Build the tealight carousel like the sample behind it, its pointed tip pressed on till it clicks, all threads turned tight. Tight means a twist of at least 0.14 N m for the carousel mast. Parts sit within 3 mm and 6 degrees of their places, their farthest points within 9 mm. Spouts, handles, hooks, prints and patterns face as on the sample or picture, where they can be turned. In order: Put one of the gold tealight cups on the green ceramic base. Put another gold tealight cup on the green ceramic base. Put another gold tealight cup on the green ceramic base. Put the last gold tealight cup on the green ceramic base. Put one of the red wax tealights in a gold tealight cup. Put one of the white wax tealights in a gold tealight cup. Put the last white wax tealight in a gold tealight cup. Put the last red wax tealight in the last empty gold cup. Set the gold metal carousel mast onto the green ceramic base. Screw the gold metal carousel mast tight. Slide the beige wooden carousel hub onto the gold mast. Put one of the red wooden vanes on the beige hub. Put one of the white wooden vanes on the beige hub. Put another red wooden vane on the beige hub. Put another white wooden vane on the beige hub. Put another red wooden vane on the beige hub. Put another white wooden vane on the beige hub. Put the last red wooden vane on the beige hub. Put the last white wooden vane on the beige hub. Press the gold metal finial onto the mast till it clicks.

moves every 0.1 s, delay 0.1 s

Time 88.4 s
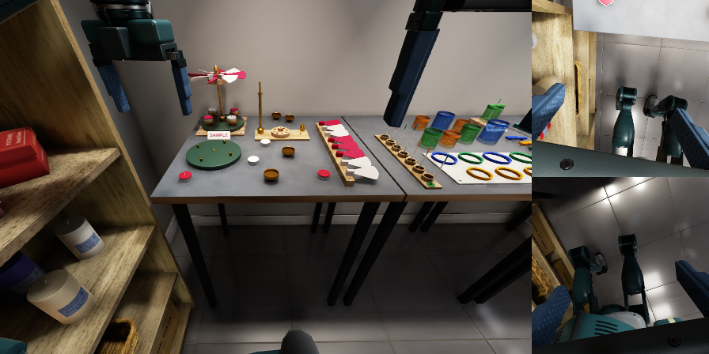C537 R543515295500600500599500486110e599479250 L449529341499600500599501486110e398507296 E508537

hold
B500498500
B501493500
B502486500
B503479500
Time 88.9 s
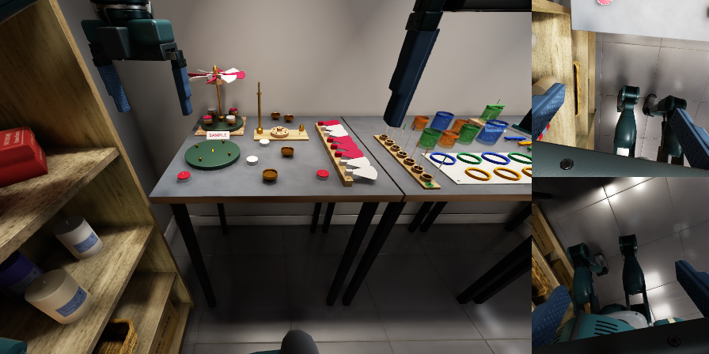C537 R543515295500600500599500486110e598479249 L449529342499600500599501486110e397507296 E508537

B504473499
B505470499
B505467500
B505466500
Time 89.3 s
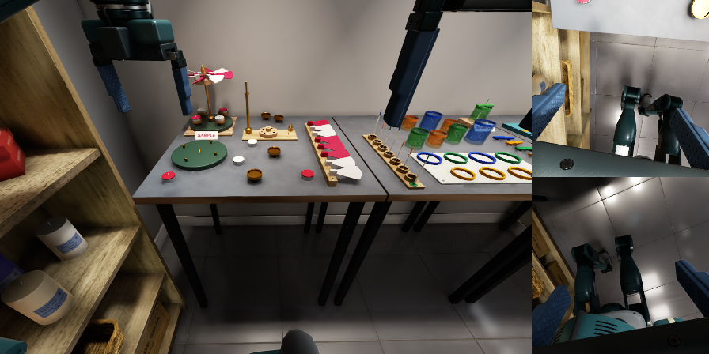C537 R543515295500600500599500486110e598479249 L449529342499600500599501486110e396507296 E508537

B504467500
B504470499
B504474499
B503478500
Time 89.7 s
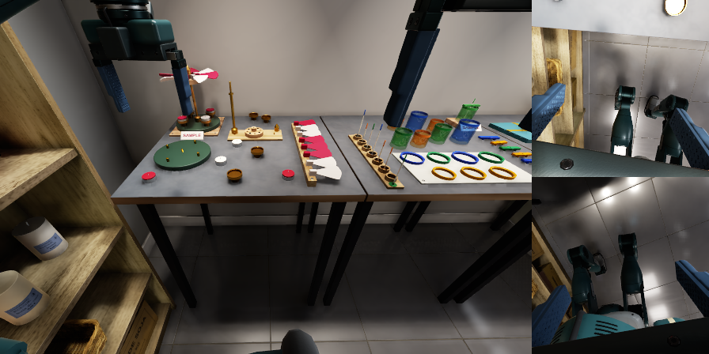C537 R543515295499600500599501486110e599479250 L448529342499600500599501486110e398507296 E508537

B502484500
B501491500
hold
hold
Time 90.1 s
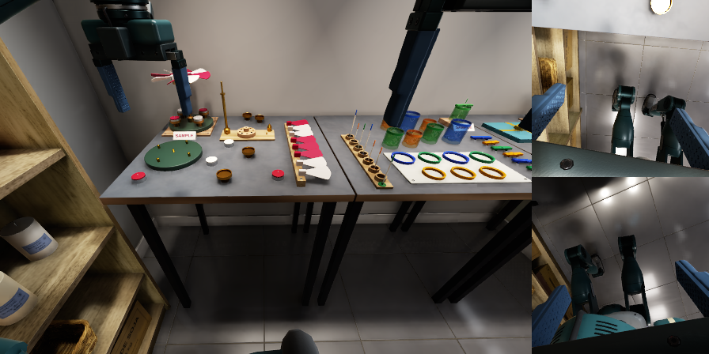C537 R543515295499600500599501486110e599479250 L449529341499600500599501486110e398507296 E508537

hold
hold
hold
R507509499500504500460 L507511498500498500500e499500499
R515518498500509500460 L515524495500496500500e498503500
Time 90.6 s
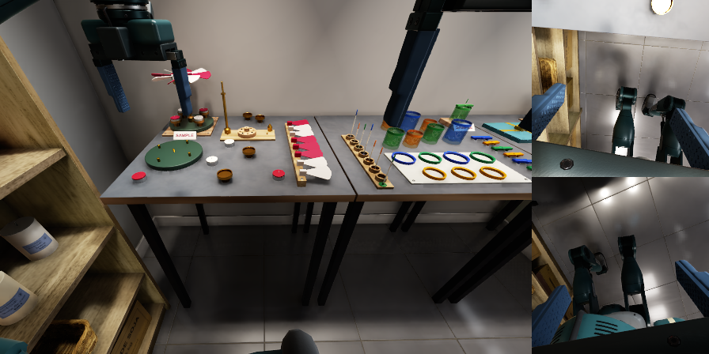C537 R543515295500600500599500485110e601480249 L449530341499600500599501487110e398507296 E508537

R521524498500513500460 L522535492500494500500
R522526498500514500460 L526543491500492500500
R522528498500514500500 L527546491500491500500
R523528498500513500500e522522496 L528546490500492500500
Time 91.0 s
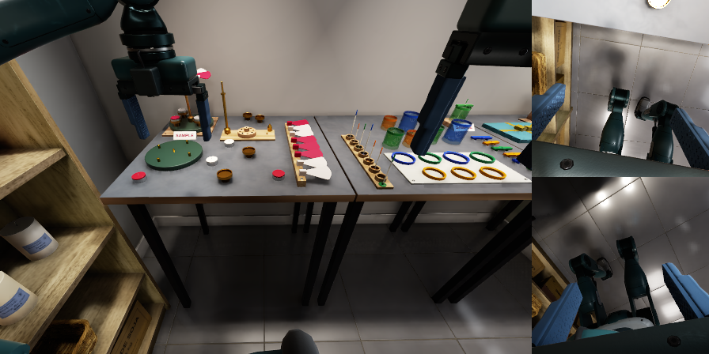C537 R552526294500600500594500467076e609486245 L459546338499600500600501496110e398512299 E508537

R523527498500513500500 L528546490500492500500
R523527498500514500500 L528546491500492500500e510511511
R522527498500514500500 L528546491500492500500e513511512
R522527498500514500500e517523493 L528546490500492499500e516513513
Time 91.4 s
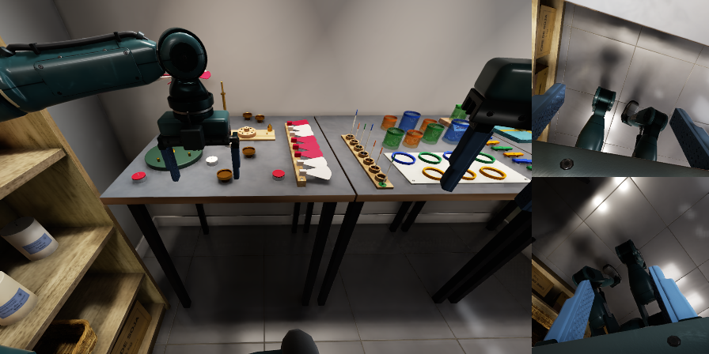C537 R562538293499600500586501448058e617495242 L470566334499600500600501509110e403517304 E508537

R523527498500514500500e517527495 L528546490500492499500
R523527498500514499500 L528546491500492500500
R523527498500514499500 L528546490500492500500
R522527498500513500500 L527547490500491500500
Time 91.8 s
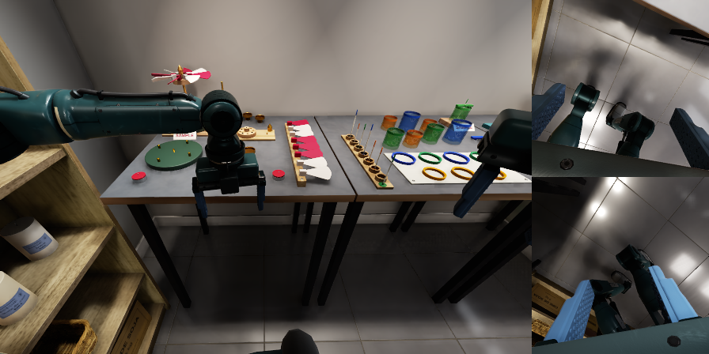C537 R572550292500600500573500431058e624506239 L483586329499600500598501521110e412524310 E508537

R520525499500512500500 L525548490500491500500
R517521499500511500500e509523493 L523548491500491499500e524521510
R510512499 L518549491501491499500
R504504499500502500500 L514551491501490500500
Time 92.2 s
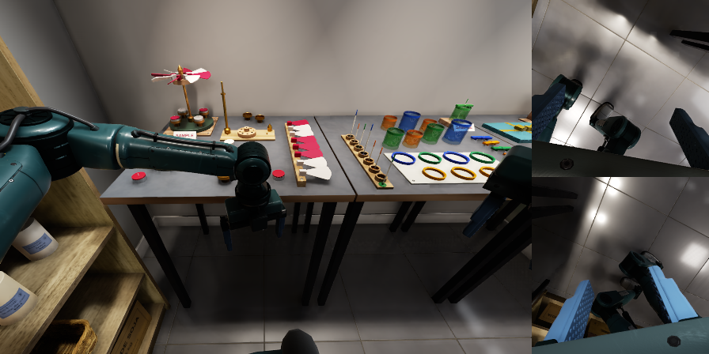C537 R580560292499600500560500420058e628515235 L493607325499600500594501534110e422533315 E508537

L508553491500489500500
L503554492500489500500
L496553492500489499500e506527499
L490552492500488499500
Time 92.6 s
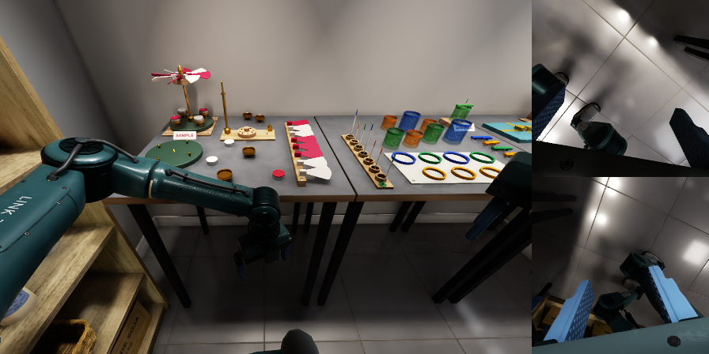C537 R580560291500600500559500420058e628515235 L496630320499600500588501548110e427546316 E508537

L483551493501488500500
L479550494501488500500
L473547495500488500500
L469545495500489500500e484522489
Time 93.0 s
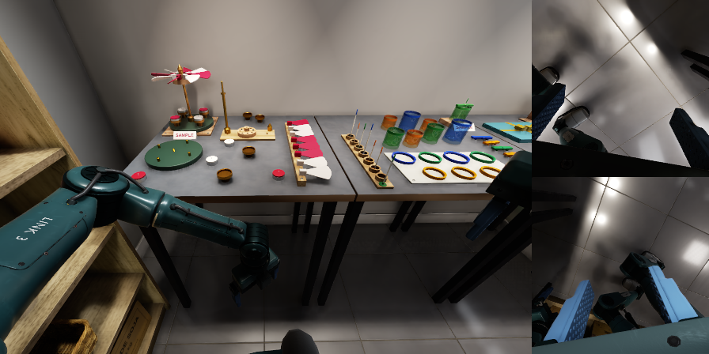C537 R580560291500600500559500420058e628515235 L489652317499600500577500563110e423559312 E508537

L465542496501489500500e483518489
L463540496501489500500
L462539496500489500500
L462539497500490500500
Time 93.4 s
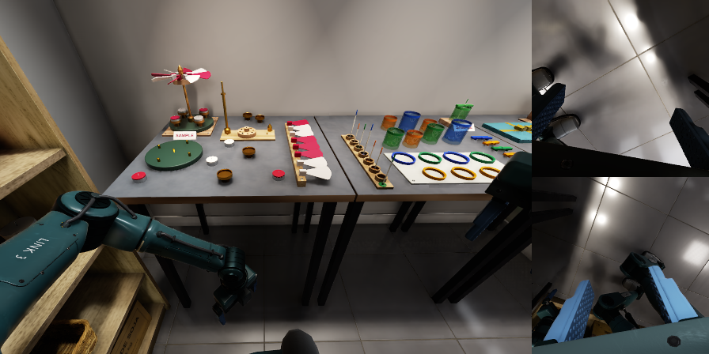C537 R580560291500600500559500420058e628515235 L471673315499600500564500577110e415567307 E508537

L462539496500489500500
L462539493500489500500e487517485
L463538489501488500500
L464538486501487500500
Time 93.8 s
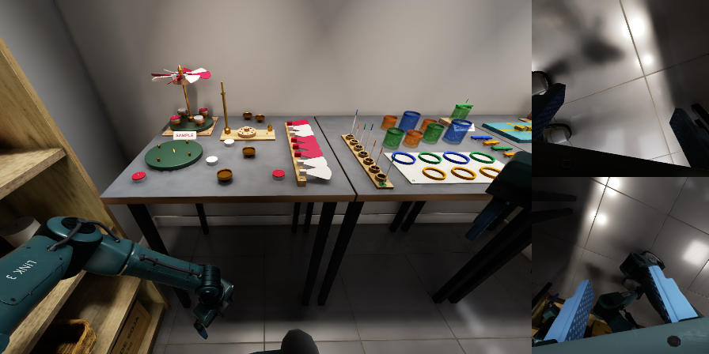C537 R580560291500600500559500420058e628515235 L457687313499600500553500585110e410575300 E508537

L465538482500487500500
L467537479500486500500
L469536474500485500500e489525470
L470535471501485500500
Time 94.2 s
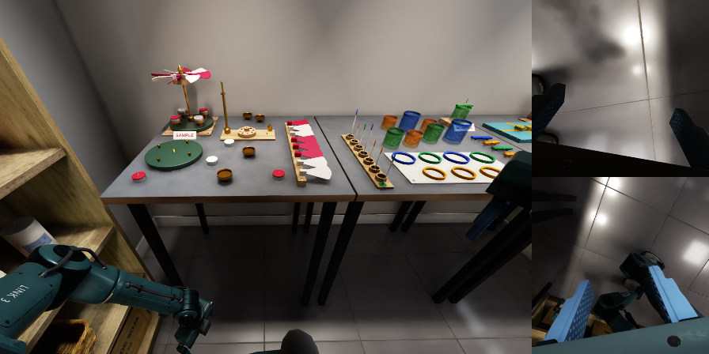C537 R580560292500600500559500420058e628515235 L442704304499600500534501594110e405585289 E508537

L471534467501485500500
L474533465501485500500e495523466
L476532463500484500500e496525459
L476532462500484500500e499525455
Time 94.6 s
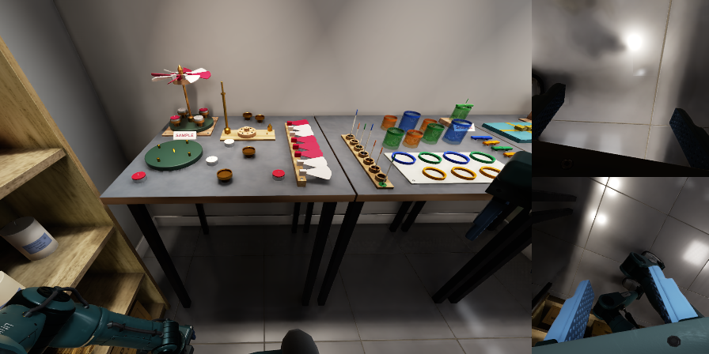C537 R580560292500600500559500420058e628515235 L431719290500600500511500599110e403596274 E508537

L476531462500484500500e505523456
L477530462501485500500e511521461
L481526467501487500500e515517472
L486520475500490500500e517513484
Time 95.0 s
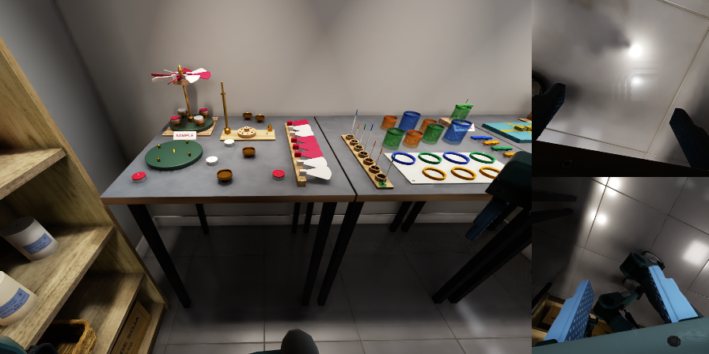C537 R580560292500600500559500420058e628515235 L421732273500600500488500599110e407605258 E508537

L492511488
L498504496500498500500
hold
L500500500500500500500
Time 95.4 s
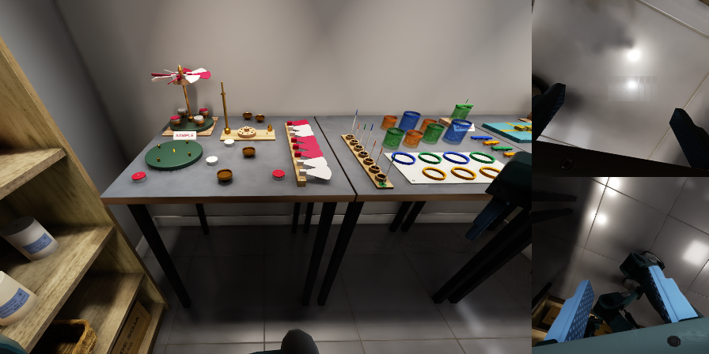C537 R580560292500600500559500420058e628515235 L418736268500600500480500598110e410607256 E508537

hold
L500499501
R500497500 L500496501e499497500
R500492500e500492501 L500492500e500492500
R500486500e500486501 L500486499e501486500
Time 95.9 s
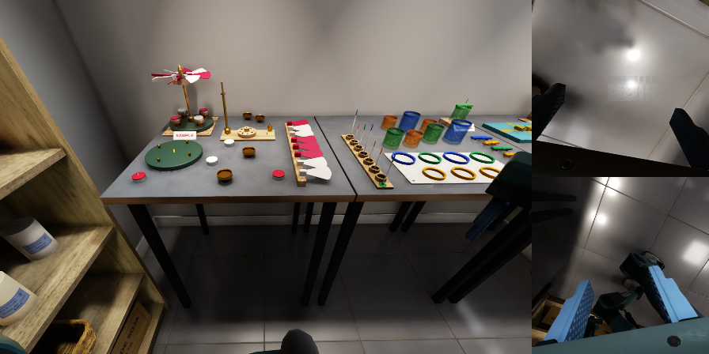C537 R580560291500600500559500420058e628514235 L418736269500600500480500598110e410606256 E508537

R500481500e500480501 L500481500e500481500
R500476500e499478501 L501476500e495477499
R500474500e499477501 L501473500e490475498
R500475500e499478501 L500474500e492476498
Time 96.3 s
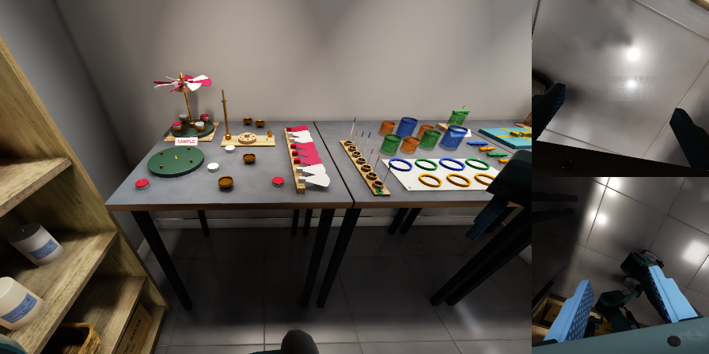C537 R580559292500600500559500420058e628513235 L418735268500600500481500598110e408604256 E508537

R500478500e500478501 L499478499e498478499
R500479500e500479501 L500480500e501479500
R500479500e500479501 L500479500e500479500
R500479500e500479500 L500478500e499479500
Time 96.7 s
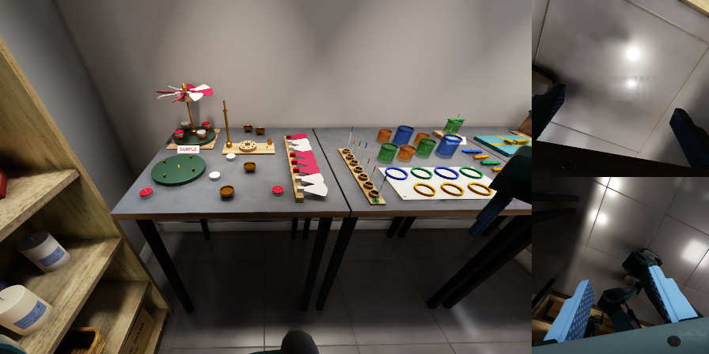C537 R580558292500600500560500420058e628513235 L418734268500600500481500598110e407604256 E508537

R500481500e500479500 L500480500e502480500
R500481500e500479500 L500481500e502480501
R500479500e500479500 L500480500e500480501
R500479500e500480501 L500479500e499479500
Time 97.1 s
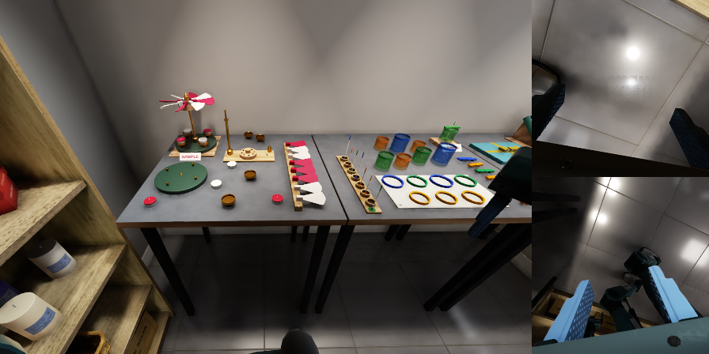C537 R580558292500600500559500420058e628513235 L418734268500600500480500598110e407604256 E508537

R500480500e500480501 L500480500e501480500
R500480500e500479500 L500479500e500479500
R500480500e500479500 L501479500e501479500
R500479500e500478500 L500479500e500479500
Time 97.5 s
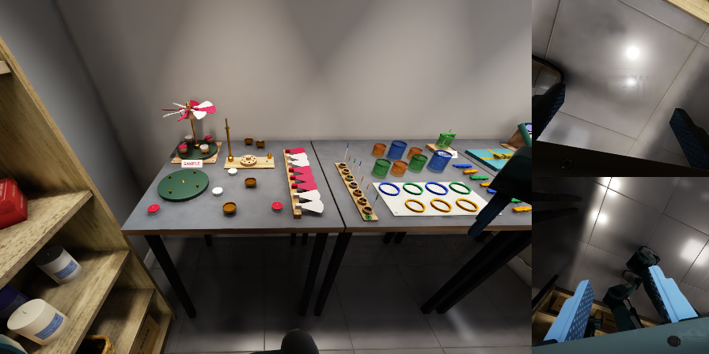C537 R580558292500600500559500420058e628513235 L418734269500600500481500598110e407604256 E508537

R500480500e500479500 L500480499e501480500
R500482500e500480500 L500482500e504481501
R500486500e501482500 L500486500e512485502
R500492500e500489500 L500492500e509491501
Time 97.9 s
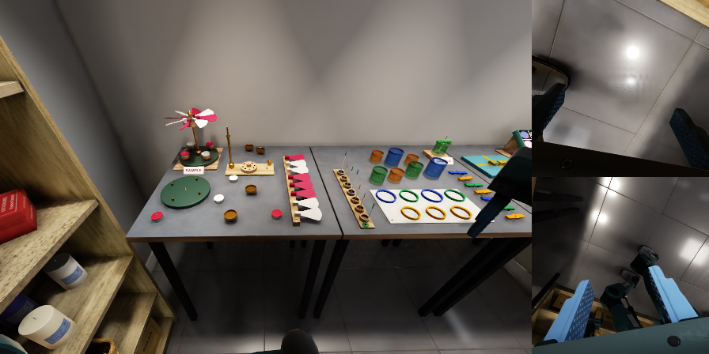C537 R580559292500600500559500420058e628514235 L418735269500600500480500598110e409605256 E508537

hold
hold
hold
hold
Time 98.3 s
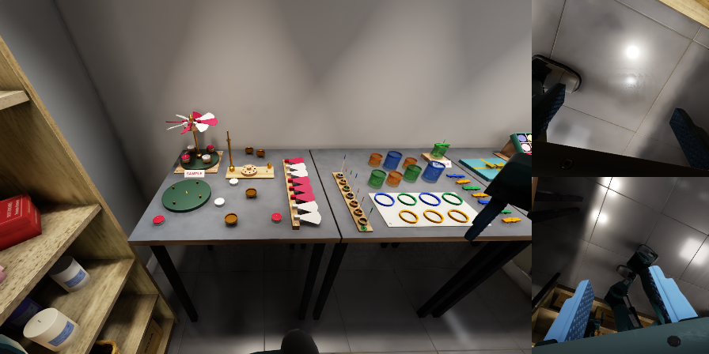C537 R580560292500600500559500420058e628515235 L418736268500600500481500598110e410607256 E508537

hold
B502500502
B508500507
B518499517
B529499527
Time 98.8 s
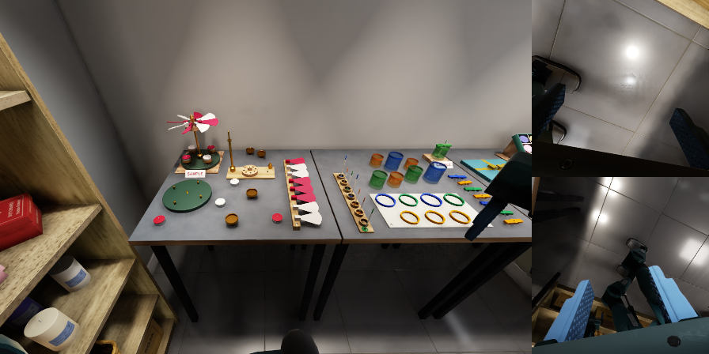C536 R580560292500600500559500420058e628515238 L418736269500600500481500598110e410607257 E508537

B540499537
B548499544
B555499551
B561500557
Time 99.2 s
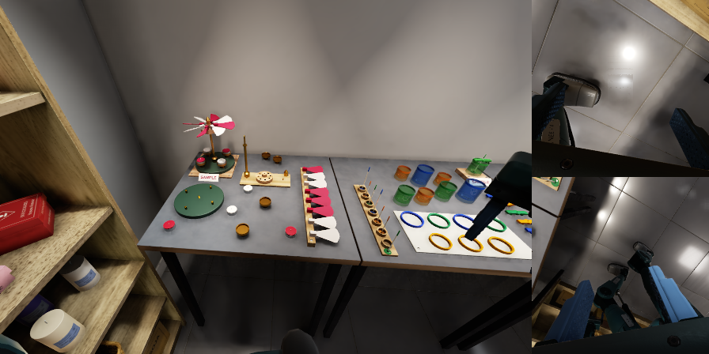C536 R580560292500600500559500420058e628515241 L418736269500600500481500598110e410607258 E508537

B565500561
B567500563
B567500563
B566500561
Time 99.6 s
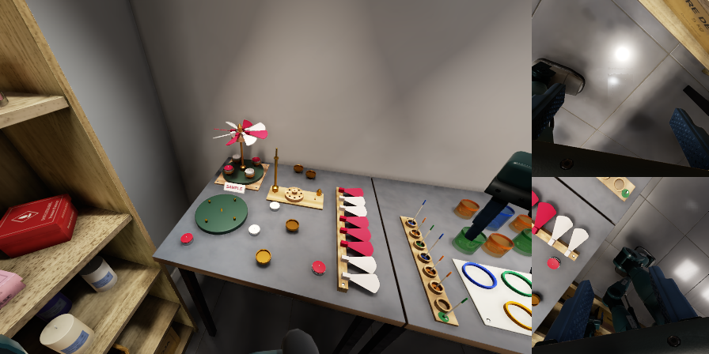C537 R580560292500600500559500420058e628515242 L418736268500600500481500598110e410607257 E508537

B563500559
B558500554
B551499548
B543499540
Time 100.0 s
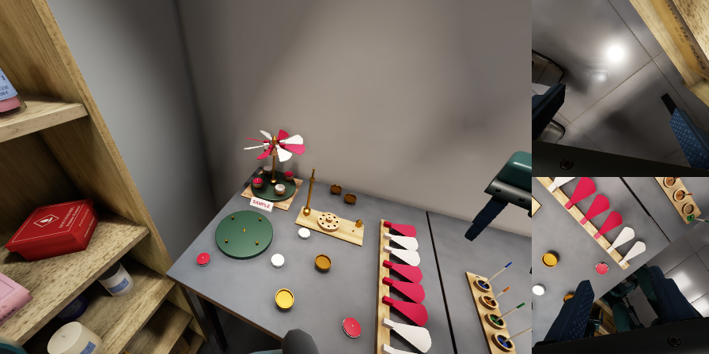C537 R580560292500600500559500420058e628515240 L418736268500600500481500598110e410607257 E508537

R500499499 B533499532
B524499523
B513500512
hold
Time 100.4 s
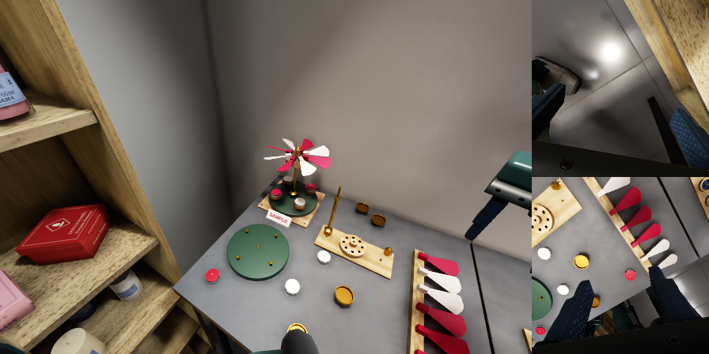C537 R580560292500600500559500420058e628515235 L418736268500600500481500598110e410607256 E508537

hold
hold
hold
hold
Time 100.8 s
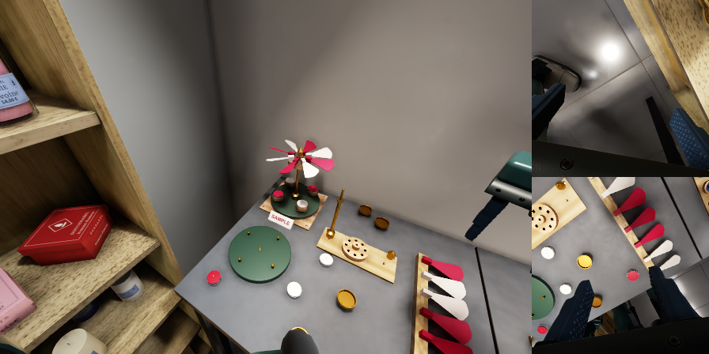C537 R580560292500600500559500420058e628515235 L418736268500600500481500598110e410607256 E508537

hold
hold
E493502
E471508
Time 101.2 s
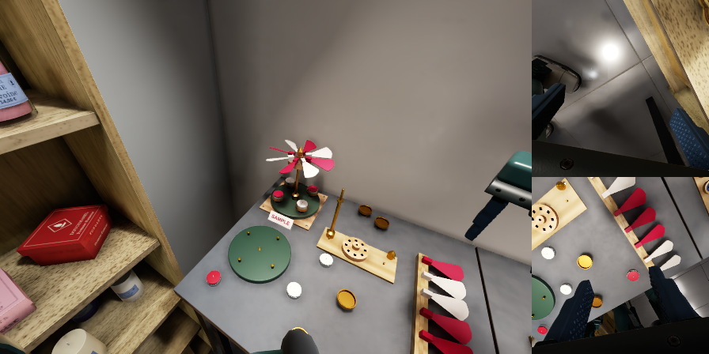C537 R580560292500600500560500420058e628515236 L417736268500600500480500598110e410607256 E507537

E442516
E420522
E418522
E438516
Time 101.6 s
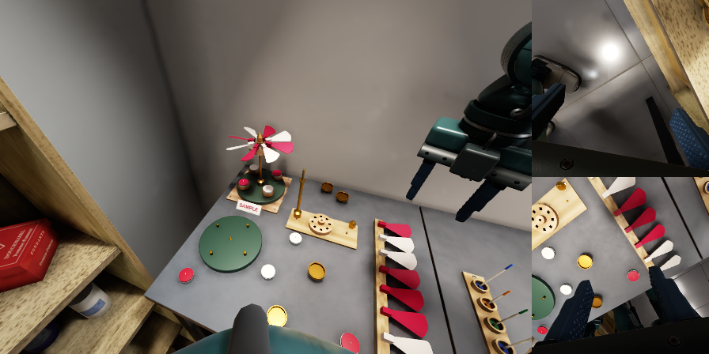C541 R558558313500600500580500440058e621513273 L409734245500600500454500589110e405605231 E491541

hold
hold
hold
hold
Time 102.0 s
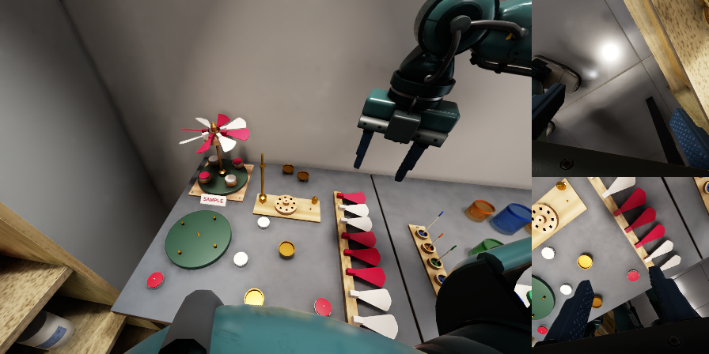C543 R548558321500600500586500450058e614513288 L408733235500600500443500582110e406604221 E484543

hold
hold
R488504501501498500500
R475510502503496500500
R464519500504493500500
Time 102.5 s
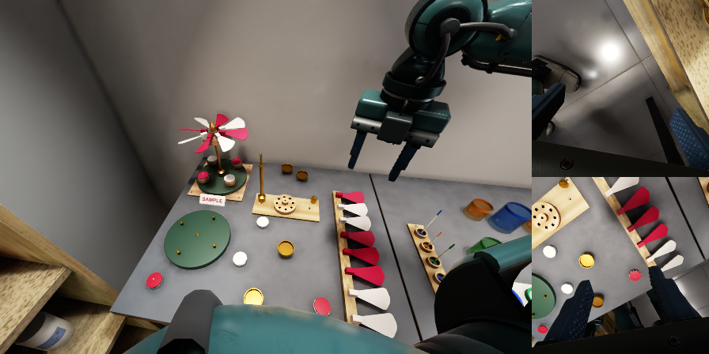C543 R542560321500600502588501452058e611510291 L408733235500600500443500582110e406604221 E484543

R459527497504492500500
R458532494505492500500e466483527
R458533491505492500500e462484528
R460534487505491500500e458489528
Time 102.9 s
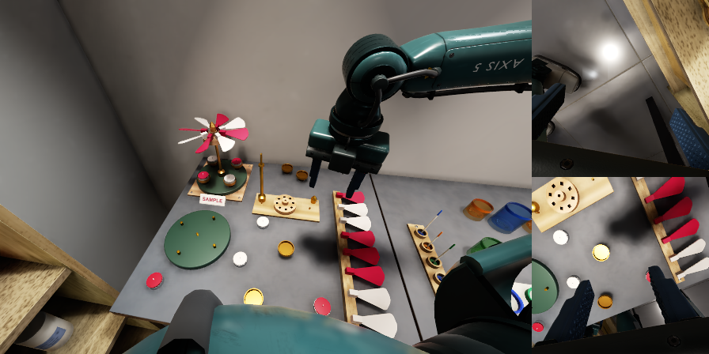C543 R525572319501600509593503463058e597503303 L408733235500600500443500582110e406604221 E484543

R462535485505491500500e454494528
R464536482505491499500e449497528
R465536480505492499500e444501526
R467536477505492499500e441506523
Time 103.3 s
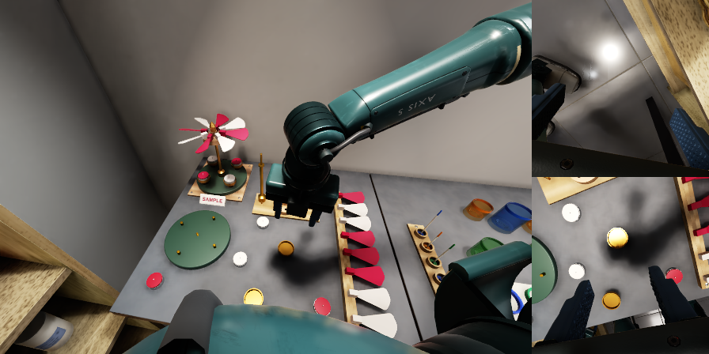C543 R509588312501599517597503476058e574501315 L408733235500600500443500582110e406604221 E484543

R469536476504492499500e439511519
R471536473504492499500
R473536471505492499500
R475535469505492499500
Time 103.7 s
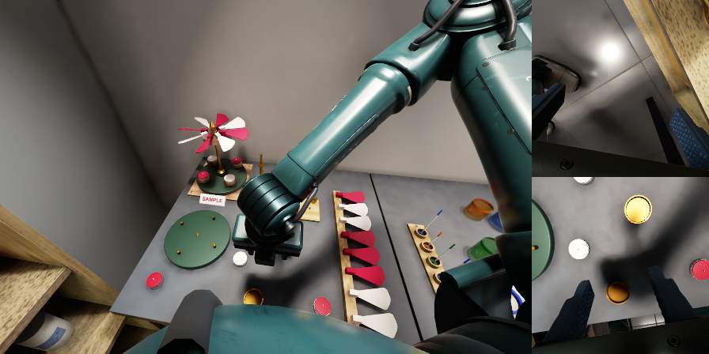C543 R496603301501597524599502488058e546508322 L408733235500600500443500582110e405604220 E484543

R478534469504493498500
R484529473503494499500
R489522479502496499500
R495512488501498500500
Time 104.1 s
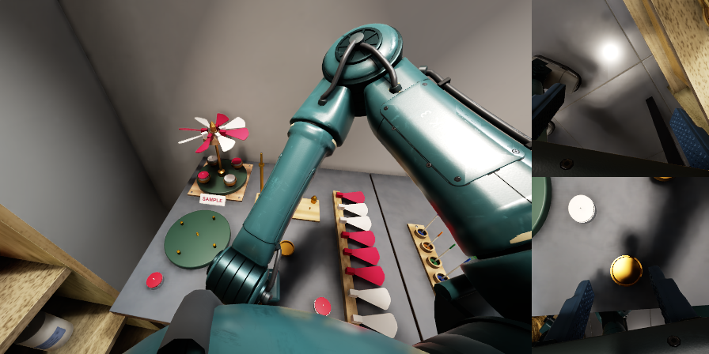C543 R488616289501596529600500497058e525519320 L408733235500600500443500582110e405604220 E484543

hold
hold
R500500500
R500502500
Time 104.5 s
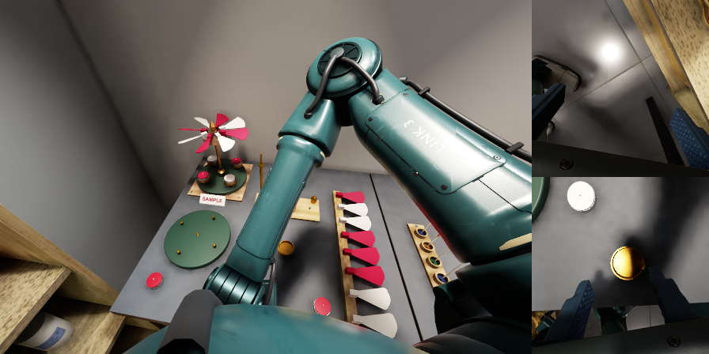C543 R488617288500596530600500497058e523520320 L408733235500600500443500582110e405604220 E484543

R502510503
R504519506501500499500
R506526509
R505528509501500500500
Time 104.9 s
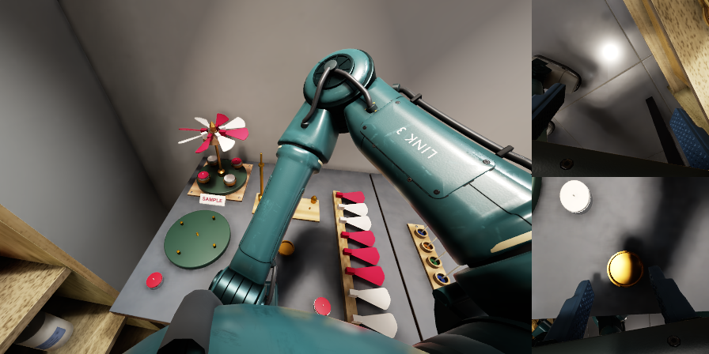C543 R489624291501595530600499498058e523525321 L408733235500600500443500582110e405604220 E484543

R503524507
R501517503
R500508501
hold
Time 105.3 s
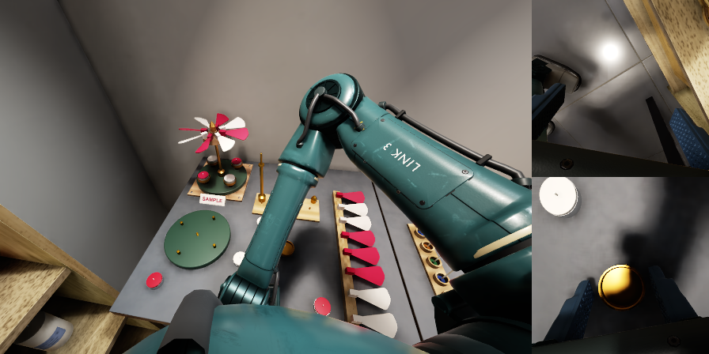C543 R490632293501595531600500497058e523531321 L408733235500600500443500582110e405604220 E484543

R500500500
R500500500500500500483
hold
hold
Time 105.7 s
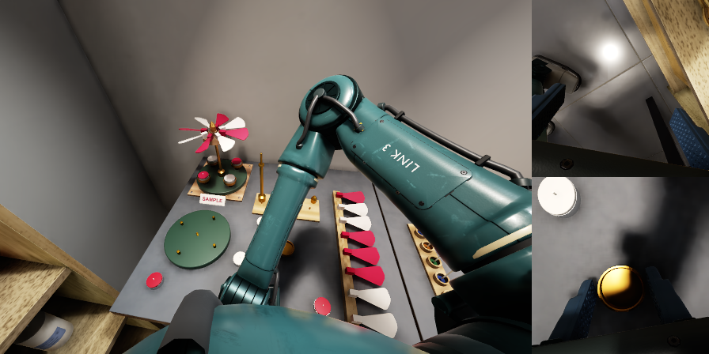C543 R490632293501595531600500497044e523531321 L408733235500600500443500582110e405604220 E484543

hold
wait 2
R498490502e500490499
R493482506500499500500e501479499
R481481517500497500500e503479499
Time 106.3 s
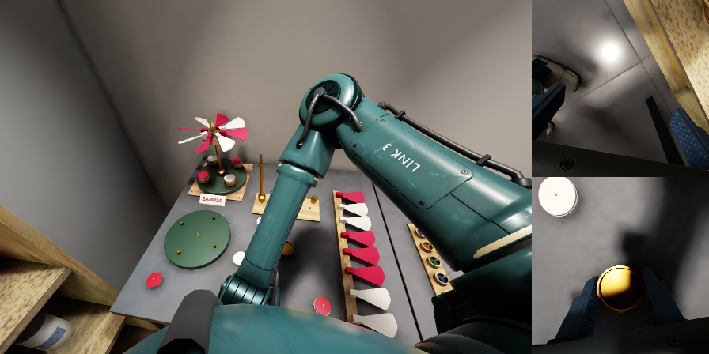C543 R489630293501595531600500498044e523527321 L408733235500600500443500582110e406604221 E484543

R470485528500496500500e503483499
R463488534500495500500e498488497
R460491536500495500500
R460492536500495500500
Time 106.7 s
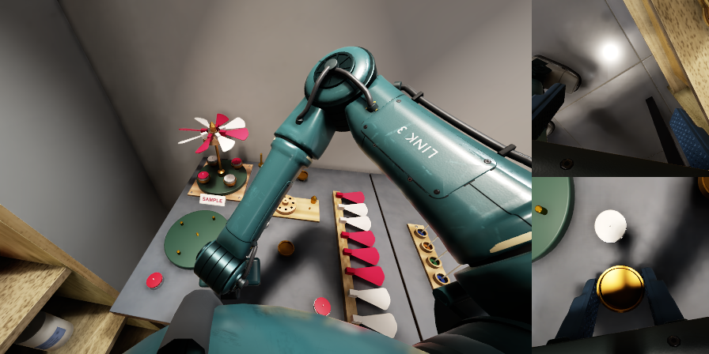C543 R476623305499595531600499504044e522522320 L408733235500600500443500582110e406604221 E484543

R460493536500494501500
R460494536500494501500
R459495536501495500500
R459495536501495500500
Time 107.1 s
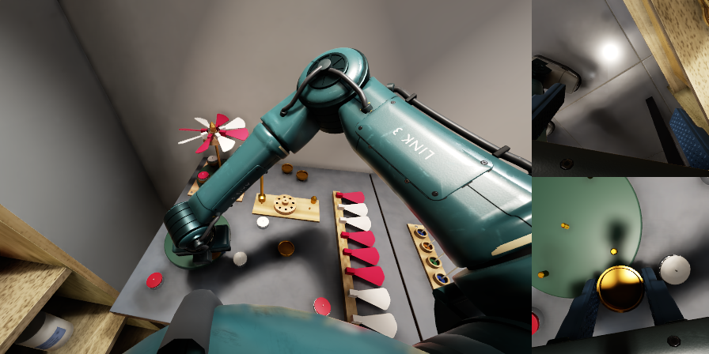C543 R459620321497595530599500511044e518525319 L408733235500600500443500582110e406604221 E484543

R459495536500494500500
R459496537500494501500e484527494
R460498536501494501500e481531490
R468501530501496500500
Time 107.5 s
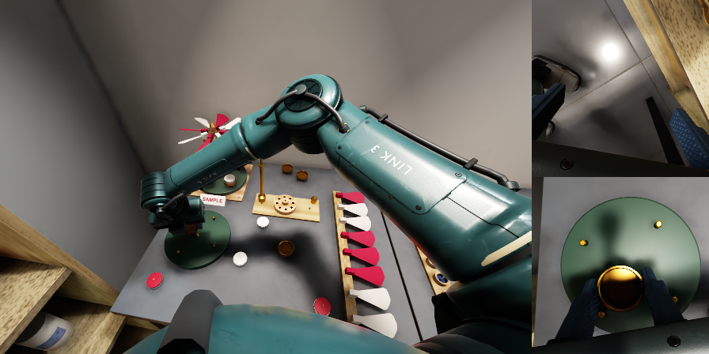C543 R440619339494595529598500520044e510535315 L408733235500600500443500582110e406604221 E484543

R476502522501497500500
R486502512
R495501504
hold
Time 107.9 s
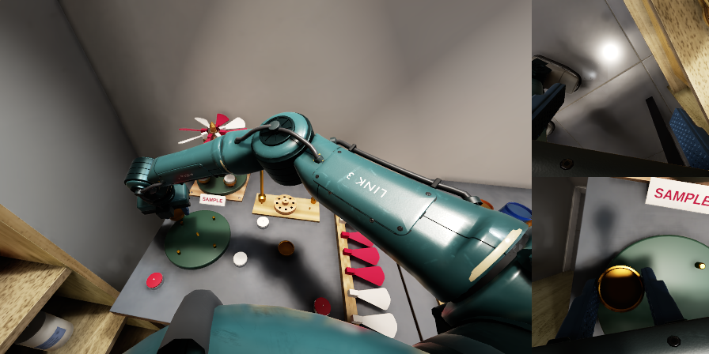C543 R433619345494595530597499523044e505540311 L408733235500600500443500582110e406604221 E484543

hold
R501506500
R502512500
R501514499
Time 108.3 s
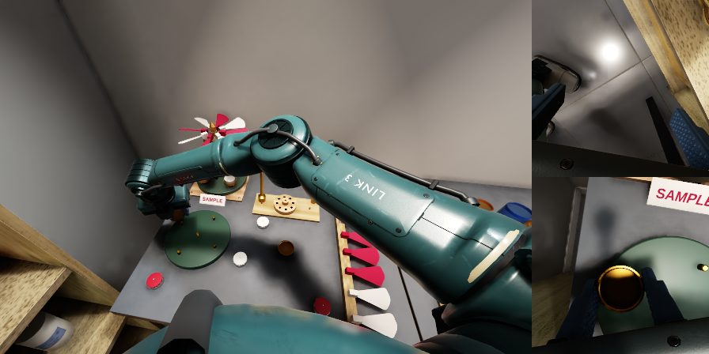C543 R434622345494595530597499523044e505542311 L408733235500600500443500582110e406604221 E484543

R501513499
R500512500500499500500e501514499
R500511500
R500507500
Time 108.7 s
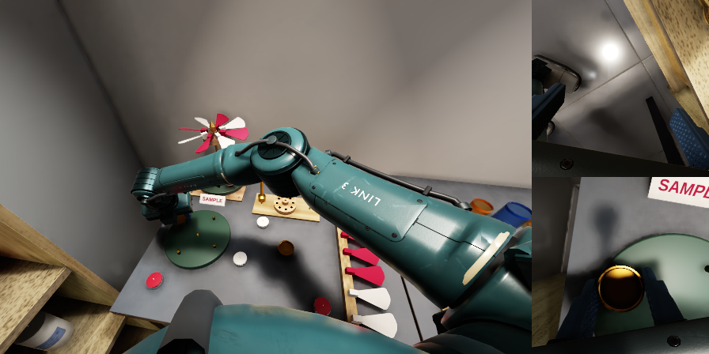C543 R434627345493595530597499524044e504546310 L408733235500600500443500582110e405604220 E484543

hold
hold
R500500500500500500507
hold
hold
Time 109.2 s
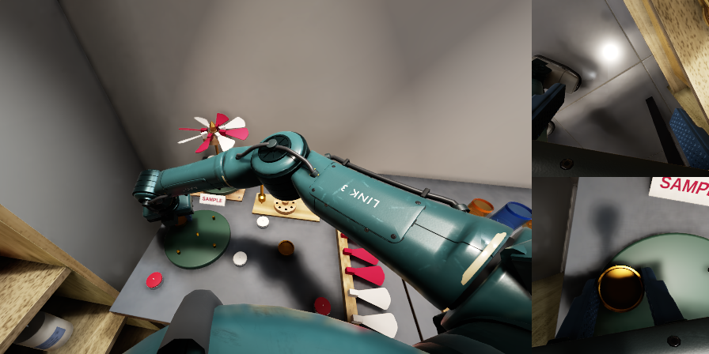C543 R434627345493595530597499524050e504547310 L408733235500600500443500582110e405604220 E484543

hold
R501494500
R504482499499500500500
R516478496498500500507
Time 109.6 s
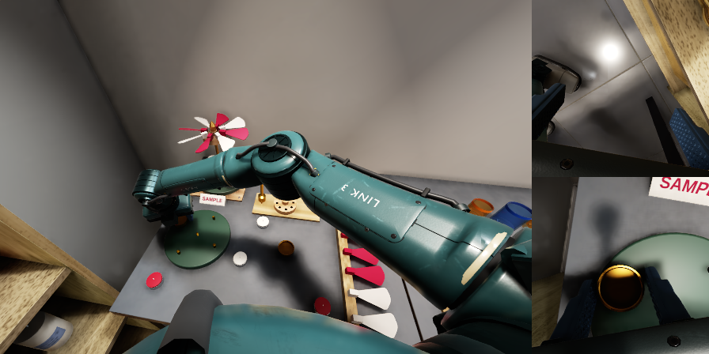C543 R434625344493595530597499524051e506544312 L408733235500600500443500582110e405604220 E484543

R536483491496500499500
R550491487494500498500
R555496485494501498500
R555499484494501498500
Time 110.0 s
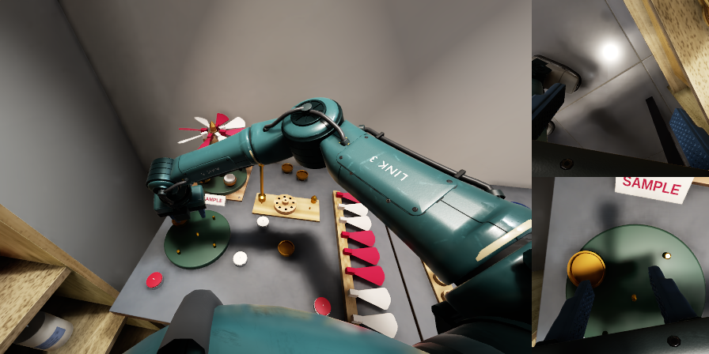C543 R450619340495597524597500524058e523535322 L408733235500600500443500582110e405604220 E484543

R555500484494500498500
R555501485494500498500
R555502485493500498500
R555503485493500498500
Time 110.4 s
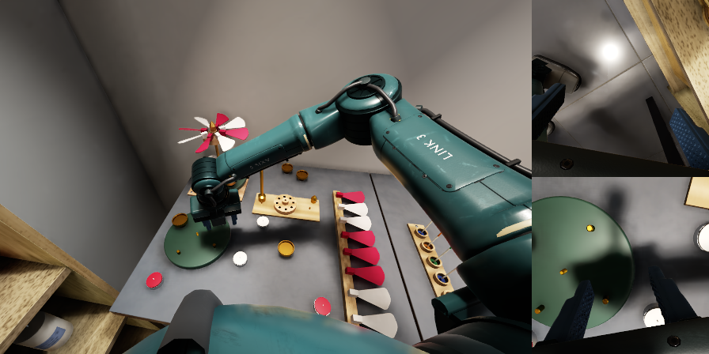C543 R473619333497599516597499524058e544530326 L408733235500600500443500582110e405604220 E484543

R555504485494500498500
R555505485494500498500
R555505485494500498500
R549505487494500498500
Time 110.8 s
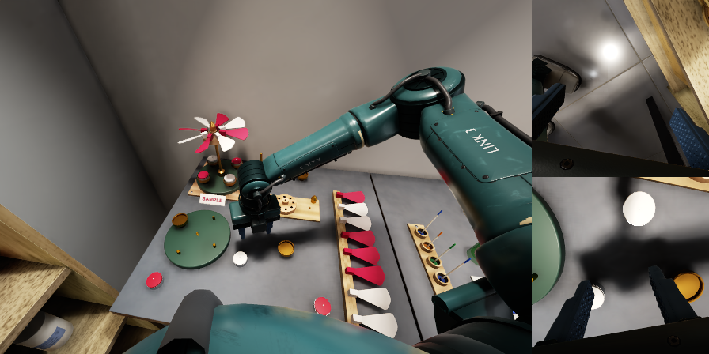C543 R497620327499600507597500524058e566529325 L408733235500600500443500582110e405604220 E484543

R539506489495500499500e532499492
R525506492
R511503497
hold
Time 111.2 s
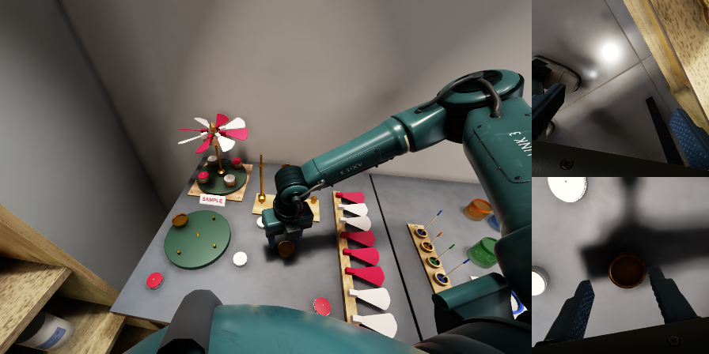C543 R511623322499600502597500524058e576530322 L408733235500600500443500582110e406604221 E484543

hold
hold
R501512500499500499500
R501523500
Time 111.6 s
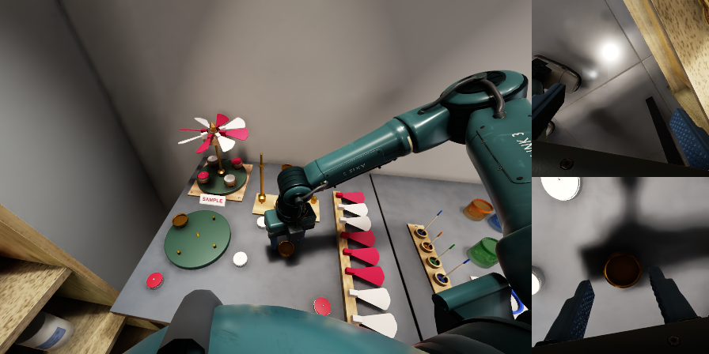C543 R511623323500600502597500524058e575531323 L408733235500600500443500582110e406604221 E484543

R501525500e497520502
R500519500e500520500
R500511500e502514499
hold
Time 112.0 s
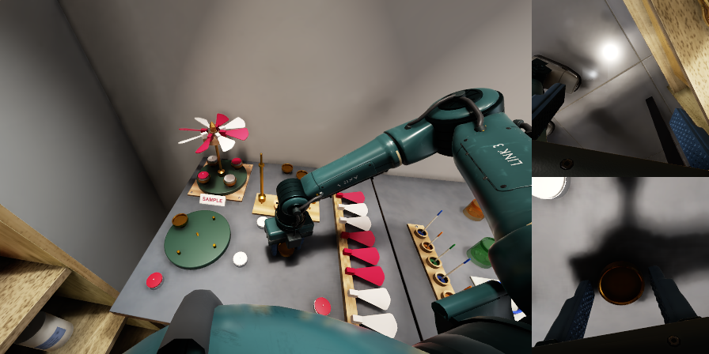C543 R512633323501600501597499524058e574538323 L408733235500600500443500582110e405604221 E484543

hold
R500500500500500500483
hold
hold
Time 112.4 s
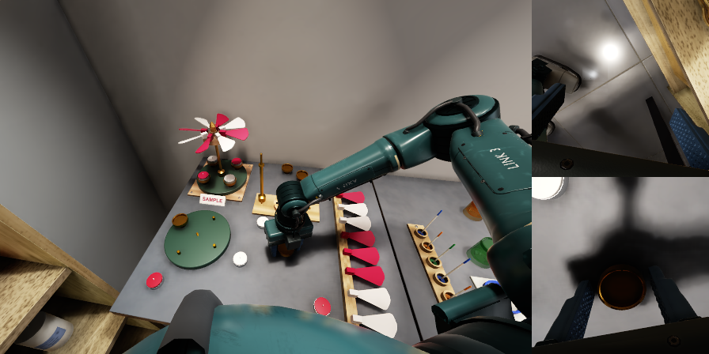C543 R512633323501600501597499524050e574538323 L408733235500600500443500582110e406604221 E484543

hold
hold
hold
R497490502
R491480505
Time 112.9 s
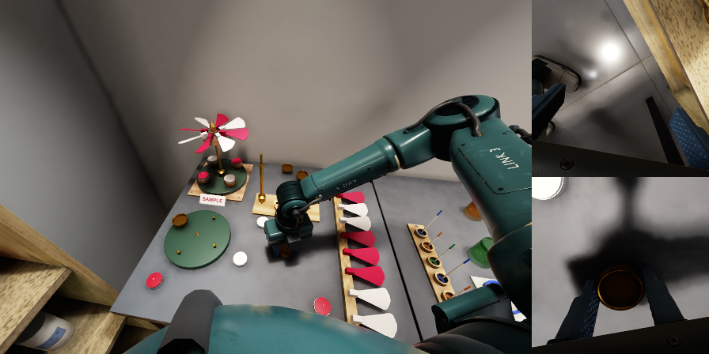C543 R511632323501600501597499524044e574537323 L408733235500600500443500582110e406604221 E484543

R476479513
R461483521
R453487525
R451490526501500500500
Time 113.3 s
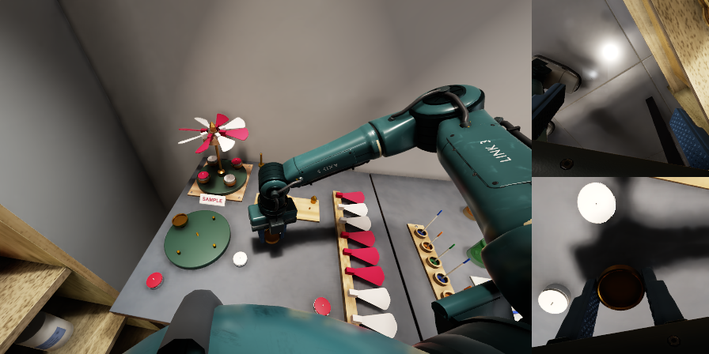C543 R497624331501600500597499524044e563535326 L408733235500600500443500582110e406604221 E484543

R451493527
R450494528
R449495527
R451497526
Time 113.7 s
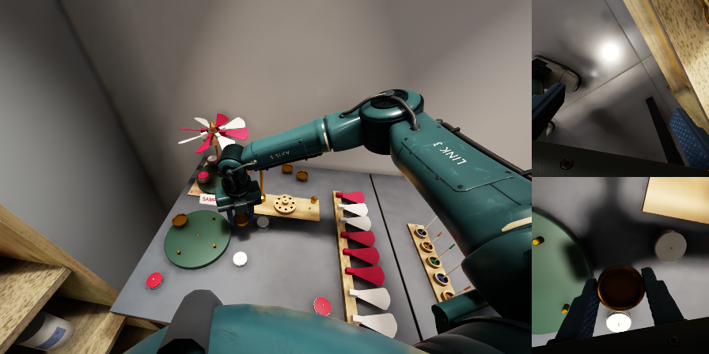C543 R475621343501600501597499524044e542538326 L408733235500600500443500582110e406604221 E484543

R458500523501500501500
R469503518
R483502510
R495501504
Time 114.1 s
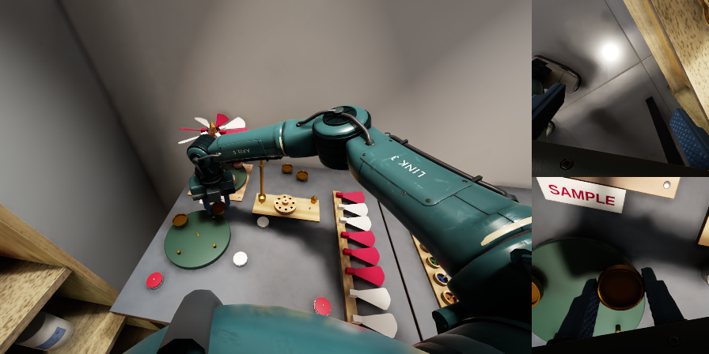C543 R462621350501600501597499524044e527543323 L408733235500600500443500582110e406604221 E484543

hold
hold
hold
hold
R493503497
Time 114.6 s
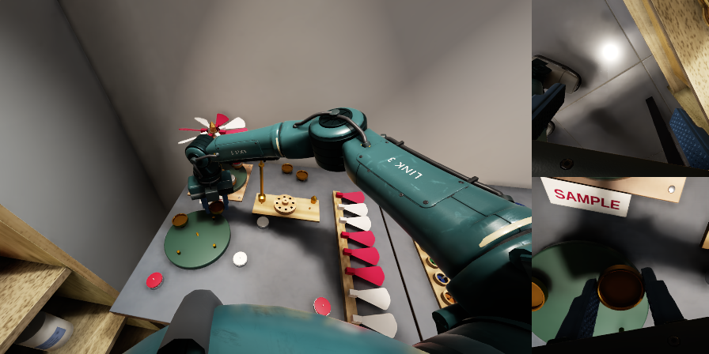C543 R462622350500600501597499524044e527543323 L408733235500600500443500582110e406604221 E484543

R487506493499500500500
R489510494
R496512498
R499513500
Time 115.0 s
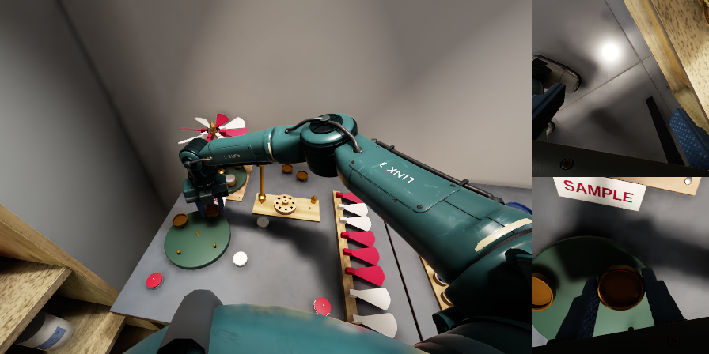C543 R458625348501600500597499524044e523546321 L408733235500600500443500582110e406604221 E484543

R500512499
R500508500
hold
hold
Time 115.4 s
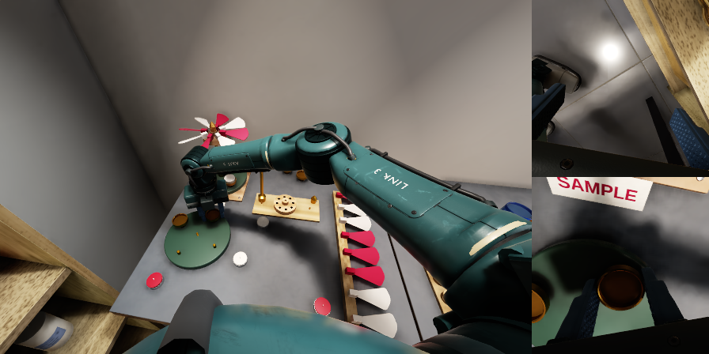C543 R458629348500600501597499524044e522548320 L408733235500600500443500582110e406604221 E484543

R500500500500500500510
R500500500500500500507
hold
hold
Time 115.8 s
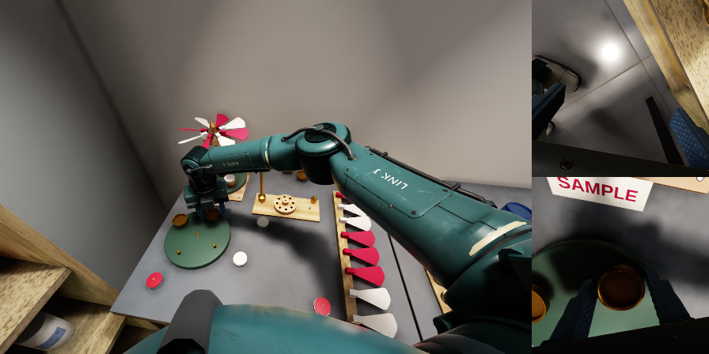C543 R458629348500600501597499524051e522548320 L408733235500600500443500582110e406604221 E484543

R500498500
R501487500
R505474499500501500507
R520466496501501501500
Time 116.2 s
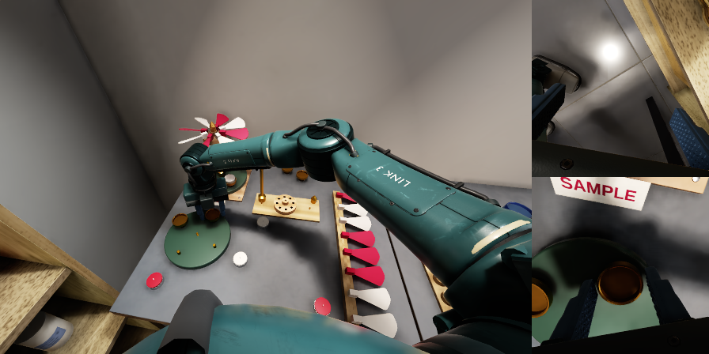C543 R459623348500600501597499523051e524544321 L408733235500600500443500582110e406604221 E484543

R536467493502501501500e545466515
R546471494503501500500
R551475496503502500500
R552479500504502500500
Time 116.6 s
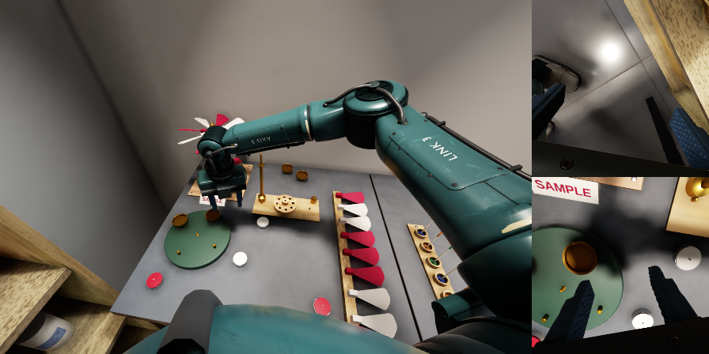C543 R476610346499600505598500521058e546531326 L408734235500600500443500582110e406604221 E484543

R554482506505502500500
R553485511505502500500
R552487517504502500500
R550489524505502500500
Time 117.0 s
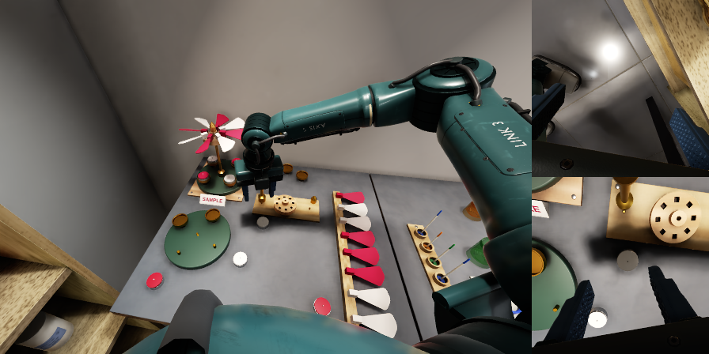C543 R499603350499599513598499518058e568525324 L408733235500600500443500582110e406604221 E484543

R547492530505502501500
R543495535505502501500e530498489
R540499540505503500500e522500491
R535503545506503501500e513504495
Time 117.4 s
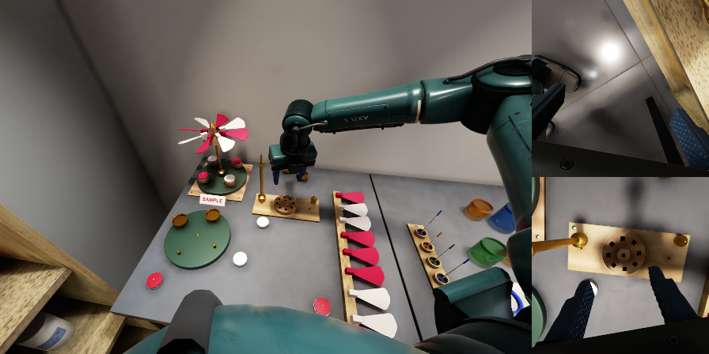C543 R518601364498598520599499515058e582524319 L408733235500600500443500582110e406604221 E484543

R530508548505502501500
R524514549505502501500
R519520548505502500500
R513529545504501500500
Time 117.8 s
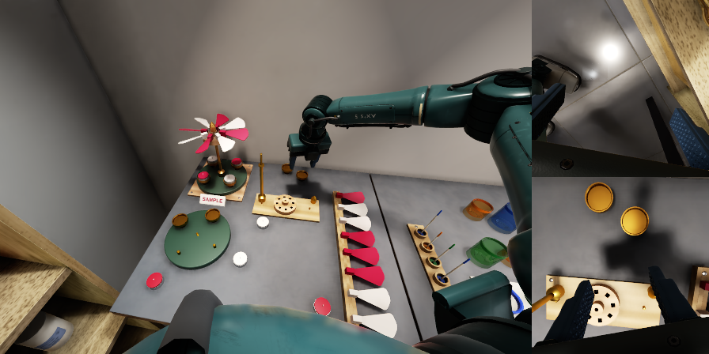C543 R530607385498596527599499512058e581530320 L408733235500600500443500582110e406604221 E484543

R508535539503501501500
R504537526
R501532514
R499519505501500500500
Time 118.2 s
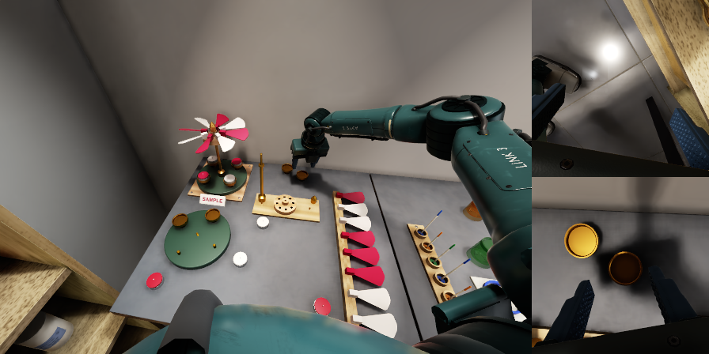C543 R533621397497596529599500511058e573540323 L408733235500600500443500582110e406604221 E484543

hold
hold
hold
R502512502
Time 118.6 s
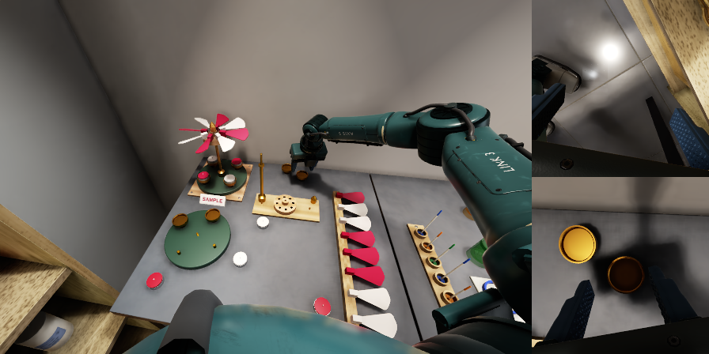C543 R533622397497595530599499511058e572541323 L408733235500600500443500582110e406604221 E484543

R504523503
R502524504
R500518503
R499510502
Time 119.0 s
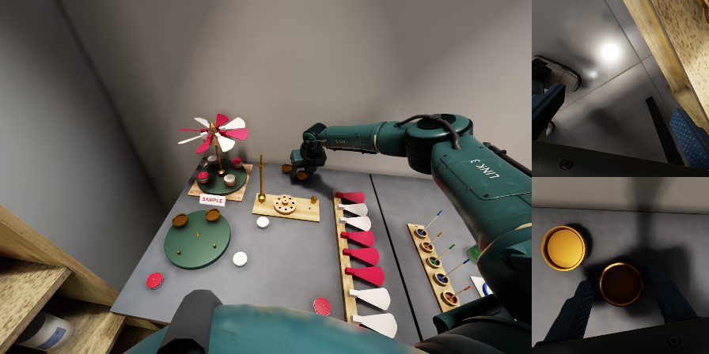C543 R534631399497595530599499511058e569547324 L408733235500600500443500582110e406604221 E484543

hold
R500500500
R500500500501500500483
R500500500
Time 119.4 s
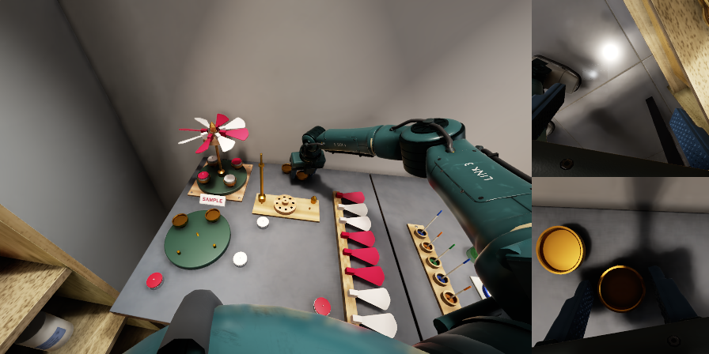C543 R534632399497595531599499511057e569548324 L408733235500600500443500582110e406604221 E484543

R500500500500500500500
hold
hold
hold
R500490497
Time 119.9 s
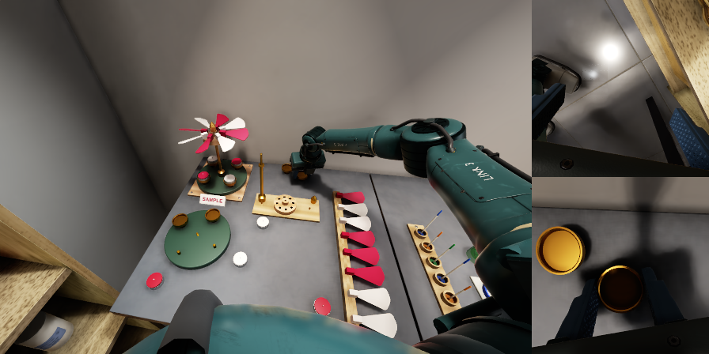C543 R534632399497595531599499511044e569548324 L408733235500600500443500582110e406604221 E484543

R501479493
R503473480
R504474465
R500478454e533473488
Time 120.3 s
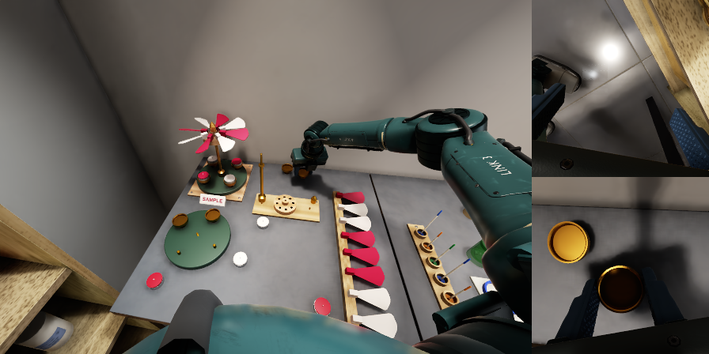C543 R534624393497595531599499511044e579539321 L408733235500600500443500582110e406604221 E484543

R494483449
R486487449
R479490451
R471493454
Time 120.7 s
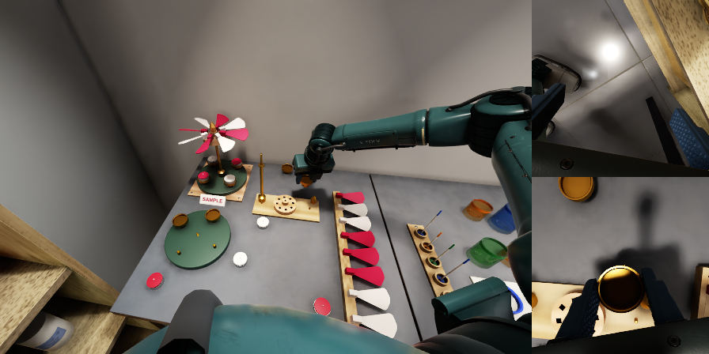C543 R530617372497595531599499511044e588532317 L408734235500600500443500582110e406605221 E484543

R466495458499500500500
R460496464
R457498468e469497513
R454500471
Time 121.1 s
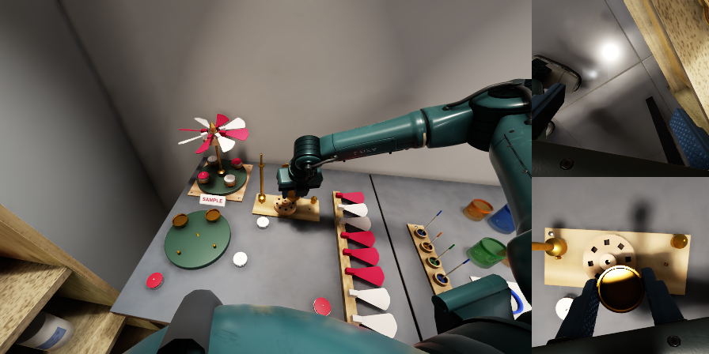C543 R514615355497595531599499511044e579531321 L408734235500600500443500582110e406604221 E484543

R452500475
R451501477
R450502479
R450502481
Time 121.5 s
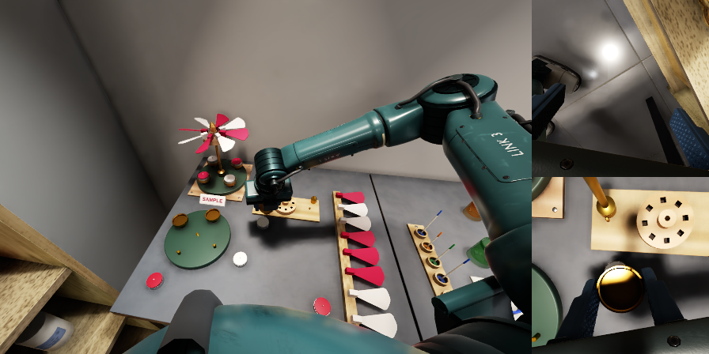C543 R494615344498595531599499511044e560532326 L408733235500600500443500582110e406604221 E484543

R449502482
R449503482e450506499
R449504482e450506495
R450505481
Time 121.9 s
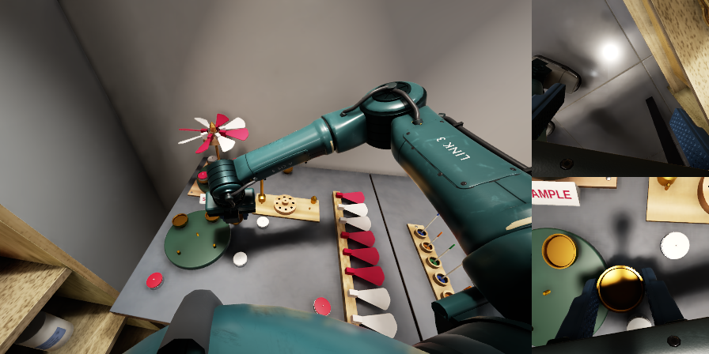C543 R471616337498595531599499511044e538535326 L408733235500600500443500582110e406604221 E484543

R450505480
R451506479
R453507477
R462507479
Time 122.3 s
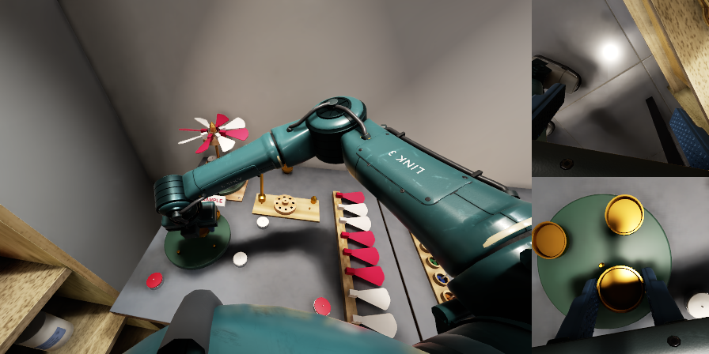C543 R450619328498595531599499511044e518540319 L408733235500600500443500582110e406604221 E484543

R472507483
R486505490
hold
R500500501
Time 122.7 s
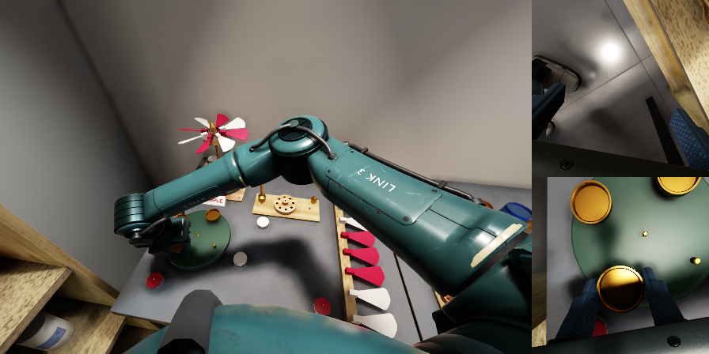C543 R440621322497595531599499511044e511543315 L408733235500600500443500582110e406604221 E484543

R500500501499500500500
hold
hold
R498507499501500500500
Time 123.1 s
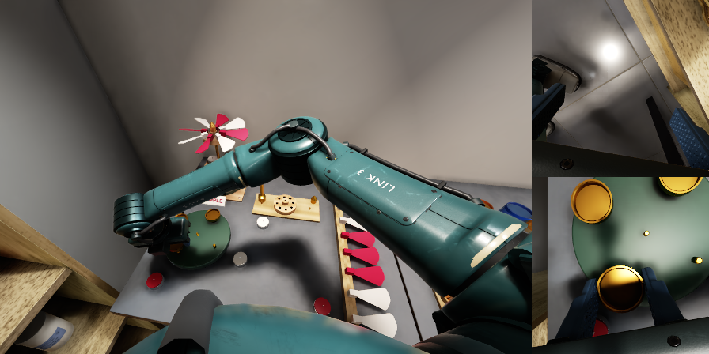C543 R440621322497595530599499511044e511543315 L408733235500600500443500582110e406604221 E484543

R496514498502500499500
R497517497
R499515499
R500509500
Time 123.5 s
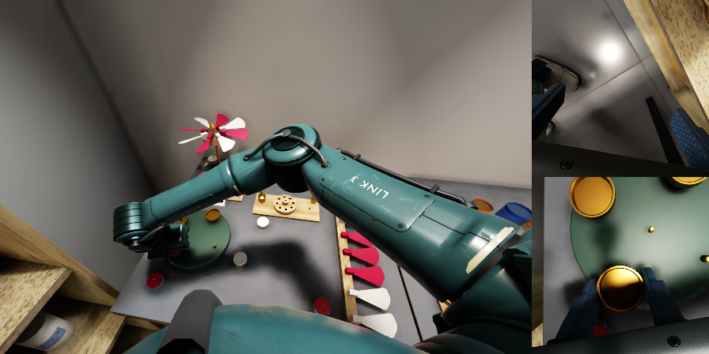C543 R439627321498595532599498511044e508547313 L408733235500600500443500582110e406604221 E484543

hold
hold
R500501500500500500510
R500501500500500500507
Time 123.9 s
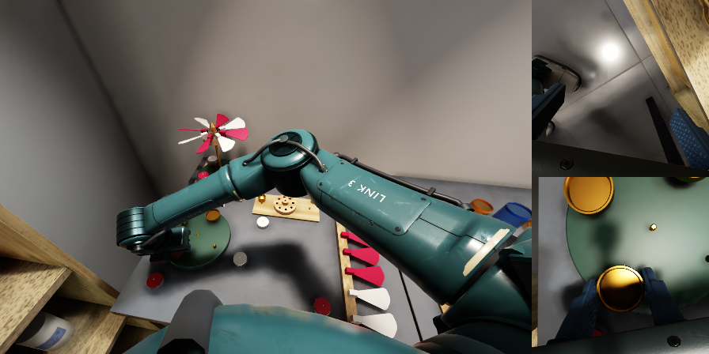C543 R439628321498595532599498511044e508547313 L408733235500600500443500582110e406604221 E484543

hold
hold
R501493501
R504481503
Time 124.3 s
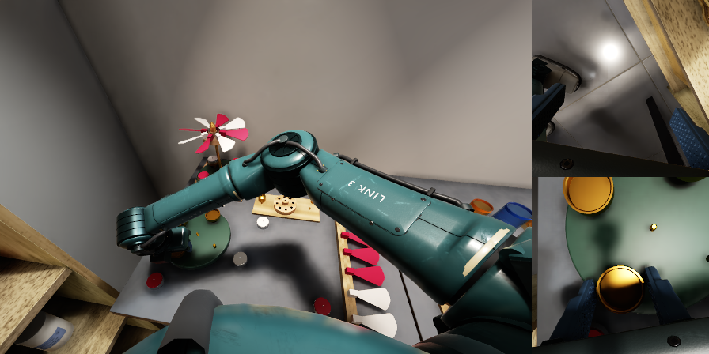C543 R439628321498595532599498511051e508547313 L408733235500600500443500582110e406604221 E484543

R515477511500500500507
R532483521501500500500
R546490525
R552494524502500500500
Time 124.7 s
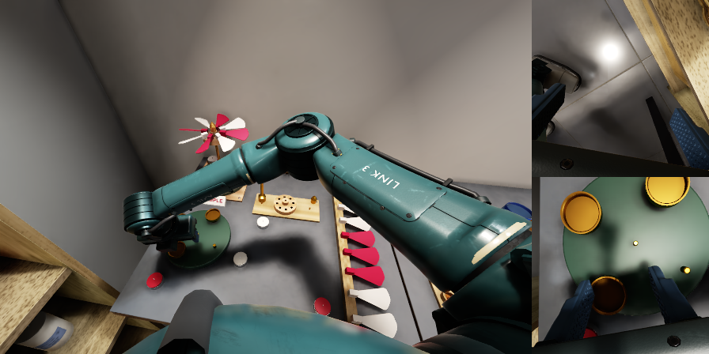C543 R448620327498594533599499511058e521540321 L408733235500600500443500582110e406604221 E484543

R553496520502500500500
R553497517
R554497516501500500500
R554498516502500500500
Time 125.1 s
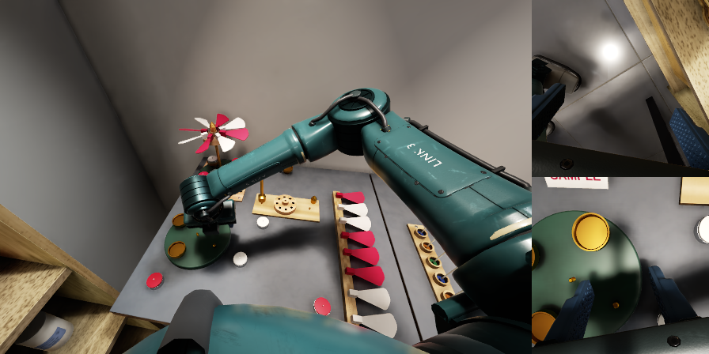C543 R471618336497594535599499511058e543535326 L408733235500600500443500582110e406604221 E484543

R554498516502500500500
R554499517502500500500
R553499518
R552500520501501500500
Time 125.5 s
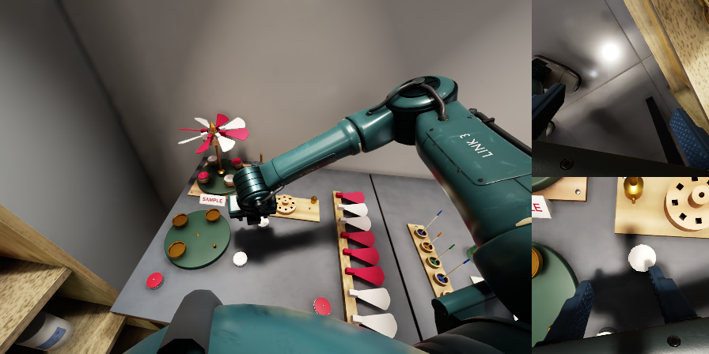C543 R495618343497593538599499511058e566532325 L408733235500600500443500582110e406604221 E484543

R550499524502501500500e546493487
R549500528502500500500e542493485
R543501535502500500500e538502485
R537502541502500500500e529509487
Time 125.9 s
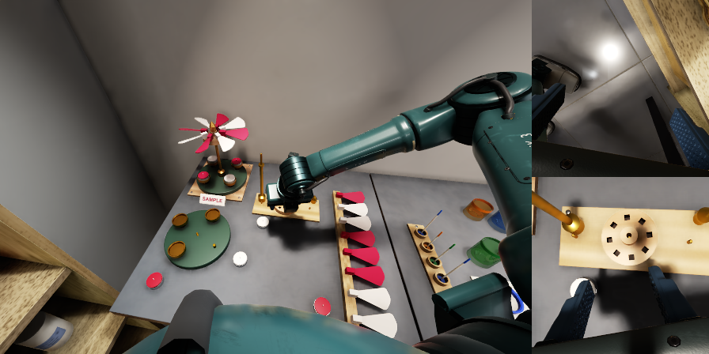C543 R517617354496592540599499511058e584530319 L408733235500600500443500582110e405604221 E484543

R529502547502500500500
R519502552502500500500
R508503555502500500500
R499504555502500500500
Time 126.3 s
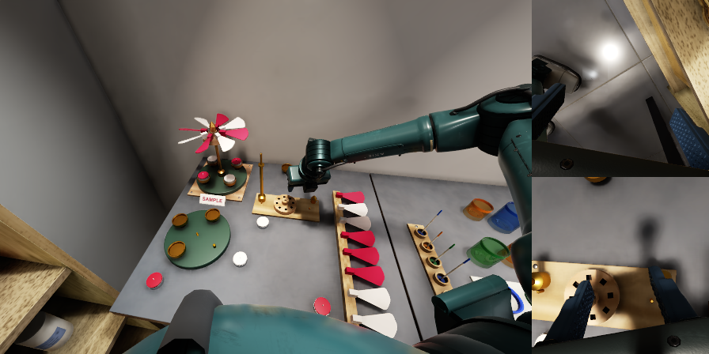C543 R528618374496591542599499511058e585533319 L408733235500600500443500582110e405604221 E484543

R491505555
R484505554502500500500
R481506548
R482507538
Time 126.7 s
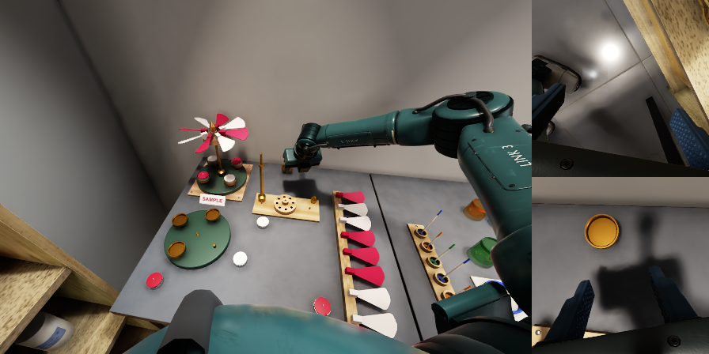C543 R524620398496590544599499511058e569539324 L408733235500600500443500582110e405604221 E484543

R486506525
R492503511
R497501502
hold
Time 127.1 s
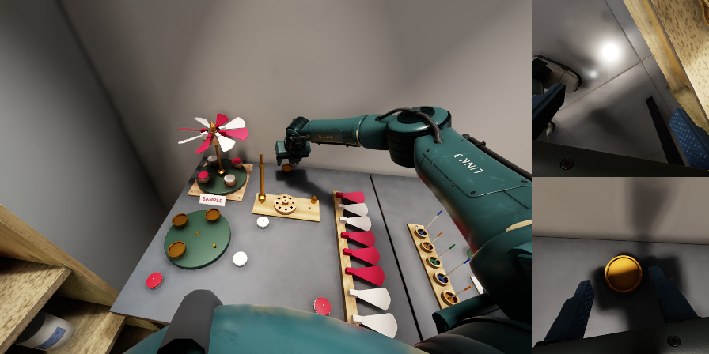C543 R520622407496590544599499511058e561544326 L408733235500600500443500582110e405604221 E484543

hold
hold
R501511503
R502522507
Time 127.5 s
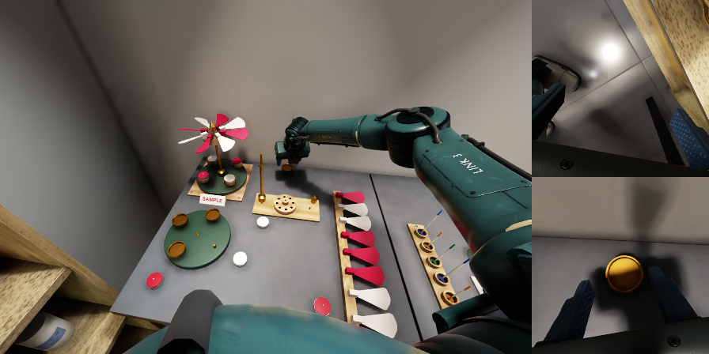C543 R520622407496590544599499511058e560545326 L408733235500600500443500582110e405604221 E484543

R501524507
R500518506
R500510503
hold
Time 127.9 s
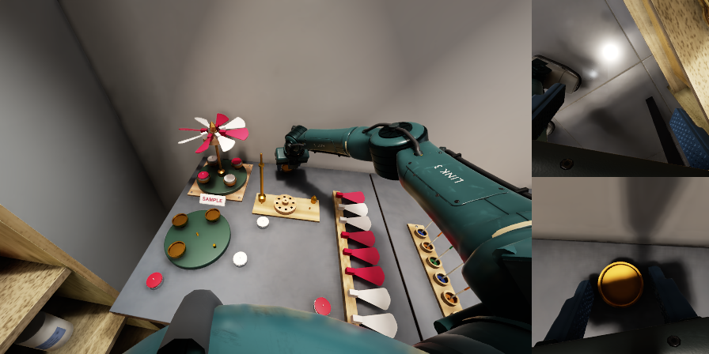C543 R520631409496590544599499511058e555552325 L408733235500600500443500582110e405604221 E484543

hold
R500500500500500500483
R500500500
hold
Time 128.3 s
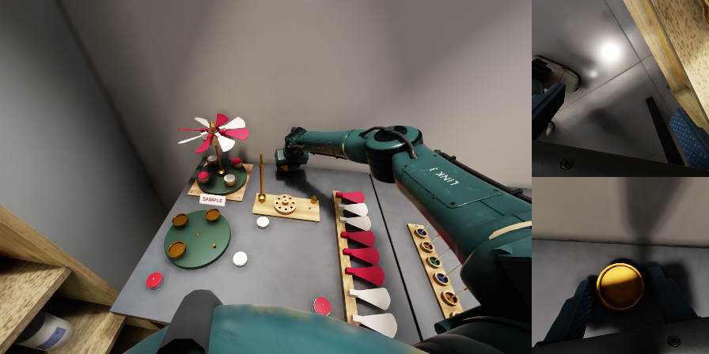C543 R520632409496590544599499511050e555552325 L408733235500600500443500582110e405604221 E484543

hold
hold
hold
R501489498
R503478493
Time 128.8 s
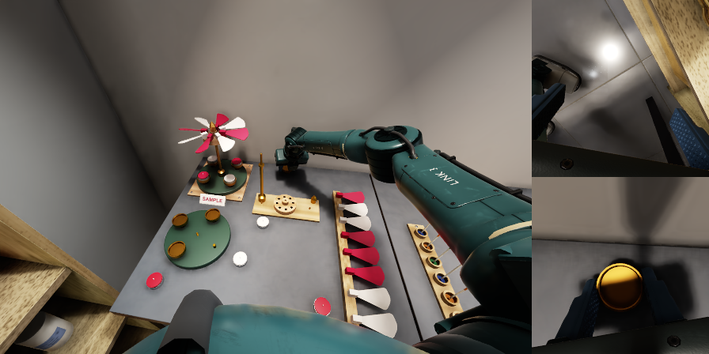C543 R520632409496590544599499511044e556551325 L408733235500600500443500582110e405604221 E484543

R509475480
R513480466
R515484455e545469492
R514486448
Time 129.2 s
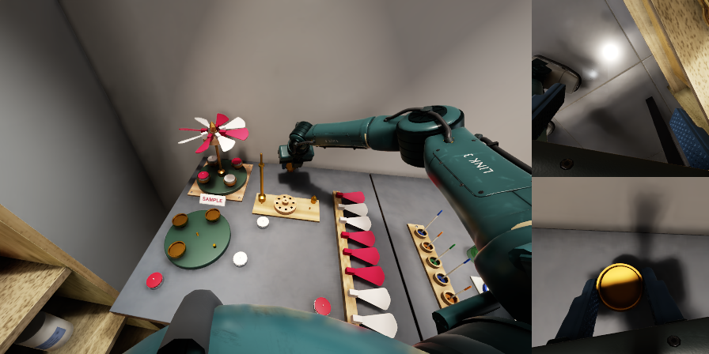C543 R524622399496589545599499511044e573538323 L408733235500600500443500582110e406604221 E484543

R510489445
R507491444
R502493443
R497494443
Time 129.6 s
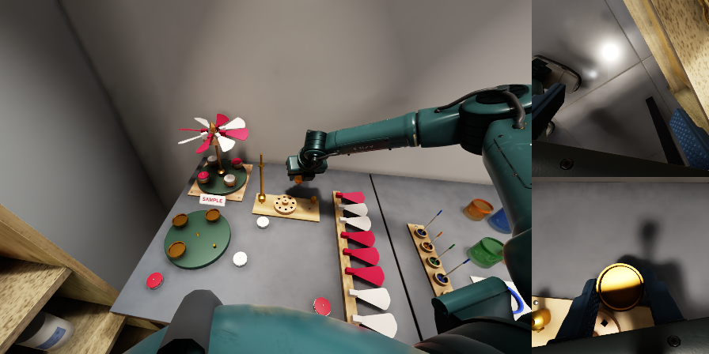C543 R528617375496589545599499511044e588532317 L408733235500600500443500582110e406604221 E484543

R489495445
R483496446e500498500
R476497449e488499507
R470498453499500500500e477501512
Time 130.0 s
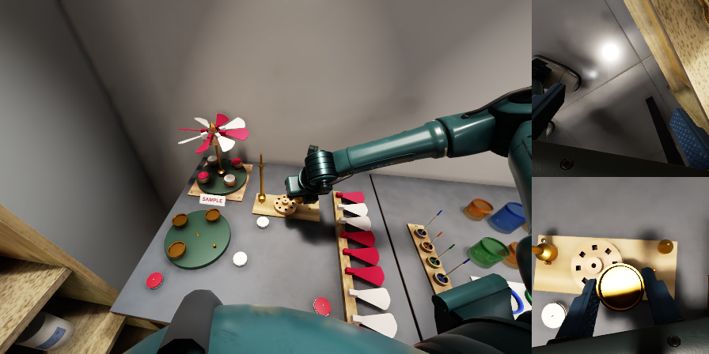C543 R522615352496589545599499511044e588531317 L408733235500600500443500582110e406604221 E484543

R463500458
R457501463
R452502469
R450503474
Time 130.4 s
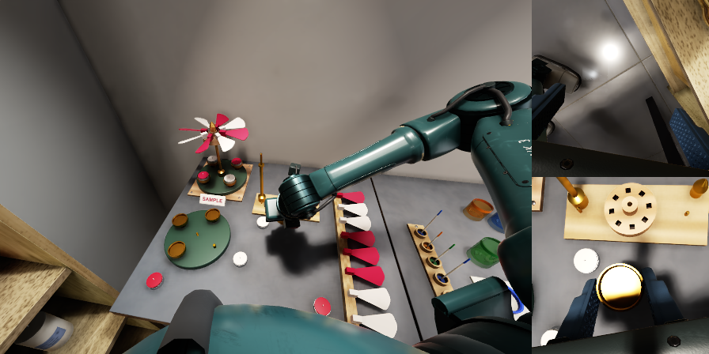C543 R505615335496589545599499511044e571534324 L408733235500600500443500582110e406604221 E484543

R448504480
R446504485
R445505489
R445506493
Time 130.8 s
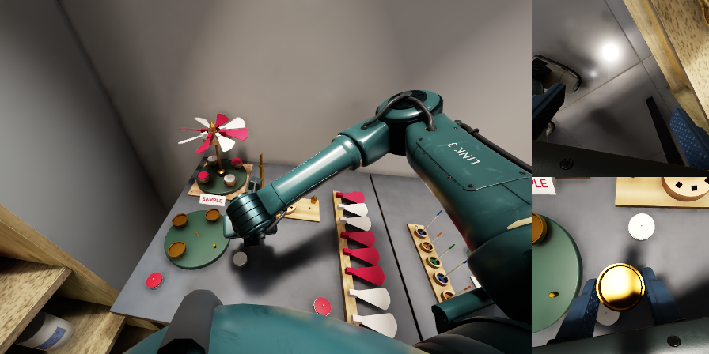C543 R482617327496590544599499510044e546539326 L408733235500600500443500582110e406604221 E484543

R452508496
R462509499
R477508501
R491503501
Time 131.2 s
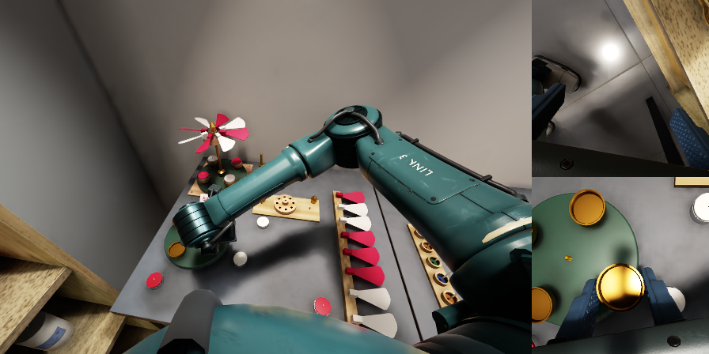C543 R463620326496590544599499510044e531544324 L408733235500600500443500582110e406604221 E484543

hold
hold
R501507501
R501515501
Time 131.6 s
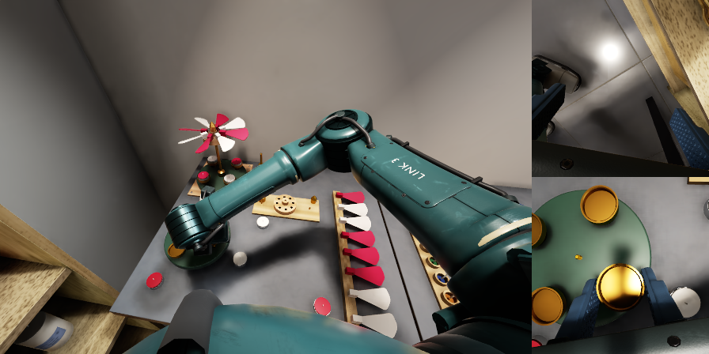C543 R462621326496590544599500511044e530545323 L408733235500600500443500582110e406604221 E484543

R500518501
R499514500
R500509500
hold
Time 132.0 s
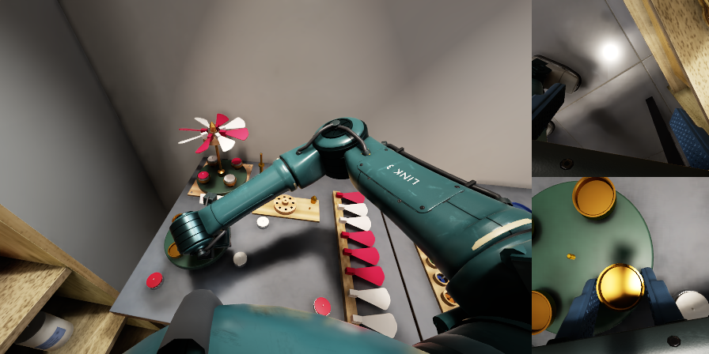C543 R462628326496590544599499511044e529548323 L408733235500600500443500582110e406604221 E484543

hold
R501501500500500500507
hold
hold
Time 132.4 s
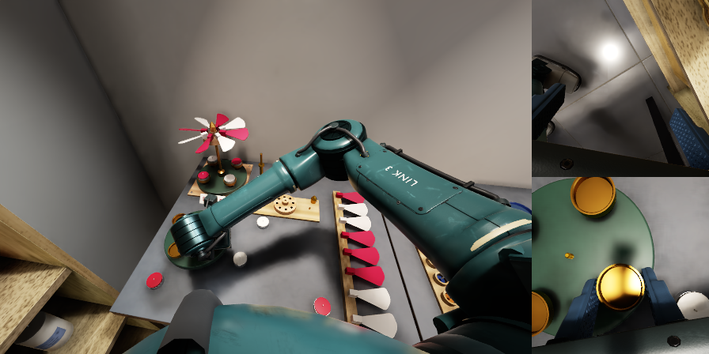C543 R462628326496589544599499511051e530548323 L408733235500600500443500582110e406604221 E484543

hold
R500498500
R501488499
R505478497500503501500
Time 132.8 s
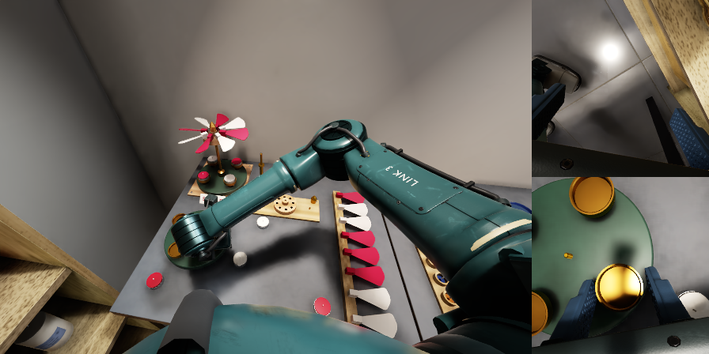C543 R463626326496590544599499511051e530547323 L408733235500600500443500582110e406604221 E484543

R521480489497512501500
R538488480495520501500
R546494475495525501500
R548498473495527501500
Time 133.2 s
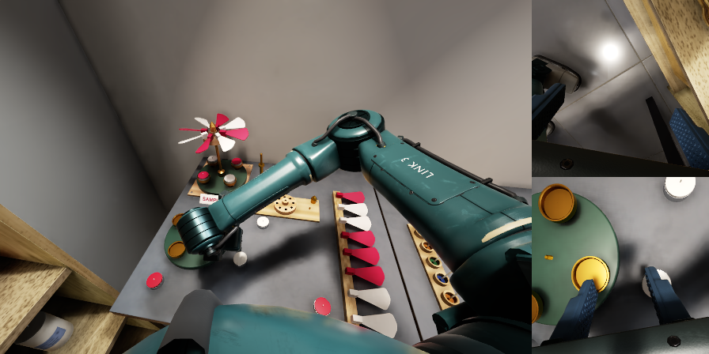C543 R478620317506592539598502480051e538545325 L408733235500600500443500582110e406604221 E484543

R548500473496527500500
R548501473497527499500
R548502473498527498500e521508500
R548502474499527498500
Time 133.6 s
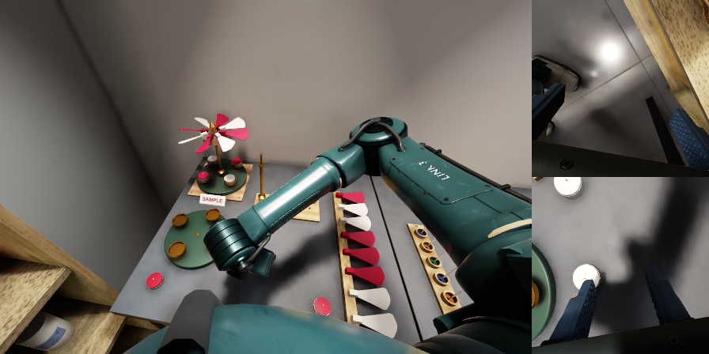C543 R496620306518593531585501448051e549549325 L408733235500600500443500582110e405604221 E484543

R548503473500527497500
R548504473501527497500e520506498
R547504473502527497500e517502498
R545504475503526496500e519506497
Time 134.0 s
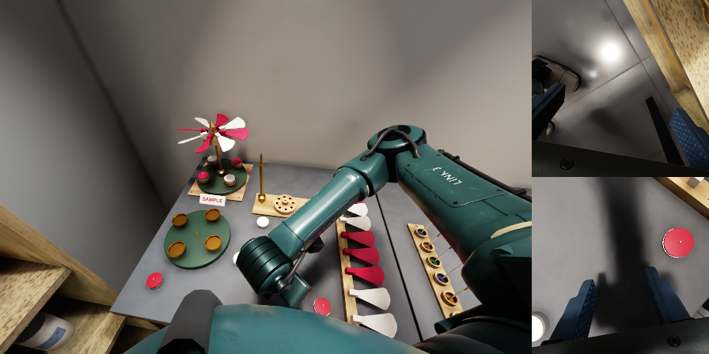C543 R517621295532592523558500419051e558552325 L408733235500600500443500582110e405604221 E484543

R538506479503521496500
R528507484502516497500
R515504491501509498500
R505501497
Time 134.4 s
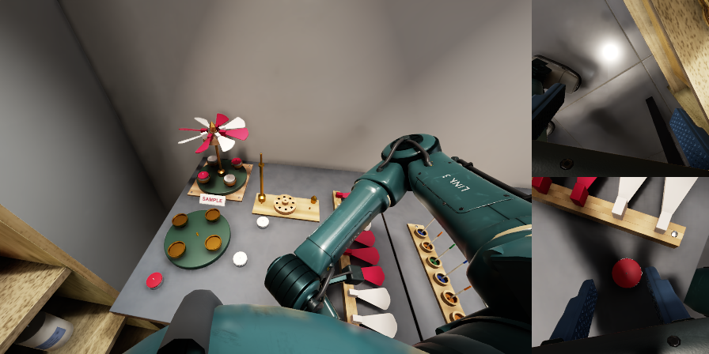C543 R529623288541590517537501407051e564556323 L408733235500600500443500582110e405604221 E484543

hold
hold
R502511501
R505521502
R506522502
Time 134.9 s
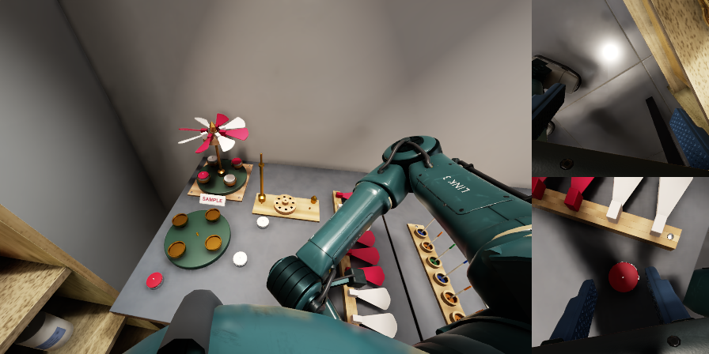C543 R530627288541590517537501407051e565558322 L408733235500600500443500582110e405604221 E484543

R504517502
R502510501
hold
hold
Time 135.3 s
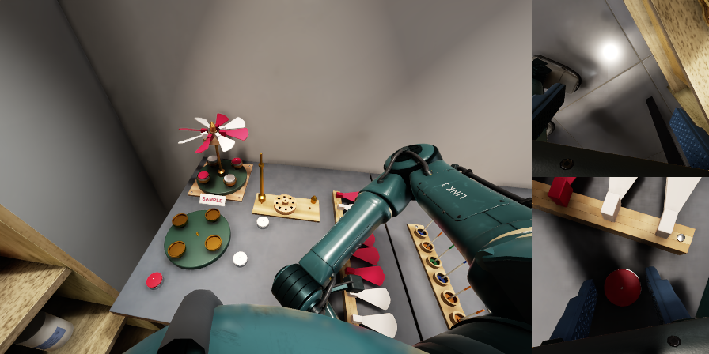C543 R532633288541590517537501407051e566559321 L408733235500600500443500582110e405604221 E484543

hold
R500499500500500500497
hold
R500500500500500500497
hold
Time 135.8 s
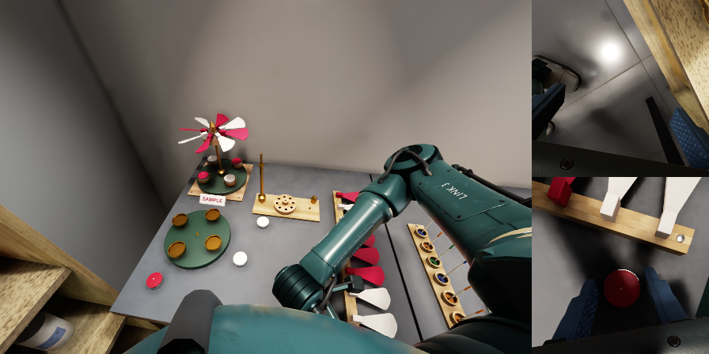C543 R532633288541590517537501407045e566559321 L408733235500600500443500582110e405604221 E484543

R500500500500500500497
hold
R500500500500500500497
hold
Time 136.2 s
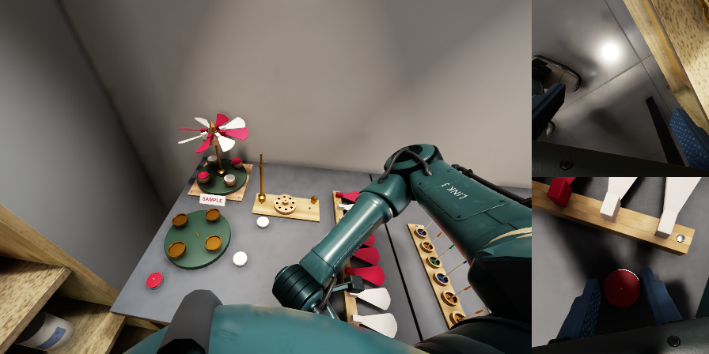C543 R532633288541590517537501407039e566559321 L408733235500600500443500582110e405604221 E484543

R500500500500500500497
hold
R500500500500500500497
hold
R498495502
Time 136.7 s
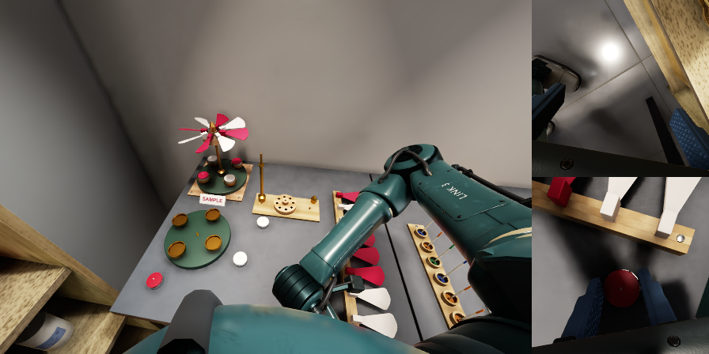C543 R532633288541590517537501407036e566559321 L408733235500600500443500582110e405604221 E484543

R495486504
R486481512500498500500
R472483524500495500500
R461487532500494500500
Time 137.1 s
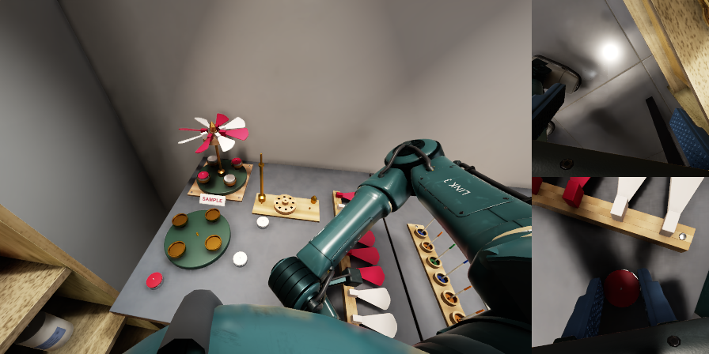C543 R528627292541590518539501408036e563555323 L408733235500600500443500582110e405604221 E484543

R457489535500493500500
R456491536500493501500
R456492536500493501500
R456493536500493500500
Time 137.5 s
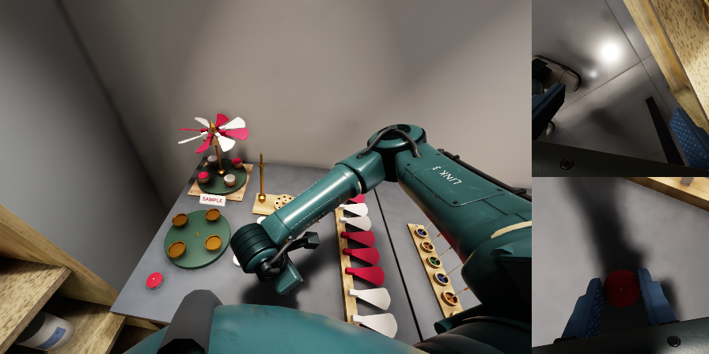C543 R509622308538590521548500412036e551550325 L408733235500600500443500582110e405604221 E484543

R456493536501493500500
R455494537501493501500
R456495537500493501500
R456495537500493500500
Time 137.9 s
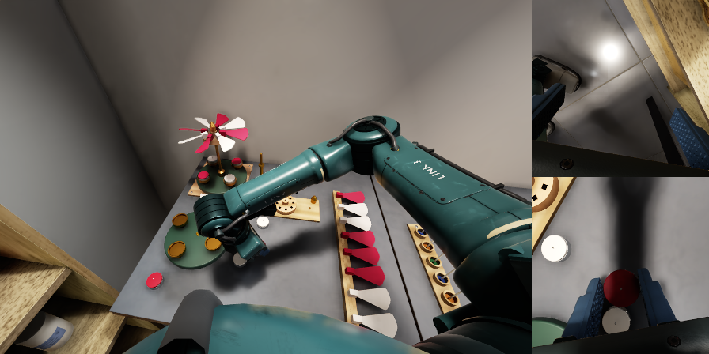C543 R490619323536590525556500417036e538547325 L408733235500600500443500582110e405604221 E484543

R455495536501493500500
R455496536501493500500
R455497537501493500500
R460499534501493500500
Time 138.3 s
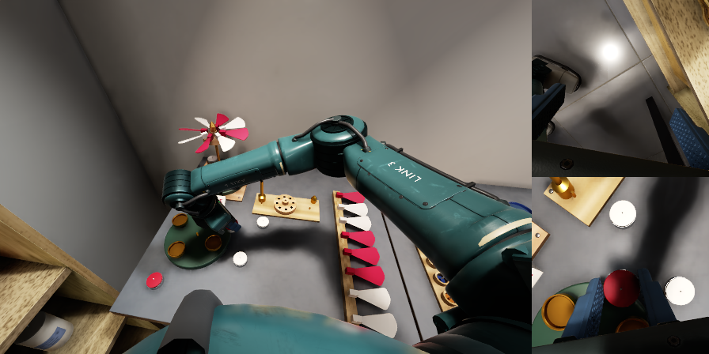C543 R471617339534590528564499423036e521546320 L408733235500600500443500582110e405604221 E484543

R467502527501494501500
R479502518
R491501508
R498501502501499500500
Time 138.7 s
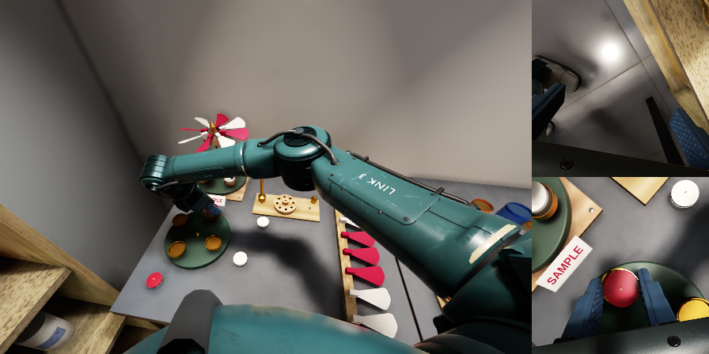C543 R459617349532590530569500427036e511547315 L408733235500600500443500582110e406604221 E484543

hold
hold
hold
R500507500
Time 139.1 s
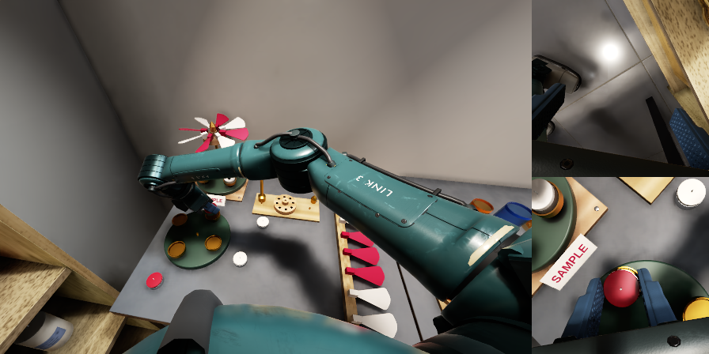C543 R459617349532590531570500428036e511547315 L408733235500600500443500582110e405604221 E484543

R500513500499500500500
R500514500
R500510500
R500506499
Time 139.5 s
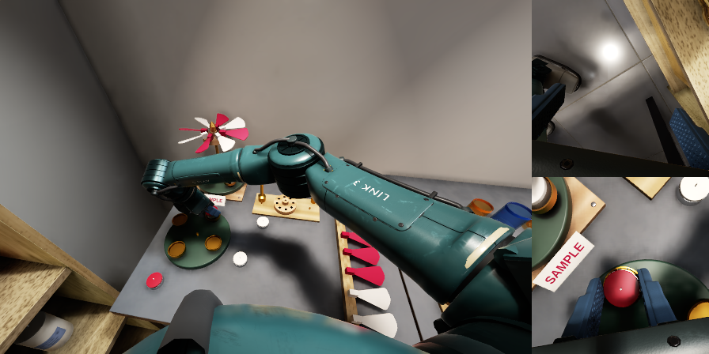C543 R459622349532590530569500428036e510550313 L408733235500600500443500582110e405604221 E484543

hold
hold
R500501500499500500506
hold
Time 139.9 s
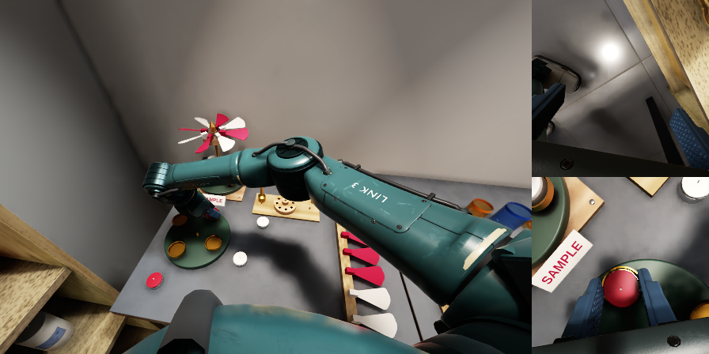C543 R459623349532590530569499428039e510551313 L408733235500600500443500582110e405604221 E484543

hold
hold
R500493499
R502482497
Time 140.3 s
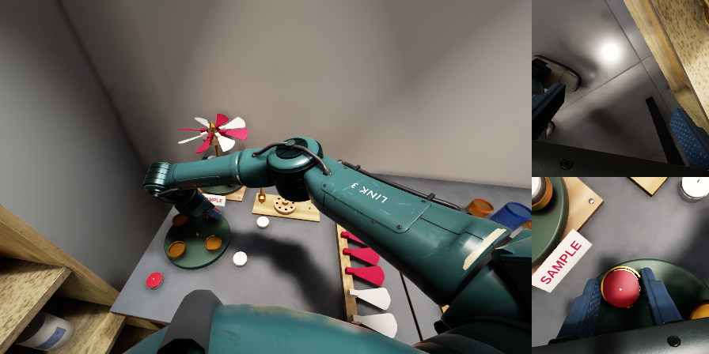C543 R459622349532590530570499428042e510550314 L408733235500600500443500582110e405604221 E484543

R509479487499499501507
R520485472497497503500
R528494461496496504500
R531500457496495504500
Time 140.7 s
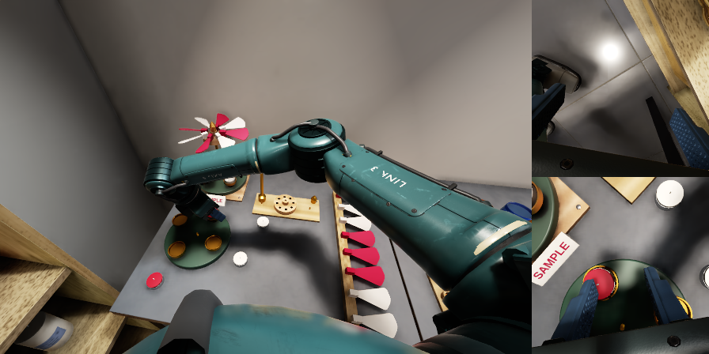C543 R466616338527592528572500431049e523545321 L408733235500600500443500582110e405604221 E484543

R530506456496495503500
R530511456496495503500
R526515463496496503500
R519518473497498502500
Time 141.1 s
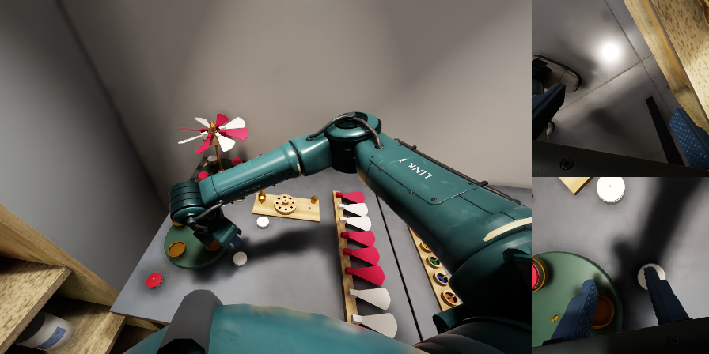C543 R478620321520595526578501437049e536546325 L408733235500600500443500582110e405604221 E484543

R511516484498499501500
R504508493
hold
hold
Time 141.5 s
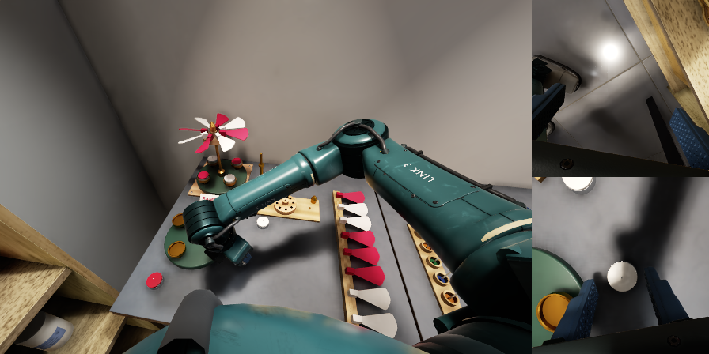C543 R481624317519595525578501438049e538549325 L408733235500600500443500582110e405604221 E484543

R501511501
R501520502
R501522503
R501517503
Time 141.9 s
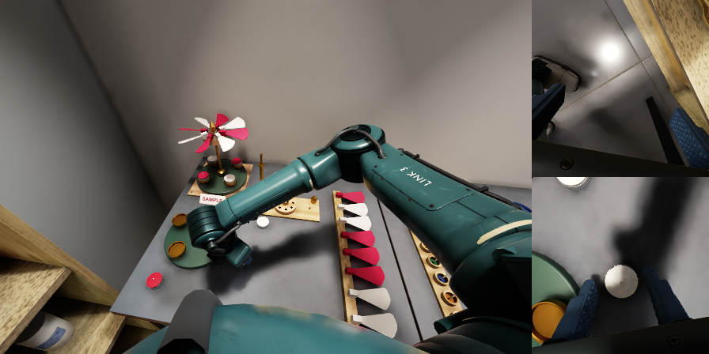C543 R481630317519595524578500438049e538552324 L408733235500600500443500582110e405604221 E484543

R501510502
hold
hold
hold
R500500500500500499497
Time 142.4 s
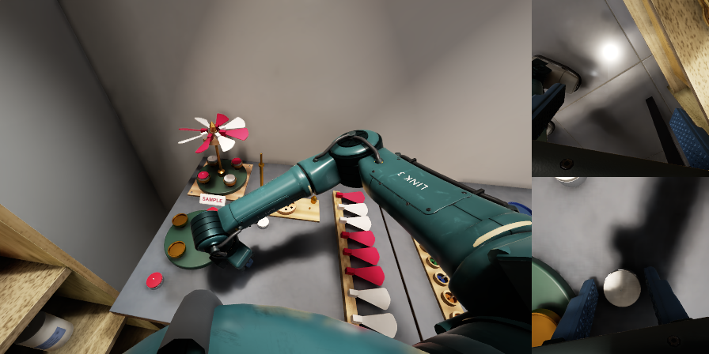C543 R482633318519595524578500438049e538553324 L408733235500600500443500582110e405604221 E484543

R500500500500500499496
R500500500500500500500
R500500500500500500497
hold
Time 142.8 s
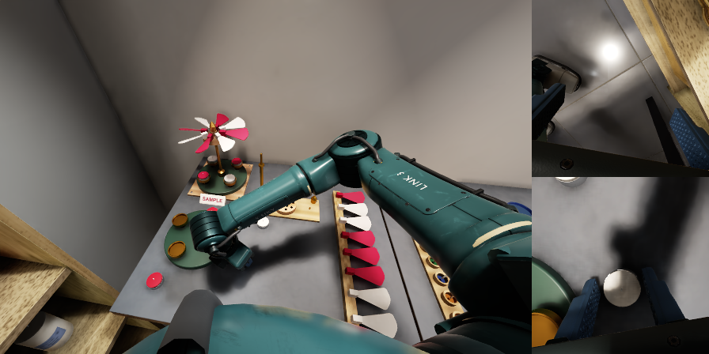C543 R482633318520595524578500438042e538553323 L408733235500600500443500582110e405604221 E484543

R500500500500500500497
hold
R500500500500500500497
hold
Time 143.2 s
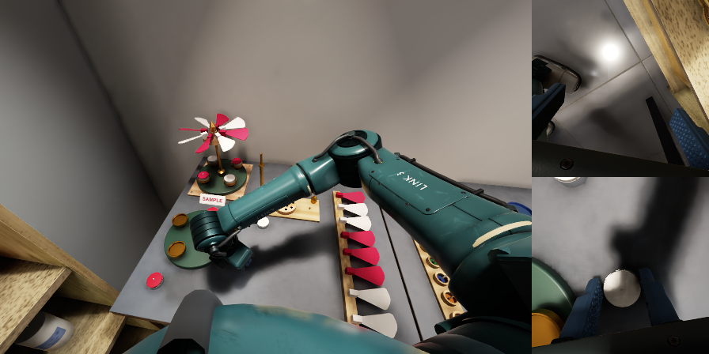C543 R482633318520595524578500438037e538553323 L408733235500600500443500582110e405604221 E484543

R500500500500500500497
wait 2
R500495500
R500485500
R495474503500498500500
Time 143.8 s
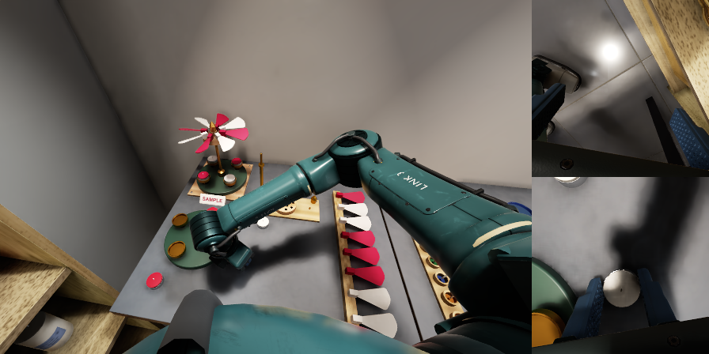C543 R482631318520595524578500438036e538552324 L408733235500600500443500582110e405604221 E484543

R487466507499494500500
R477466513499489500500
R467472519499484501500
R460481523499481501500
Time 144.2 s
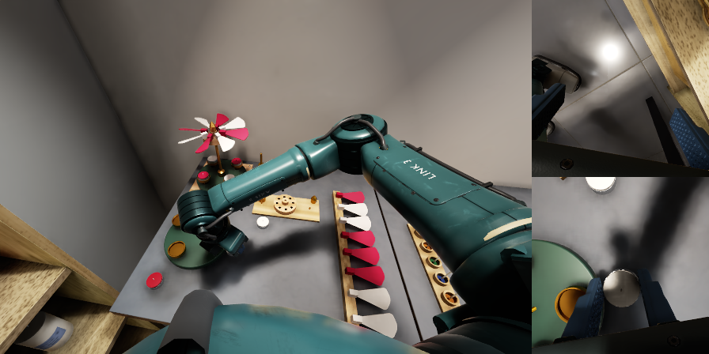C543 R474618322516595526585500447036e534544324 L408733235500600500443500582110e405604221 E484543

R456489526499479500500
R455495526500479500500
R453499526500478501500
R454503526501478501500
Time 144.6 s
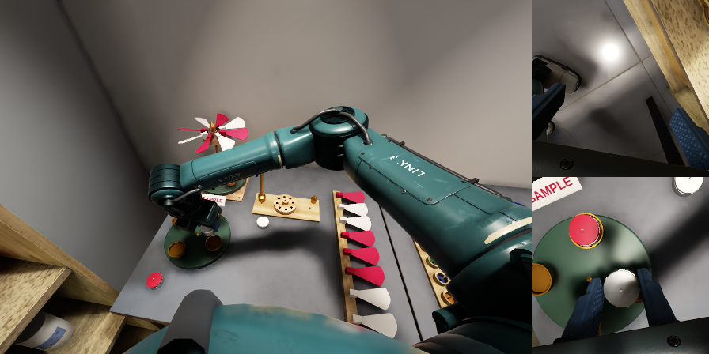C543 R456613333508596527597499475036e522542321 L408733235500600500443500582110e405604221 E484543

R454506526502479501500
R459509523502481500500
R468511518502485500500
R480509512501490501500
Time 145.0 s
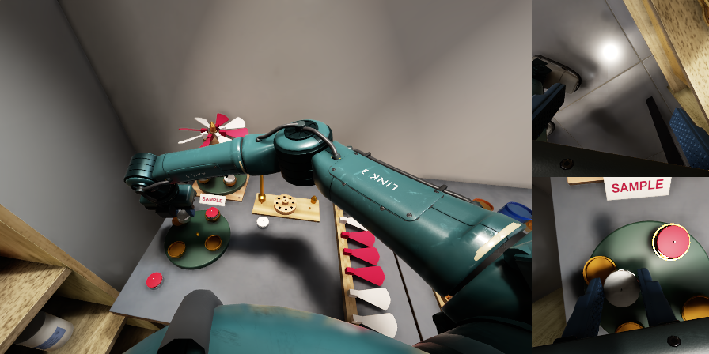C543 R438616343500596530600499505036e508546313 L408733235500600500443500582110e406604221 E484543

R492505505
R498502501501499500500
R500501500501500500500
hold
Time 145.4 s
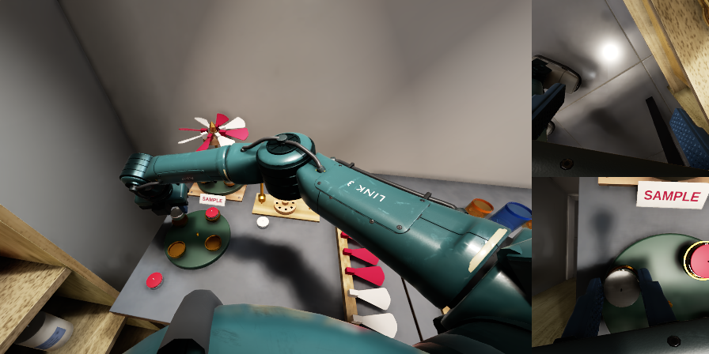C543 R434618345498595530599499511036e506547311 L408733235500600500443500582110e405604221 E484543

R501504500
R500510498
R500513497499500500500
R500512498
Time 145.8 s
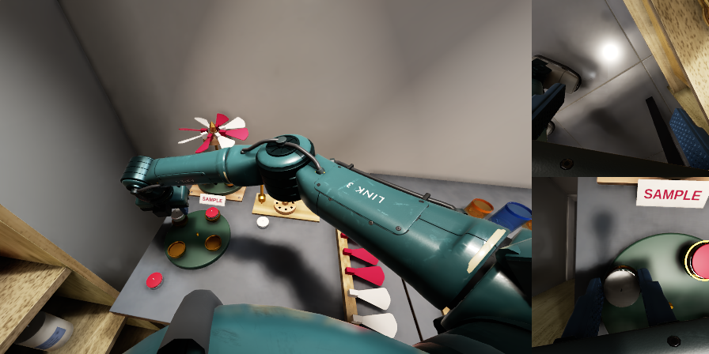C543 R434620345498595530599499511036e505549310 L408733235500600500443500582110e405604221 E484543

R500509500
hold
hold
R500501500500500500506
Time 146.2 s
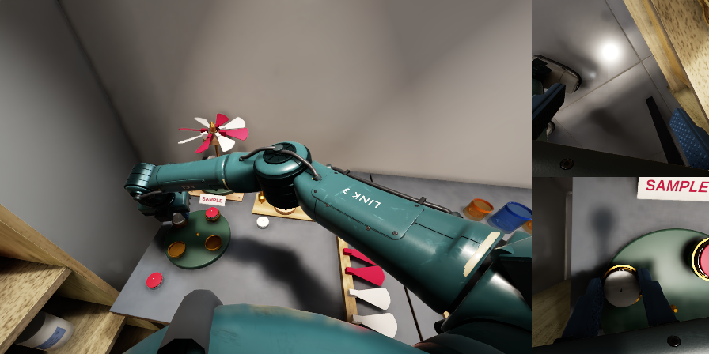C543 R434623345497595530599499511036e505551310 L408733235500600500443500582110e405604221 E484543

hold
hold
hold
R501497500
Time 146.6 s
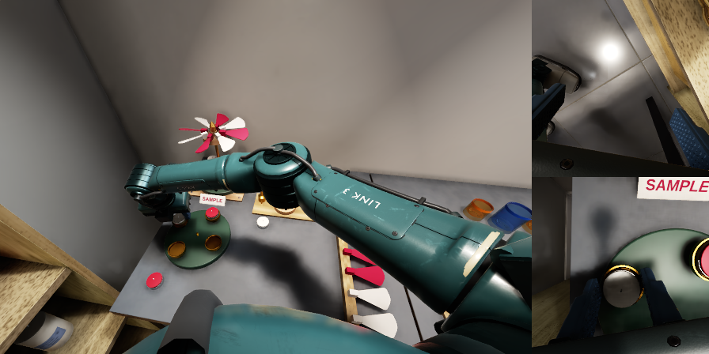C543 R434624345497595530599499511042e505551310 L408733235500600500443500582110e405604221 E484543

R502487500
R507477501500500500507
R524478501498500500500
R542483502497500499500
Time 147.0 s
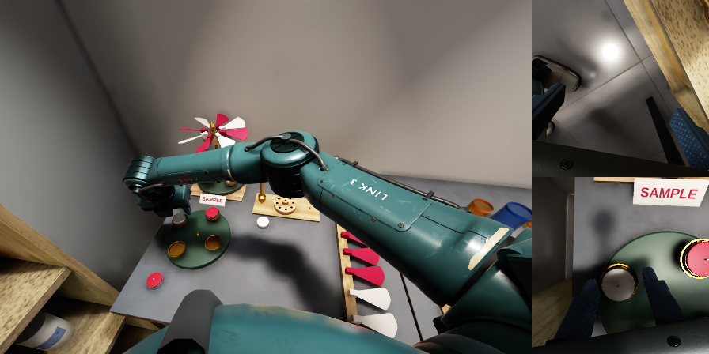C543 R439616345497596529599499511049e512546315 L408733235500600500443500582110e406604221 E484543

R551491502496500499500
R553497501496500500500
R553502501496500500500
R554505502496500499500
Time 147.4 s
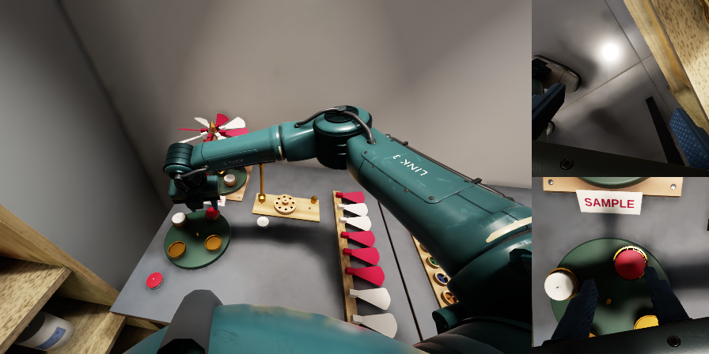C543 R461614345497597524599500511049e534542325 L408733235500600500443500582110e405604221 E484543

R554507502496501499500
R553509502496501499500
R552512501496500499500
R549515501496500499500
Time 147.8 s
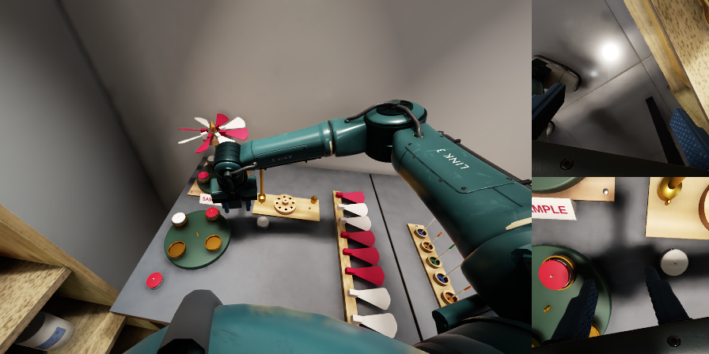C543 R484618346498598519599500511049e555542326 L408733235500600500443500582110e405604221 E484543

R539517501
R526517501498500499500
R514511500
hold
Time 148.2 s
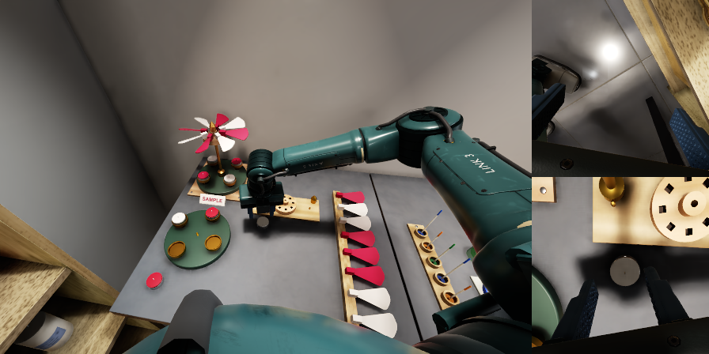C543 R496624346499599516599499511049e565544325 L408733235500600500443500582110e405604221 E484543

R500500500
hold
R500502501
R499510501
R499519501
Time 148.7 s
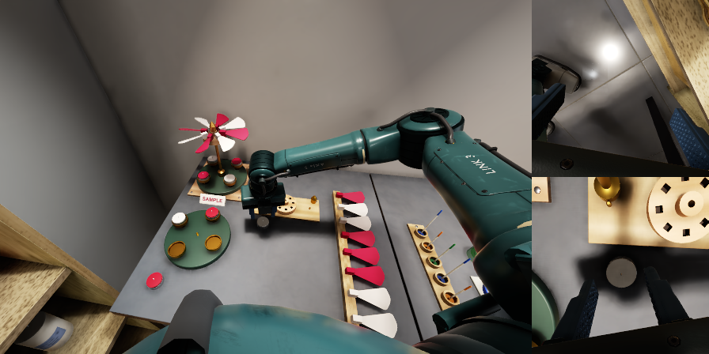C543 R496625347499599516599499510049e565545325 L408733235500600500443500582110e405604221 E484543

R499521501
R500518501
R500510501
hold
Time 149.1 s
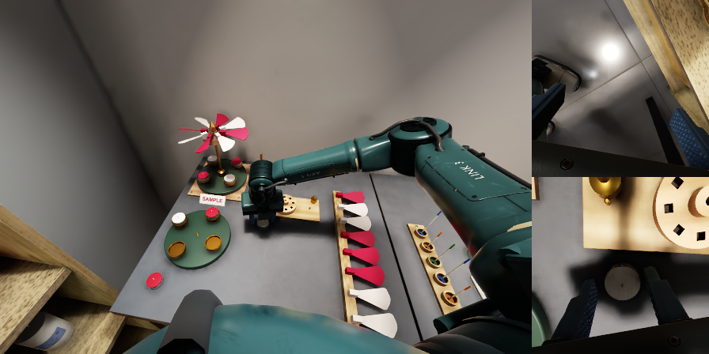C543 R496633347500599516599499510049e563549325 L408733235500600500443500582110e405604221 E484543

hold
hold
R500500500500500500497
R500500500500500500496
hold
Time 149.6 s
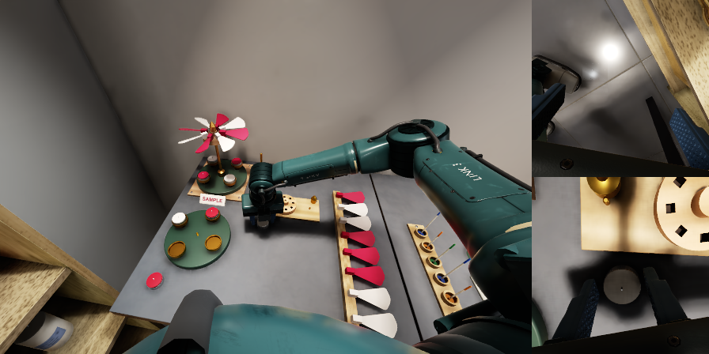C543 R496633347500599516599499511045e563549325 L408733235500600500443500582110e405604221 E484543

R500500500500500500497
hold
R500500500500500500497
hold
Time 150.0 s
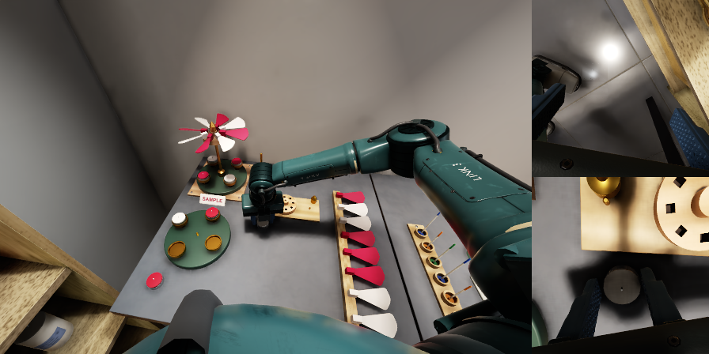C543 R496633347500599516599499511039e563549325 L408733235500600500443500582110e405604221 E484543

R500500500500500500497
hold
R500500500500500500497
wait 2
R499494499
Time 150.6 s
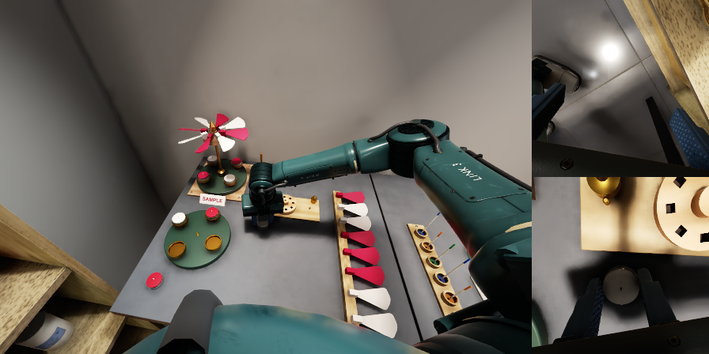C543 R496633347500599516599499511036e563549325 L408733235500600500443500582110e405604221 E484543

R497485498
R488478493
R475478483
R464480476
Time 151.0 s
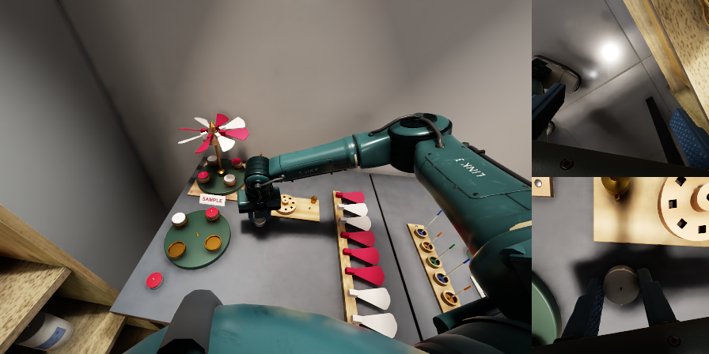C543 R490625343500599516599499510036e560545325 L408733235500600500443500582110e405604221 E484543

R459483472
R457486471
R456488471
R460492474
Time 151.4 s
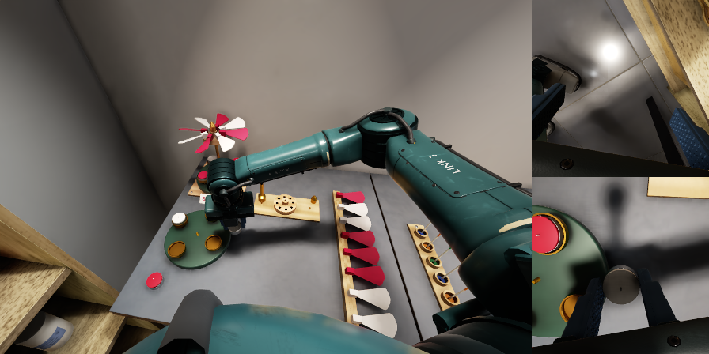C543 R472619331500599516599499510036e544544326 L408733235500600500443500582110e405604221 E484543

R468497479
R479500486
R491501494
hold
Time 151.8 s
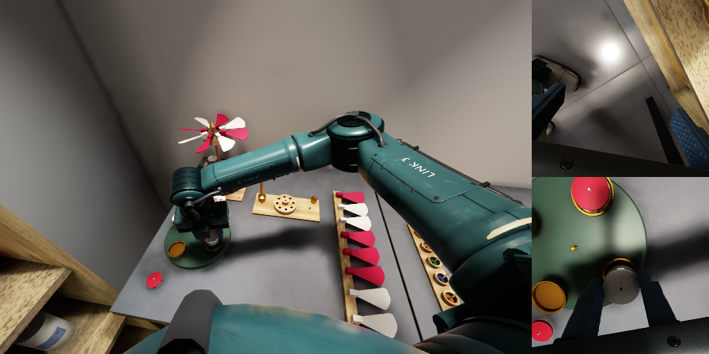C543 R462618325500599516599499510036e534545324 L408733235500600500443500582110e406604221 E484543

hold
hold
R500506500
R501512501500500501500
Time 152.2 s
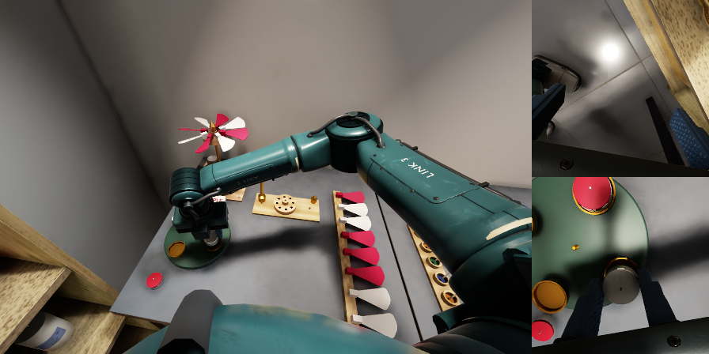C543 R462619325500599516599499510036e534546324 L408733235500600500443500582110e405604221 E484543

R501513500
R500510501
R499506500
hold
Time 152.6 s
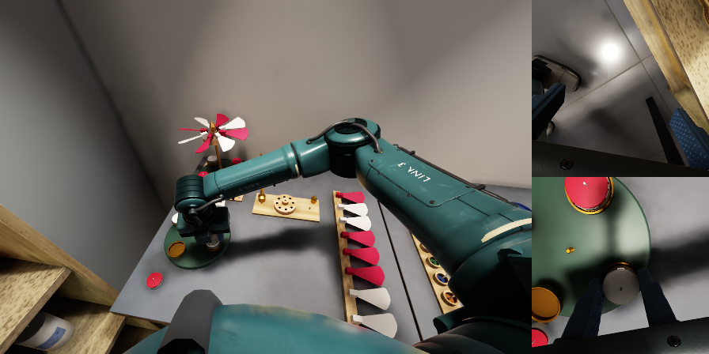C543 R462624325499599516599499510036e534548324 L408733235500600500443500582110e405604221 E484543

hold
hold
R500500500500500500506
hold
hold
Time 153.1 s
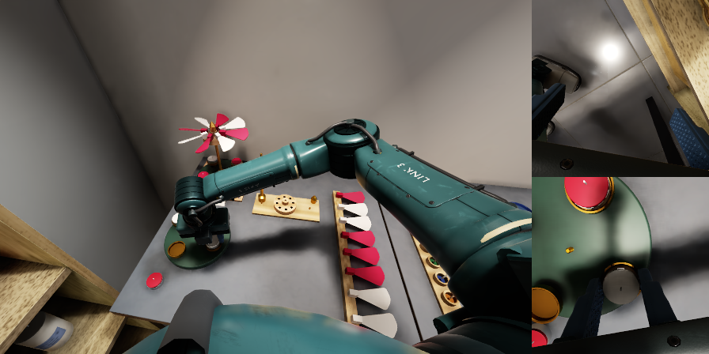C543 R462624325499599516599500510042e534548324 L408733235500600500443500582110e405604221 E484543

hold
R499494499
R497483498
R487481492498501500507
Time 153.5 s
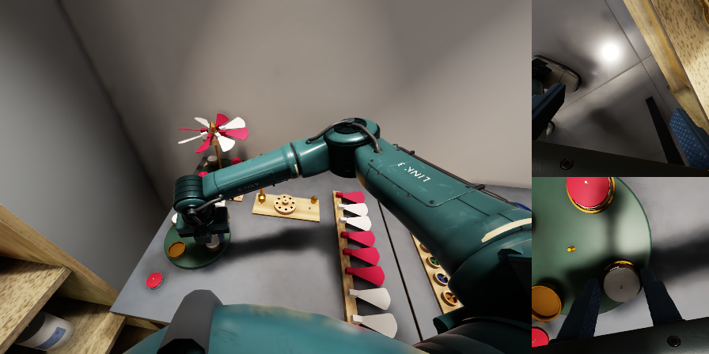C543 R462620325499599516599500510042e534546324 L408733235500600500443500582110e405604221 E484543

R471488481496503500500
R460498473495505499500
R456504471494505499500
R456508472494505500500
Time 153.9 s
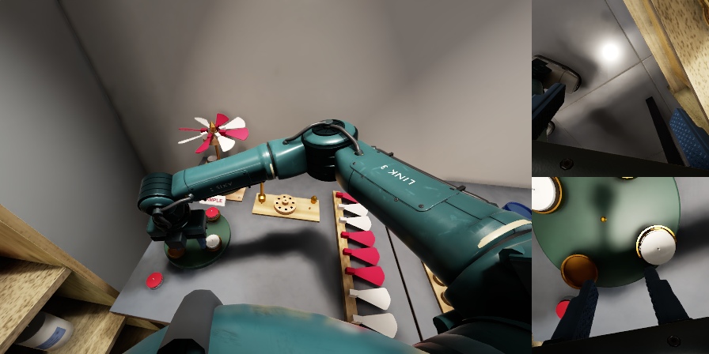C543 R446618315500600509600499504049e519548319 L408733235500600500443500582110e406604221 E484543

R457511472495505500500
R462512475496504500500
R470512480497503500500
R481509488498502500500
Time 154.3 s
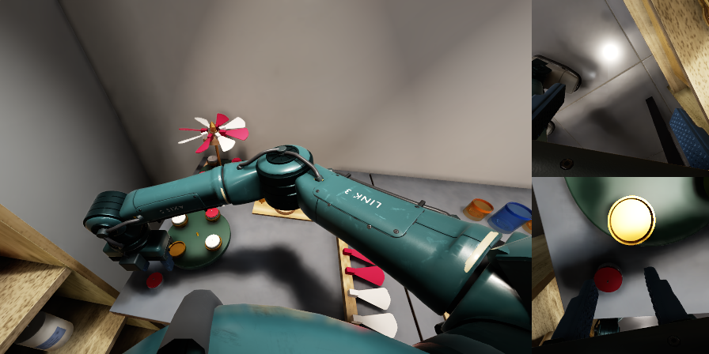C543 R430623305501600502600499498049e503553307 L408733235500600500443500582110e406604221 E484543

R492504495
hold
R500500500500500501500
hold
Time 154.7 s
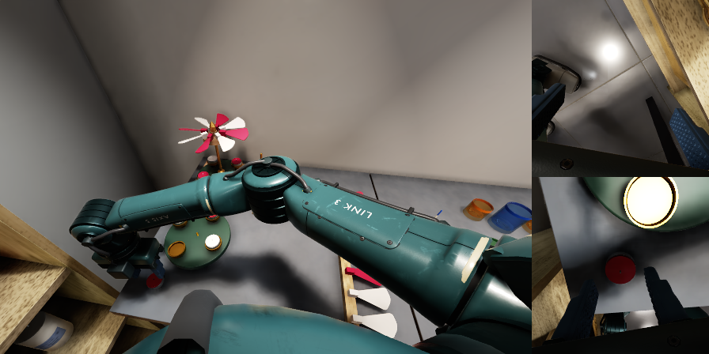C543 R428624303501600501600499497049e501554305 L408733235500600500443500582110e405604221 E484543

hold
R500511500
R500521500
R499522499
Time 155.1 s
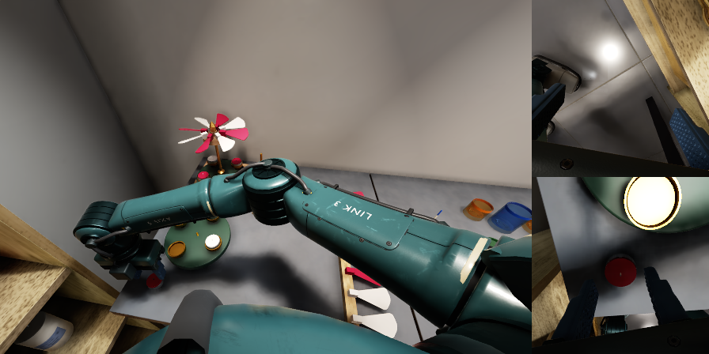C543 R428629303501600501600499497049e500556304 L408733235500600500443500582110e405604221 E484543

R499517500
R500510500
hold
hold
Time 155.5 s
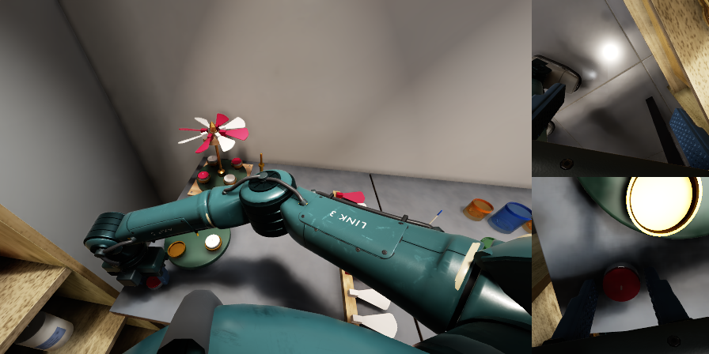C543 R428634303501600501600499497049e500559302 L408733235500600500443500582110e405604221 E484543

hold
R500500500500500500497
R500500500500500500496
R500500500500500500497
hold
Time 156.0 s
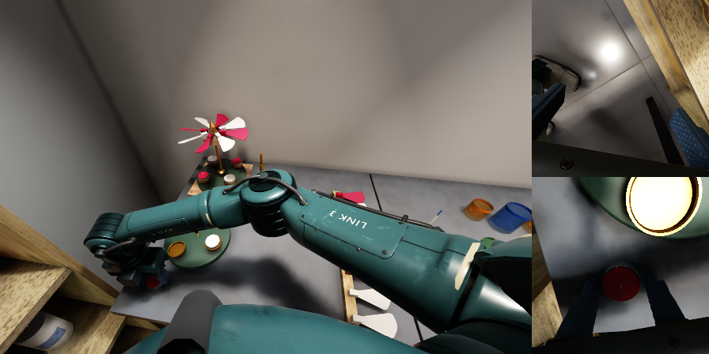C543 R428634303501600501600499497043e500558302 L408733235500600500443500582110e405604221 E484543

R500500500500500500497
hold
R500500500500500500497
hold
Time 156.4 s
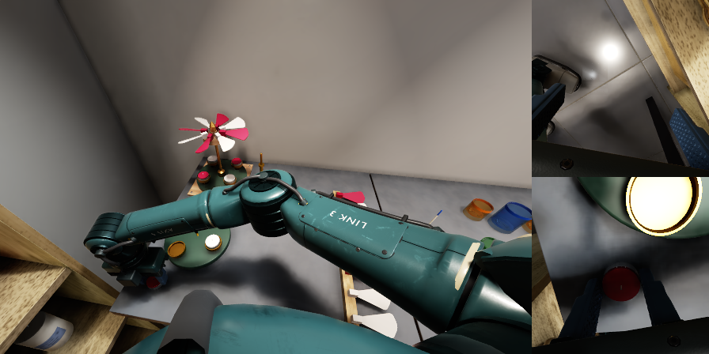C543 R428634303501600501600499497037e500558302 L408733235500600500443500582110e405604221 E484543

R500500500500500500497
hold
R500495500
R501487501
R504480507
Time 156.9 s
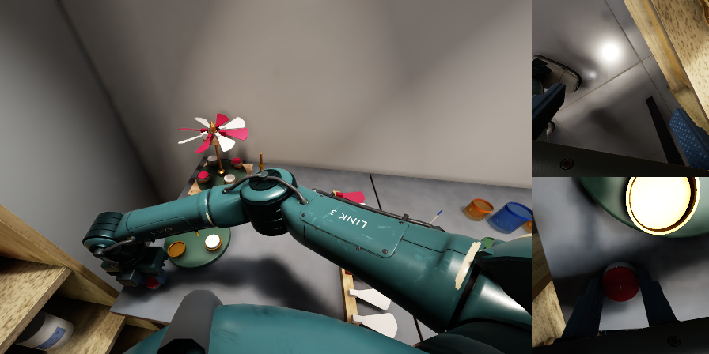C543 R428631303501600501600499498036e500557303 L408733235500600500443500582110e405604221 E484543

R510477516
R516476525
R520478531
R519484530
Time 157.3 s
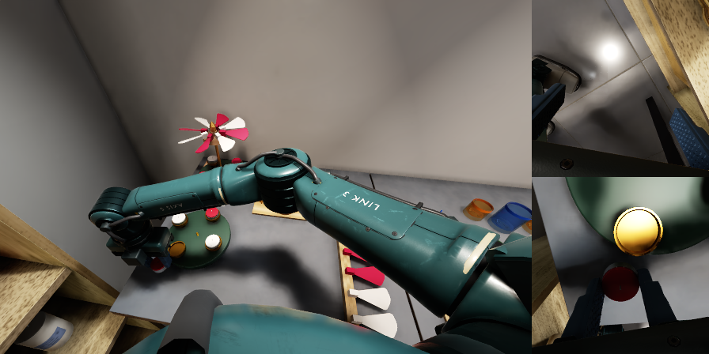C543 R434621313501600501600500497036e507551311 L408733235500600500443500582110e405604221 E484543

R516491525
R510496516
R504499507
hold
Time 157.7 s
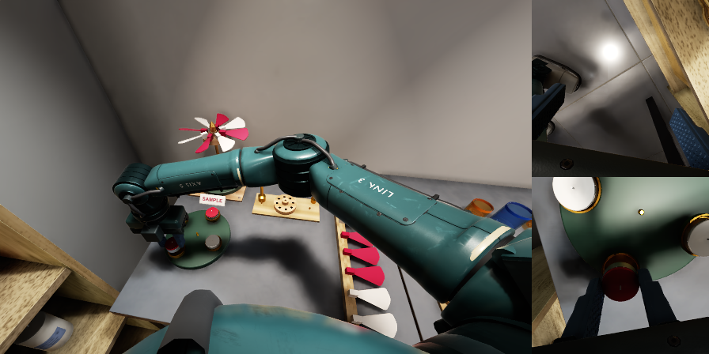C543 R439619320501600501600499497036e512550315 L408733235500600500443500582110e405604221 E484543

hold
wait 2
R500506499
R500512498
R500514499
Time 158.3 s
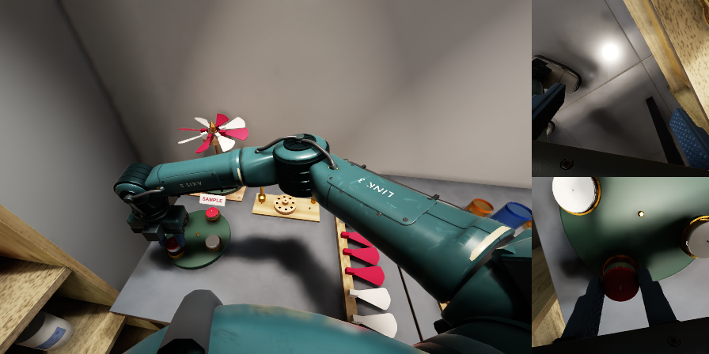C543 R439620320501600501600499497036e512551314 L408733235500600500443500582110e405604221 E484543

R500511500
R500506500
hold
hold
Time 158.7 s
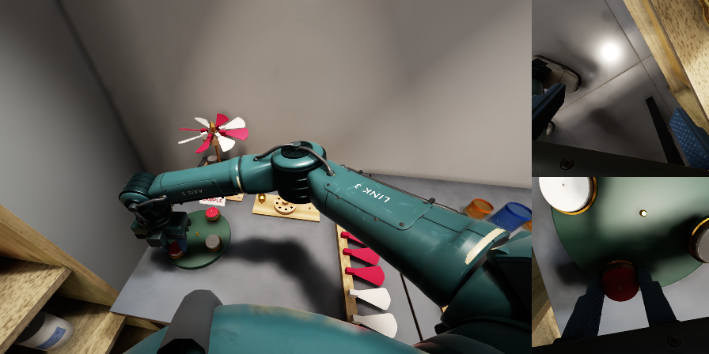C543 R439624320501600501600499497036e511552314 L408733235500600500443500582110e405604221 E484543

R500500500500500500506
hold
hold
hold
R500493501
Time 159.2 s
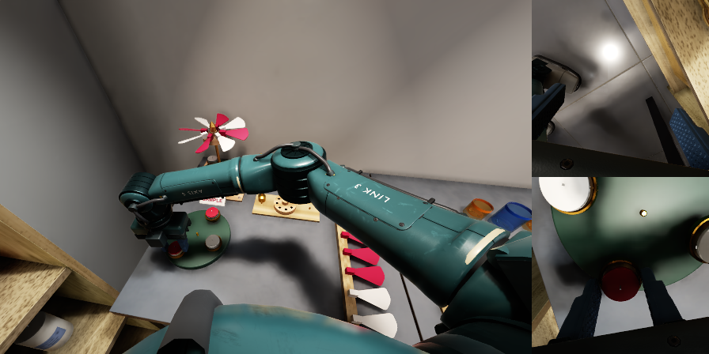C543 R439624320501600501600499498042e511552314 L408733235500600500443500582110e405604221 E484543

R502481502500499500500
R508470508500497500497
R519465517500494500500
R527464524500491499500
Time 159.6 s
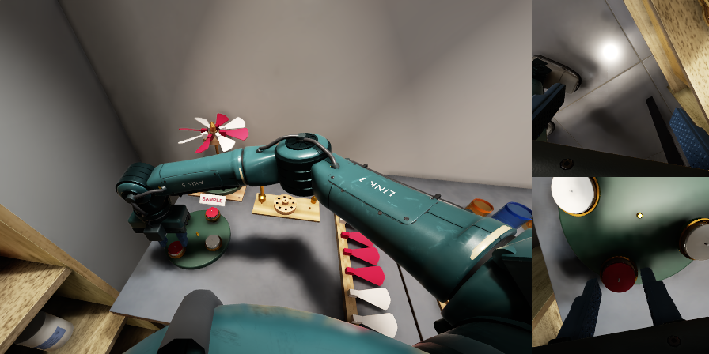C543 R441615322501600501600499501039e516546318 L408733235500600500443500582110e406604221 E484543

R531466528500490499497
R531469529500489500500
R533471530500489500500
R534472531500489499500
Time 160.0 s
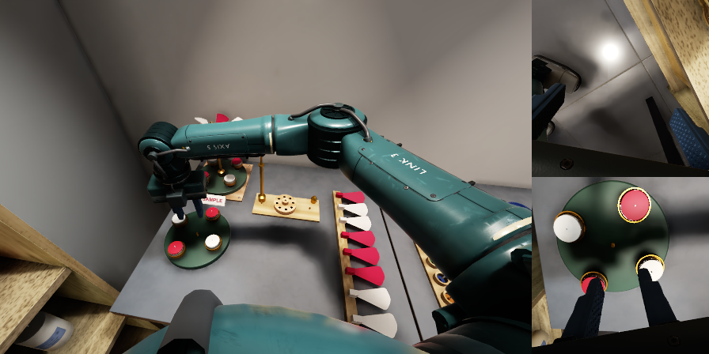C543 R455600334500600502599499516036e530538324 L408733235500600500443500582110e405604221 E484543

R534473531500489499500
R534474531500489499500
R535475533500488500500
R535477533500488500500
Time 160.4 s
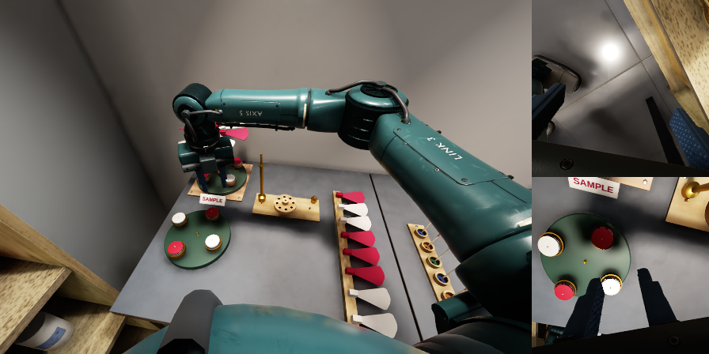C543 R470588347501600501595499533036e543532326 L408733235500600500443500582110e405604221 E484543

R535478533500488499500
R536480534500488499500
R537484534500488499500
R534492531500489500500
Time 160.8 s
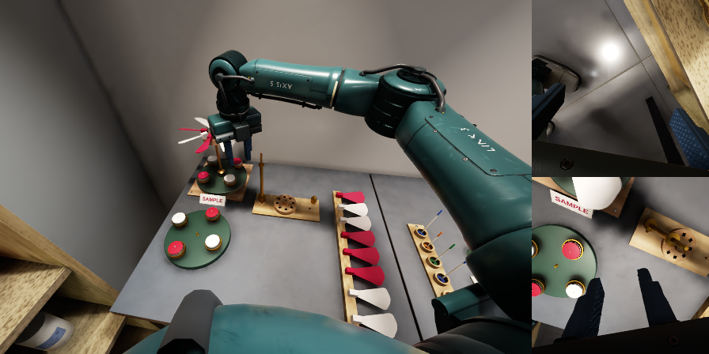C543 R485579362501600501587499549036e552529327 L408733235500600500443500582110e405604221 E484543

R526503524500491500500
R516508514500494499500
R506506506
hold
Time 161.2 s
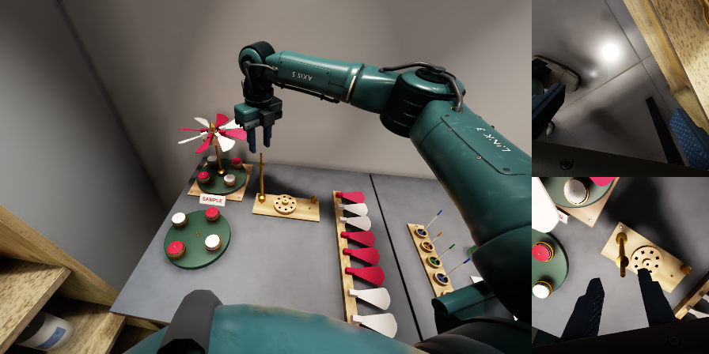C543 R495580370501600501581499559036e555530326 L408733235500600500443500582110e405604220 E484543

hold
hold
R500511498500500501500
R500523497
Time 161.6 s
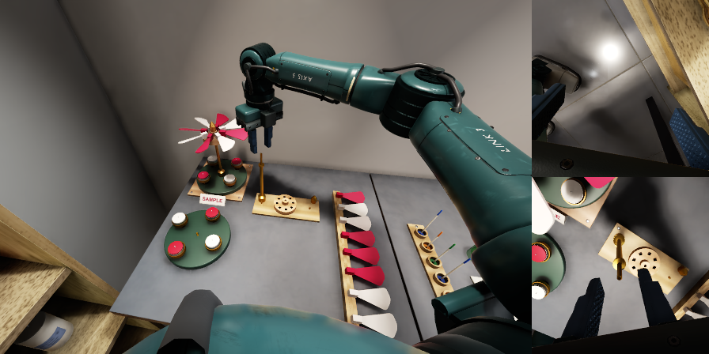C543 R495582370501600501581499559036e556531327 L408733235500600500443500582110e406604221 E484543

R501533498500500501500
R500535499
R500530499
R499520500
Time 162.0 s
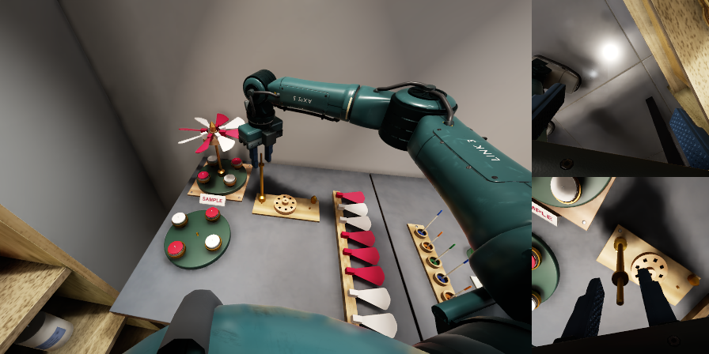C543 R495596369500600501581499559036e557537326 L408733235500600500443500582110e405604220 E484543

R500510500
R500503500
hold
R500499500500500500463
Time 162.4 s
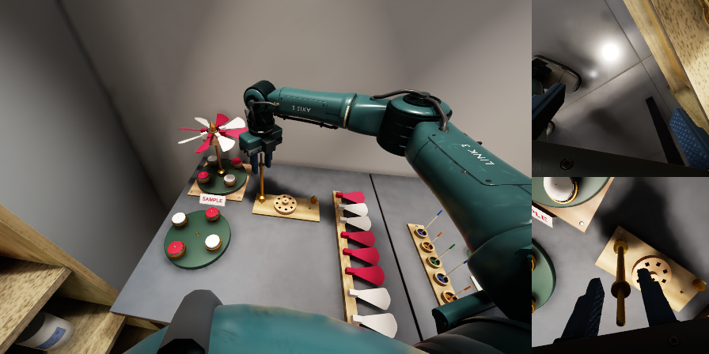C543 R495598369500600501581499559036e557539326 L408733235500600500443500582110e405604221 E484543

hold
hold
hold
hold
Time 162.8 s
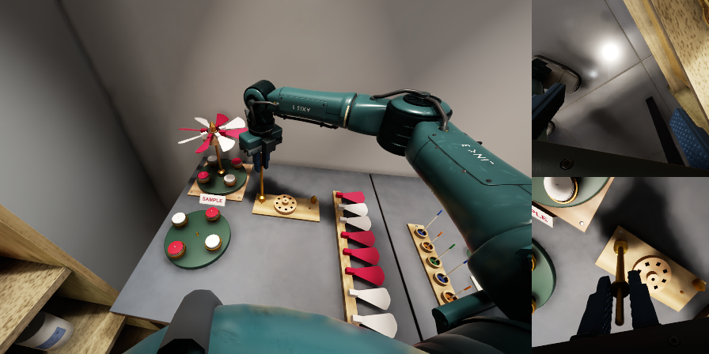C543 R495598369500600501581499559017e557538326 L408733235500600500443500582110e405604221 E484543

hold
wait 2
R498490499
R494479496
R483471487500501500500
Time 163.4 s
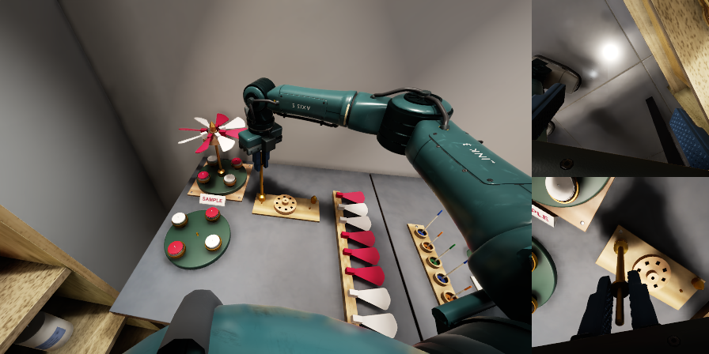C543 R494594369500600501581499559017e556536326 L408733235500600500443500582110e405604220 E484543

R472469477
R465470472
R463474470500501500500
R461478468
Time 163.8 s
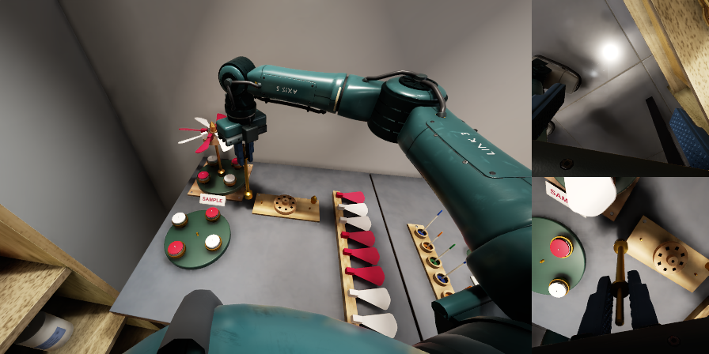C543 R478581356501600501582499557017e548531327 L408733235500600500443500582110e405604220 E484543

R459481467500501500500
R459488467500501500500
R459496467500501500500
R461510469
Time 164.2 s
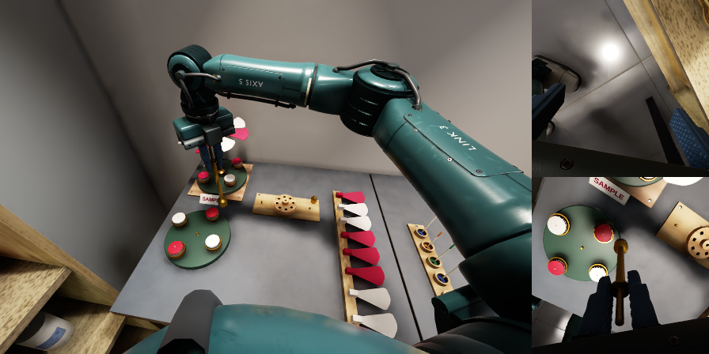C543 R463577344501600501583499556017e534528325 L408733235500600500443500582110e405604221 E484543

R466523473500501500500
R479530483
R491529492
R498517498
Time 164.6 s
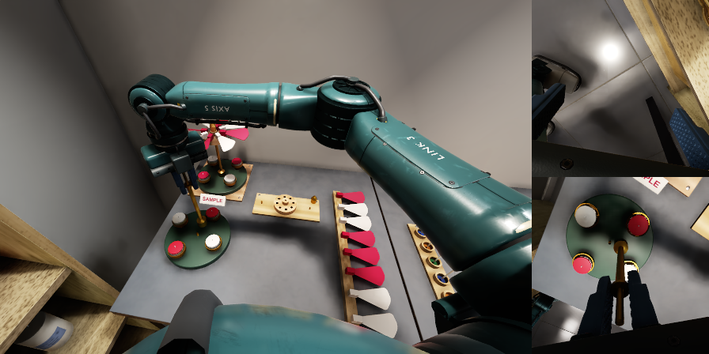C543 R453588336501600501583498555017e526533322 L408733235500600500443500582110e406604221 E484543

hold
R500499500
hold
R499500500
R493501496499500501500
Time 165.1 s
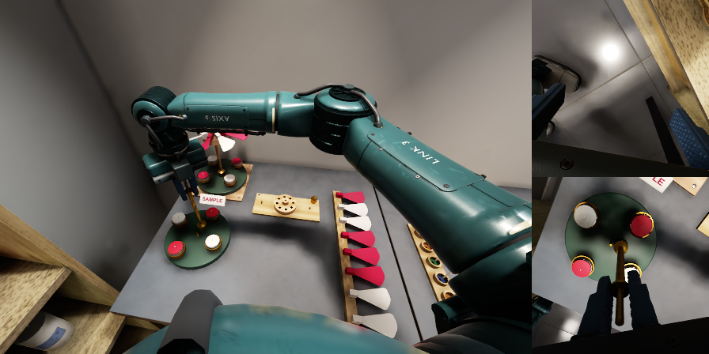C543 R452590336501600501583498556017e525534322 L408733235500600500443500582110e405604220 E484543

R487503493
R490506494
R496509497
R499510499
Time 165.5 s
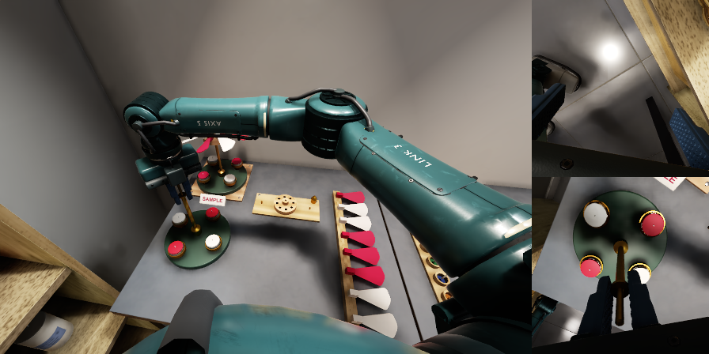C543 R449593334500600501583500556017e522536321 L408733235500600500443500582110e406604221 E484543

R500508500
R500505500
hold
hold
R500502500500508500500
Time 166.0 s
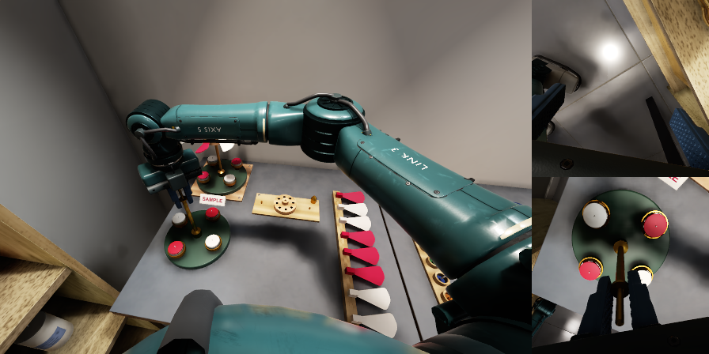C543 R448595334500600501583500556017e522537321 L408733235500600500443500582110e405604221 E484543

R500503500500519500500
R500503500500534500500
R500503500500547500500
R500503500500553500500
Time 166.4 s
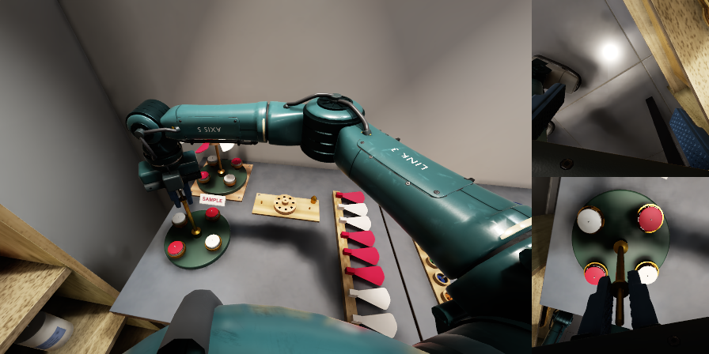C543 R448595334500600501598500522017e522537321 L408733235500600500443500582110e405604221 E484543

R500503500499554500500
R501503500499555500500
R501503500499555500500
R501503500499555501500
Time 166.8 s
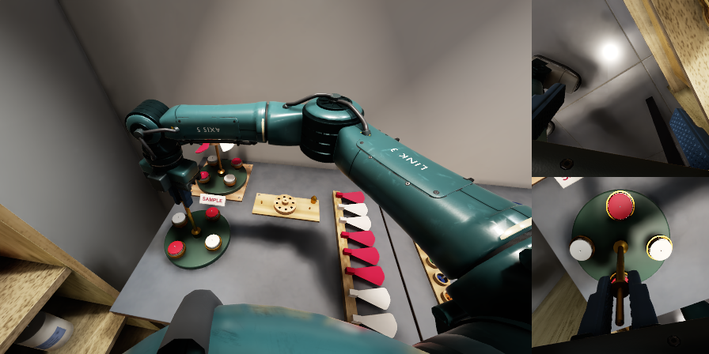C543 R448595334501600501584500446017e522537321 L408733235500600500443500582110e405604221 E484543

R501503500499555501500
R501503500499555501500
R501502500500555500500
R501502500499555500500
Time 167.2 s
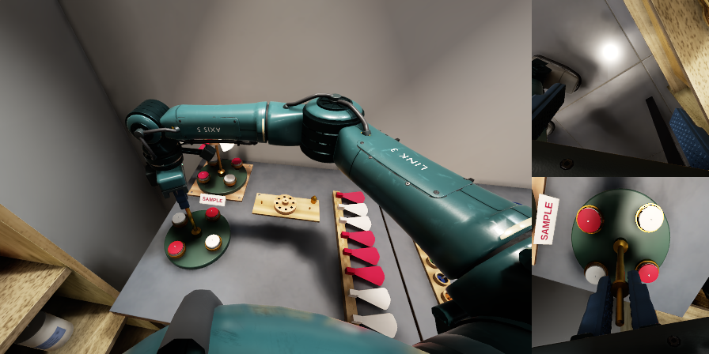C543 R448595334500600501519501402017e522537321 L408733235500600500443500582110e405604221 E484543

R501502500499555500500
R501502499499554500500
R501502499499554501500
R501502499499555501500
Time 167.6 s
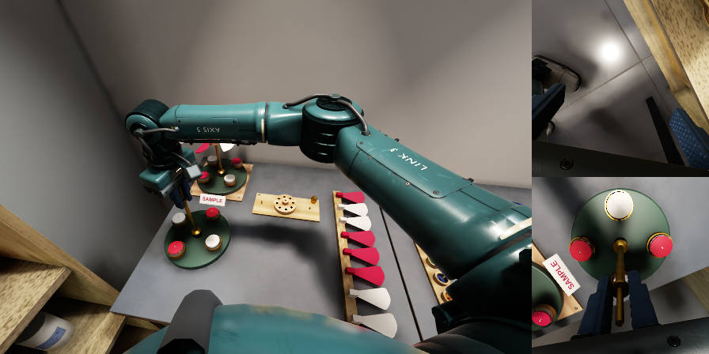C543 R448595334501600501442501418017e522537321 L408733235500600500443500582110e405604221 E484543

R501502499499555501500
R501502499499555501500
R501502499499555501500
R500502499499554501500
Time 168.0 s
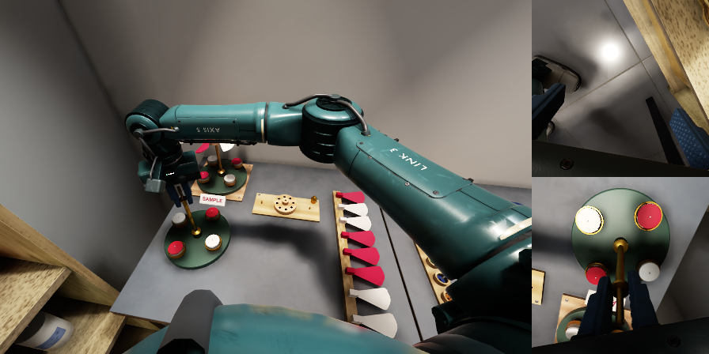C543 R448595334501600501401501485017e522537321 L408733235500600500443500582110e405604221 E484543

R500502499500555501500
R500502499500555502500
R500502499500555502500
R500502499500554502500
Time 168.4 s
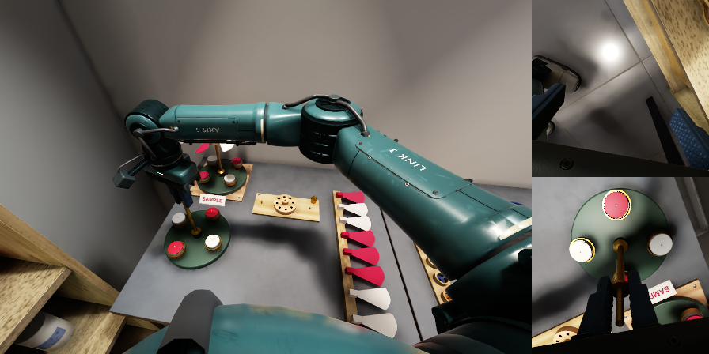C543 R448595334501600501421501561017e521537321 L408733235500600500443500582110e405604221 E484543

R500503499500551502510
R499503499500532501508
R499502500501512501500
hold
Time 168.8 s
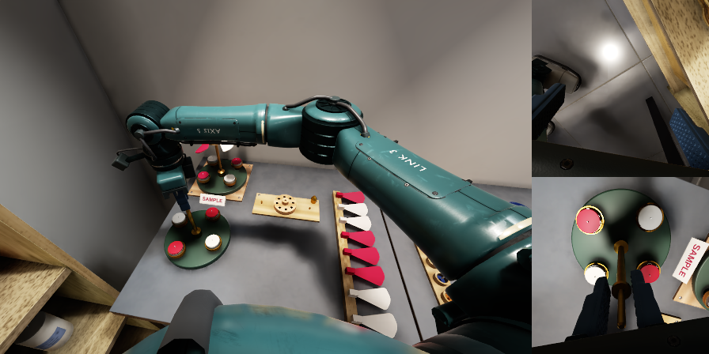C543 R448595333501600500467500594025e521538321 L408733235500600500443500582110e405604221 E484543

R501500500500499501500
R501500500500492500500
R500500500500482500500
R499500500500467500500
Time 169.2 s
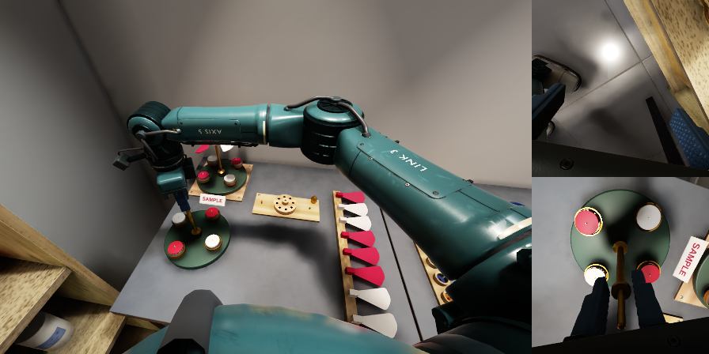C543 R448595334501600501460499592025e522538321 L408733235500600500443500582110e405604221 E484543

R500500500500453500500
R500500500500447500500
R500500500500445500500
R500500500501446500500
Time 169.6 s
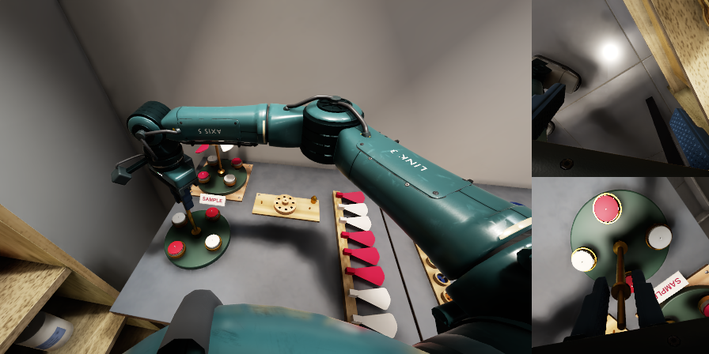C543 R448595334500600500411500546025e522538321 L408733235500600500443500582110e405604221 E484543

R500500500501445500500
R500500500500445500500
R500500500500445500500
R500500500501446500500
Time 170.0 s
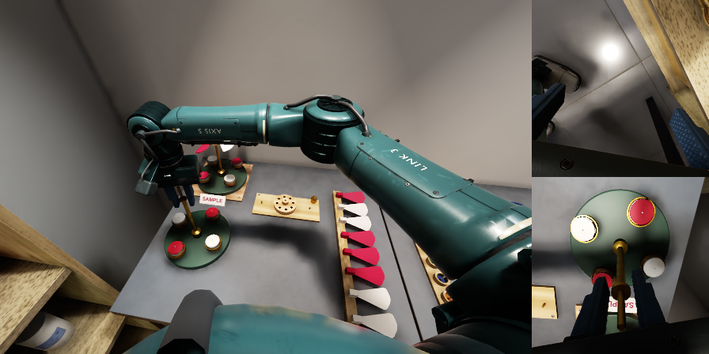C543 R448595334500600500406500466025e522538321 L408733235500600500443500582110e405604221 E484543

R500500500501445500500
R500500500500445500500
R500500500500446500500
R500500500500446500500
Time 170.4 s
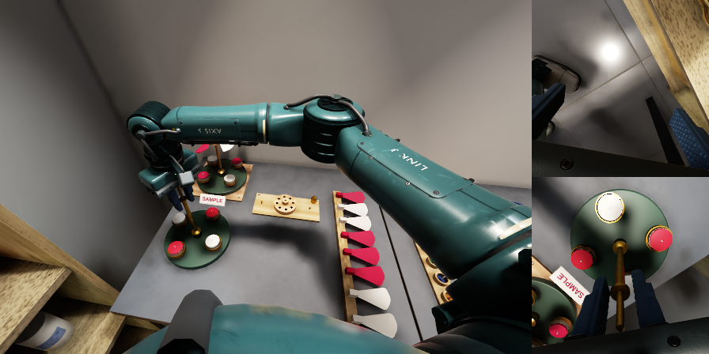C543 R448595334500600500460500408025e522537321 L408733235500600500443500582110e405604221 E484543

R500500500501445500500
R500500500501445500500
R500500500500446500500
R500500500500446499500
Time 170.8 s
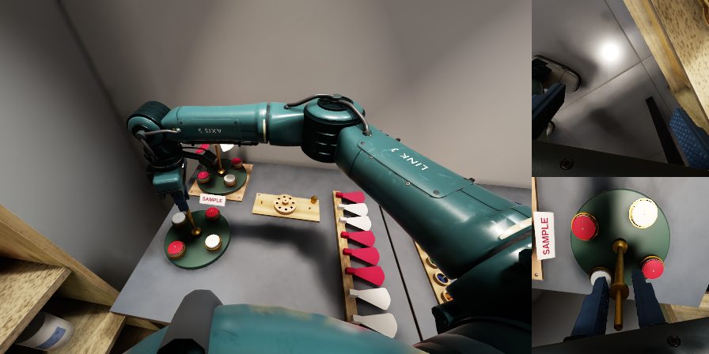C543 R448595334500600501539501408025e522537321 L408733235500600500443500582110e405604221 E484543

R500500500501445500500
R500500500501445500500
R500500501500445500500
R500500500500445499500
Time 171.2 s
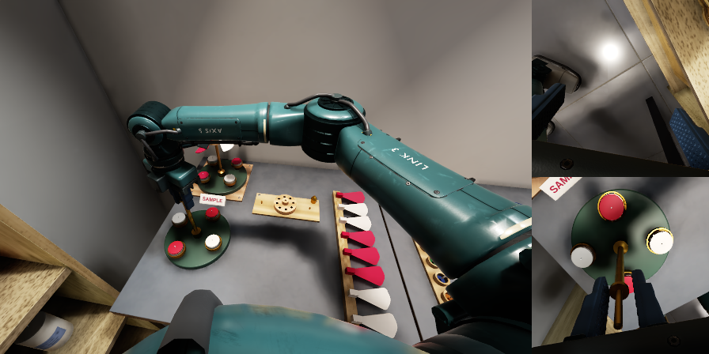C543 R448595334500600501594500465025e522537321 L408733235500600500443500582110e405604221 E484543

R500500500500445499500
R500500500500445500500
R500500500500449500500
R500501500500468500500
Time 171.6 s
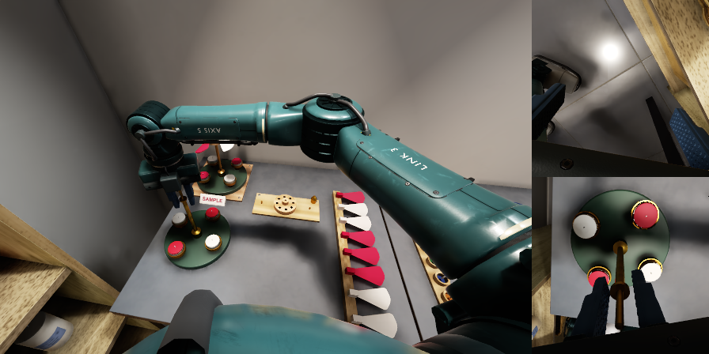C543 R448595334500600500590500544025e522537321 L408733235500600500443500582110e405604221 E484543

hold
R500500500
R500500500500500500475
hold
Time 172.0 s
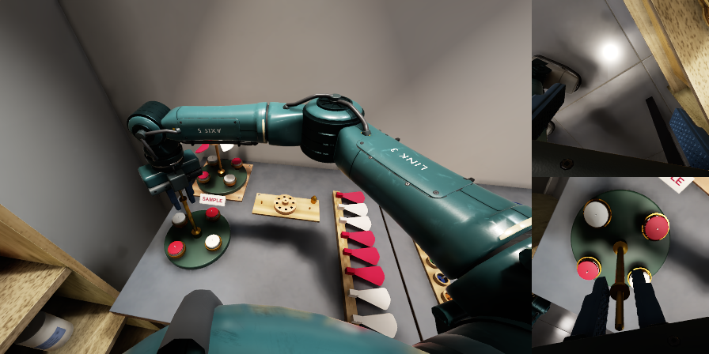C543 R448595334500600500580500560025e522537321 L408733235500600500443500582110e405604221 E484543

hold
R500500500
hold
hold
R500500500500508500500
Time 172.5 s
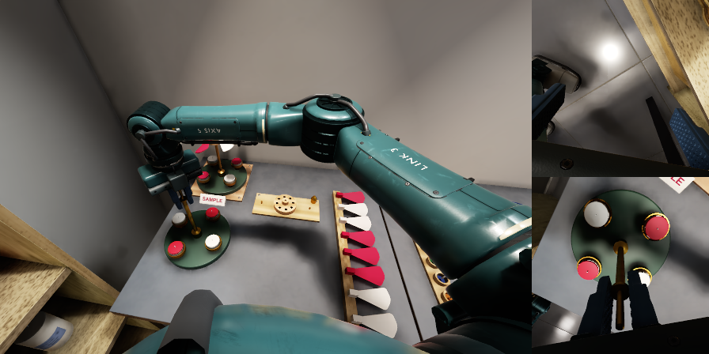C543 R448595334500600500580500560017e522537321 L408733235500600500443500582110e405604221 E484543

R500500500500519500500
R500501500500534500500
R500501500500547500500
R500501500500553500500
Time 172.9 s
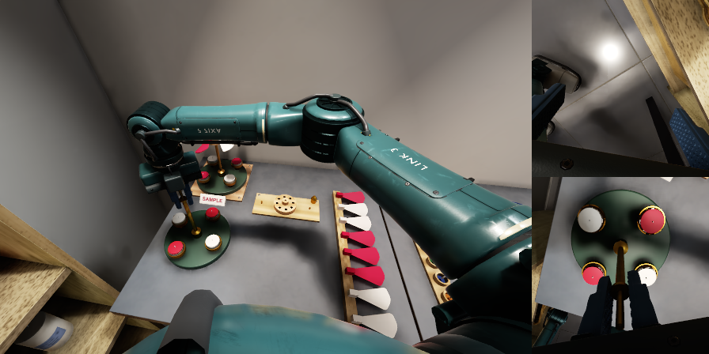C543 R448595334500600501596500527017e522537321 L408733235500600500443500582110e405604221 E484543

R500500500500555500500
R500500500500555500500
R500500500500555501500
R501500500500555501500
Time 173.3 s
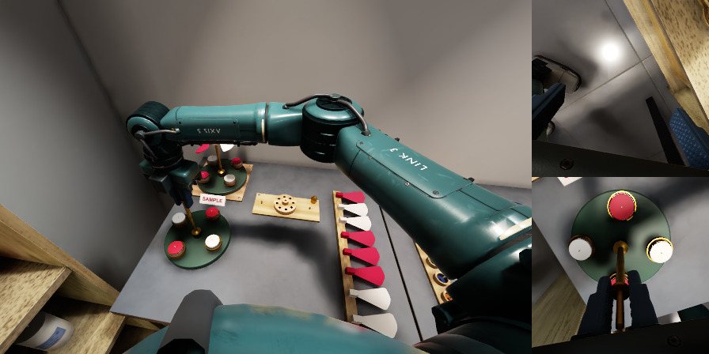C543 R448595334501600501586500449017e522537321 L408733235500600500443500582110e405604221 E484543

R500500500499555501500
R500500500499554501500
R500500500500554501500
R500500500500555501500
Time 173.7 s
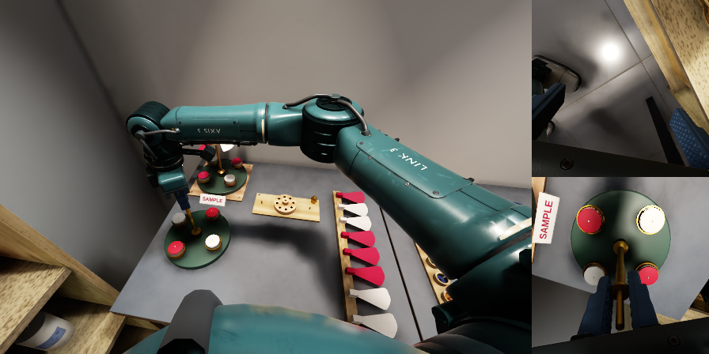C543 R448596334500600501522501402017e522537321 L408733235500600500443500582110e405604221 E484543

R501500500500555501500
R501500500500554501500
R500500500499555500500
R500500499499555500500
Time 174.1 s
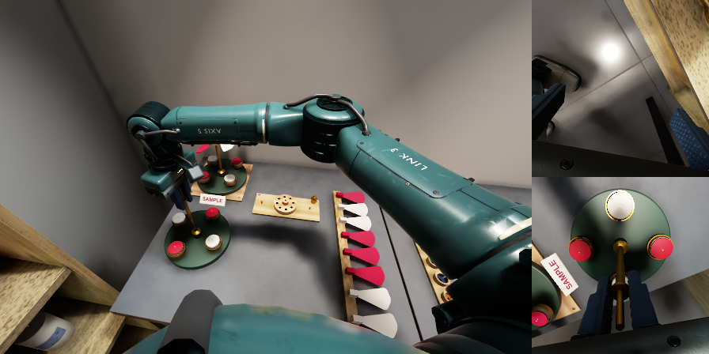C543 R448596334501600501444501417017e522537321 L408733235500600500443500582110e406604221 E484543

R500500499500555501500
R500500499499555501500
R500500499499555501500
R500500499500555501500
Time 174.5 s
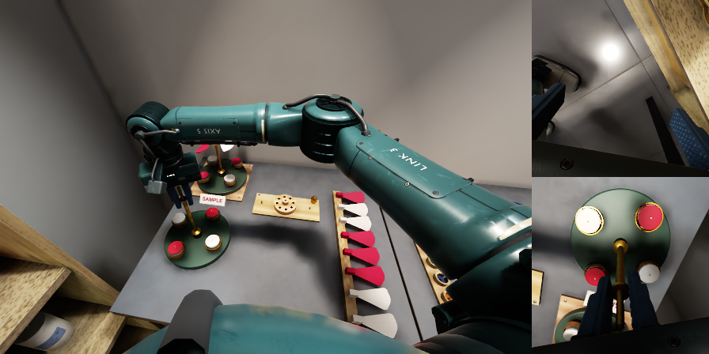C543 R448596334501600501401501484017e522537321 L408733235500600500443500582110e405604221 E484543

R500500499500555501500
R500500499500555501500
R500500500500555501500
R500500500500554501500
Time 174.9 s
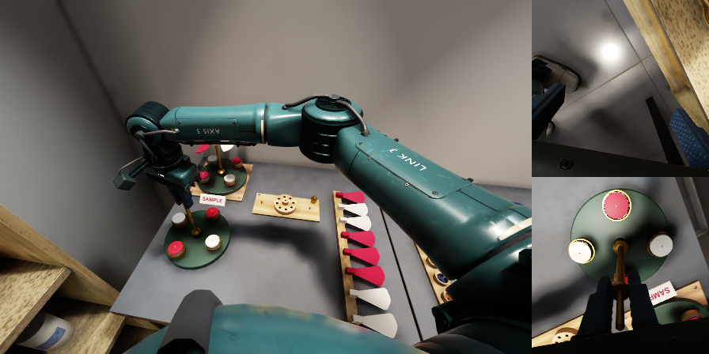C543 R448596334501600501421501561017e521537321 L408733235500600500443500582110e405604220 E484543

R500500500500551501510
R500500500500532501508
R500500500500512501500
hold
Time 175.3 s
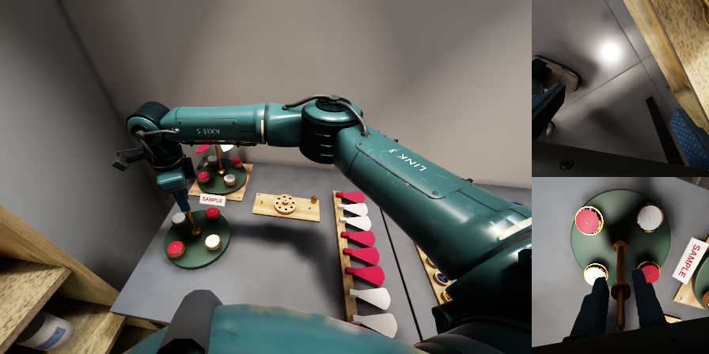C543 R448596334501600500468500595025e522538321 L408733235500600500443500582110e405604221 E484543

R500500500500499501500
R500500500501492500500
R500500500501482500500
R500500500500466500500
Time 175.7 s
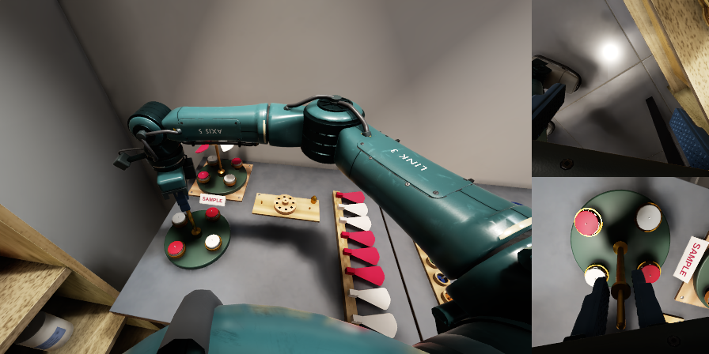C543 R448596334500600501460499592025e522537321 L408733235500600500443500582110e405604221 E484543

R500500500500453500500
R500500500500447500500
R500500500500445500500
R500500500501445500500
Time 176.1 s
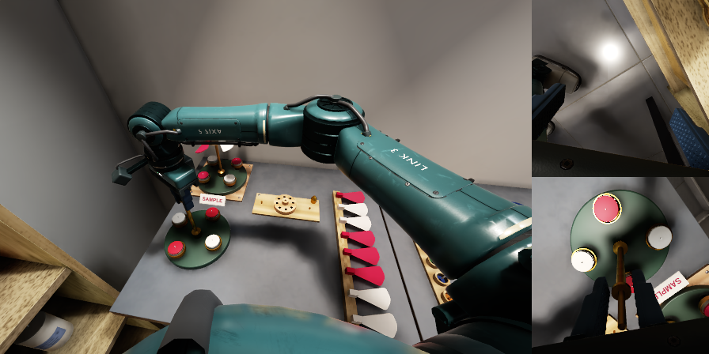C543 R448596334500600500411500545025e522537321 L408733235500600500443500582110e405604221 E484543

R500500500501445500500
R500500500501445500500
R500500500500446500500
R500500500500446499500
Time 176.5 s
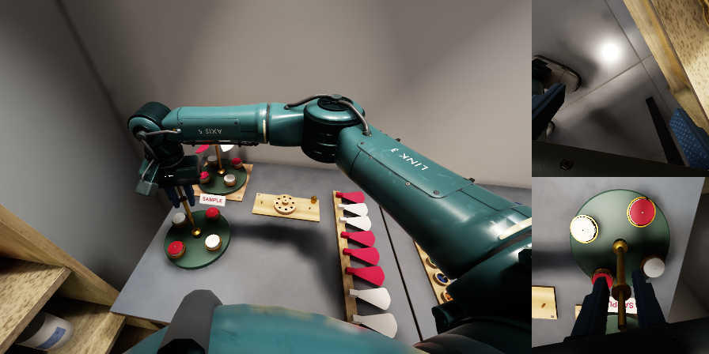C543 R448596334500600501406500466025e522537321 L408733235500600500443500582110e405604221 E484543

R500500500500446499500
R500500500501445500500
R500500500500445500500
R500500500500445500500
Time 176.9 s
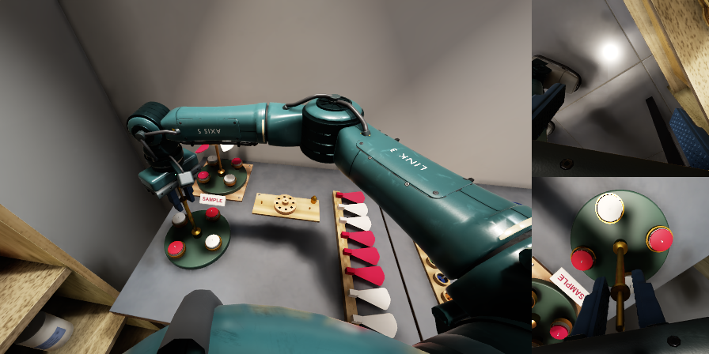C543 R448596334500600501460501408025e522537321 L408733235500600500443500582110e405604221 E484543

R499500500500446500500
R500500500500445500500
R500500500500445500500
R500500500500446500500
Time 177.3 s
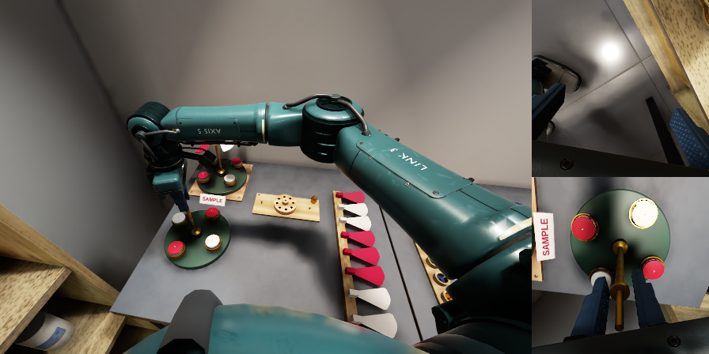C543 R448596334501600501539500408025e522537321 L408733235500600500443500582110e405604221 E484543

R500500500500445500500
R500500500500445500500
R500500500501445500500
R500500500501445500500
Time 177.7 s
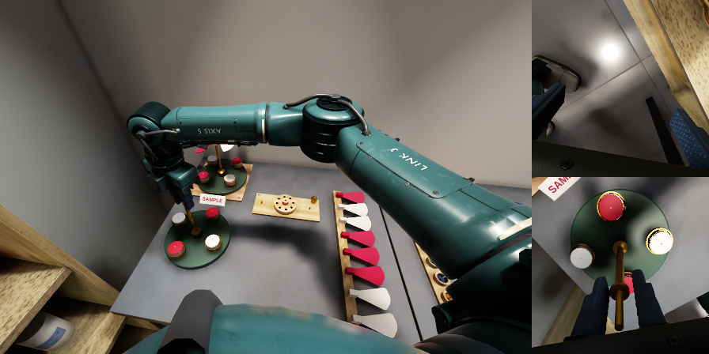C543 R448596334500600500594500465025e522537321 L408733235500600500443500582110e405604221 E484543

R500499500500446500500
R500499500500446500500
R500500500500449500500
R500500500500468500500
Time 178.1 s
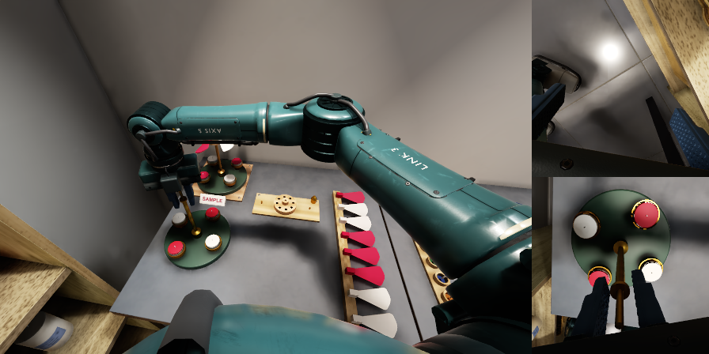C543 R448596334500600501586500551025e522537321 L408733235500600500443500582110e405604221 E484543

R500500500500488500500
hold
R500500500500500500475
hold
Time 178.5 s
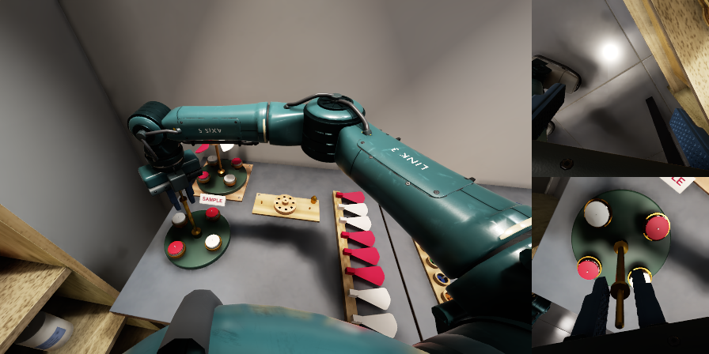C543 R448596334500600500580500560024e522537321 L408733235500600500443500582110e405604221 E484543

hold
hold
hold
hold
R500501500500508500500
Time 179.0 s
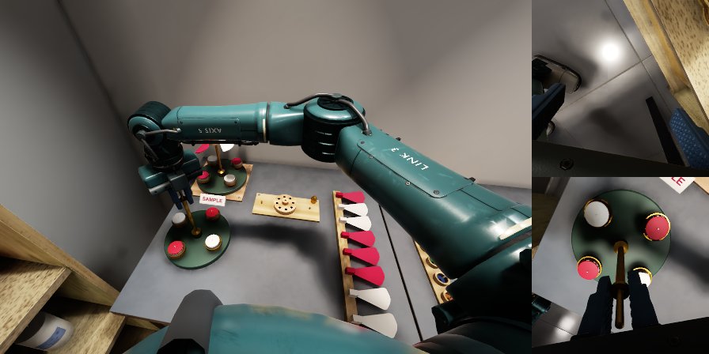C543 R448595334500600500580500560017e522537321 L408733235500600500443500582110e405604221 E484543

R500501500500519500500
R500501500500534500500
R500501500500547500500
R500501500500553500500
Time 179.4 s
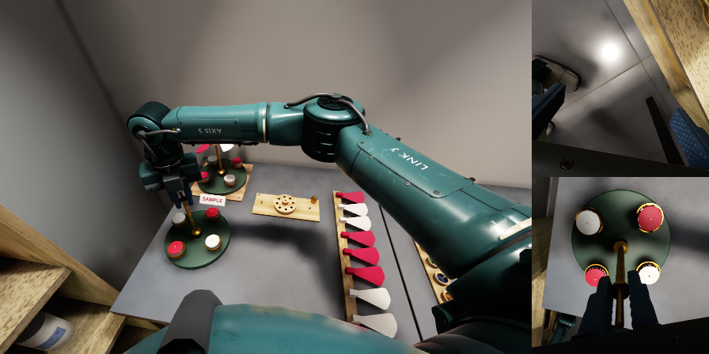C543 R448596334500600501600500507017e522537321 L408733235500600500443500582110e405604221 E484543

R500501500499555500500
R500501500499555500500
R501501500499555500500
R501501500499555500500
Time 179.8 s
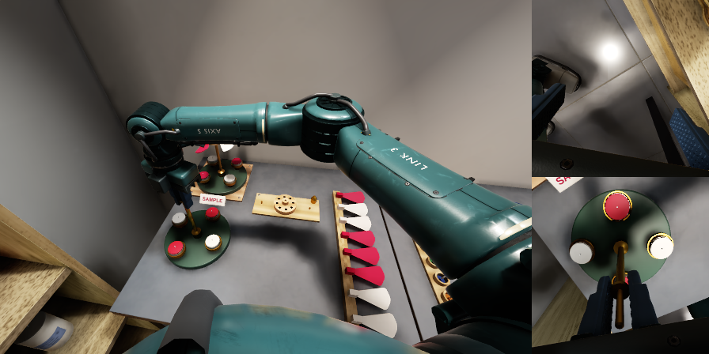C543 R448596334500600501580500440017e522537321 L408733235500600500443500582110e405604221 E484543

R501501500499555501500
R501501500499555501500
R501501500499554501500
R501501500499554501500
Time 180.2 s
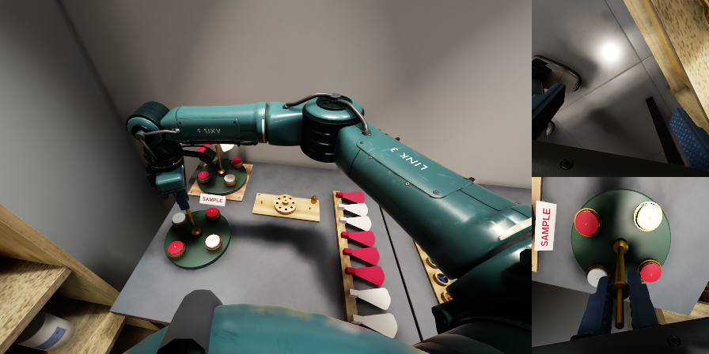C543 R448596334500600501512501401017e522537321 L408733235500600500443500582110e406604221 E484543

R501501500499555500500
R501501499499555500500
R501501499499555501500
R501501499499555501500
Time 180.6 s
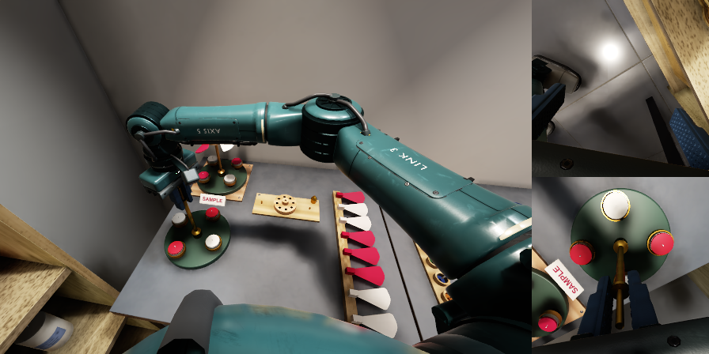C543 R448596334501600501436501423017e522537321 L408733235500600500443500582110e406604221 E484543

R501501499499554501500
R501501499499554501500
R500501499499555501500
R500501499499555501500
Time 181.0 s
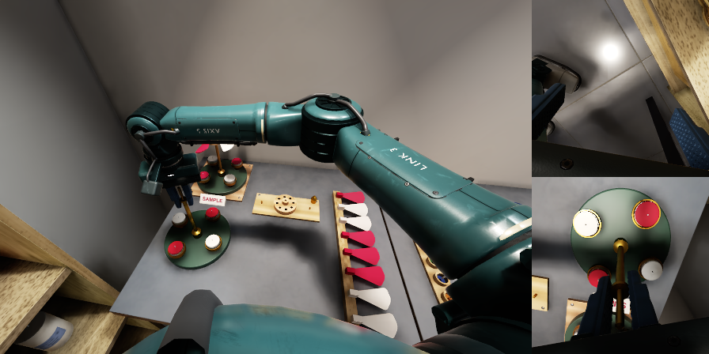C543 R448596334501600501400501494017e521537321 L408733235500600500443500582110e406604221 E484543

R500501499500555501500
R500501499500555502500
R500501499500555502500
R500501499500554502500
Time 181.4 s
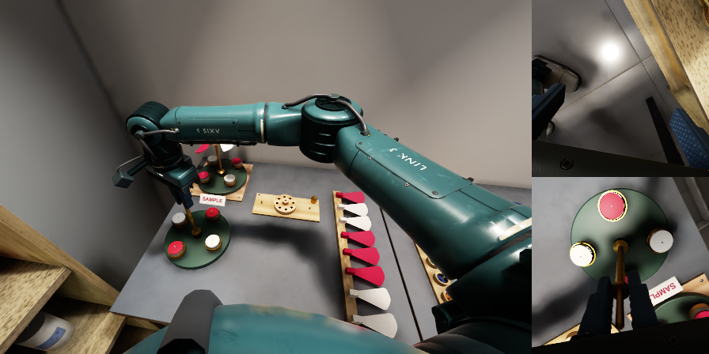C543 R449596334501600500427501569017e521537321 L408733235500600500443500582110e406604221 E484543

R500500499500550502510
R499500499500532501508
R499500500501512501500
hold
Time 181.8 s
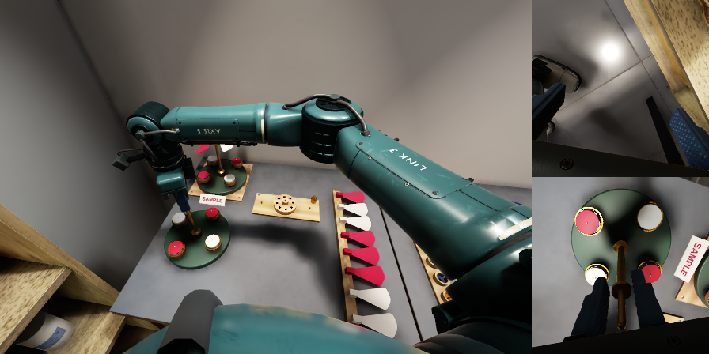C543 R448596333501600500468500595025e521537321 L408733235500600500443500582110e405604221 E484543

R500500501500499501500
R500500501500492501500
R500500500500482500500
R500500500500466500500
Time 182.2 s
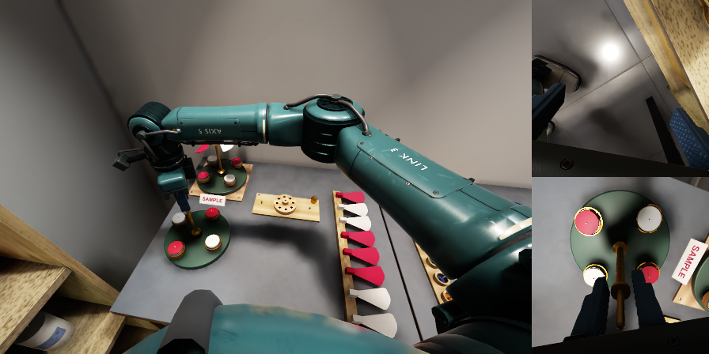C543 R448596334500600501456500590025e522537321 L408733235500600500443500582110e405604221 E484543

R500500500500453500500
R500500500501447500500
R500500500501446500500
R500500500501445500500
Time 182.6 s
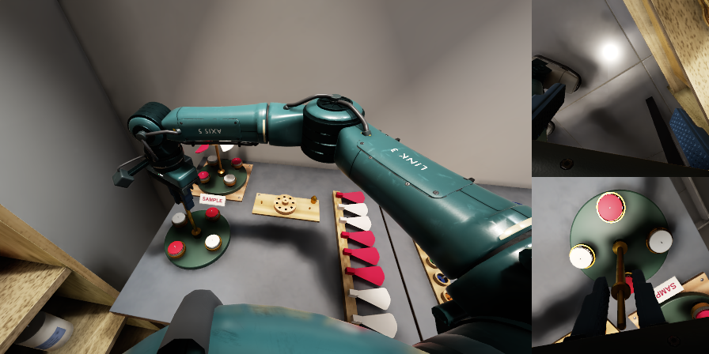C543 R448596334500600501407500536025e522537321 L408733235500600500443500582110e405604221 E484543

R500500500500445500500
R500500500500445499500
R500500500501446500500
R500500500501446500500
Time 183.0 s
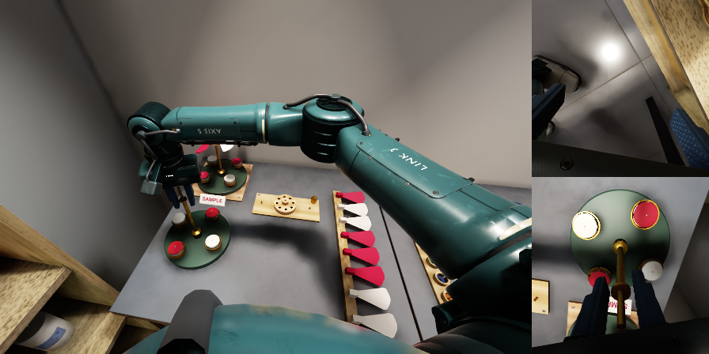C543 R448596334500600501410500457025e522537321 L408733235500600500443500582110e405604221 E484543

R500500500500445500500
R500500500500445500500
R500500500500445500500
R500500500501445500500
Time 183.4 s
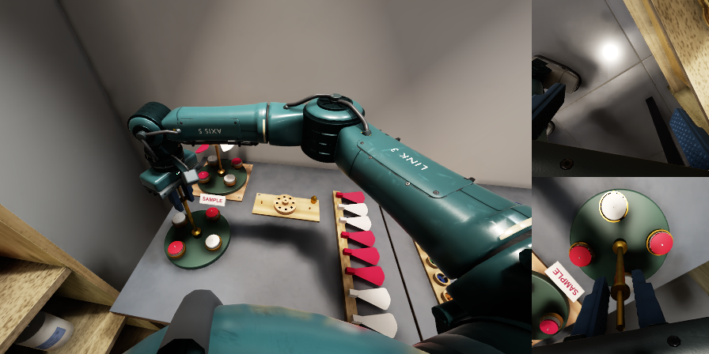C543 R448596334500600500469500405025e522537321 L408733235500600500443500582110e405604221 E484543

R500500500501445500500
R500500500500446500500
R500500500500446499500
R500500500500445499500
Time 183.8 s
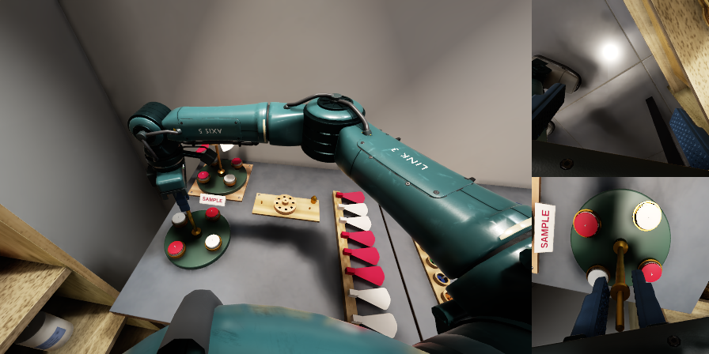C543 R448596334500600501548500412025e522537321 L408733235500600500443500582110e405604221 E484543

R500500500500445500500
R500500500500445500500
R500500500501446500500
R500500500501446500500
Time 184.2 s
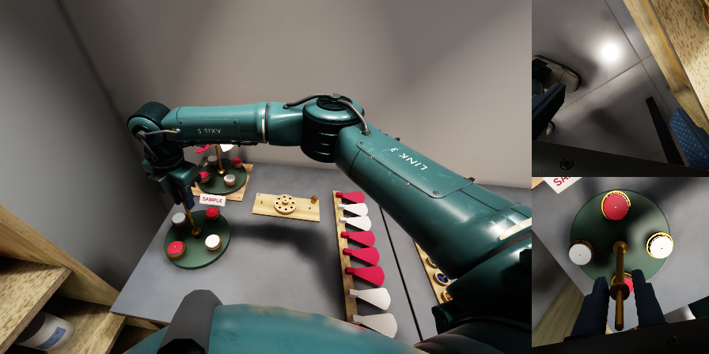C543 R448596334500600501597500474025e522537321 L408733235500600500443500582110e405604221 E484543

R500500500500445500500
R500500500500445500500
R500500500500449500500
R500500500500468500500
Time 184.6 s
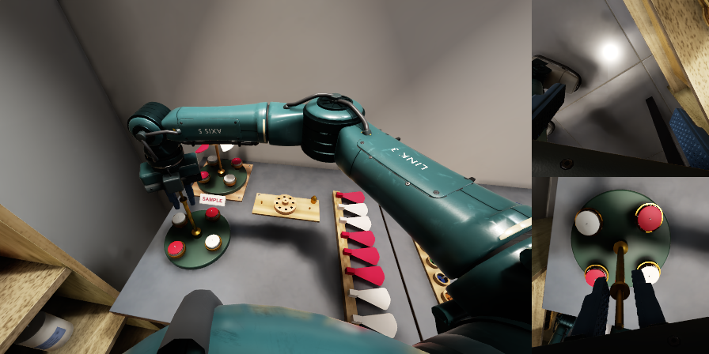C543 R448596334500600501586500551025e522537321 L408733235500600500443500582110e405604221 E484543

hold
hold
R500500500500500500475
hold
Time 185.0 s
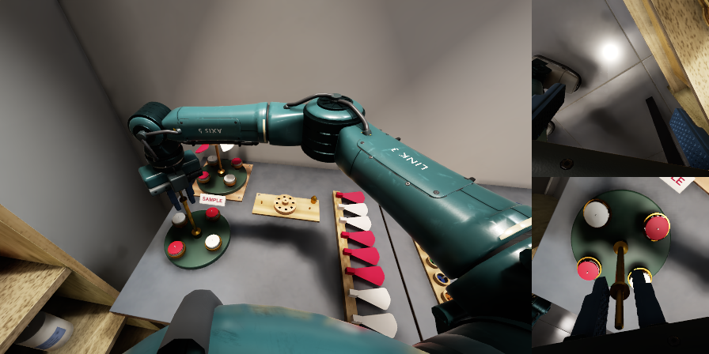C543 R448596334500600500580500560020e522537321 L408733235500600500443500582110e405604221 E484543

hold
hold
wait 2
R500500500500508500500
R500501500500519500500
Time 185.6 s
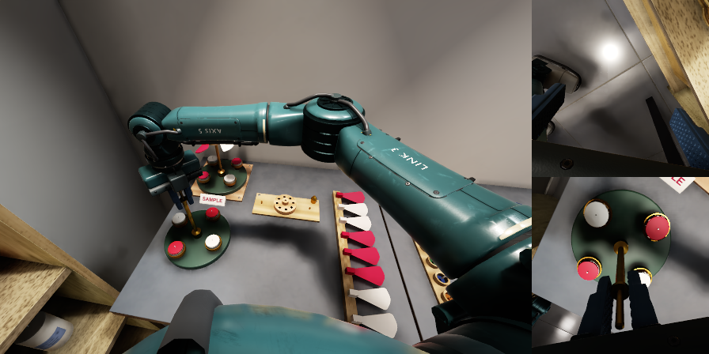C543 R448596334500600500581500559017e522537321 L408733235500600500443500582110e405604221 E484543

R500501500500534500500
R500501500500547500500
R500501500500553500500
R500501500499554500500
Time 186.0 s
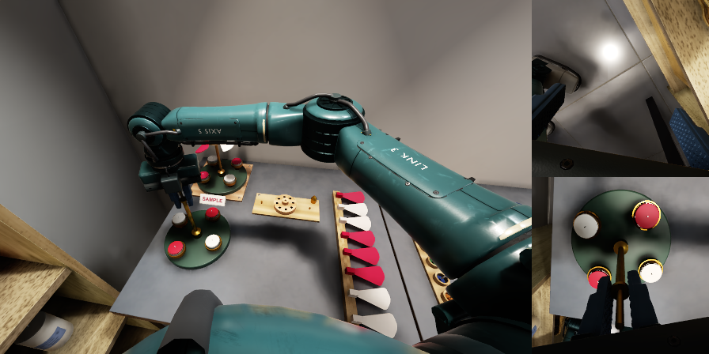C543 R448596334500600501600500507017e522537321 L408733235500600500443500582110e405604221 E484543

R500501500499554500500
R501501500499555500500
R501501500499555500500
R501501500499555500500
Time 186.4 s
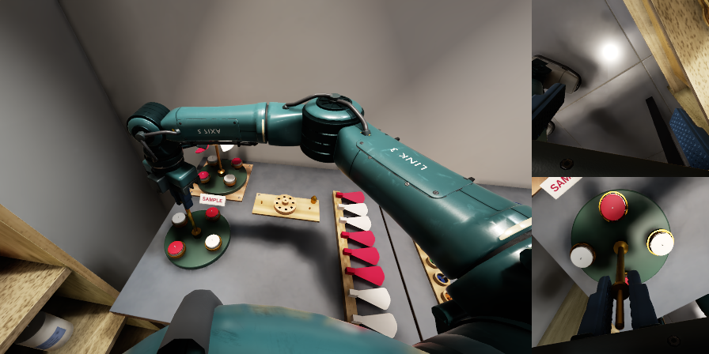C543 R448596334500600501574500432017e522537321 L408733235500600500443500582110e406604221 E484543

R501501500499555500500
R501501500499555501500
R501501500499555501500
R501500500499554500500
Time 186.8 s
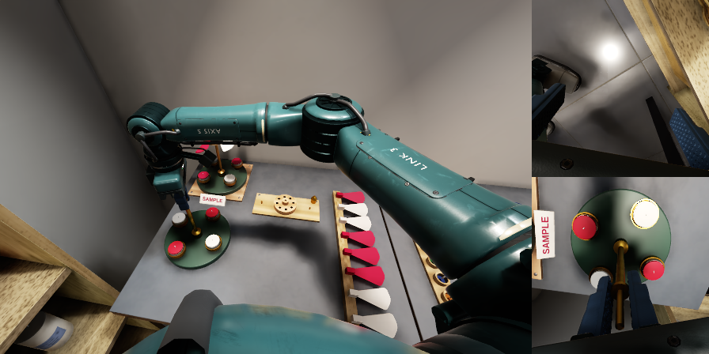C543 R448596334500600501501501400017e522537321 L408733235500600500443500582110e406604221 E484543

R501500499499554500500
R501500499499555500500
R501500499499555501500
R501500499499555501500
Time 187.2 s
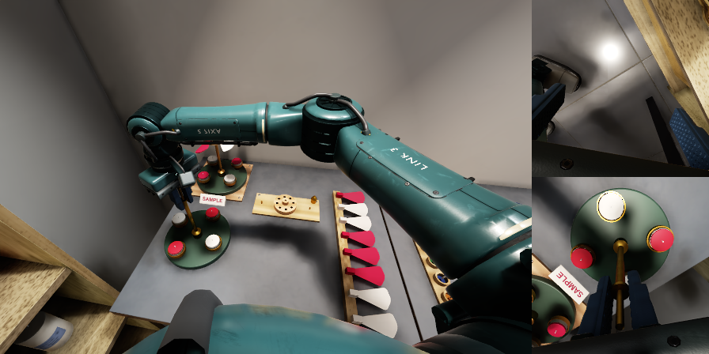C543 R448596334501600501428501430017e522537321 L408733235500600500443500582110e406604221 E484543

R500500499499554501500
R500500499499555501500
R500500499499555501500
R500500499499555501500
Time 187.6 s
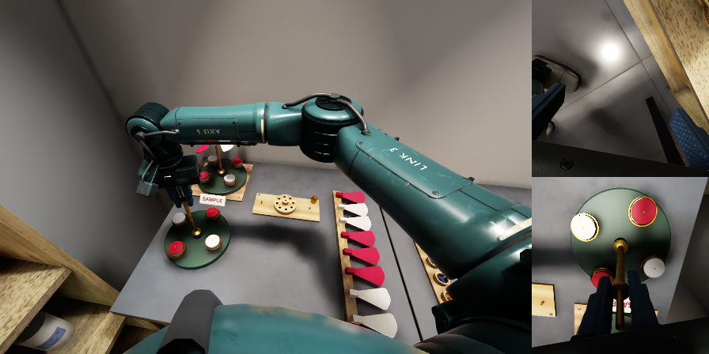C543 R448596334501600501400501504017e521537321 L408733235500600500443500582110e406604221 E484543

R500500499499555502500
R500500499500554502500
R500500499500554501500
R500500499500551501510e502505500
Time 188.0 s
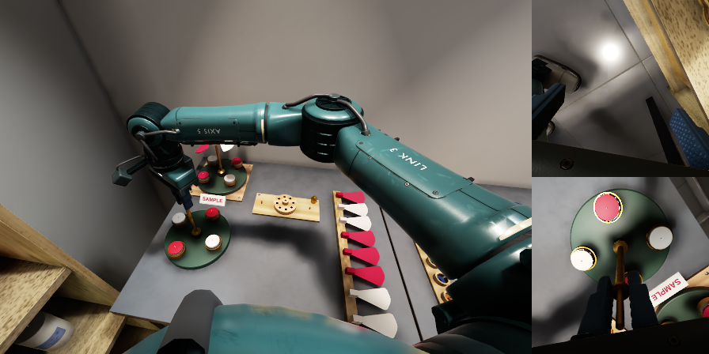C543 R448596334501600500434500575017e522537321 L408733235500600500443500582110e405604220 E484543

R500500500500533501508
R500500500
hold
R499500500500498500500
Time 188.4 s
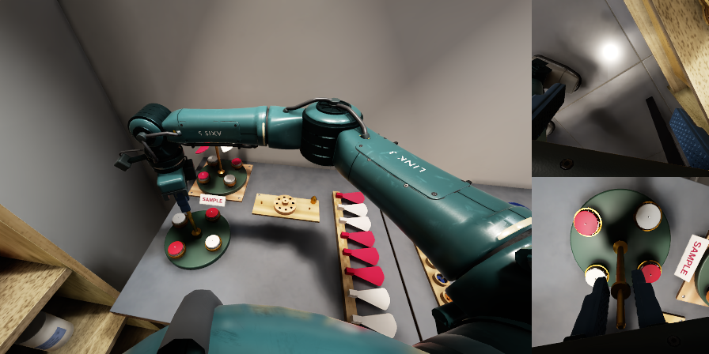C543 R448596334500600500468500595025e522539321 L408734235500600500443500582110e406605221 E484543

R500500500500492500500
R500500500500482500500
R500500500501467500500
R500500500501453500500
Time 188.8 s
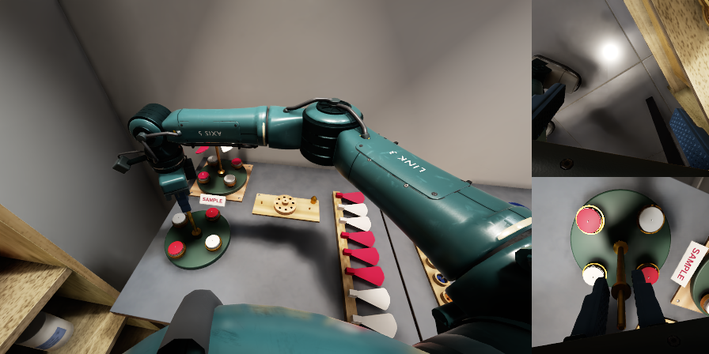C543 R448597334500600500450500587025e522539321 L408734235500600500443500582110e406605221 E484543

R500500500500447500500
R500500500500446500500
R500500500500445500500
R500500500500445500500
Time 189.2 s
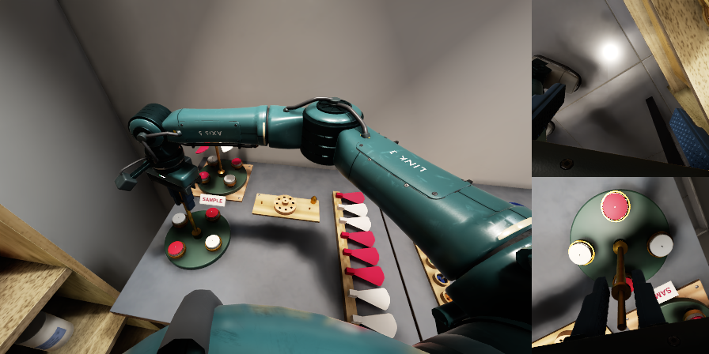C543 R448597333500600501404500527025e522538321 L408734235500600500443500582110e406605221 E484543

R500500500501445500500
R500500500501445500500
R500500500500445500500
R500500500500446500500
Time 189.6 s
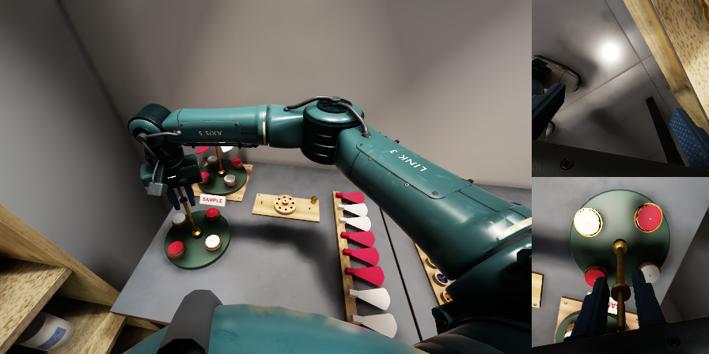C543 R448596334500600501415501448025e522538321 L408734235500600500443500582110e406605221 E484543

R500500500501445500500
R500500501501445500500
R500500500500446500500
R500500500500446499500
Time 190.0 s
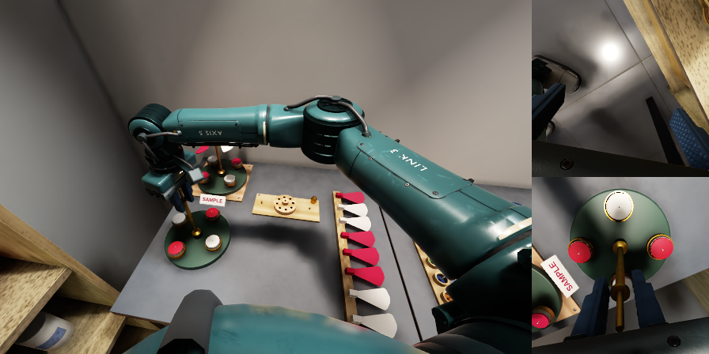C543 R448596334500600501479501402025e522538321 L408734235500600500443500582110e406605221 E484543

R500500500500445500500
R500500500500445500500
R500500500500445500500
R500500500501446500500
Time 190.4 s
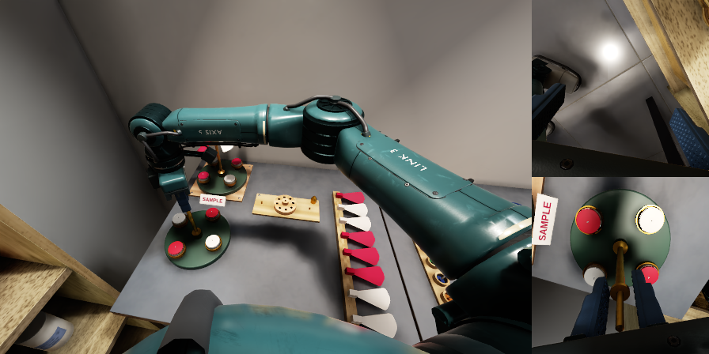C543 R448596334500600500557500418025e522538321 L408734235500600500443500582110e406605221 E484543

R500500500501446500500
R500500500500446500500
R500500500500445500500
R500500500500445500500
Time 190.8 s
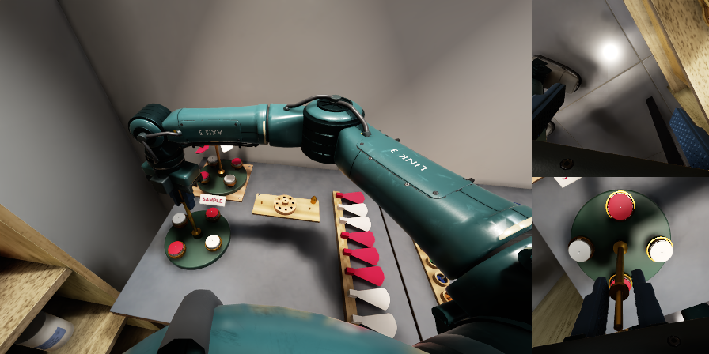C543 R448596334500600501599500484025e522538321 L408734235500600500443500582110e406605221 E484543

R500500500501445499500
R500500500501449499500
R500500500500468500500
R500500500500488500500
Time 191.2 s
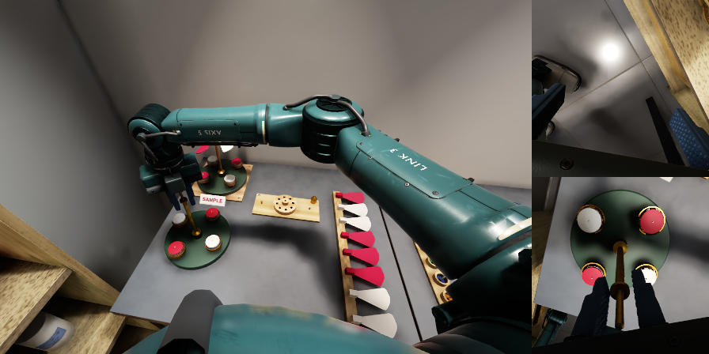C543 R448596334500600501583499556025e522537321 L408734235500600500443500582110e406605221 E484543

hold
R500500500500500500475
R500500500
hold
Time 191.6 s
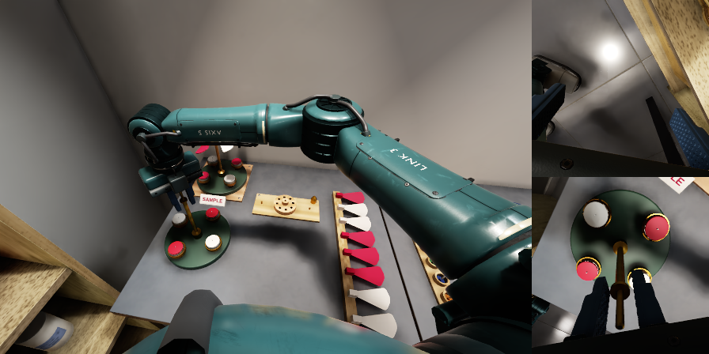C543 R448596334500600501580499560018e522537321 L408734235500600500443500582110e406605221 E484543

hold
hold
hold
R500502500500508500500
R500504500500518500500
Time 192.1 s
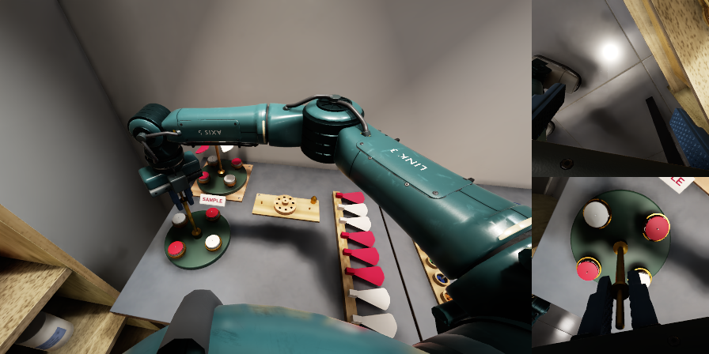C543 R448596334500600501581499559017e522537321 L408734235500600500443500582110e406604221 E484543

R500504500500533500500
R500504500499545500500
R500504500499550500500
R500504500499552501500
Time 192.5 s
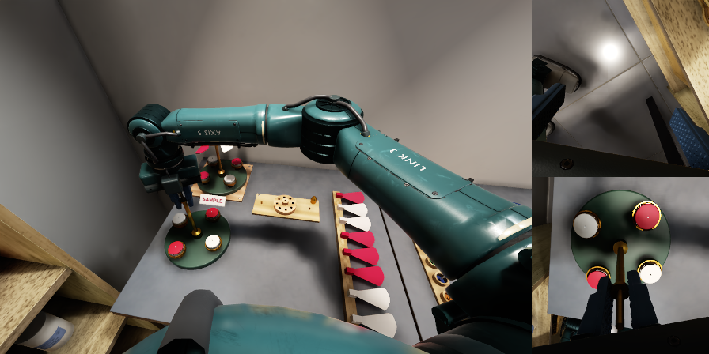C543 R448596334501600501599499510017e521538321 L408734235500600500443500582110e406605221 E484543

R500504500499552501500
R500504500499552501500
R500504500500552501500
R500504500500552501500
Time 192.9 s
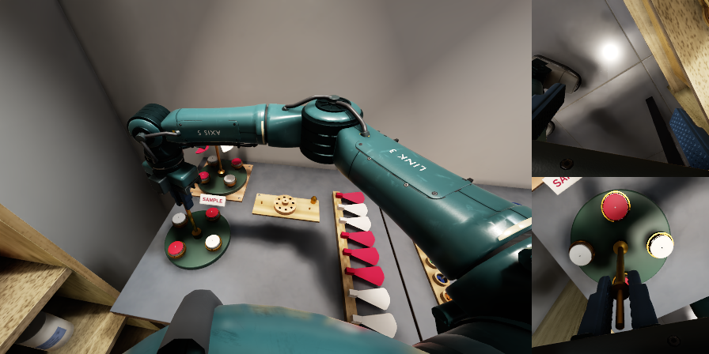C543 R448596334501600501579500438017e521538321 L408734235500600500443500582110e406605221 E484543

R501504500500551501500
R501504500500552501500
R501504500500552501500
R501504500500552501500
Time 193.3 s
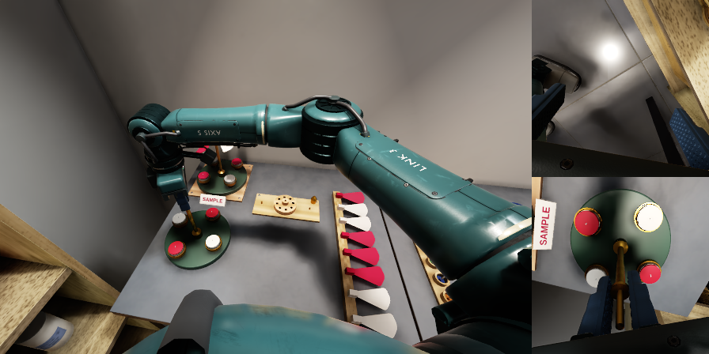C543 R448597334500600501514501401017e522538321 L408734235500600500443500582110e406605221 E484543

R501504500500552500500
R501504500500552500500
R501504500499551501500
R501504499499552501500
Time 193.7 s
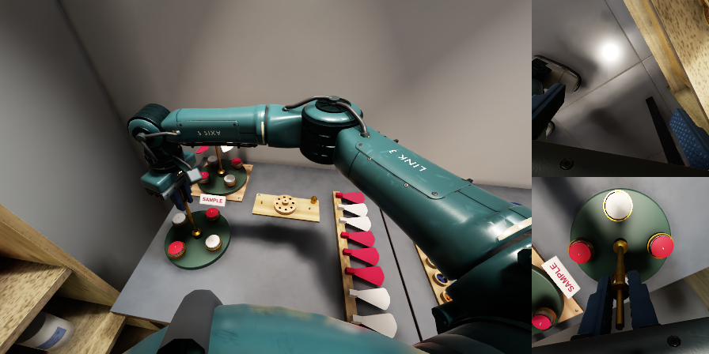C543 R448597334501600501442501418017e522538321 L408734235500600500443500582110e406605221 E484543

R501504499499552501500
R500504499499552501500
R500504499499552501500
R500504499499552501500
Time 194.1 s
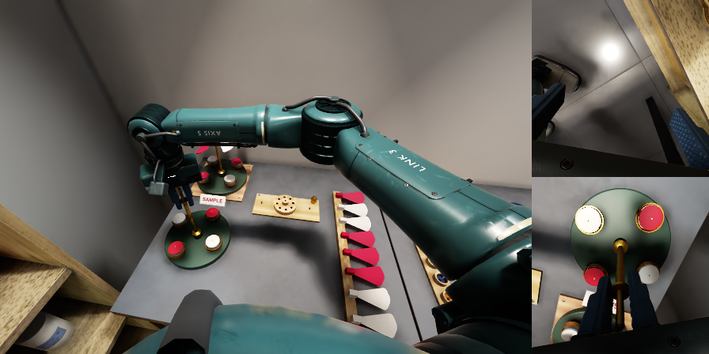C543 R448597334501600501402501482017e521538321 L408734235500600500443500582110e406605221 E484543

R500504499500552501500
R500504499500552501500
R500504499500552501500
R500504499500548501500
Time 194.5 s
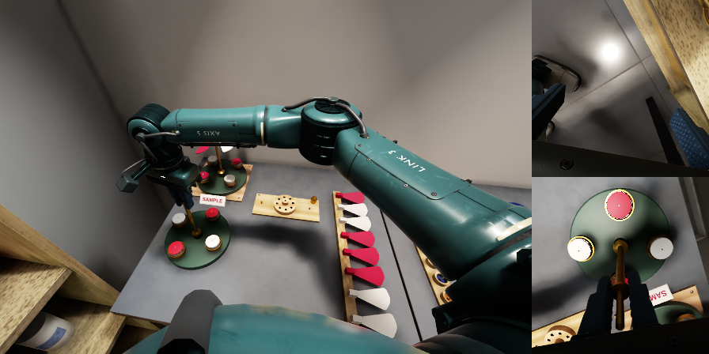C543 R448597334501600501416501555017e521538321 L408734235500600500443500582110e406605221 E484543

R500504499500530501500
R500504500500511501500
hold
hold
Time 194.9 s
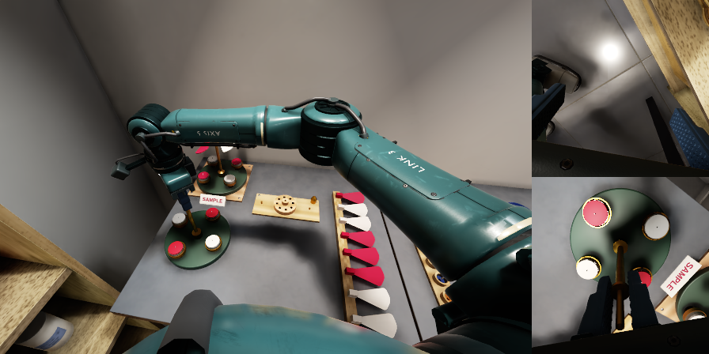C543 R448597334501600500441500581017e521538321 L408734235500600500443500582110e406605221 E484543

R500504499500509501500
R500504499500516501500
R500504500500517501500
R500504500500514501500
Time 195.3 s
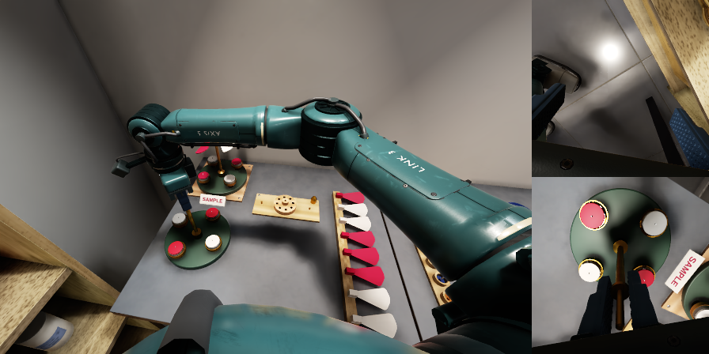C543 R448597334501600500454500589017e521538321 L408734235500600500443500582110e406605221 E484543

R500504500500509501500
hold
hold
R500504500500503501500
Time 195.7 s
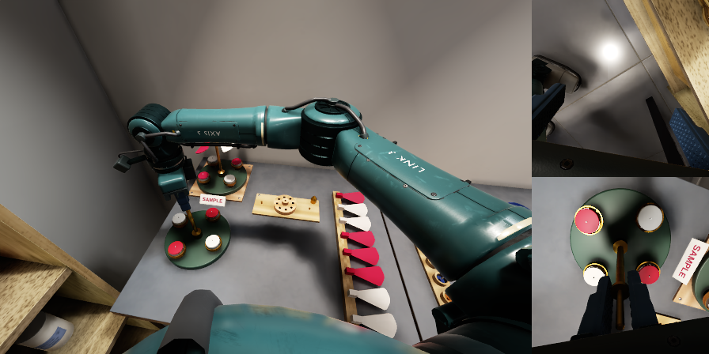C543 R448597334501600500463500593017e521539321 L408734235500600500443500582110e406605221 E484543

R500504500500505501510
R500504500500504501508
R499503500
hold
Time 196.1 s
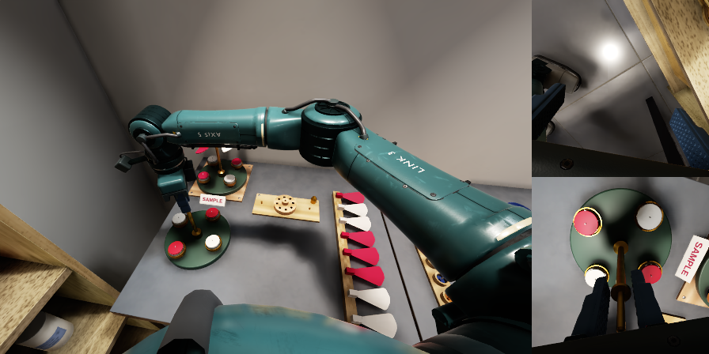C543 R449598334501600500468500595025e522539321 L408734235500600500443500582110e406604221 E484543

R500499500501498501500
R500500500501492500500
R500500500500482500500
R500500500500466500500
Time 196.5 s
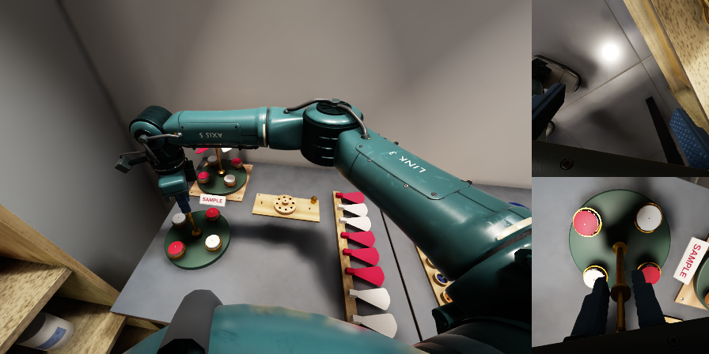C543 R448598334500600501460499592025e522539321 L408734235500600500443500582110e406604221 E484543

R500500500500453500500
R500500500500447500500
R500500500500445500500
R500500500501445500500
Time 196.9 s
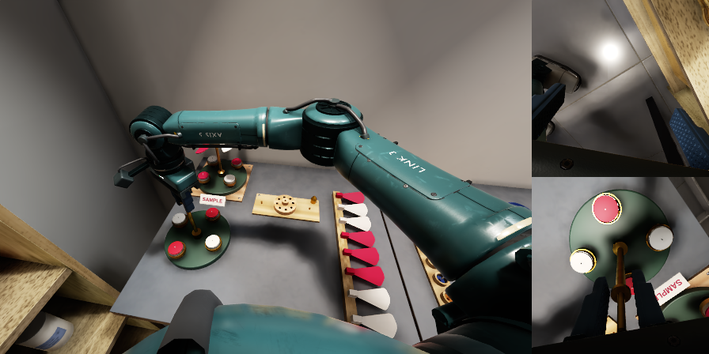C543 R448598334500600500411500545025e522539321 L408734235500600500443500582110e406604221 E484543

R500500500501445500500
R500500500501444500500
R500500500500444500500
R500500500500445500500
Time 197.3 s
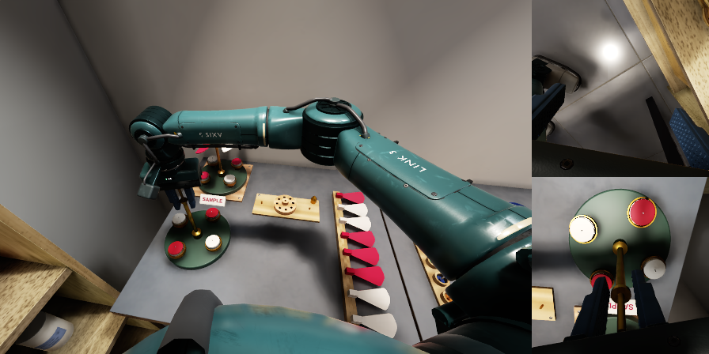C543 R448598334500600501406500465025e522538321 L408734235500600500443500582110e406604221 E484543

R500500500500449500500
R500500500501467500500
hold
hold
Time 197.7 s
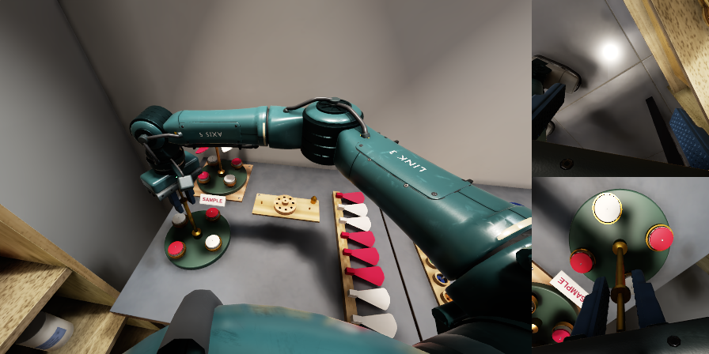C543 R448598334500600501442501418025e522538321 L408734235500600500443500582110e406604221 E484543

R500500500500500500475
hold
hold
hold
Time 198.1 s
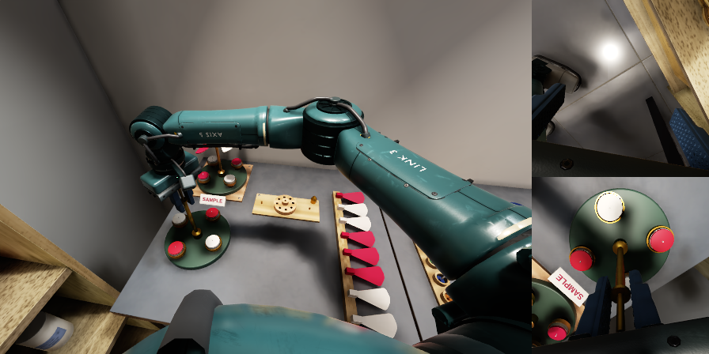C543 R448598334500600501443501418017e522538321 L408734235500600500443500582110e406605221 E484543

hold
hold
R500502500500509500500
R500504500500516500500
R500504500499514500500
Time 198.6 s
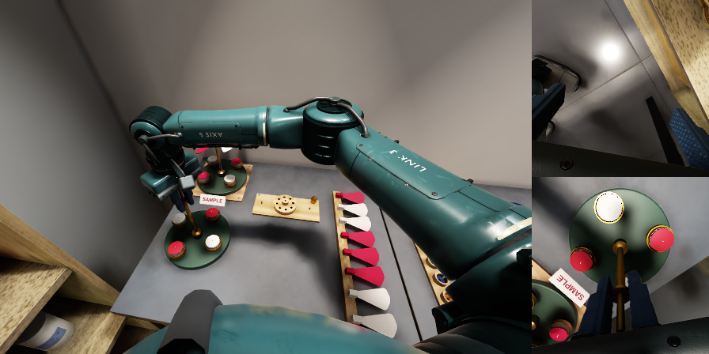C543 R448598334500600501436501423017e522538321 L408734235500600500443500582110e406604221 E484543

R500504500499509500500
R500504500500505500500
hold
hold
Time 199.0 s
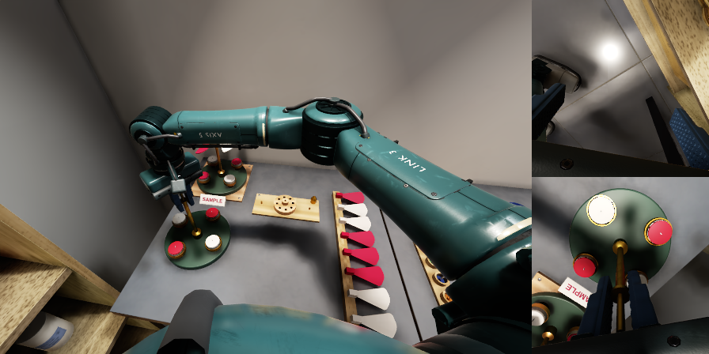C543 R448598334500600501427501431017e522538321 L408734235500600500443500582110e406605221 E484543

R500504500499508500500
R500504500499517500500
R500504500499528500500
R500504500499534500500
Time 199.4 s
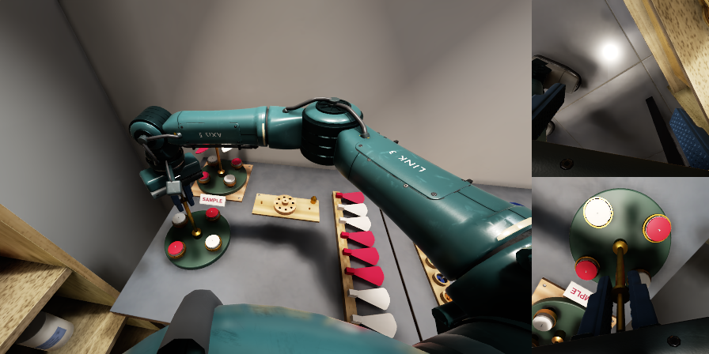C543 R448598334500600501417501445017e522538321 L408734235500600500443500582110e406605221 E484543

R500504500499524500500
hold
hold
hold
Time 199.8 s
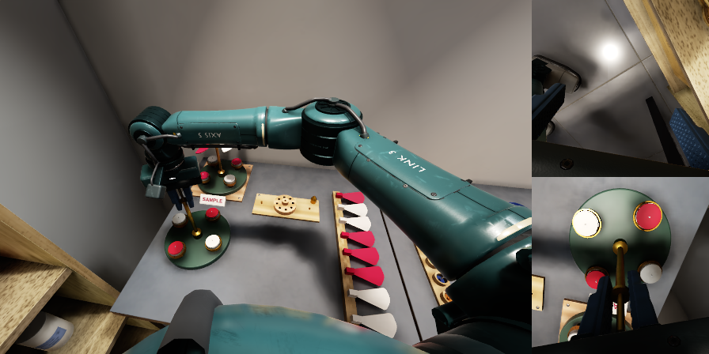C543 R448598334500600501405501470017e522538321 L408734235500600500443500582110e406605221 E484543

R500504500499508500500
R500504500499518500500
R500504500499528501500
R500504500499534501500
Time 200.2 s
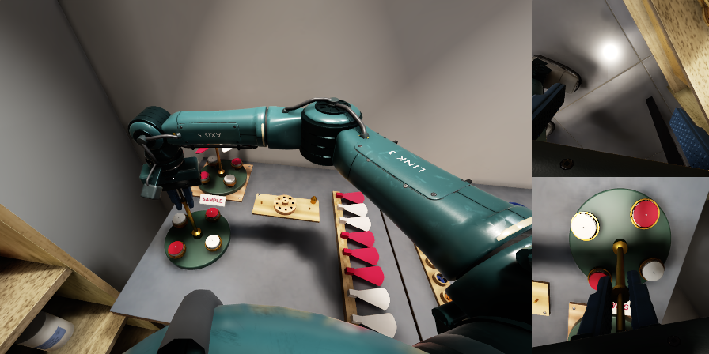C543 R448598334501600501401501487017e522538321 L408734235500600500443500582110e406605221 E484543

R500504500499524501500
hold
hold
hold
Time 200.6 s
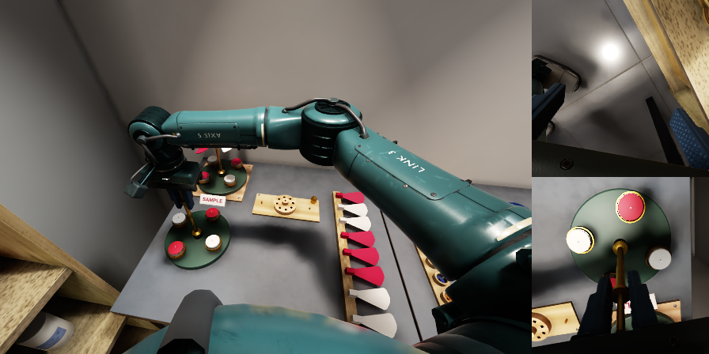C543 R448598334501600501401501514017e522538321 L408734235500600500443500582110e406605221 E484543

R500504500499509501500
R500504500499518501500
R500504500499528501500
R500504500499533501500
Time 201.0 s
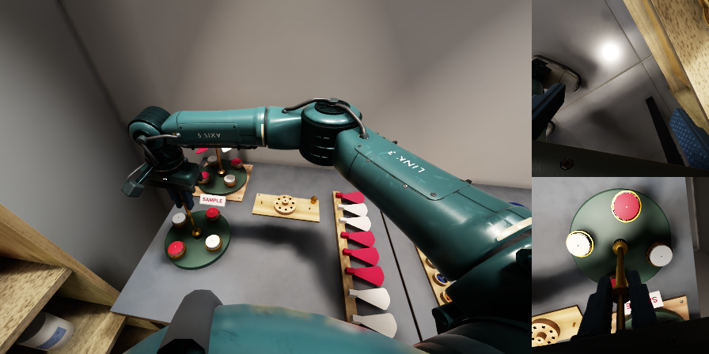C543 R448598334501600501405501531017e521539321 L408734235500600500443500582110e406605221 E484543

R500504500499524501500
hold
hold
hold
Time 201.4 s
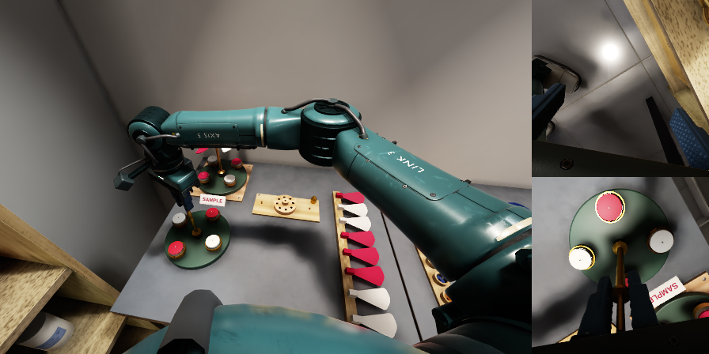C543 R448598334501600501417500556017e521539321 L408734235500600500443500582110e406605221 E484543

R500504500499508501500
R500504500499518501500
R501504500500528501500
R501504500500534501500
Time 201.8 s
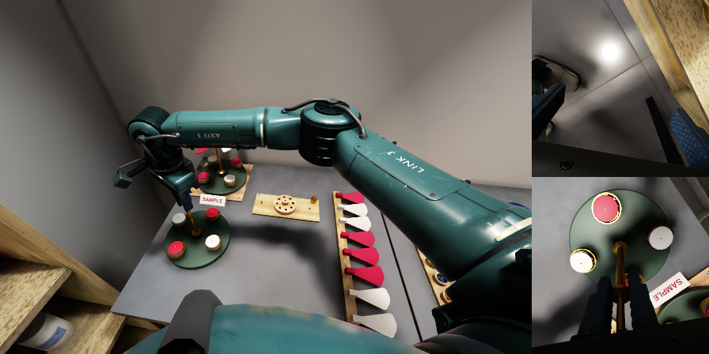C543 R448598334501600501428500570017e521539321 L408734235500600500443500582110e406605221 E484543

R501504500500524501500
hold
hold
hold
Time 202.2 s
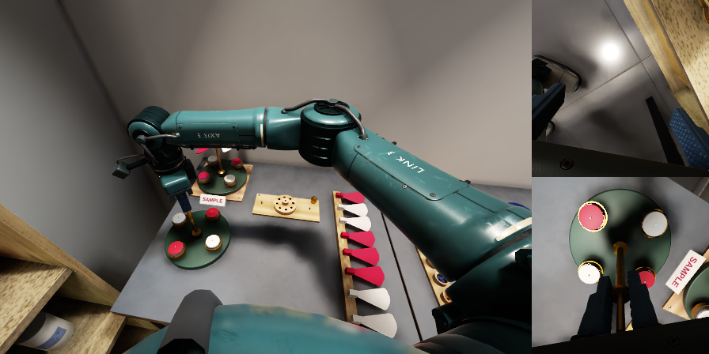C543 R448598334501600501450500586017e521539321 L408734235500600500443500582110e406605221 E484543

R501504500500508501500
R501504500500516501500
R501504500500515501500
R501504500500510501510
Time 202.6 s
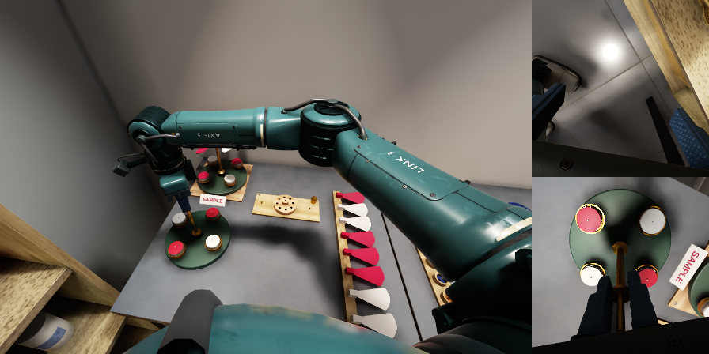C543 R448598334501600501462500593017e521539321 L408734235500600500443500582110e406605221 E484543

R501504500500505501508
hold
hold
hold
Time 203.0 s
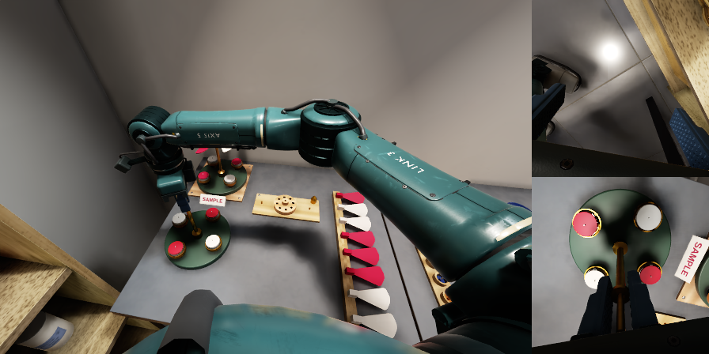C543 R448598334501600501468500595017e521539321 L408734235500600500443500582110e406605221 E484543

hold
hold
hold
R499500500500499501500
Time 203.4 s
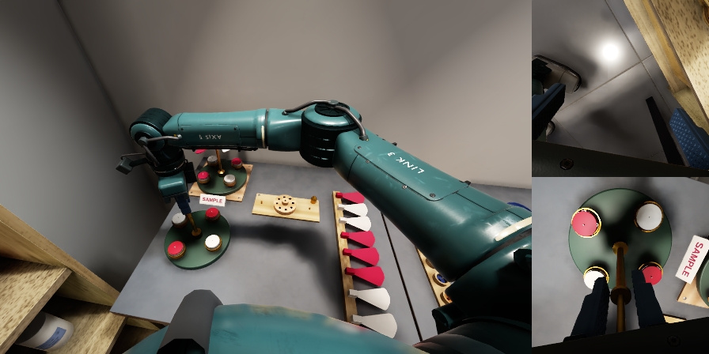C543 R448599334501600501468500595025e522539321 L408734235500600500443500582110e406604221 E484543

R500500500500492500500
R500500500500482500500
R500500500500470500500
R500500500500459500500
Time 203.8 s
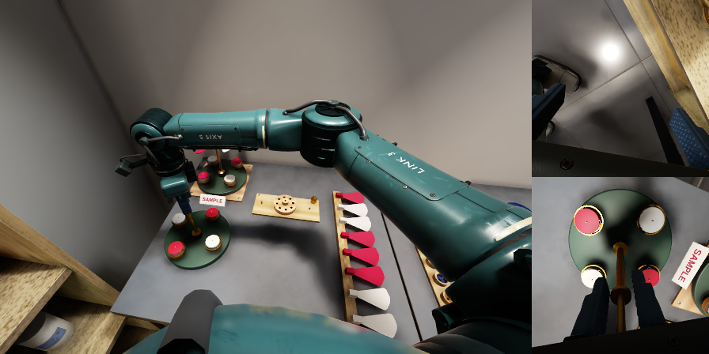C543 R448599334500600501451500587025e522539321 L408734235500600500443500582110e406604221 E484543

R500500500500454500500
R500500500501453500500
R500500500501453500500
R500500500500453500500
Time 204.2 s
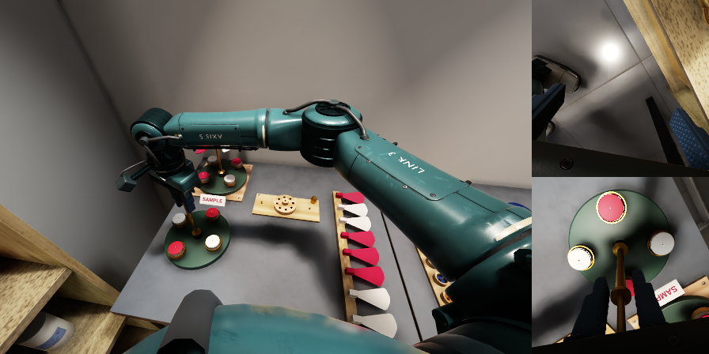C543 R448599334500600501407500537025e522539321 L408734235500600500443500582110e406604221 E484543

R500500500500453500500
R500500500501453500500
R500500500501453500500
R500500500500452500500
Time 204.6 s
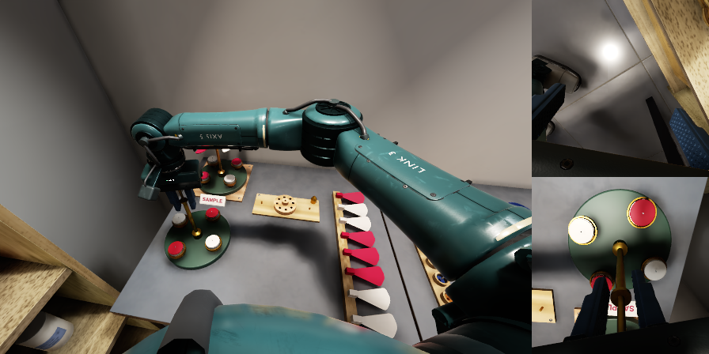C543 R448599334500600501405500469025e522539321 L408734235500600500443500582110e406604221 E484543

R500500500500453500500
R500500500500456500500
R500500500500472500500
hold
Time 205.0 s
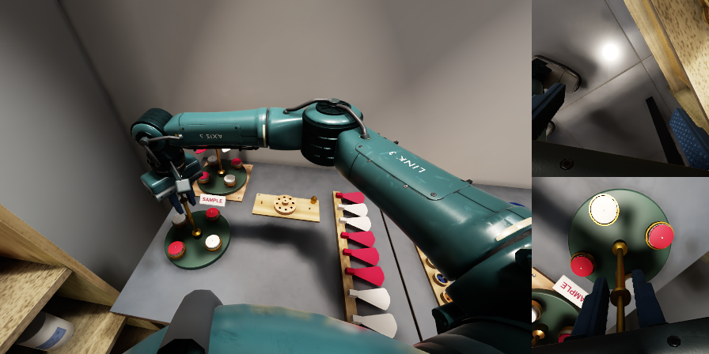C543 R448599334500600500443500418025e522539321 L408734235500600500443500582110e406605221 E484543

hold
R500500500501500500475
hold
hold
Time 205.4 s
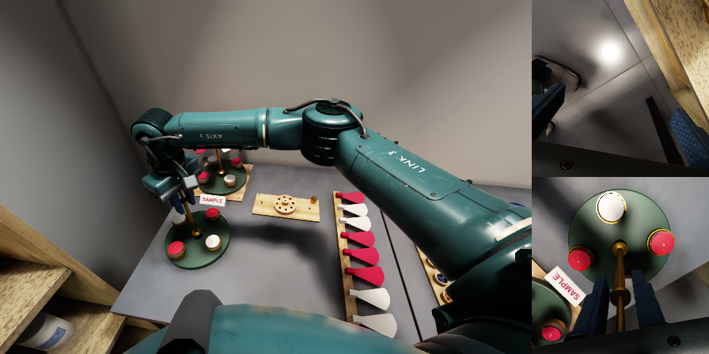C543 R448599334500600501447501415017e522539321 L408734235500600500443500582110e406605221 E484543

hold
hold
hold
R500502500499508500500
R500504500499516500500
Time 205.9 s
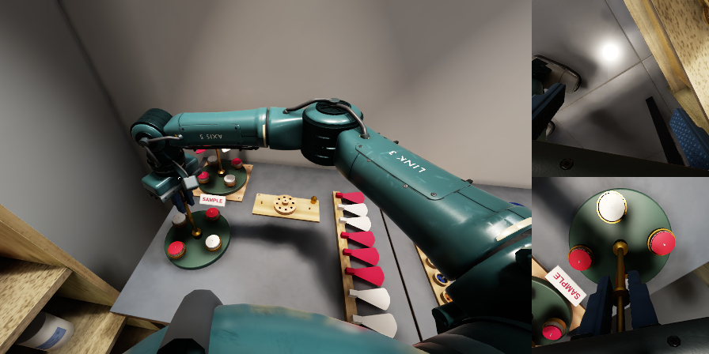C543 R448599334500600501443501418017e522539321 L408734235500600500443500582110e406605221 E484543

R500504500500517500500
R500505500499515500500
R500505500499509500500
hold
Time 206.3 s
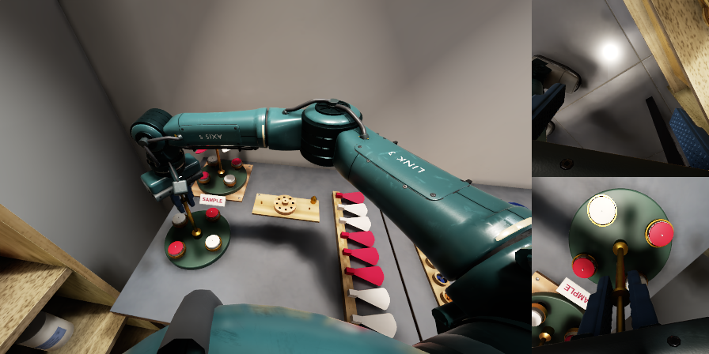C543 R448599334500600501428501431017e522539321 L408734235500600500443500582110e406605221 E484543

hold
R500505500500508500500
R500505500500518500500
R500504500499529500500
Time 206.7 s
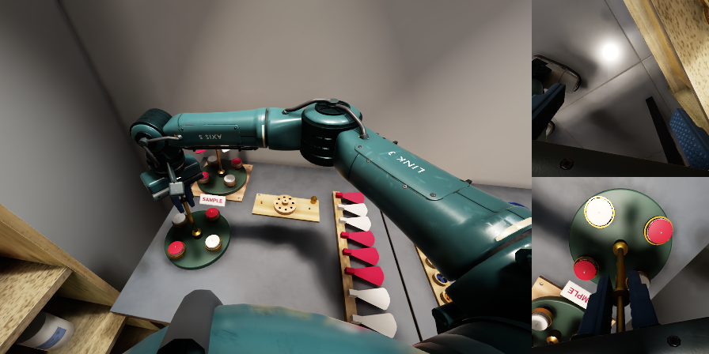C543 R448599334500600501420501441017e522539321 L408734235500600500443500582110e406605221 E484543

R500504500499534500500
R500504500499524500500
hold
hold
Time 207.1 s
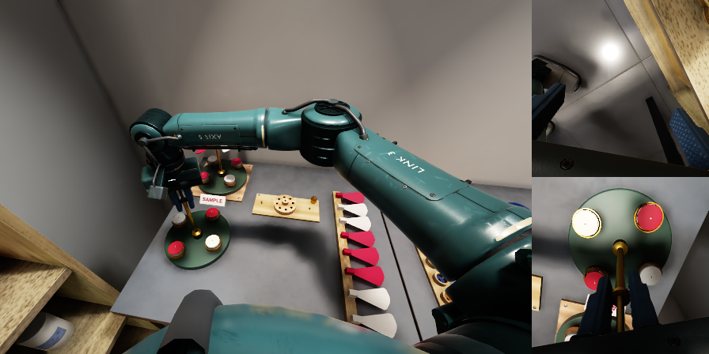C543 R448599334500600501405501468017e522539321 L408734235500600500443500582110e406605221 E484543

hold
R500504500500510500500
R500504500500517500500
R500504500499514500500
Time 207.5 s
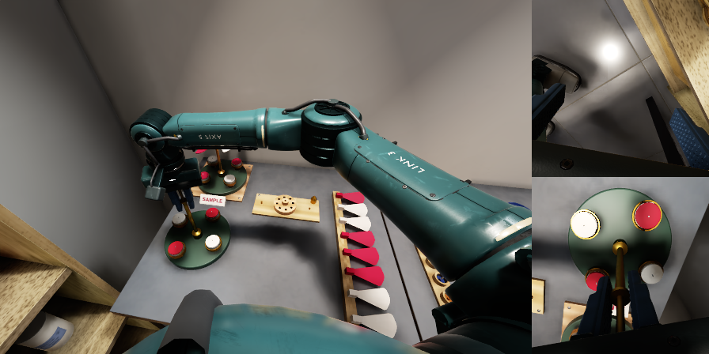C543 R448599334501600501402501478017e521539321 L408734235500600500443500582110e406605221 E484543

hold
hold
R500503499
R501501499500502500510
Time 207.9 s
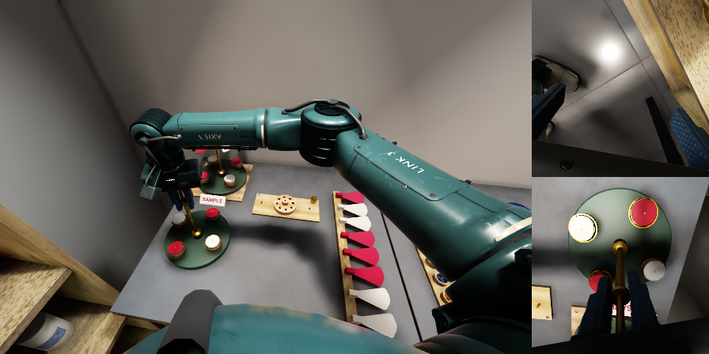C543 R448599334500600501402501482017e521539321 L408734235500600500443500582110e406605221 E484543

hold
R500500500
hold
R500498500
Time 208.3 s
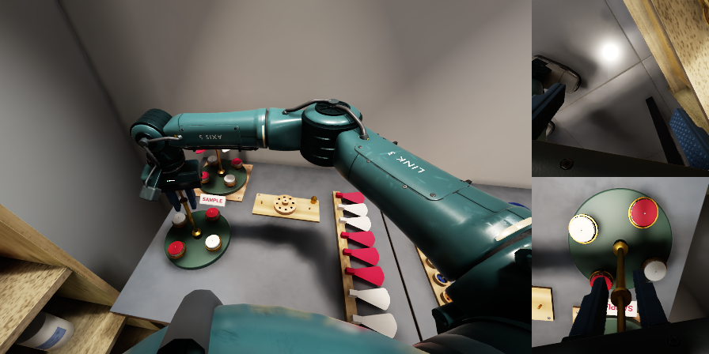C543 R448599334500600501401501484027e522539321 L408734235500600500443500582110e406604221 E484543

R500487500
R500474500
R500464500
R503461502500500500508
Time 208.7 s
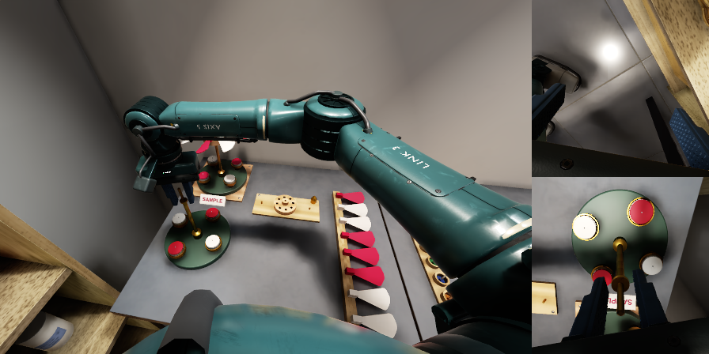C543 R448589334500600501401500484027e522534321 L408734235500600500443500582110e406604221 E484543

R515466507
R530476513
R540494518500501500500
R544510520
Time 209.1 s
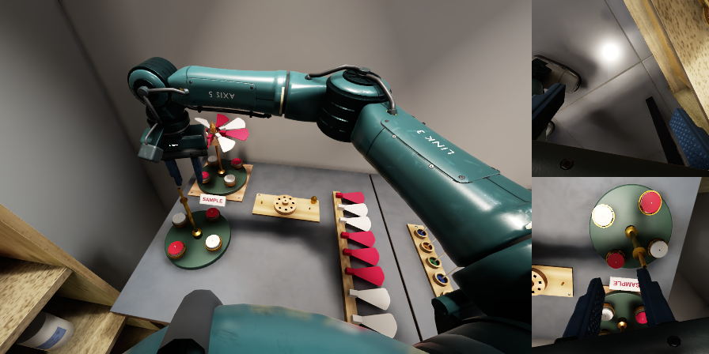C543 R459579338500600501401500485035e533529324 L408734235500600500443500582110e406604221 E484543

R545522520
R544526520499501499500
R543528519
R541529518
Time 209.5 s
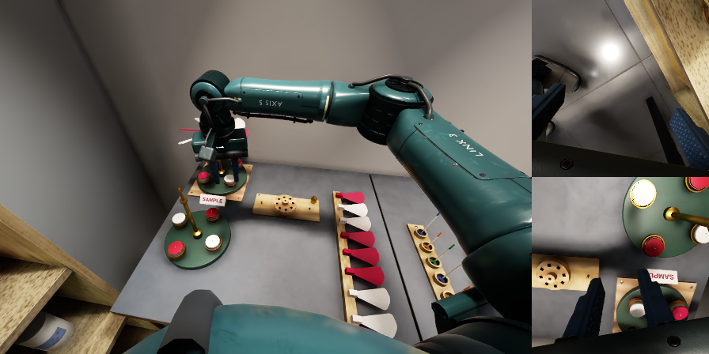C543 R479589347500600500401500486035e550534327 L408734235500600500443500582110e406604221 E484543

R541530518
R540531518
R540532518500501500500
R539533518
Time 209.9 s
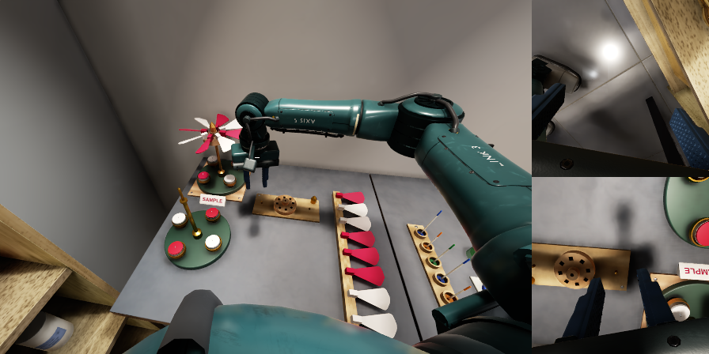C543 R496603355501600500401501486035e564541325 L408734235500600500443500582110e406604221 E484543

R538533518
R536533516
R530529513501501500500
R521523510
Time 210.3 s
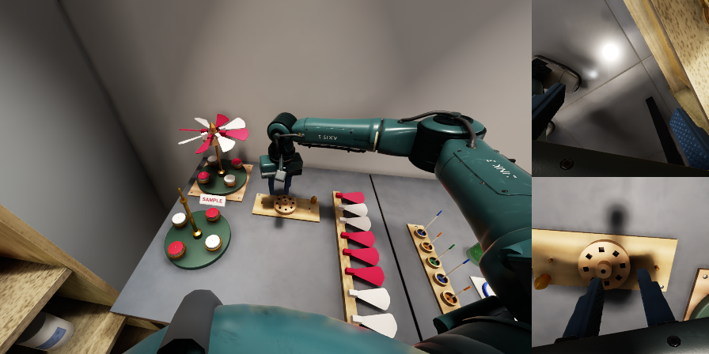C543 R512617361501600500401501487035e573547322 L408734235500600500443500582110e406604221 E484543

R511513506
R504504502
hold
hold
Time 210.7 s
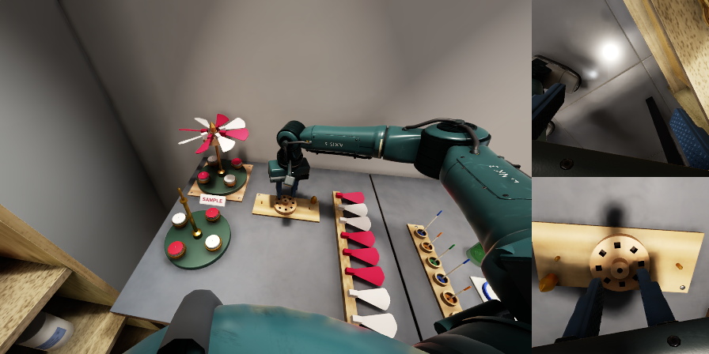C543 R515620363501600501401501487035e575548322 L408734235500600500443500582110e406604221 E484543

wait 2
R500511500499500500500
R500522499
R500524499
R500518500
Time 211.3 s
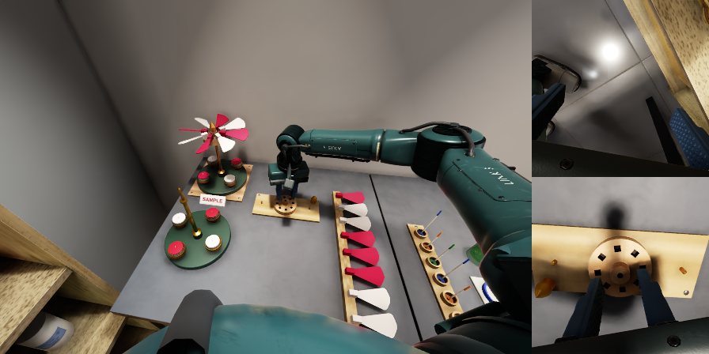C543 R515626362501600500401501487035e573551322 L408734235500600500443500582110e406604221 E484543

R500510501
hold
hold
R500500500500500499479
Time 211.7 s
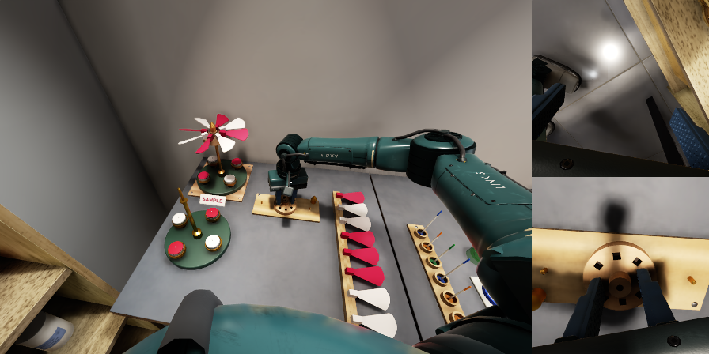C543 R515630363501600500401501487035e573552322 L408734235500600500443500582110e406605221 E484543

hold
hold
hold
hold
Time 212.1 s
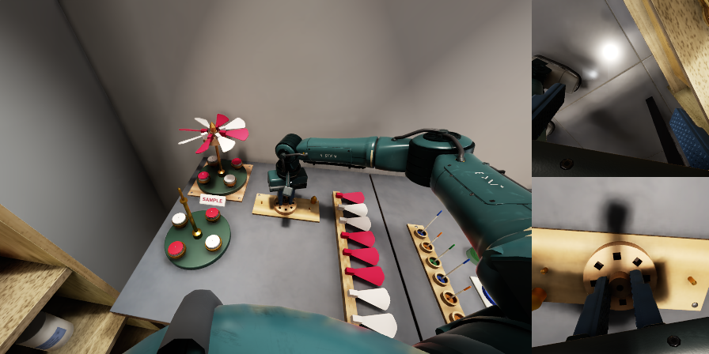C543 R515630363502600500401502487020e572552322 L408734235500600500443500582110e406605221 E484543

hold
R500499500500500501493
R500499500500500501504
hold
hold
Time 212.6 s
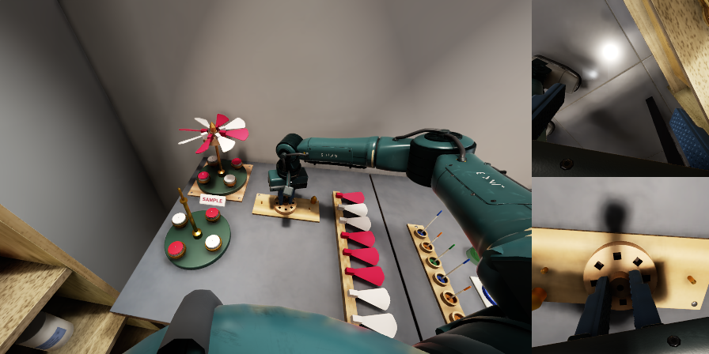C543 R515629363501600500401501487020e573552322 L408734235500600500443500582110e406605221 E484543

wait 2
R498489499
R495477497
R484467491500498500500
R473462485500497500500
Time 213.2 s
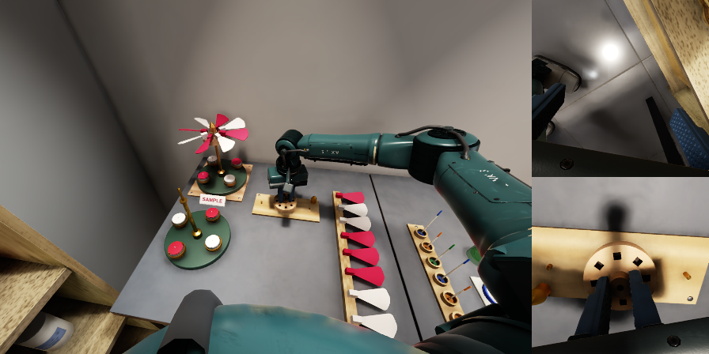C543 R512621361501600500401501486020e573549322 L408734235500600500443500582110e406604221 E484543

R466459482500497499500
R465460482499497499500
R465461481499497500500
R464462481500497500500
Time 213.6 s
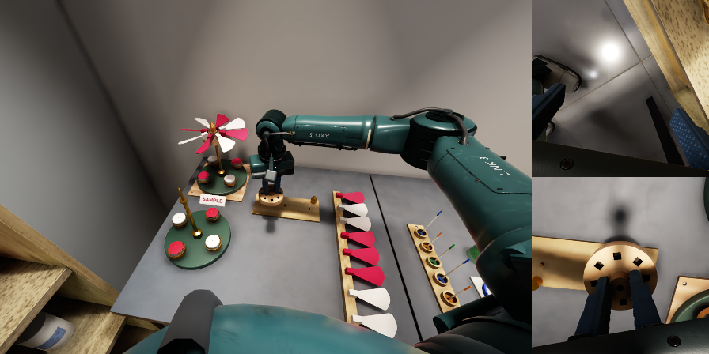C543 R499606354502600500402501482020e565542325 L408734235500600500443500582110e406605221 E484543

R463463481500497500500
R462463480500497500500
R462464480500497500500
R462464480500497500500
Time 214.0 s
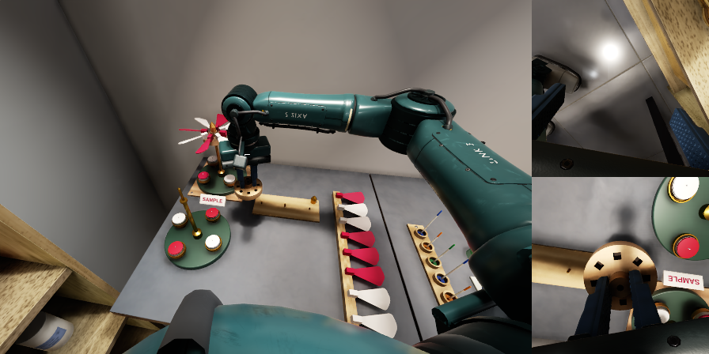C543 R482590346502600500402502478020e552535327 L408734235500600500443500582110e406605221 E484543

R461465479500497500500
R461468479500496500500
R466478482
R473488486500498501500
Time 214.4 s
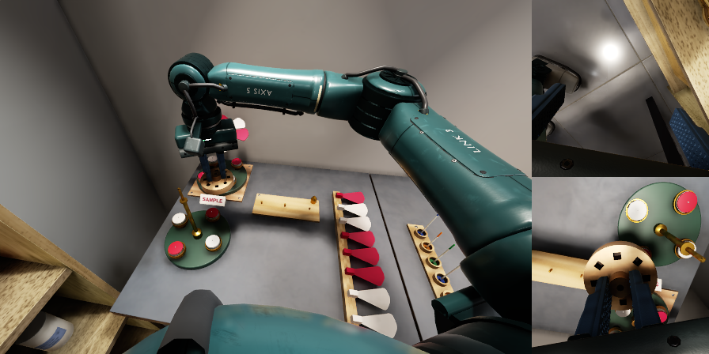C543 R466575337502600500404502473020e537528325 L408734235500600500443500582110e406605221 E484543

R485495492
hold
R500500501500500500500
hold
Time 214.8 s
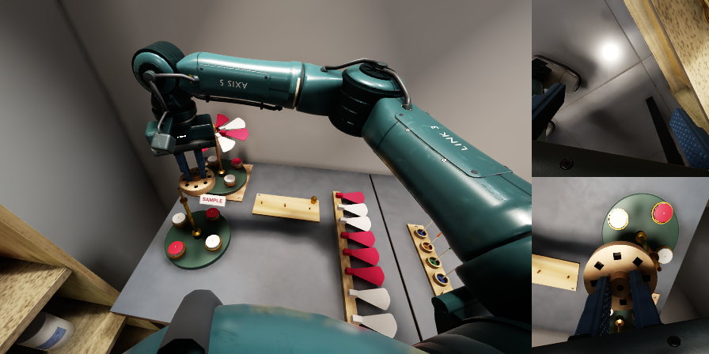C543 R460573334501600500404501472020e533527324 L408734235500600500443500582110e406605221 E484543

hold
R490501499
R479502499500499500500
R473503498
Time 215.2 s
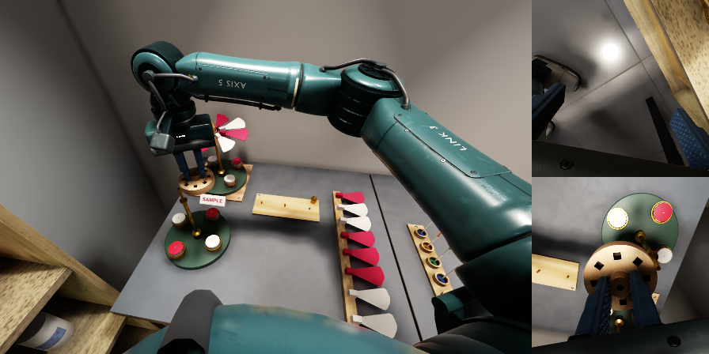C543 R457574334501600500404501472020e528527323 L408733235500600500443500582110e406605221 E484543

R474504498501499500500
R483509499501499500500
R493515500
R499519501
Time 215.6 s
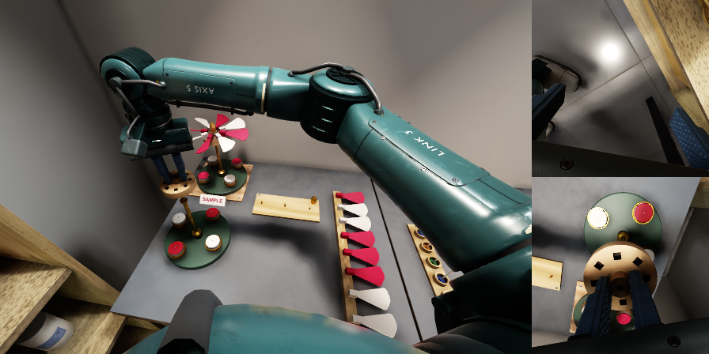C543 R448577334502600501405502470020e521529321 L408734235500600500443500582110e406605221 E484543

R500520500
R500520500
R500517500
R500510500
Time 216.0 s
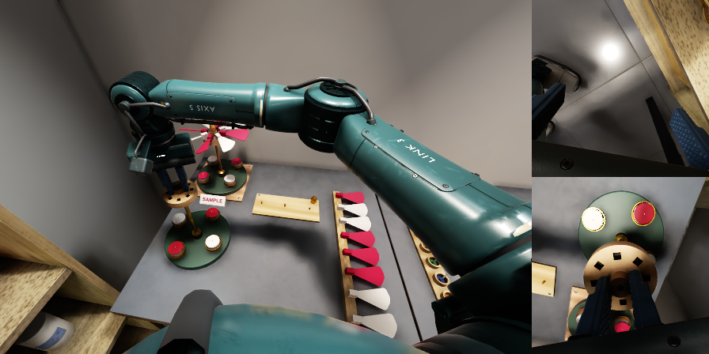C543 R448585334502600501405502470020e521533321 L408734235500600500443500582110e406605221 E484543

R500503500
hold
hold
R501500500500500500510
R500500500500500500508
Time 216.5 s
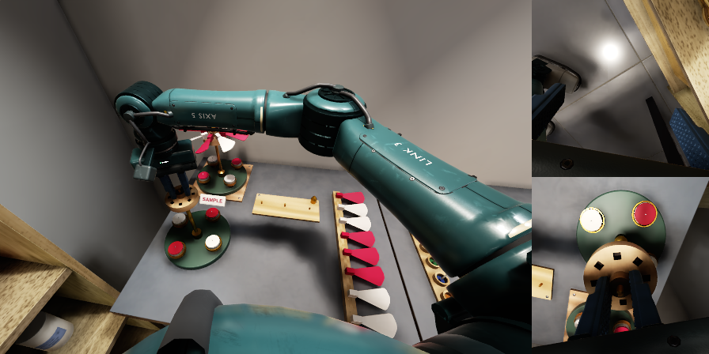C543 R448587334502600501405502470023e521534321 L408734235500600500443500582110e406605221 E484543

R500500500
hold
R500493500
R501481500
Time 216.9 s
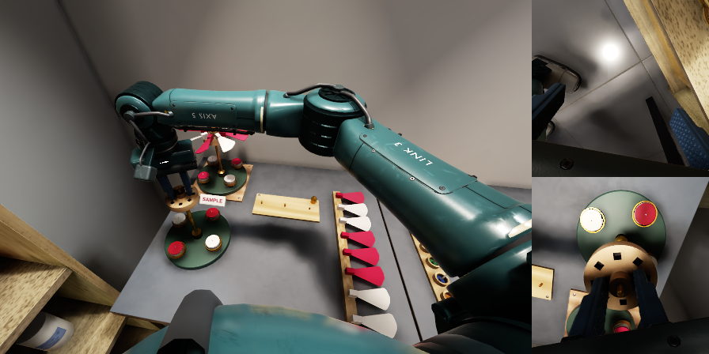C543 R448586334502600501405502470028e521533321 L408734235500600500443500582110e406604221 E484543

R511477504500497499496
R531485510499491498500
R546496515499487497500
R551505517499486496500
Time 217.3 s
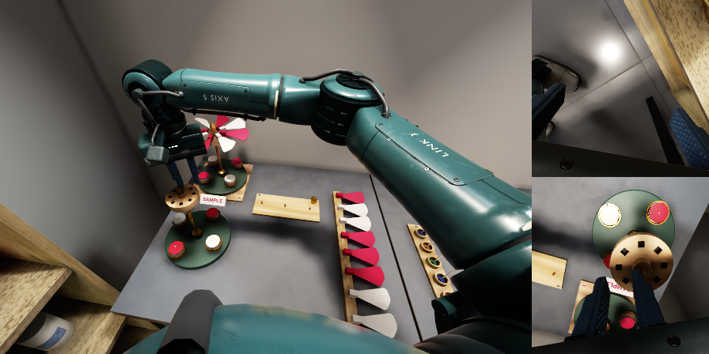C543 R460580337504600500409504459024e531530324 L408734235500600500443500582110e406605221 E484543

R551511517498485496500
R551514517498485496500
R551515517498486496500
R550515516498486496500
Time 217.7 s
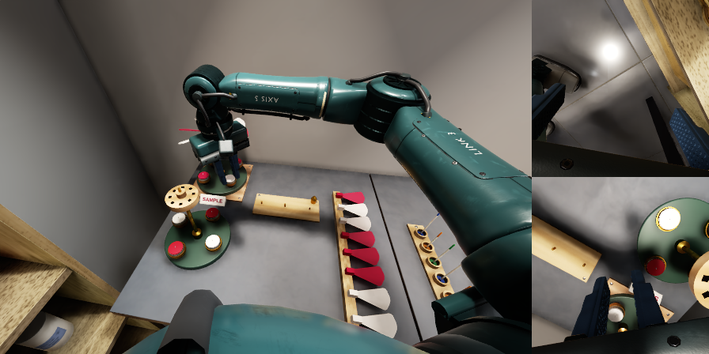C543 R482585345510600499420507440024e549532327 L408734235500600500443500582110e406605221 E484543

R550515516498486496500
R550516517498486496500
R550517517497486496500
R550518516497486496500
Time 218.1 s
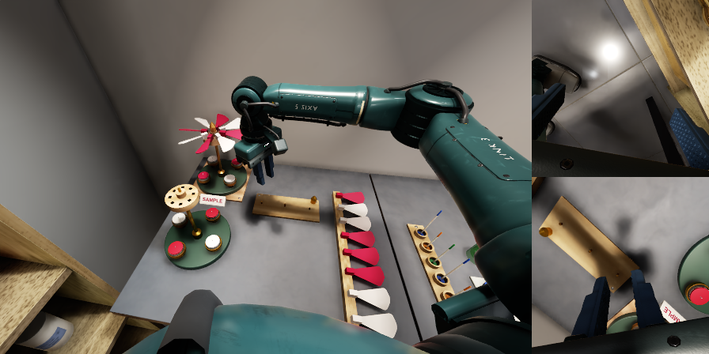C543 R504592352515599498435509425024e565535325 L408734235500600500443500582110e406605221 E484543

R549518516497486496500
R549518516497486497500
R549519517497486497500
R549520516497487496500
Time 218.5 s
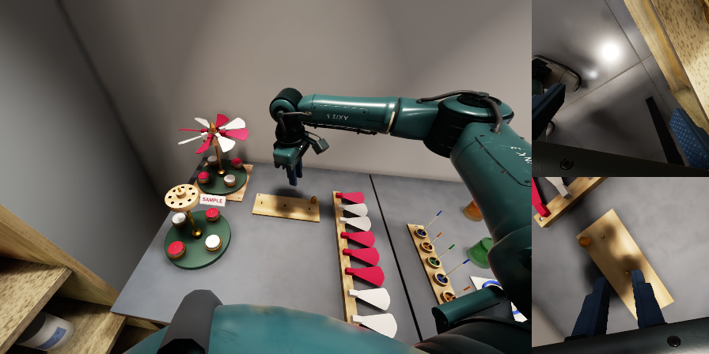C543 R525600358521598497453507412024e578538322 L408734235500600500443500582110e406605221 E484543

R548519516497487496500
R548520516496486497500e519502492
R548522516496486497500
R547523516496487497500
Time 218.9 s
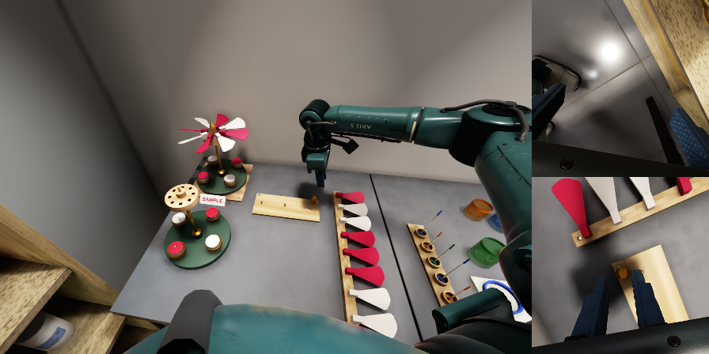C543 R546609365526596496471504404024e586539318 L408733235500600500443500582110e405604221 E484543

R541523514497489497500
R531521511498491498500
R519516506498494499500
R508507502
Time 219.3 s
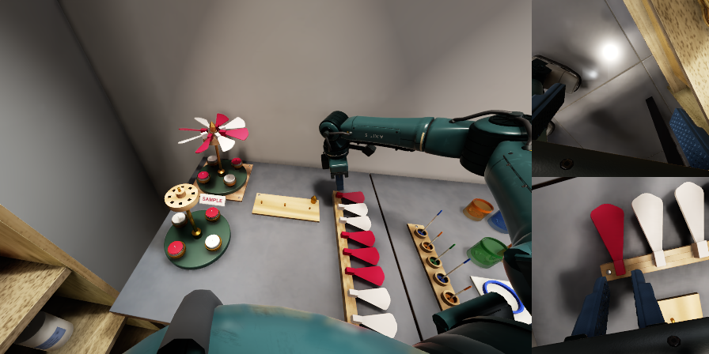C543 R561617370529595495484500401024e589543316 L408733235500600500443500582110e405604221 E484543

R501501500
hold
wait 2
R502510499500501500500
R505520499500502500500
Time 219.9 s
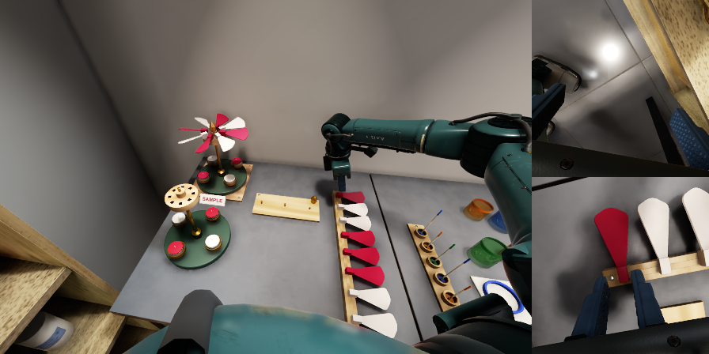C543 R561618370529595495485500401024e589543316 L408733235500600500443500582110e405604221 E484543

R506522499
R504517499
R502509499
R501503500
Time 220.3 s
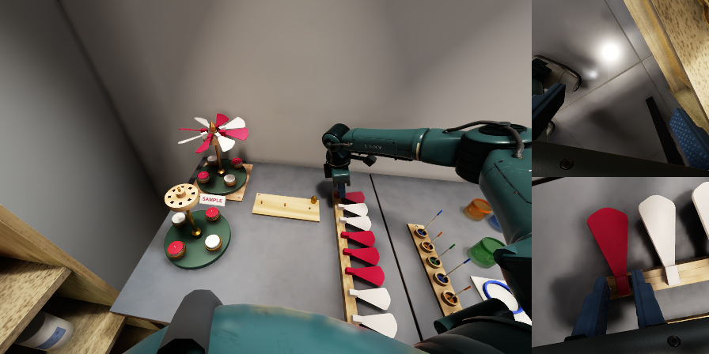C543 R563626369529595495483500401024e588547316 L408733235500600500443500582110e405604221 E484543

hold
R500500500500500500476
hold
hold
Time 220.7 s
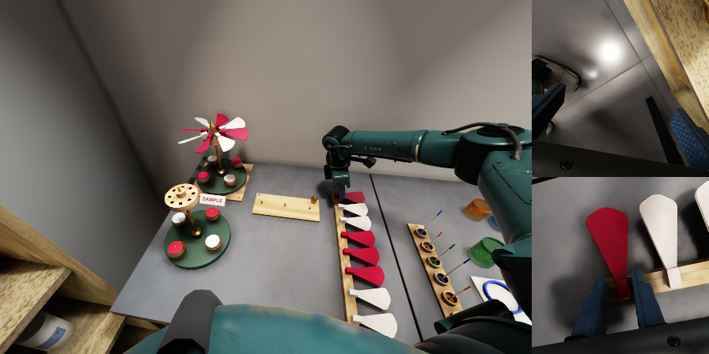C543 R563627369529595495483500401015e588547316 L408733235500600500443500582110e405604221 E484543

hold
hold
hold
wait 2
R500490500
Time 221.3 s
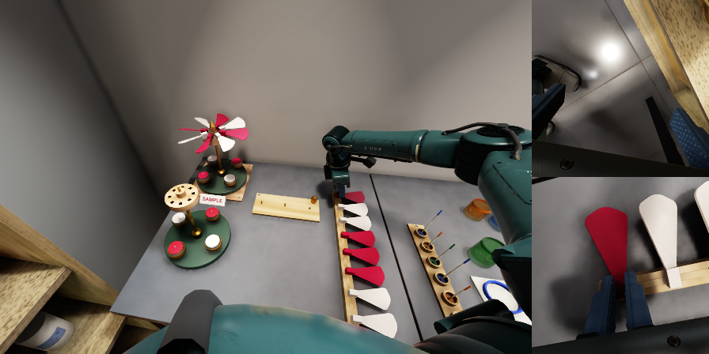C543 R563627369529595495483500401010e588547316 L408733235500600500443500582110e405604221 E484543

R498478499501502500500
R491466497502506501500
R482458495503511502500
R472457491504518503500
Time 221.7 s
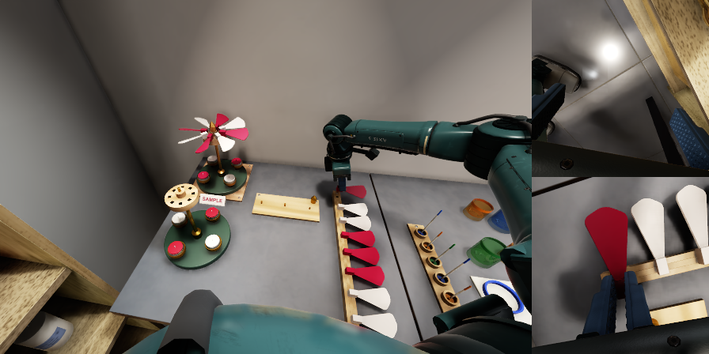C543 R559613368527596495474503403010e591541315 L408733235500600500443500582110e405604221 E484543

R463461488505523504500
R457465487506527504500e491486506
R454469486506529505500
R453472485505531506500
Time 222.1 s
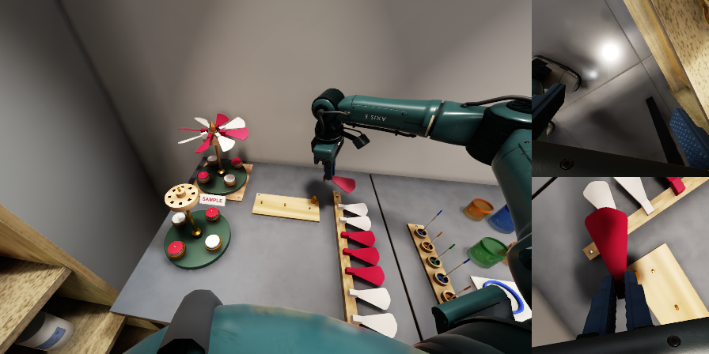C543 R542598363519598495440508421010e588536317 L408733235500600500443500582110e406604221 E484543

R451474485504532506500
R450476485503533505500
R449477484503534505500
R449479484502533506500
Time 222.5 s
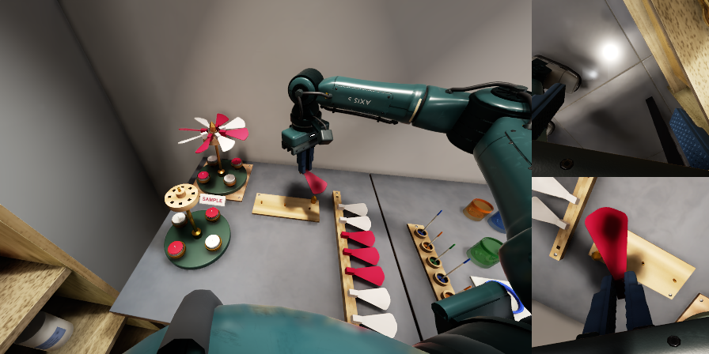C543 R520587356509599495409506458010e580533321 L408733235500600500443500582110e406604221 E484543

R449481484501534506500
R449483484500534506500e473491508
R449483485500534506500
R449484485499534506500
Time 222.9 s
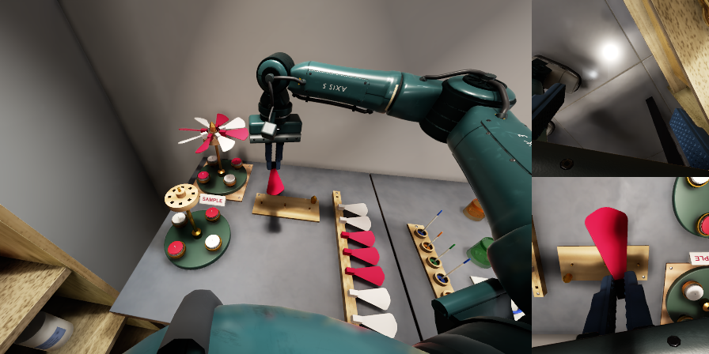C543 R498579349497600495400498507010e568530325 L408733235500600500443500582110e406604221 E484543

R449485484497534506500
R449486484496533506500
R449487484496533505500
R449489484495533505500
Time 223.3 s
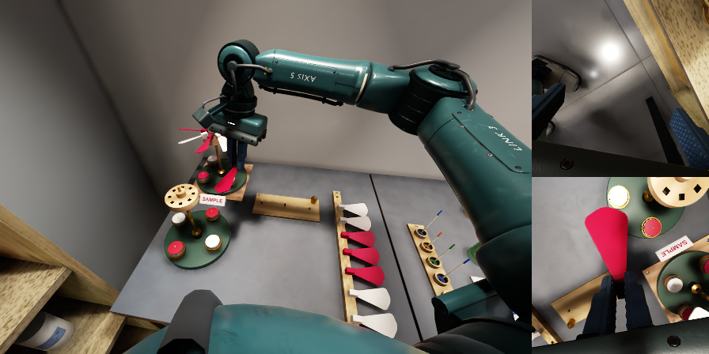C543 R475573343486599494416492554010e554528326 L408733235500600500443500582110e406604221 E484543

R449490484494534506500
R449492485493533506500
R449495485492533506500
R450500484491532506500
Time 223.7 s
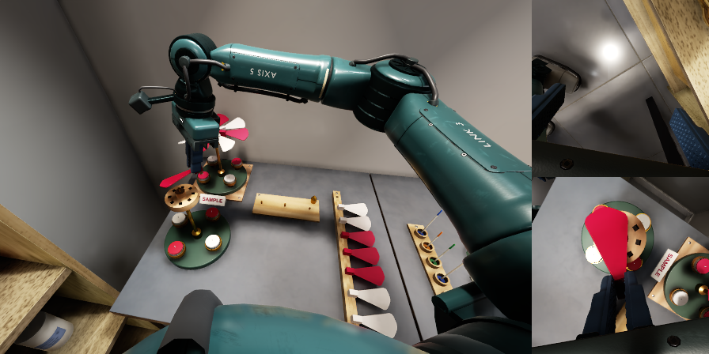C543 R453570336475597494453494588010e539526325 L408733235500600500443500582110e406604221 E484543

R453507485491530505500
R470518491494519503500
R487524496497508502500
R498517500
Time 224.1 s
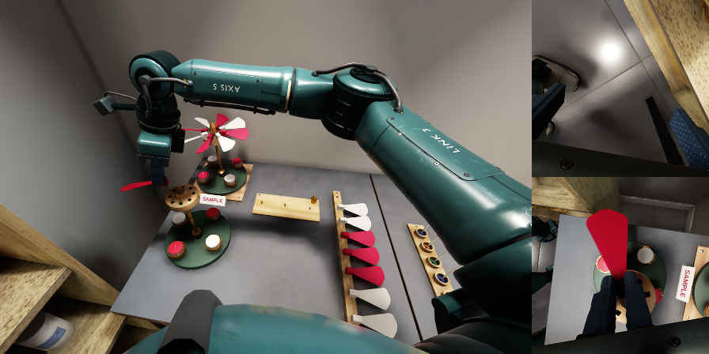C543 R439577332468595493481500598010e530530324 L408733235500600500443500582110e406604221 E484543

R501507500500501500500
hold
R500499500
R500500501500499501500
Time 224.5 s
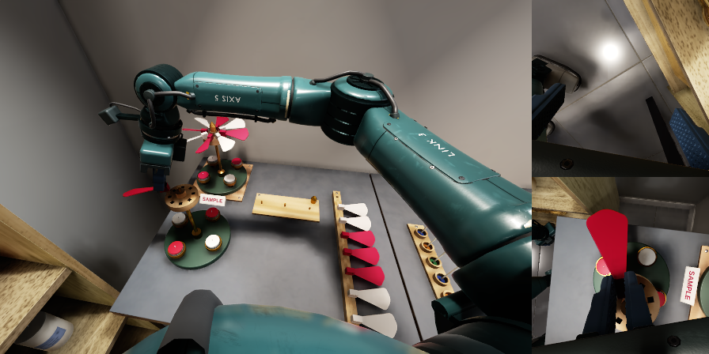C543 R439578332468595494482500598010e530531324 L408733235500600500443500582110e406604221 E484543

R499505501499499503500
R499510501498500505500
R499513500498500504500
R500513500
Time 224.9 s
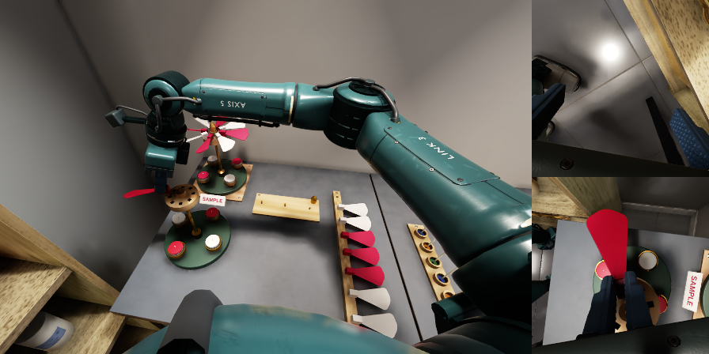C543 R439581332463593492481501598010e533534325 L408733235500600500443500582110e406604221 E484543

R501512500
R502513500
hold
R501509500
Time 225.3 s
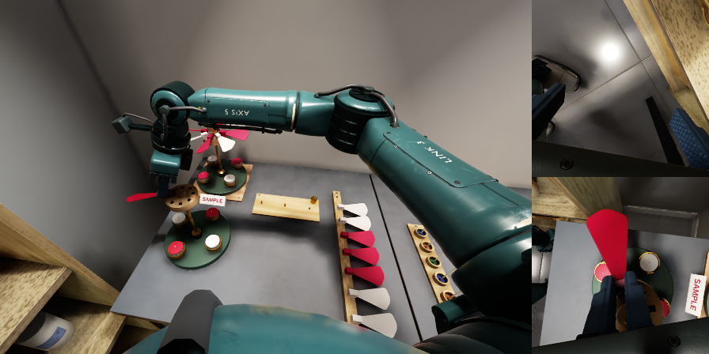C543 R439584332462592492481501598010e533536325 L408733235500600500443500582110e406604221 E484543

hold
hold
R500503500
R500499500500500499510
R500499500500500499504
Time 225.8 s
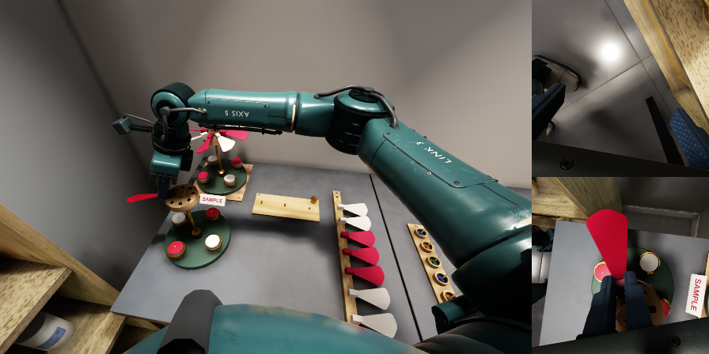C543 R439584332463593492481501598012e533536325 L408733235500600500443500582110e406604221 E484543

R500496500
R500489500
R503480501501498500509
R516474503504490498500
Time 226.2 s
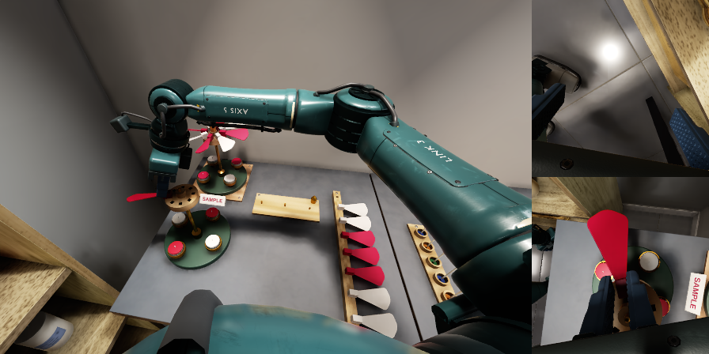C543 R439581332463593492481501598015e533533325 L408733235500600500443500582110e406604221 E484543

R531474506507481497500
R542484509509473496500
R548497511510469495500
R550506511510468494500
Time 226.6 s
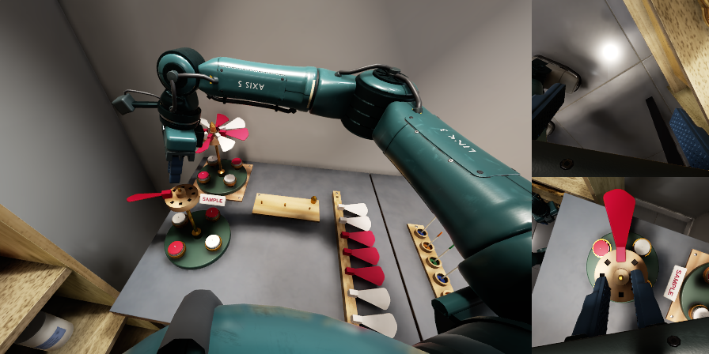C543 R453572335471595492451492587023e544529326 L408733235500600500443500582110e406604221 E484543

R550509511509467494500
R550511510508467494500
R550513510507467494500
R550515511506466494500
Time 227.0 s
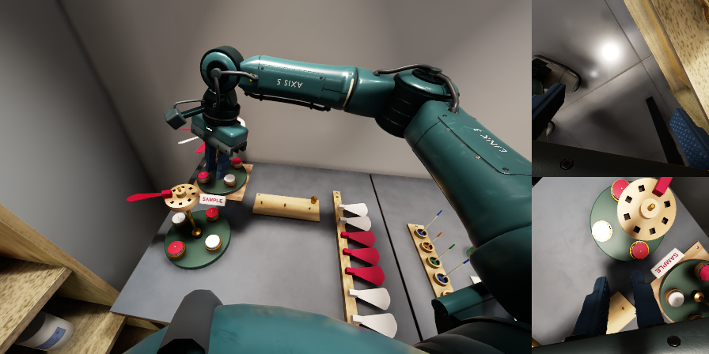C543 R475576339483598493416489553023e559530326 L408733235500600500443500582110e406604221 E484543

R550516511505466494500
R551517511504466494500
R550518510502466494500
R550519510501466494500
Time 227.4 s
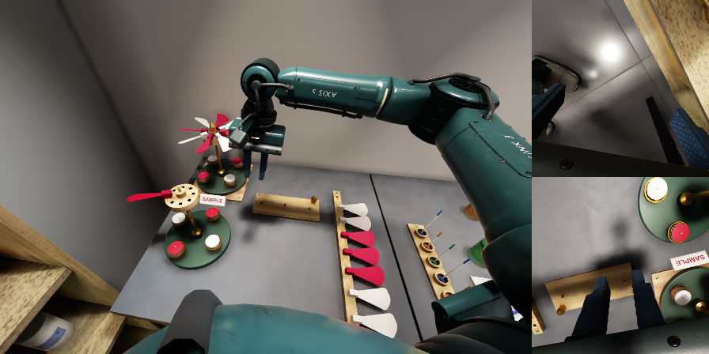C543 R497583344495600493400495504023e572533324 L408733235500600500443500582110e406604221 E484543

R549519511501466494500
R550520511500466494500e526502490
R550522511499466494500
R550523511498466494500
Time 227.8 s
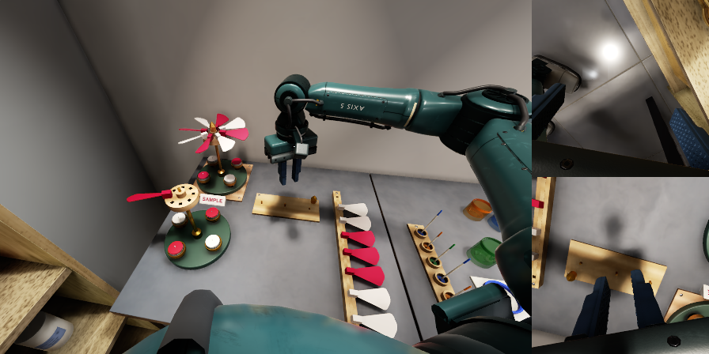C543 R519592348507600494411503456023e584535319 L408733235500600500443500582110e406604221 E484543

R550524510497466493500
R550525511496466493500
R550527511495467493500
R549529511494468494500
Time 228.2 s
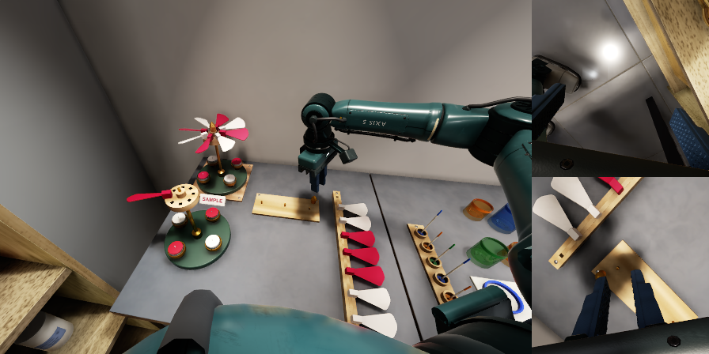C543 R543604353521598495449507414023e593538314 L408733235500600500443500582110e406604221 E484543

R545530510493469494500
R536530507494476495500
R523527505496484497500
R512516503498492498500
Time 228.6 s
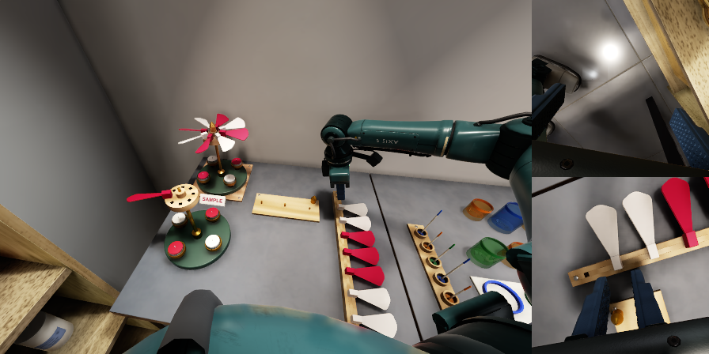C543 R558615356529596495480501402023e596542312 L408733235500600500443500582110e406604221 E484543

R504505501500497499500
hold
hold
R500510500500501501500
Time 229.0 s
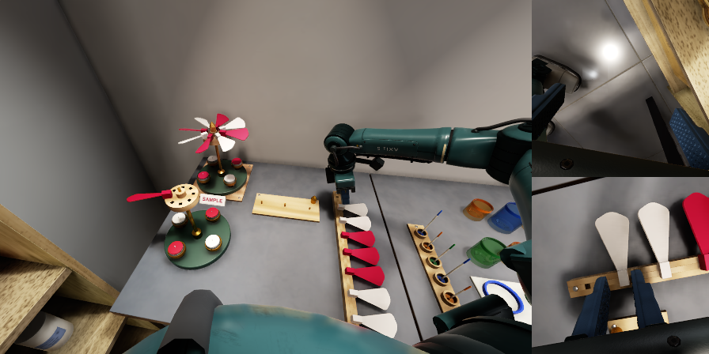C543 R560618357530595496485500401023e596542312 L408733235500600500443500582110e406604221 E484543

R501519499500502501500
R502521499
R502516499e497503502
R501509499
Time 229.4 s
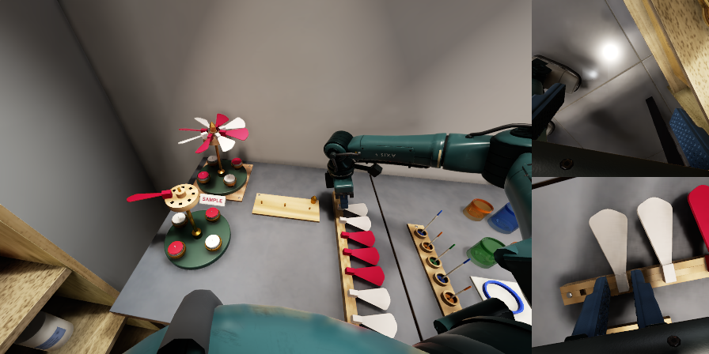C543 R561625356529595495483500401023e595545312 L408733235500600500443500582110e406604221 E484543

hold
hold
R500500500500500500476
hold
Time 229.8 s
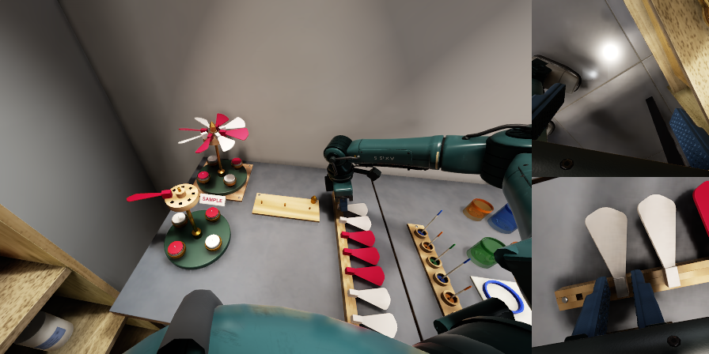C543 R561626356529595495483500401019e595545312 L408733235500600500443500582110e405604221 E484543

hold
hold
hold
hold
R500490500
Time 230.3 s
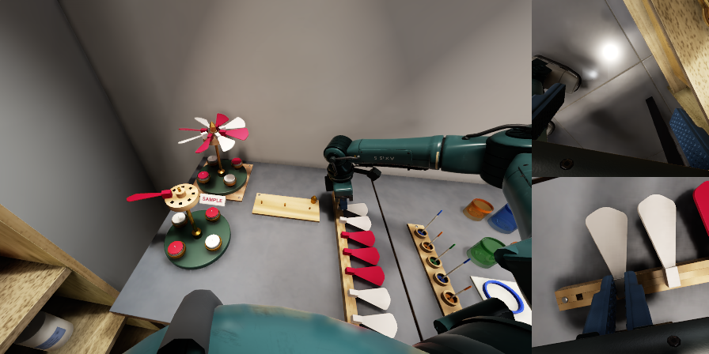C543 R561626356529595495483500401010e595545312 L408733235500600500443500582110e405604221 E484543

R498479500500501500500
R493468499501504500500
R486461496501507501500
R476458493501512502500
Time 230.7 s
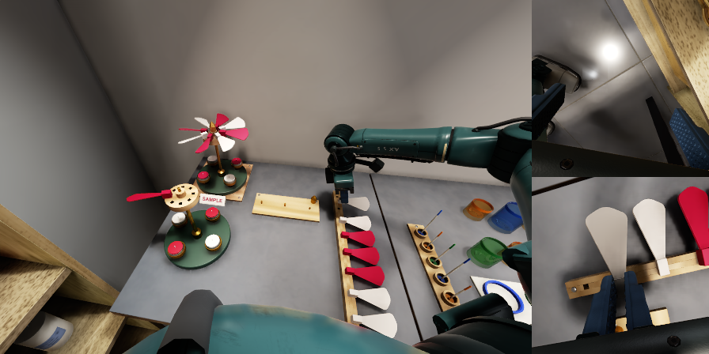C543 R558614355528596495478501403010e597540312 L408733235500600500443500582110e405604221 E484543

R468459491502516503500
R462463490502518503500
R459466489502520503500
R456470489502521503500
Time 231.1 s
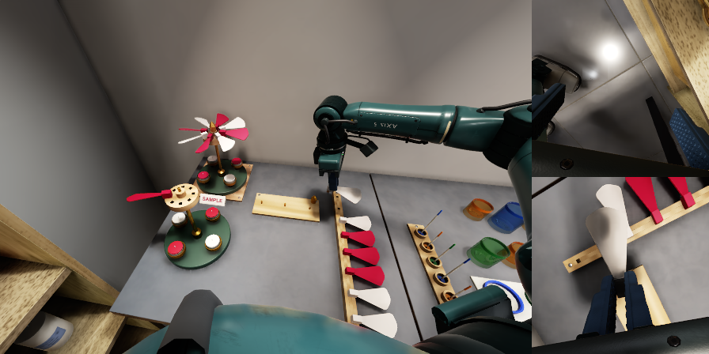C543 R542597351522597492453503412010e592536315 L408733235500600500443500582110e405604221 E484543

R455472488501522503500e478488513
R454473487501523503500
R453475488501524503500
R452477488500524503500
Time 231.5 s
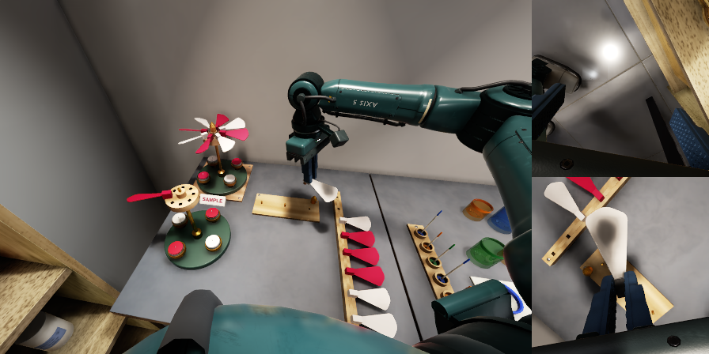C543 R522586346514598488426503433010e581532321 L408733235500600500443500582110e406604221 E484543

R451478487499524503500
R450479487499525503500
R450481487499525502500
R450482487498525502500
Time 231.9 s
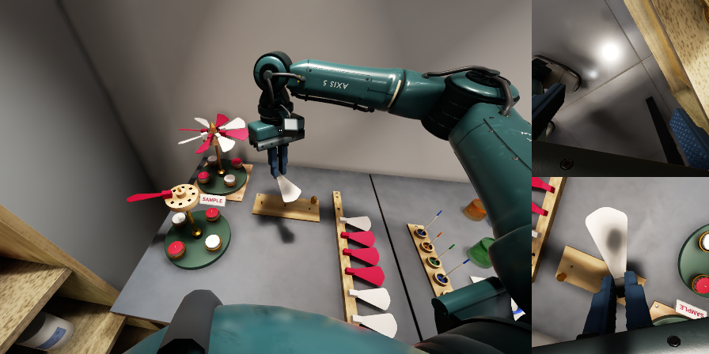C543 R500577341506598483407499463010e567529325 L408733235500600500443500582110e406604221 E484543

R449483486498525502500
R448484486497526501500
R448486486496526501500e461491501
R448488487496526501500e461491499
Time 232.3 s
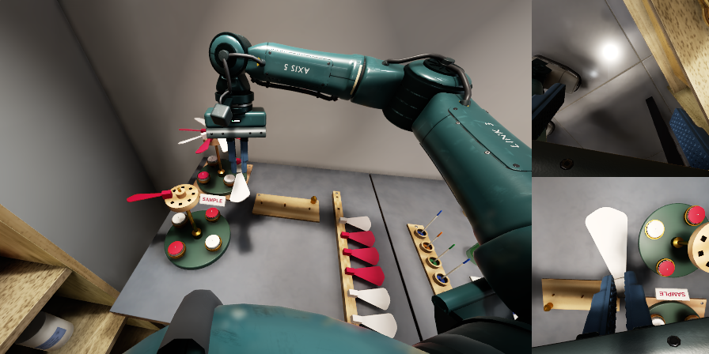C543 R478570335497598479400497501010e551525326 L408733235500600500443500582110e406604221 E484543

R448490486496526500500e462493496
R447493486495526500500
R448498486494525500500
R450507487494524500500
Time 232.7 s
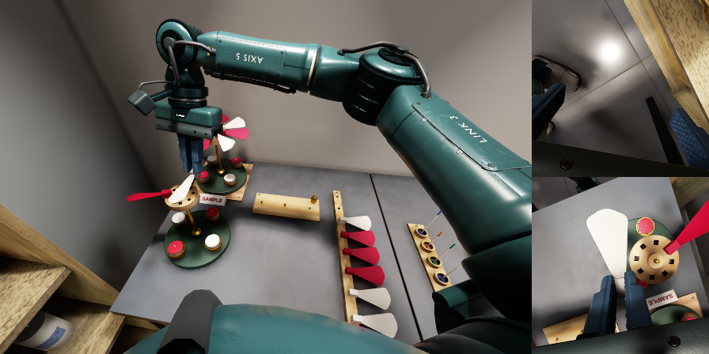C543 R452566328487596474410499543010e533523324 L408733235500600500443500582110e405604220 E484543

R457518489494521500500
R474525493496513501500
R491526498
R500517500
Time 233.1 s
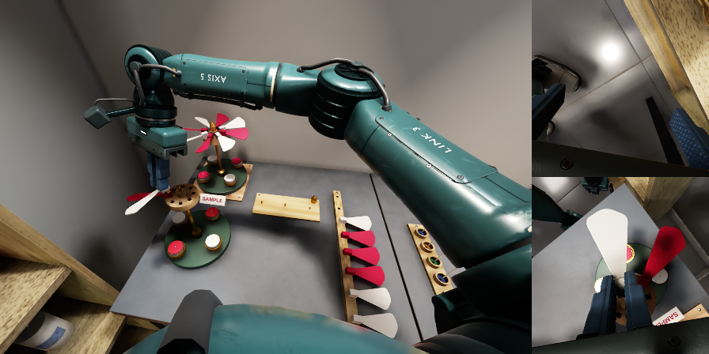C543 R443575326482594472418501557010e525528322 L408733235500600500443500582110e405604220 E484543

hold
hold
R500500500
R500501501
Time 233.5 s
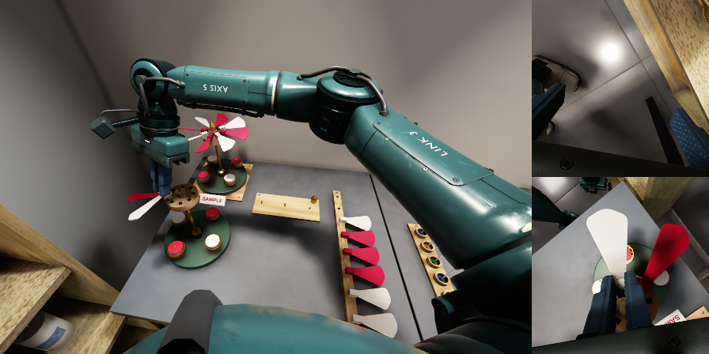C543 R443577326482594472417501556010e525529322 L408733235500600500443500582110e405604220 E484543

R500506500498500501500
R500511500497500501500
R500513500497500501500
R500513500
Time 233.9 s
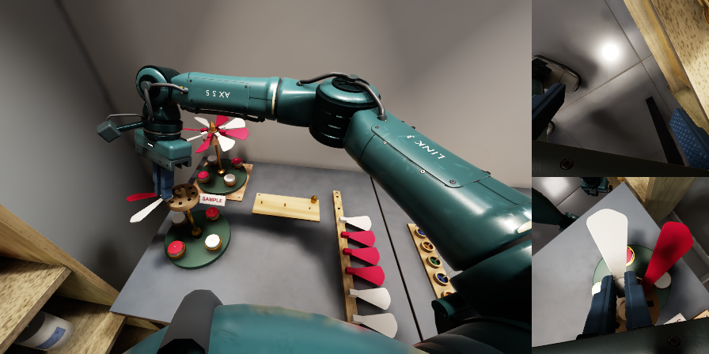C543 R443581326481593469417502556010e525532322 L408733235500600500443500582110e405604220 E484543

R500513500
R501514501
R501512501
hold
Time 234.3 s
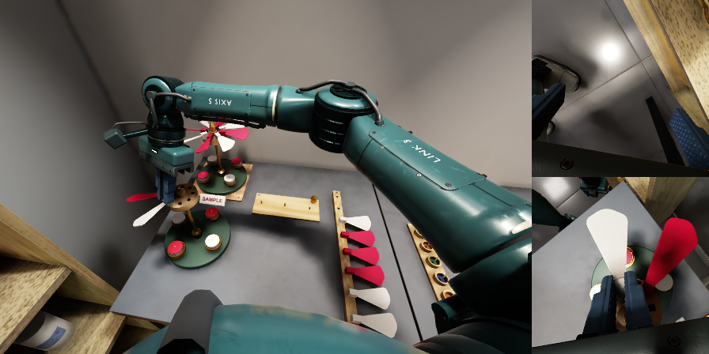C543 R443583326480593469417501556010e525534323 L408733235500600500443500582110e405604221 E484543

hold
R500504500
R500501500500501499510
R500500500500500499504
R500497499
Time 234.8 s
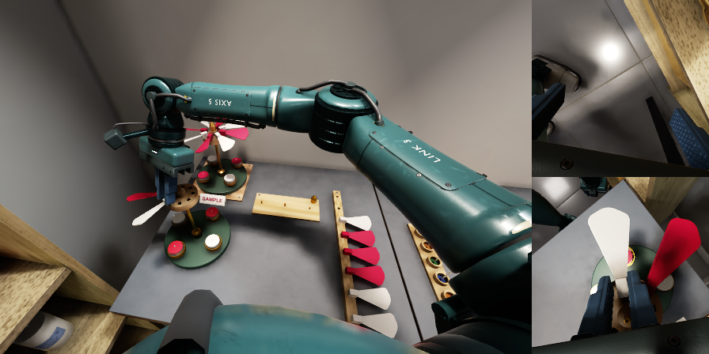C543 R443583326481593469418502557018e525533322 L408733235500600500443500582110e405604220 E484543

R500489499
R503481500501499500510
R518477502503492501500
R535478502506483501500
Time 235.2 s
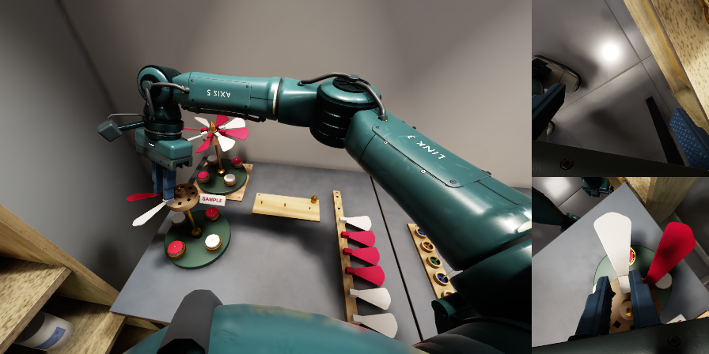C543 R446577326482594470415500552024e528530323 L408733235500600500443500582110e405604220 E484543

R549486503507476501500
R555496503508472501500
R557504503507471501500
R558507503506470500500
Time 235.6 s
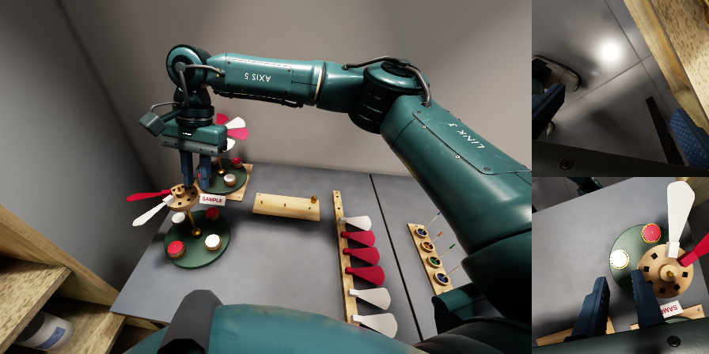C543 R468574327491596475401495516024e546527326 L408733235500600500443500582110e405604220 E484543

R557510503505470499500
R557512503505471499500
R557514503504471498500
R556515503503471498500
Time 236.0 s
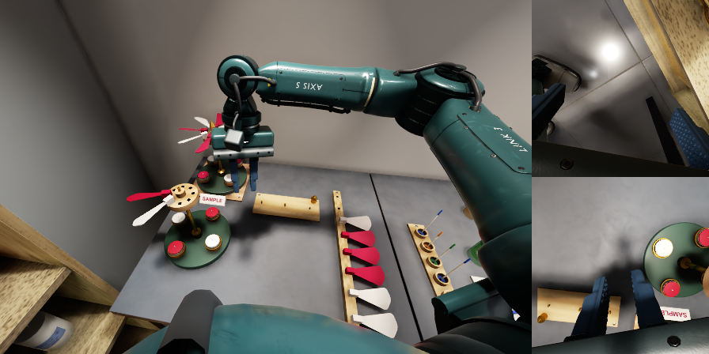C543 R493578328502598481404496472024e565529325 L408733235500600500443500582110e405604220 E484543

R555516503502471497500
R554518502501471497500
R553519502501472497500
R552520503500472497500e537504484
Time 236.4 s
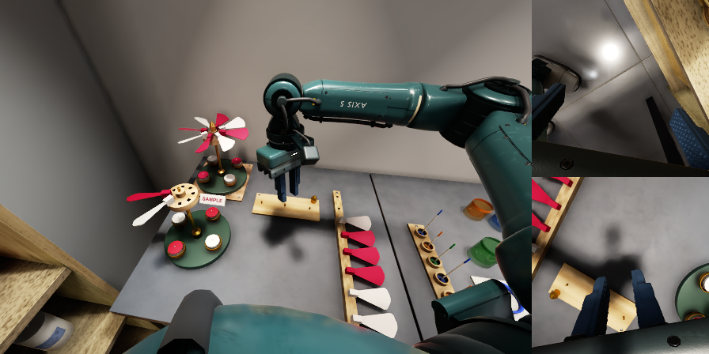C543 R516586329512598486424500435024e582533320 L408733235500600500443500582110e405604220 E484543

R552523503499473496500
R550525503499474496500
R549528503499474496500
R547530503498475496500
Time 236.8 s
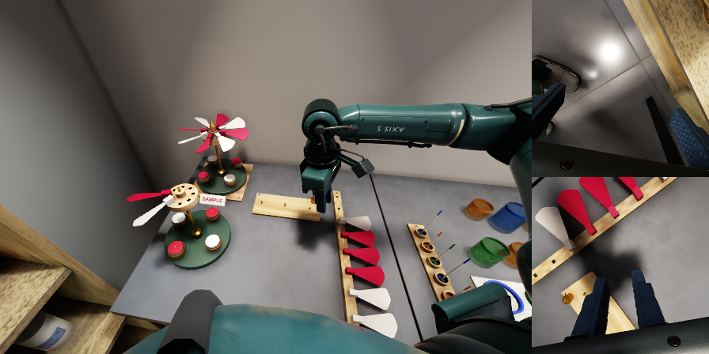C543 R539597330522597492456503410024e597536312 L408733235500600500443500582110e405604221 E484543

R542535502497478496500
R536539502497481496500
R524537501499487498500
R514531501500493499500
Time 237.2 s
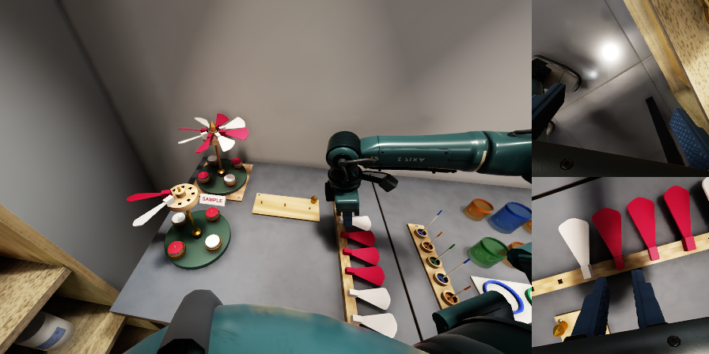C543 R554613331529596495482500402024e604541305 L408733235500600500443500582110e405604221 E484543

R506518501500497499500
hold
hold
hold
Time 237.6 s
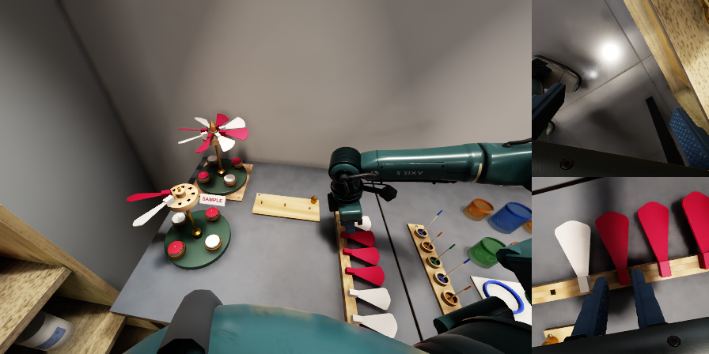C543 R556617331530595496484501401024e604542305 L408733235500600500443500582110e405604221 E484543

hold
R501510499
R502520499499501501500e497503502
R503522500
R502517501
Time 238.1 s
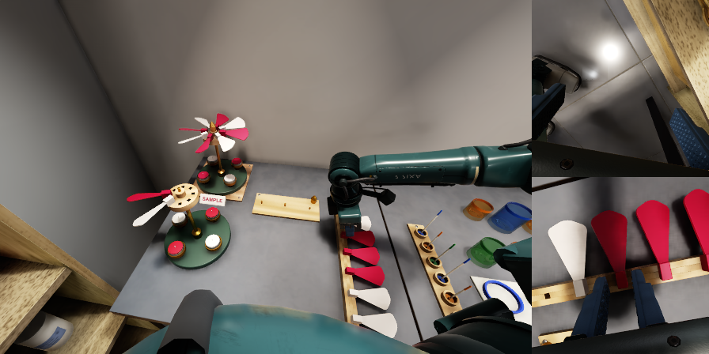C543 R556623331529595495484500401024e604544306 L408733235500600500443500582110e406604221 E484543

R501510499
hold
hold
R500499500500500500476
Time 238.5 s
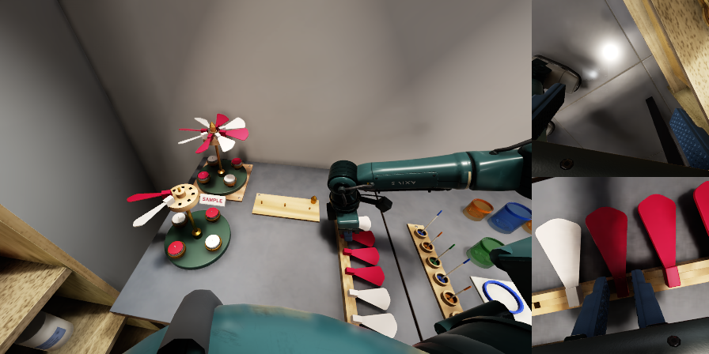C543 R557627331529595495484500401024e603545306 L408733235500600500443500582110e406604221 E484543

hold
hold
hold
hold
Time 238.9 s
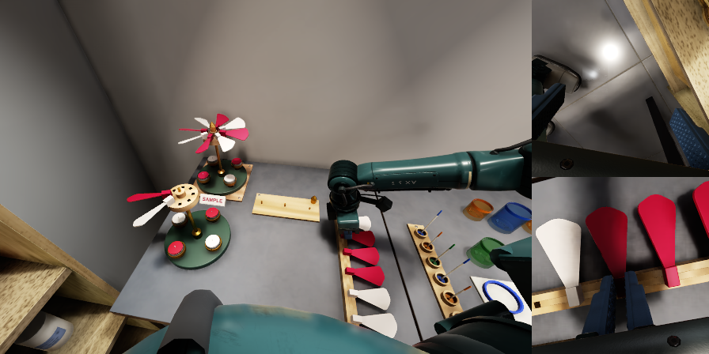C543 R557626331529595495484500401010e603545306 L408733235500600500443500582110e406604221 E484543

hold
R500491500
R499479500500501500500
R496467500500502500500
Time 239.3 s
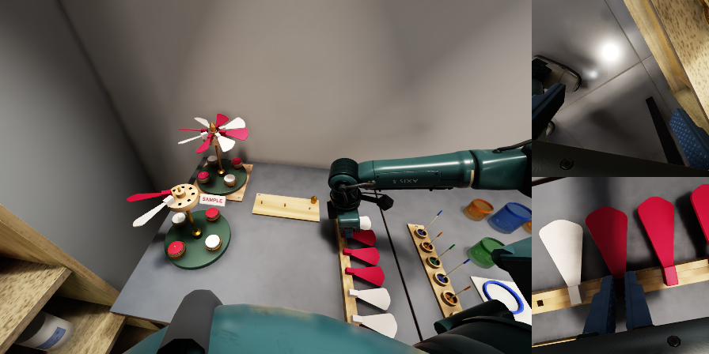C543 R556622331529596495483500401010e604543305 L408733235500600500443500582110e406604221 E484543

R491459499500503500500
R482455499500506500500
R473455498500509501500
R466459498500511501500
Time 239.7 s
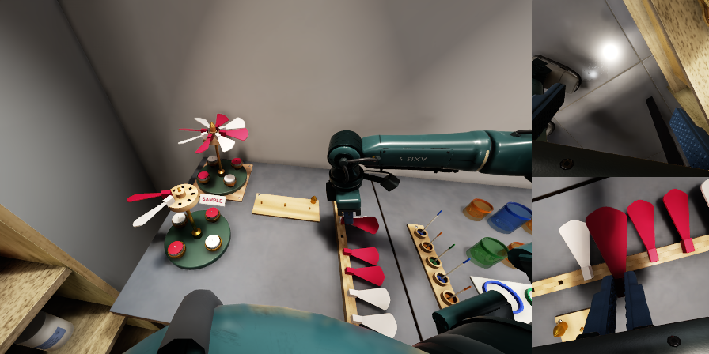C543 R549604330528596493475500403010e602538307 L408733235500600500443500582110e406604221 E484543

R462463498500513501500e475486520
R458467497500514501500
R455469497500515501500
R454473497500516501500
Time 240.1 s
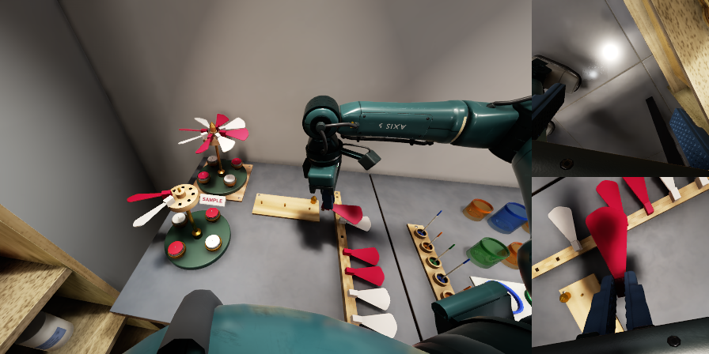C543 R531589329524596488455500411010e590533316 L408733235500600500443500582110e406604221 E484543

R453475497500516501500e461488518
R451477496500516501500e460479515
R450479496500517500500e456479513
R449481497499517500500e457484510
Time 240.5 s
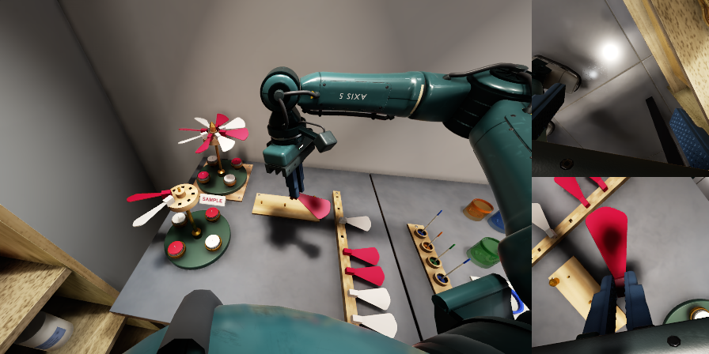C543 R510578328520596483435500424010e572525323 L408733235500600500443500582110e406604221 E484543

R448484497499517500500
R447486496499518500500
R447487496499518500500
R447488497499518500500
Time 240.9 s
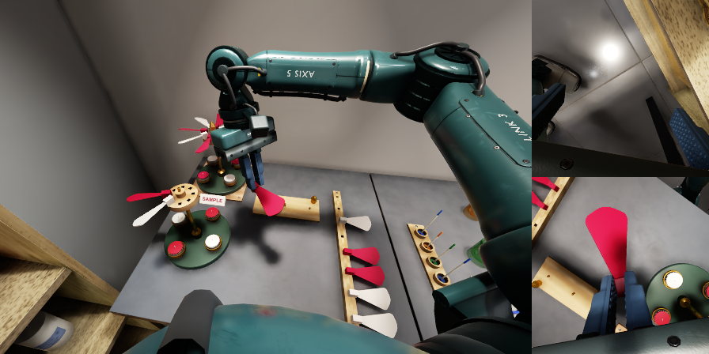C543 R484571326514596476415499447010e552522326 L408733235500600500443500582110e405604221 E484543

R447490497499517499500
R446493496498518498500
R446497496498518498500
R448505497498517499500
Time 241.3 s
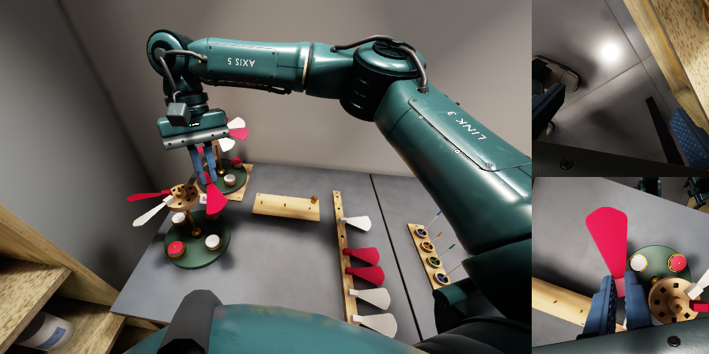C543 R464568325511595470405500468010e530521323 L408733235500600500443500582110e405604221 E484543

R453513497498515499500
R470521498499510499500
R489525500
R499517501
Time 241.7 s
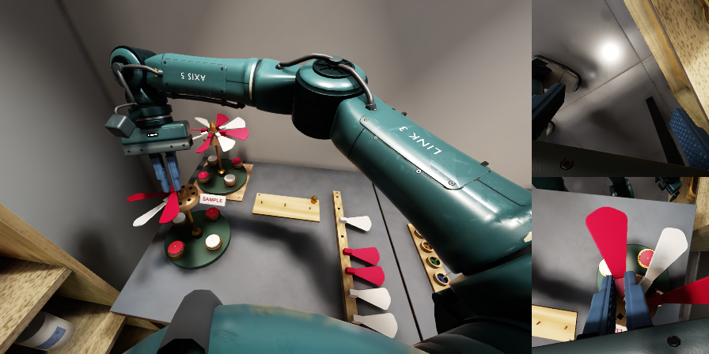C543 R450575324507594467402502483010e517526318 L408733235500600500443500582110e406604221 E484543

R501507501
hold
hold
R500505500500502500500
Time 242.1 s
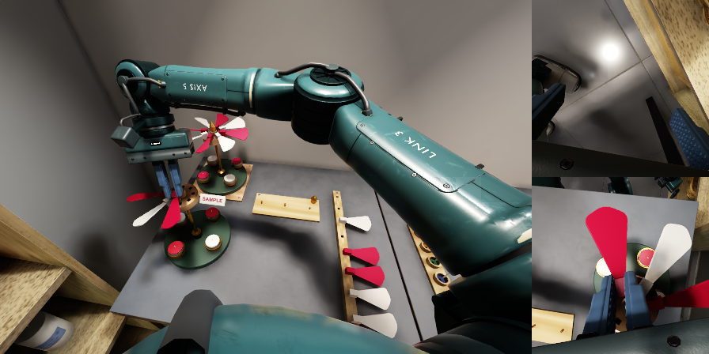C543 R450577324507594467402501483010e517527319 L408733235500600500443500582110e405604221 E484543

R498509500500503501500
R498511500500503501500
R500509500500501500500
R501509500500497500500
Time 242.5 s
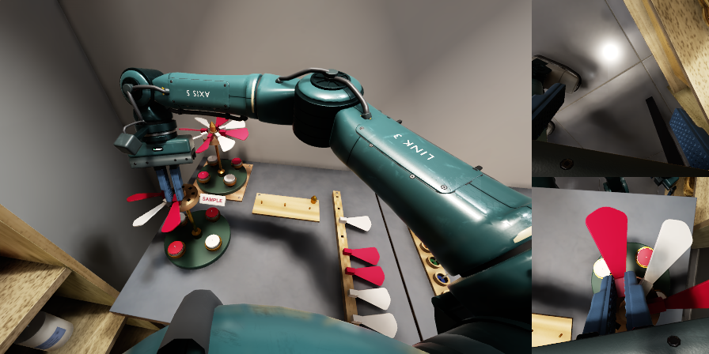C543 R450581324505594467401501486010e518528319 L408733235500600500443500582110e405604221 E484543

R501510500500495500500
R501511500
R501512501
R501510501500499500500
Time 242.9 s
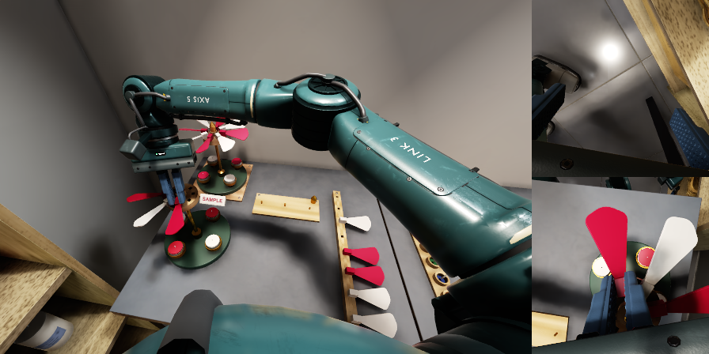C543 R450583325506594468402500482010e517530319 L408733235500600500443500582110e405604221 E484543

hold
hold
R501505500500500499500
R501502499500500499510
R501501499500500499504
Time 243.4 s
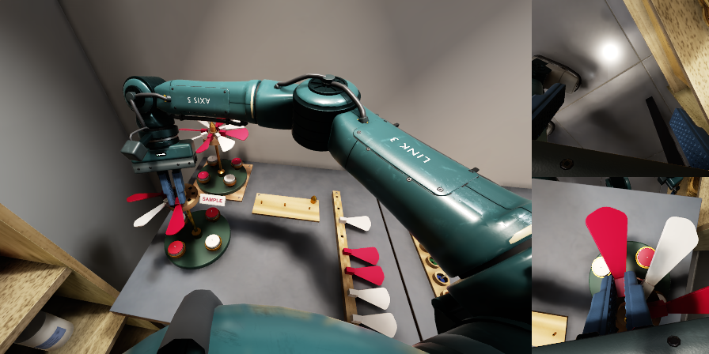C543 R450583325506595468402500481010e518530319 L408733235500600500443500582110e405604221 E484543

hold
hold
R500498500
R500490500
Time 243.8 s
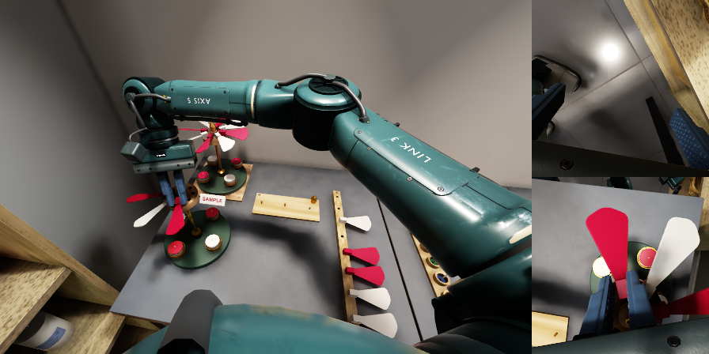C543 R450584324507595468402501481014e518530319 L408733235500600500443500582110e405604221 E484543

R502481501500499500509
R514474503501495501500
R528473505501491501500
R542483508501487501500
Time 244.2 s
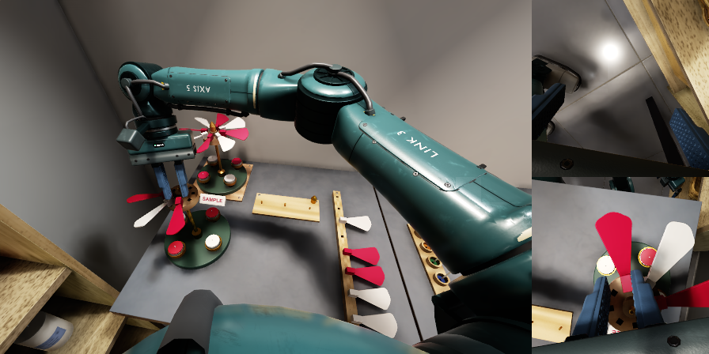C543 R454575325508595469403500476023e524524321 L408733235500600500443500582110e406604221 E484543

R550496509502484501500
R553506510502483502500
R553511510502482502500
R553515510501482501500
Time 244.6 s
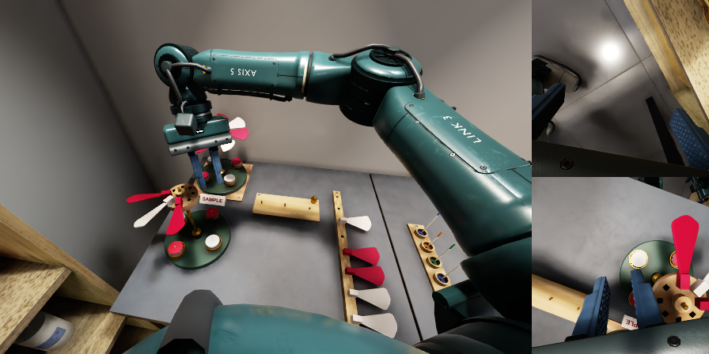C543 R475574329512596474411499454023e544524326 L408733235500600500443500582110e405604221 E484543

R552516510501483500500
R551518510501483500500
R551519510501483500500e542505496
R550520509501484500500
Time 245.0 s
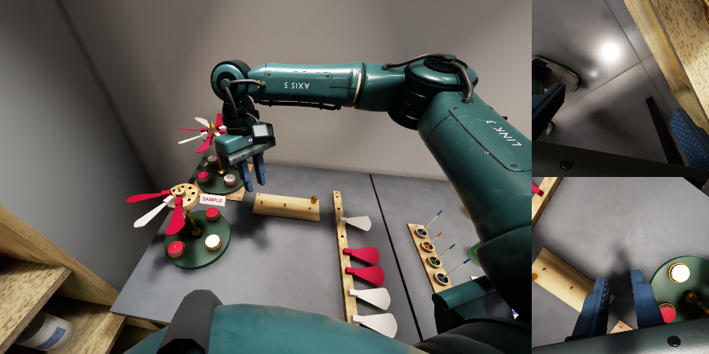C543 R498581333517597480426499433023e564527325 L408733235500600500443500582110e405604221 E484543

R549521509501484499500
R549523509501484499500
R549523510500484499500
R548524510500484499500
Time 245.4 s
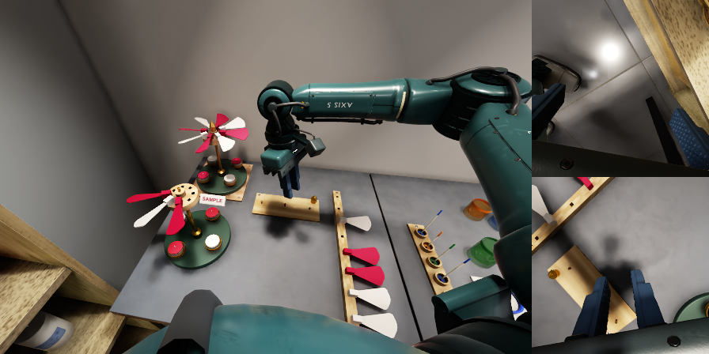C543 R520591337521597486444500417023e580531321 L408733235500600500443500582110e405604220 E484543

R548525509500484499500
R547526509500484498500
R546528509500484498500e527506484
R544530509500485498500e524506484
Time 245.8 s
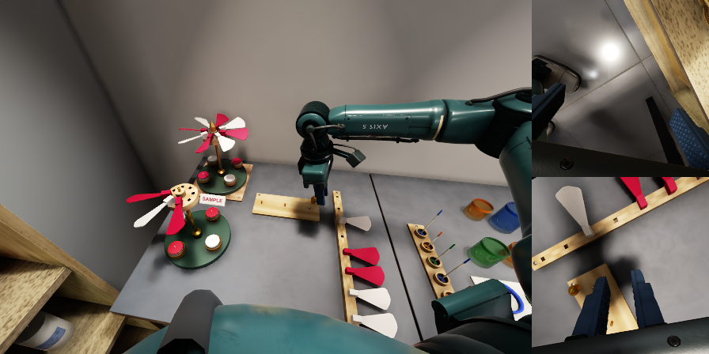C543 R540602341526596491466501406023e594534314 L408733235500600500443500582110e405604221 E484543

R541532508500487498500e520508485
R531530506499490499500
R520525504499493499500
R509515502
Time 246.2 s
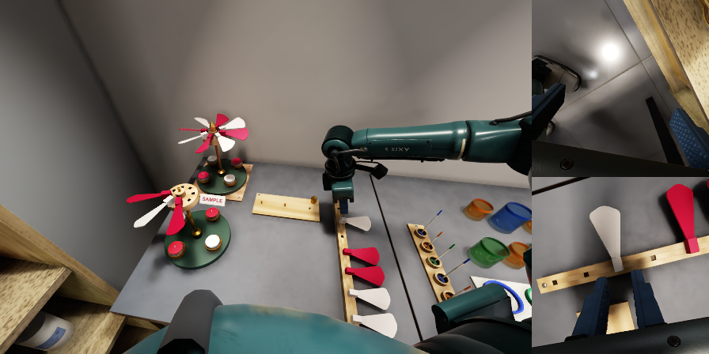C543 R556615344529595495483500402023e600538309 L408733235500600500443500582110e405604221 E484543

R503505501501499500500
R500500500
hold
R500501500
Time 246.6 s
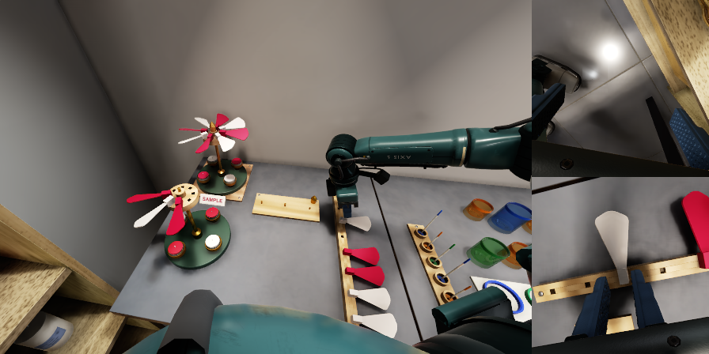C543 R557618344530595496485501401023e600539309 L408733235500600500443500582110e406604221 E484543

R501510500500501500500
R503519499
R503521499499501500500
R503517499
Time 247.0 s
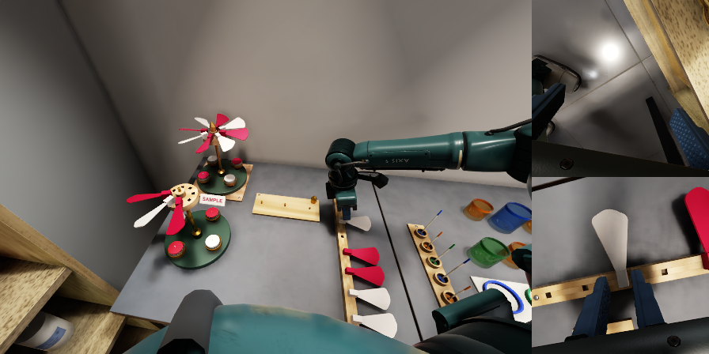C543 R558623344530595495484500401023e599541309 L408733235500600500443500582110e406604221 E484543

R501510500
hold
hold
R500500500501500500476
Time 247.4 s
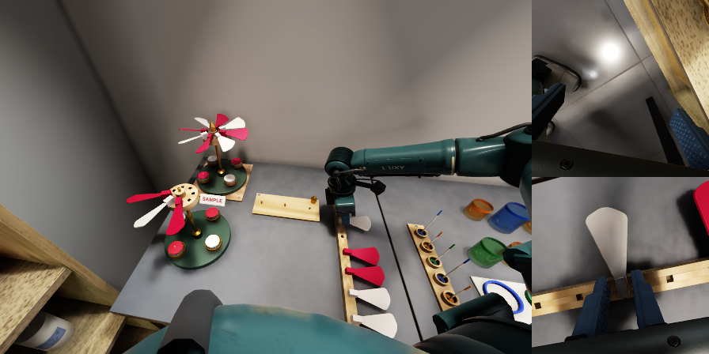C543 R559626344530595495483500401023e599542310 L408733235500600500443500582110e406604221 E484543

hold
hold
hold
hold
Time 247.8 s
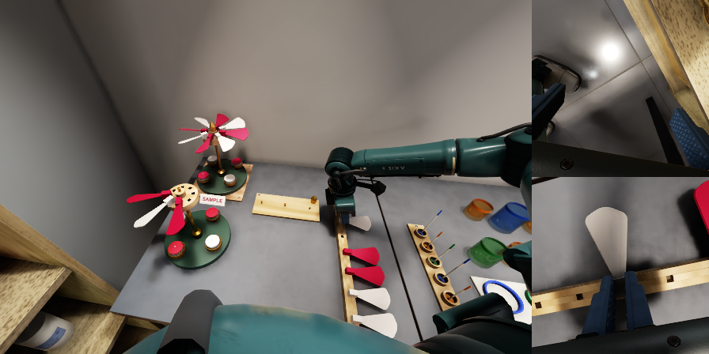C543 R559626344530595496483501401010e599542310 L408733235500600500443500582110e406604221 E484543

hold
R499489500
R497478499500501500500
R487468498500502500500
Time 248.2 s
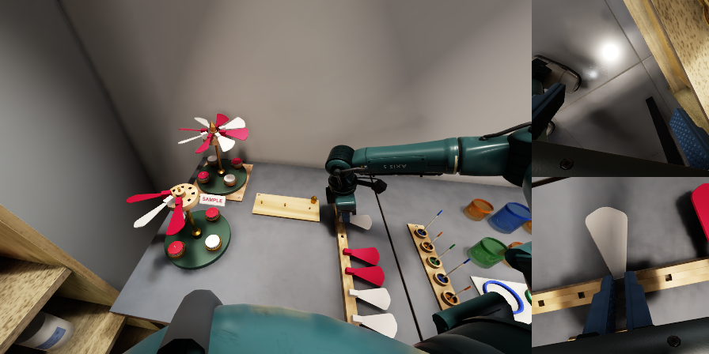C543 R558622344530595496483501401010e600540309 L408733235500600500443500582110e405604221 E484543

R476463496499503500500
R466462495499504500500e483485513
R460463494499505500500
R457466493500505499500
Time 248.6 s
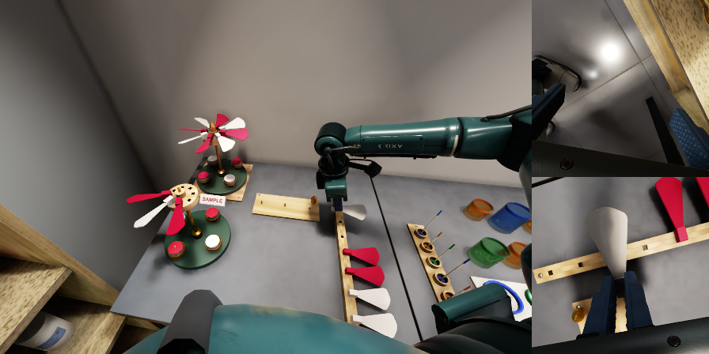C543 R545606342529595493477500403010e594535314 L408733235500600500443500582110e406604221 E484543

R456468493500505499500
R454469492499506500500
R453470493499506500500
R452472493500506499500
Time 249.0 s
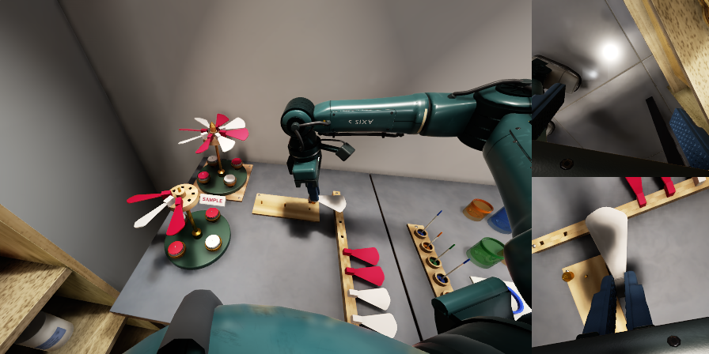C543 R525592338529595490469500405010e579531321 L408733235500600500443500582110e406604221 E484543

R452473492500506499500
R452475491499506500500e457479508
R451475492500506500500e453475505
R450476493500506500500e452479502
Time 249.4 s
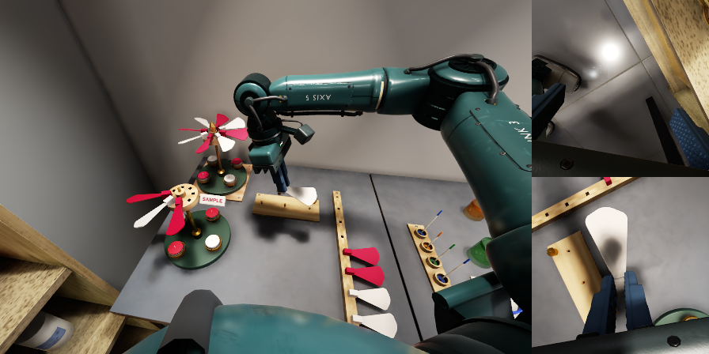C543 R504581335529595487460500408010e560522325 L408733235500600500443500582110e406604221 E484543

R450477492500506499500e451478497
R449479492500506499500e449482494
R448481492500506500500e449489492
R447484492499506500500e447490487
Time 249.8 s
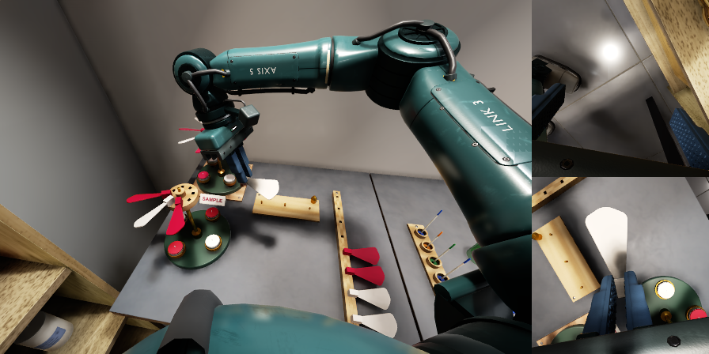C543 R481571332529594484452500412010e538515323 L408733235500600500443500582110e406604221 E484543

R448488492500506499500e445492482
R448498492500506499500e445502480
R454510493500506499500
R471521496
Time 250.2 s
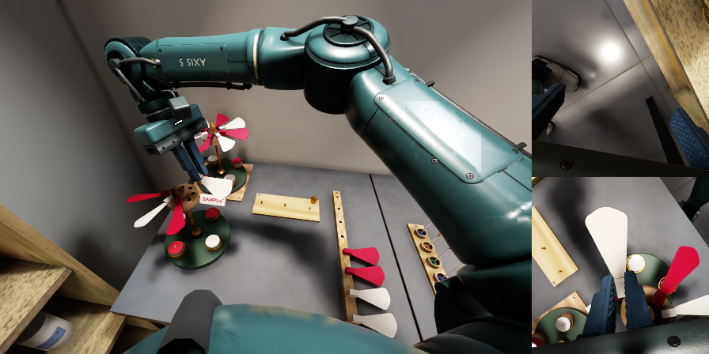C543 R460570328529594481445500417010e514516315 L408733235500600500443500582110e406604221 E484543

R489527499
R499519500
hold
hold
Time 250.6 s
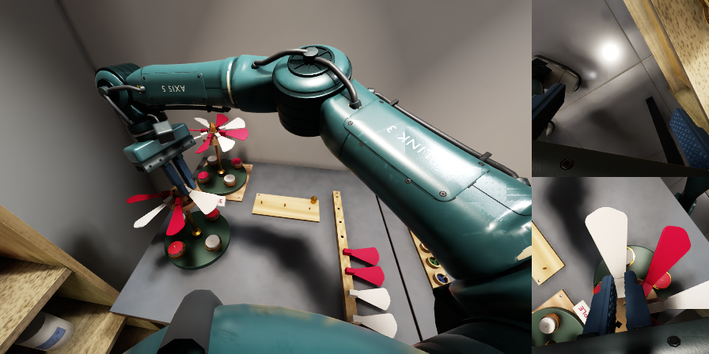C543 R457577328529594481444501417010e511520314 L408733235500600500443500582110e406604221 E484543

hold
R499505502499501498500
R497511502498501496500
R497513500
R499513500
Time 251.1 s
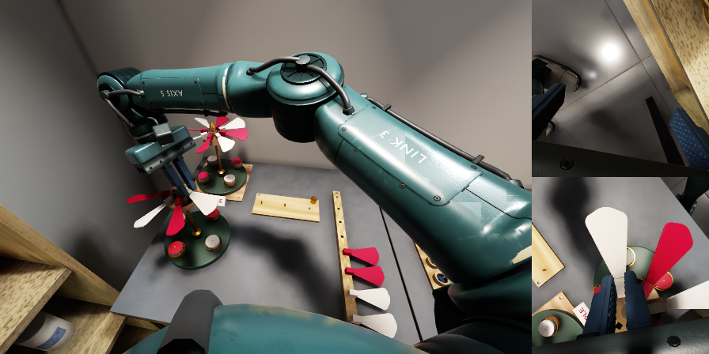C543 R456580328532592479443501418010e507524312 L408733235500600500443500582110e406604221 E484543

R500513500
R500514501
R500512500
R500510500
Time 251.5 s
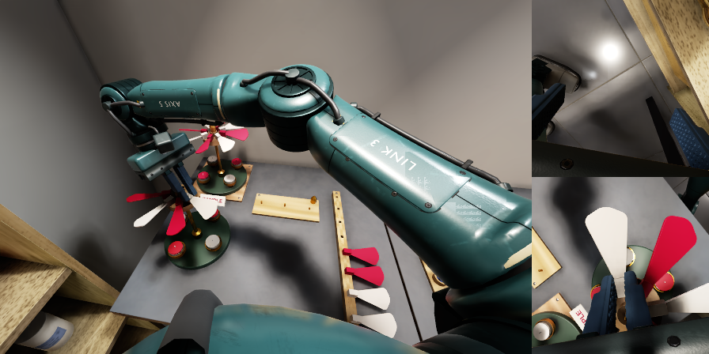C543 R455583329532592479443501418010e507525313 L408733235500600500443500582110e406604221 E484543

hold
hold
R499512501
R499514501
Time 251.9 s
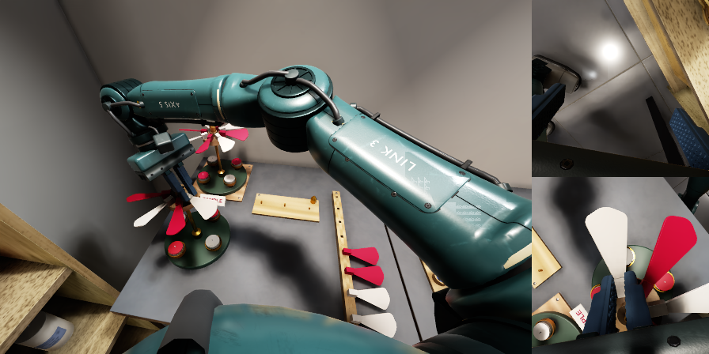C543 R455583329532592479443501418010e506526313 L408733235500600500443500582110e406605221 E484543

R499515501
hold
hold
R499510501
R500507500
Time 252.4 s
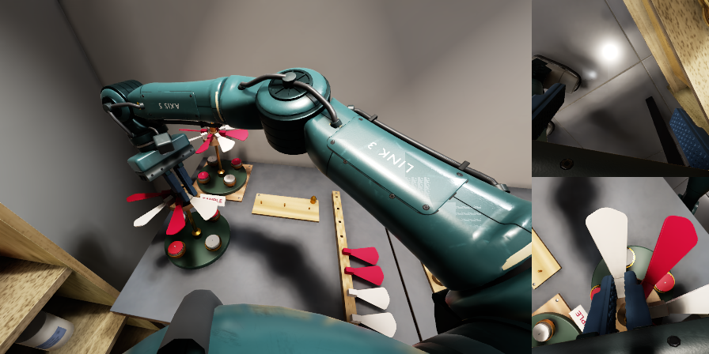C543 R455583329532592479443501418010e506526313 L408733236500600500443500582110e406605222 E484543

R500504500
R501501500500500500510
R501500499500500500504
R500498500
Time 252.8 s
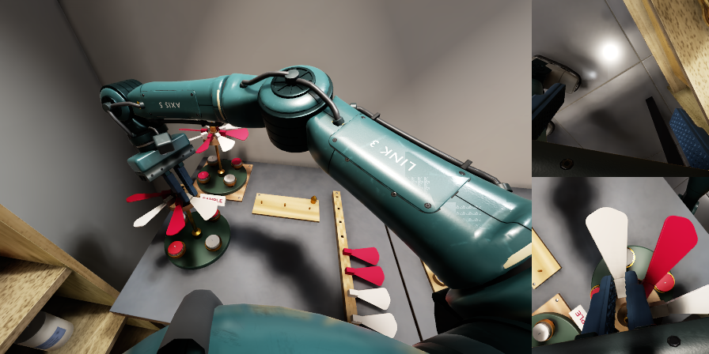C543 R456584328533592479443501418020e507525313 L408733235500600500443500582110e406604221 E484543

R500489500
R503481500500500500509
R515476499500499501500
R529476497500496501500
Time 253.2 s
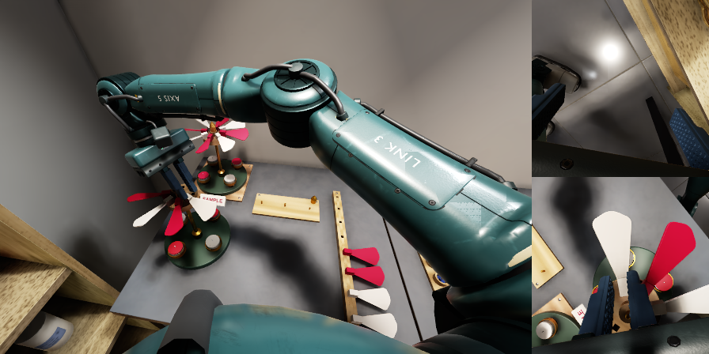C543 R457578328532592479443501418023e511521314 L408733235500600500443500582110e406604221 E484543

R543488496500494501500
R550503495500494502500
R553513495500494502500
R553518495500493501500
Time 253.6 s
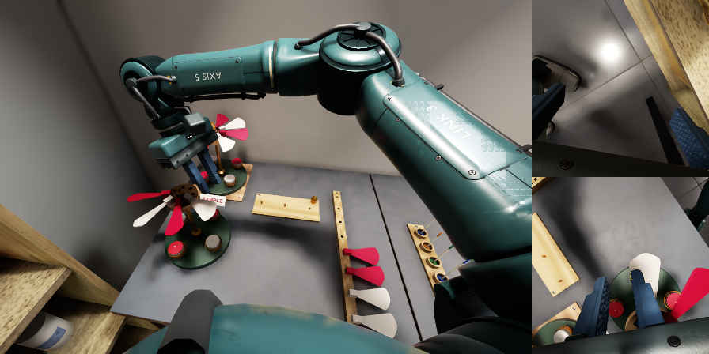C543 R475575326531593482450500413023e534515322 L408733235500600500443500582110e406604221 E484543

R552521495500493501500e550500507
R550522495500493501500
R549523495500493501500
R549524495500493501500
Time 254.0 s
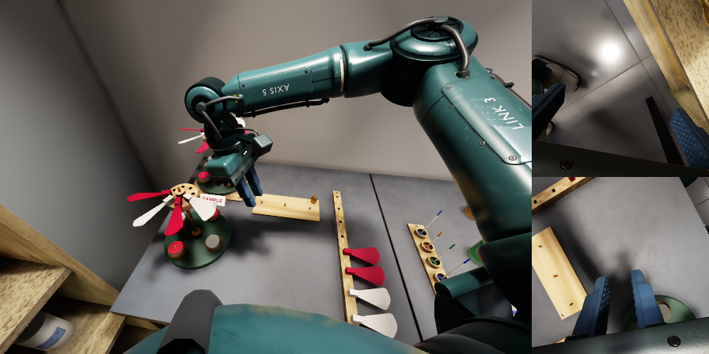C543 R497584324531594487460500408023e555516324 L408733235500600500443500582110e405604221 E484543

R549525495500494501500
R548525495500494501500
R547526496500494501500
R547527496500494501500
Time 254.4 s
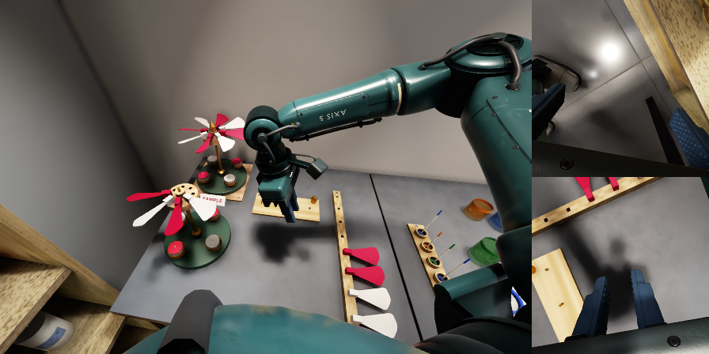C543 R519595322530595490469500405023e575521322 L408733235500600500443500582110e405604221 E484543

R547528495500494501500e540510485
R546528495501493501500
R545528496501493501500
R543528496500494500500
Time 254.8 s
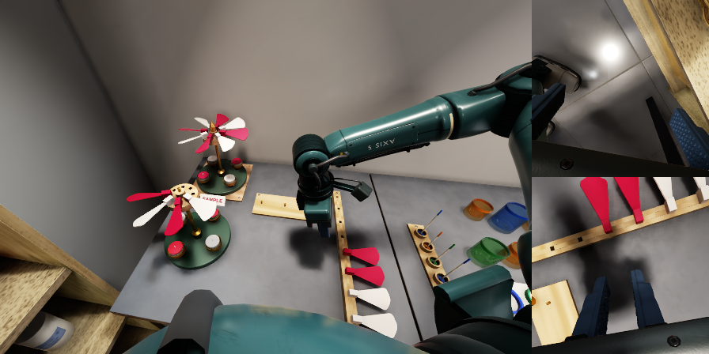C543 R539607320530595493478500402023e593526314 L408733235500600500443500582110e406604221 E484543

R536525497500495500500e530518480
R527521498e523516483
R515512499501499500500e512510490
hold
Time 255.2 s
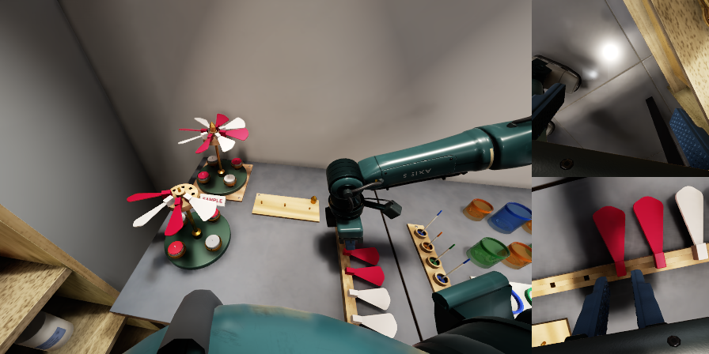C543 R553617318530595495484500401023e603533307 L408733235500600500443500582110e406604221 E484543

hold
hold
R502510500
R503520500499501500500
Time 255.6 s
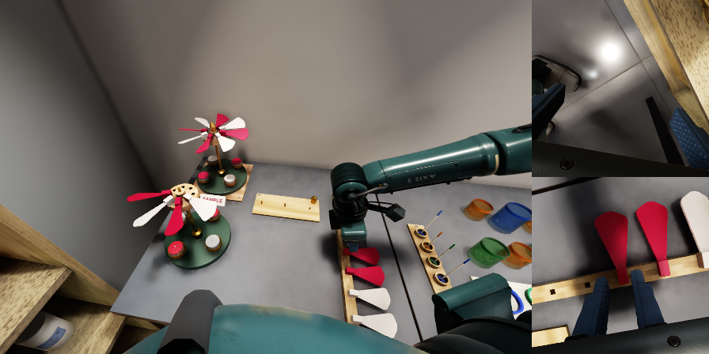C543 R553618319530595496484501401023e603533307 L408733235500600500443500582110e406604221 E484543

R503522500
R502518500e501514499
R501510499
hold
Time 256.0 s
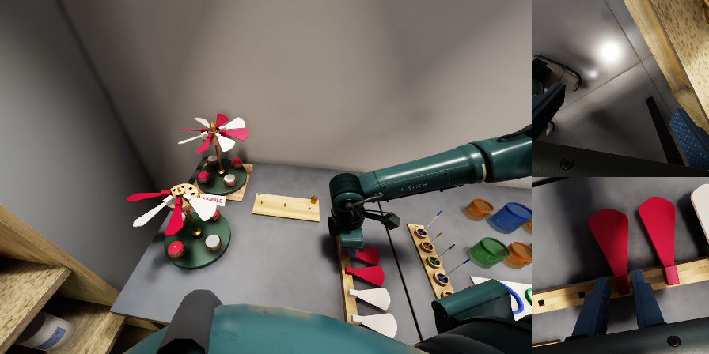C543 R555626318530595495483500401023e602538307 L408733235500600500443500582110e406604221 E484543

hold
R500500500500500500476
hold
hold
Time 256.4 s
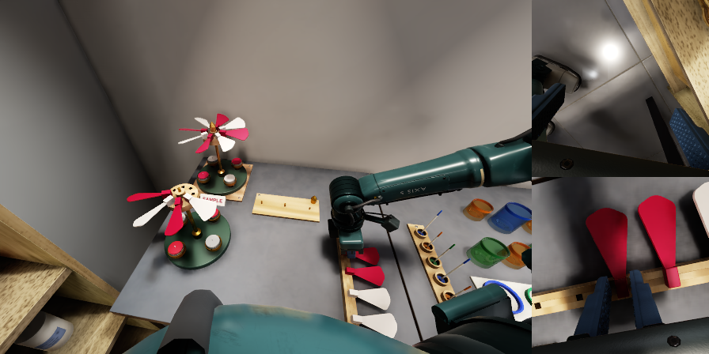C543 R555627318530595495483500401012e602538307 L408733235500600500443500582110e406604221 E484543

hold
hold
hold
R499490501
R497479501
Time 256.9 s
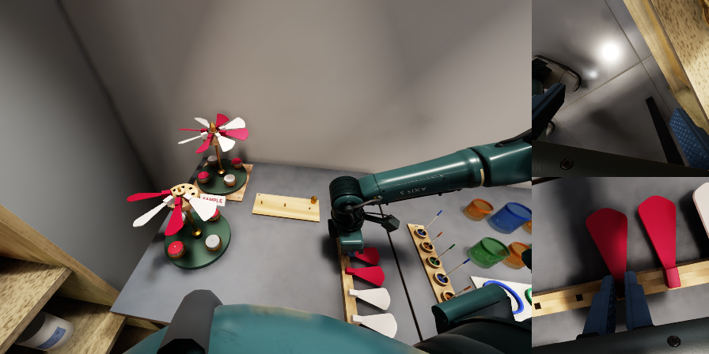C543 R555626318530595495483500401010e603538307 L408733235500600500443500582110e406604221 E484543

R488469502501499500500
R478463504501497500500
R469462506500496500500
R463464506499497499500
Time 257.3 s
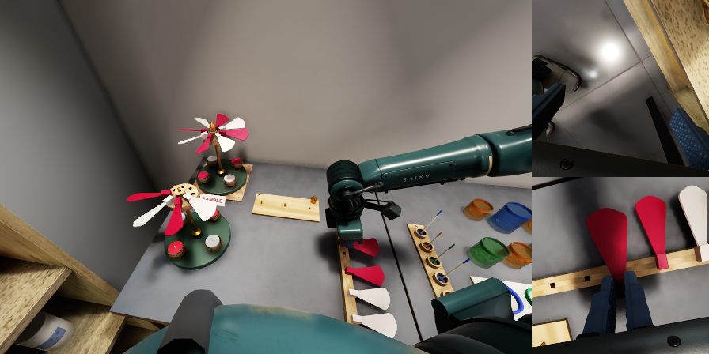C543 R548612319530595496486501401010e599533310 L408733235500600500443500582110e406604221 E484543

R460466507499497499500
R458467508500496499500e462481521
R456469508500495500500
R455470507500495500500
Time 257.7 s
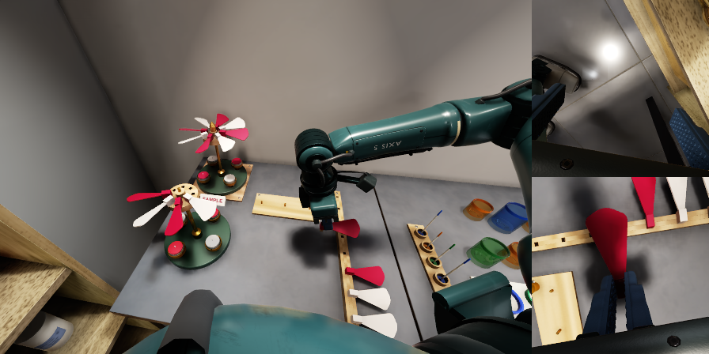C543 R530597323531595498492500400010e583525319 L408733235500600500443500582110e405604220 E484543

R455472507500496499500
R454473508501496499500
R454474508500495500500
R453474509500495500500
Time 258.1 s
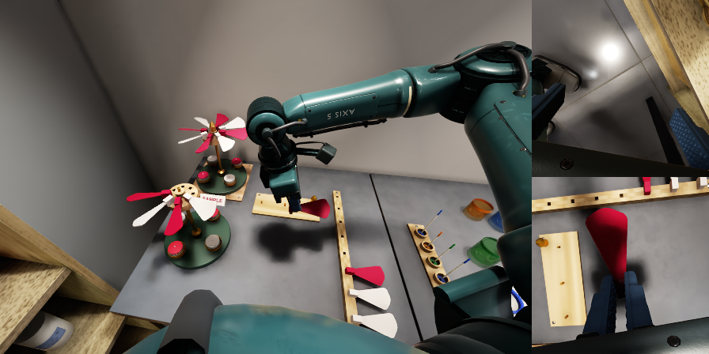C543 R510585326532595500498500400010e564520324 L408733235500600500443500582110e405604220 E484543

R452475509500495500500
R452477509500495499500e451486498
R452479508500495499500e449479492
R451481509501495499500e449483489
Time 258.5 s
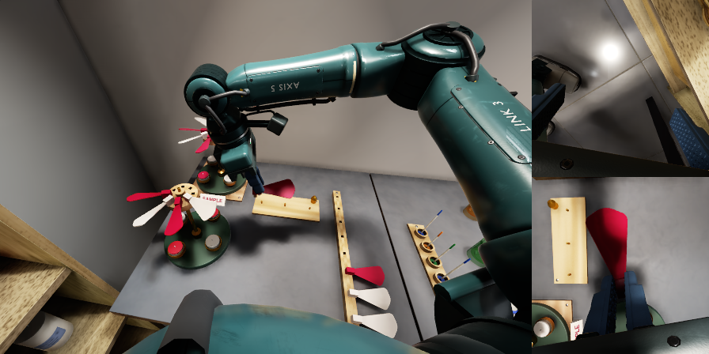C543 R490574330533594501506499400010e543513323 L408733235500600500443500582110e405604221 E484543

R449483509501495500500e448491487
R449488509500495500500e446493482
R451499509500495499500e446501479
R456510509501496500500
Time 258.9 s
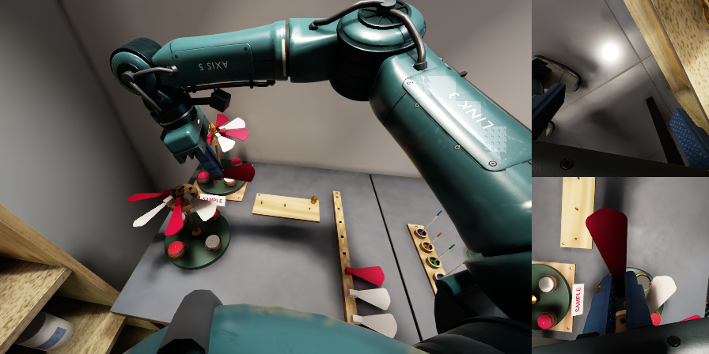C543 R468568334534594504513499401010e519511316 L408733235500600500443500582110e406604221 E484543

R473522506501497500500
R491527503
R500518501
hold
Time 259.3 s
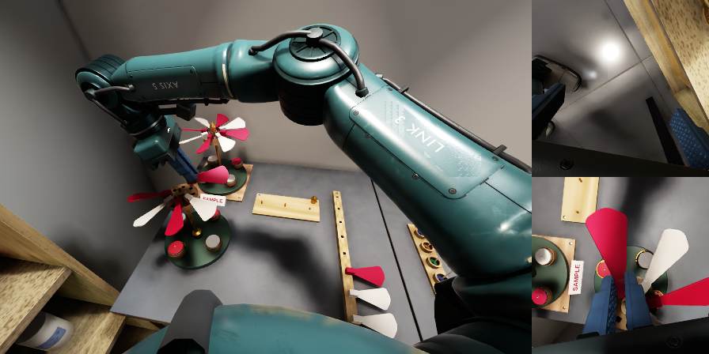C543 R458576335535594506517500401010e511517313 L408733235500600500443500582110e406604221 E484543

R500501500
hold
hold
hold
R499505499501501500500
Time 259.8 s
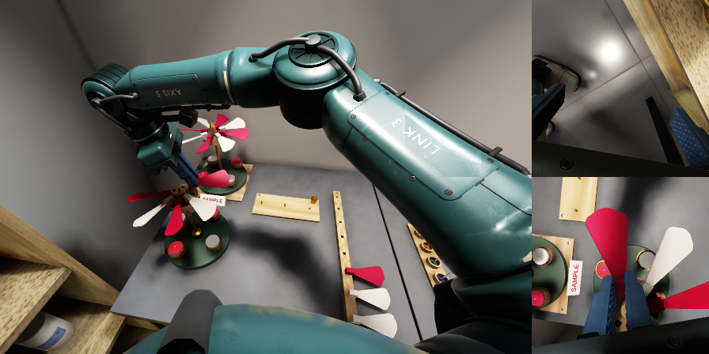C543 R458577335534594506517500401010e511517313 L408733235500600500443500582110e406604221 E484543

R499509499501502500500
R499511499501502499500
R499509500
R499508500500497500500
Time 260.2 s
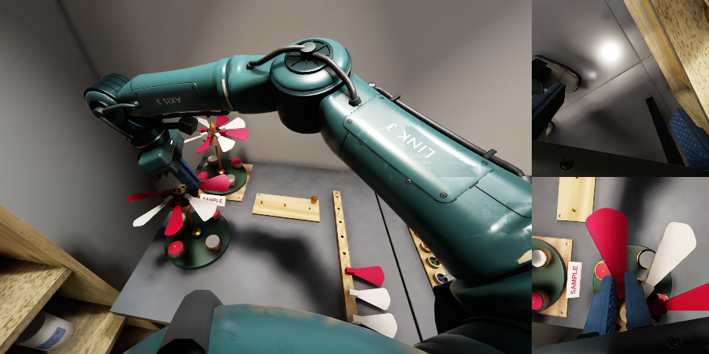C543 R458580335535593506514501401010e510519313 L408733235500600500443500582110e406604221 E484543

R499511501500494501500
R498515501
R498518501499498500500
R498519501
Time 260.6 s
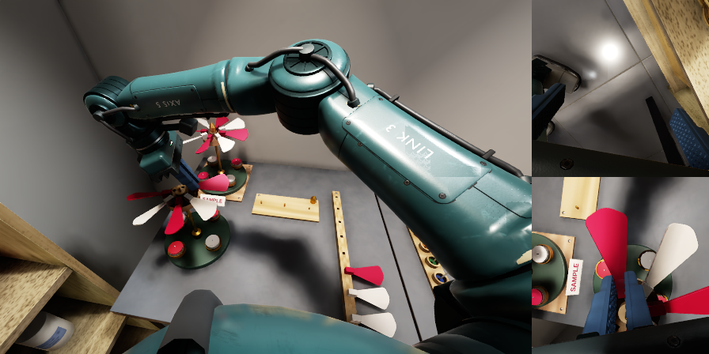C543 R457581336535593509519502402010e509519314 L407733236500600500443500582110e406605222 E484543

hold
hold
hold
R500504501
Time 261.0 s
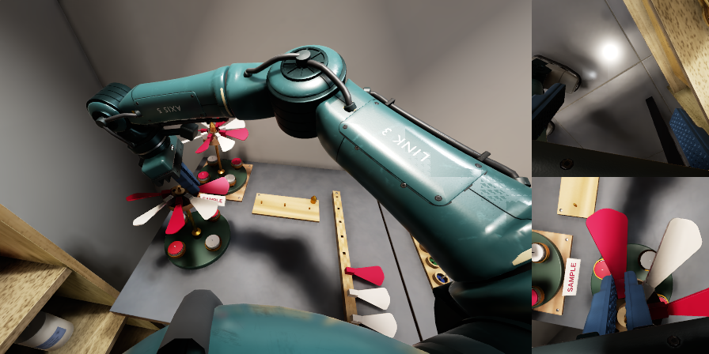C543 R457583336535593508520501402010e509521314 L408733235500600500443500582110e406604221 E484543

R501500501500500500510
R501500501500500500504
R501498501
R500492500
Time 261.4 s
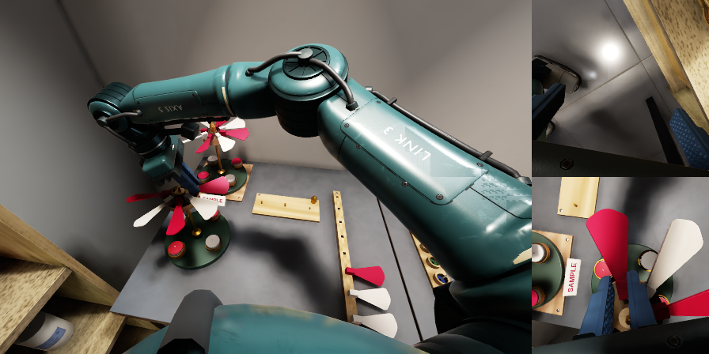C543 R458583336535593508520501402014e510520314 L408733235500600500443500582110e406604221 E484543

R500485500
R500481500
R500481500
R500487500
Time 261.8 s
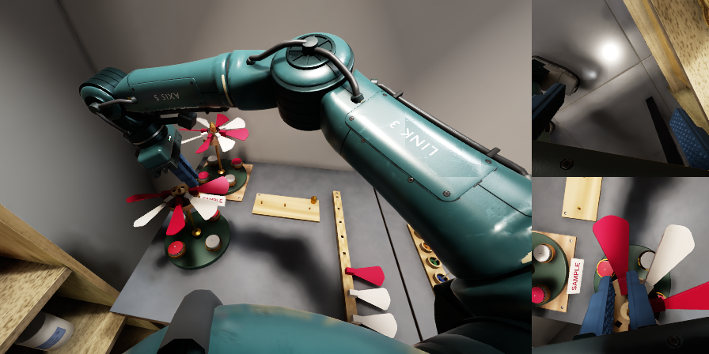C543 R458576336535593508520501402014e511517313 L408733235500600500443500582110e406604221 E484543

hold
hold
hold
B496502500
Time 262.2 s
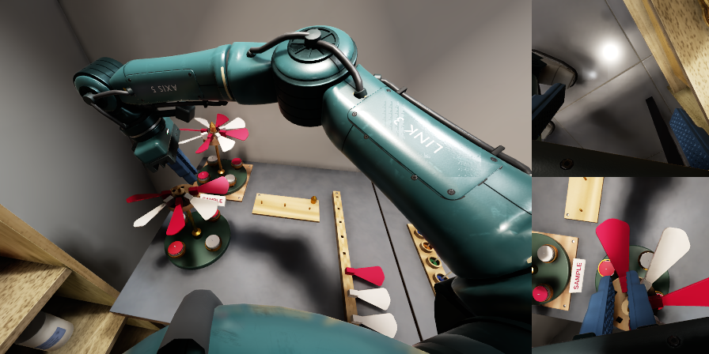C543 R458575336535593508520501402014e511516313 L408733235500600500443500582110e406604221 E484543

B484507500
B470514500
B460518499
B459519499
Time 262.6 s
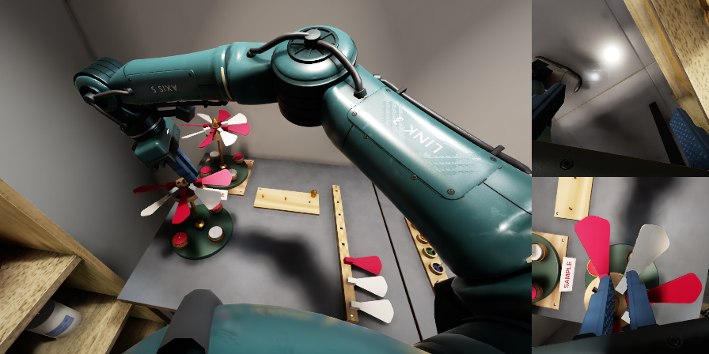C543 R458575336535593508520501402014e511516313 L408733235500600500443500582110e406604221 E484543

B466516500
B481509500
hold
hold
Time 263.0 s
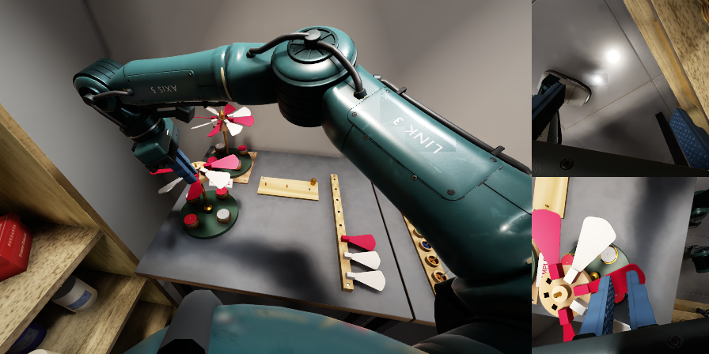C543 R458574336535593508520501402014e511516313 L408734235500600500443500582110e406604221 E484543

hold
hold
hold
hold
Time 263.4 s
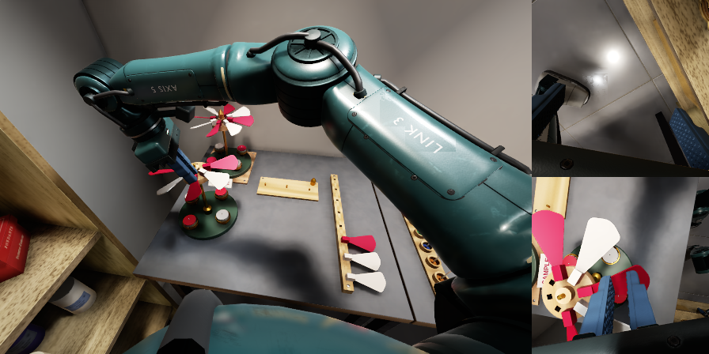C543 R458575336535593508520501402014e511516313 L408733235500600500443500582110e406604221 E484543

hold
R510494498500501500509
R523489495500502501500
R538496493500504501500
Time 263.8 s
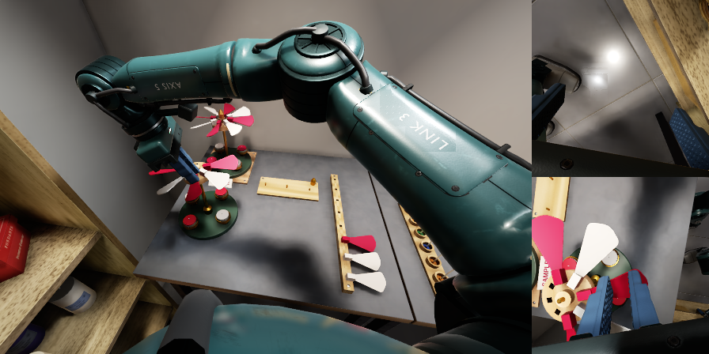C543 R462572335534594508518501402023e516513315 L408733235500600500443500582110e406604221 E484543

R548508490500505501500
R551516489499506501500
R551519489499506501500
R551522489499506501500
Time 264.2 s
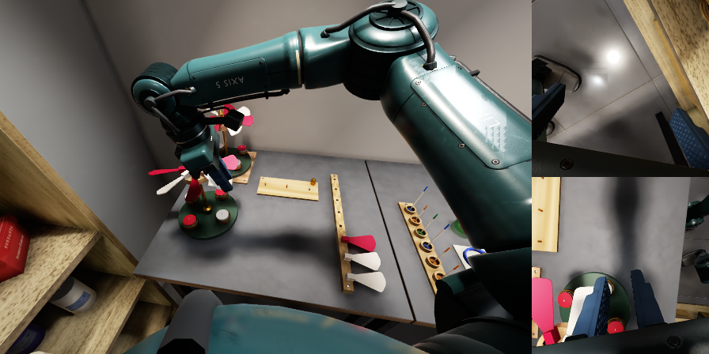C543 R483578330533594505511501401023e538511322 L408733235500600500443500582110e406604221 E484543

R550523489500505500500
R549524489500505500500
R548525490499505501500e544506500
R549526490499506501500
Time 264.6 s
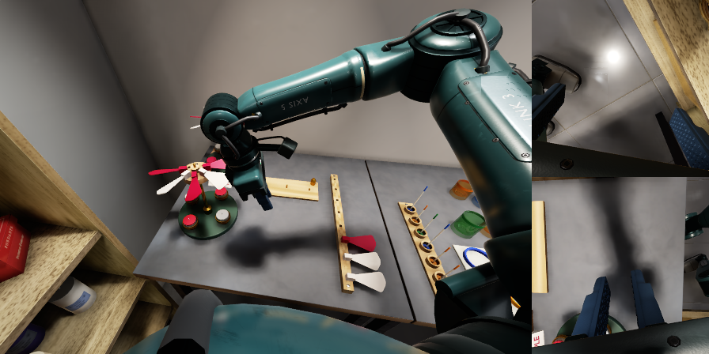C543 R504589326532595502503501400023e558514323 L408733235500600500443500582110e406604221 E484543

R548525490499506500500
R547526489499505500500
R547527490500505501500
R547527490500505501500
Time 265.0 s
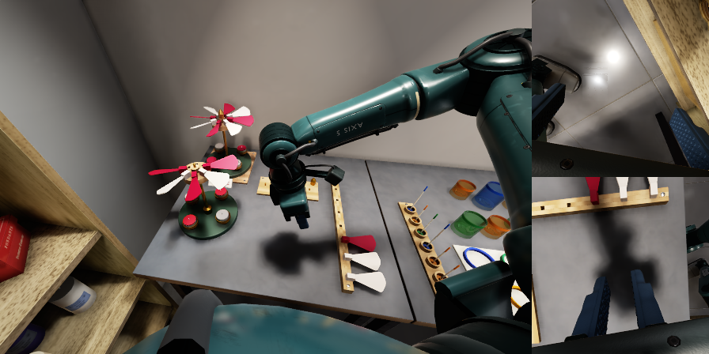C543 R528602320531595499494501400023e577519320 L408733235500600500443500582110e406604221 E484543

R546528490500505500500e540513485
R545529490499505500500e540519482
R543528491499504500500e542524478
R537525492500504500500e537528477
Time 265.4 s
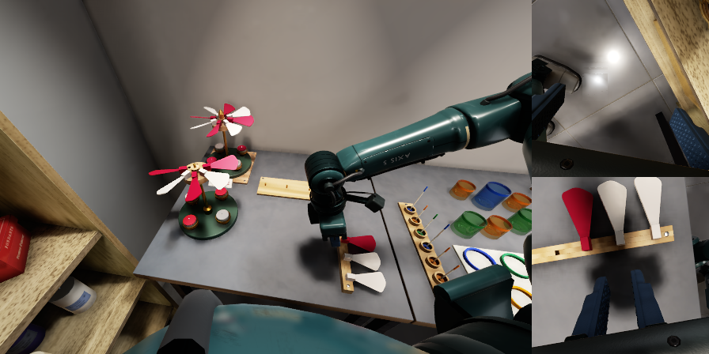C543 R545613317530595496488500401023e595528312 L408734235500600500443500582110e406604221 E484543

R528520495500503500500e526521481
R515511498
hold
R500500500
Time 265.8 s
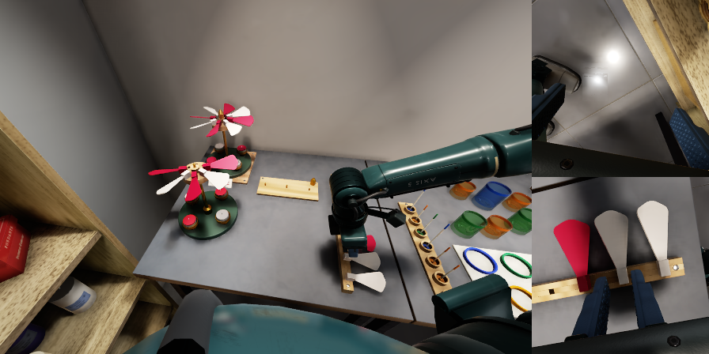C543 R553618315530595495485500401023e603533307 L408733235500600500443500582110e406604221 E484543

hold
R500502500
R501510499501501500500
R503518499501502500500
R503520500e500512500
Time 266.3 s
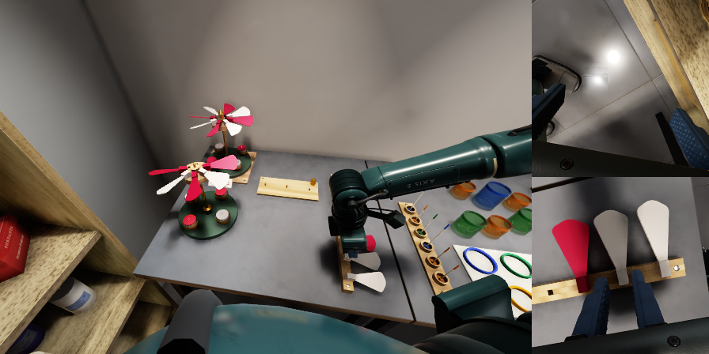C543 R553621315530595496484501401023e602535308 L408733235500600500443500582110e406604221 E484543

R502517500e503514498
R501509499
R501503500
hold
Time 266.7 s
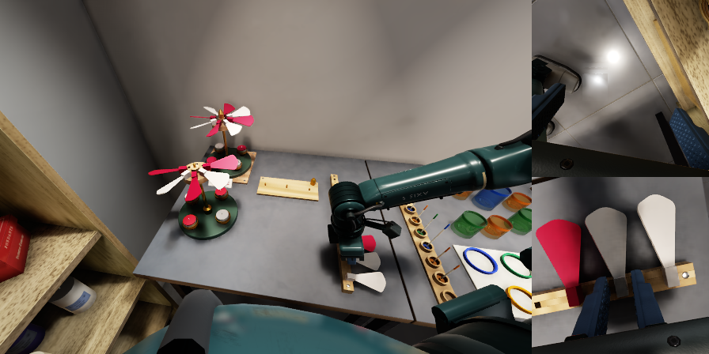C543 R554627315530595496484501401023e602539307 L408733235500600500443500582110e406604221 E484543

R500500500500500500476
hold
hold
hold
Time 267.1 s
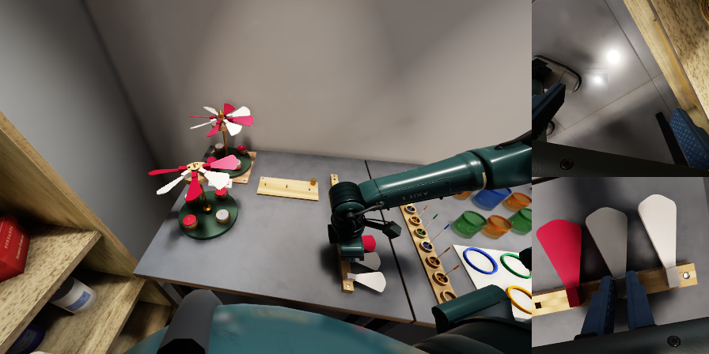C543 R554627315530595496483501401011e602539307 L408733235500600500443500582110e406604221 E484543

hold
hold
R500490500
R498480501
R490471506500497501500
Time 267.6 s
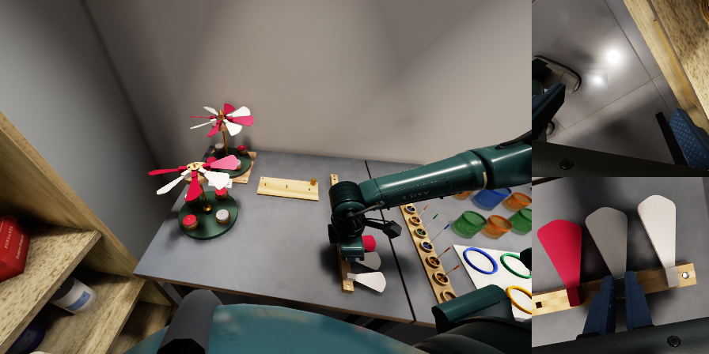C543 R554624315530595496483501401010e603537306 L408733235500600500443500582110e406604221 E484543

R480466510500493501500
R471464514500490501500
R466465517500488501500
R463467519500487501500
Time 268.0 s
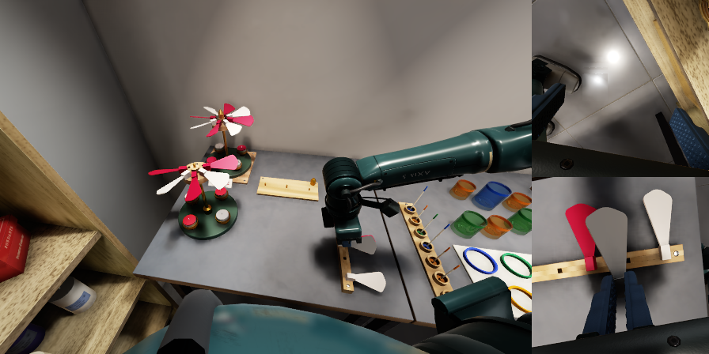C543 R544609320528596499495501400010e597531311 L408733235500600500443500582110e406604221 E484543

R461469520500487500500e467482520
R460471520500487500500e466481518
R460472520500487501500
R459473520500486501500
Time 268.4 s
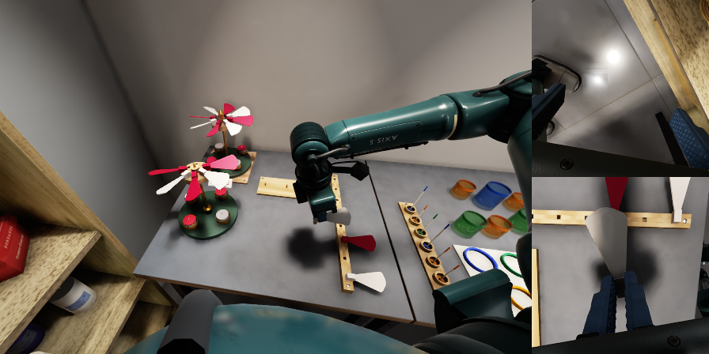C543 R527596328528596504514500401010e583524319 L408733235500600500443500582110e405604221 E484543

R458474521501485500500
R458475522501485500500
R458476522501486500500
R457476522501486500500
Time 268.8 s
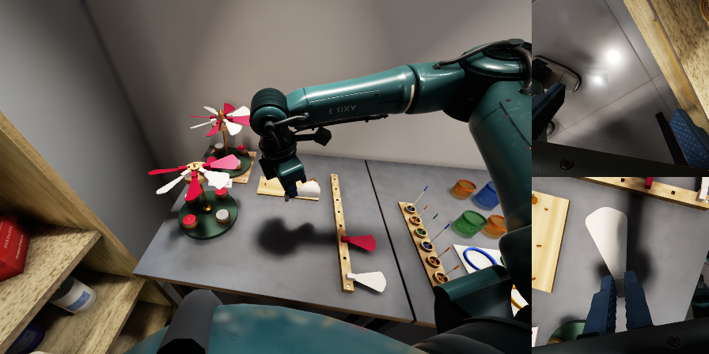C543 R509584338526596510535501406010e566519324 L408733235500600500443500582110e405604221 E484543

R456477522501485500500
R456478522501485499500
R456480522501485499500
R455481523501485499500
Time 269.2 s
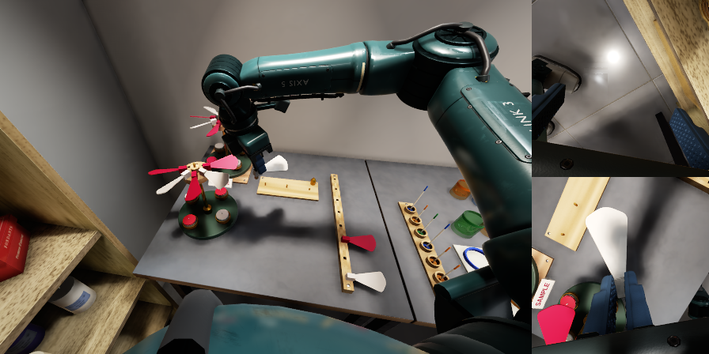C543 R490574347524596516555500416010e548516324 L408733235500600500443500582110e405604221 E484543

R454482523502484499500
R453485523502484499500
R454490524502484498500
R456501524502485498500
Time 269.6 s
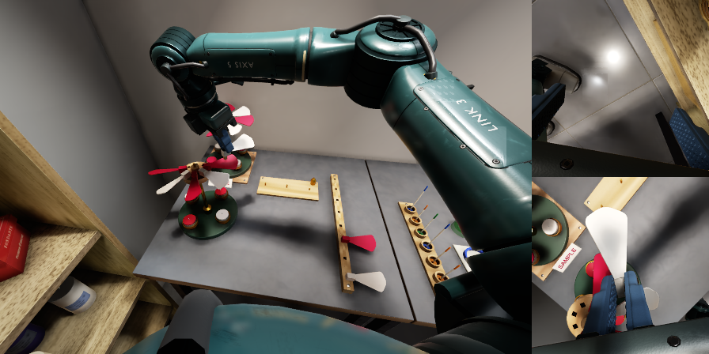C543 R470567357521595522573500431010e527516320 L408733235500600500443500582110e405604221 E484543

R460512521502487498500
R476521513502492499500
R491525505
R500518502501499500500
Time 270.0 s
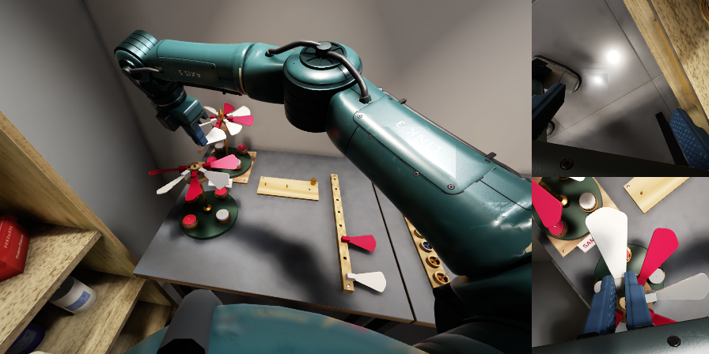C543 R457572364520594527582499443010e513522316 L408733235500600500443500582110e406604221 E484543

hold
hold
hold
R501505500500500501500
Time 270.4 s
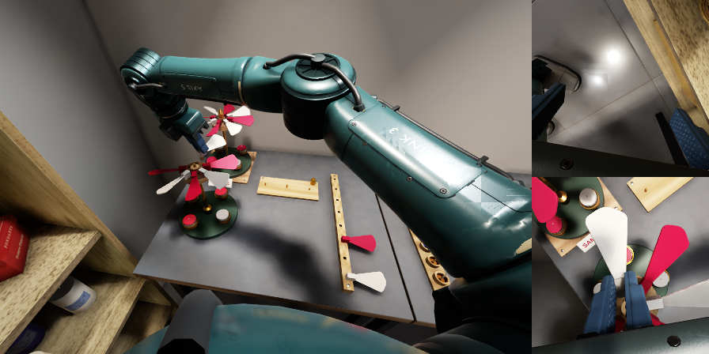C543 R457576364520594528583499444010e513523316 L408733235500600500443500582110e405604221 E484543

R501510499500500502500
R500512499
R500512499500500501500
R500512499
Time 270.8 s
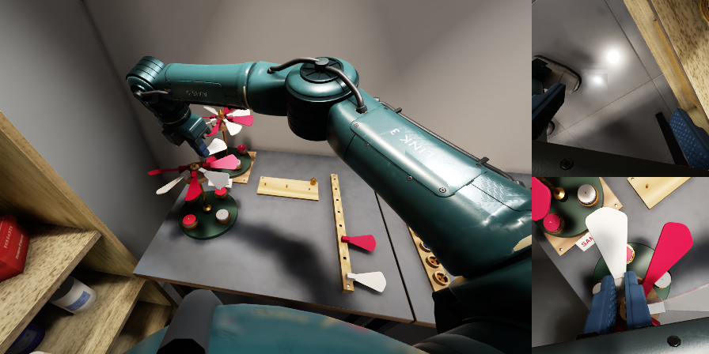C543 R457580363518594528583501444010e515525317 L408733235500600500443500582110e405604221 E484543

R500511500
R500511499
R499513499
R499512499
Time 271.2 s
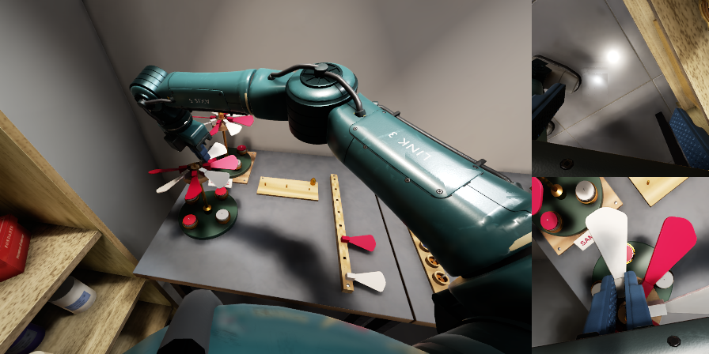C543 R457583363518594529583501444010e515526318 L408733235500600500443500582110e405604221 E484543

hold
hold
R500504500
R501501500499500500510
R501500500499500500504
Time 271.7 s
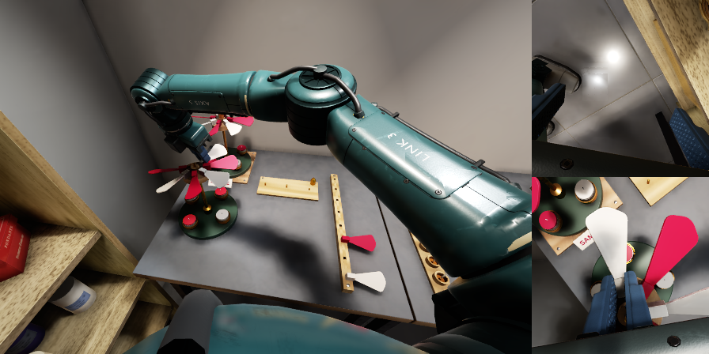C543 R457583363518594528583501444010e515526318 L408733235500600500443500582110e405604221 E484543

R501498500
R500489500500500500500
R503480500500501500509
R516474495500505501500
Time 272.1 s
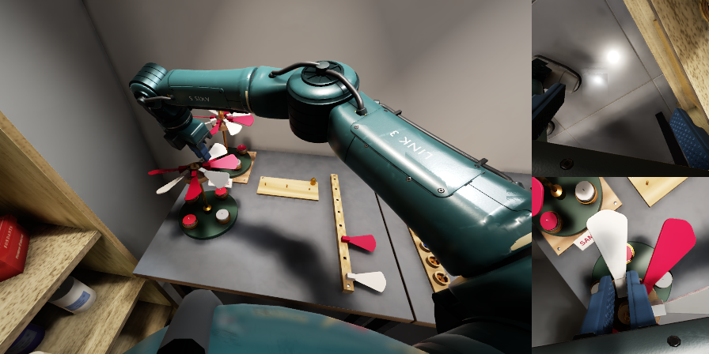C543 R457579363518594528582501443019e516524318 L408733235500600500443500582110e405604221 E484543

R531475489499510501500
R544487485498514502500
R551502482498517502500e553490513
R553512481498518502500
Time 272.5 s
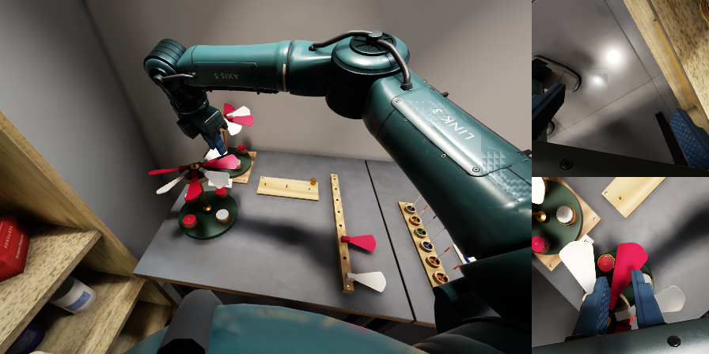C543 R474573357520595523570502429023e535517323 L408733235500600500443500582110e405604221 E484543

R553517481498518502500
R553520481498517501500
R552522481498517500500
R551523481498517500500
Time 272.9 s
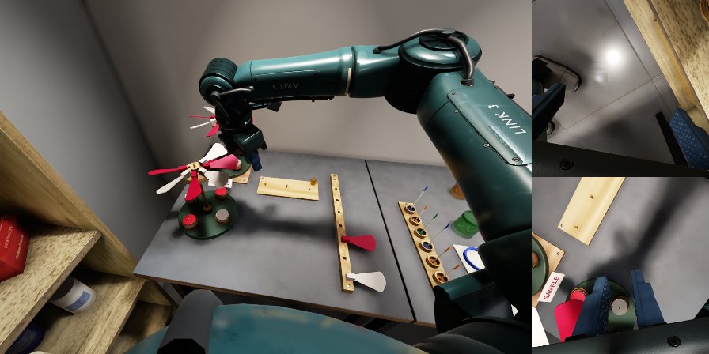C543 R496581349523596516550503414023e556519325 L408733235500600500443500582110e405604221 E484543

R550524482498517500500
R549525482498517500500
R549526482499517500500
R548526483499516499500e540509488
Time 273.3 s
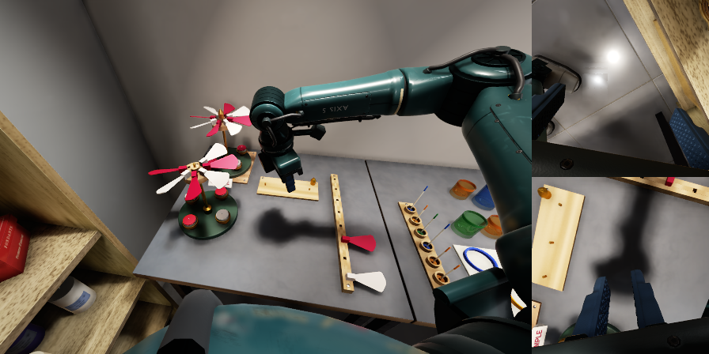C543 R521593340525596508524501403023e576524322 L408733235500600500443500582110e405604221 E484543

R548528483499516499500
R547528483499516499500
R547529483499516498500
R545530484500515498500
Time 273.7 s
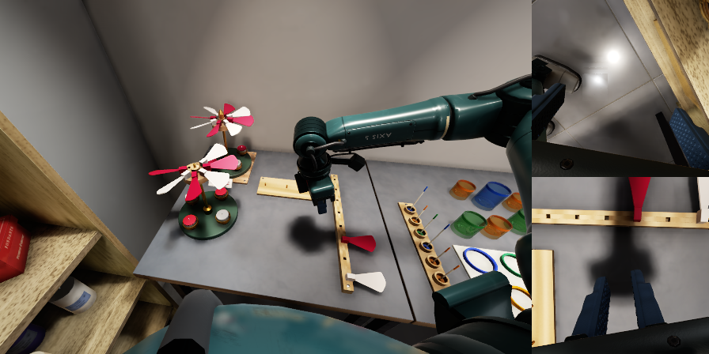C543 R538605334528596501503500400023e592530315 L408734235500600500443500582110e406604221 E484543

R542531485500514498500
R535529487500512499500
R524524491500508499500
R512514496500504499500
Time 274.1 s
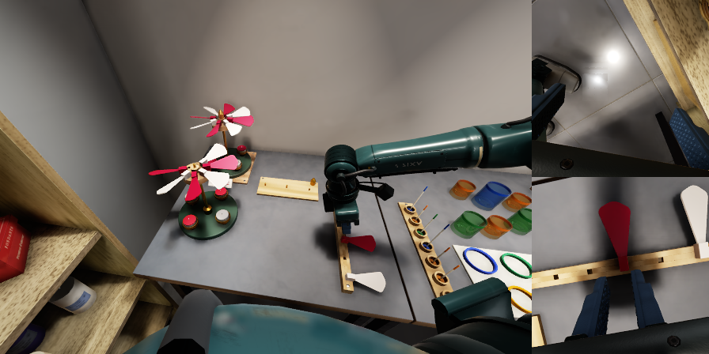C543 R553617328529595496486500401023e602535307 L408734235500600500443500582110e406604221 E484543

R504505499
hold
hold
R502510500500501500500
R504519499
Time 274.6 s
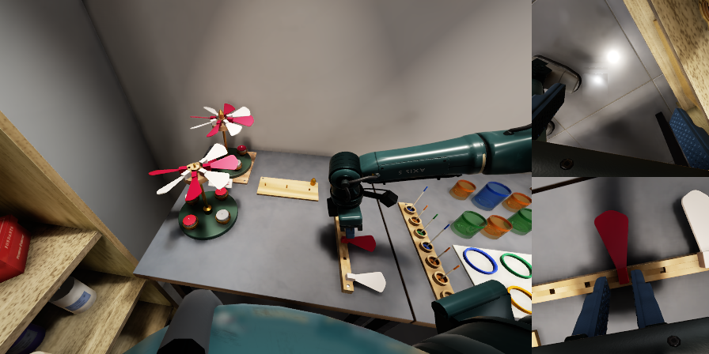C543 R555618328530595496485500401023e603536307 L408734235500600500443500582110e406604221 E484543

R504521499500501500500e497505503
R503517499500501500500
R502509500
R500503500
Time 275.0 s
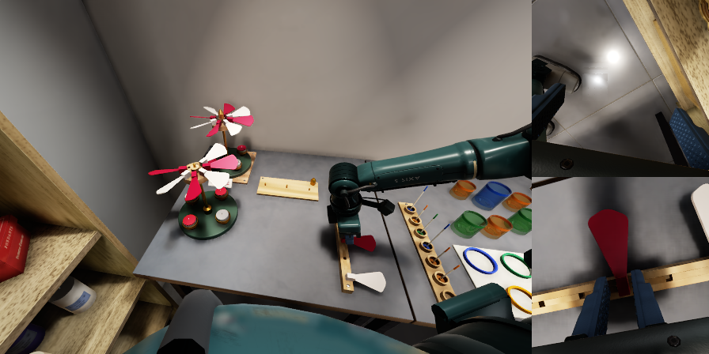C543 R556626327530595495483500401023e602538308 L408733235500600500443500582110e406604221 E484543

hold
R500500500500500500476
hold
hold
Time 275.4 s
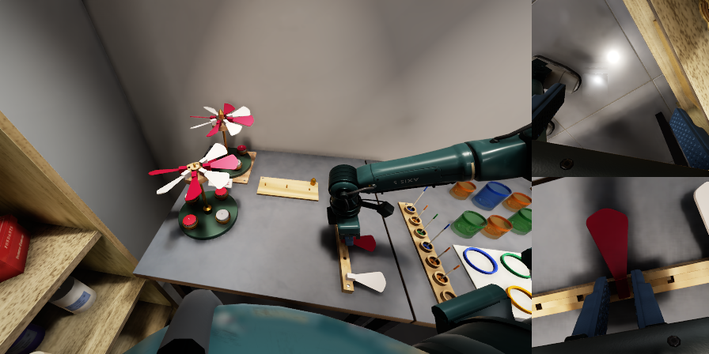C543 R556627328530595495483500401015e601538308 L408733235500600500443500582110e406604221 E484543

hold
hold
hold
R499490500
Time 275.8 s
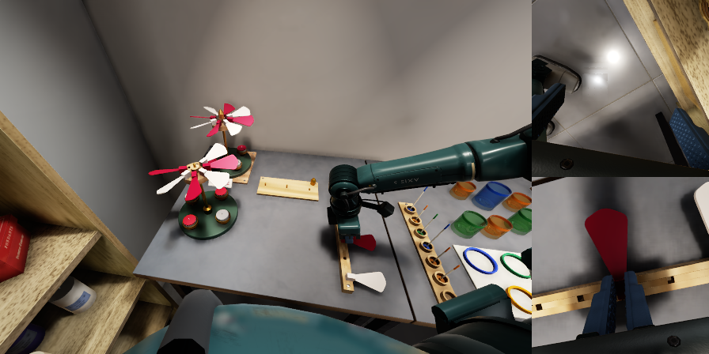C543 R556627328530595495483500401010e602538308 L408733235500600500443500582110e406604221 E484543

R498479500500499500500
R491469503500495501500
R482462507499490502500
R472460510498486503500
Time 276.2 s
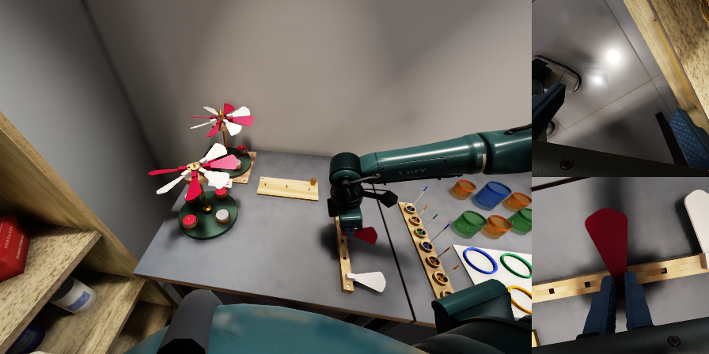C543 R551612330528596497493499400010e602534307 L408733235500600500443500582110e406604221 E484543

R465462512498482503500
R461466514499479503500e476482517
R458468515499478504500
R456469515499478504500
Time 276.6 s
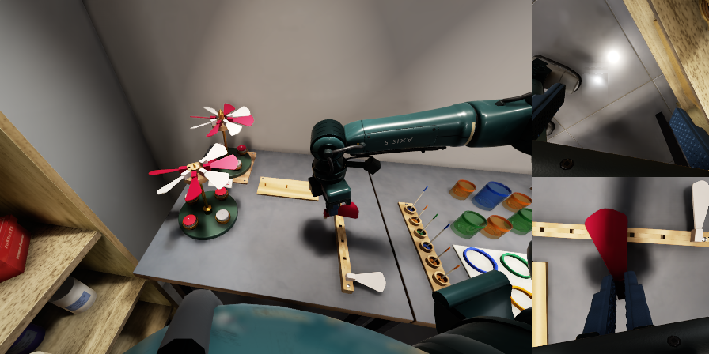C543 R536599335523597503520498402010e593527314 L408734235500600500443500582110e406604221 E484543

R455472515500477503500
R454473516501476503500
R454474517501476503500
R453475517501476503500
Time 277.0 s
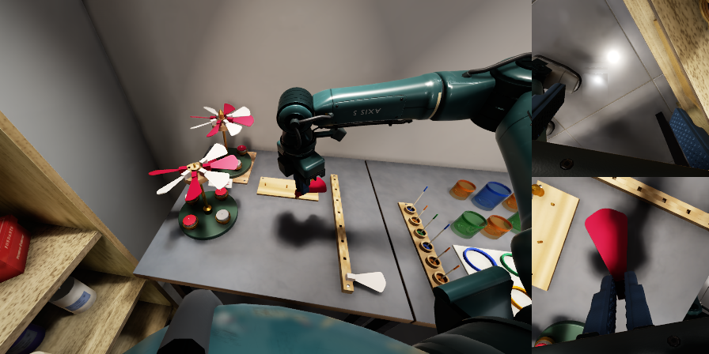C543 R516587342517598510553499415010e579522320 L408734235500600500443500582110e406604221 E484543

R453477517501475502500e464488509
R452478517502474501500
R451479517503474501500
R451480517503475501500
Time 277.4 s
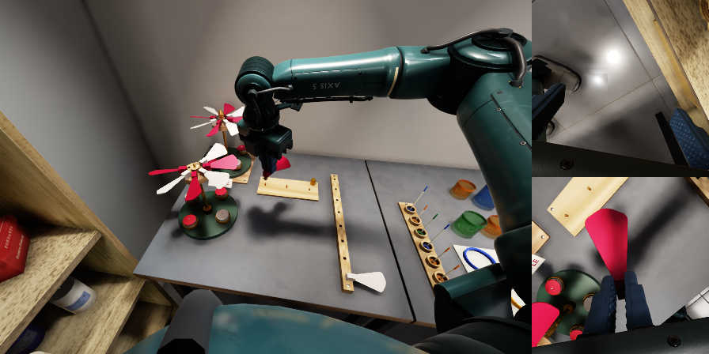C543 R495577349510598517581502441010e562517324 L408733235500600500443500582110e406604221 E484543

R451481517503474500500
R449483518504473499500
R449485518505473499500
R448488518506473499500
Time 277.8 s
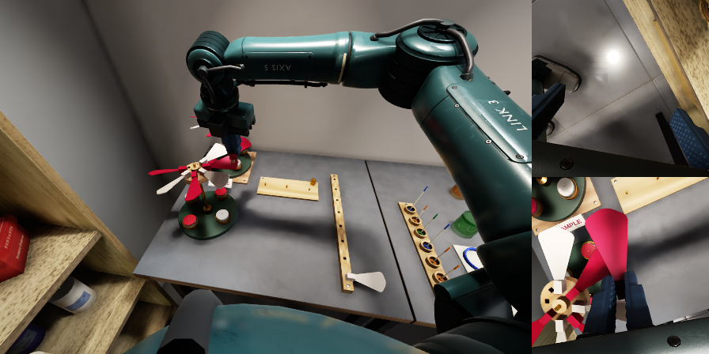C543 R473569357503597524597503477010e544516324 L408733235500600500443500582110e406604221 E484543

R449492518506474498500
R451503517506475498500
R457515515506478498500
R473524510504486499500
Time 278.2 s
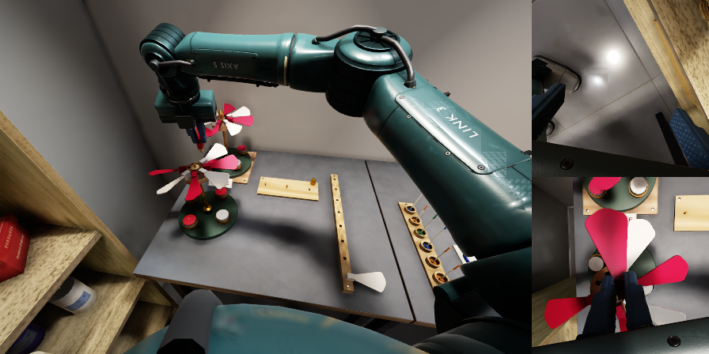C543 R453570364496595532599500513010e525519321 L408733235500600500443500582110e406604221 E484543

R490527504
R500518501501499500500
hold
hold
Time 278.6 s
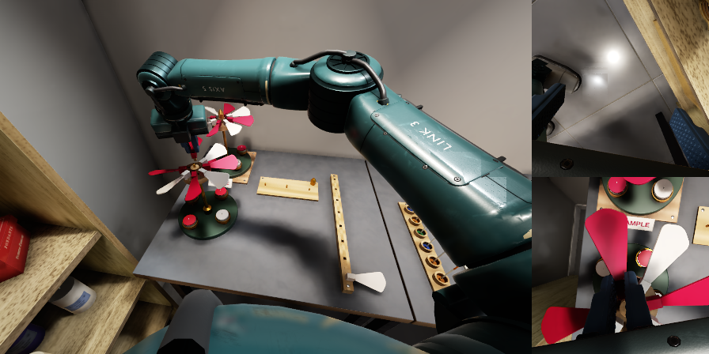C543 R450577365495594533598499518010e523523321 L408733235500600500443500582110e406604221 E484543

R500500500
R500501500499500500500
R499507500498499503500
R499512500497499505500
R499514501
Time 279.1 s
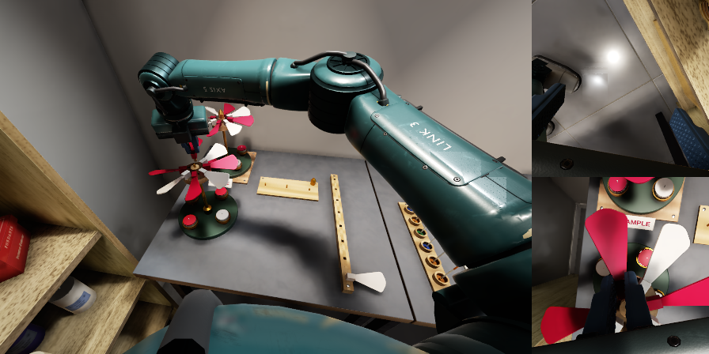C543 R450579365492595531598502519010e525525321 L408733235500600500443500582110e406604221 E484543

R500513500
R500513499
R500515499
R500514499499500500500
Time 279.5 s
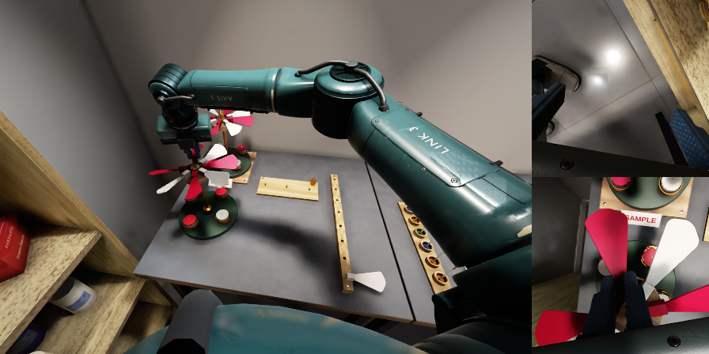C543 R450582365490594531598504519010e525527322 L408733235500600500443500582110e406604221 E484543

hold
hold
hold
R500513499
R500515498
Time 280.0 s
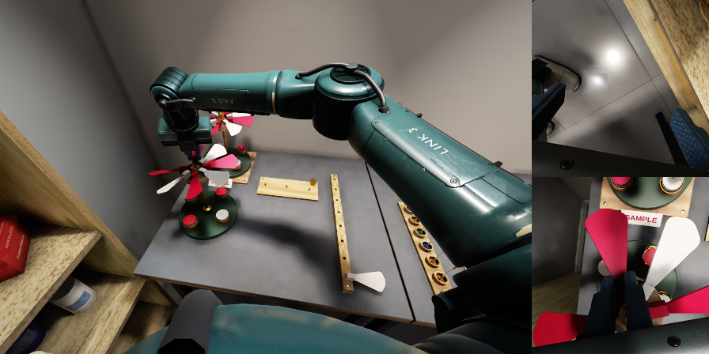C543 R449583365489594531598505519010e525527322 L408733235500600500443500582110e406604221 E484543

hold
hold
R500510499
R500507500
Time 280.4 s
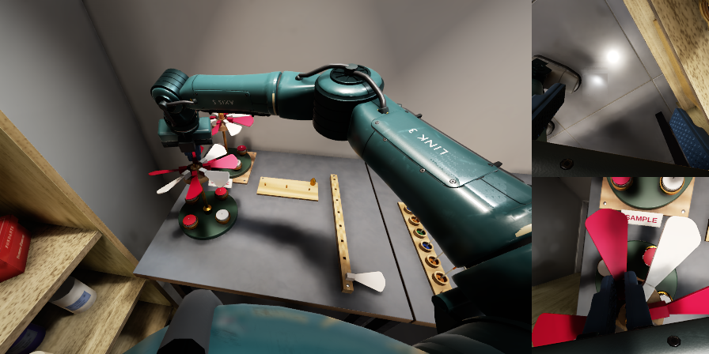C543 R450584365489594531598505519010e525527322 L408733235500600500443500582110e406604221 E484543

R500504500
R500501501499500499510
R500500501500500499504
R501498501500500500500
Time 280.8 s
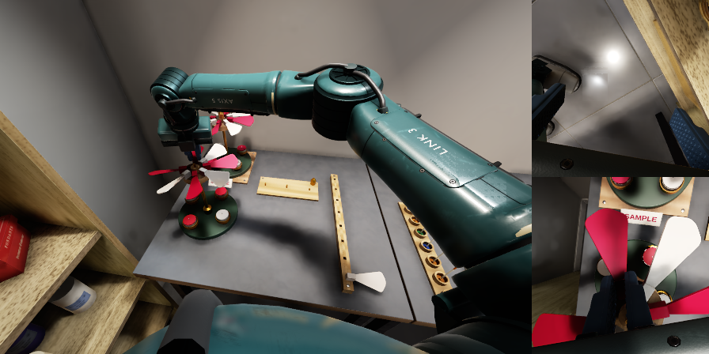C543 R450584365490595530598504519014e525527322 L408733235500600500443500582110e406604221 E484543

R501489500
R503480498499501500509
R514474491498508500500
R528474482496515501500
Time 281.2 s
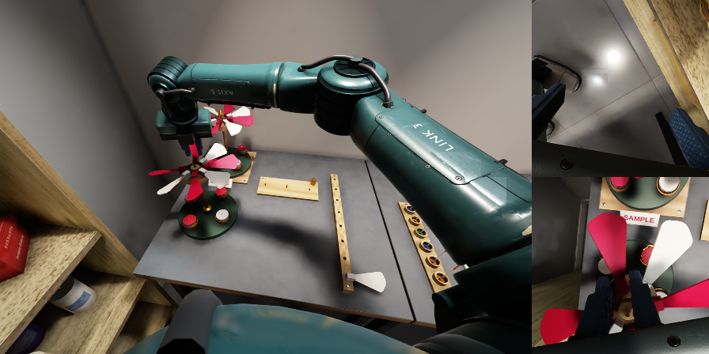C543 R452576364491595530599505514023e528523322 L408733235500600500443500582110e406604221 E484543

R542484475494521502500
R548498472494525501500e543489506
R550508470494527500500e543491503
R550512469494527500500e542497502
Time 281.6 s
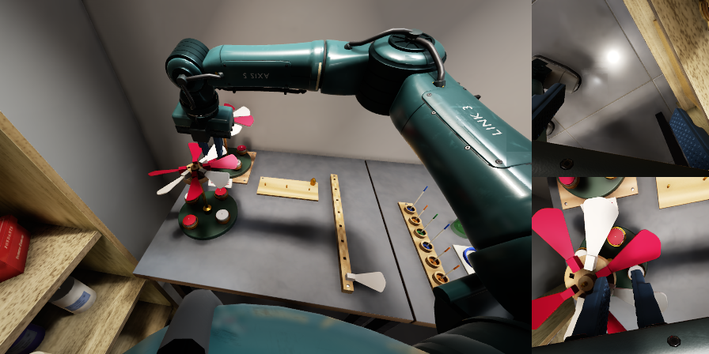C543 R471574352498597524598507479023e545517324 L408733235500600500443500582110e406604221 E484543

R550515469494527500500e541502501
R550517470495527499500e539504499
R550519470495527499500e537505497
R549520470496527498500e537505495
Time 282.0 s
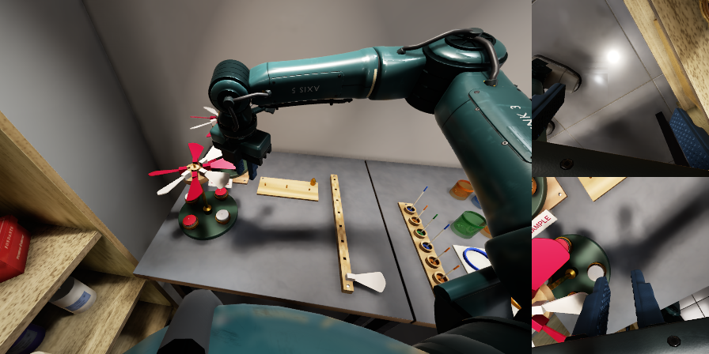C543 R495581337507598516579504439023e563519324 L408734235500600500443500582110e406605221 E484543

R548521470497526497500
R548522470497526497500
R547523470498526497500
R547524471498525497500
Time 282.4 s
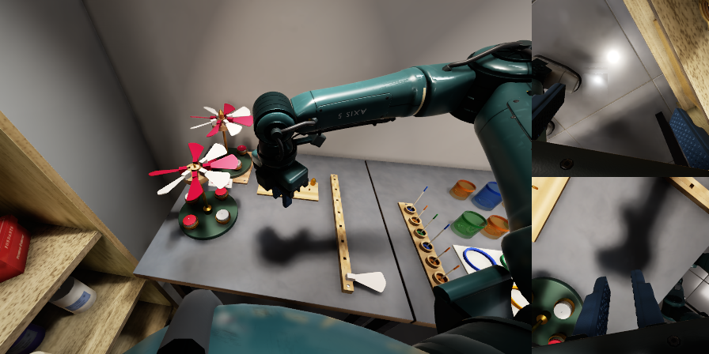C543 R513590326515598510554500416023e578522321 L408734235500600500443500582110e406604221 E484543

R546525472499525496500
R545525472500525496500
R544526472500524495500e529511485
R544528473500524495500
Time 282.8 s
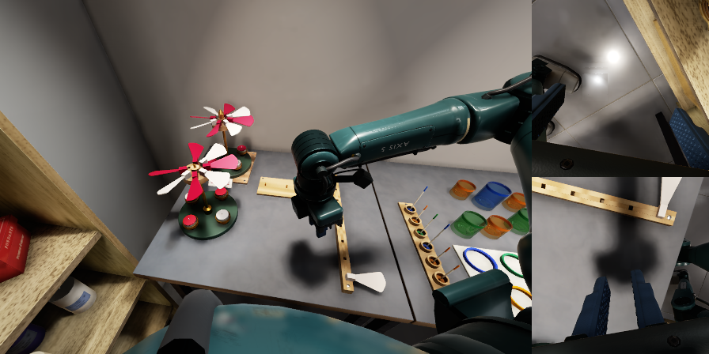C543 R535602312523597501516498401023e592528315 L408733235500600500443500582110e406604221 E484543

R542530474501523495500
R539531476502521495500
R530530481501516496500
R520526487501511497500
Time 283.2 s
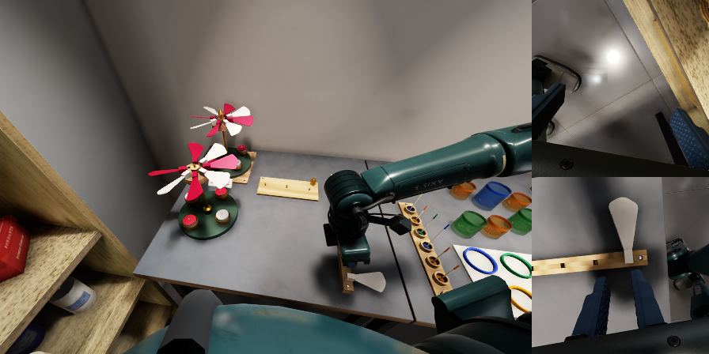C543 R548614304529596496490499401023e603535307 L408733235500600500443500582110e406604221 E484543

R510516494501506499500
hold
R500500500500500500500
hold
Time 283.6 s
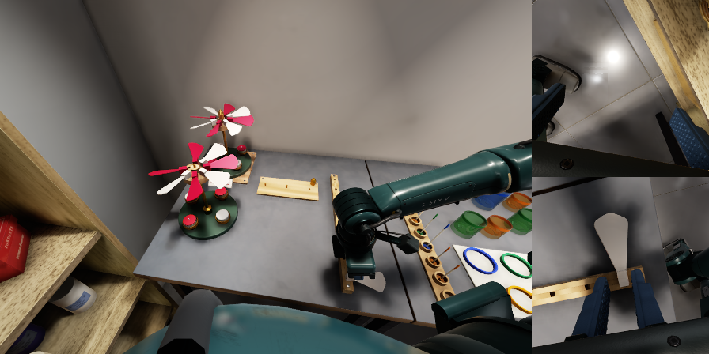C543 R551618302530595496485500401023e604537306 L408733235500600500443500582110e406604221 E484543

hold
hold
R499500501
R499500502
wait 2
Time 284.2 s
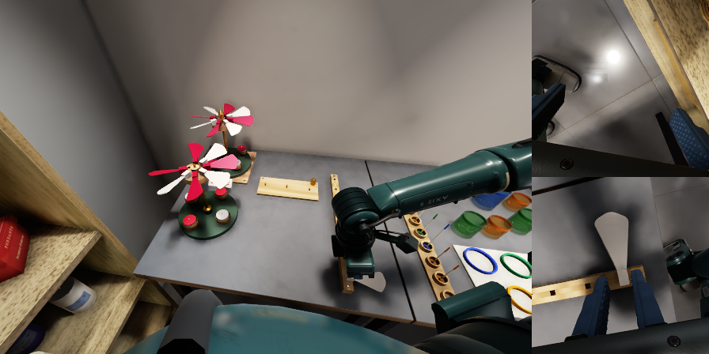C543 R551618302530595496485500401023e604537306 L408733235500600500443500582110e406604221 E484543

hold
R501510499
R502519498500501500500
R502521498
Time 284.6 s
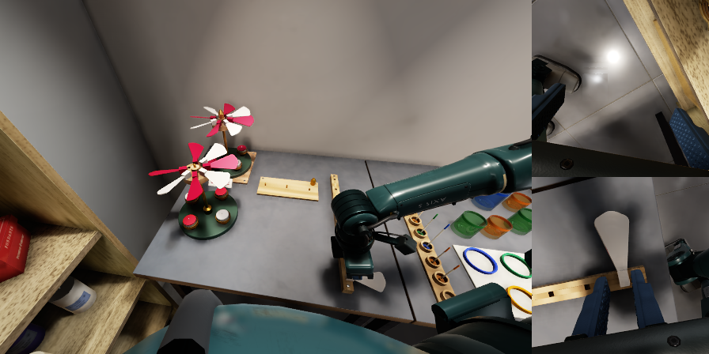C543 R551622302530595496484500401023e603539306 L408733235500600500443500582110e406604221 E484543

R502517499
R501510500
hold
R500500500
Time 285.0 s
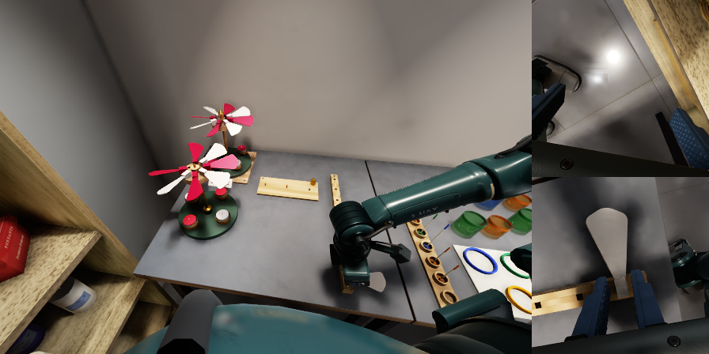C543 R552627302530595496484500401023e602541307 L408733235500600500443500582110e406604221 E484543

R500500500500500500476e499498501
Re499496502
R500500500
hold
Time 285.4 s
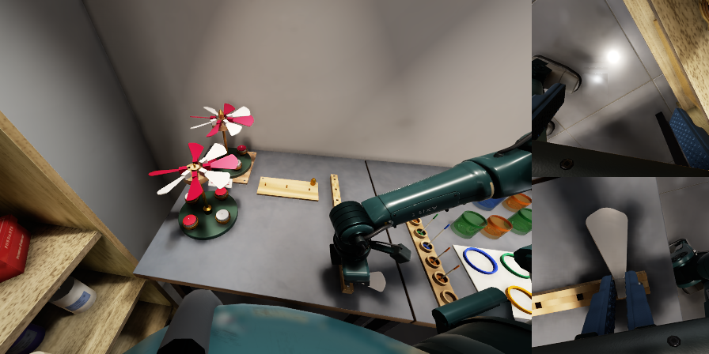C543 R552627302530595495484500401011e602540307 L408733235500600500443500582110e406604221 E484543

hold
hold
R499490500
R496480502500497501500
R484472509498489503500
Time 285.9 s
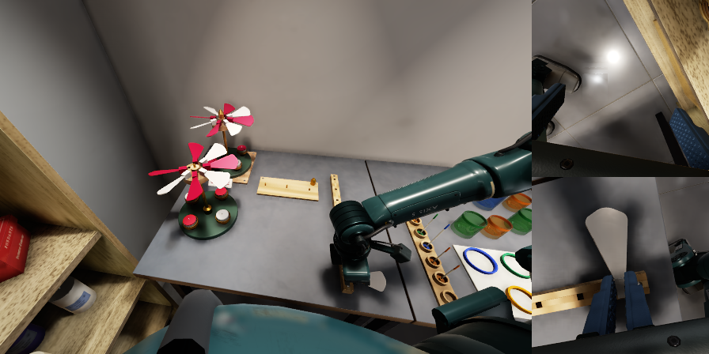C543 R551623302529596496485500401010e603538307 L408733235500600500443500582110e406604221 E484543

R472469515496480505500
R465467520495475506500
R462467521496473506500
R460467522497471506500
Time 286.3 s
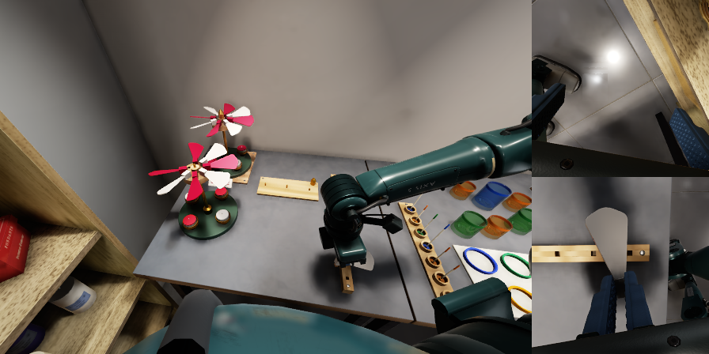C543 R539610309523597498515495401010e596532312 L408733235500600500443500582110e406604221 E484543

R459468522497471506500
R458469523497470506500e474481513
R458470523498470506500
R457470523499469506500
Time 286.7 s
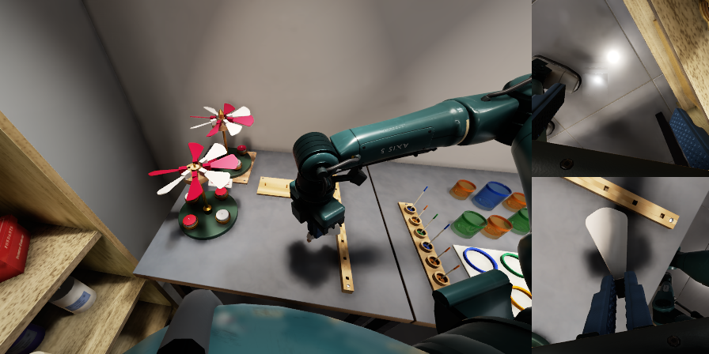C543 R521596319514599502556494417010e585524318 L408733235500600500443500582110e405604221 E484543

R457471523500469506500
R457472524501469506500
R457472524502469505500
R457473524502468505500
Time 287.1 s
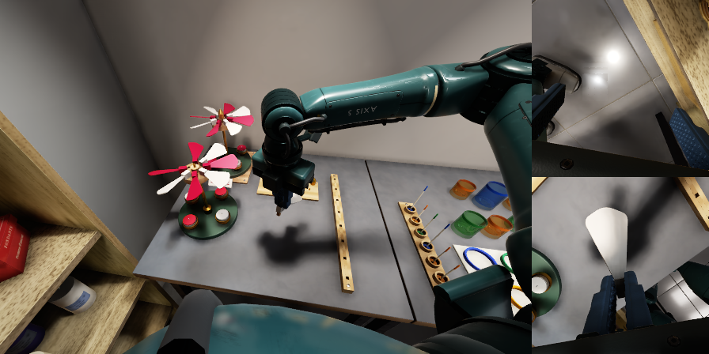C543 R503583329504600506587499451010e573520322 L408733235500600500443500582110e405604221 E484543

R456474524503467504500e469491506
R455475524504467504500e467492505
R454475524505467504500e468492503
R455478525506468504500e467496502
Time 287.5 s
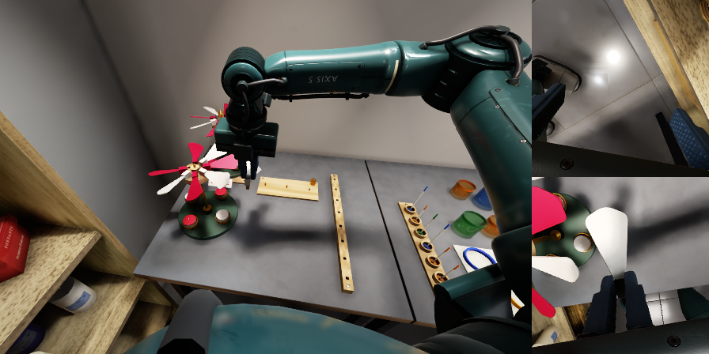C543 R484572339494599510600506498010e559517324 L408733235500600500443500582110e406604221 E484543

R455479525507468504500
R455482525508467503500
R454486525509467502500
R454492525510468502500
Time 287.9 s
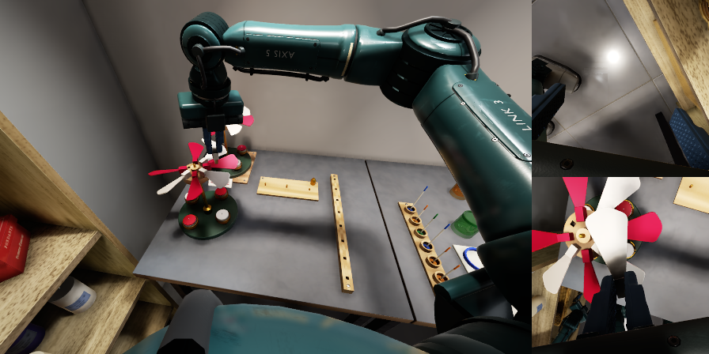C543 R464563350484598514589508545010e543516324 L408733235500600500443500582110e406604221 E484543

R456500524510469502500
R462516521509473502500
R470531516508479502500
R483536510505488501500
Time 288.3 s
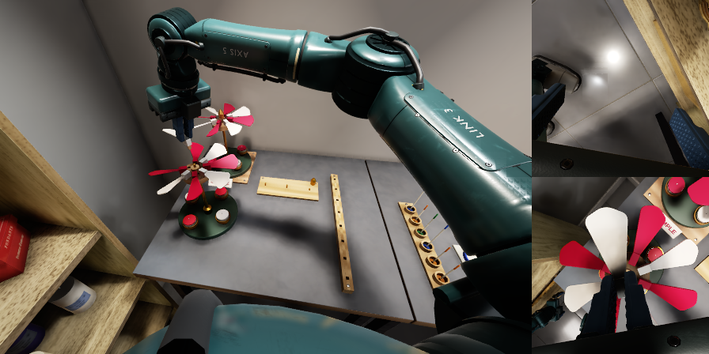C543 R446566359475595517562502578010e529522322 L408733235500600500443500582110e406604221 E484543

R494532504
R500519501501499500500
hold
R501501500
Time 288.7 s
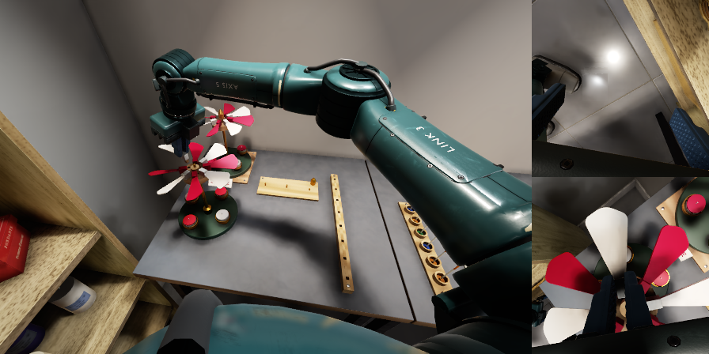C543 R443577361473595519556499583010e528527323 L408733235500600500443500582110e406604221 E484543

hold
hold
hold
R500505499499499500500
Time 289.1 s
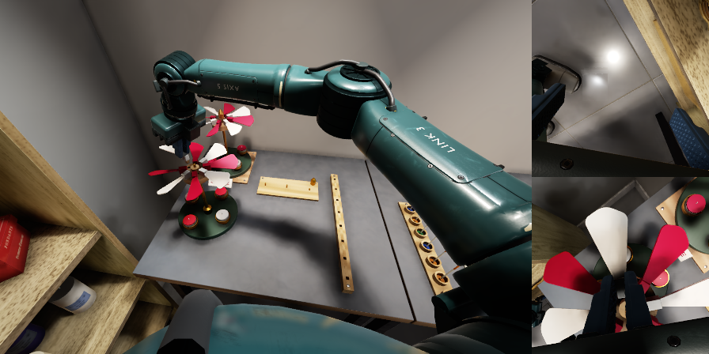C543 R444577361473595519556499583010e528527323 L408733235500600500443500582110e406604221 E484543

R500510498498498500500
R499511499498499500500
R500509500
R500508500500501500500
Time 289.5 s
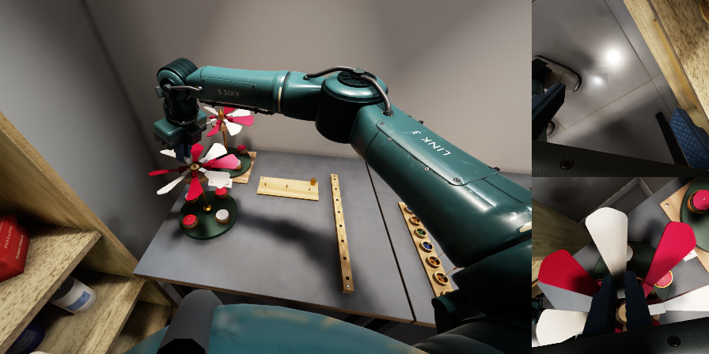C543 R444581361473595516555501584010e527529323 L408733235500600500443500582110e406604221 E484543

R500510500500502500500
R501512500500502500500
R501513500
R501512500
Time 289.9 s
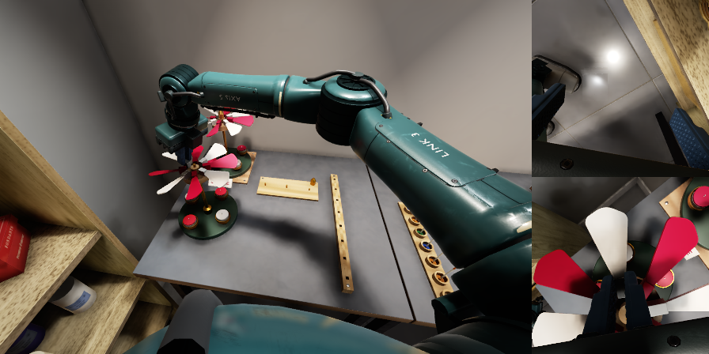C543 R444583361473595517557501582010e528531323 L408733235500600500443500582110e406604221 E484543

hold
hold
R500504501
R500501501499500499510
R500500501500500499504
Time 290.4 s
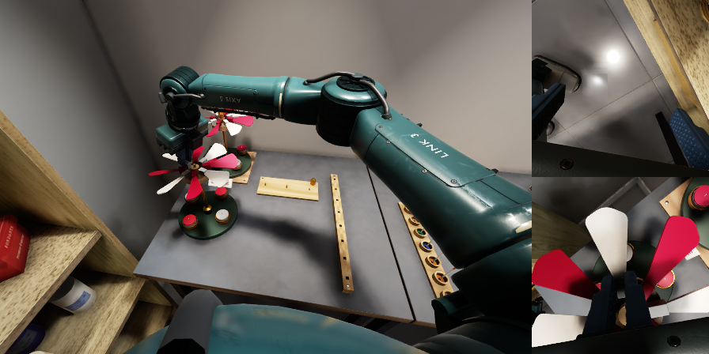C543 R444584361474595517557501582016e528531323 L408733235500600500443500582110e406604221 E484543

R500498501500500500500
R500490500
R502480501500500500519
R510470503500502500500
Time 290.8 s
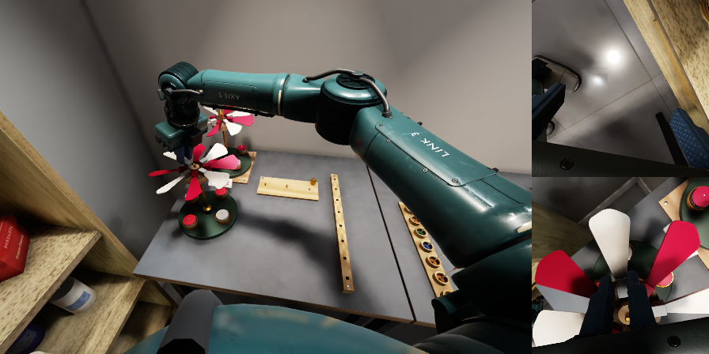C543 R444580361474595517557501582015e528529323 L408733235500600500443500582110e406604221 E484543

R521465506499504499500
R536475511498506498500
R546491514497508498500
R551504515497509498500
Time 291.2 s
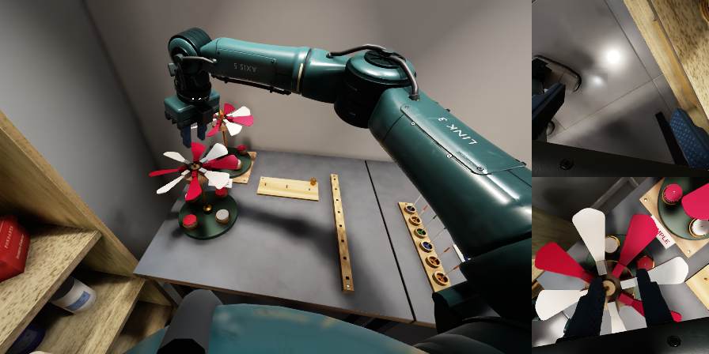C543 R458569365477596517564502577033e539523325 L408733235500600500443500582110e406604221 E484543

R552511515497509498500
R550517515498508498500
R549520515498508498500
R549522514498509498500e534506499
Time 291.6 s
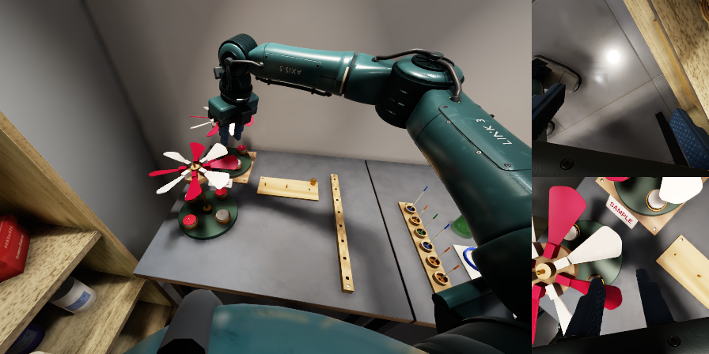C543 R480576371481597516573503568033e556526326 L408733235500600500443500582110e406604221 E484543

R548523514498509498500
R547524514498508498500
R546526514498508498500
R546527514498508498500
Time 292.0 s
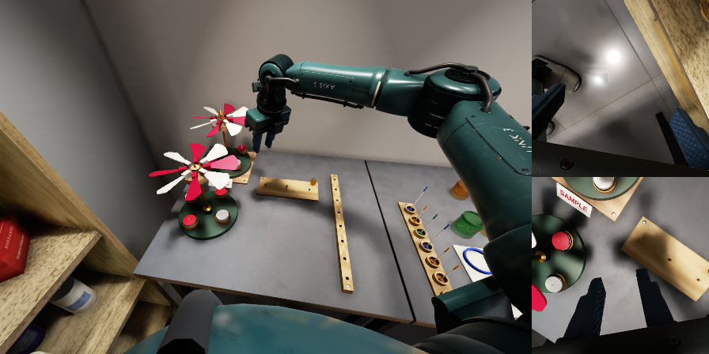C543 R501587377486598515581503558033e569530325 L408734235500600500443500582110e406605221 E484543

R545528513499508498500
R544529513499508498500
R544530513499508498500
R543532513499508498500
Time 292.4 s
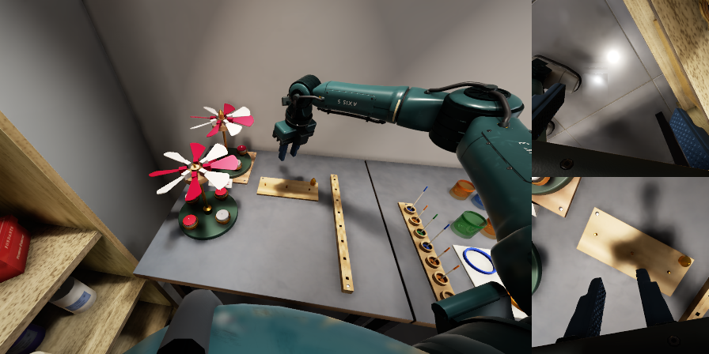C543 R520599383490598515588501548033e578536322 L408734235500600500443500582110e406604221 E484543

R542533513499507498500
R540534512499507498500
R537536511499507498500
R528533508500505499500
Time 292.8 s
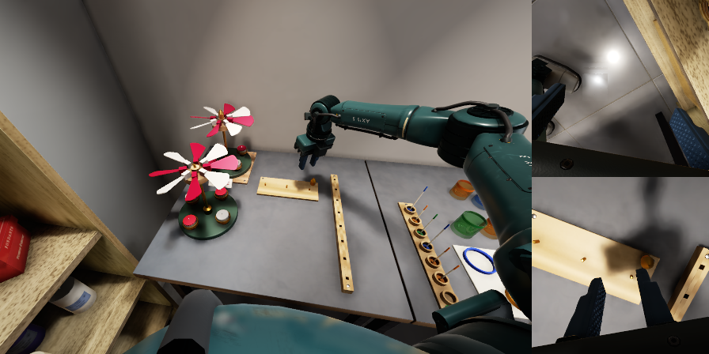C543 R538614388495599514592500538033e581542320 L408734235500600500443500582110e406604221 E484543

R518527506500503499500
R509516503
hold
hold
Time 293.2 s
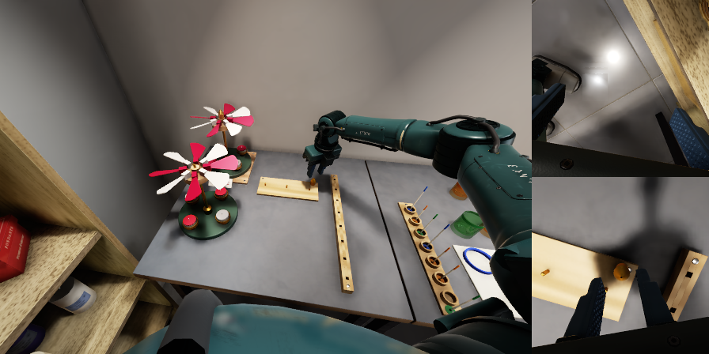C543 R543622389496599514593499536033e581546320 L408734235500600500443500582110e406604221 E484543

hold
R500511501
R500522501
R499525501500500501500
R499519501
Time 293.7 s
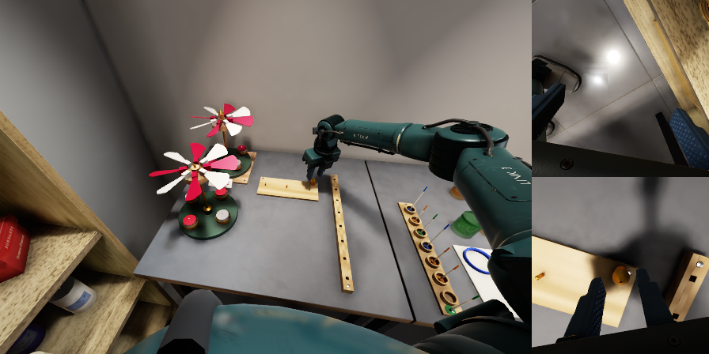C543 R543628390496599514593499536033e579550320 L408734235500600500443500582110e406604221 E484543

R500510500
R500503500
hold
R500500500500500500466
hold
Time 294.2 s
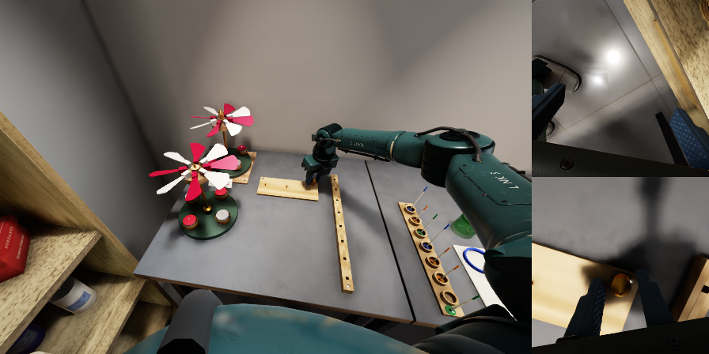C543 R543631390495599514593500536033e578551320 L408734235500600500443500582110e406604221 E484543

hold
hold
hold
hold
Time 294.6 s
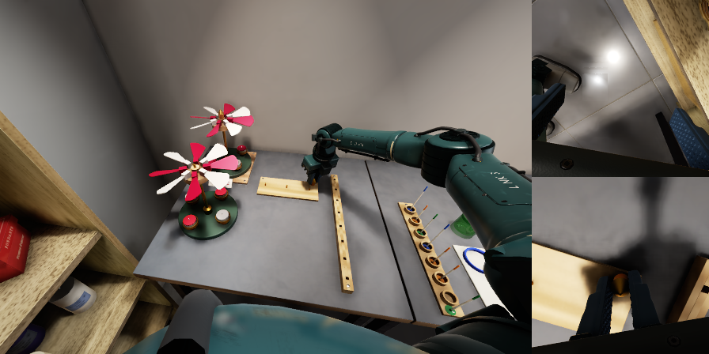C543 R543631390495599514593500536017e578551320 L408734235500600500443500582110e406604221 E484543

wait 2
R499490500
R497478499e505485502
R488467496
R479462492
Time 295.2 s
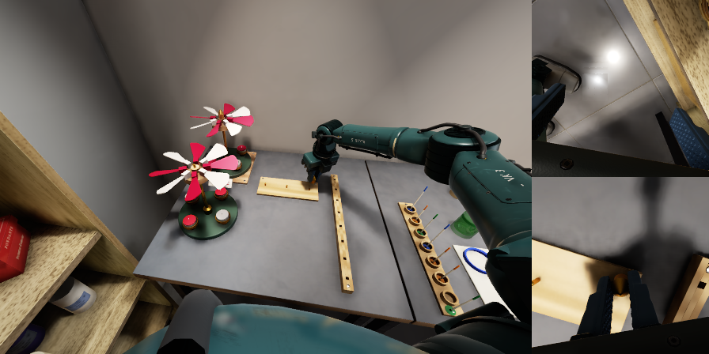C543 R541625390495599514593499536017e580545320 L408733235500600500443500582110e405604221 E484543

R472460489
R467461487
R465463486
R463465486
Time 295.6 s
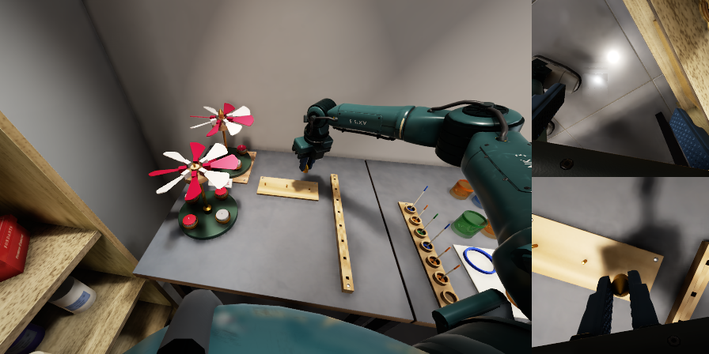C543 R529608385495599514593500536017e579538322 L408733235500600500443500582110e405604221 E484543

R462467486
R460467485
R460468485
R460470485500500499500
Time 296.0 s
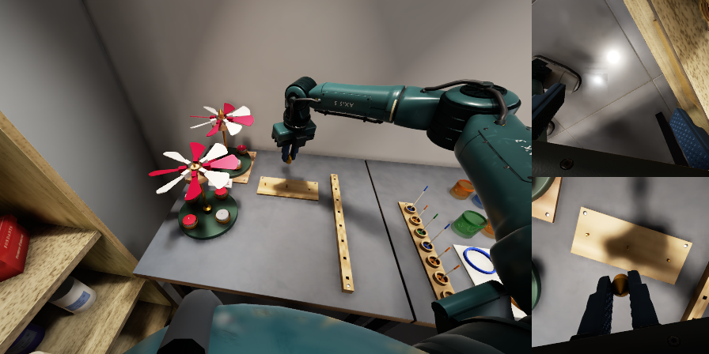C543 R512593379495599514593500536017e571531324 L408733235500600500443500582110e405604221 E484543

R459471484
R458471484
R458473484
R457474484
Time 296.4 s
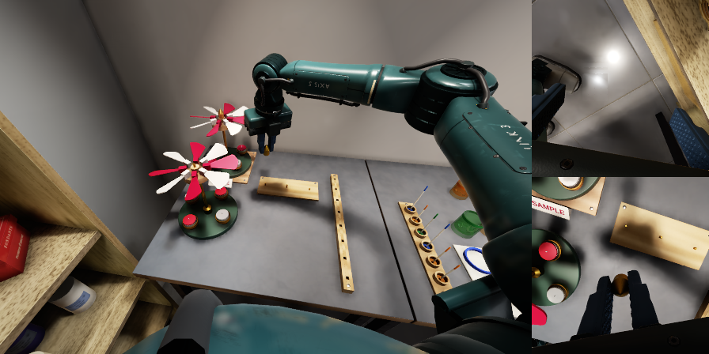C543 R494581372496599514593499536017e559525326 L408733235500600500443500582110e405604221 E484543

R457476484
R456477483e464484497
R455481483
R453485482
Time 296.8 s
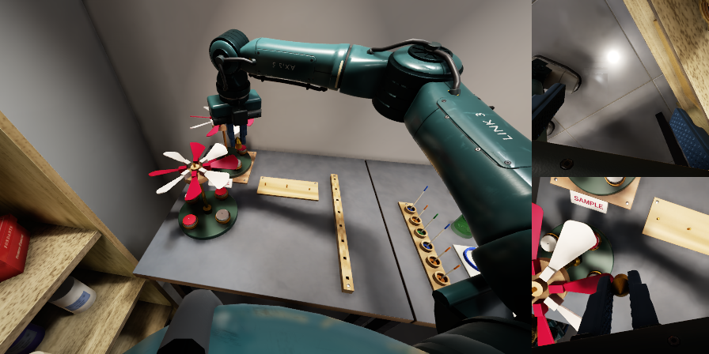C543 R475571365496599514593499536017e542520325 L408733235500600500443500582110e406604221 E484543

R453494482
R455503483
R469515488
R483521494
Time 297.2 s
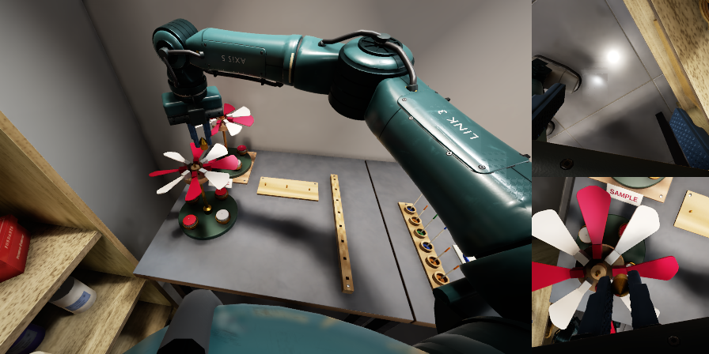C543 R455570357496599514593499536017e526521321 L408734235500600500443500582110e406604221 E484543

R494516499
hold
hold
hold
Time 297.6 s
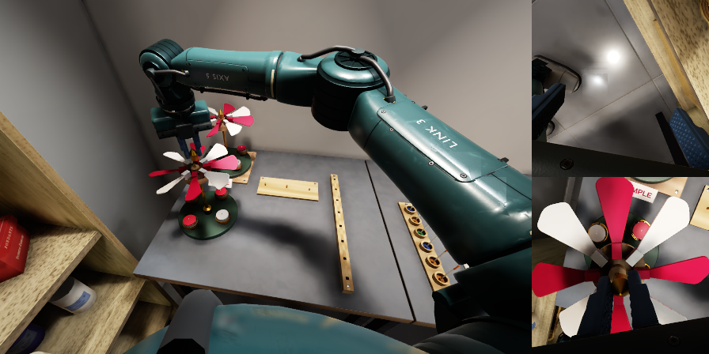C543 R453575357496599514593499536017e525523321 L408733235500600500443500582110e406604221 E484543

hold
R497506499
R495512498
R496514498
R499512499
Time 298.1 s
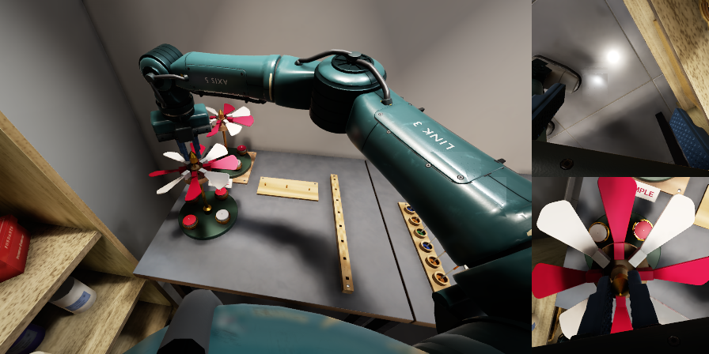C543 R452578356496599514593499536017e524525321 L408733235500600500443500582110e406604221 E484543

R500512500
R500512500
R500514500
R500518500
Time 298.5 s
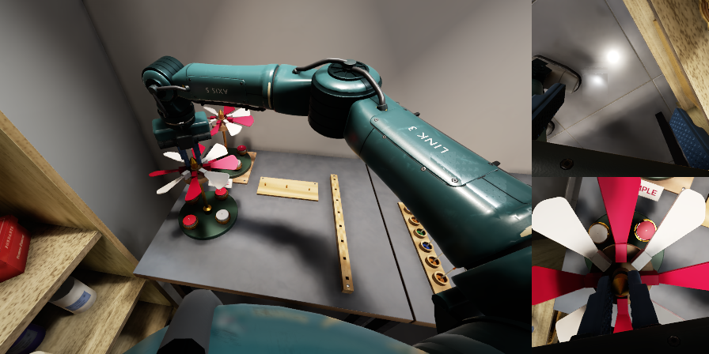C543 R451581357495599515593499536017e523526322 L408733235500600500443500582110e406605221 E484543

R500519500
hold
hold
R500513500
R500508500
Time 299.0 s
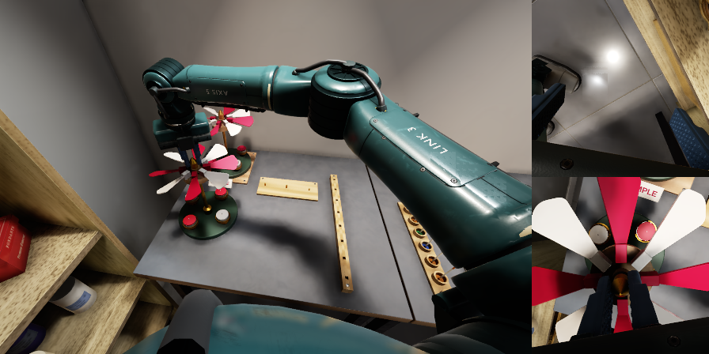C543 R451581357495599516593499536017e523526322 L408734236500600500443500582110e406605222 E484543

R500503500
R500499500
R500498499
R500497499
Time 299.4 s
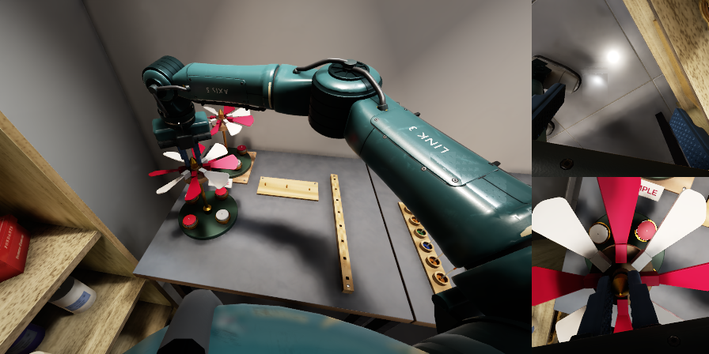C543 R451581356495599515593499536017e524526321 L408733235500600500443500582110e406604221 E484543

hold
hold
R500498500
R500499500500500499513
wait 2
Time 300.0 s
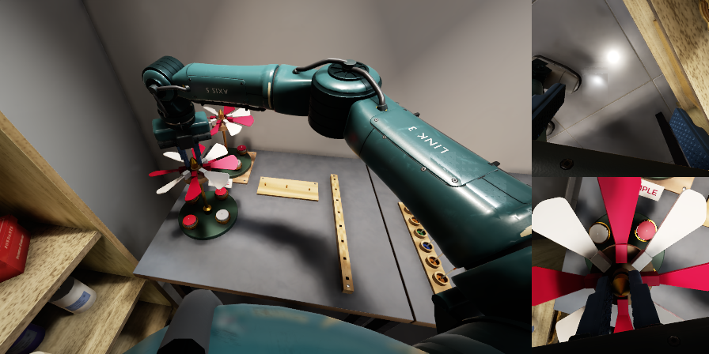C543 R451581356495599515593499536028e523526321 L408733235500600500443500582110e406604221 E484543

hold
R501500500
R501490499
R503479499500500500520
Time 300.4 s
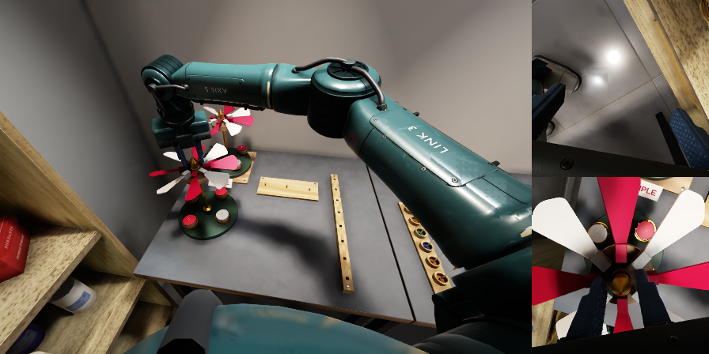C543 R451579356496599515593499536030e523525321 L408733235500600500443500582110e406604221 E484543

R516478495
R531483490
R542489486
R546494484
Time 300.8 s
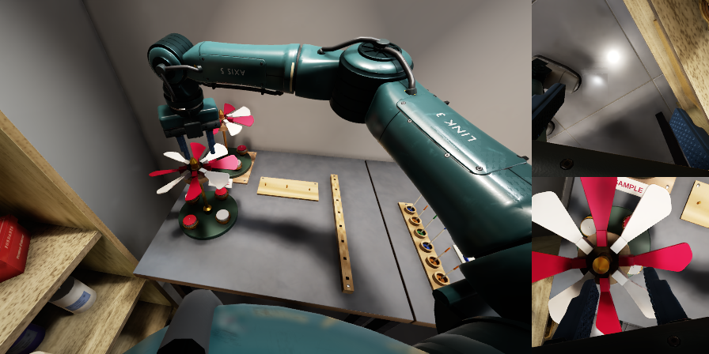C543 R465571351496599515593499536050e537520324 L408733235500600500443500582110e406604221 E484543

R547496484
R547496484
R548496484
R548496484
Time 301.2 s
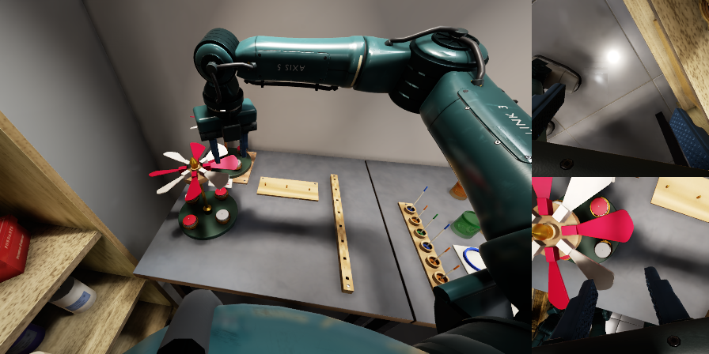C543 R483570345495599515593499536050e559518324 L408733235500600500443500582110e406604221 E484543

R548496484e548496490
R546496484
R539497487
R529498490
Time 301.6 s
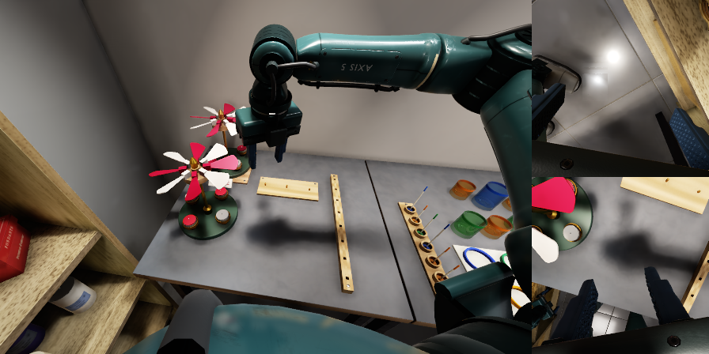C543 R502568339495599515593499536050e578517320 L408733235500600500443500582110e406604221 E484543

R515500495
R505500498
hold
hold
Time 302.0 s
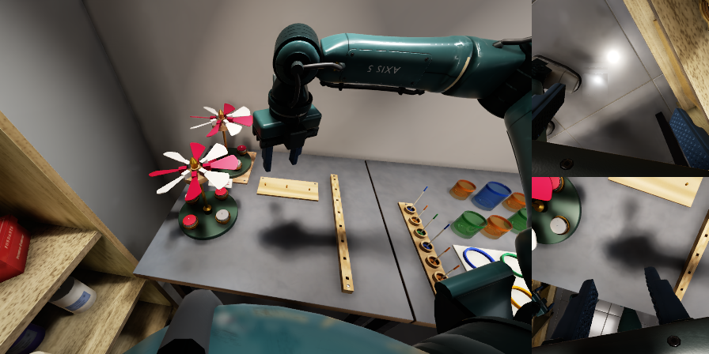C543 R506568337496599515593499536050e582518318 L408733235500600500443500582110e406604221 E484543

hold
hold
hold
hold
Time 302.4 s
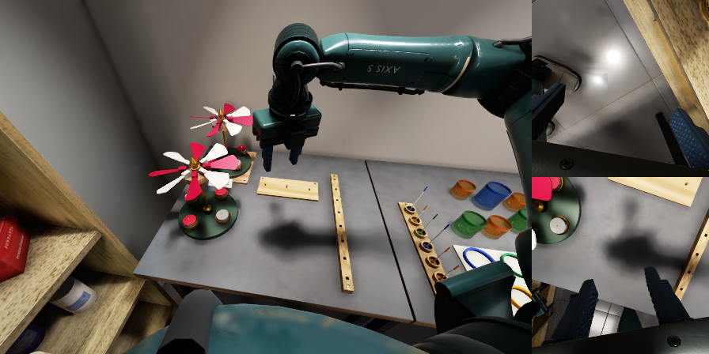C543 R506568337496599514593499536050e582518318 L408733235500600500443500582110e406604221 E484543

hold
hold
hold
hold
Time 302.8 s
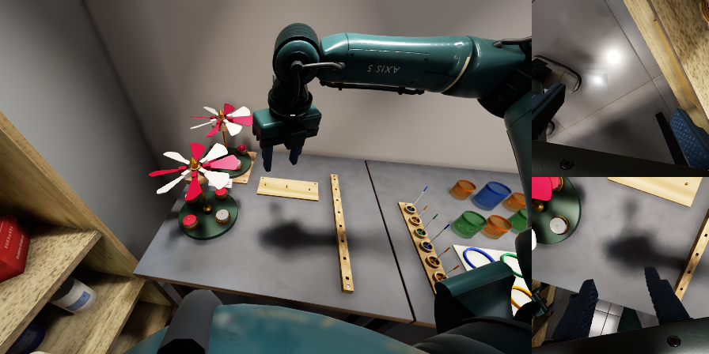C543 R506568337496599514593499536050e582518318 L408733235500600500443500582110e406604221 E484543

done
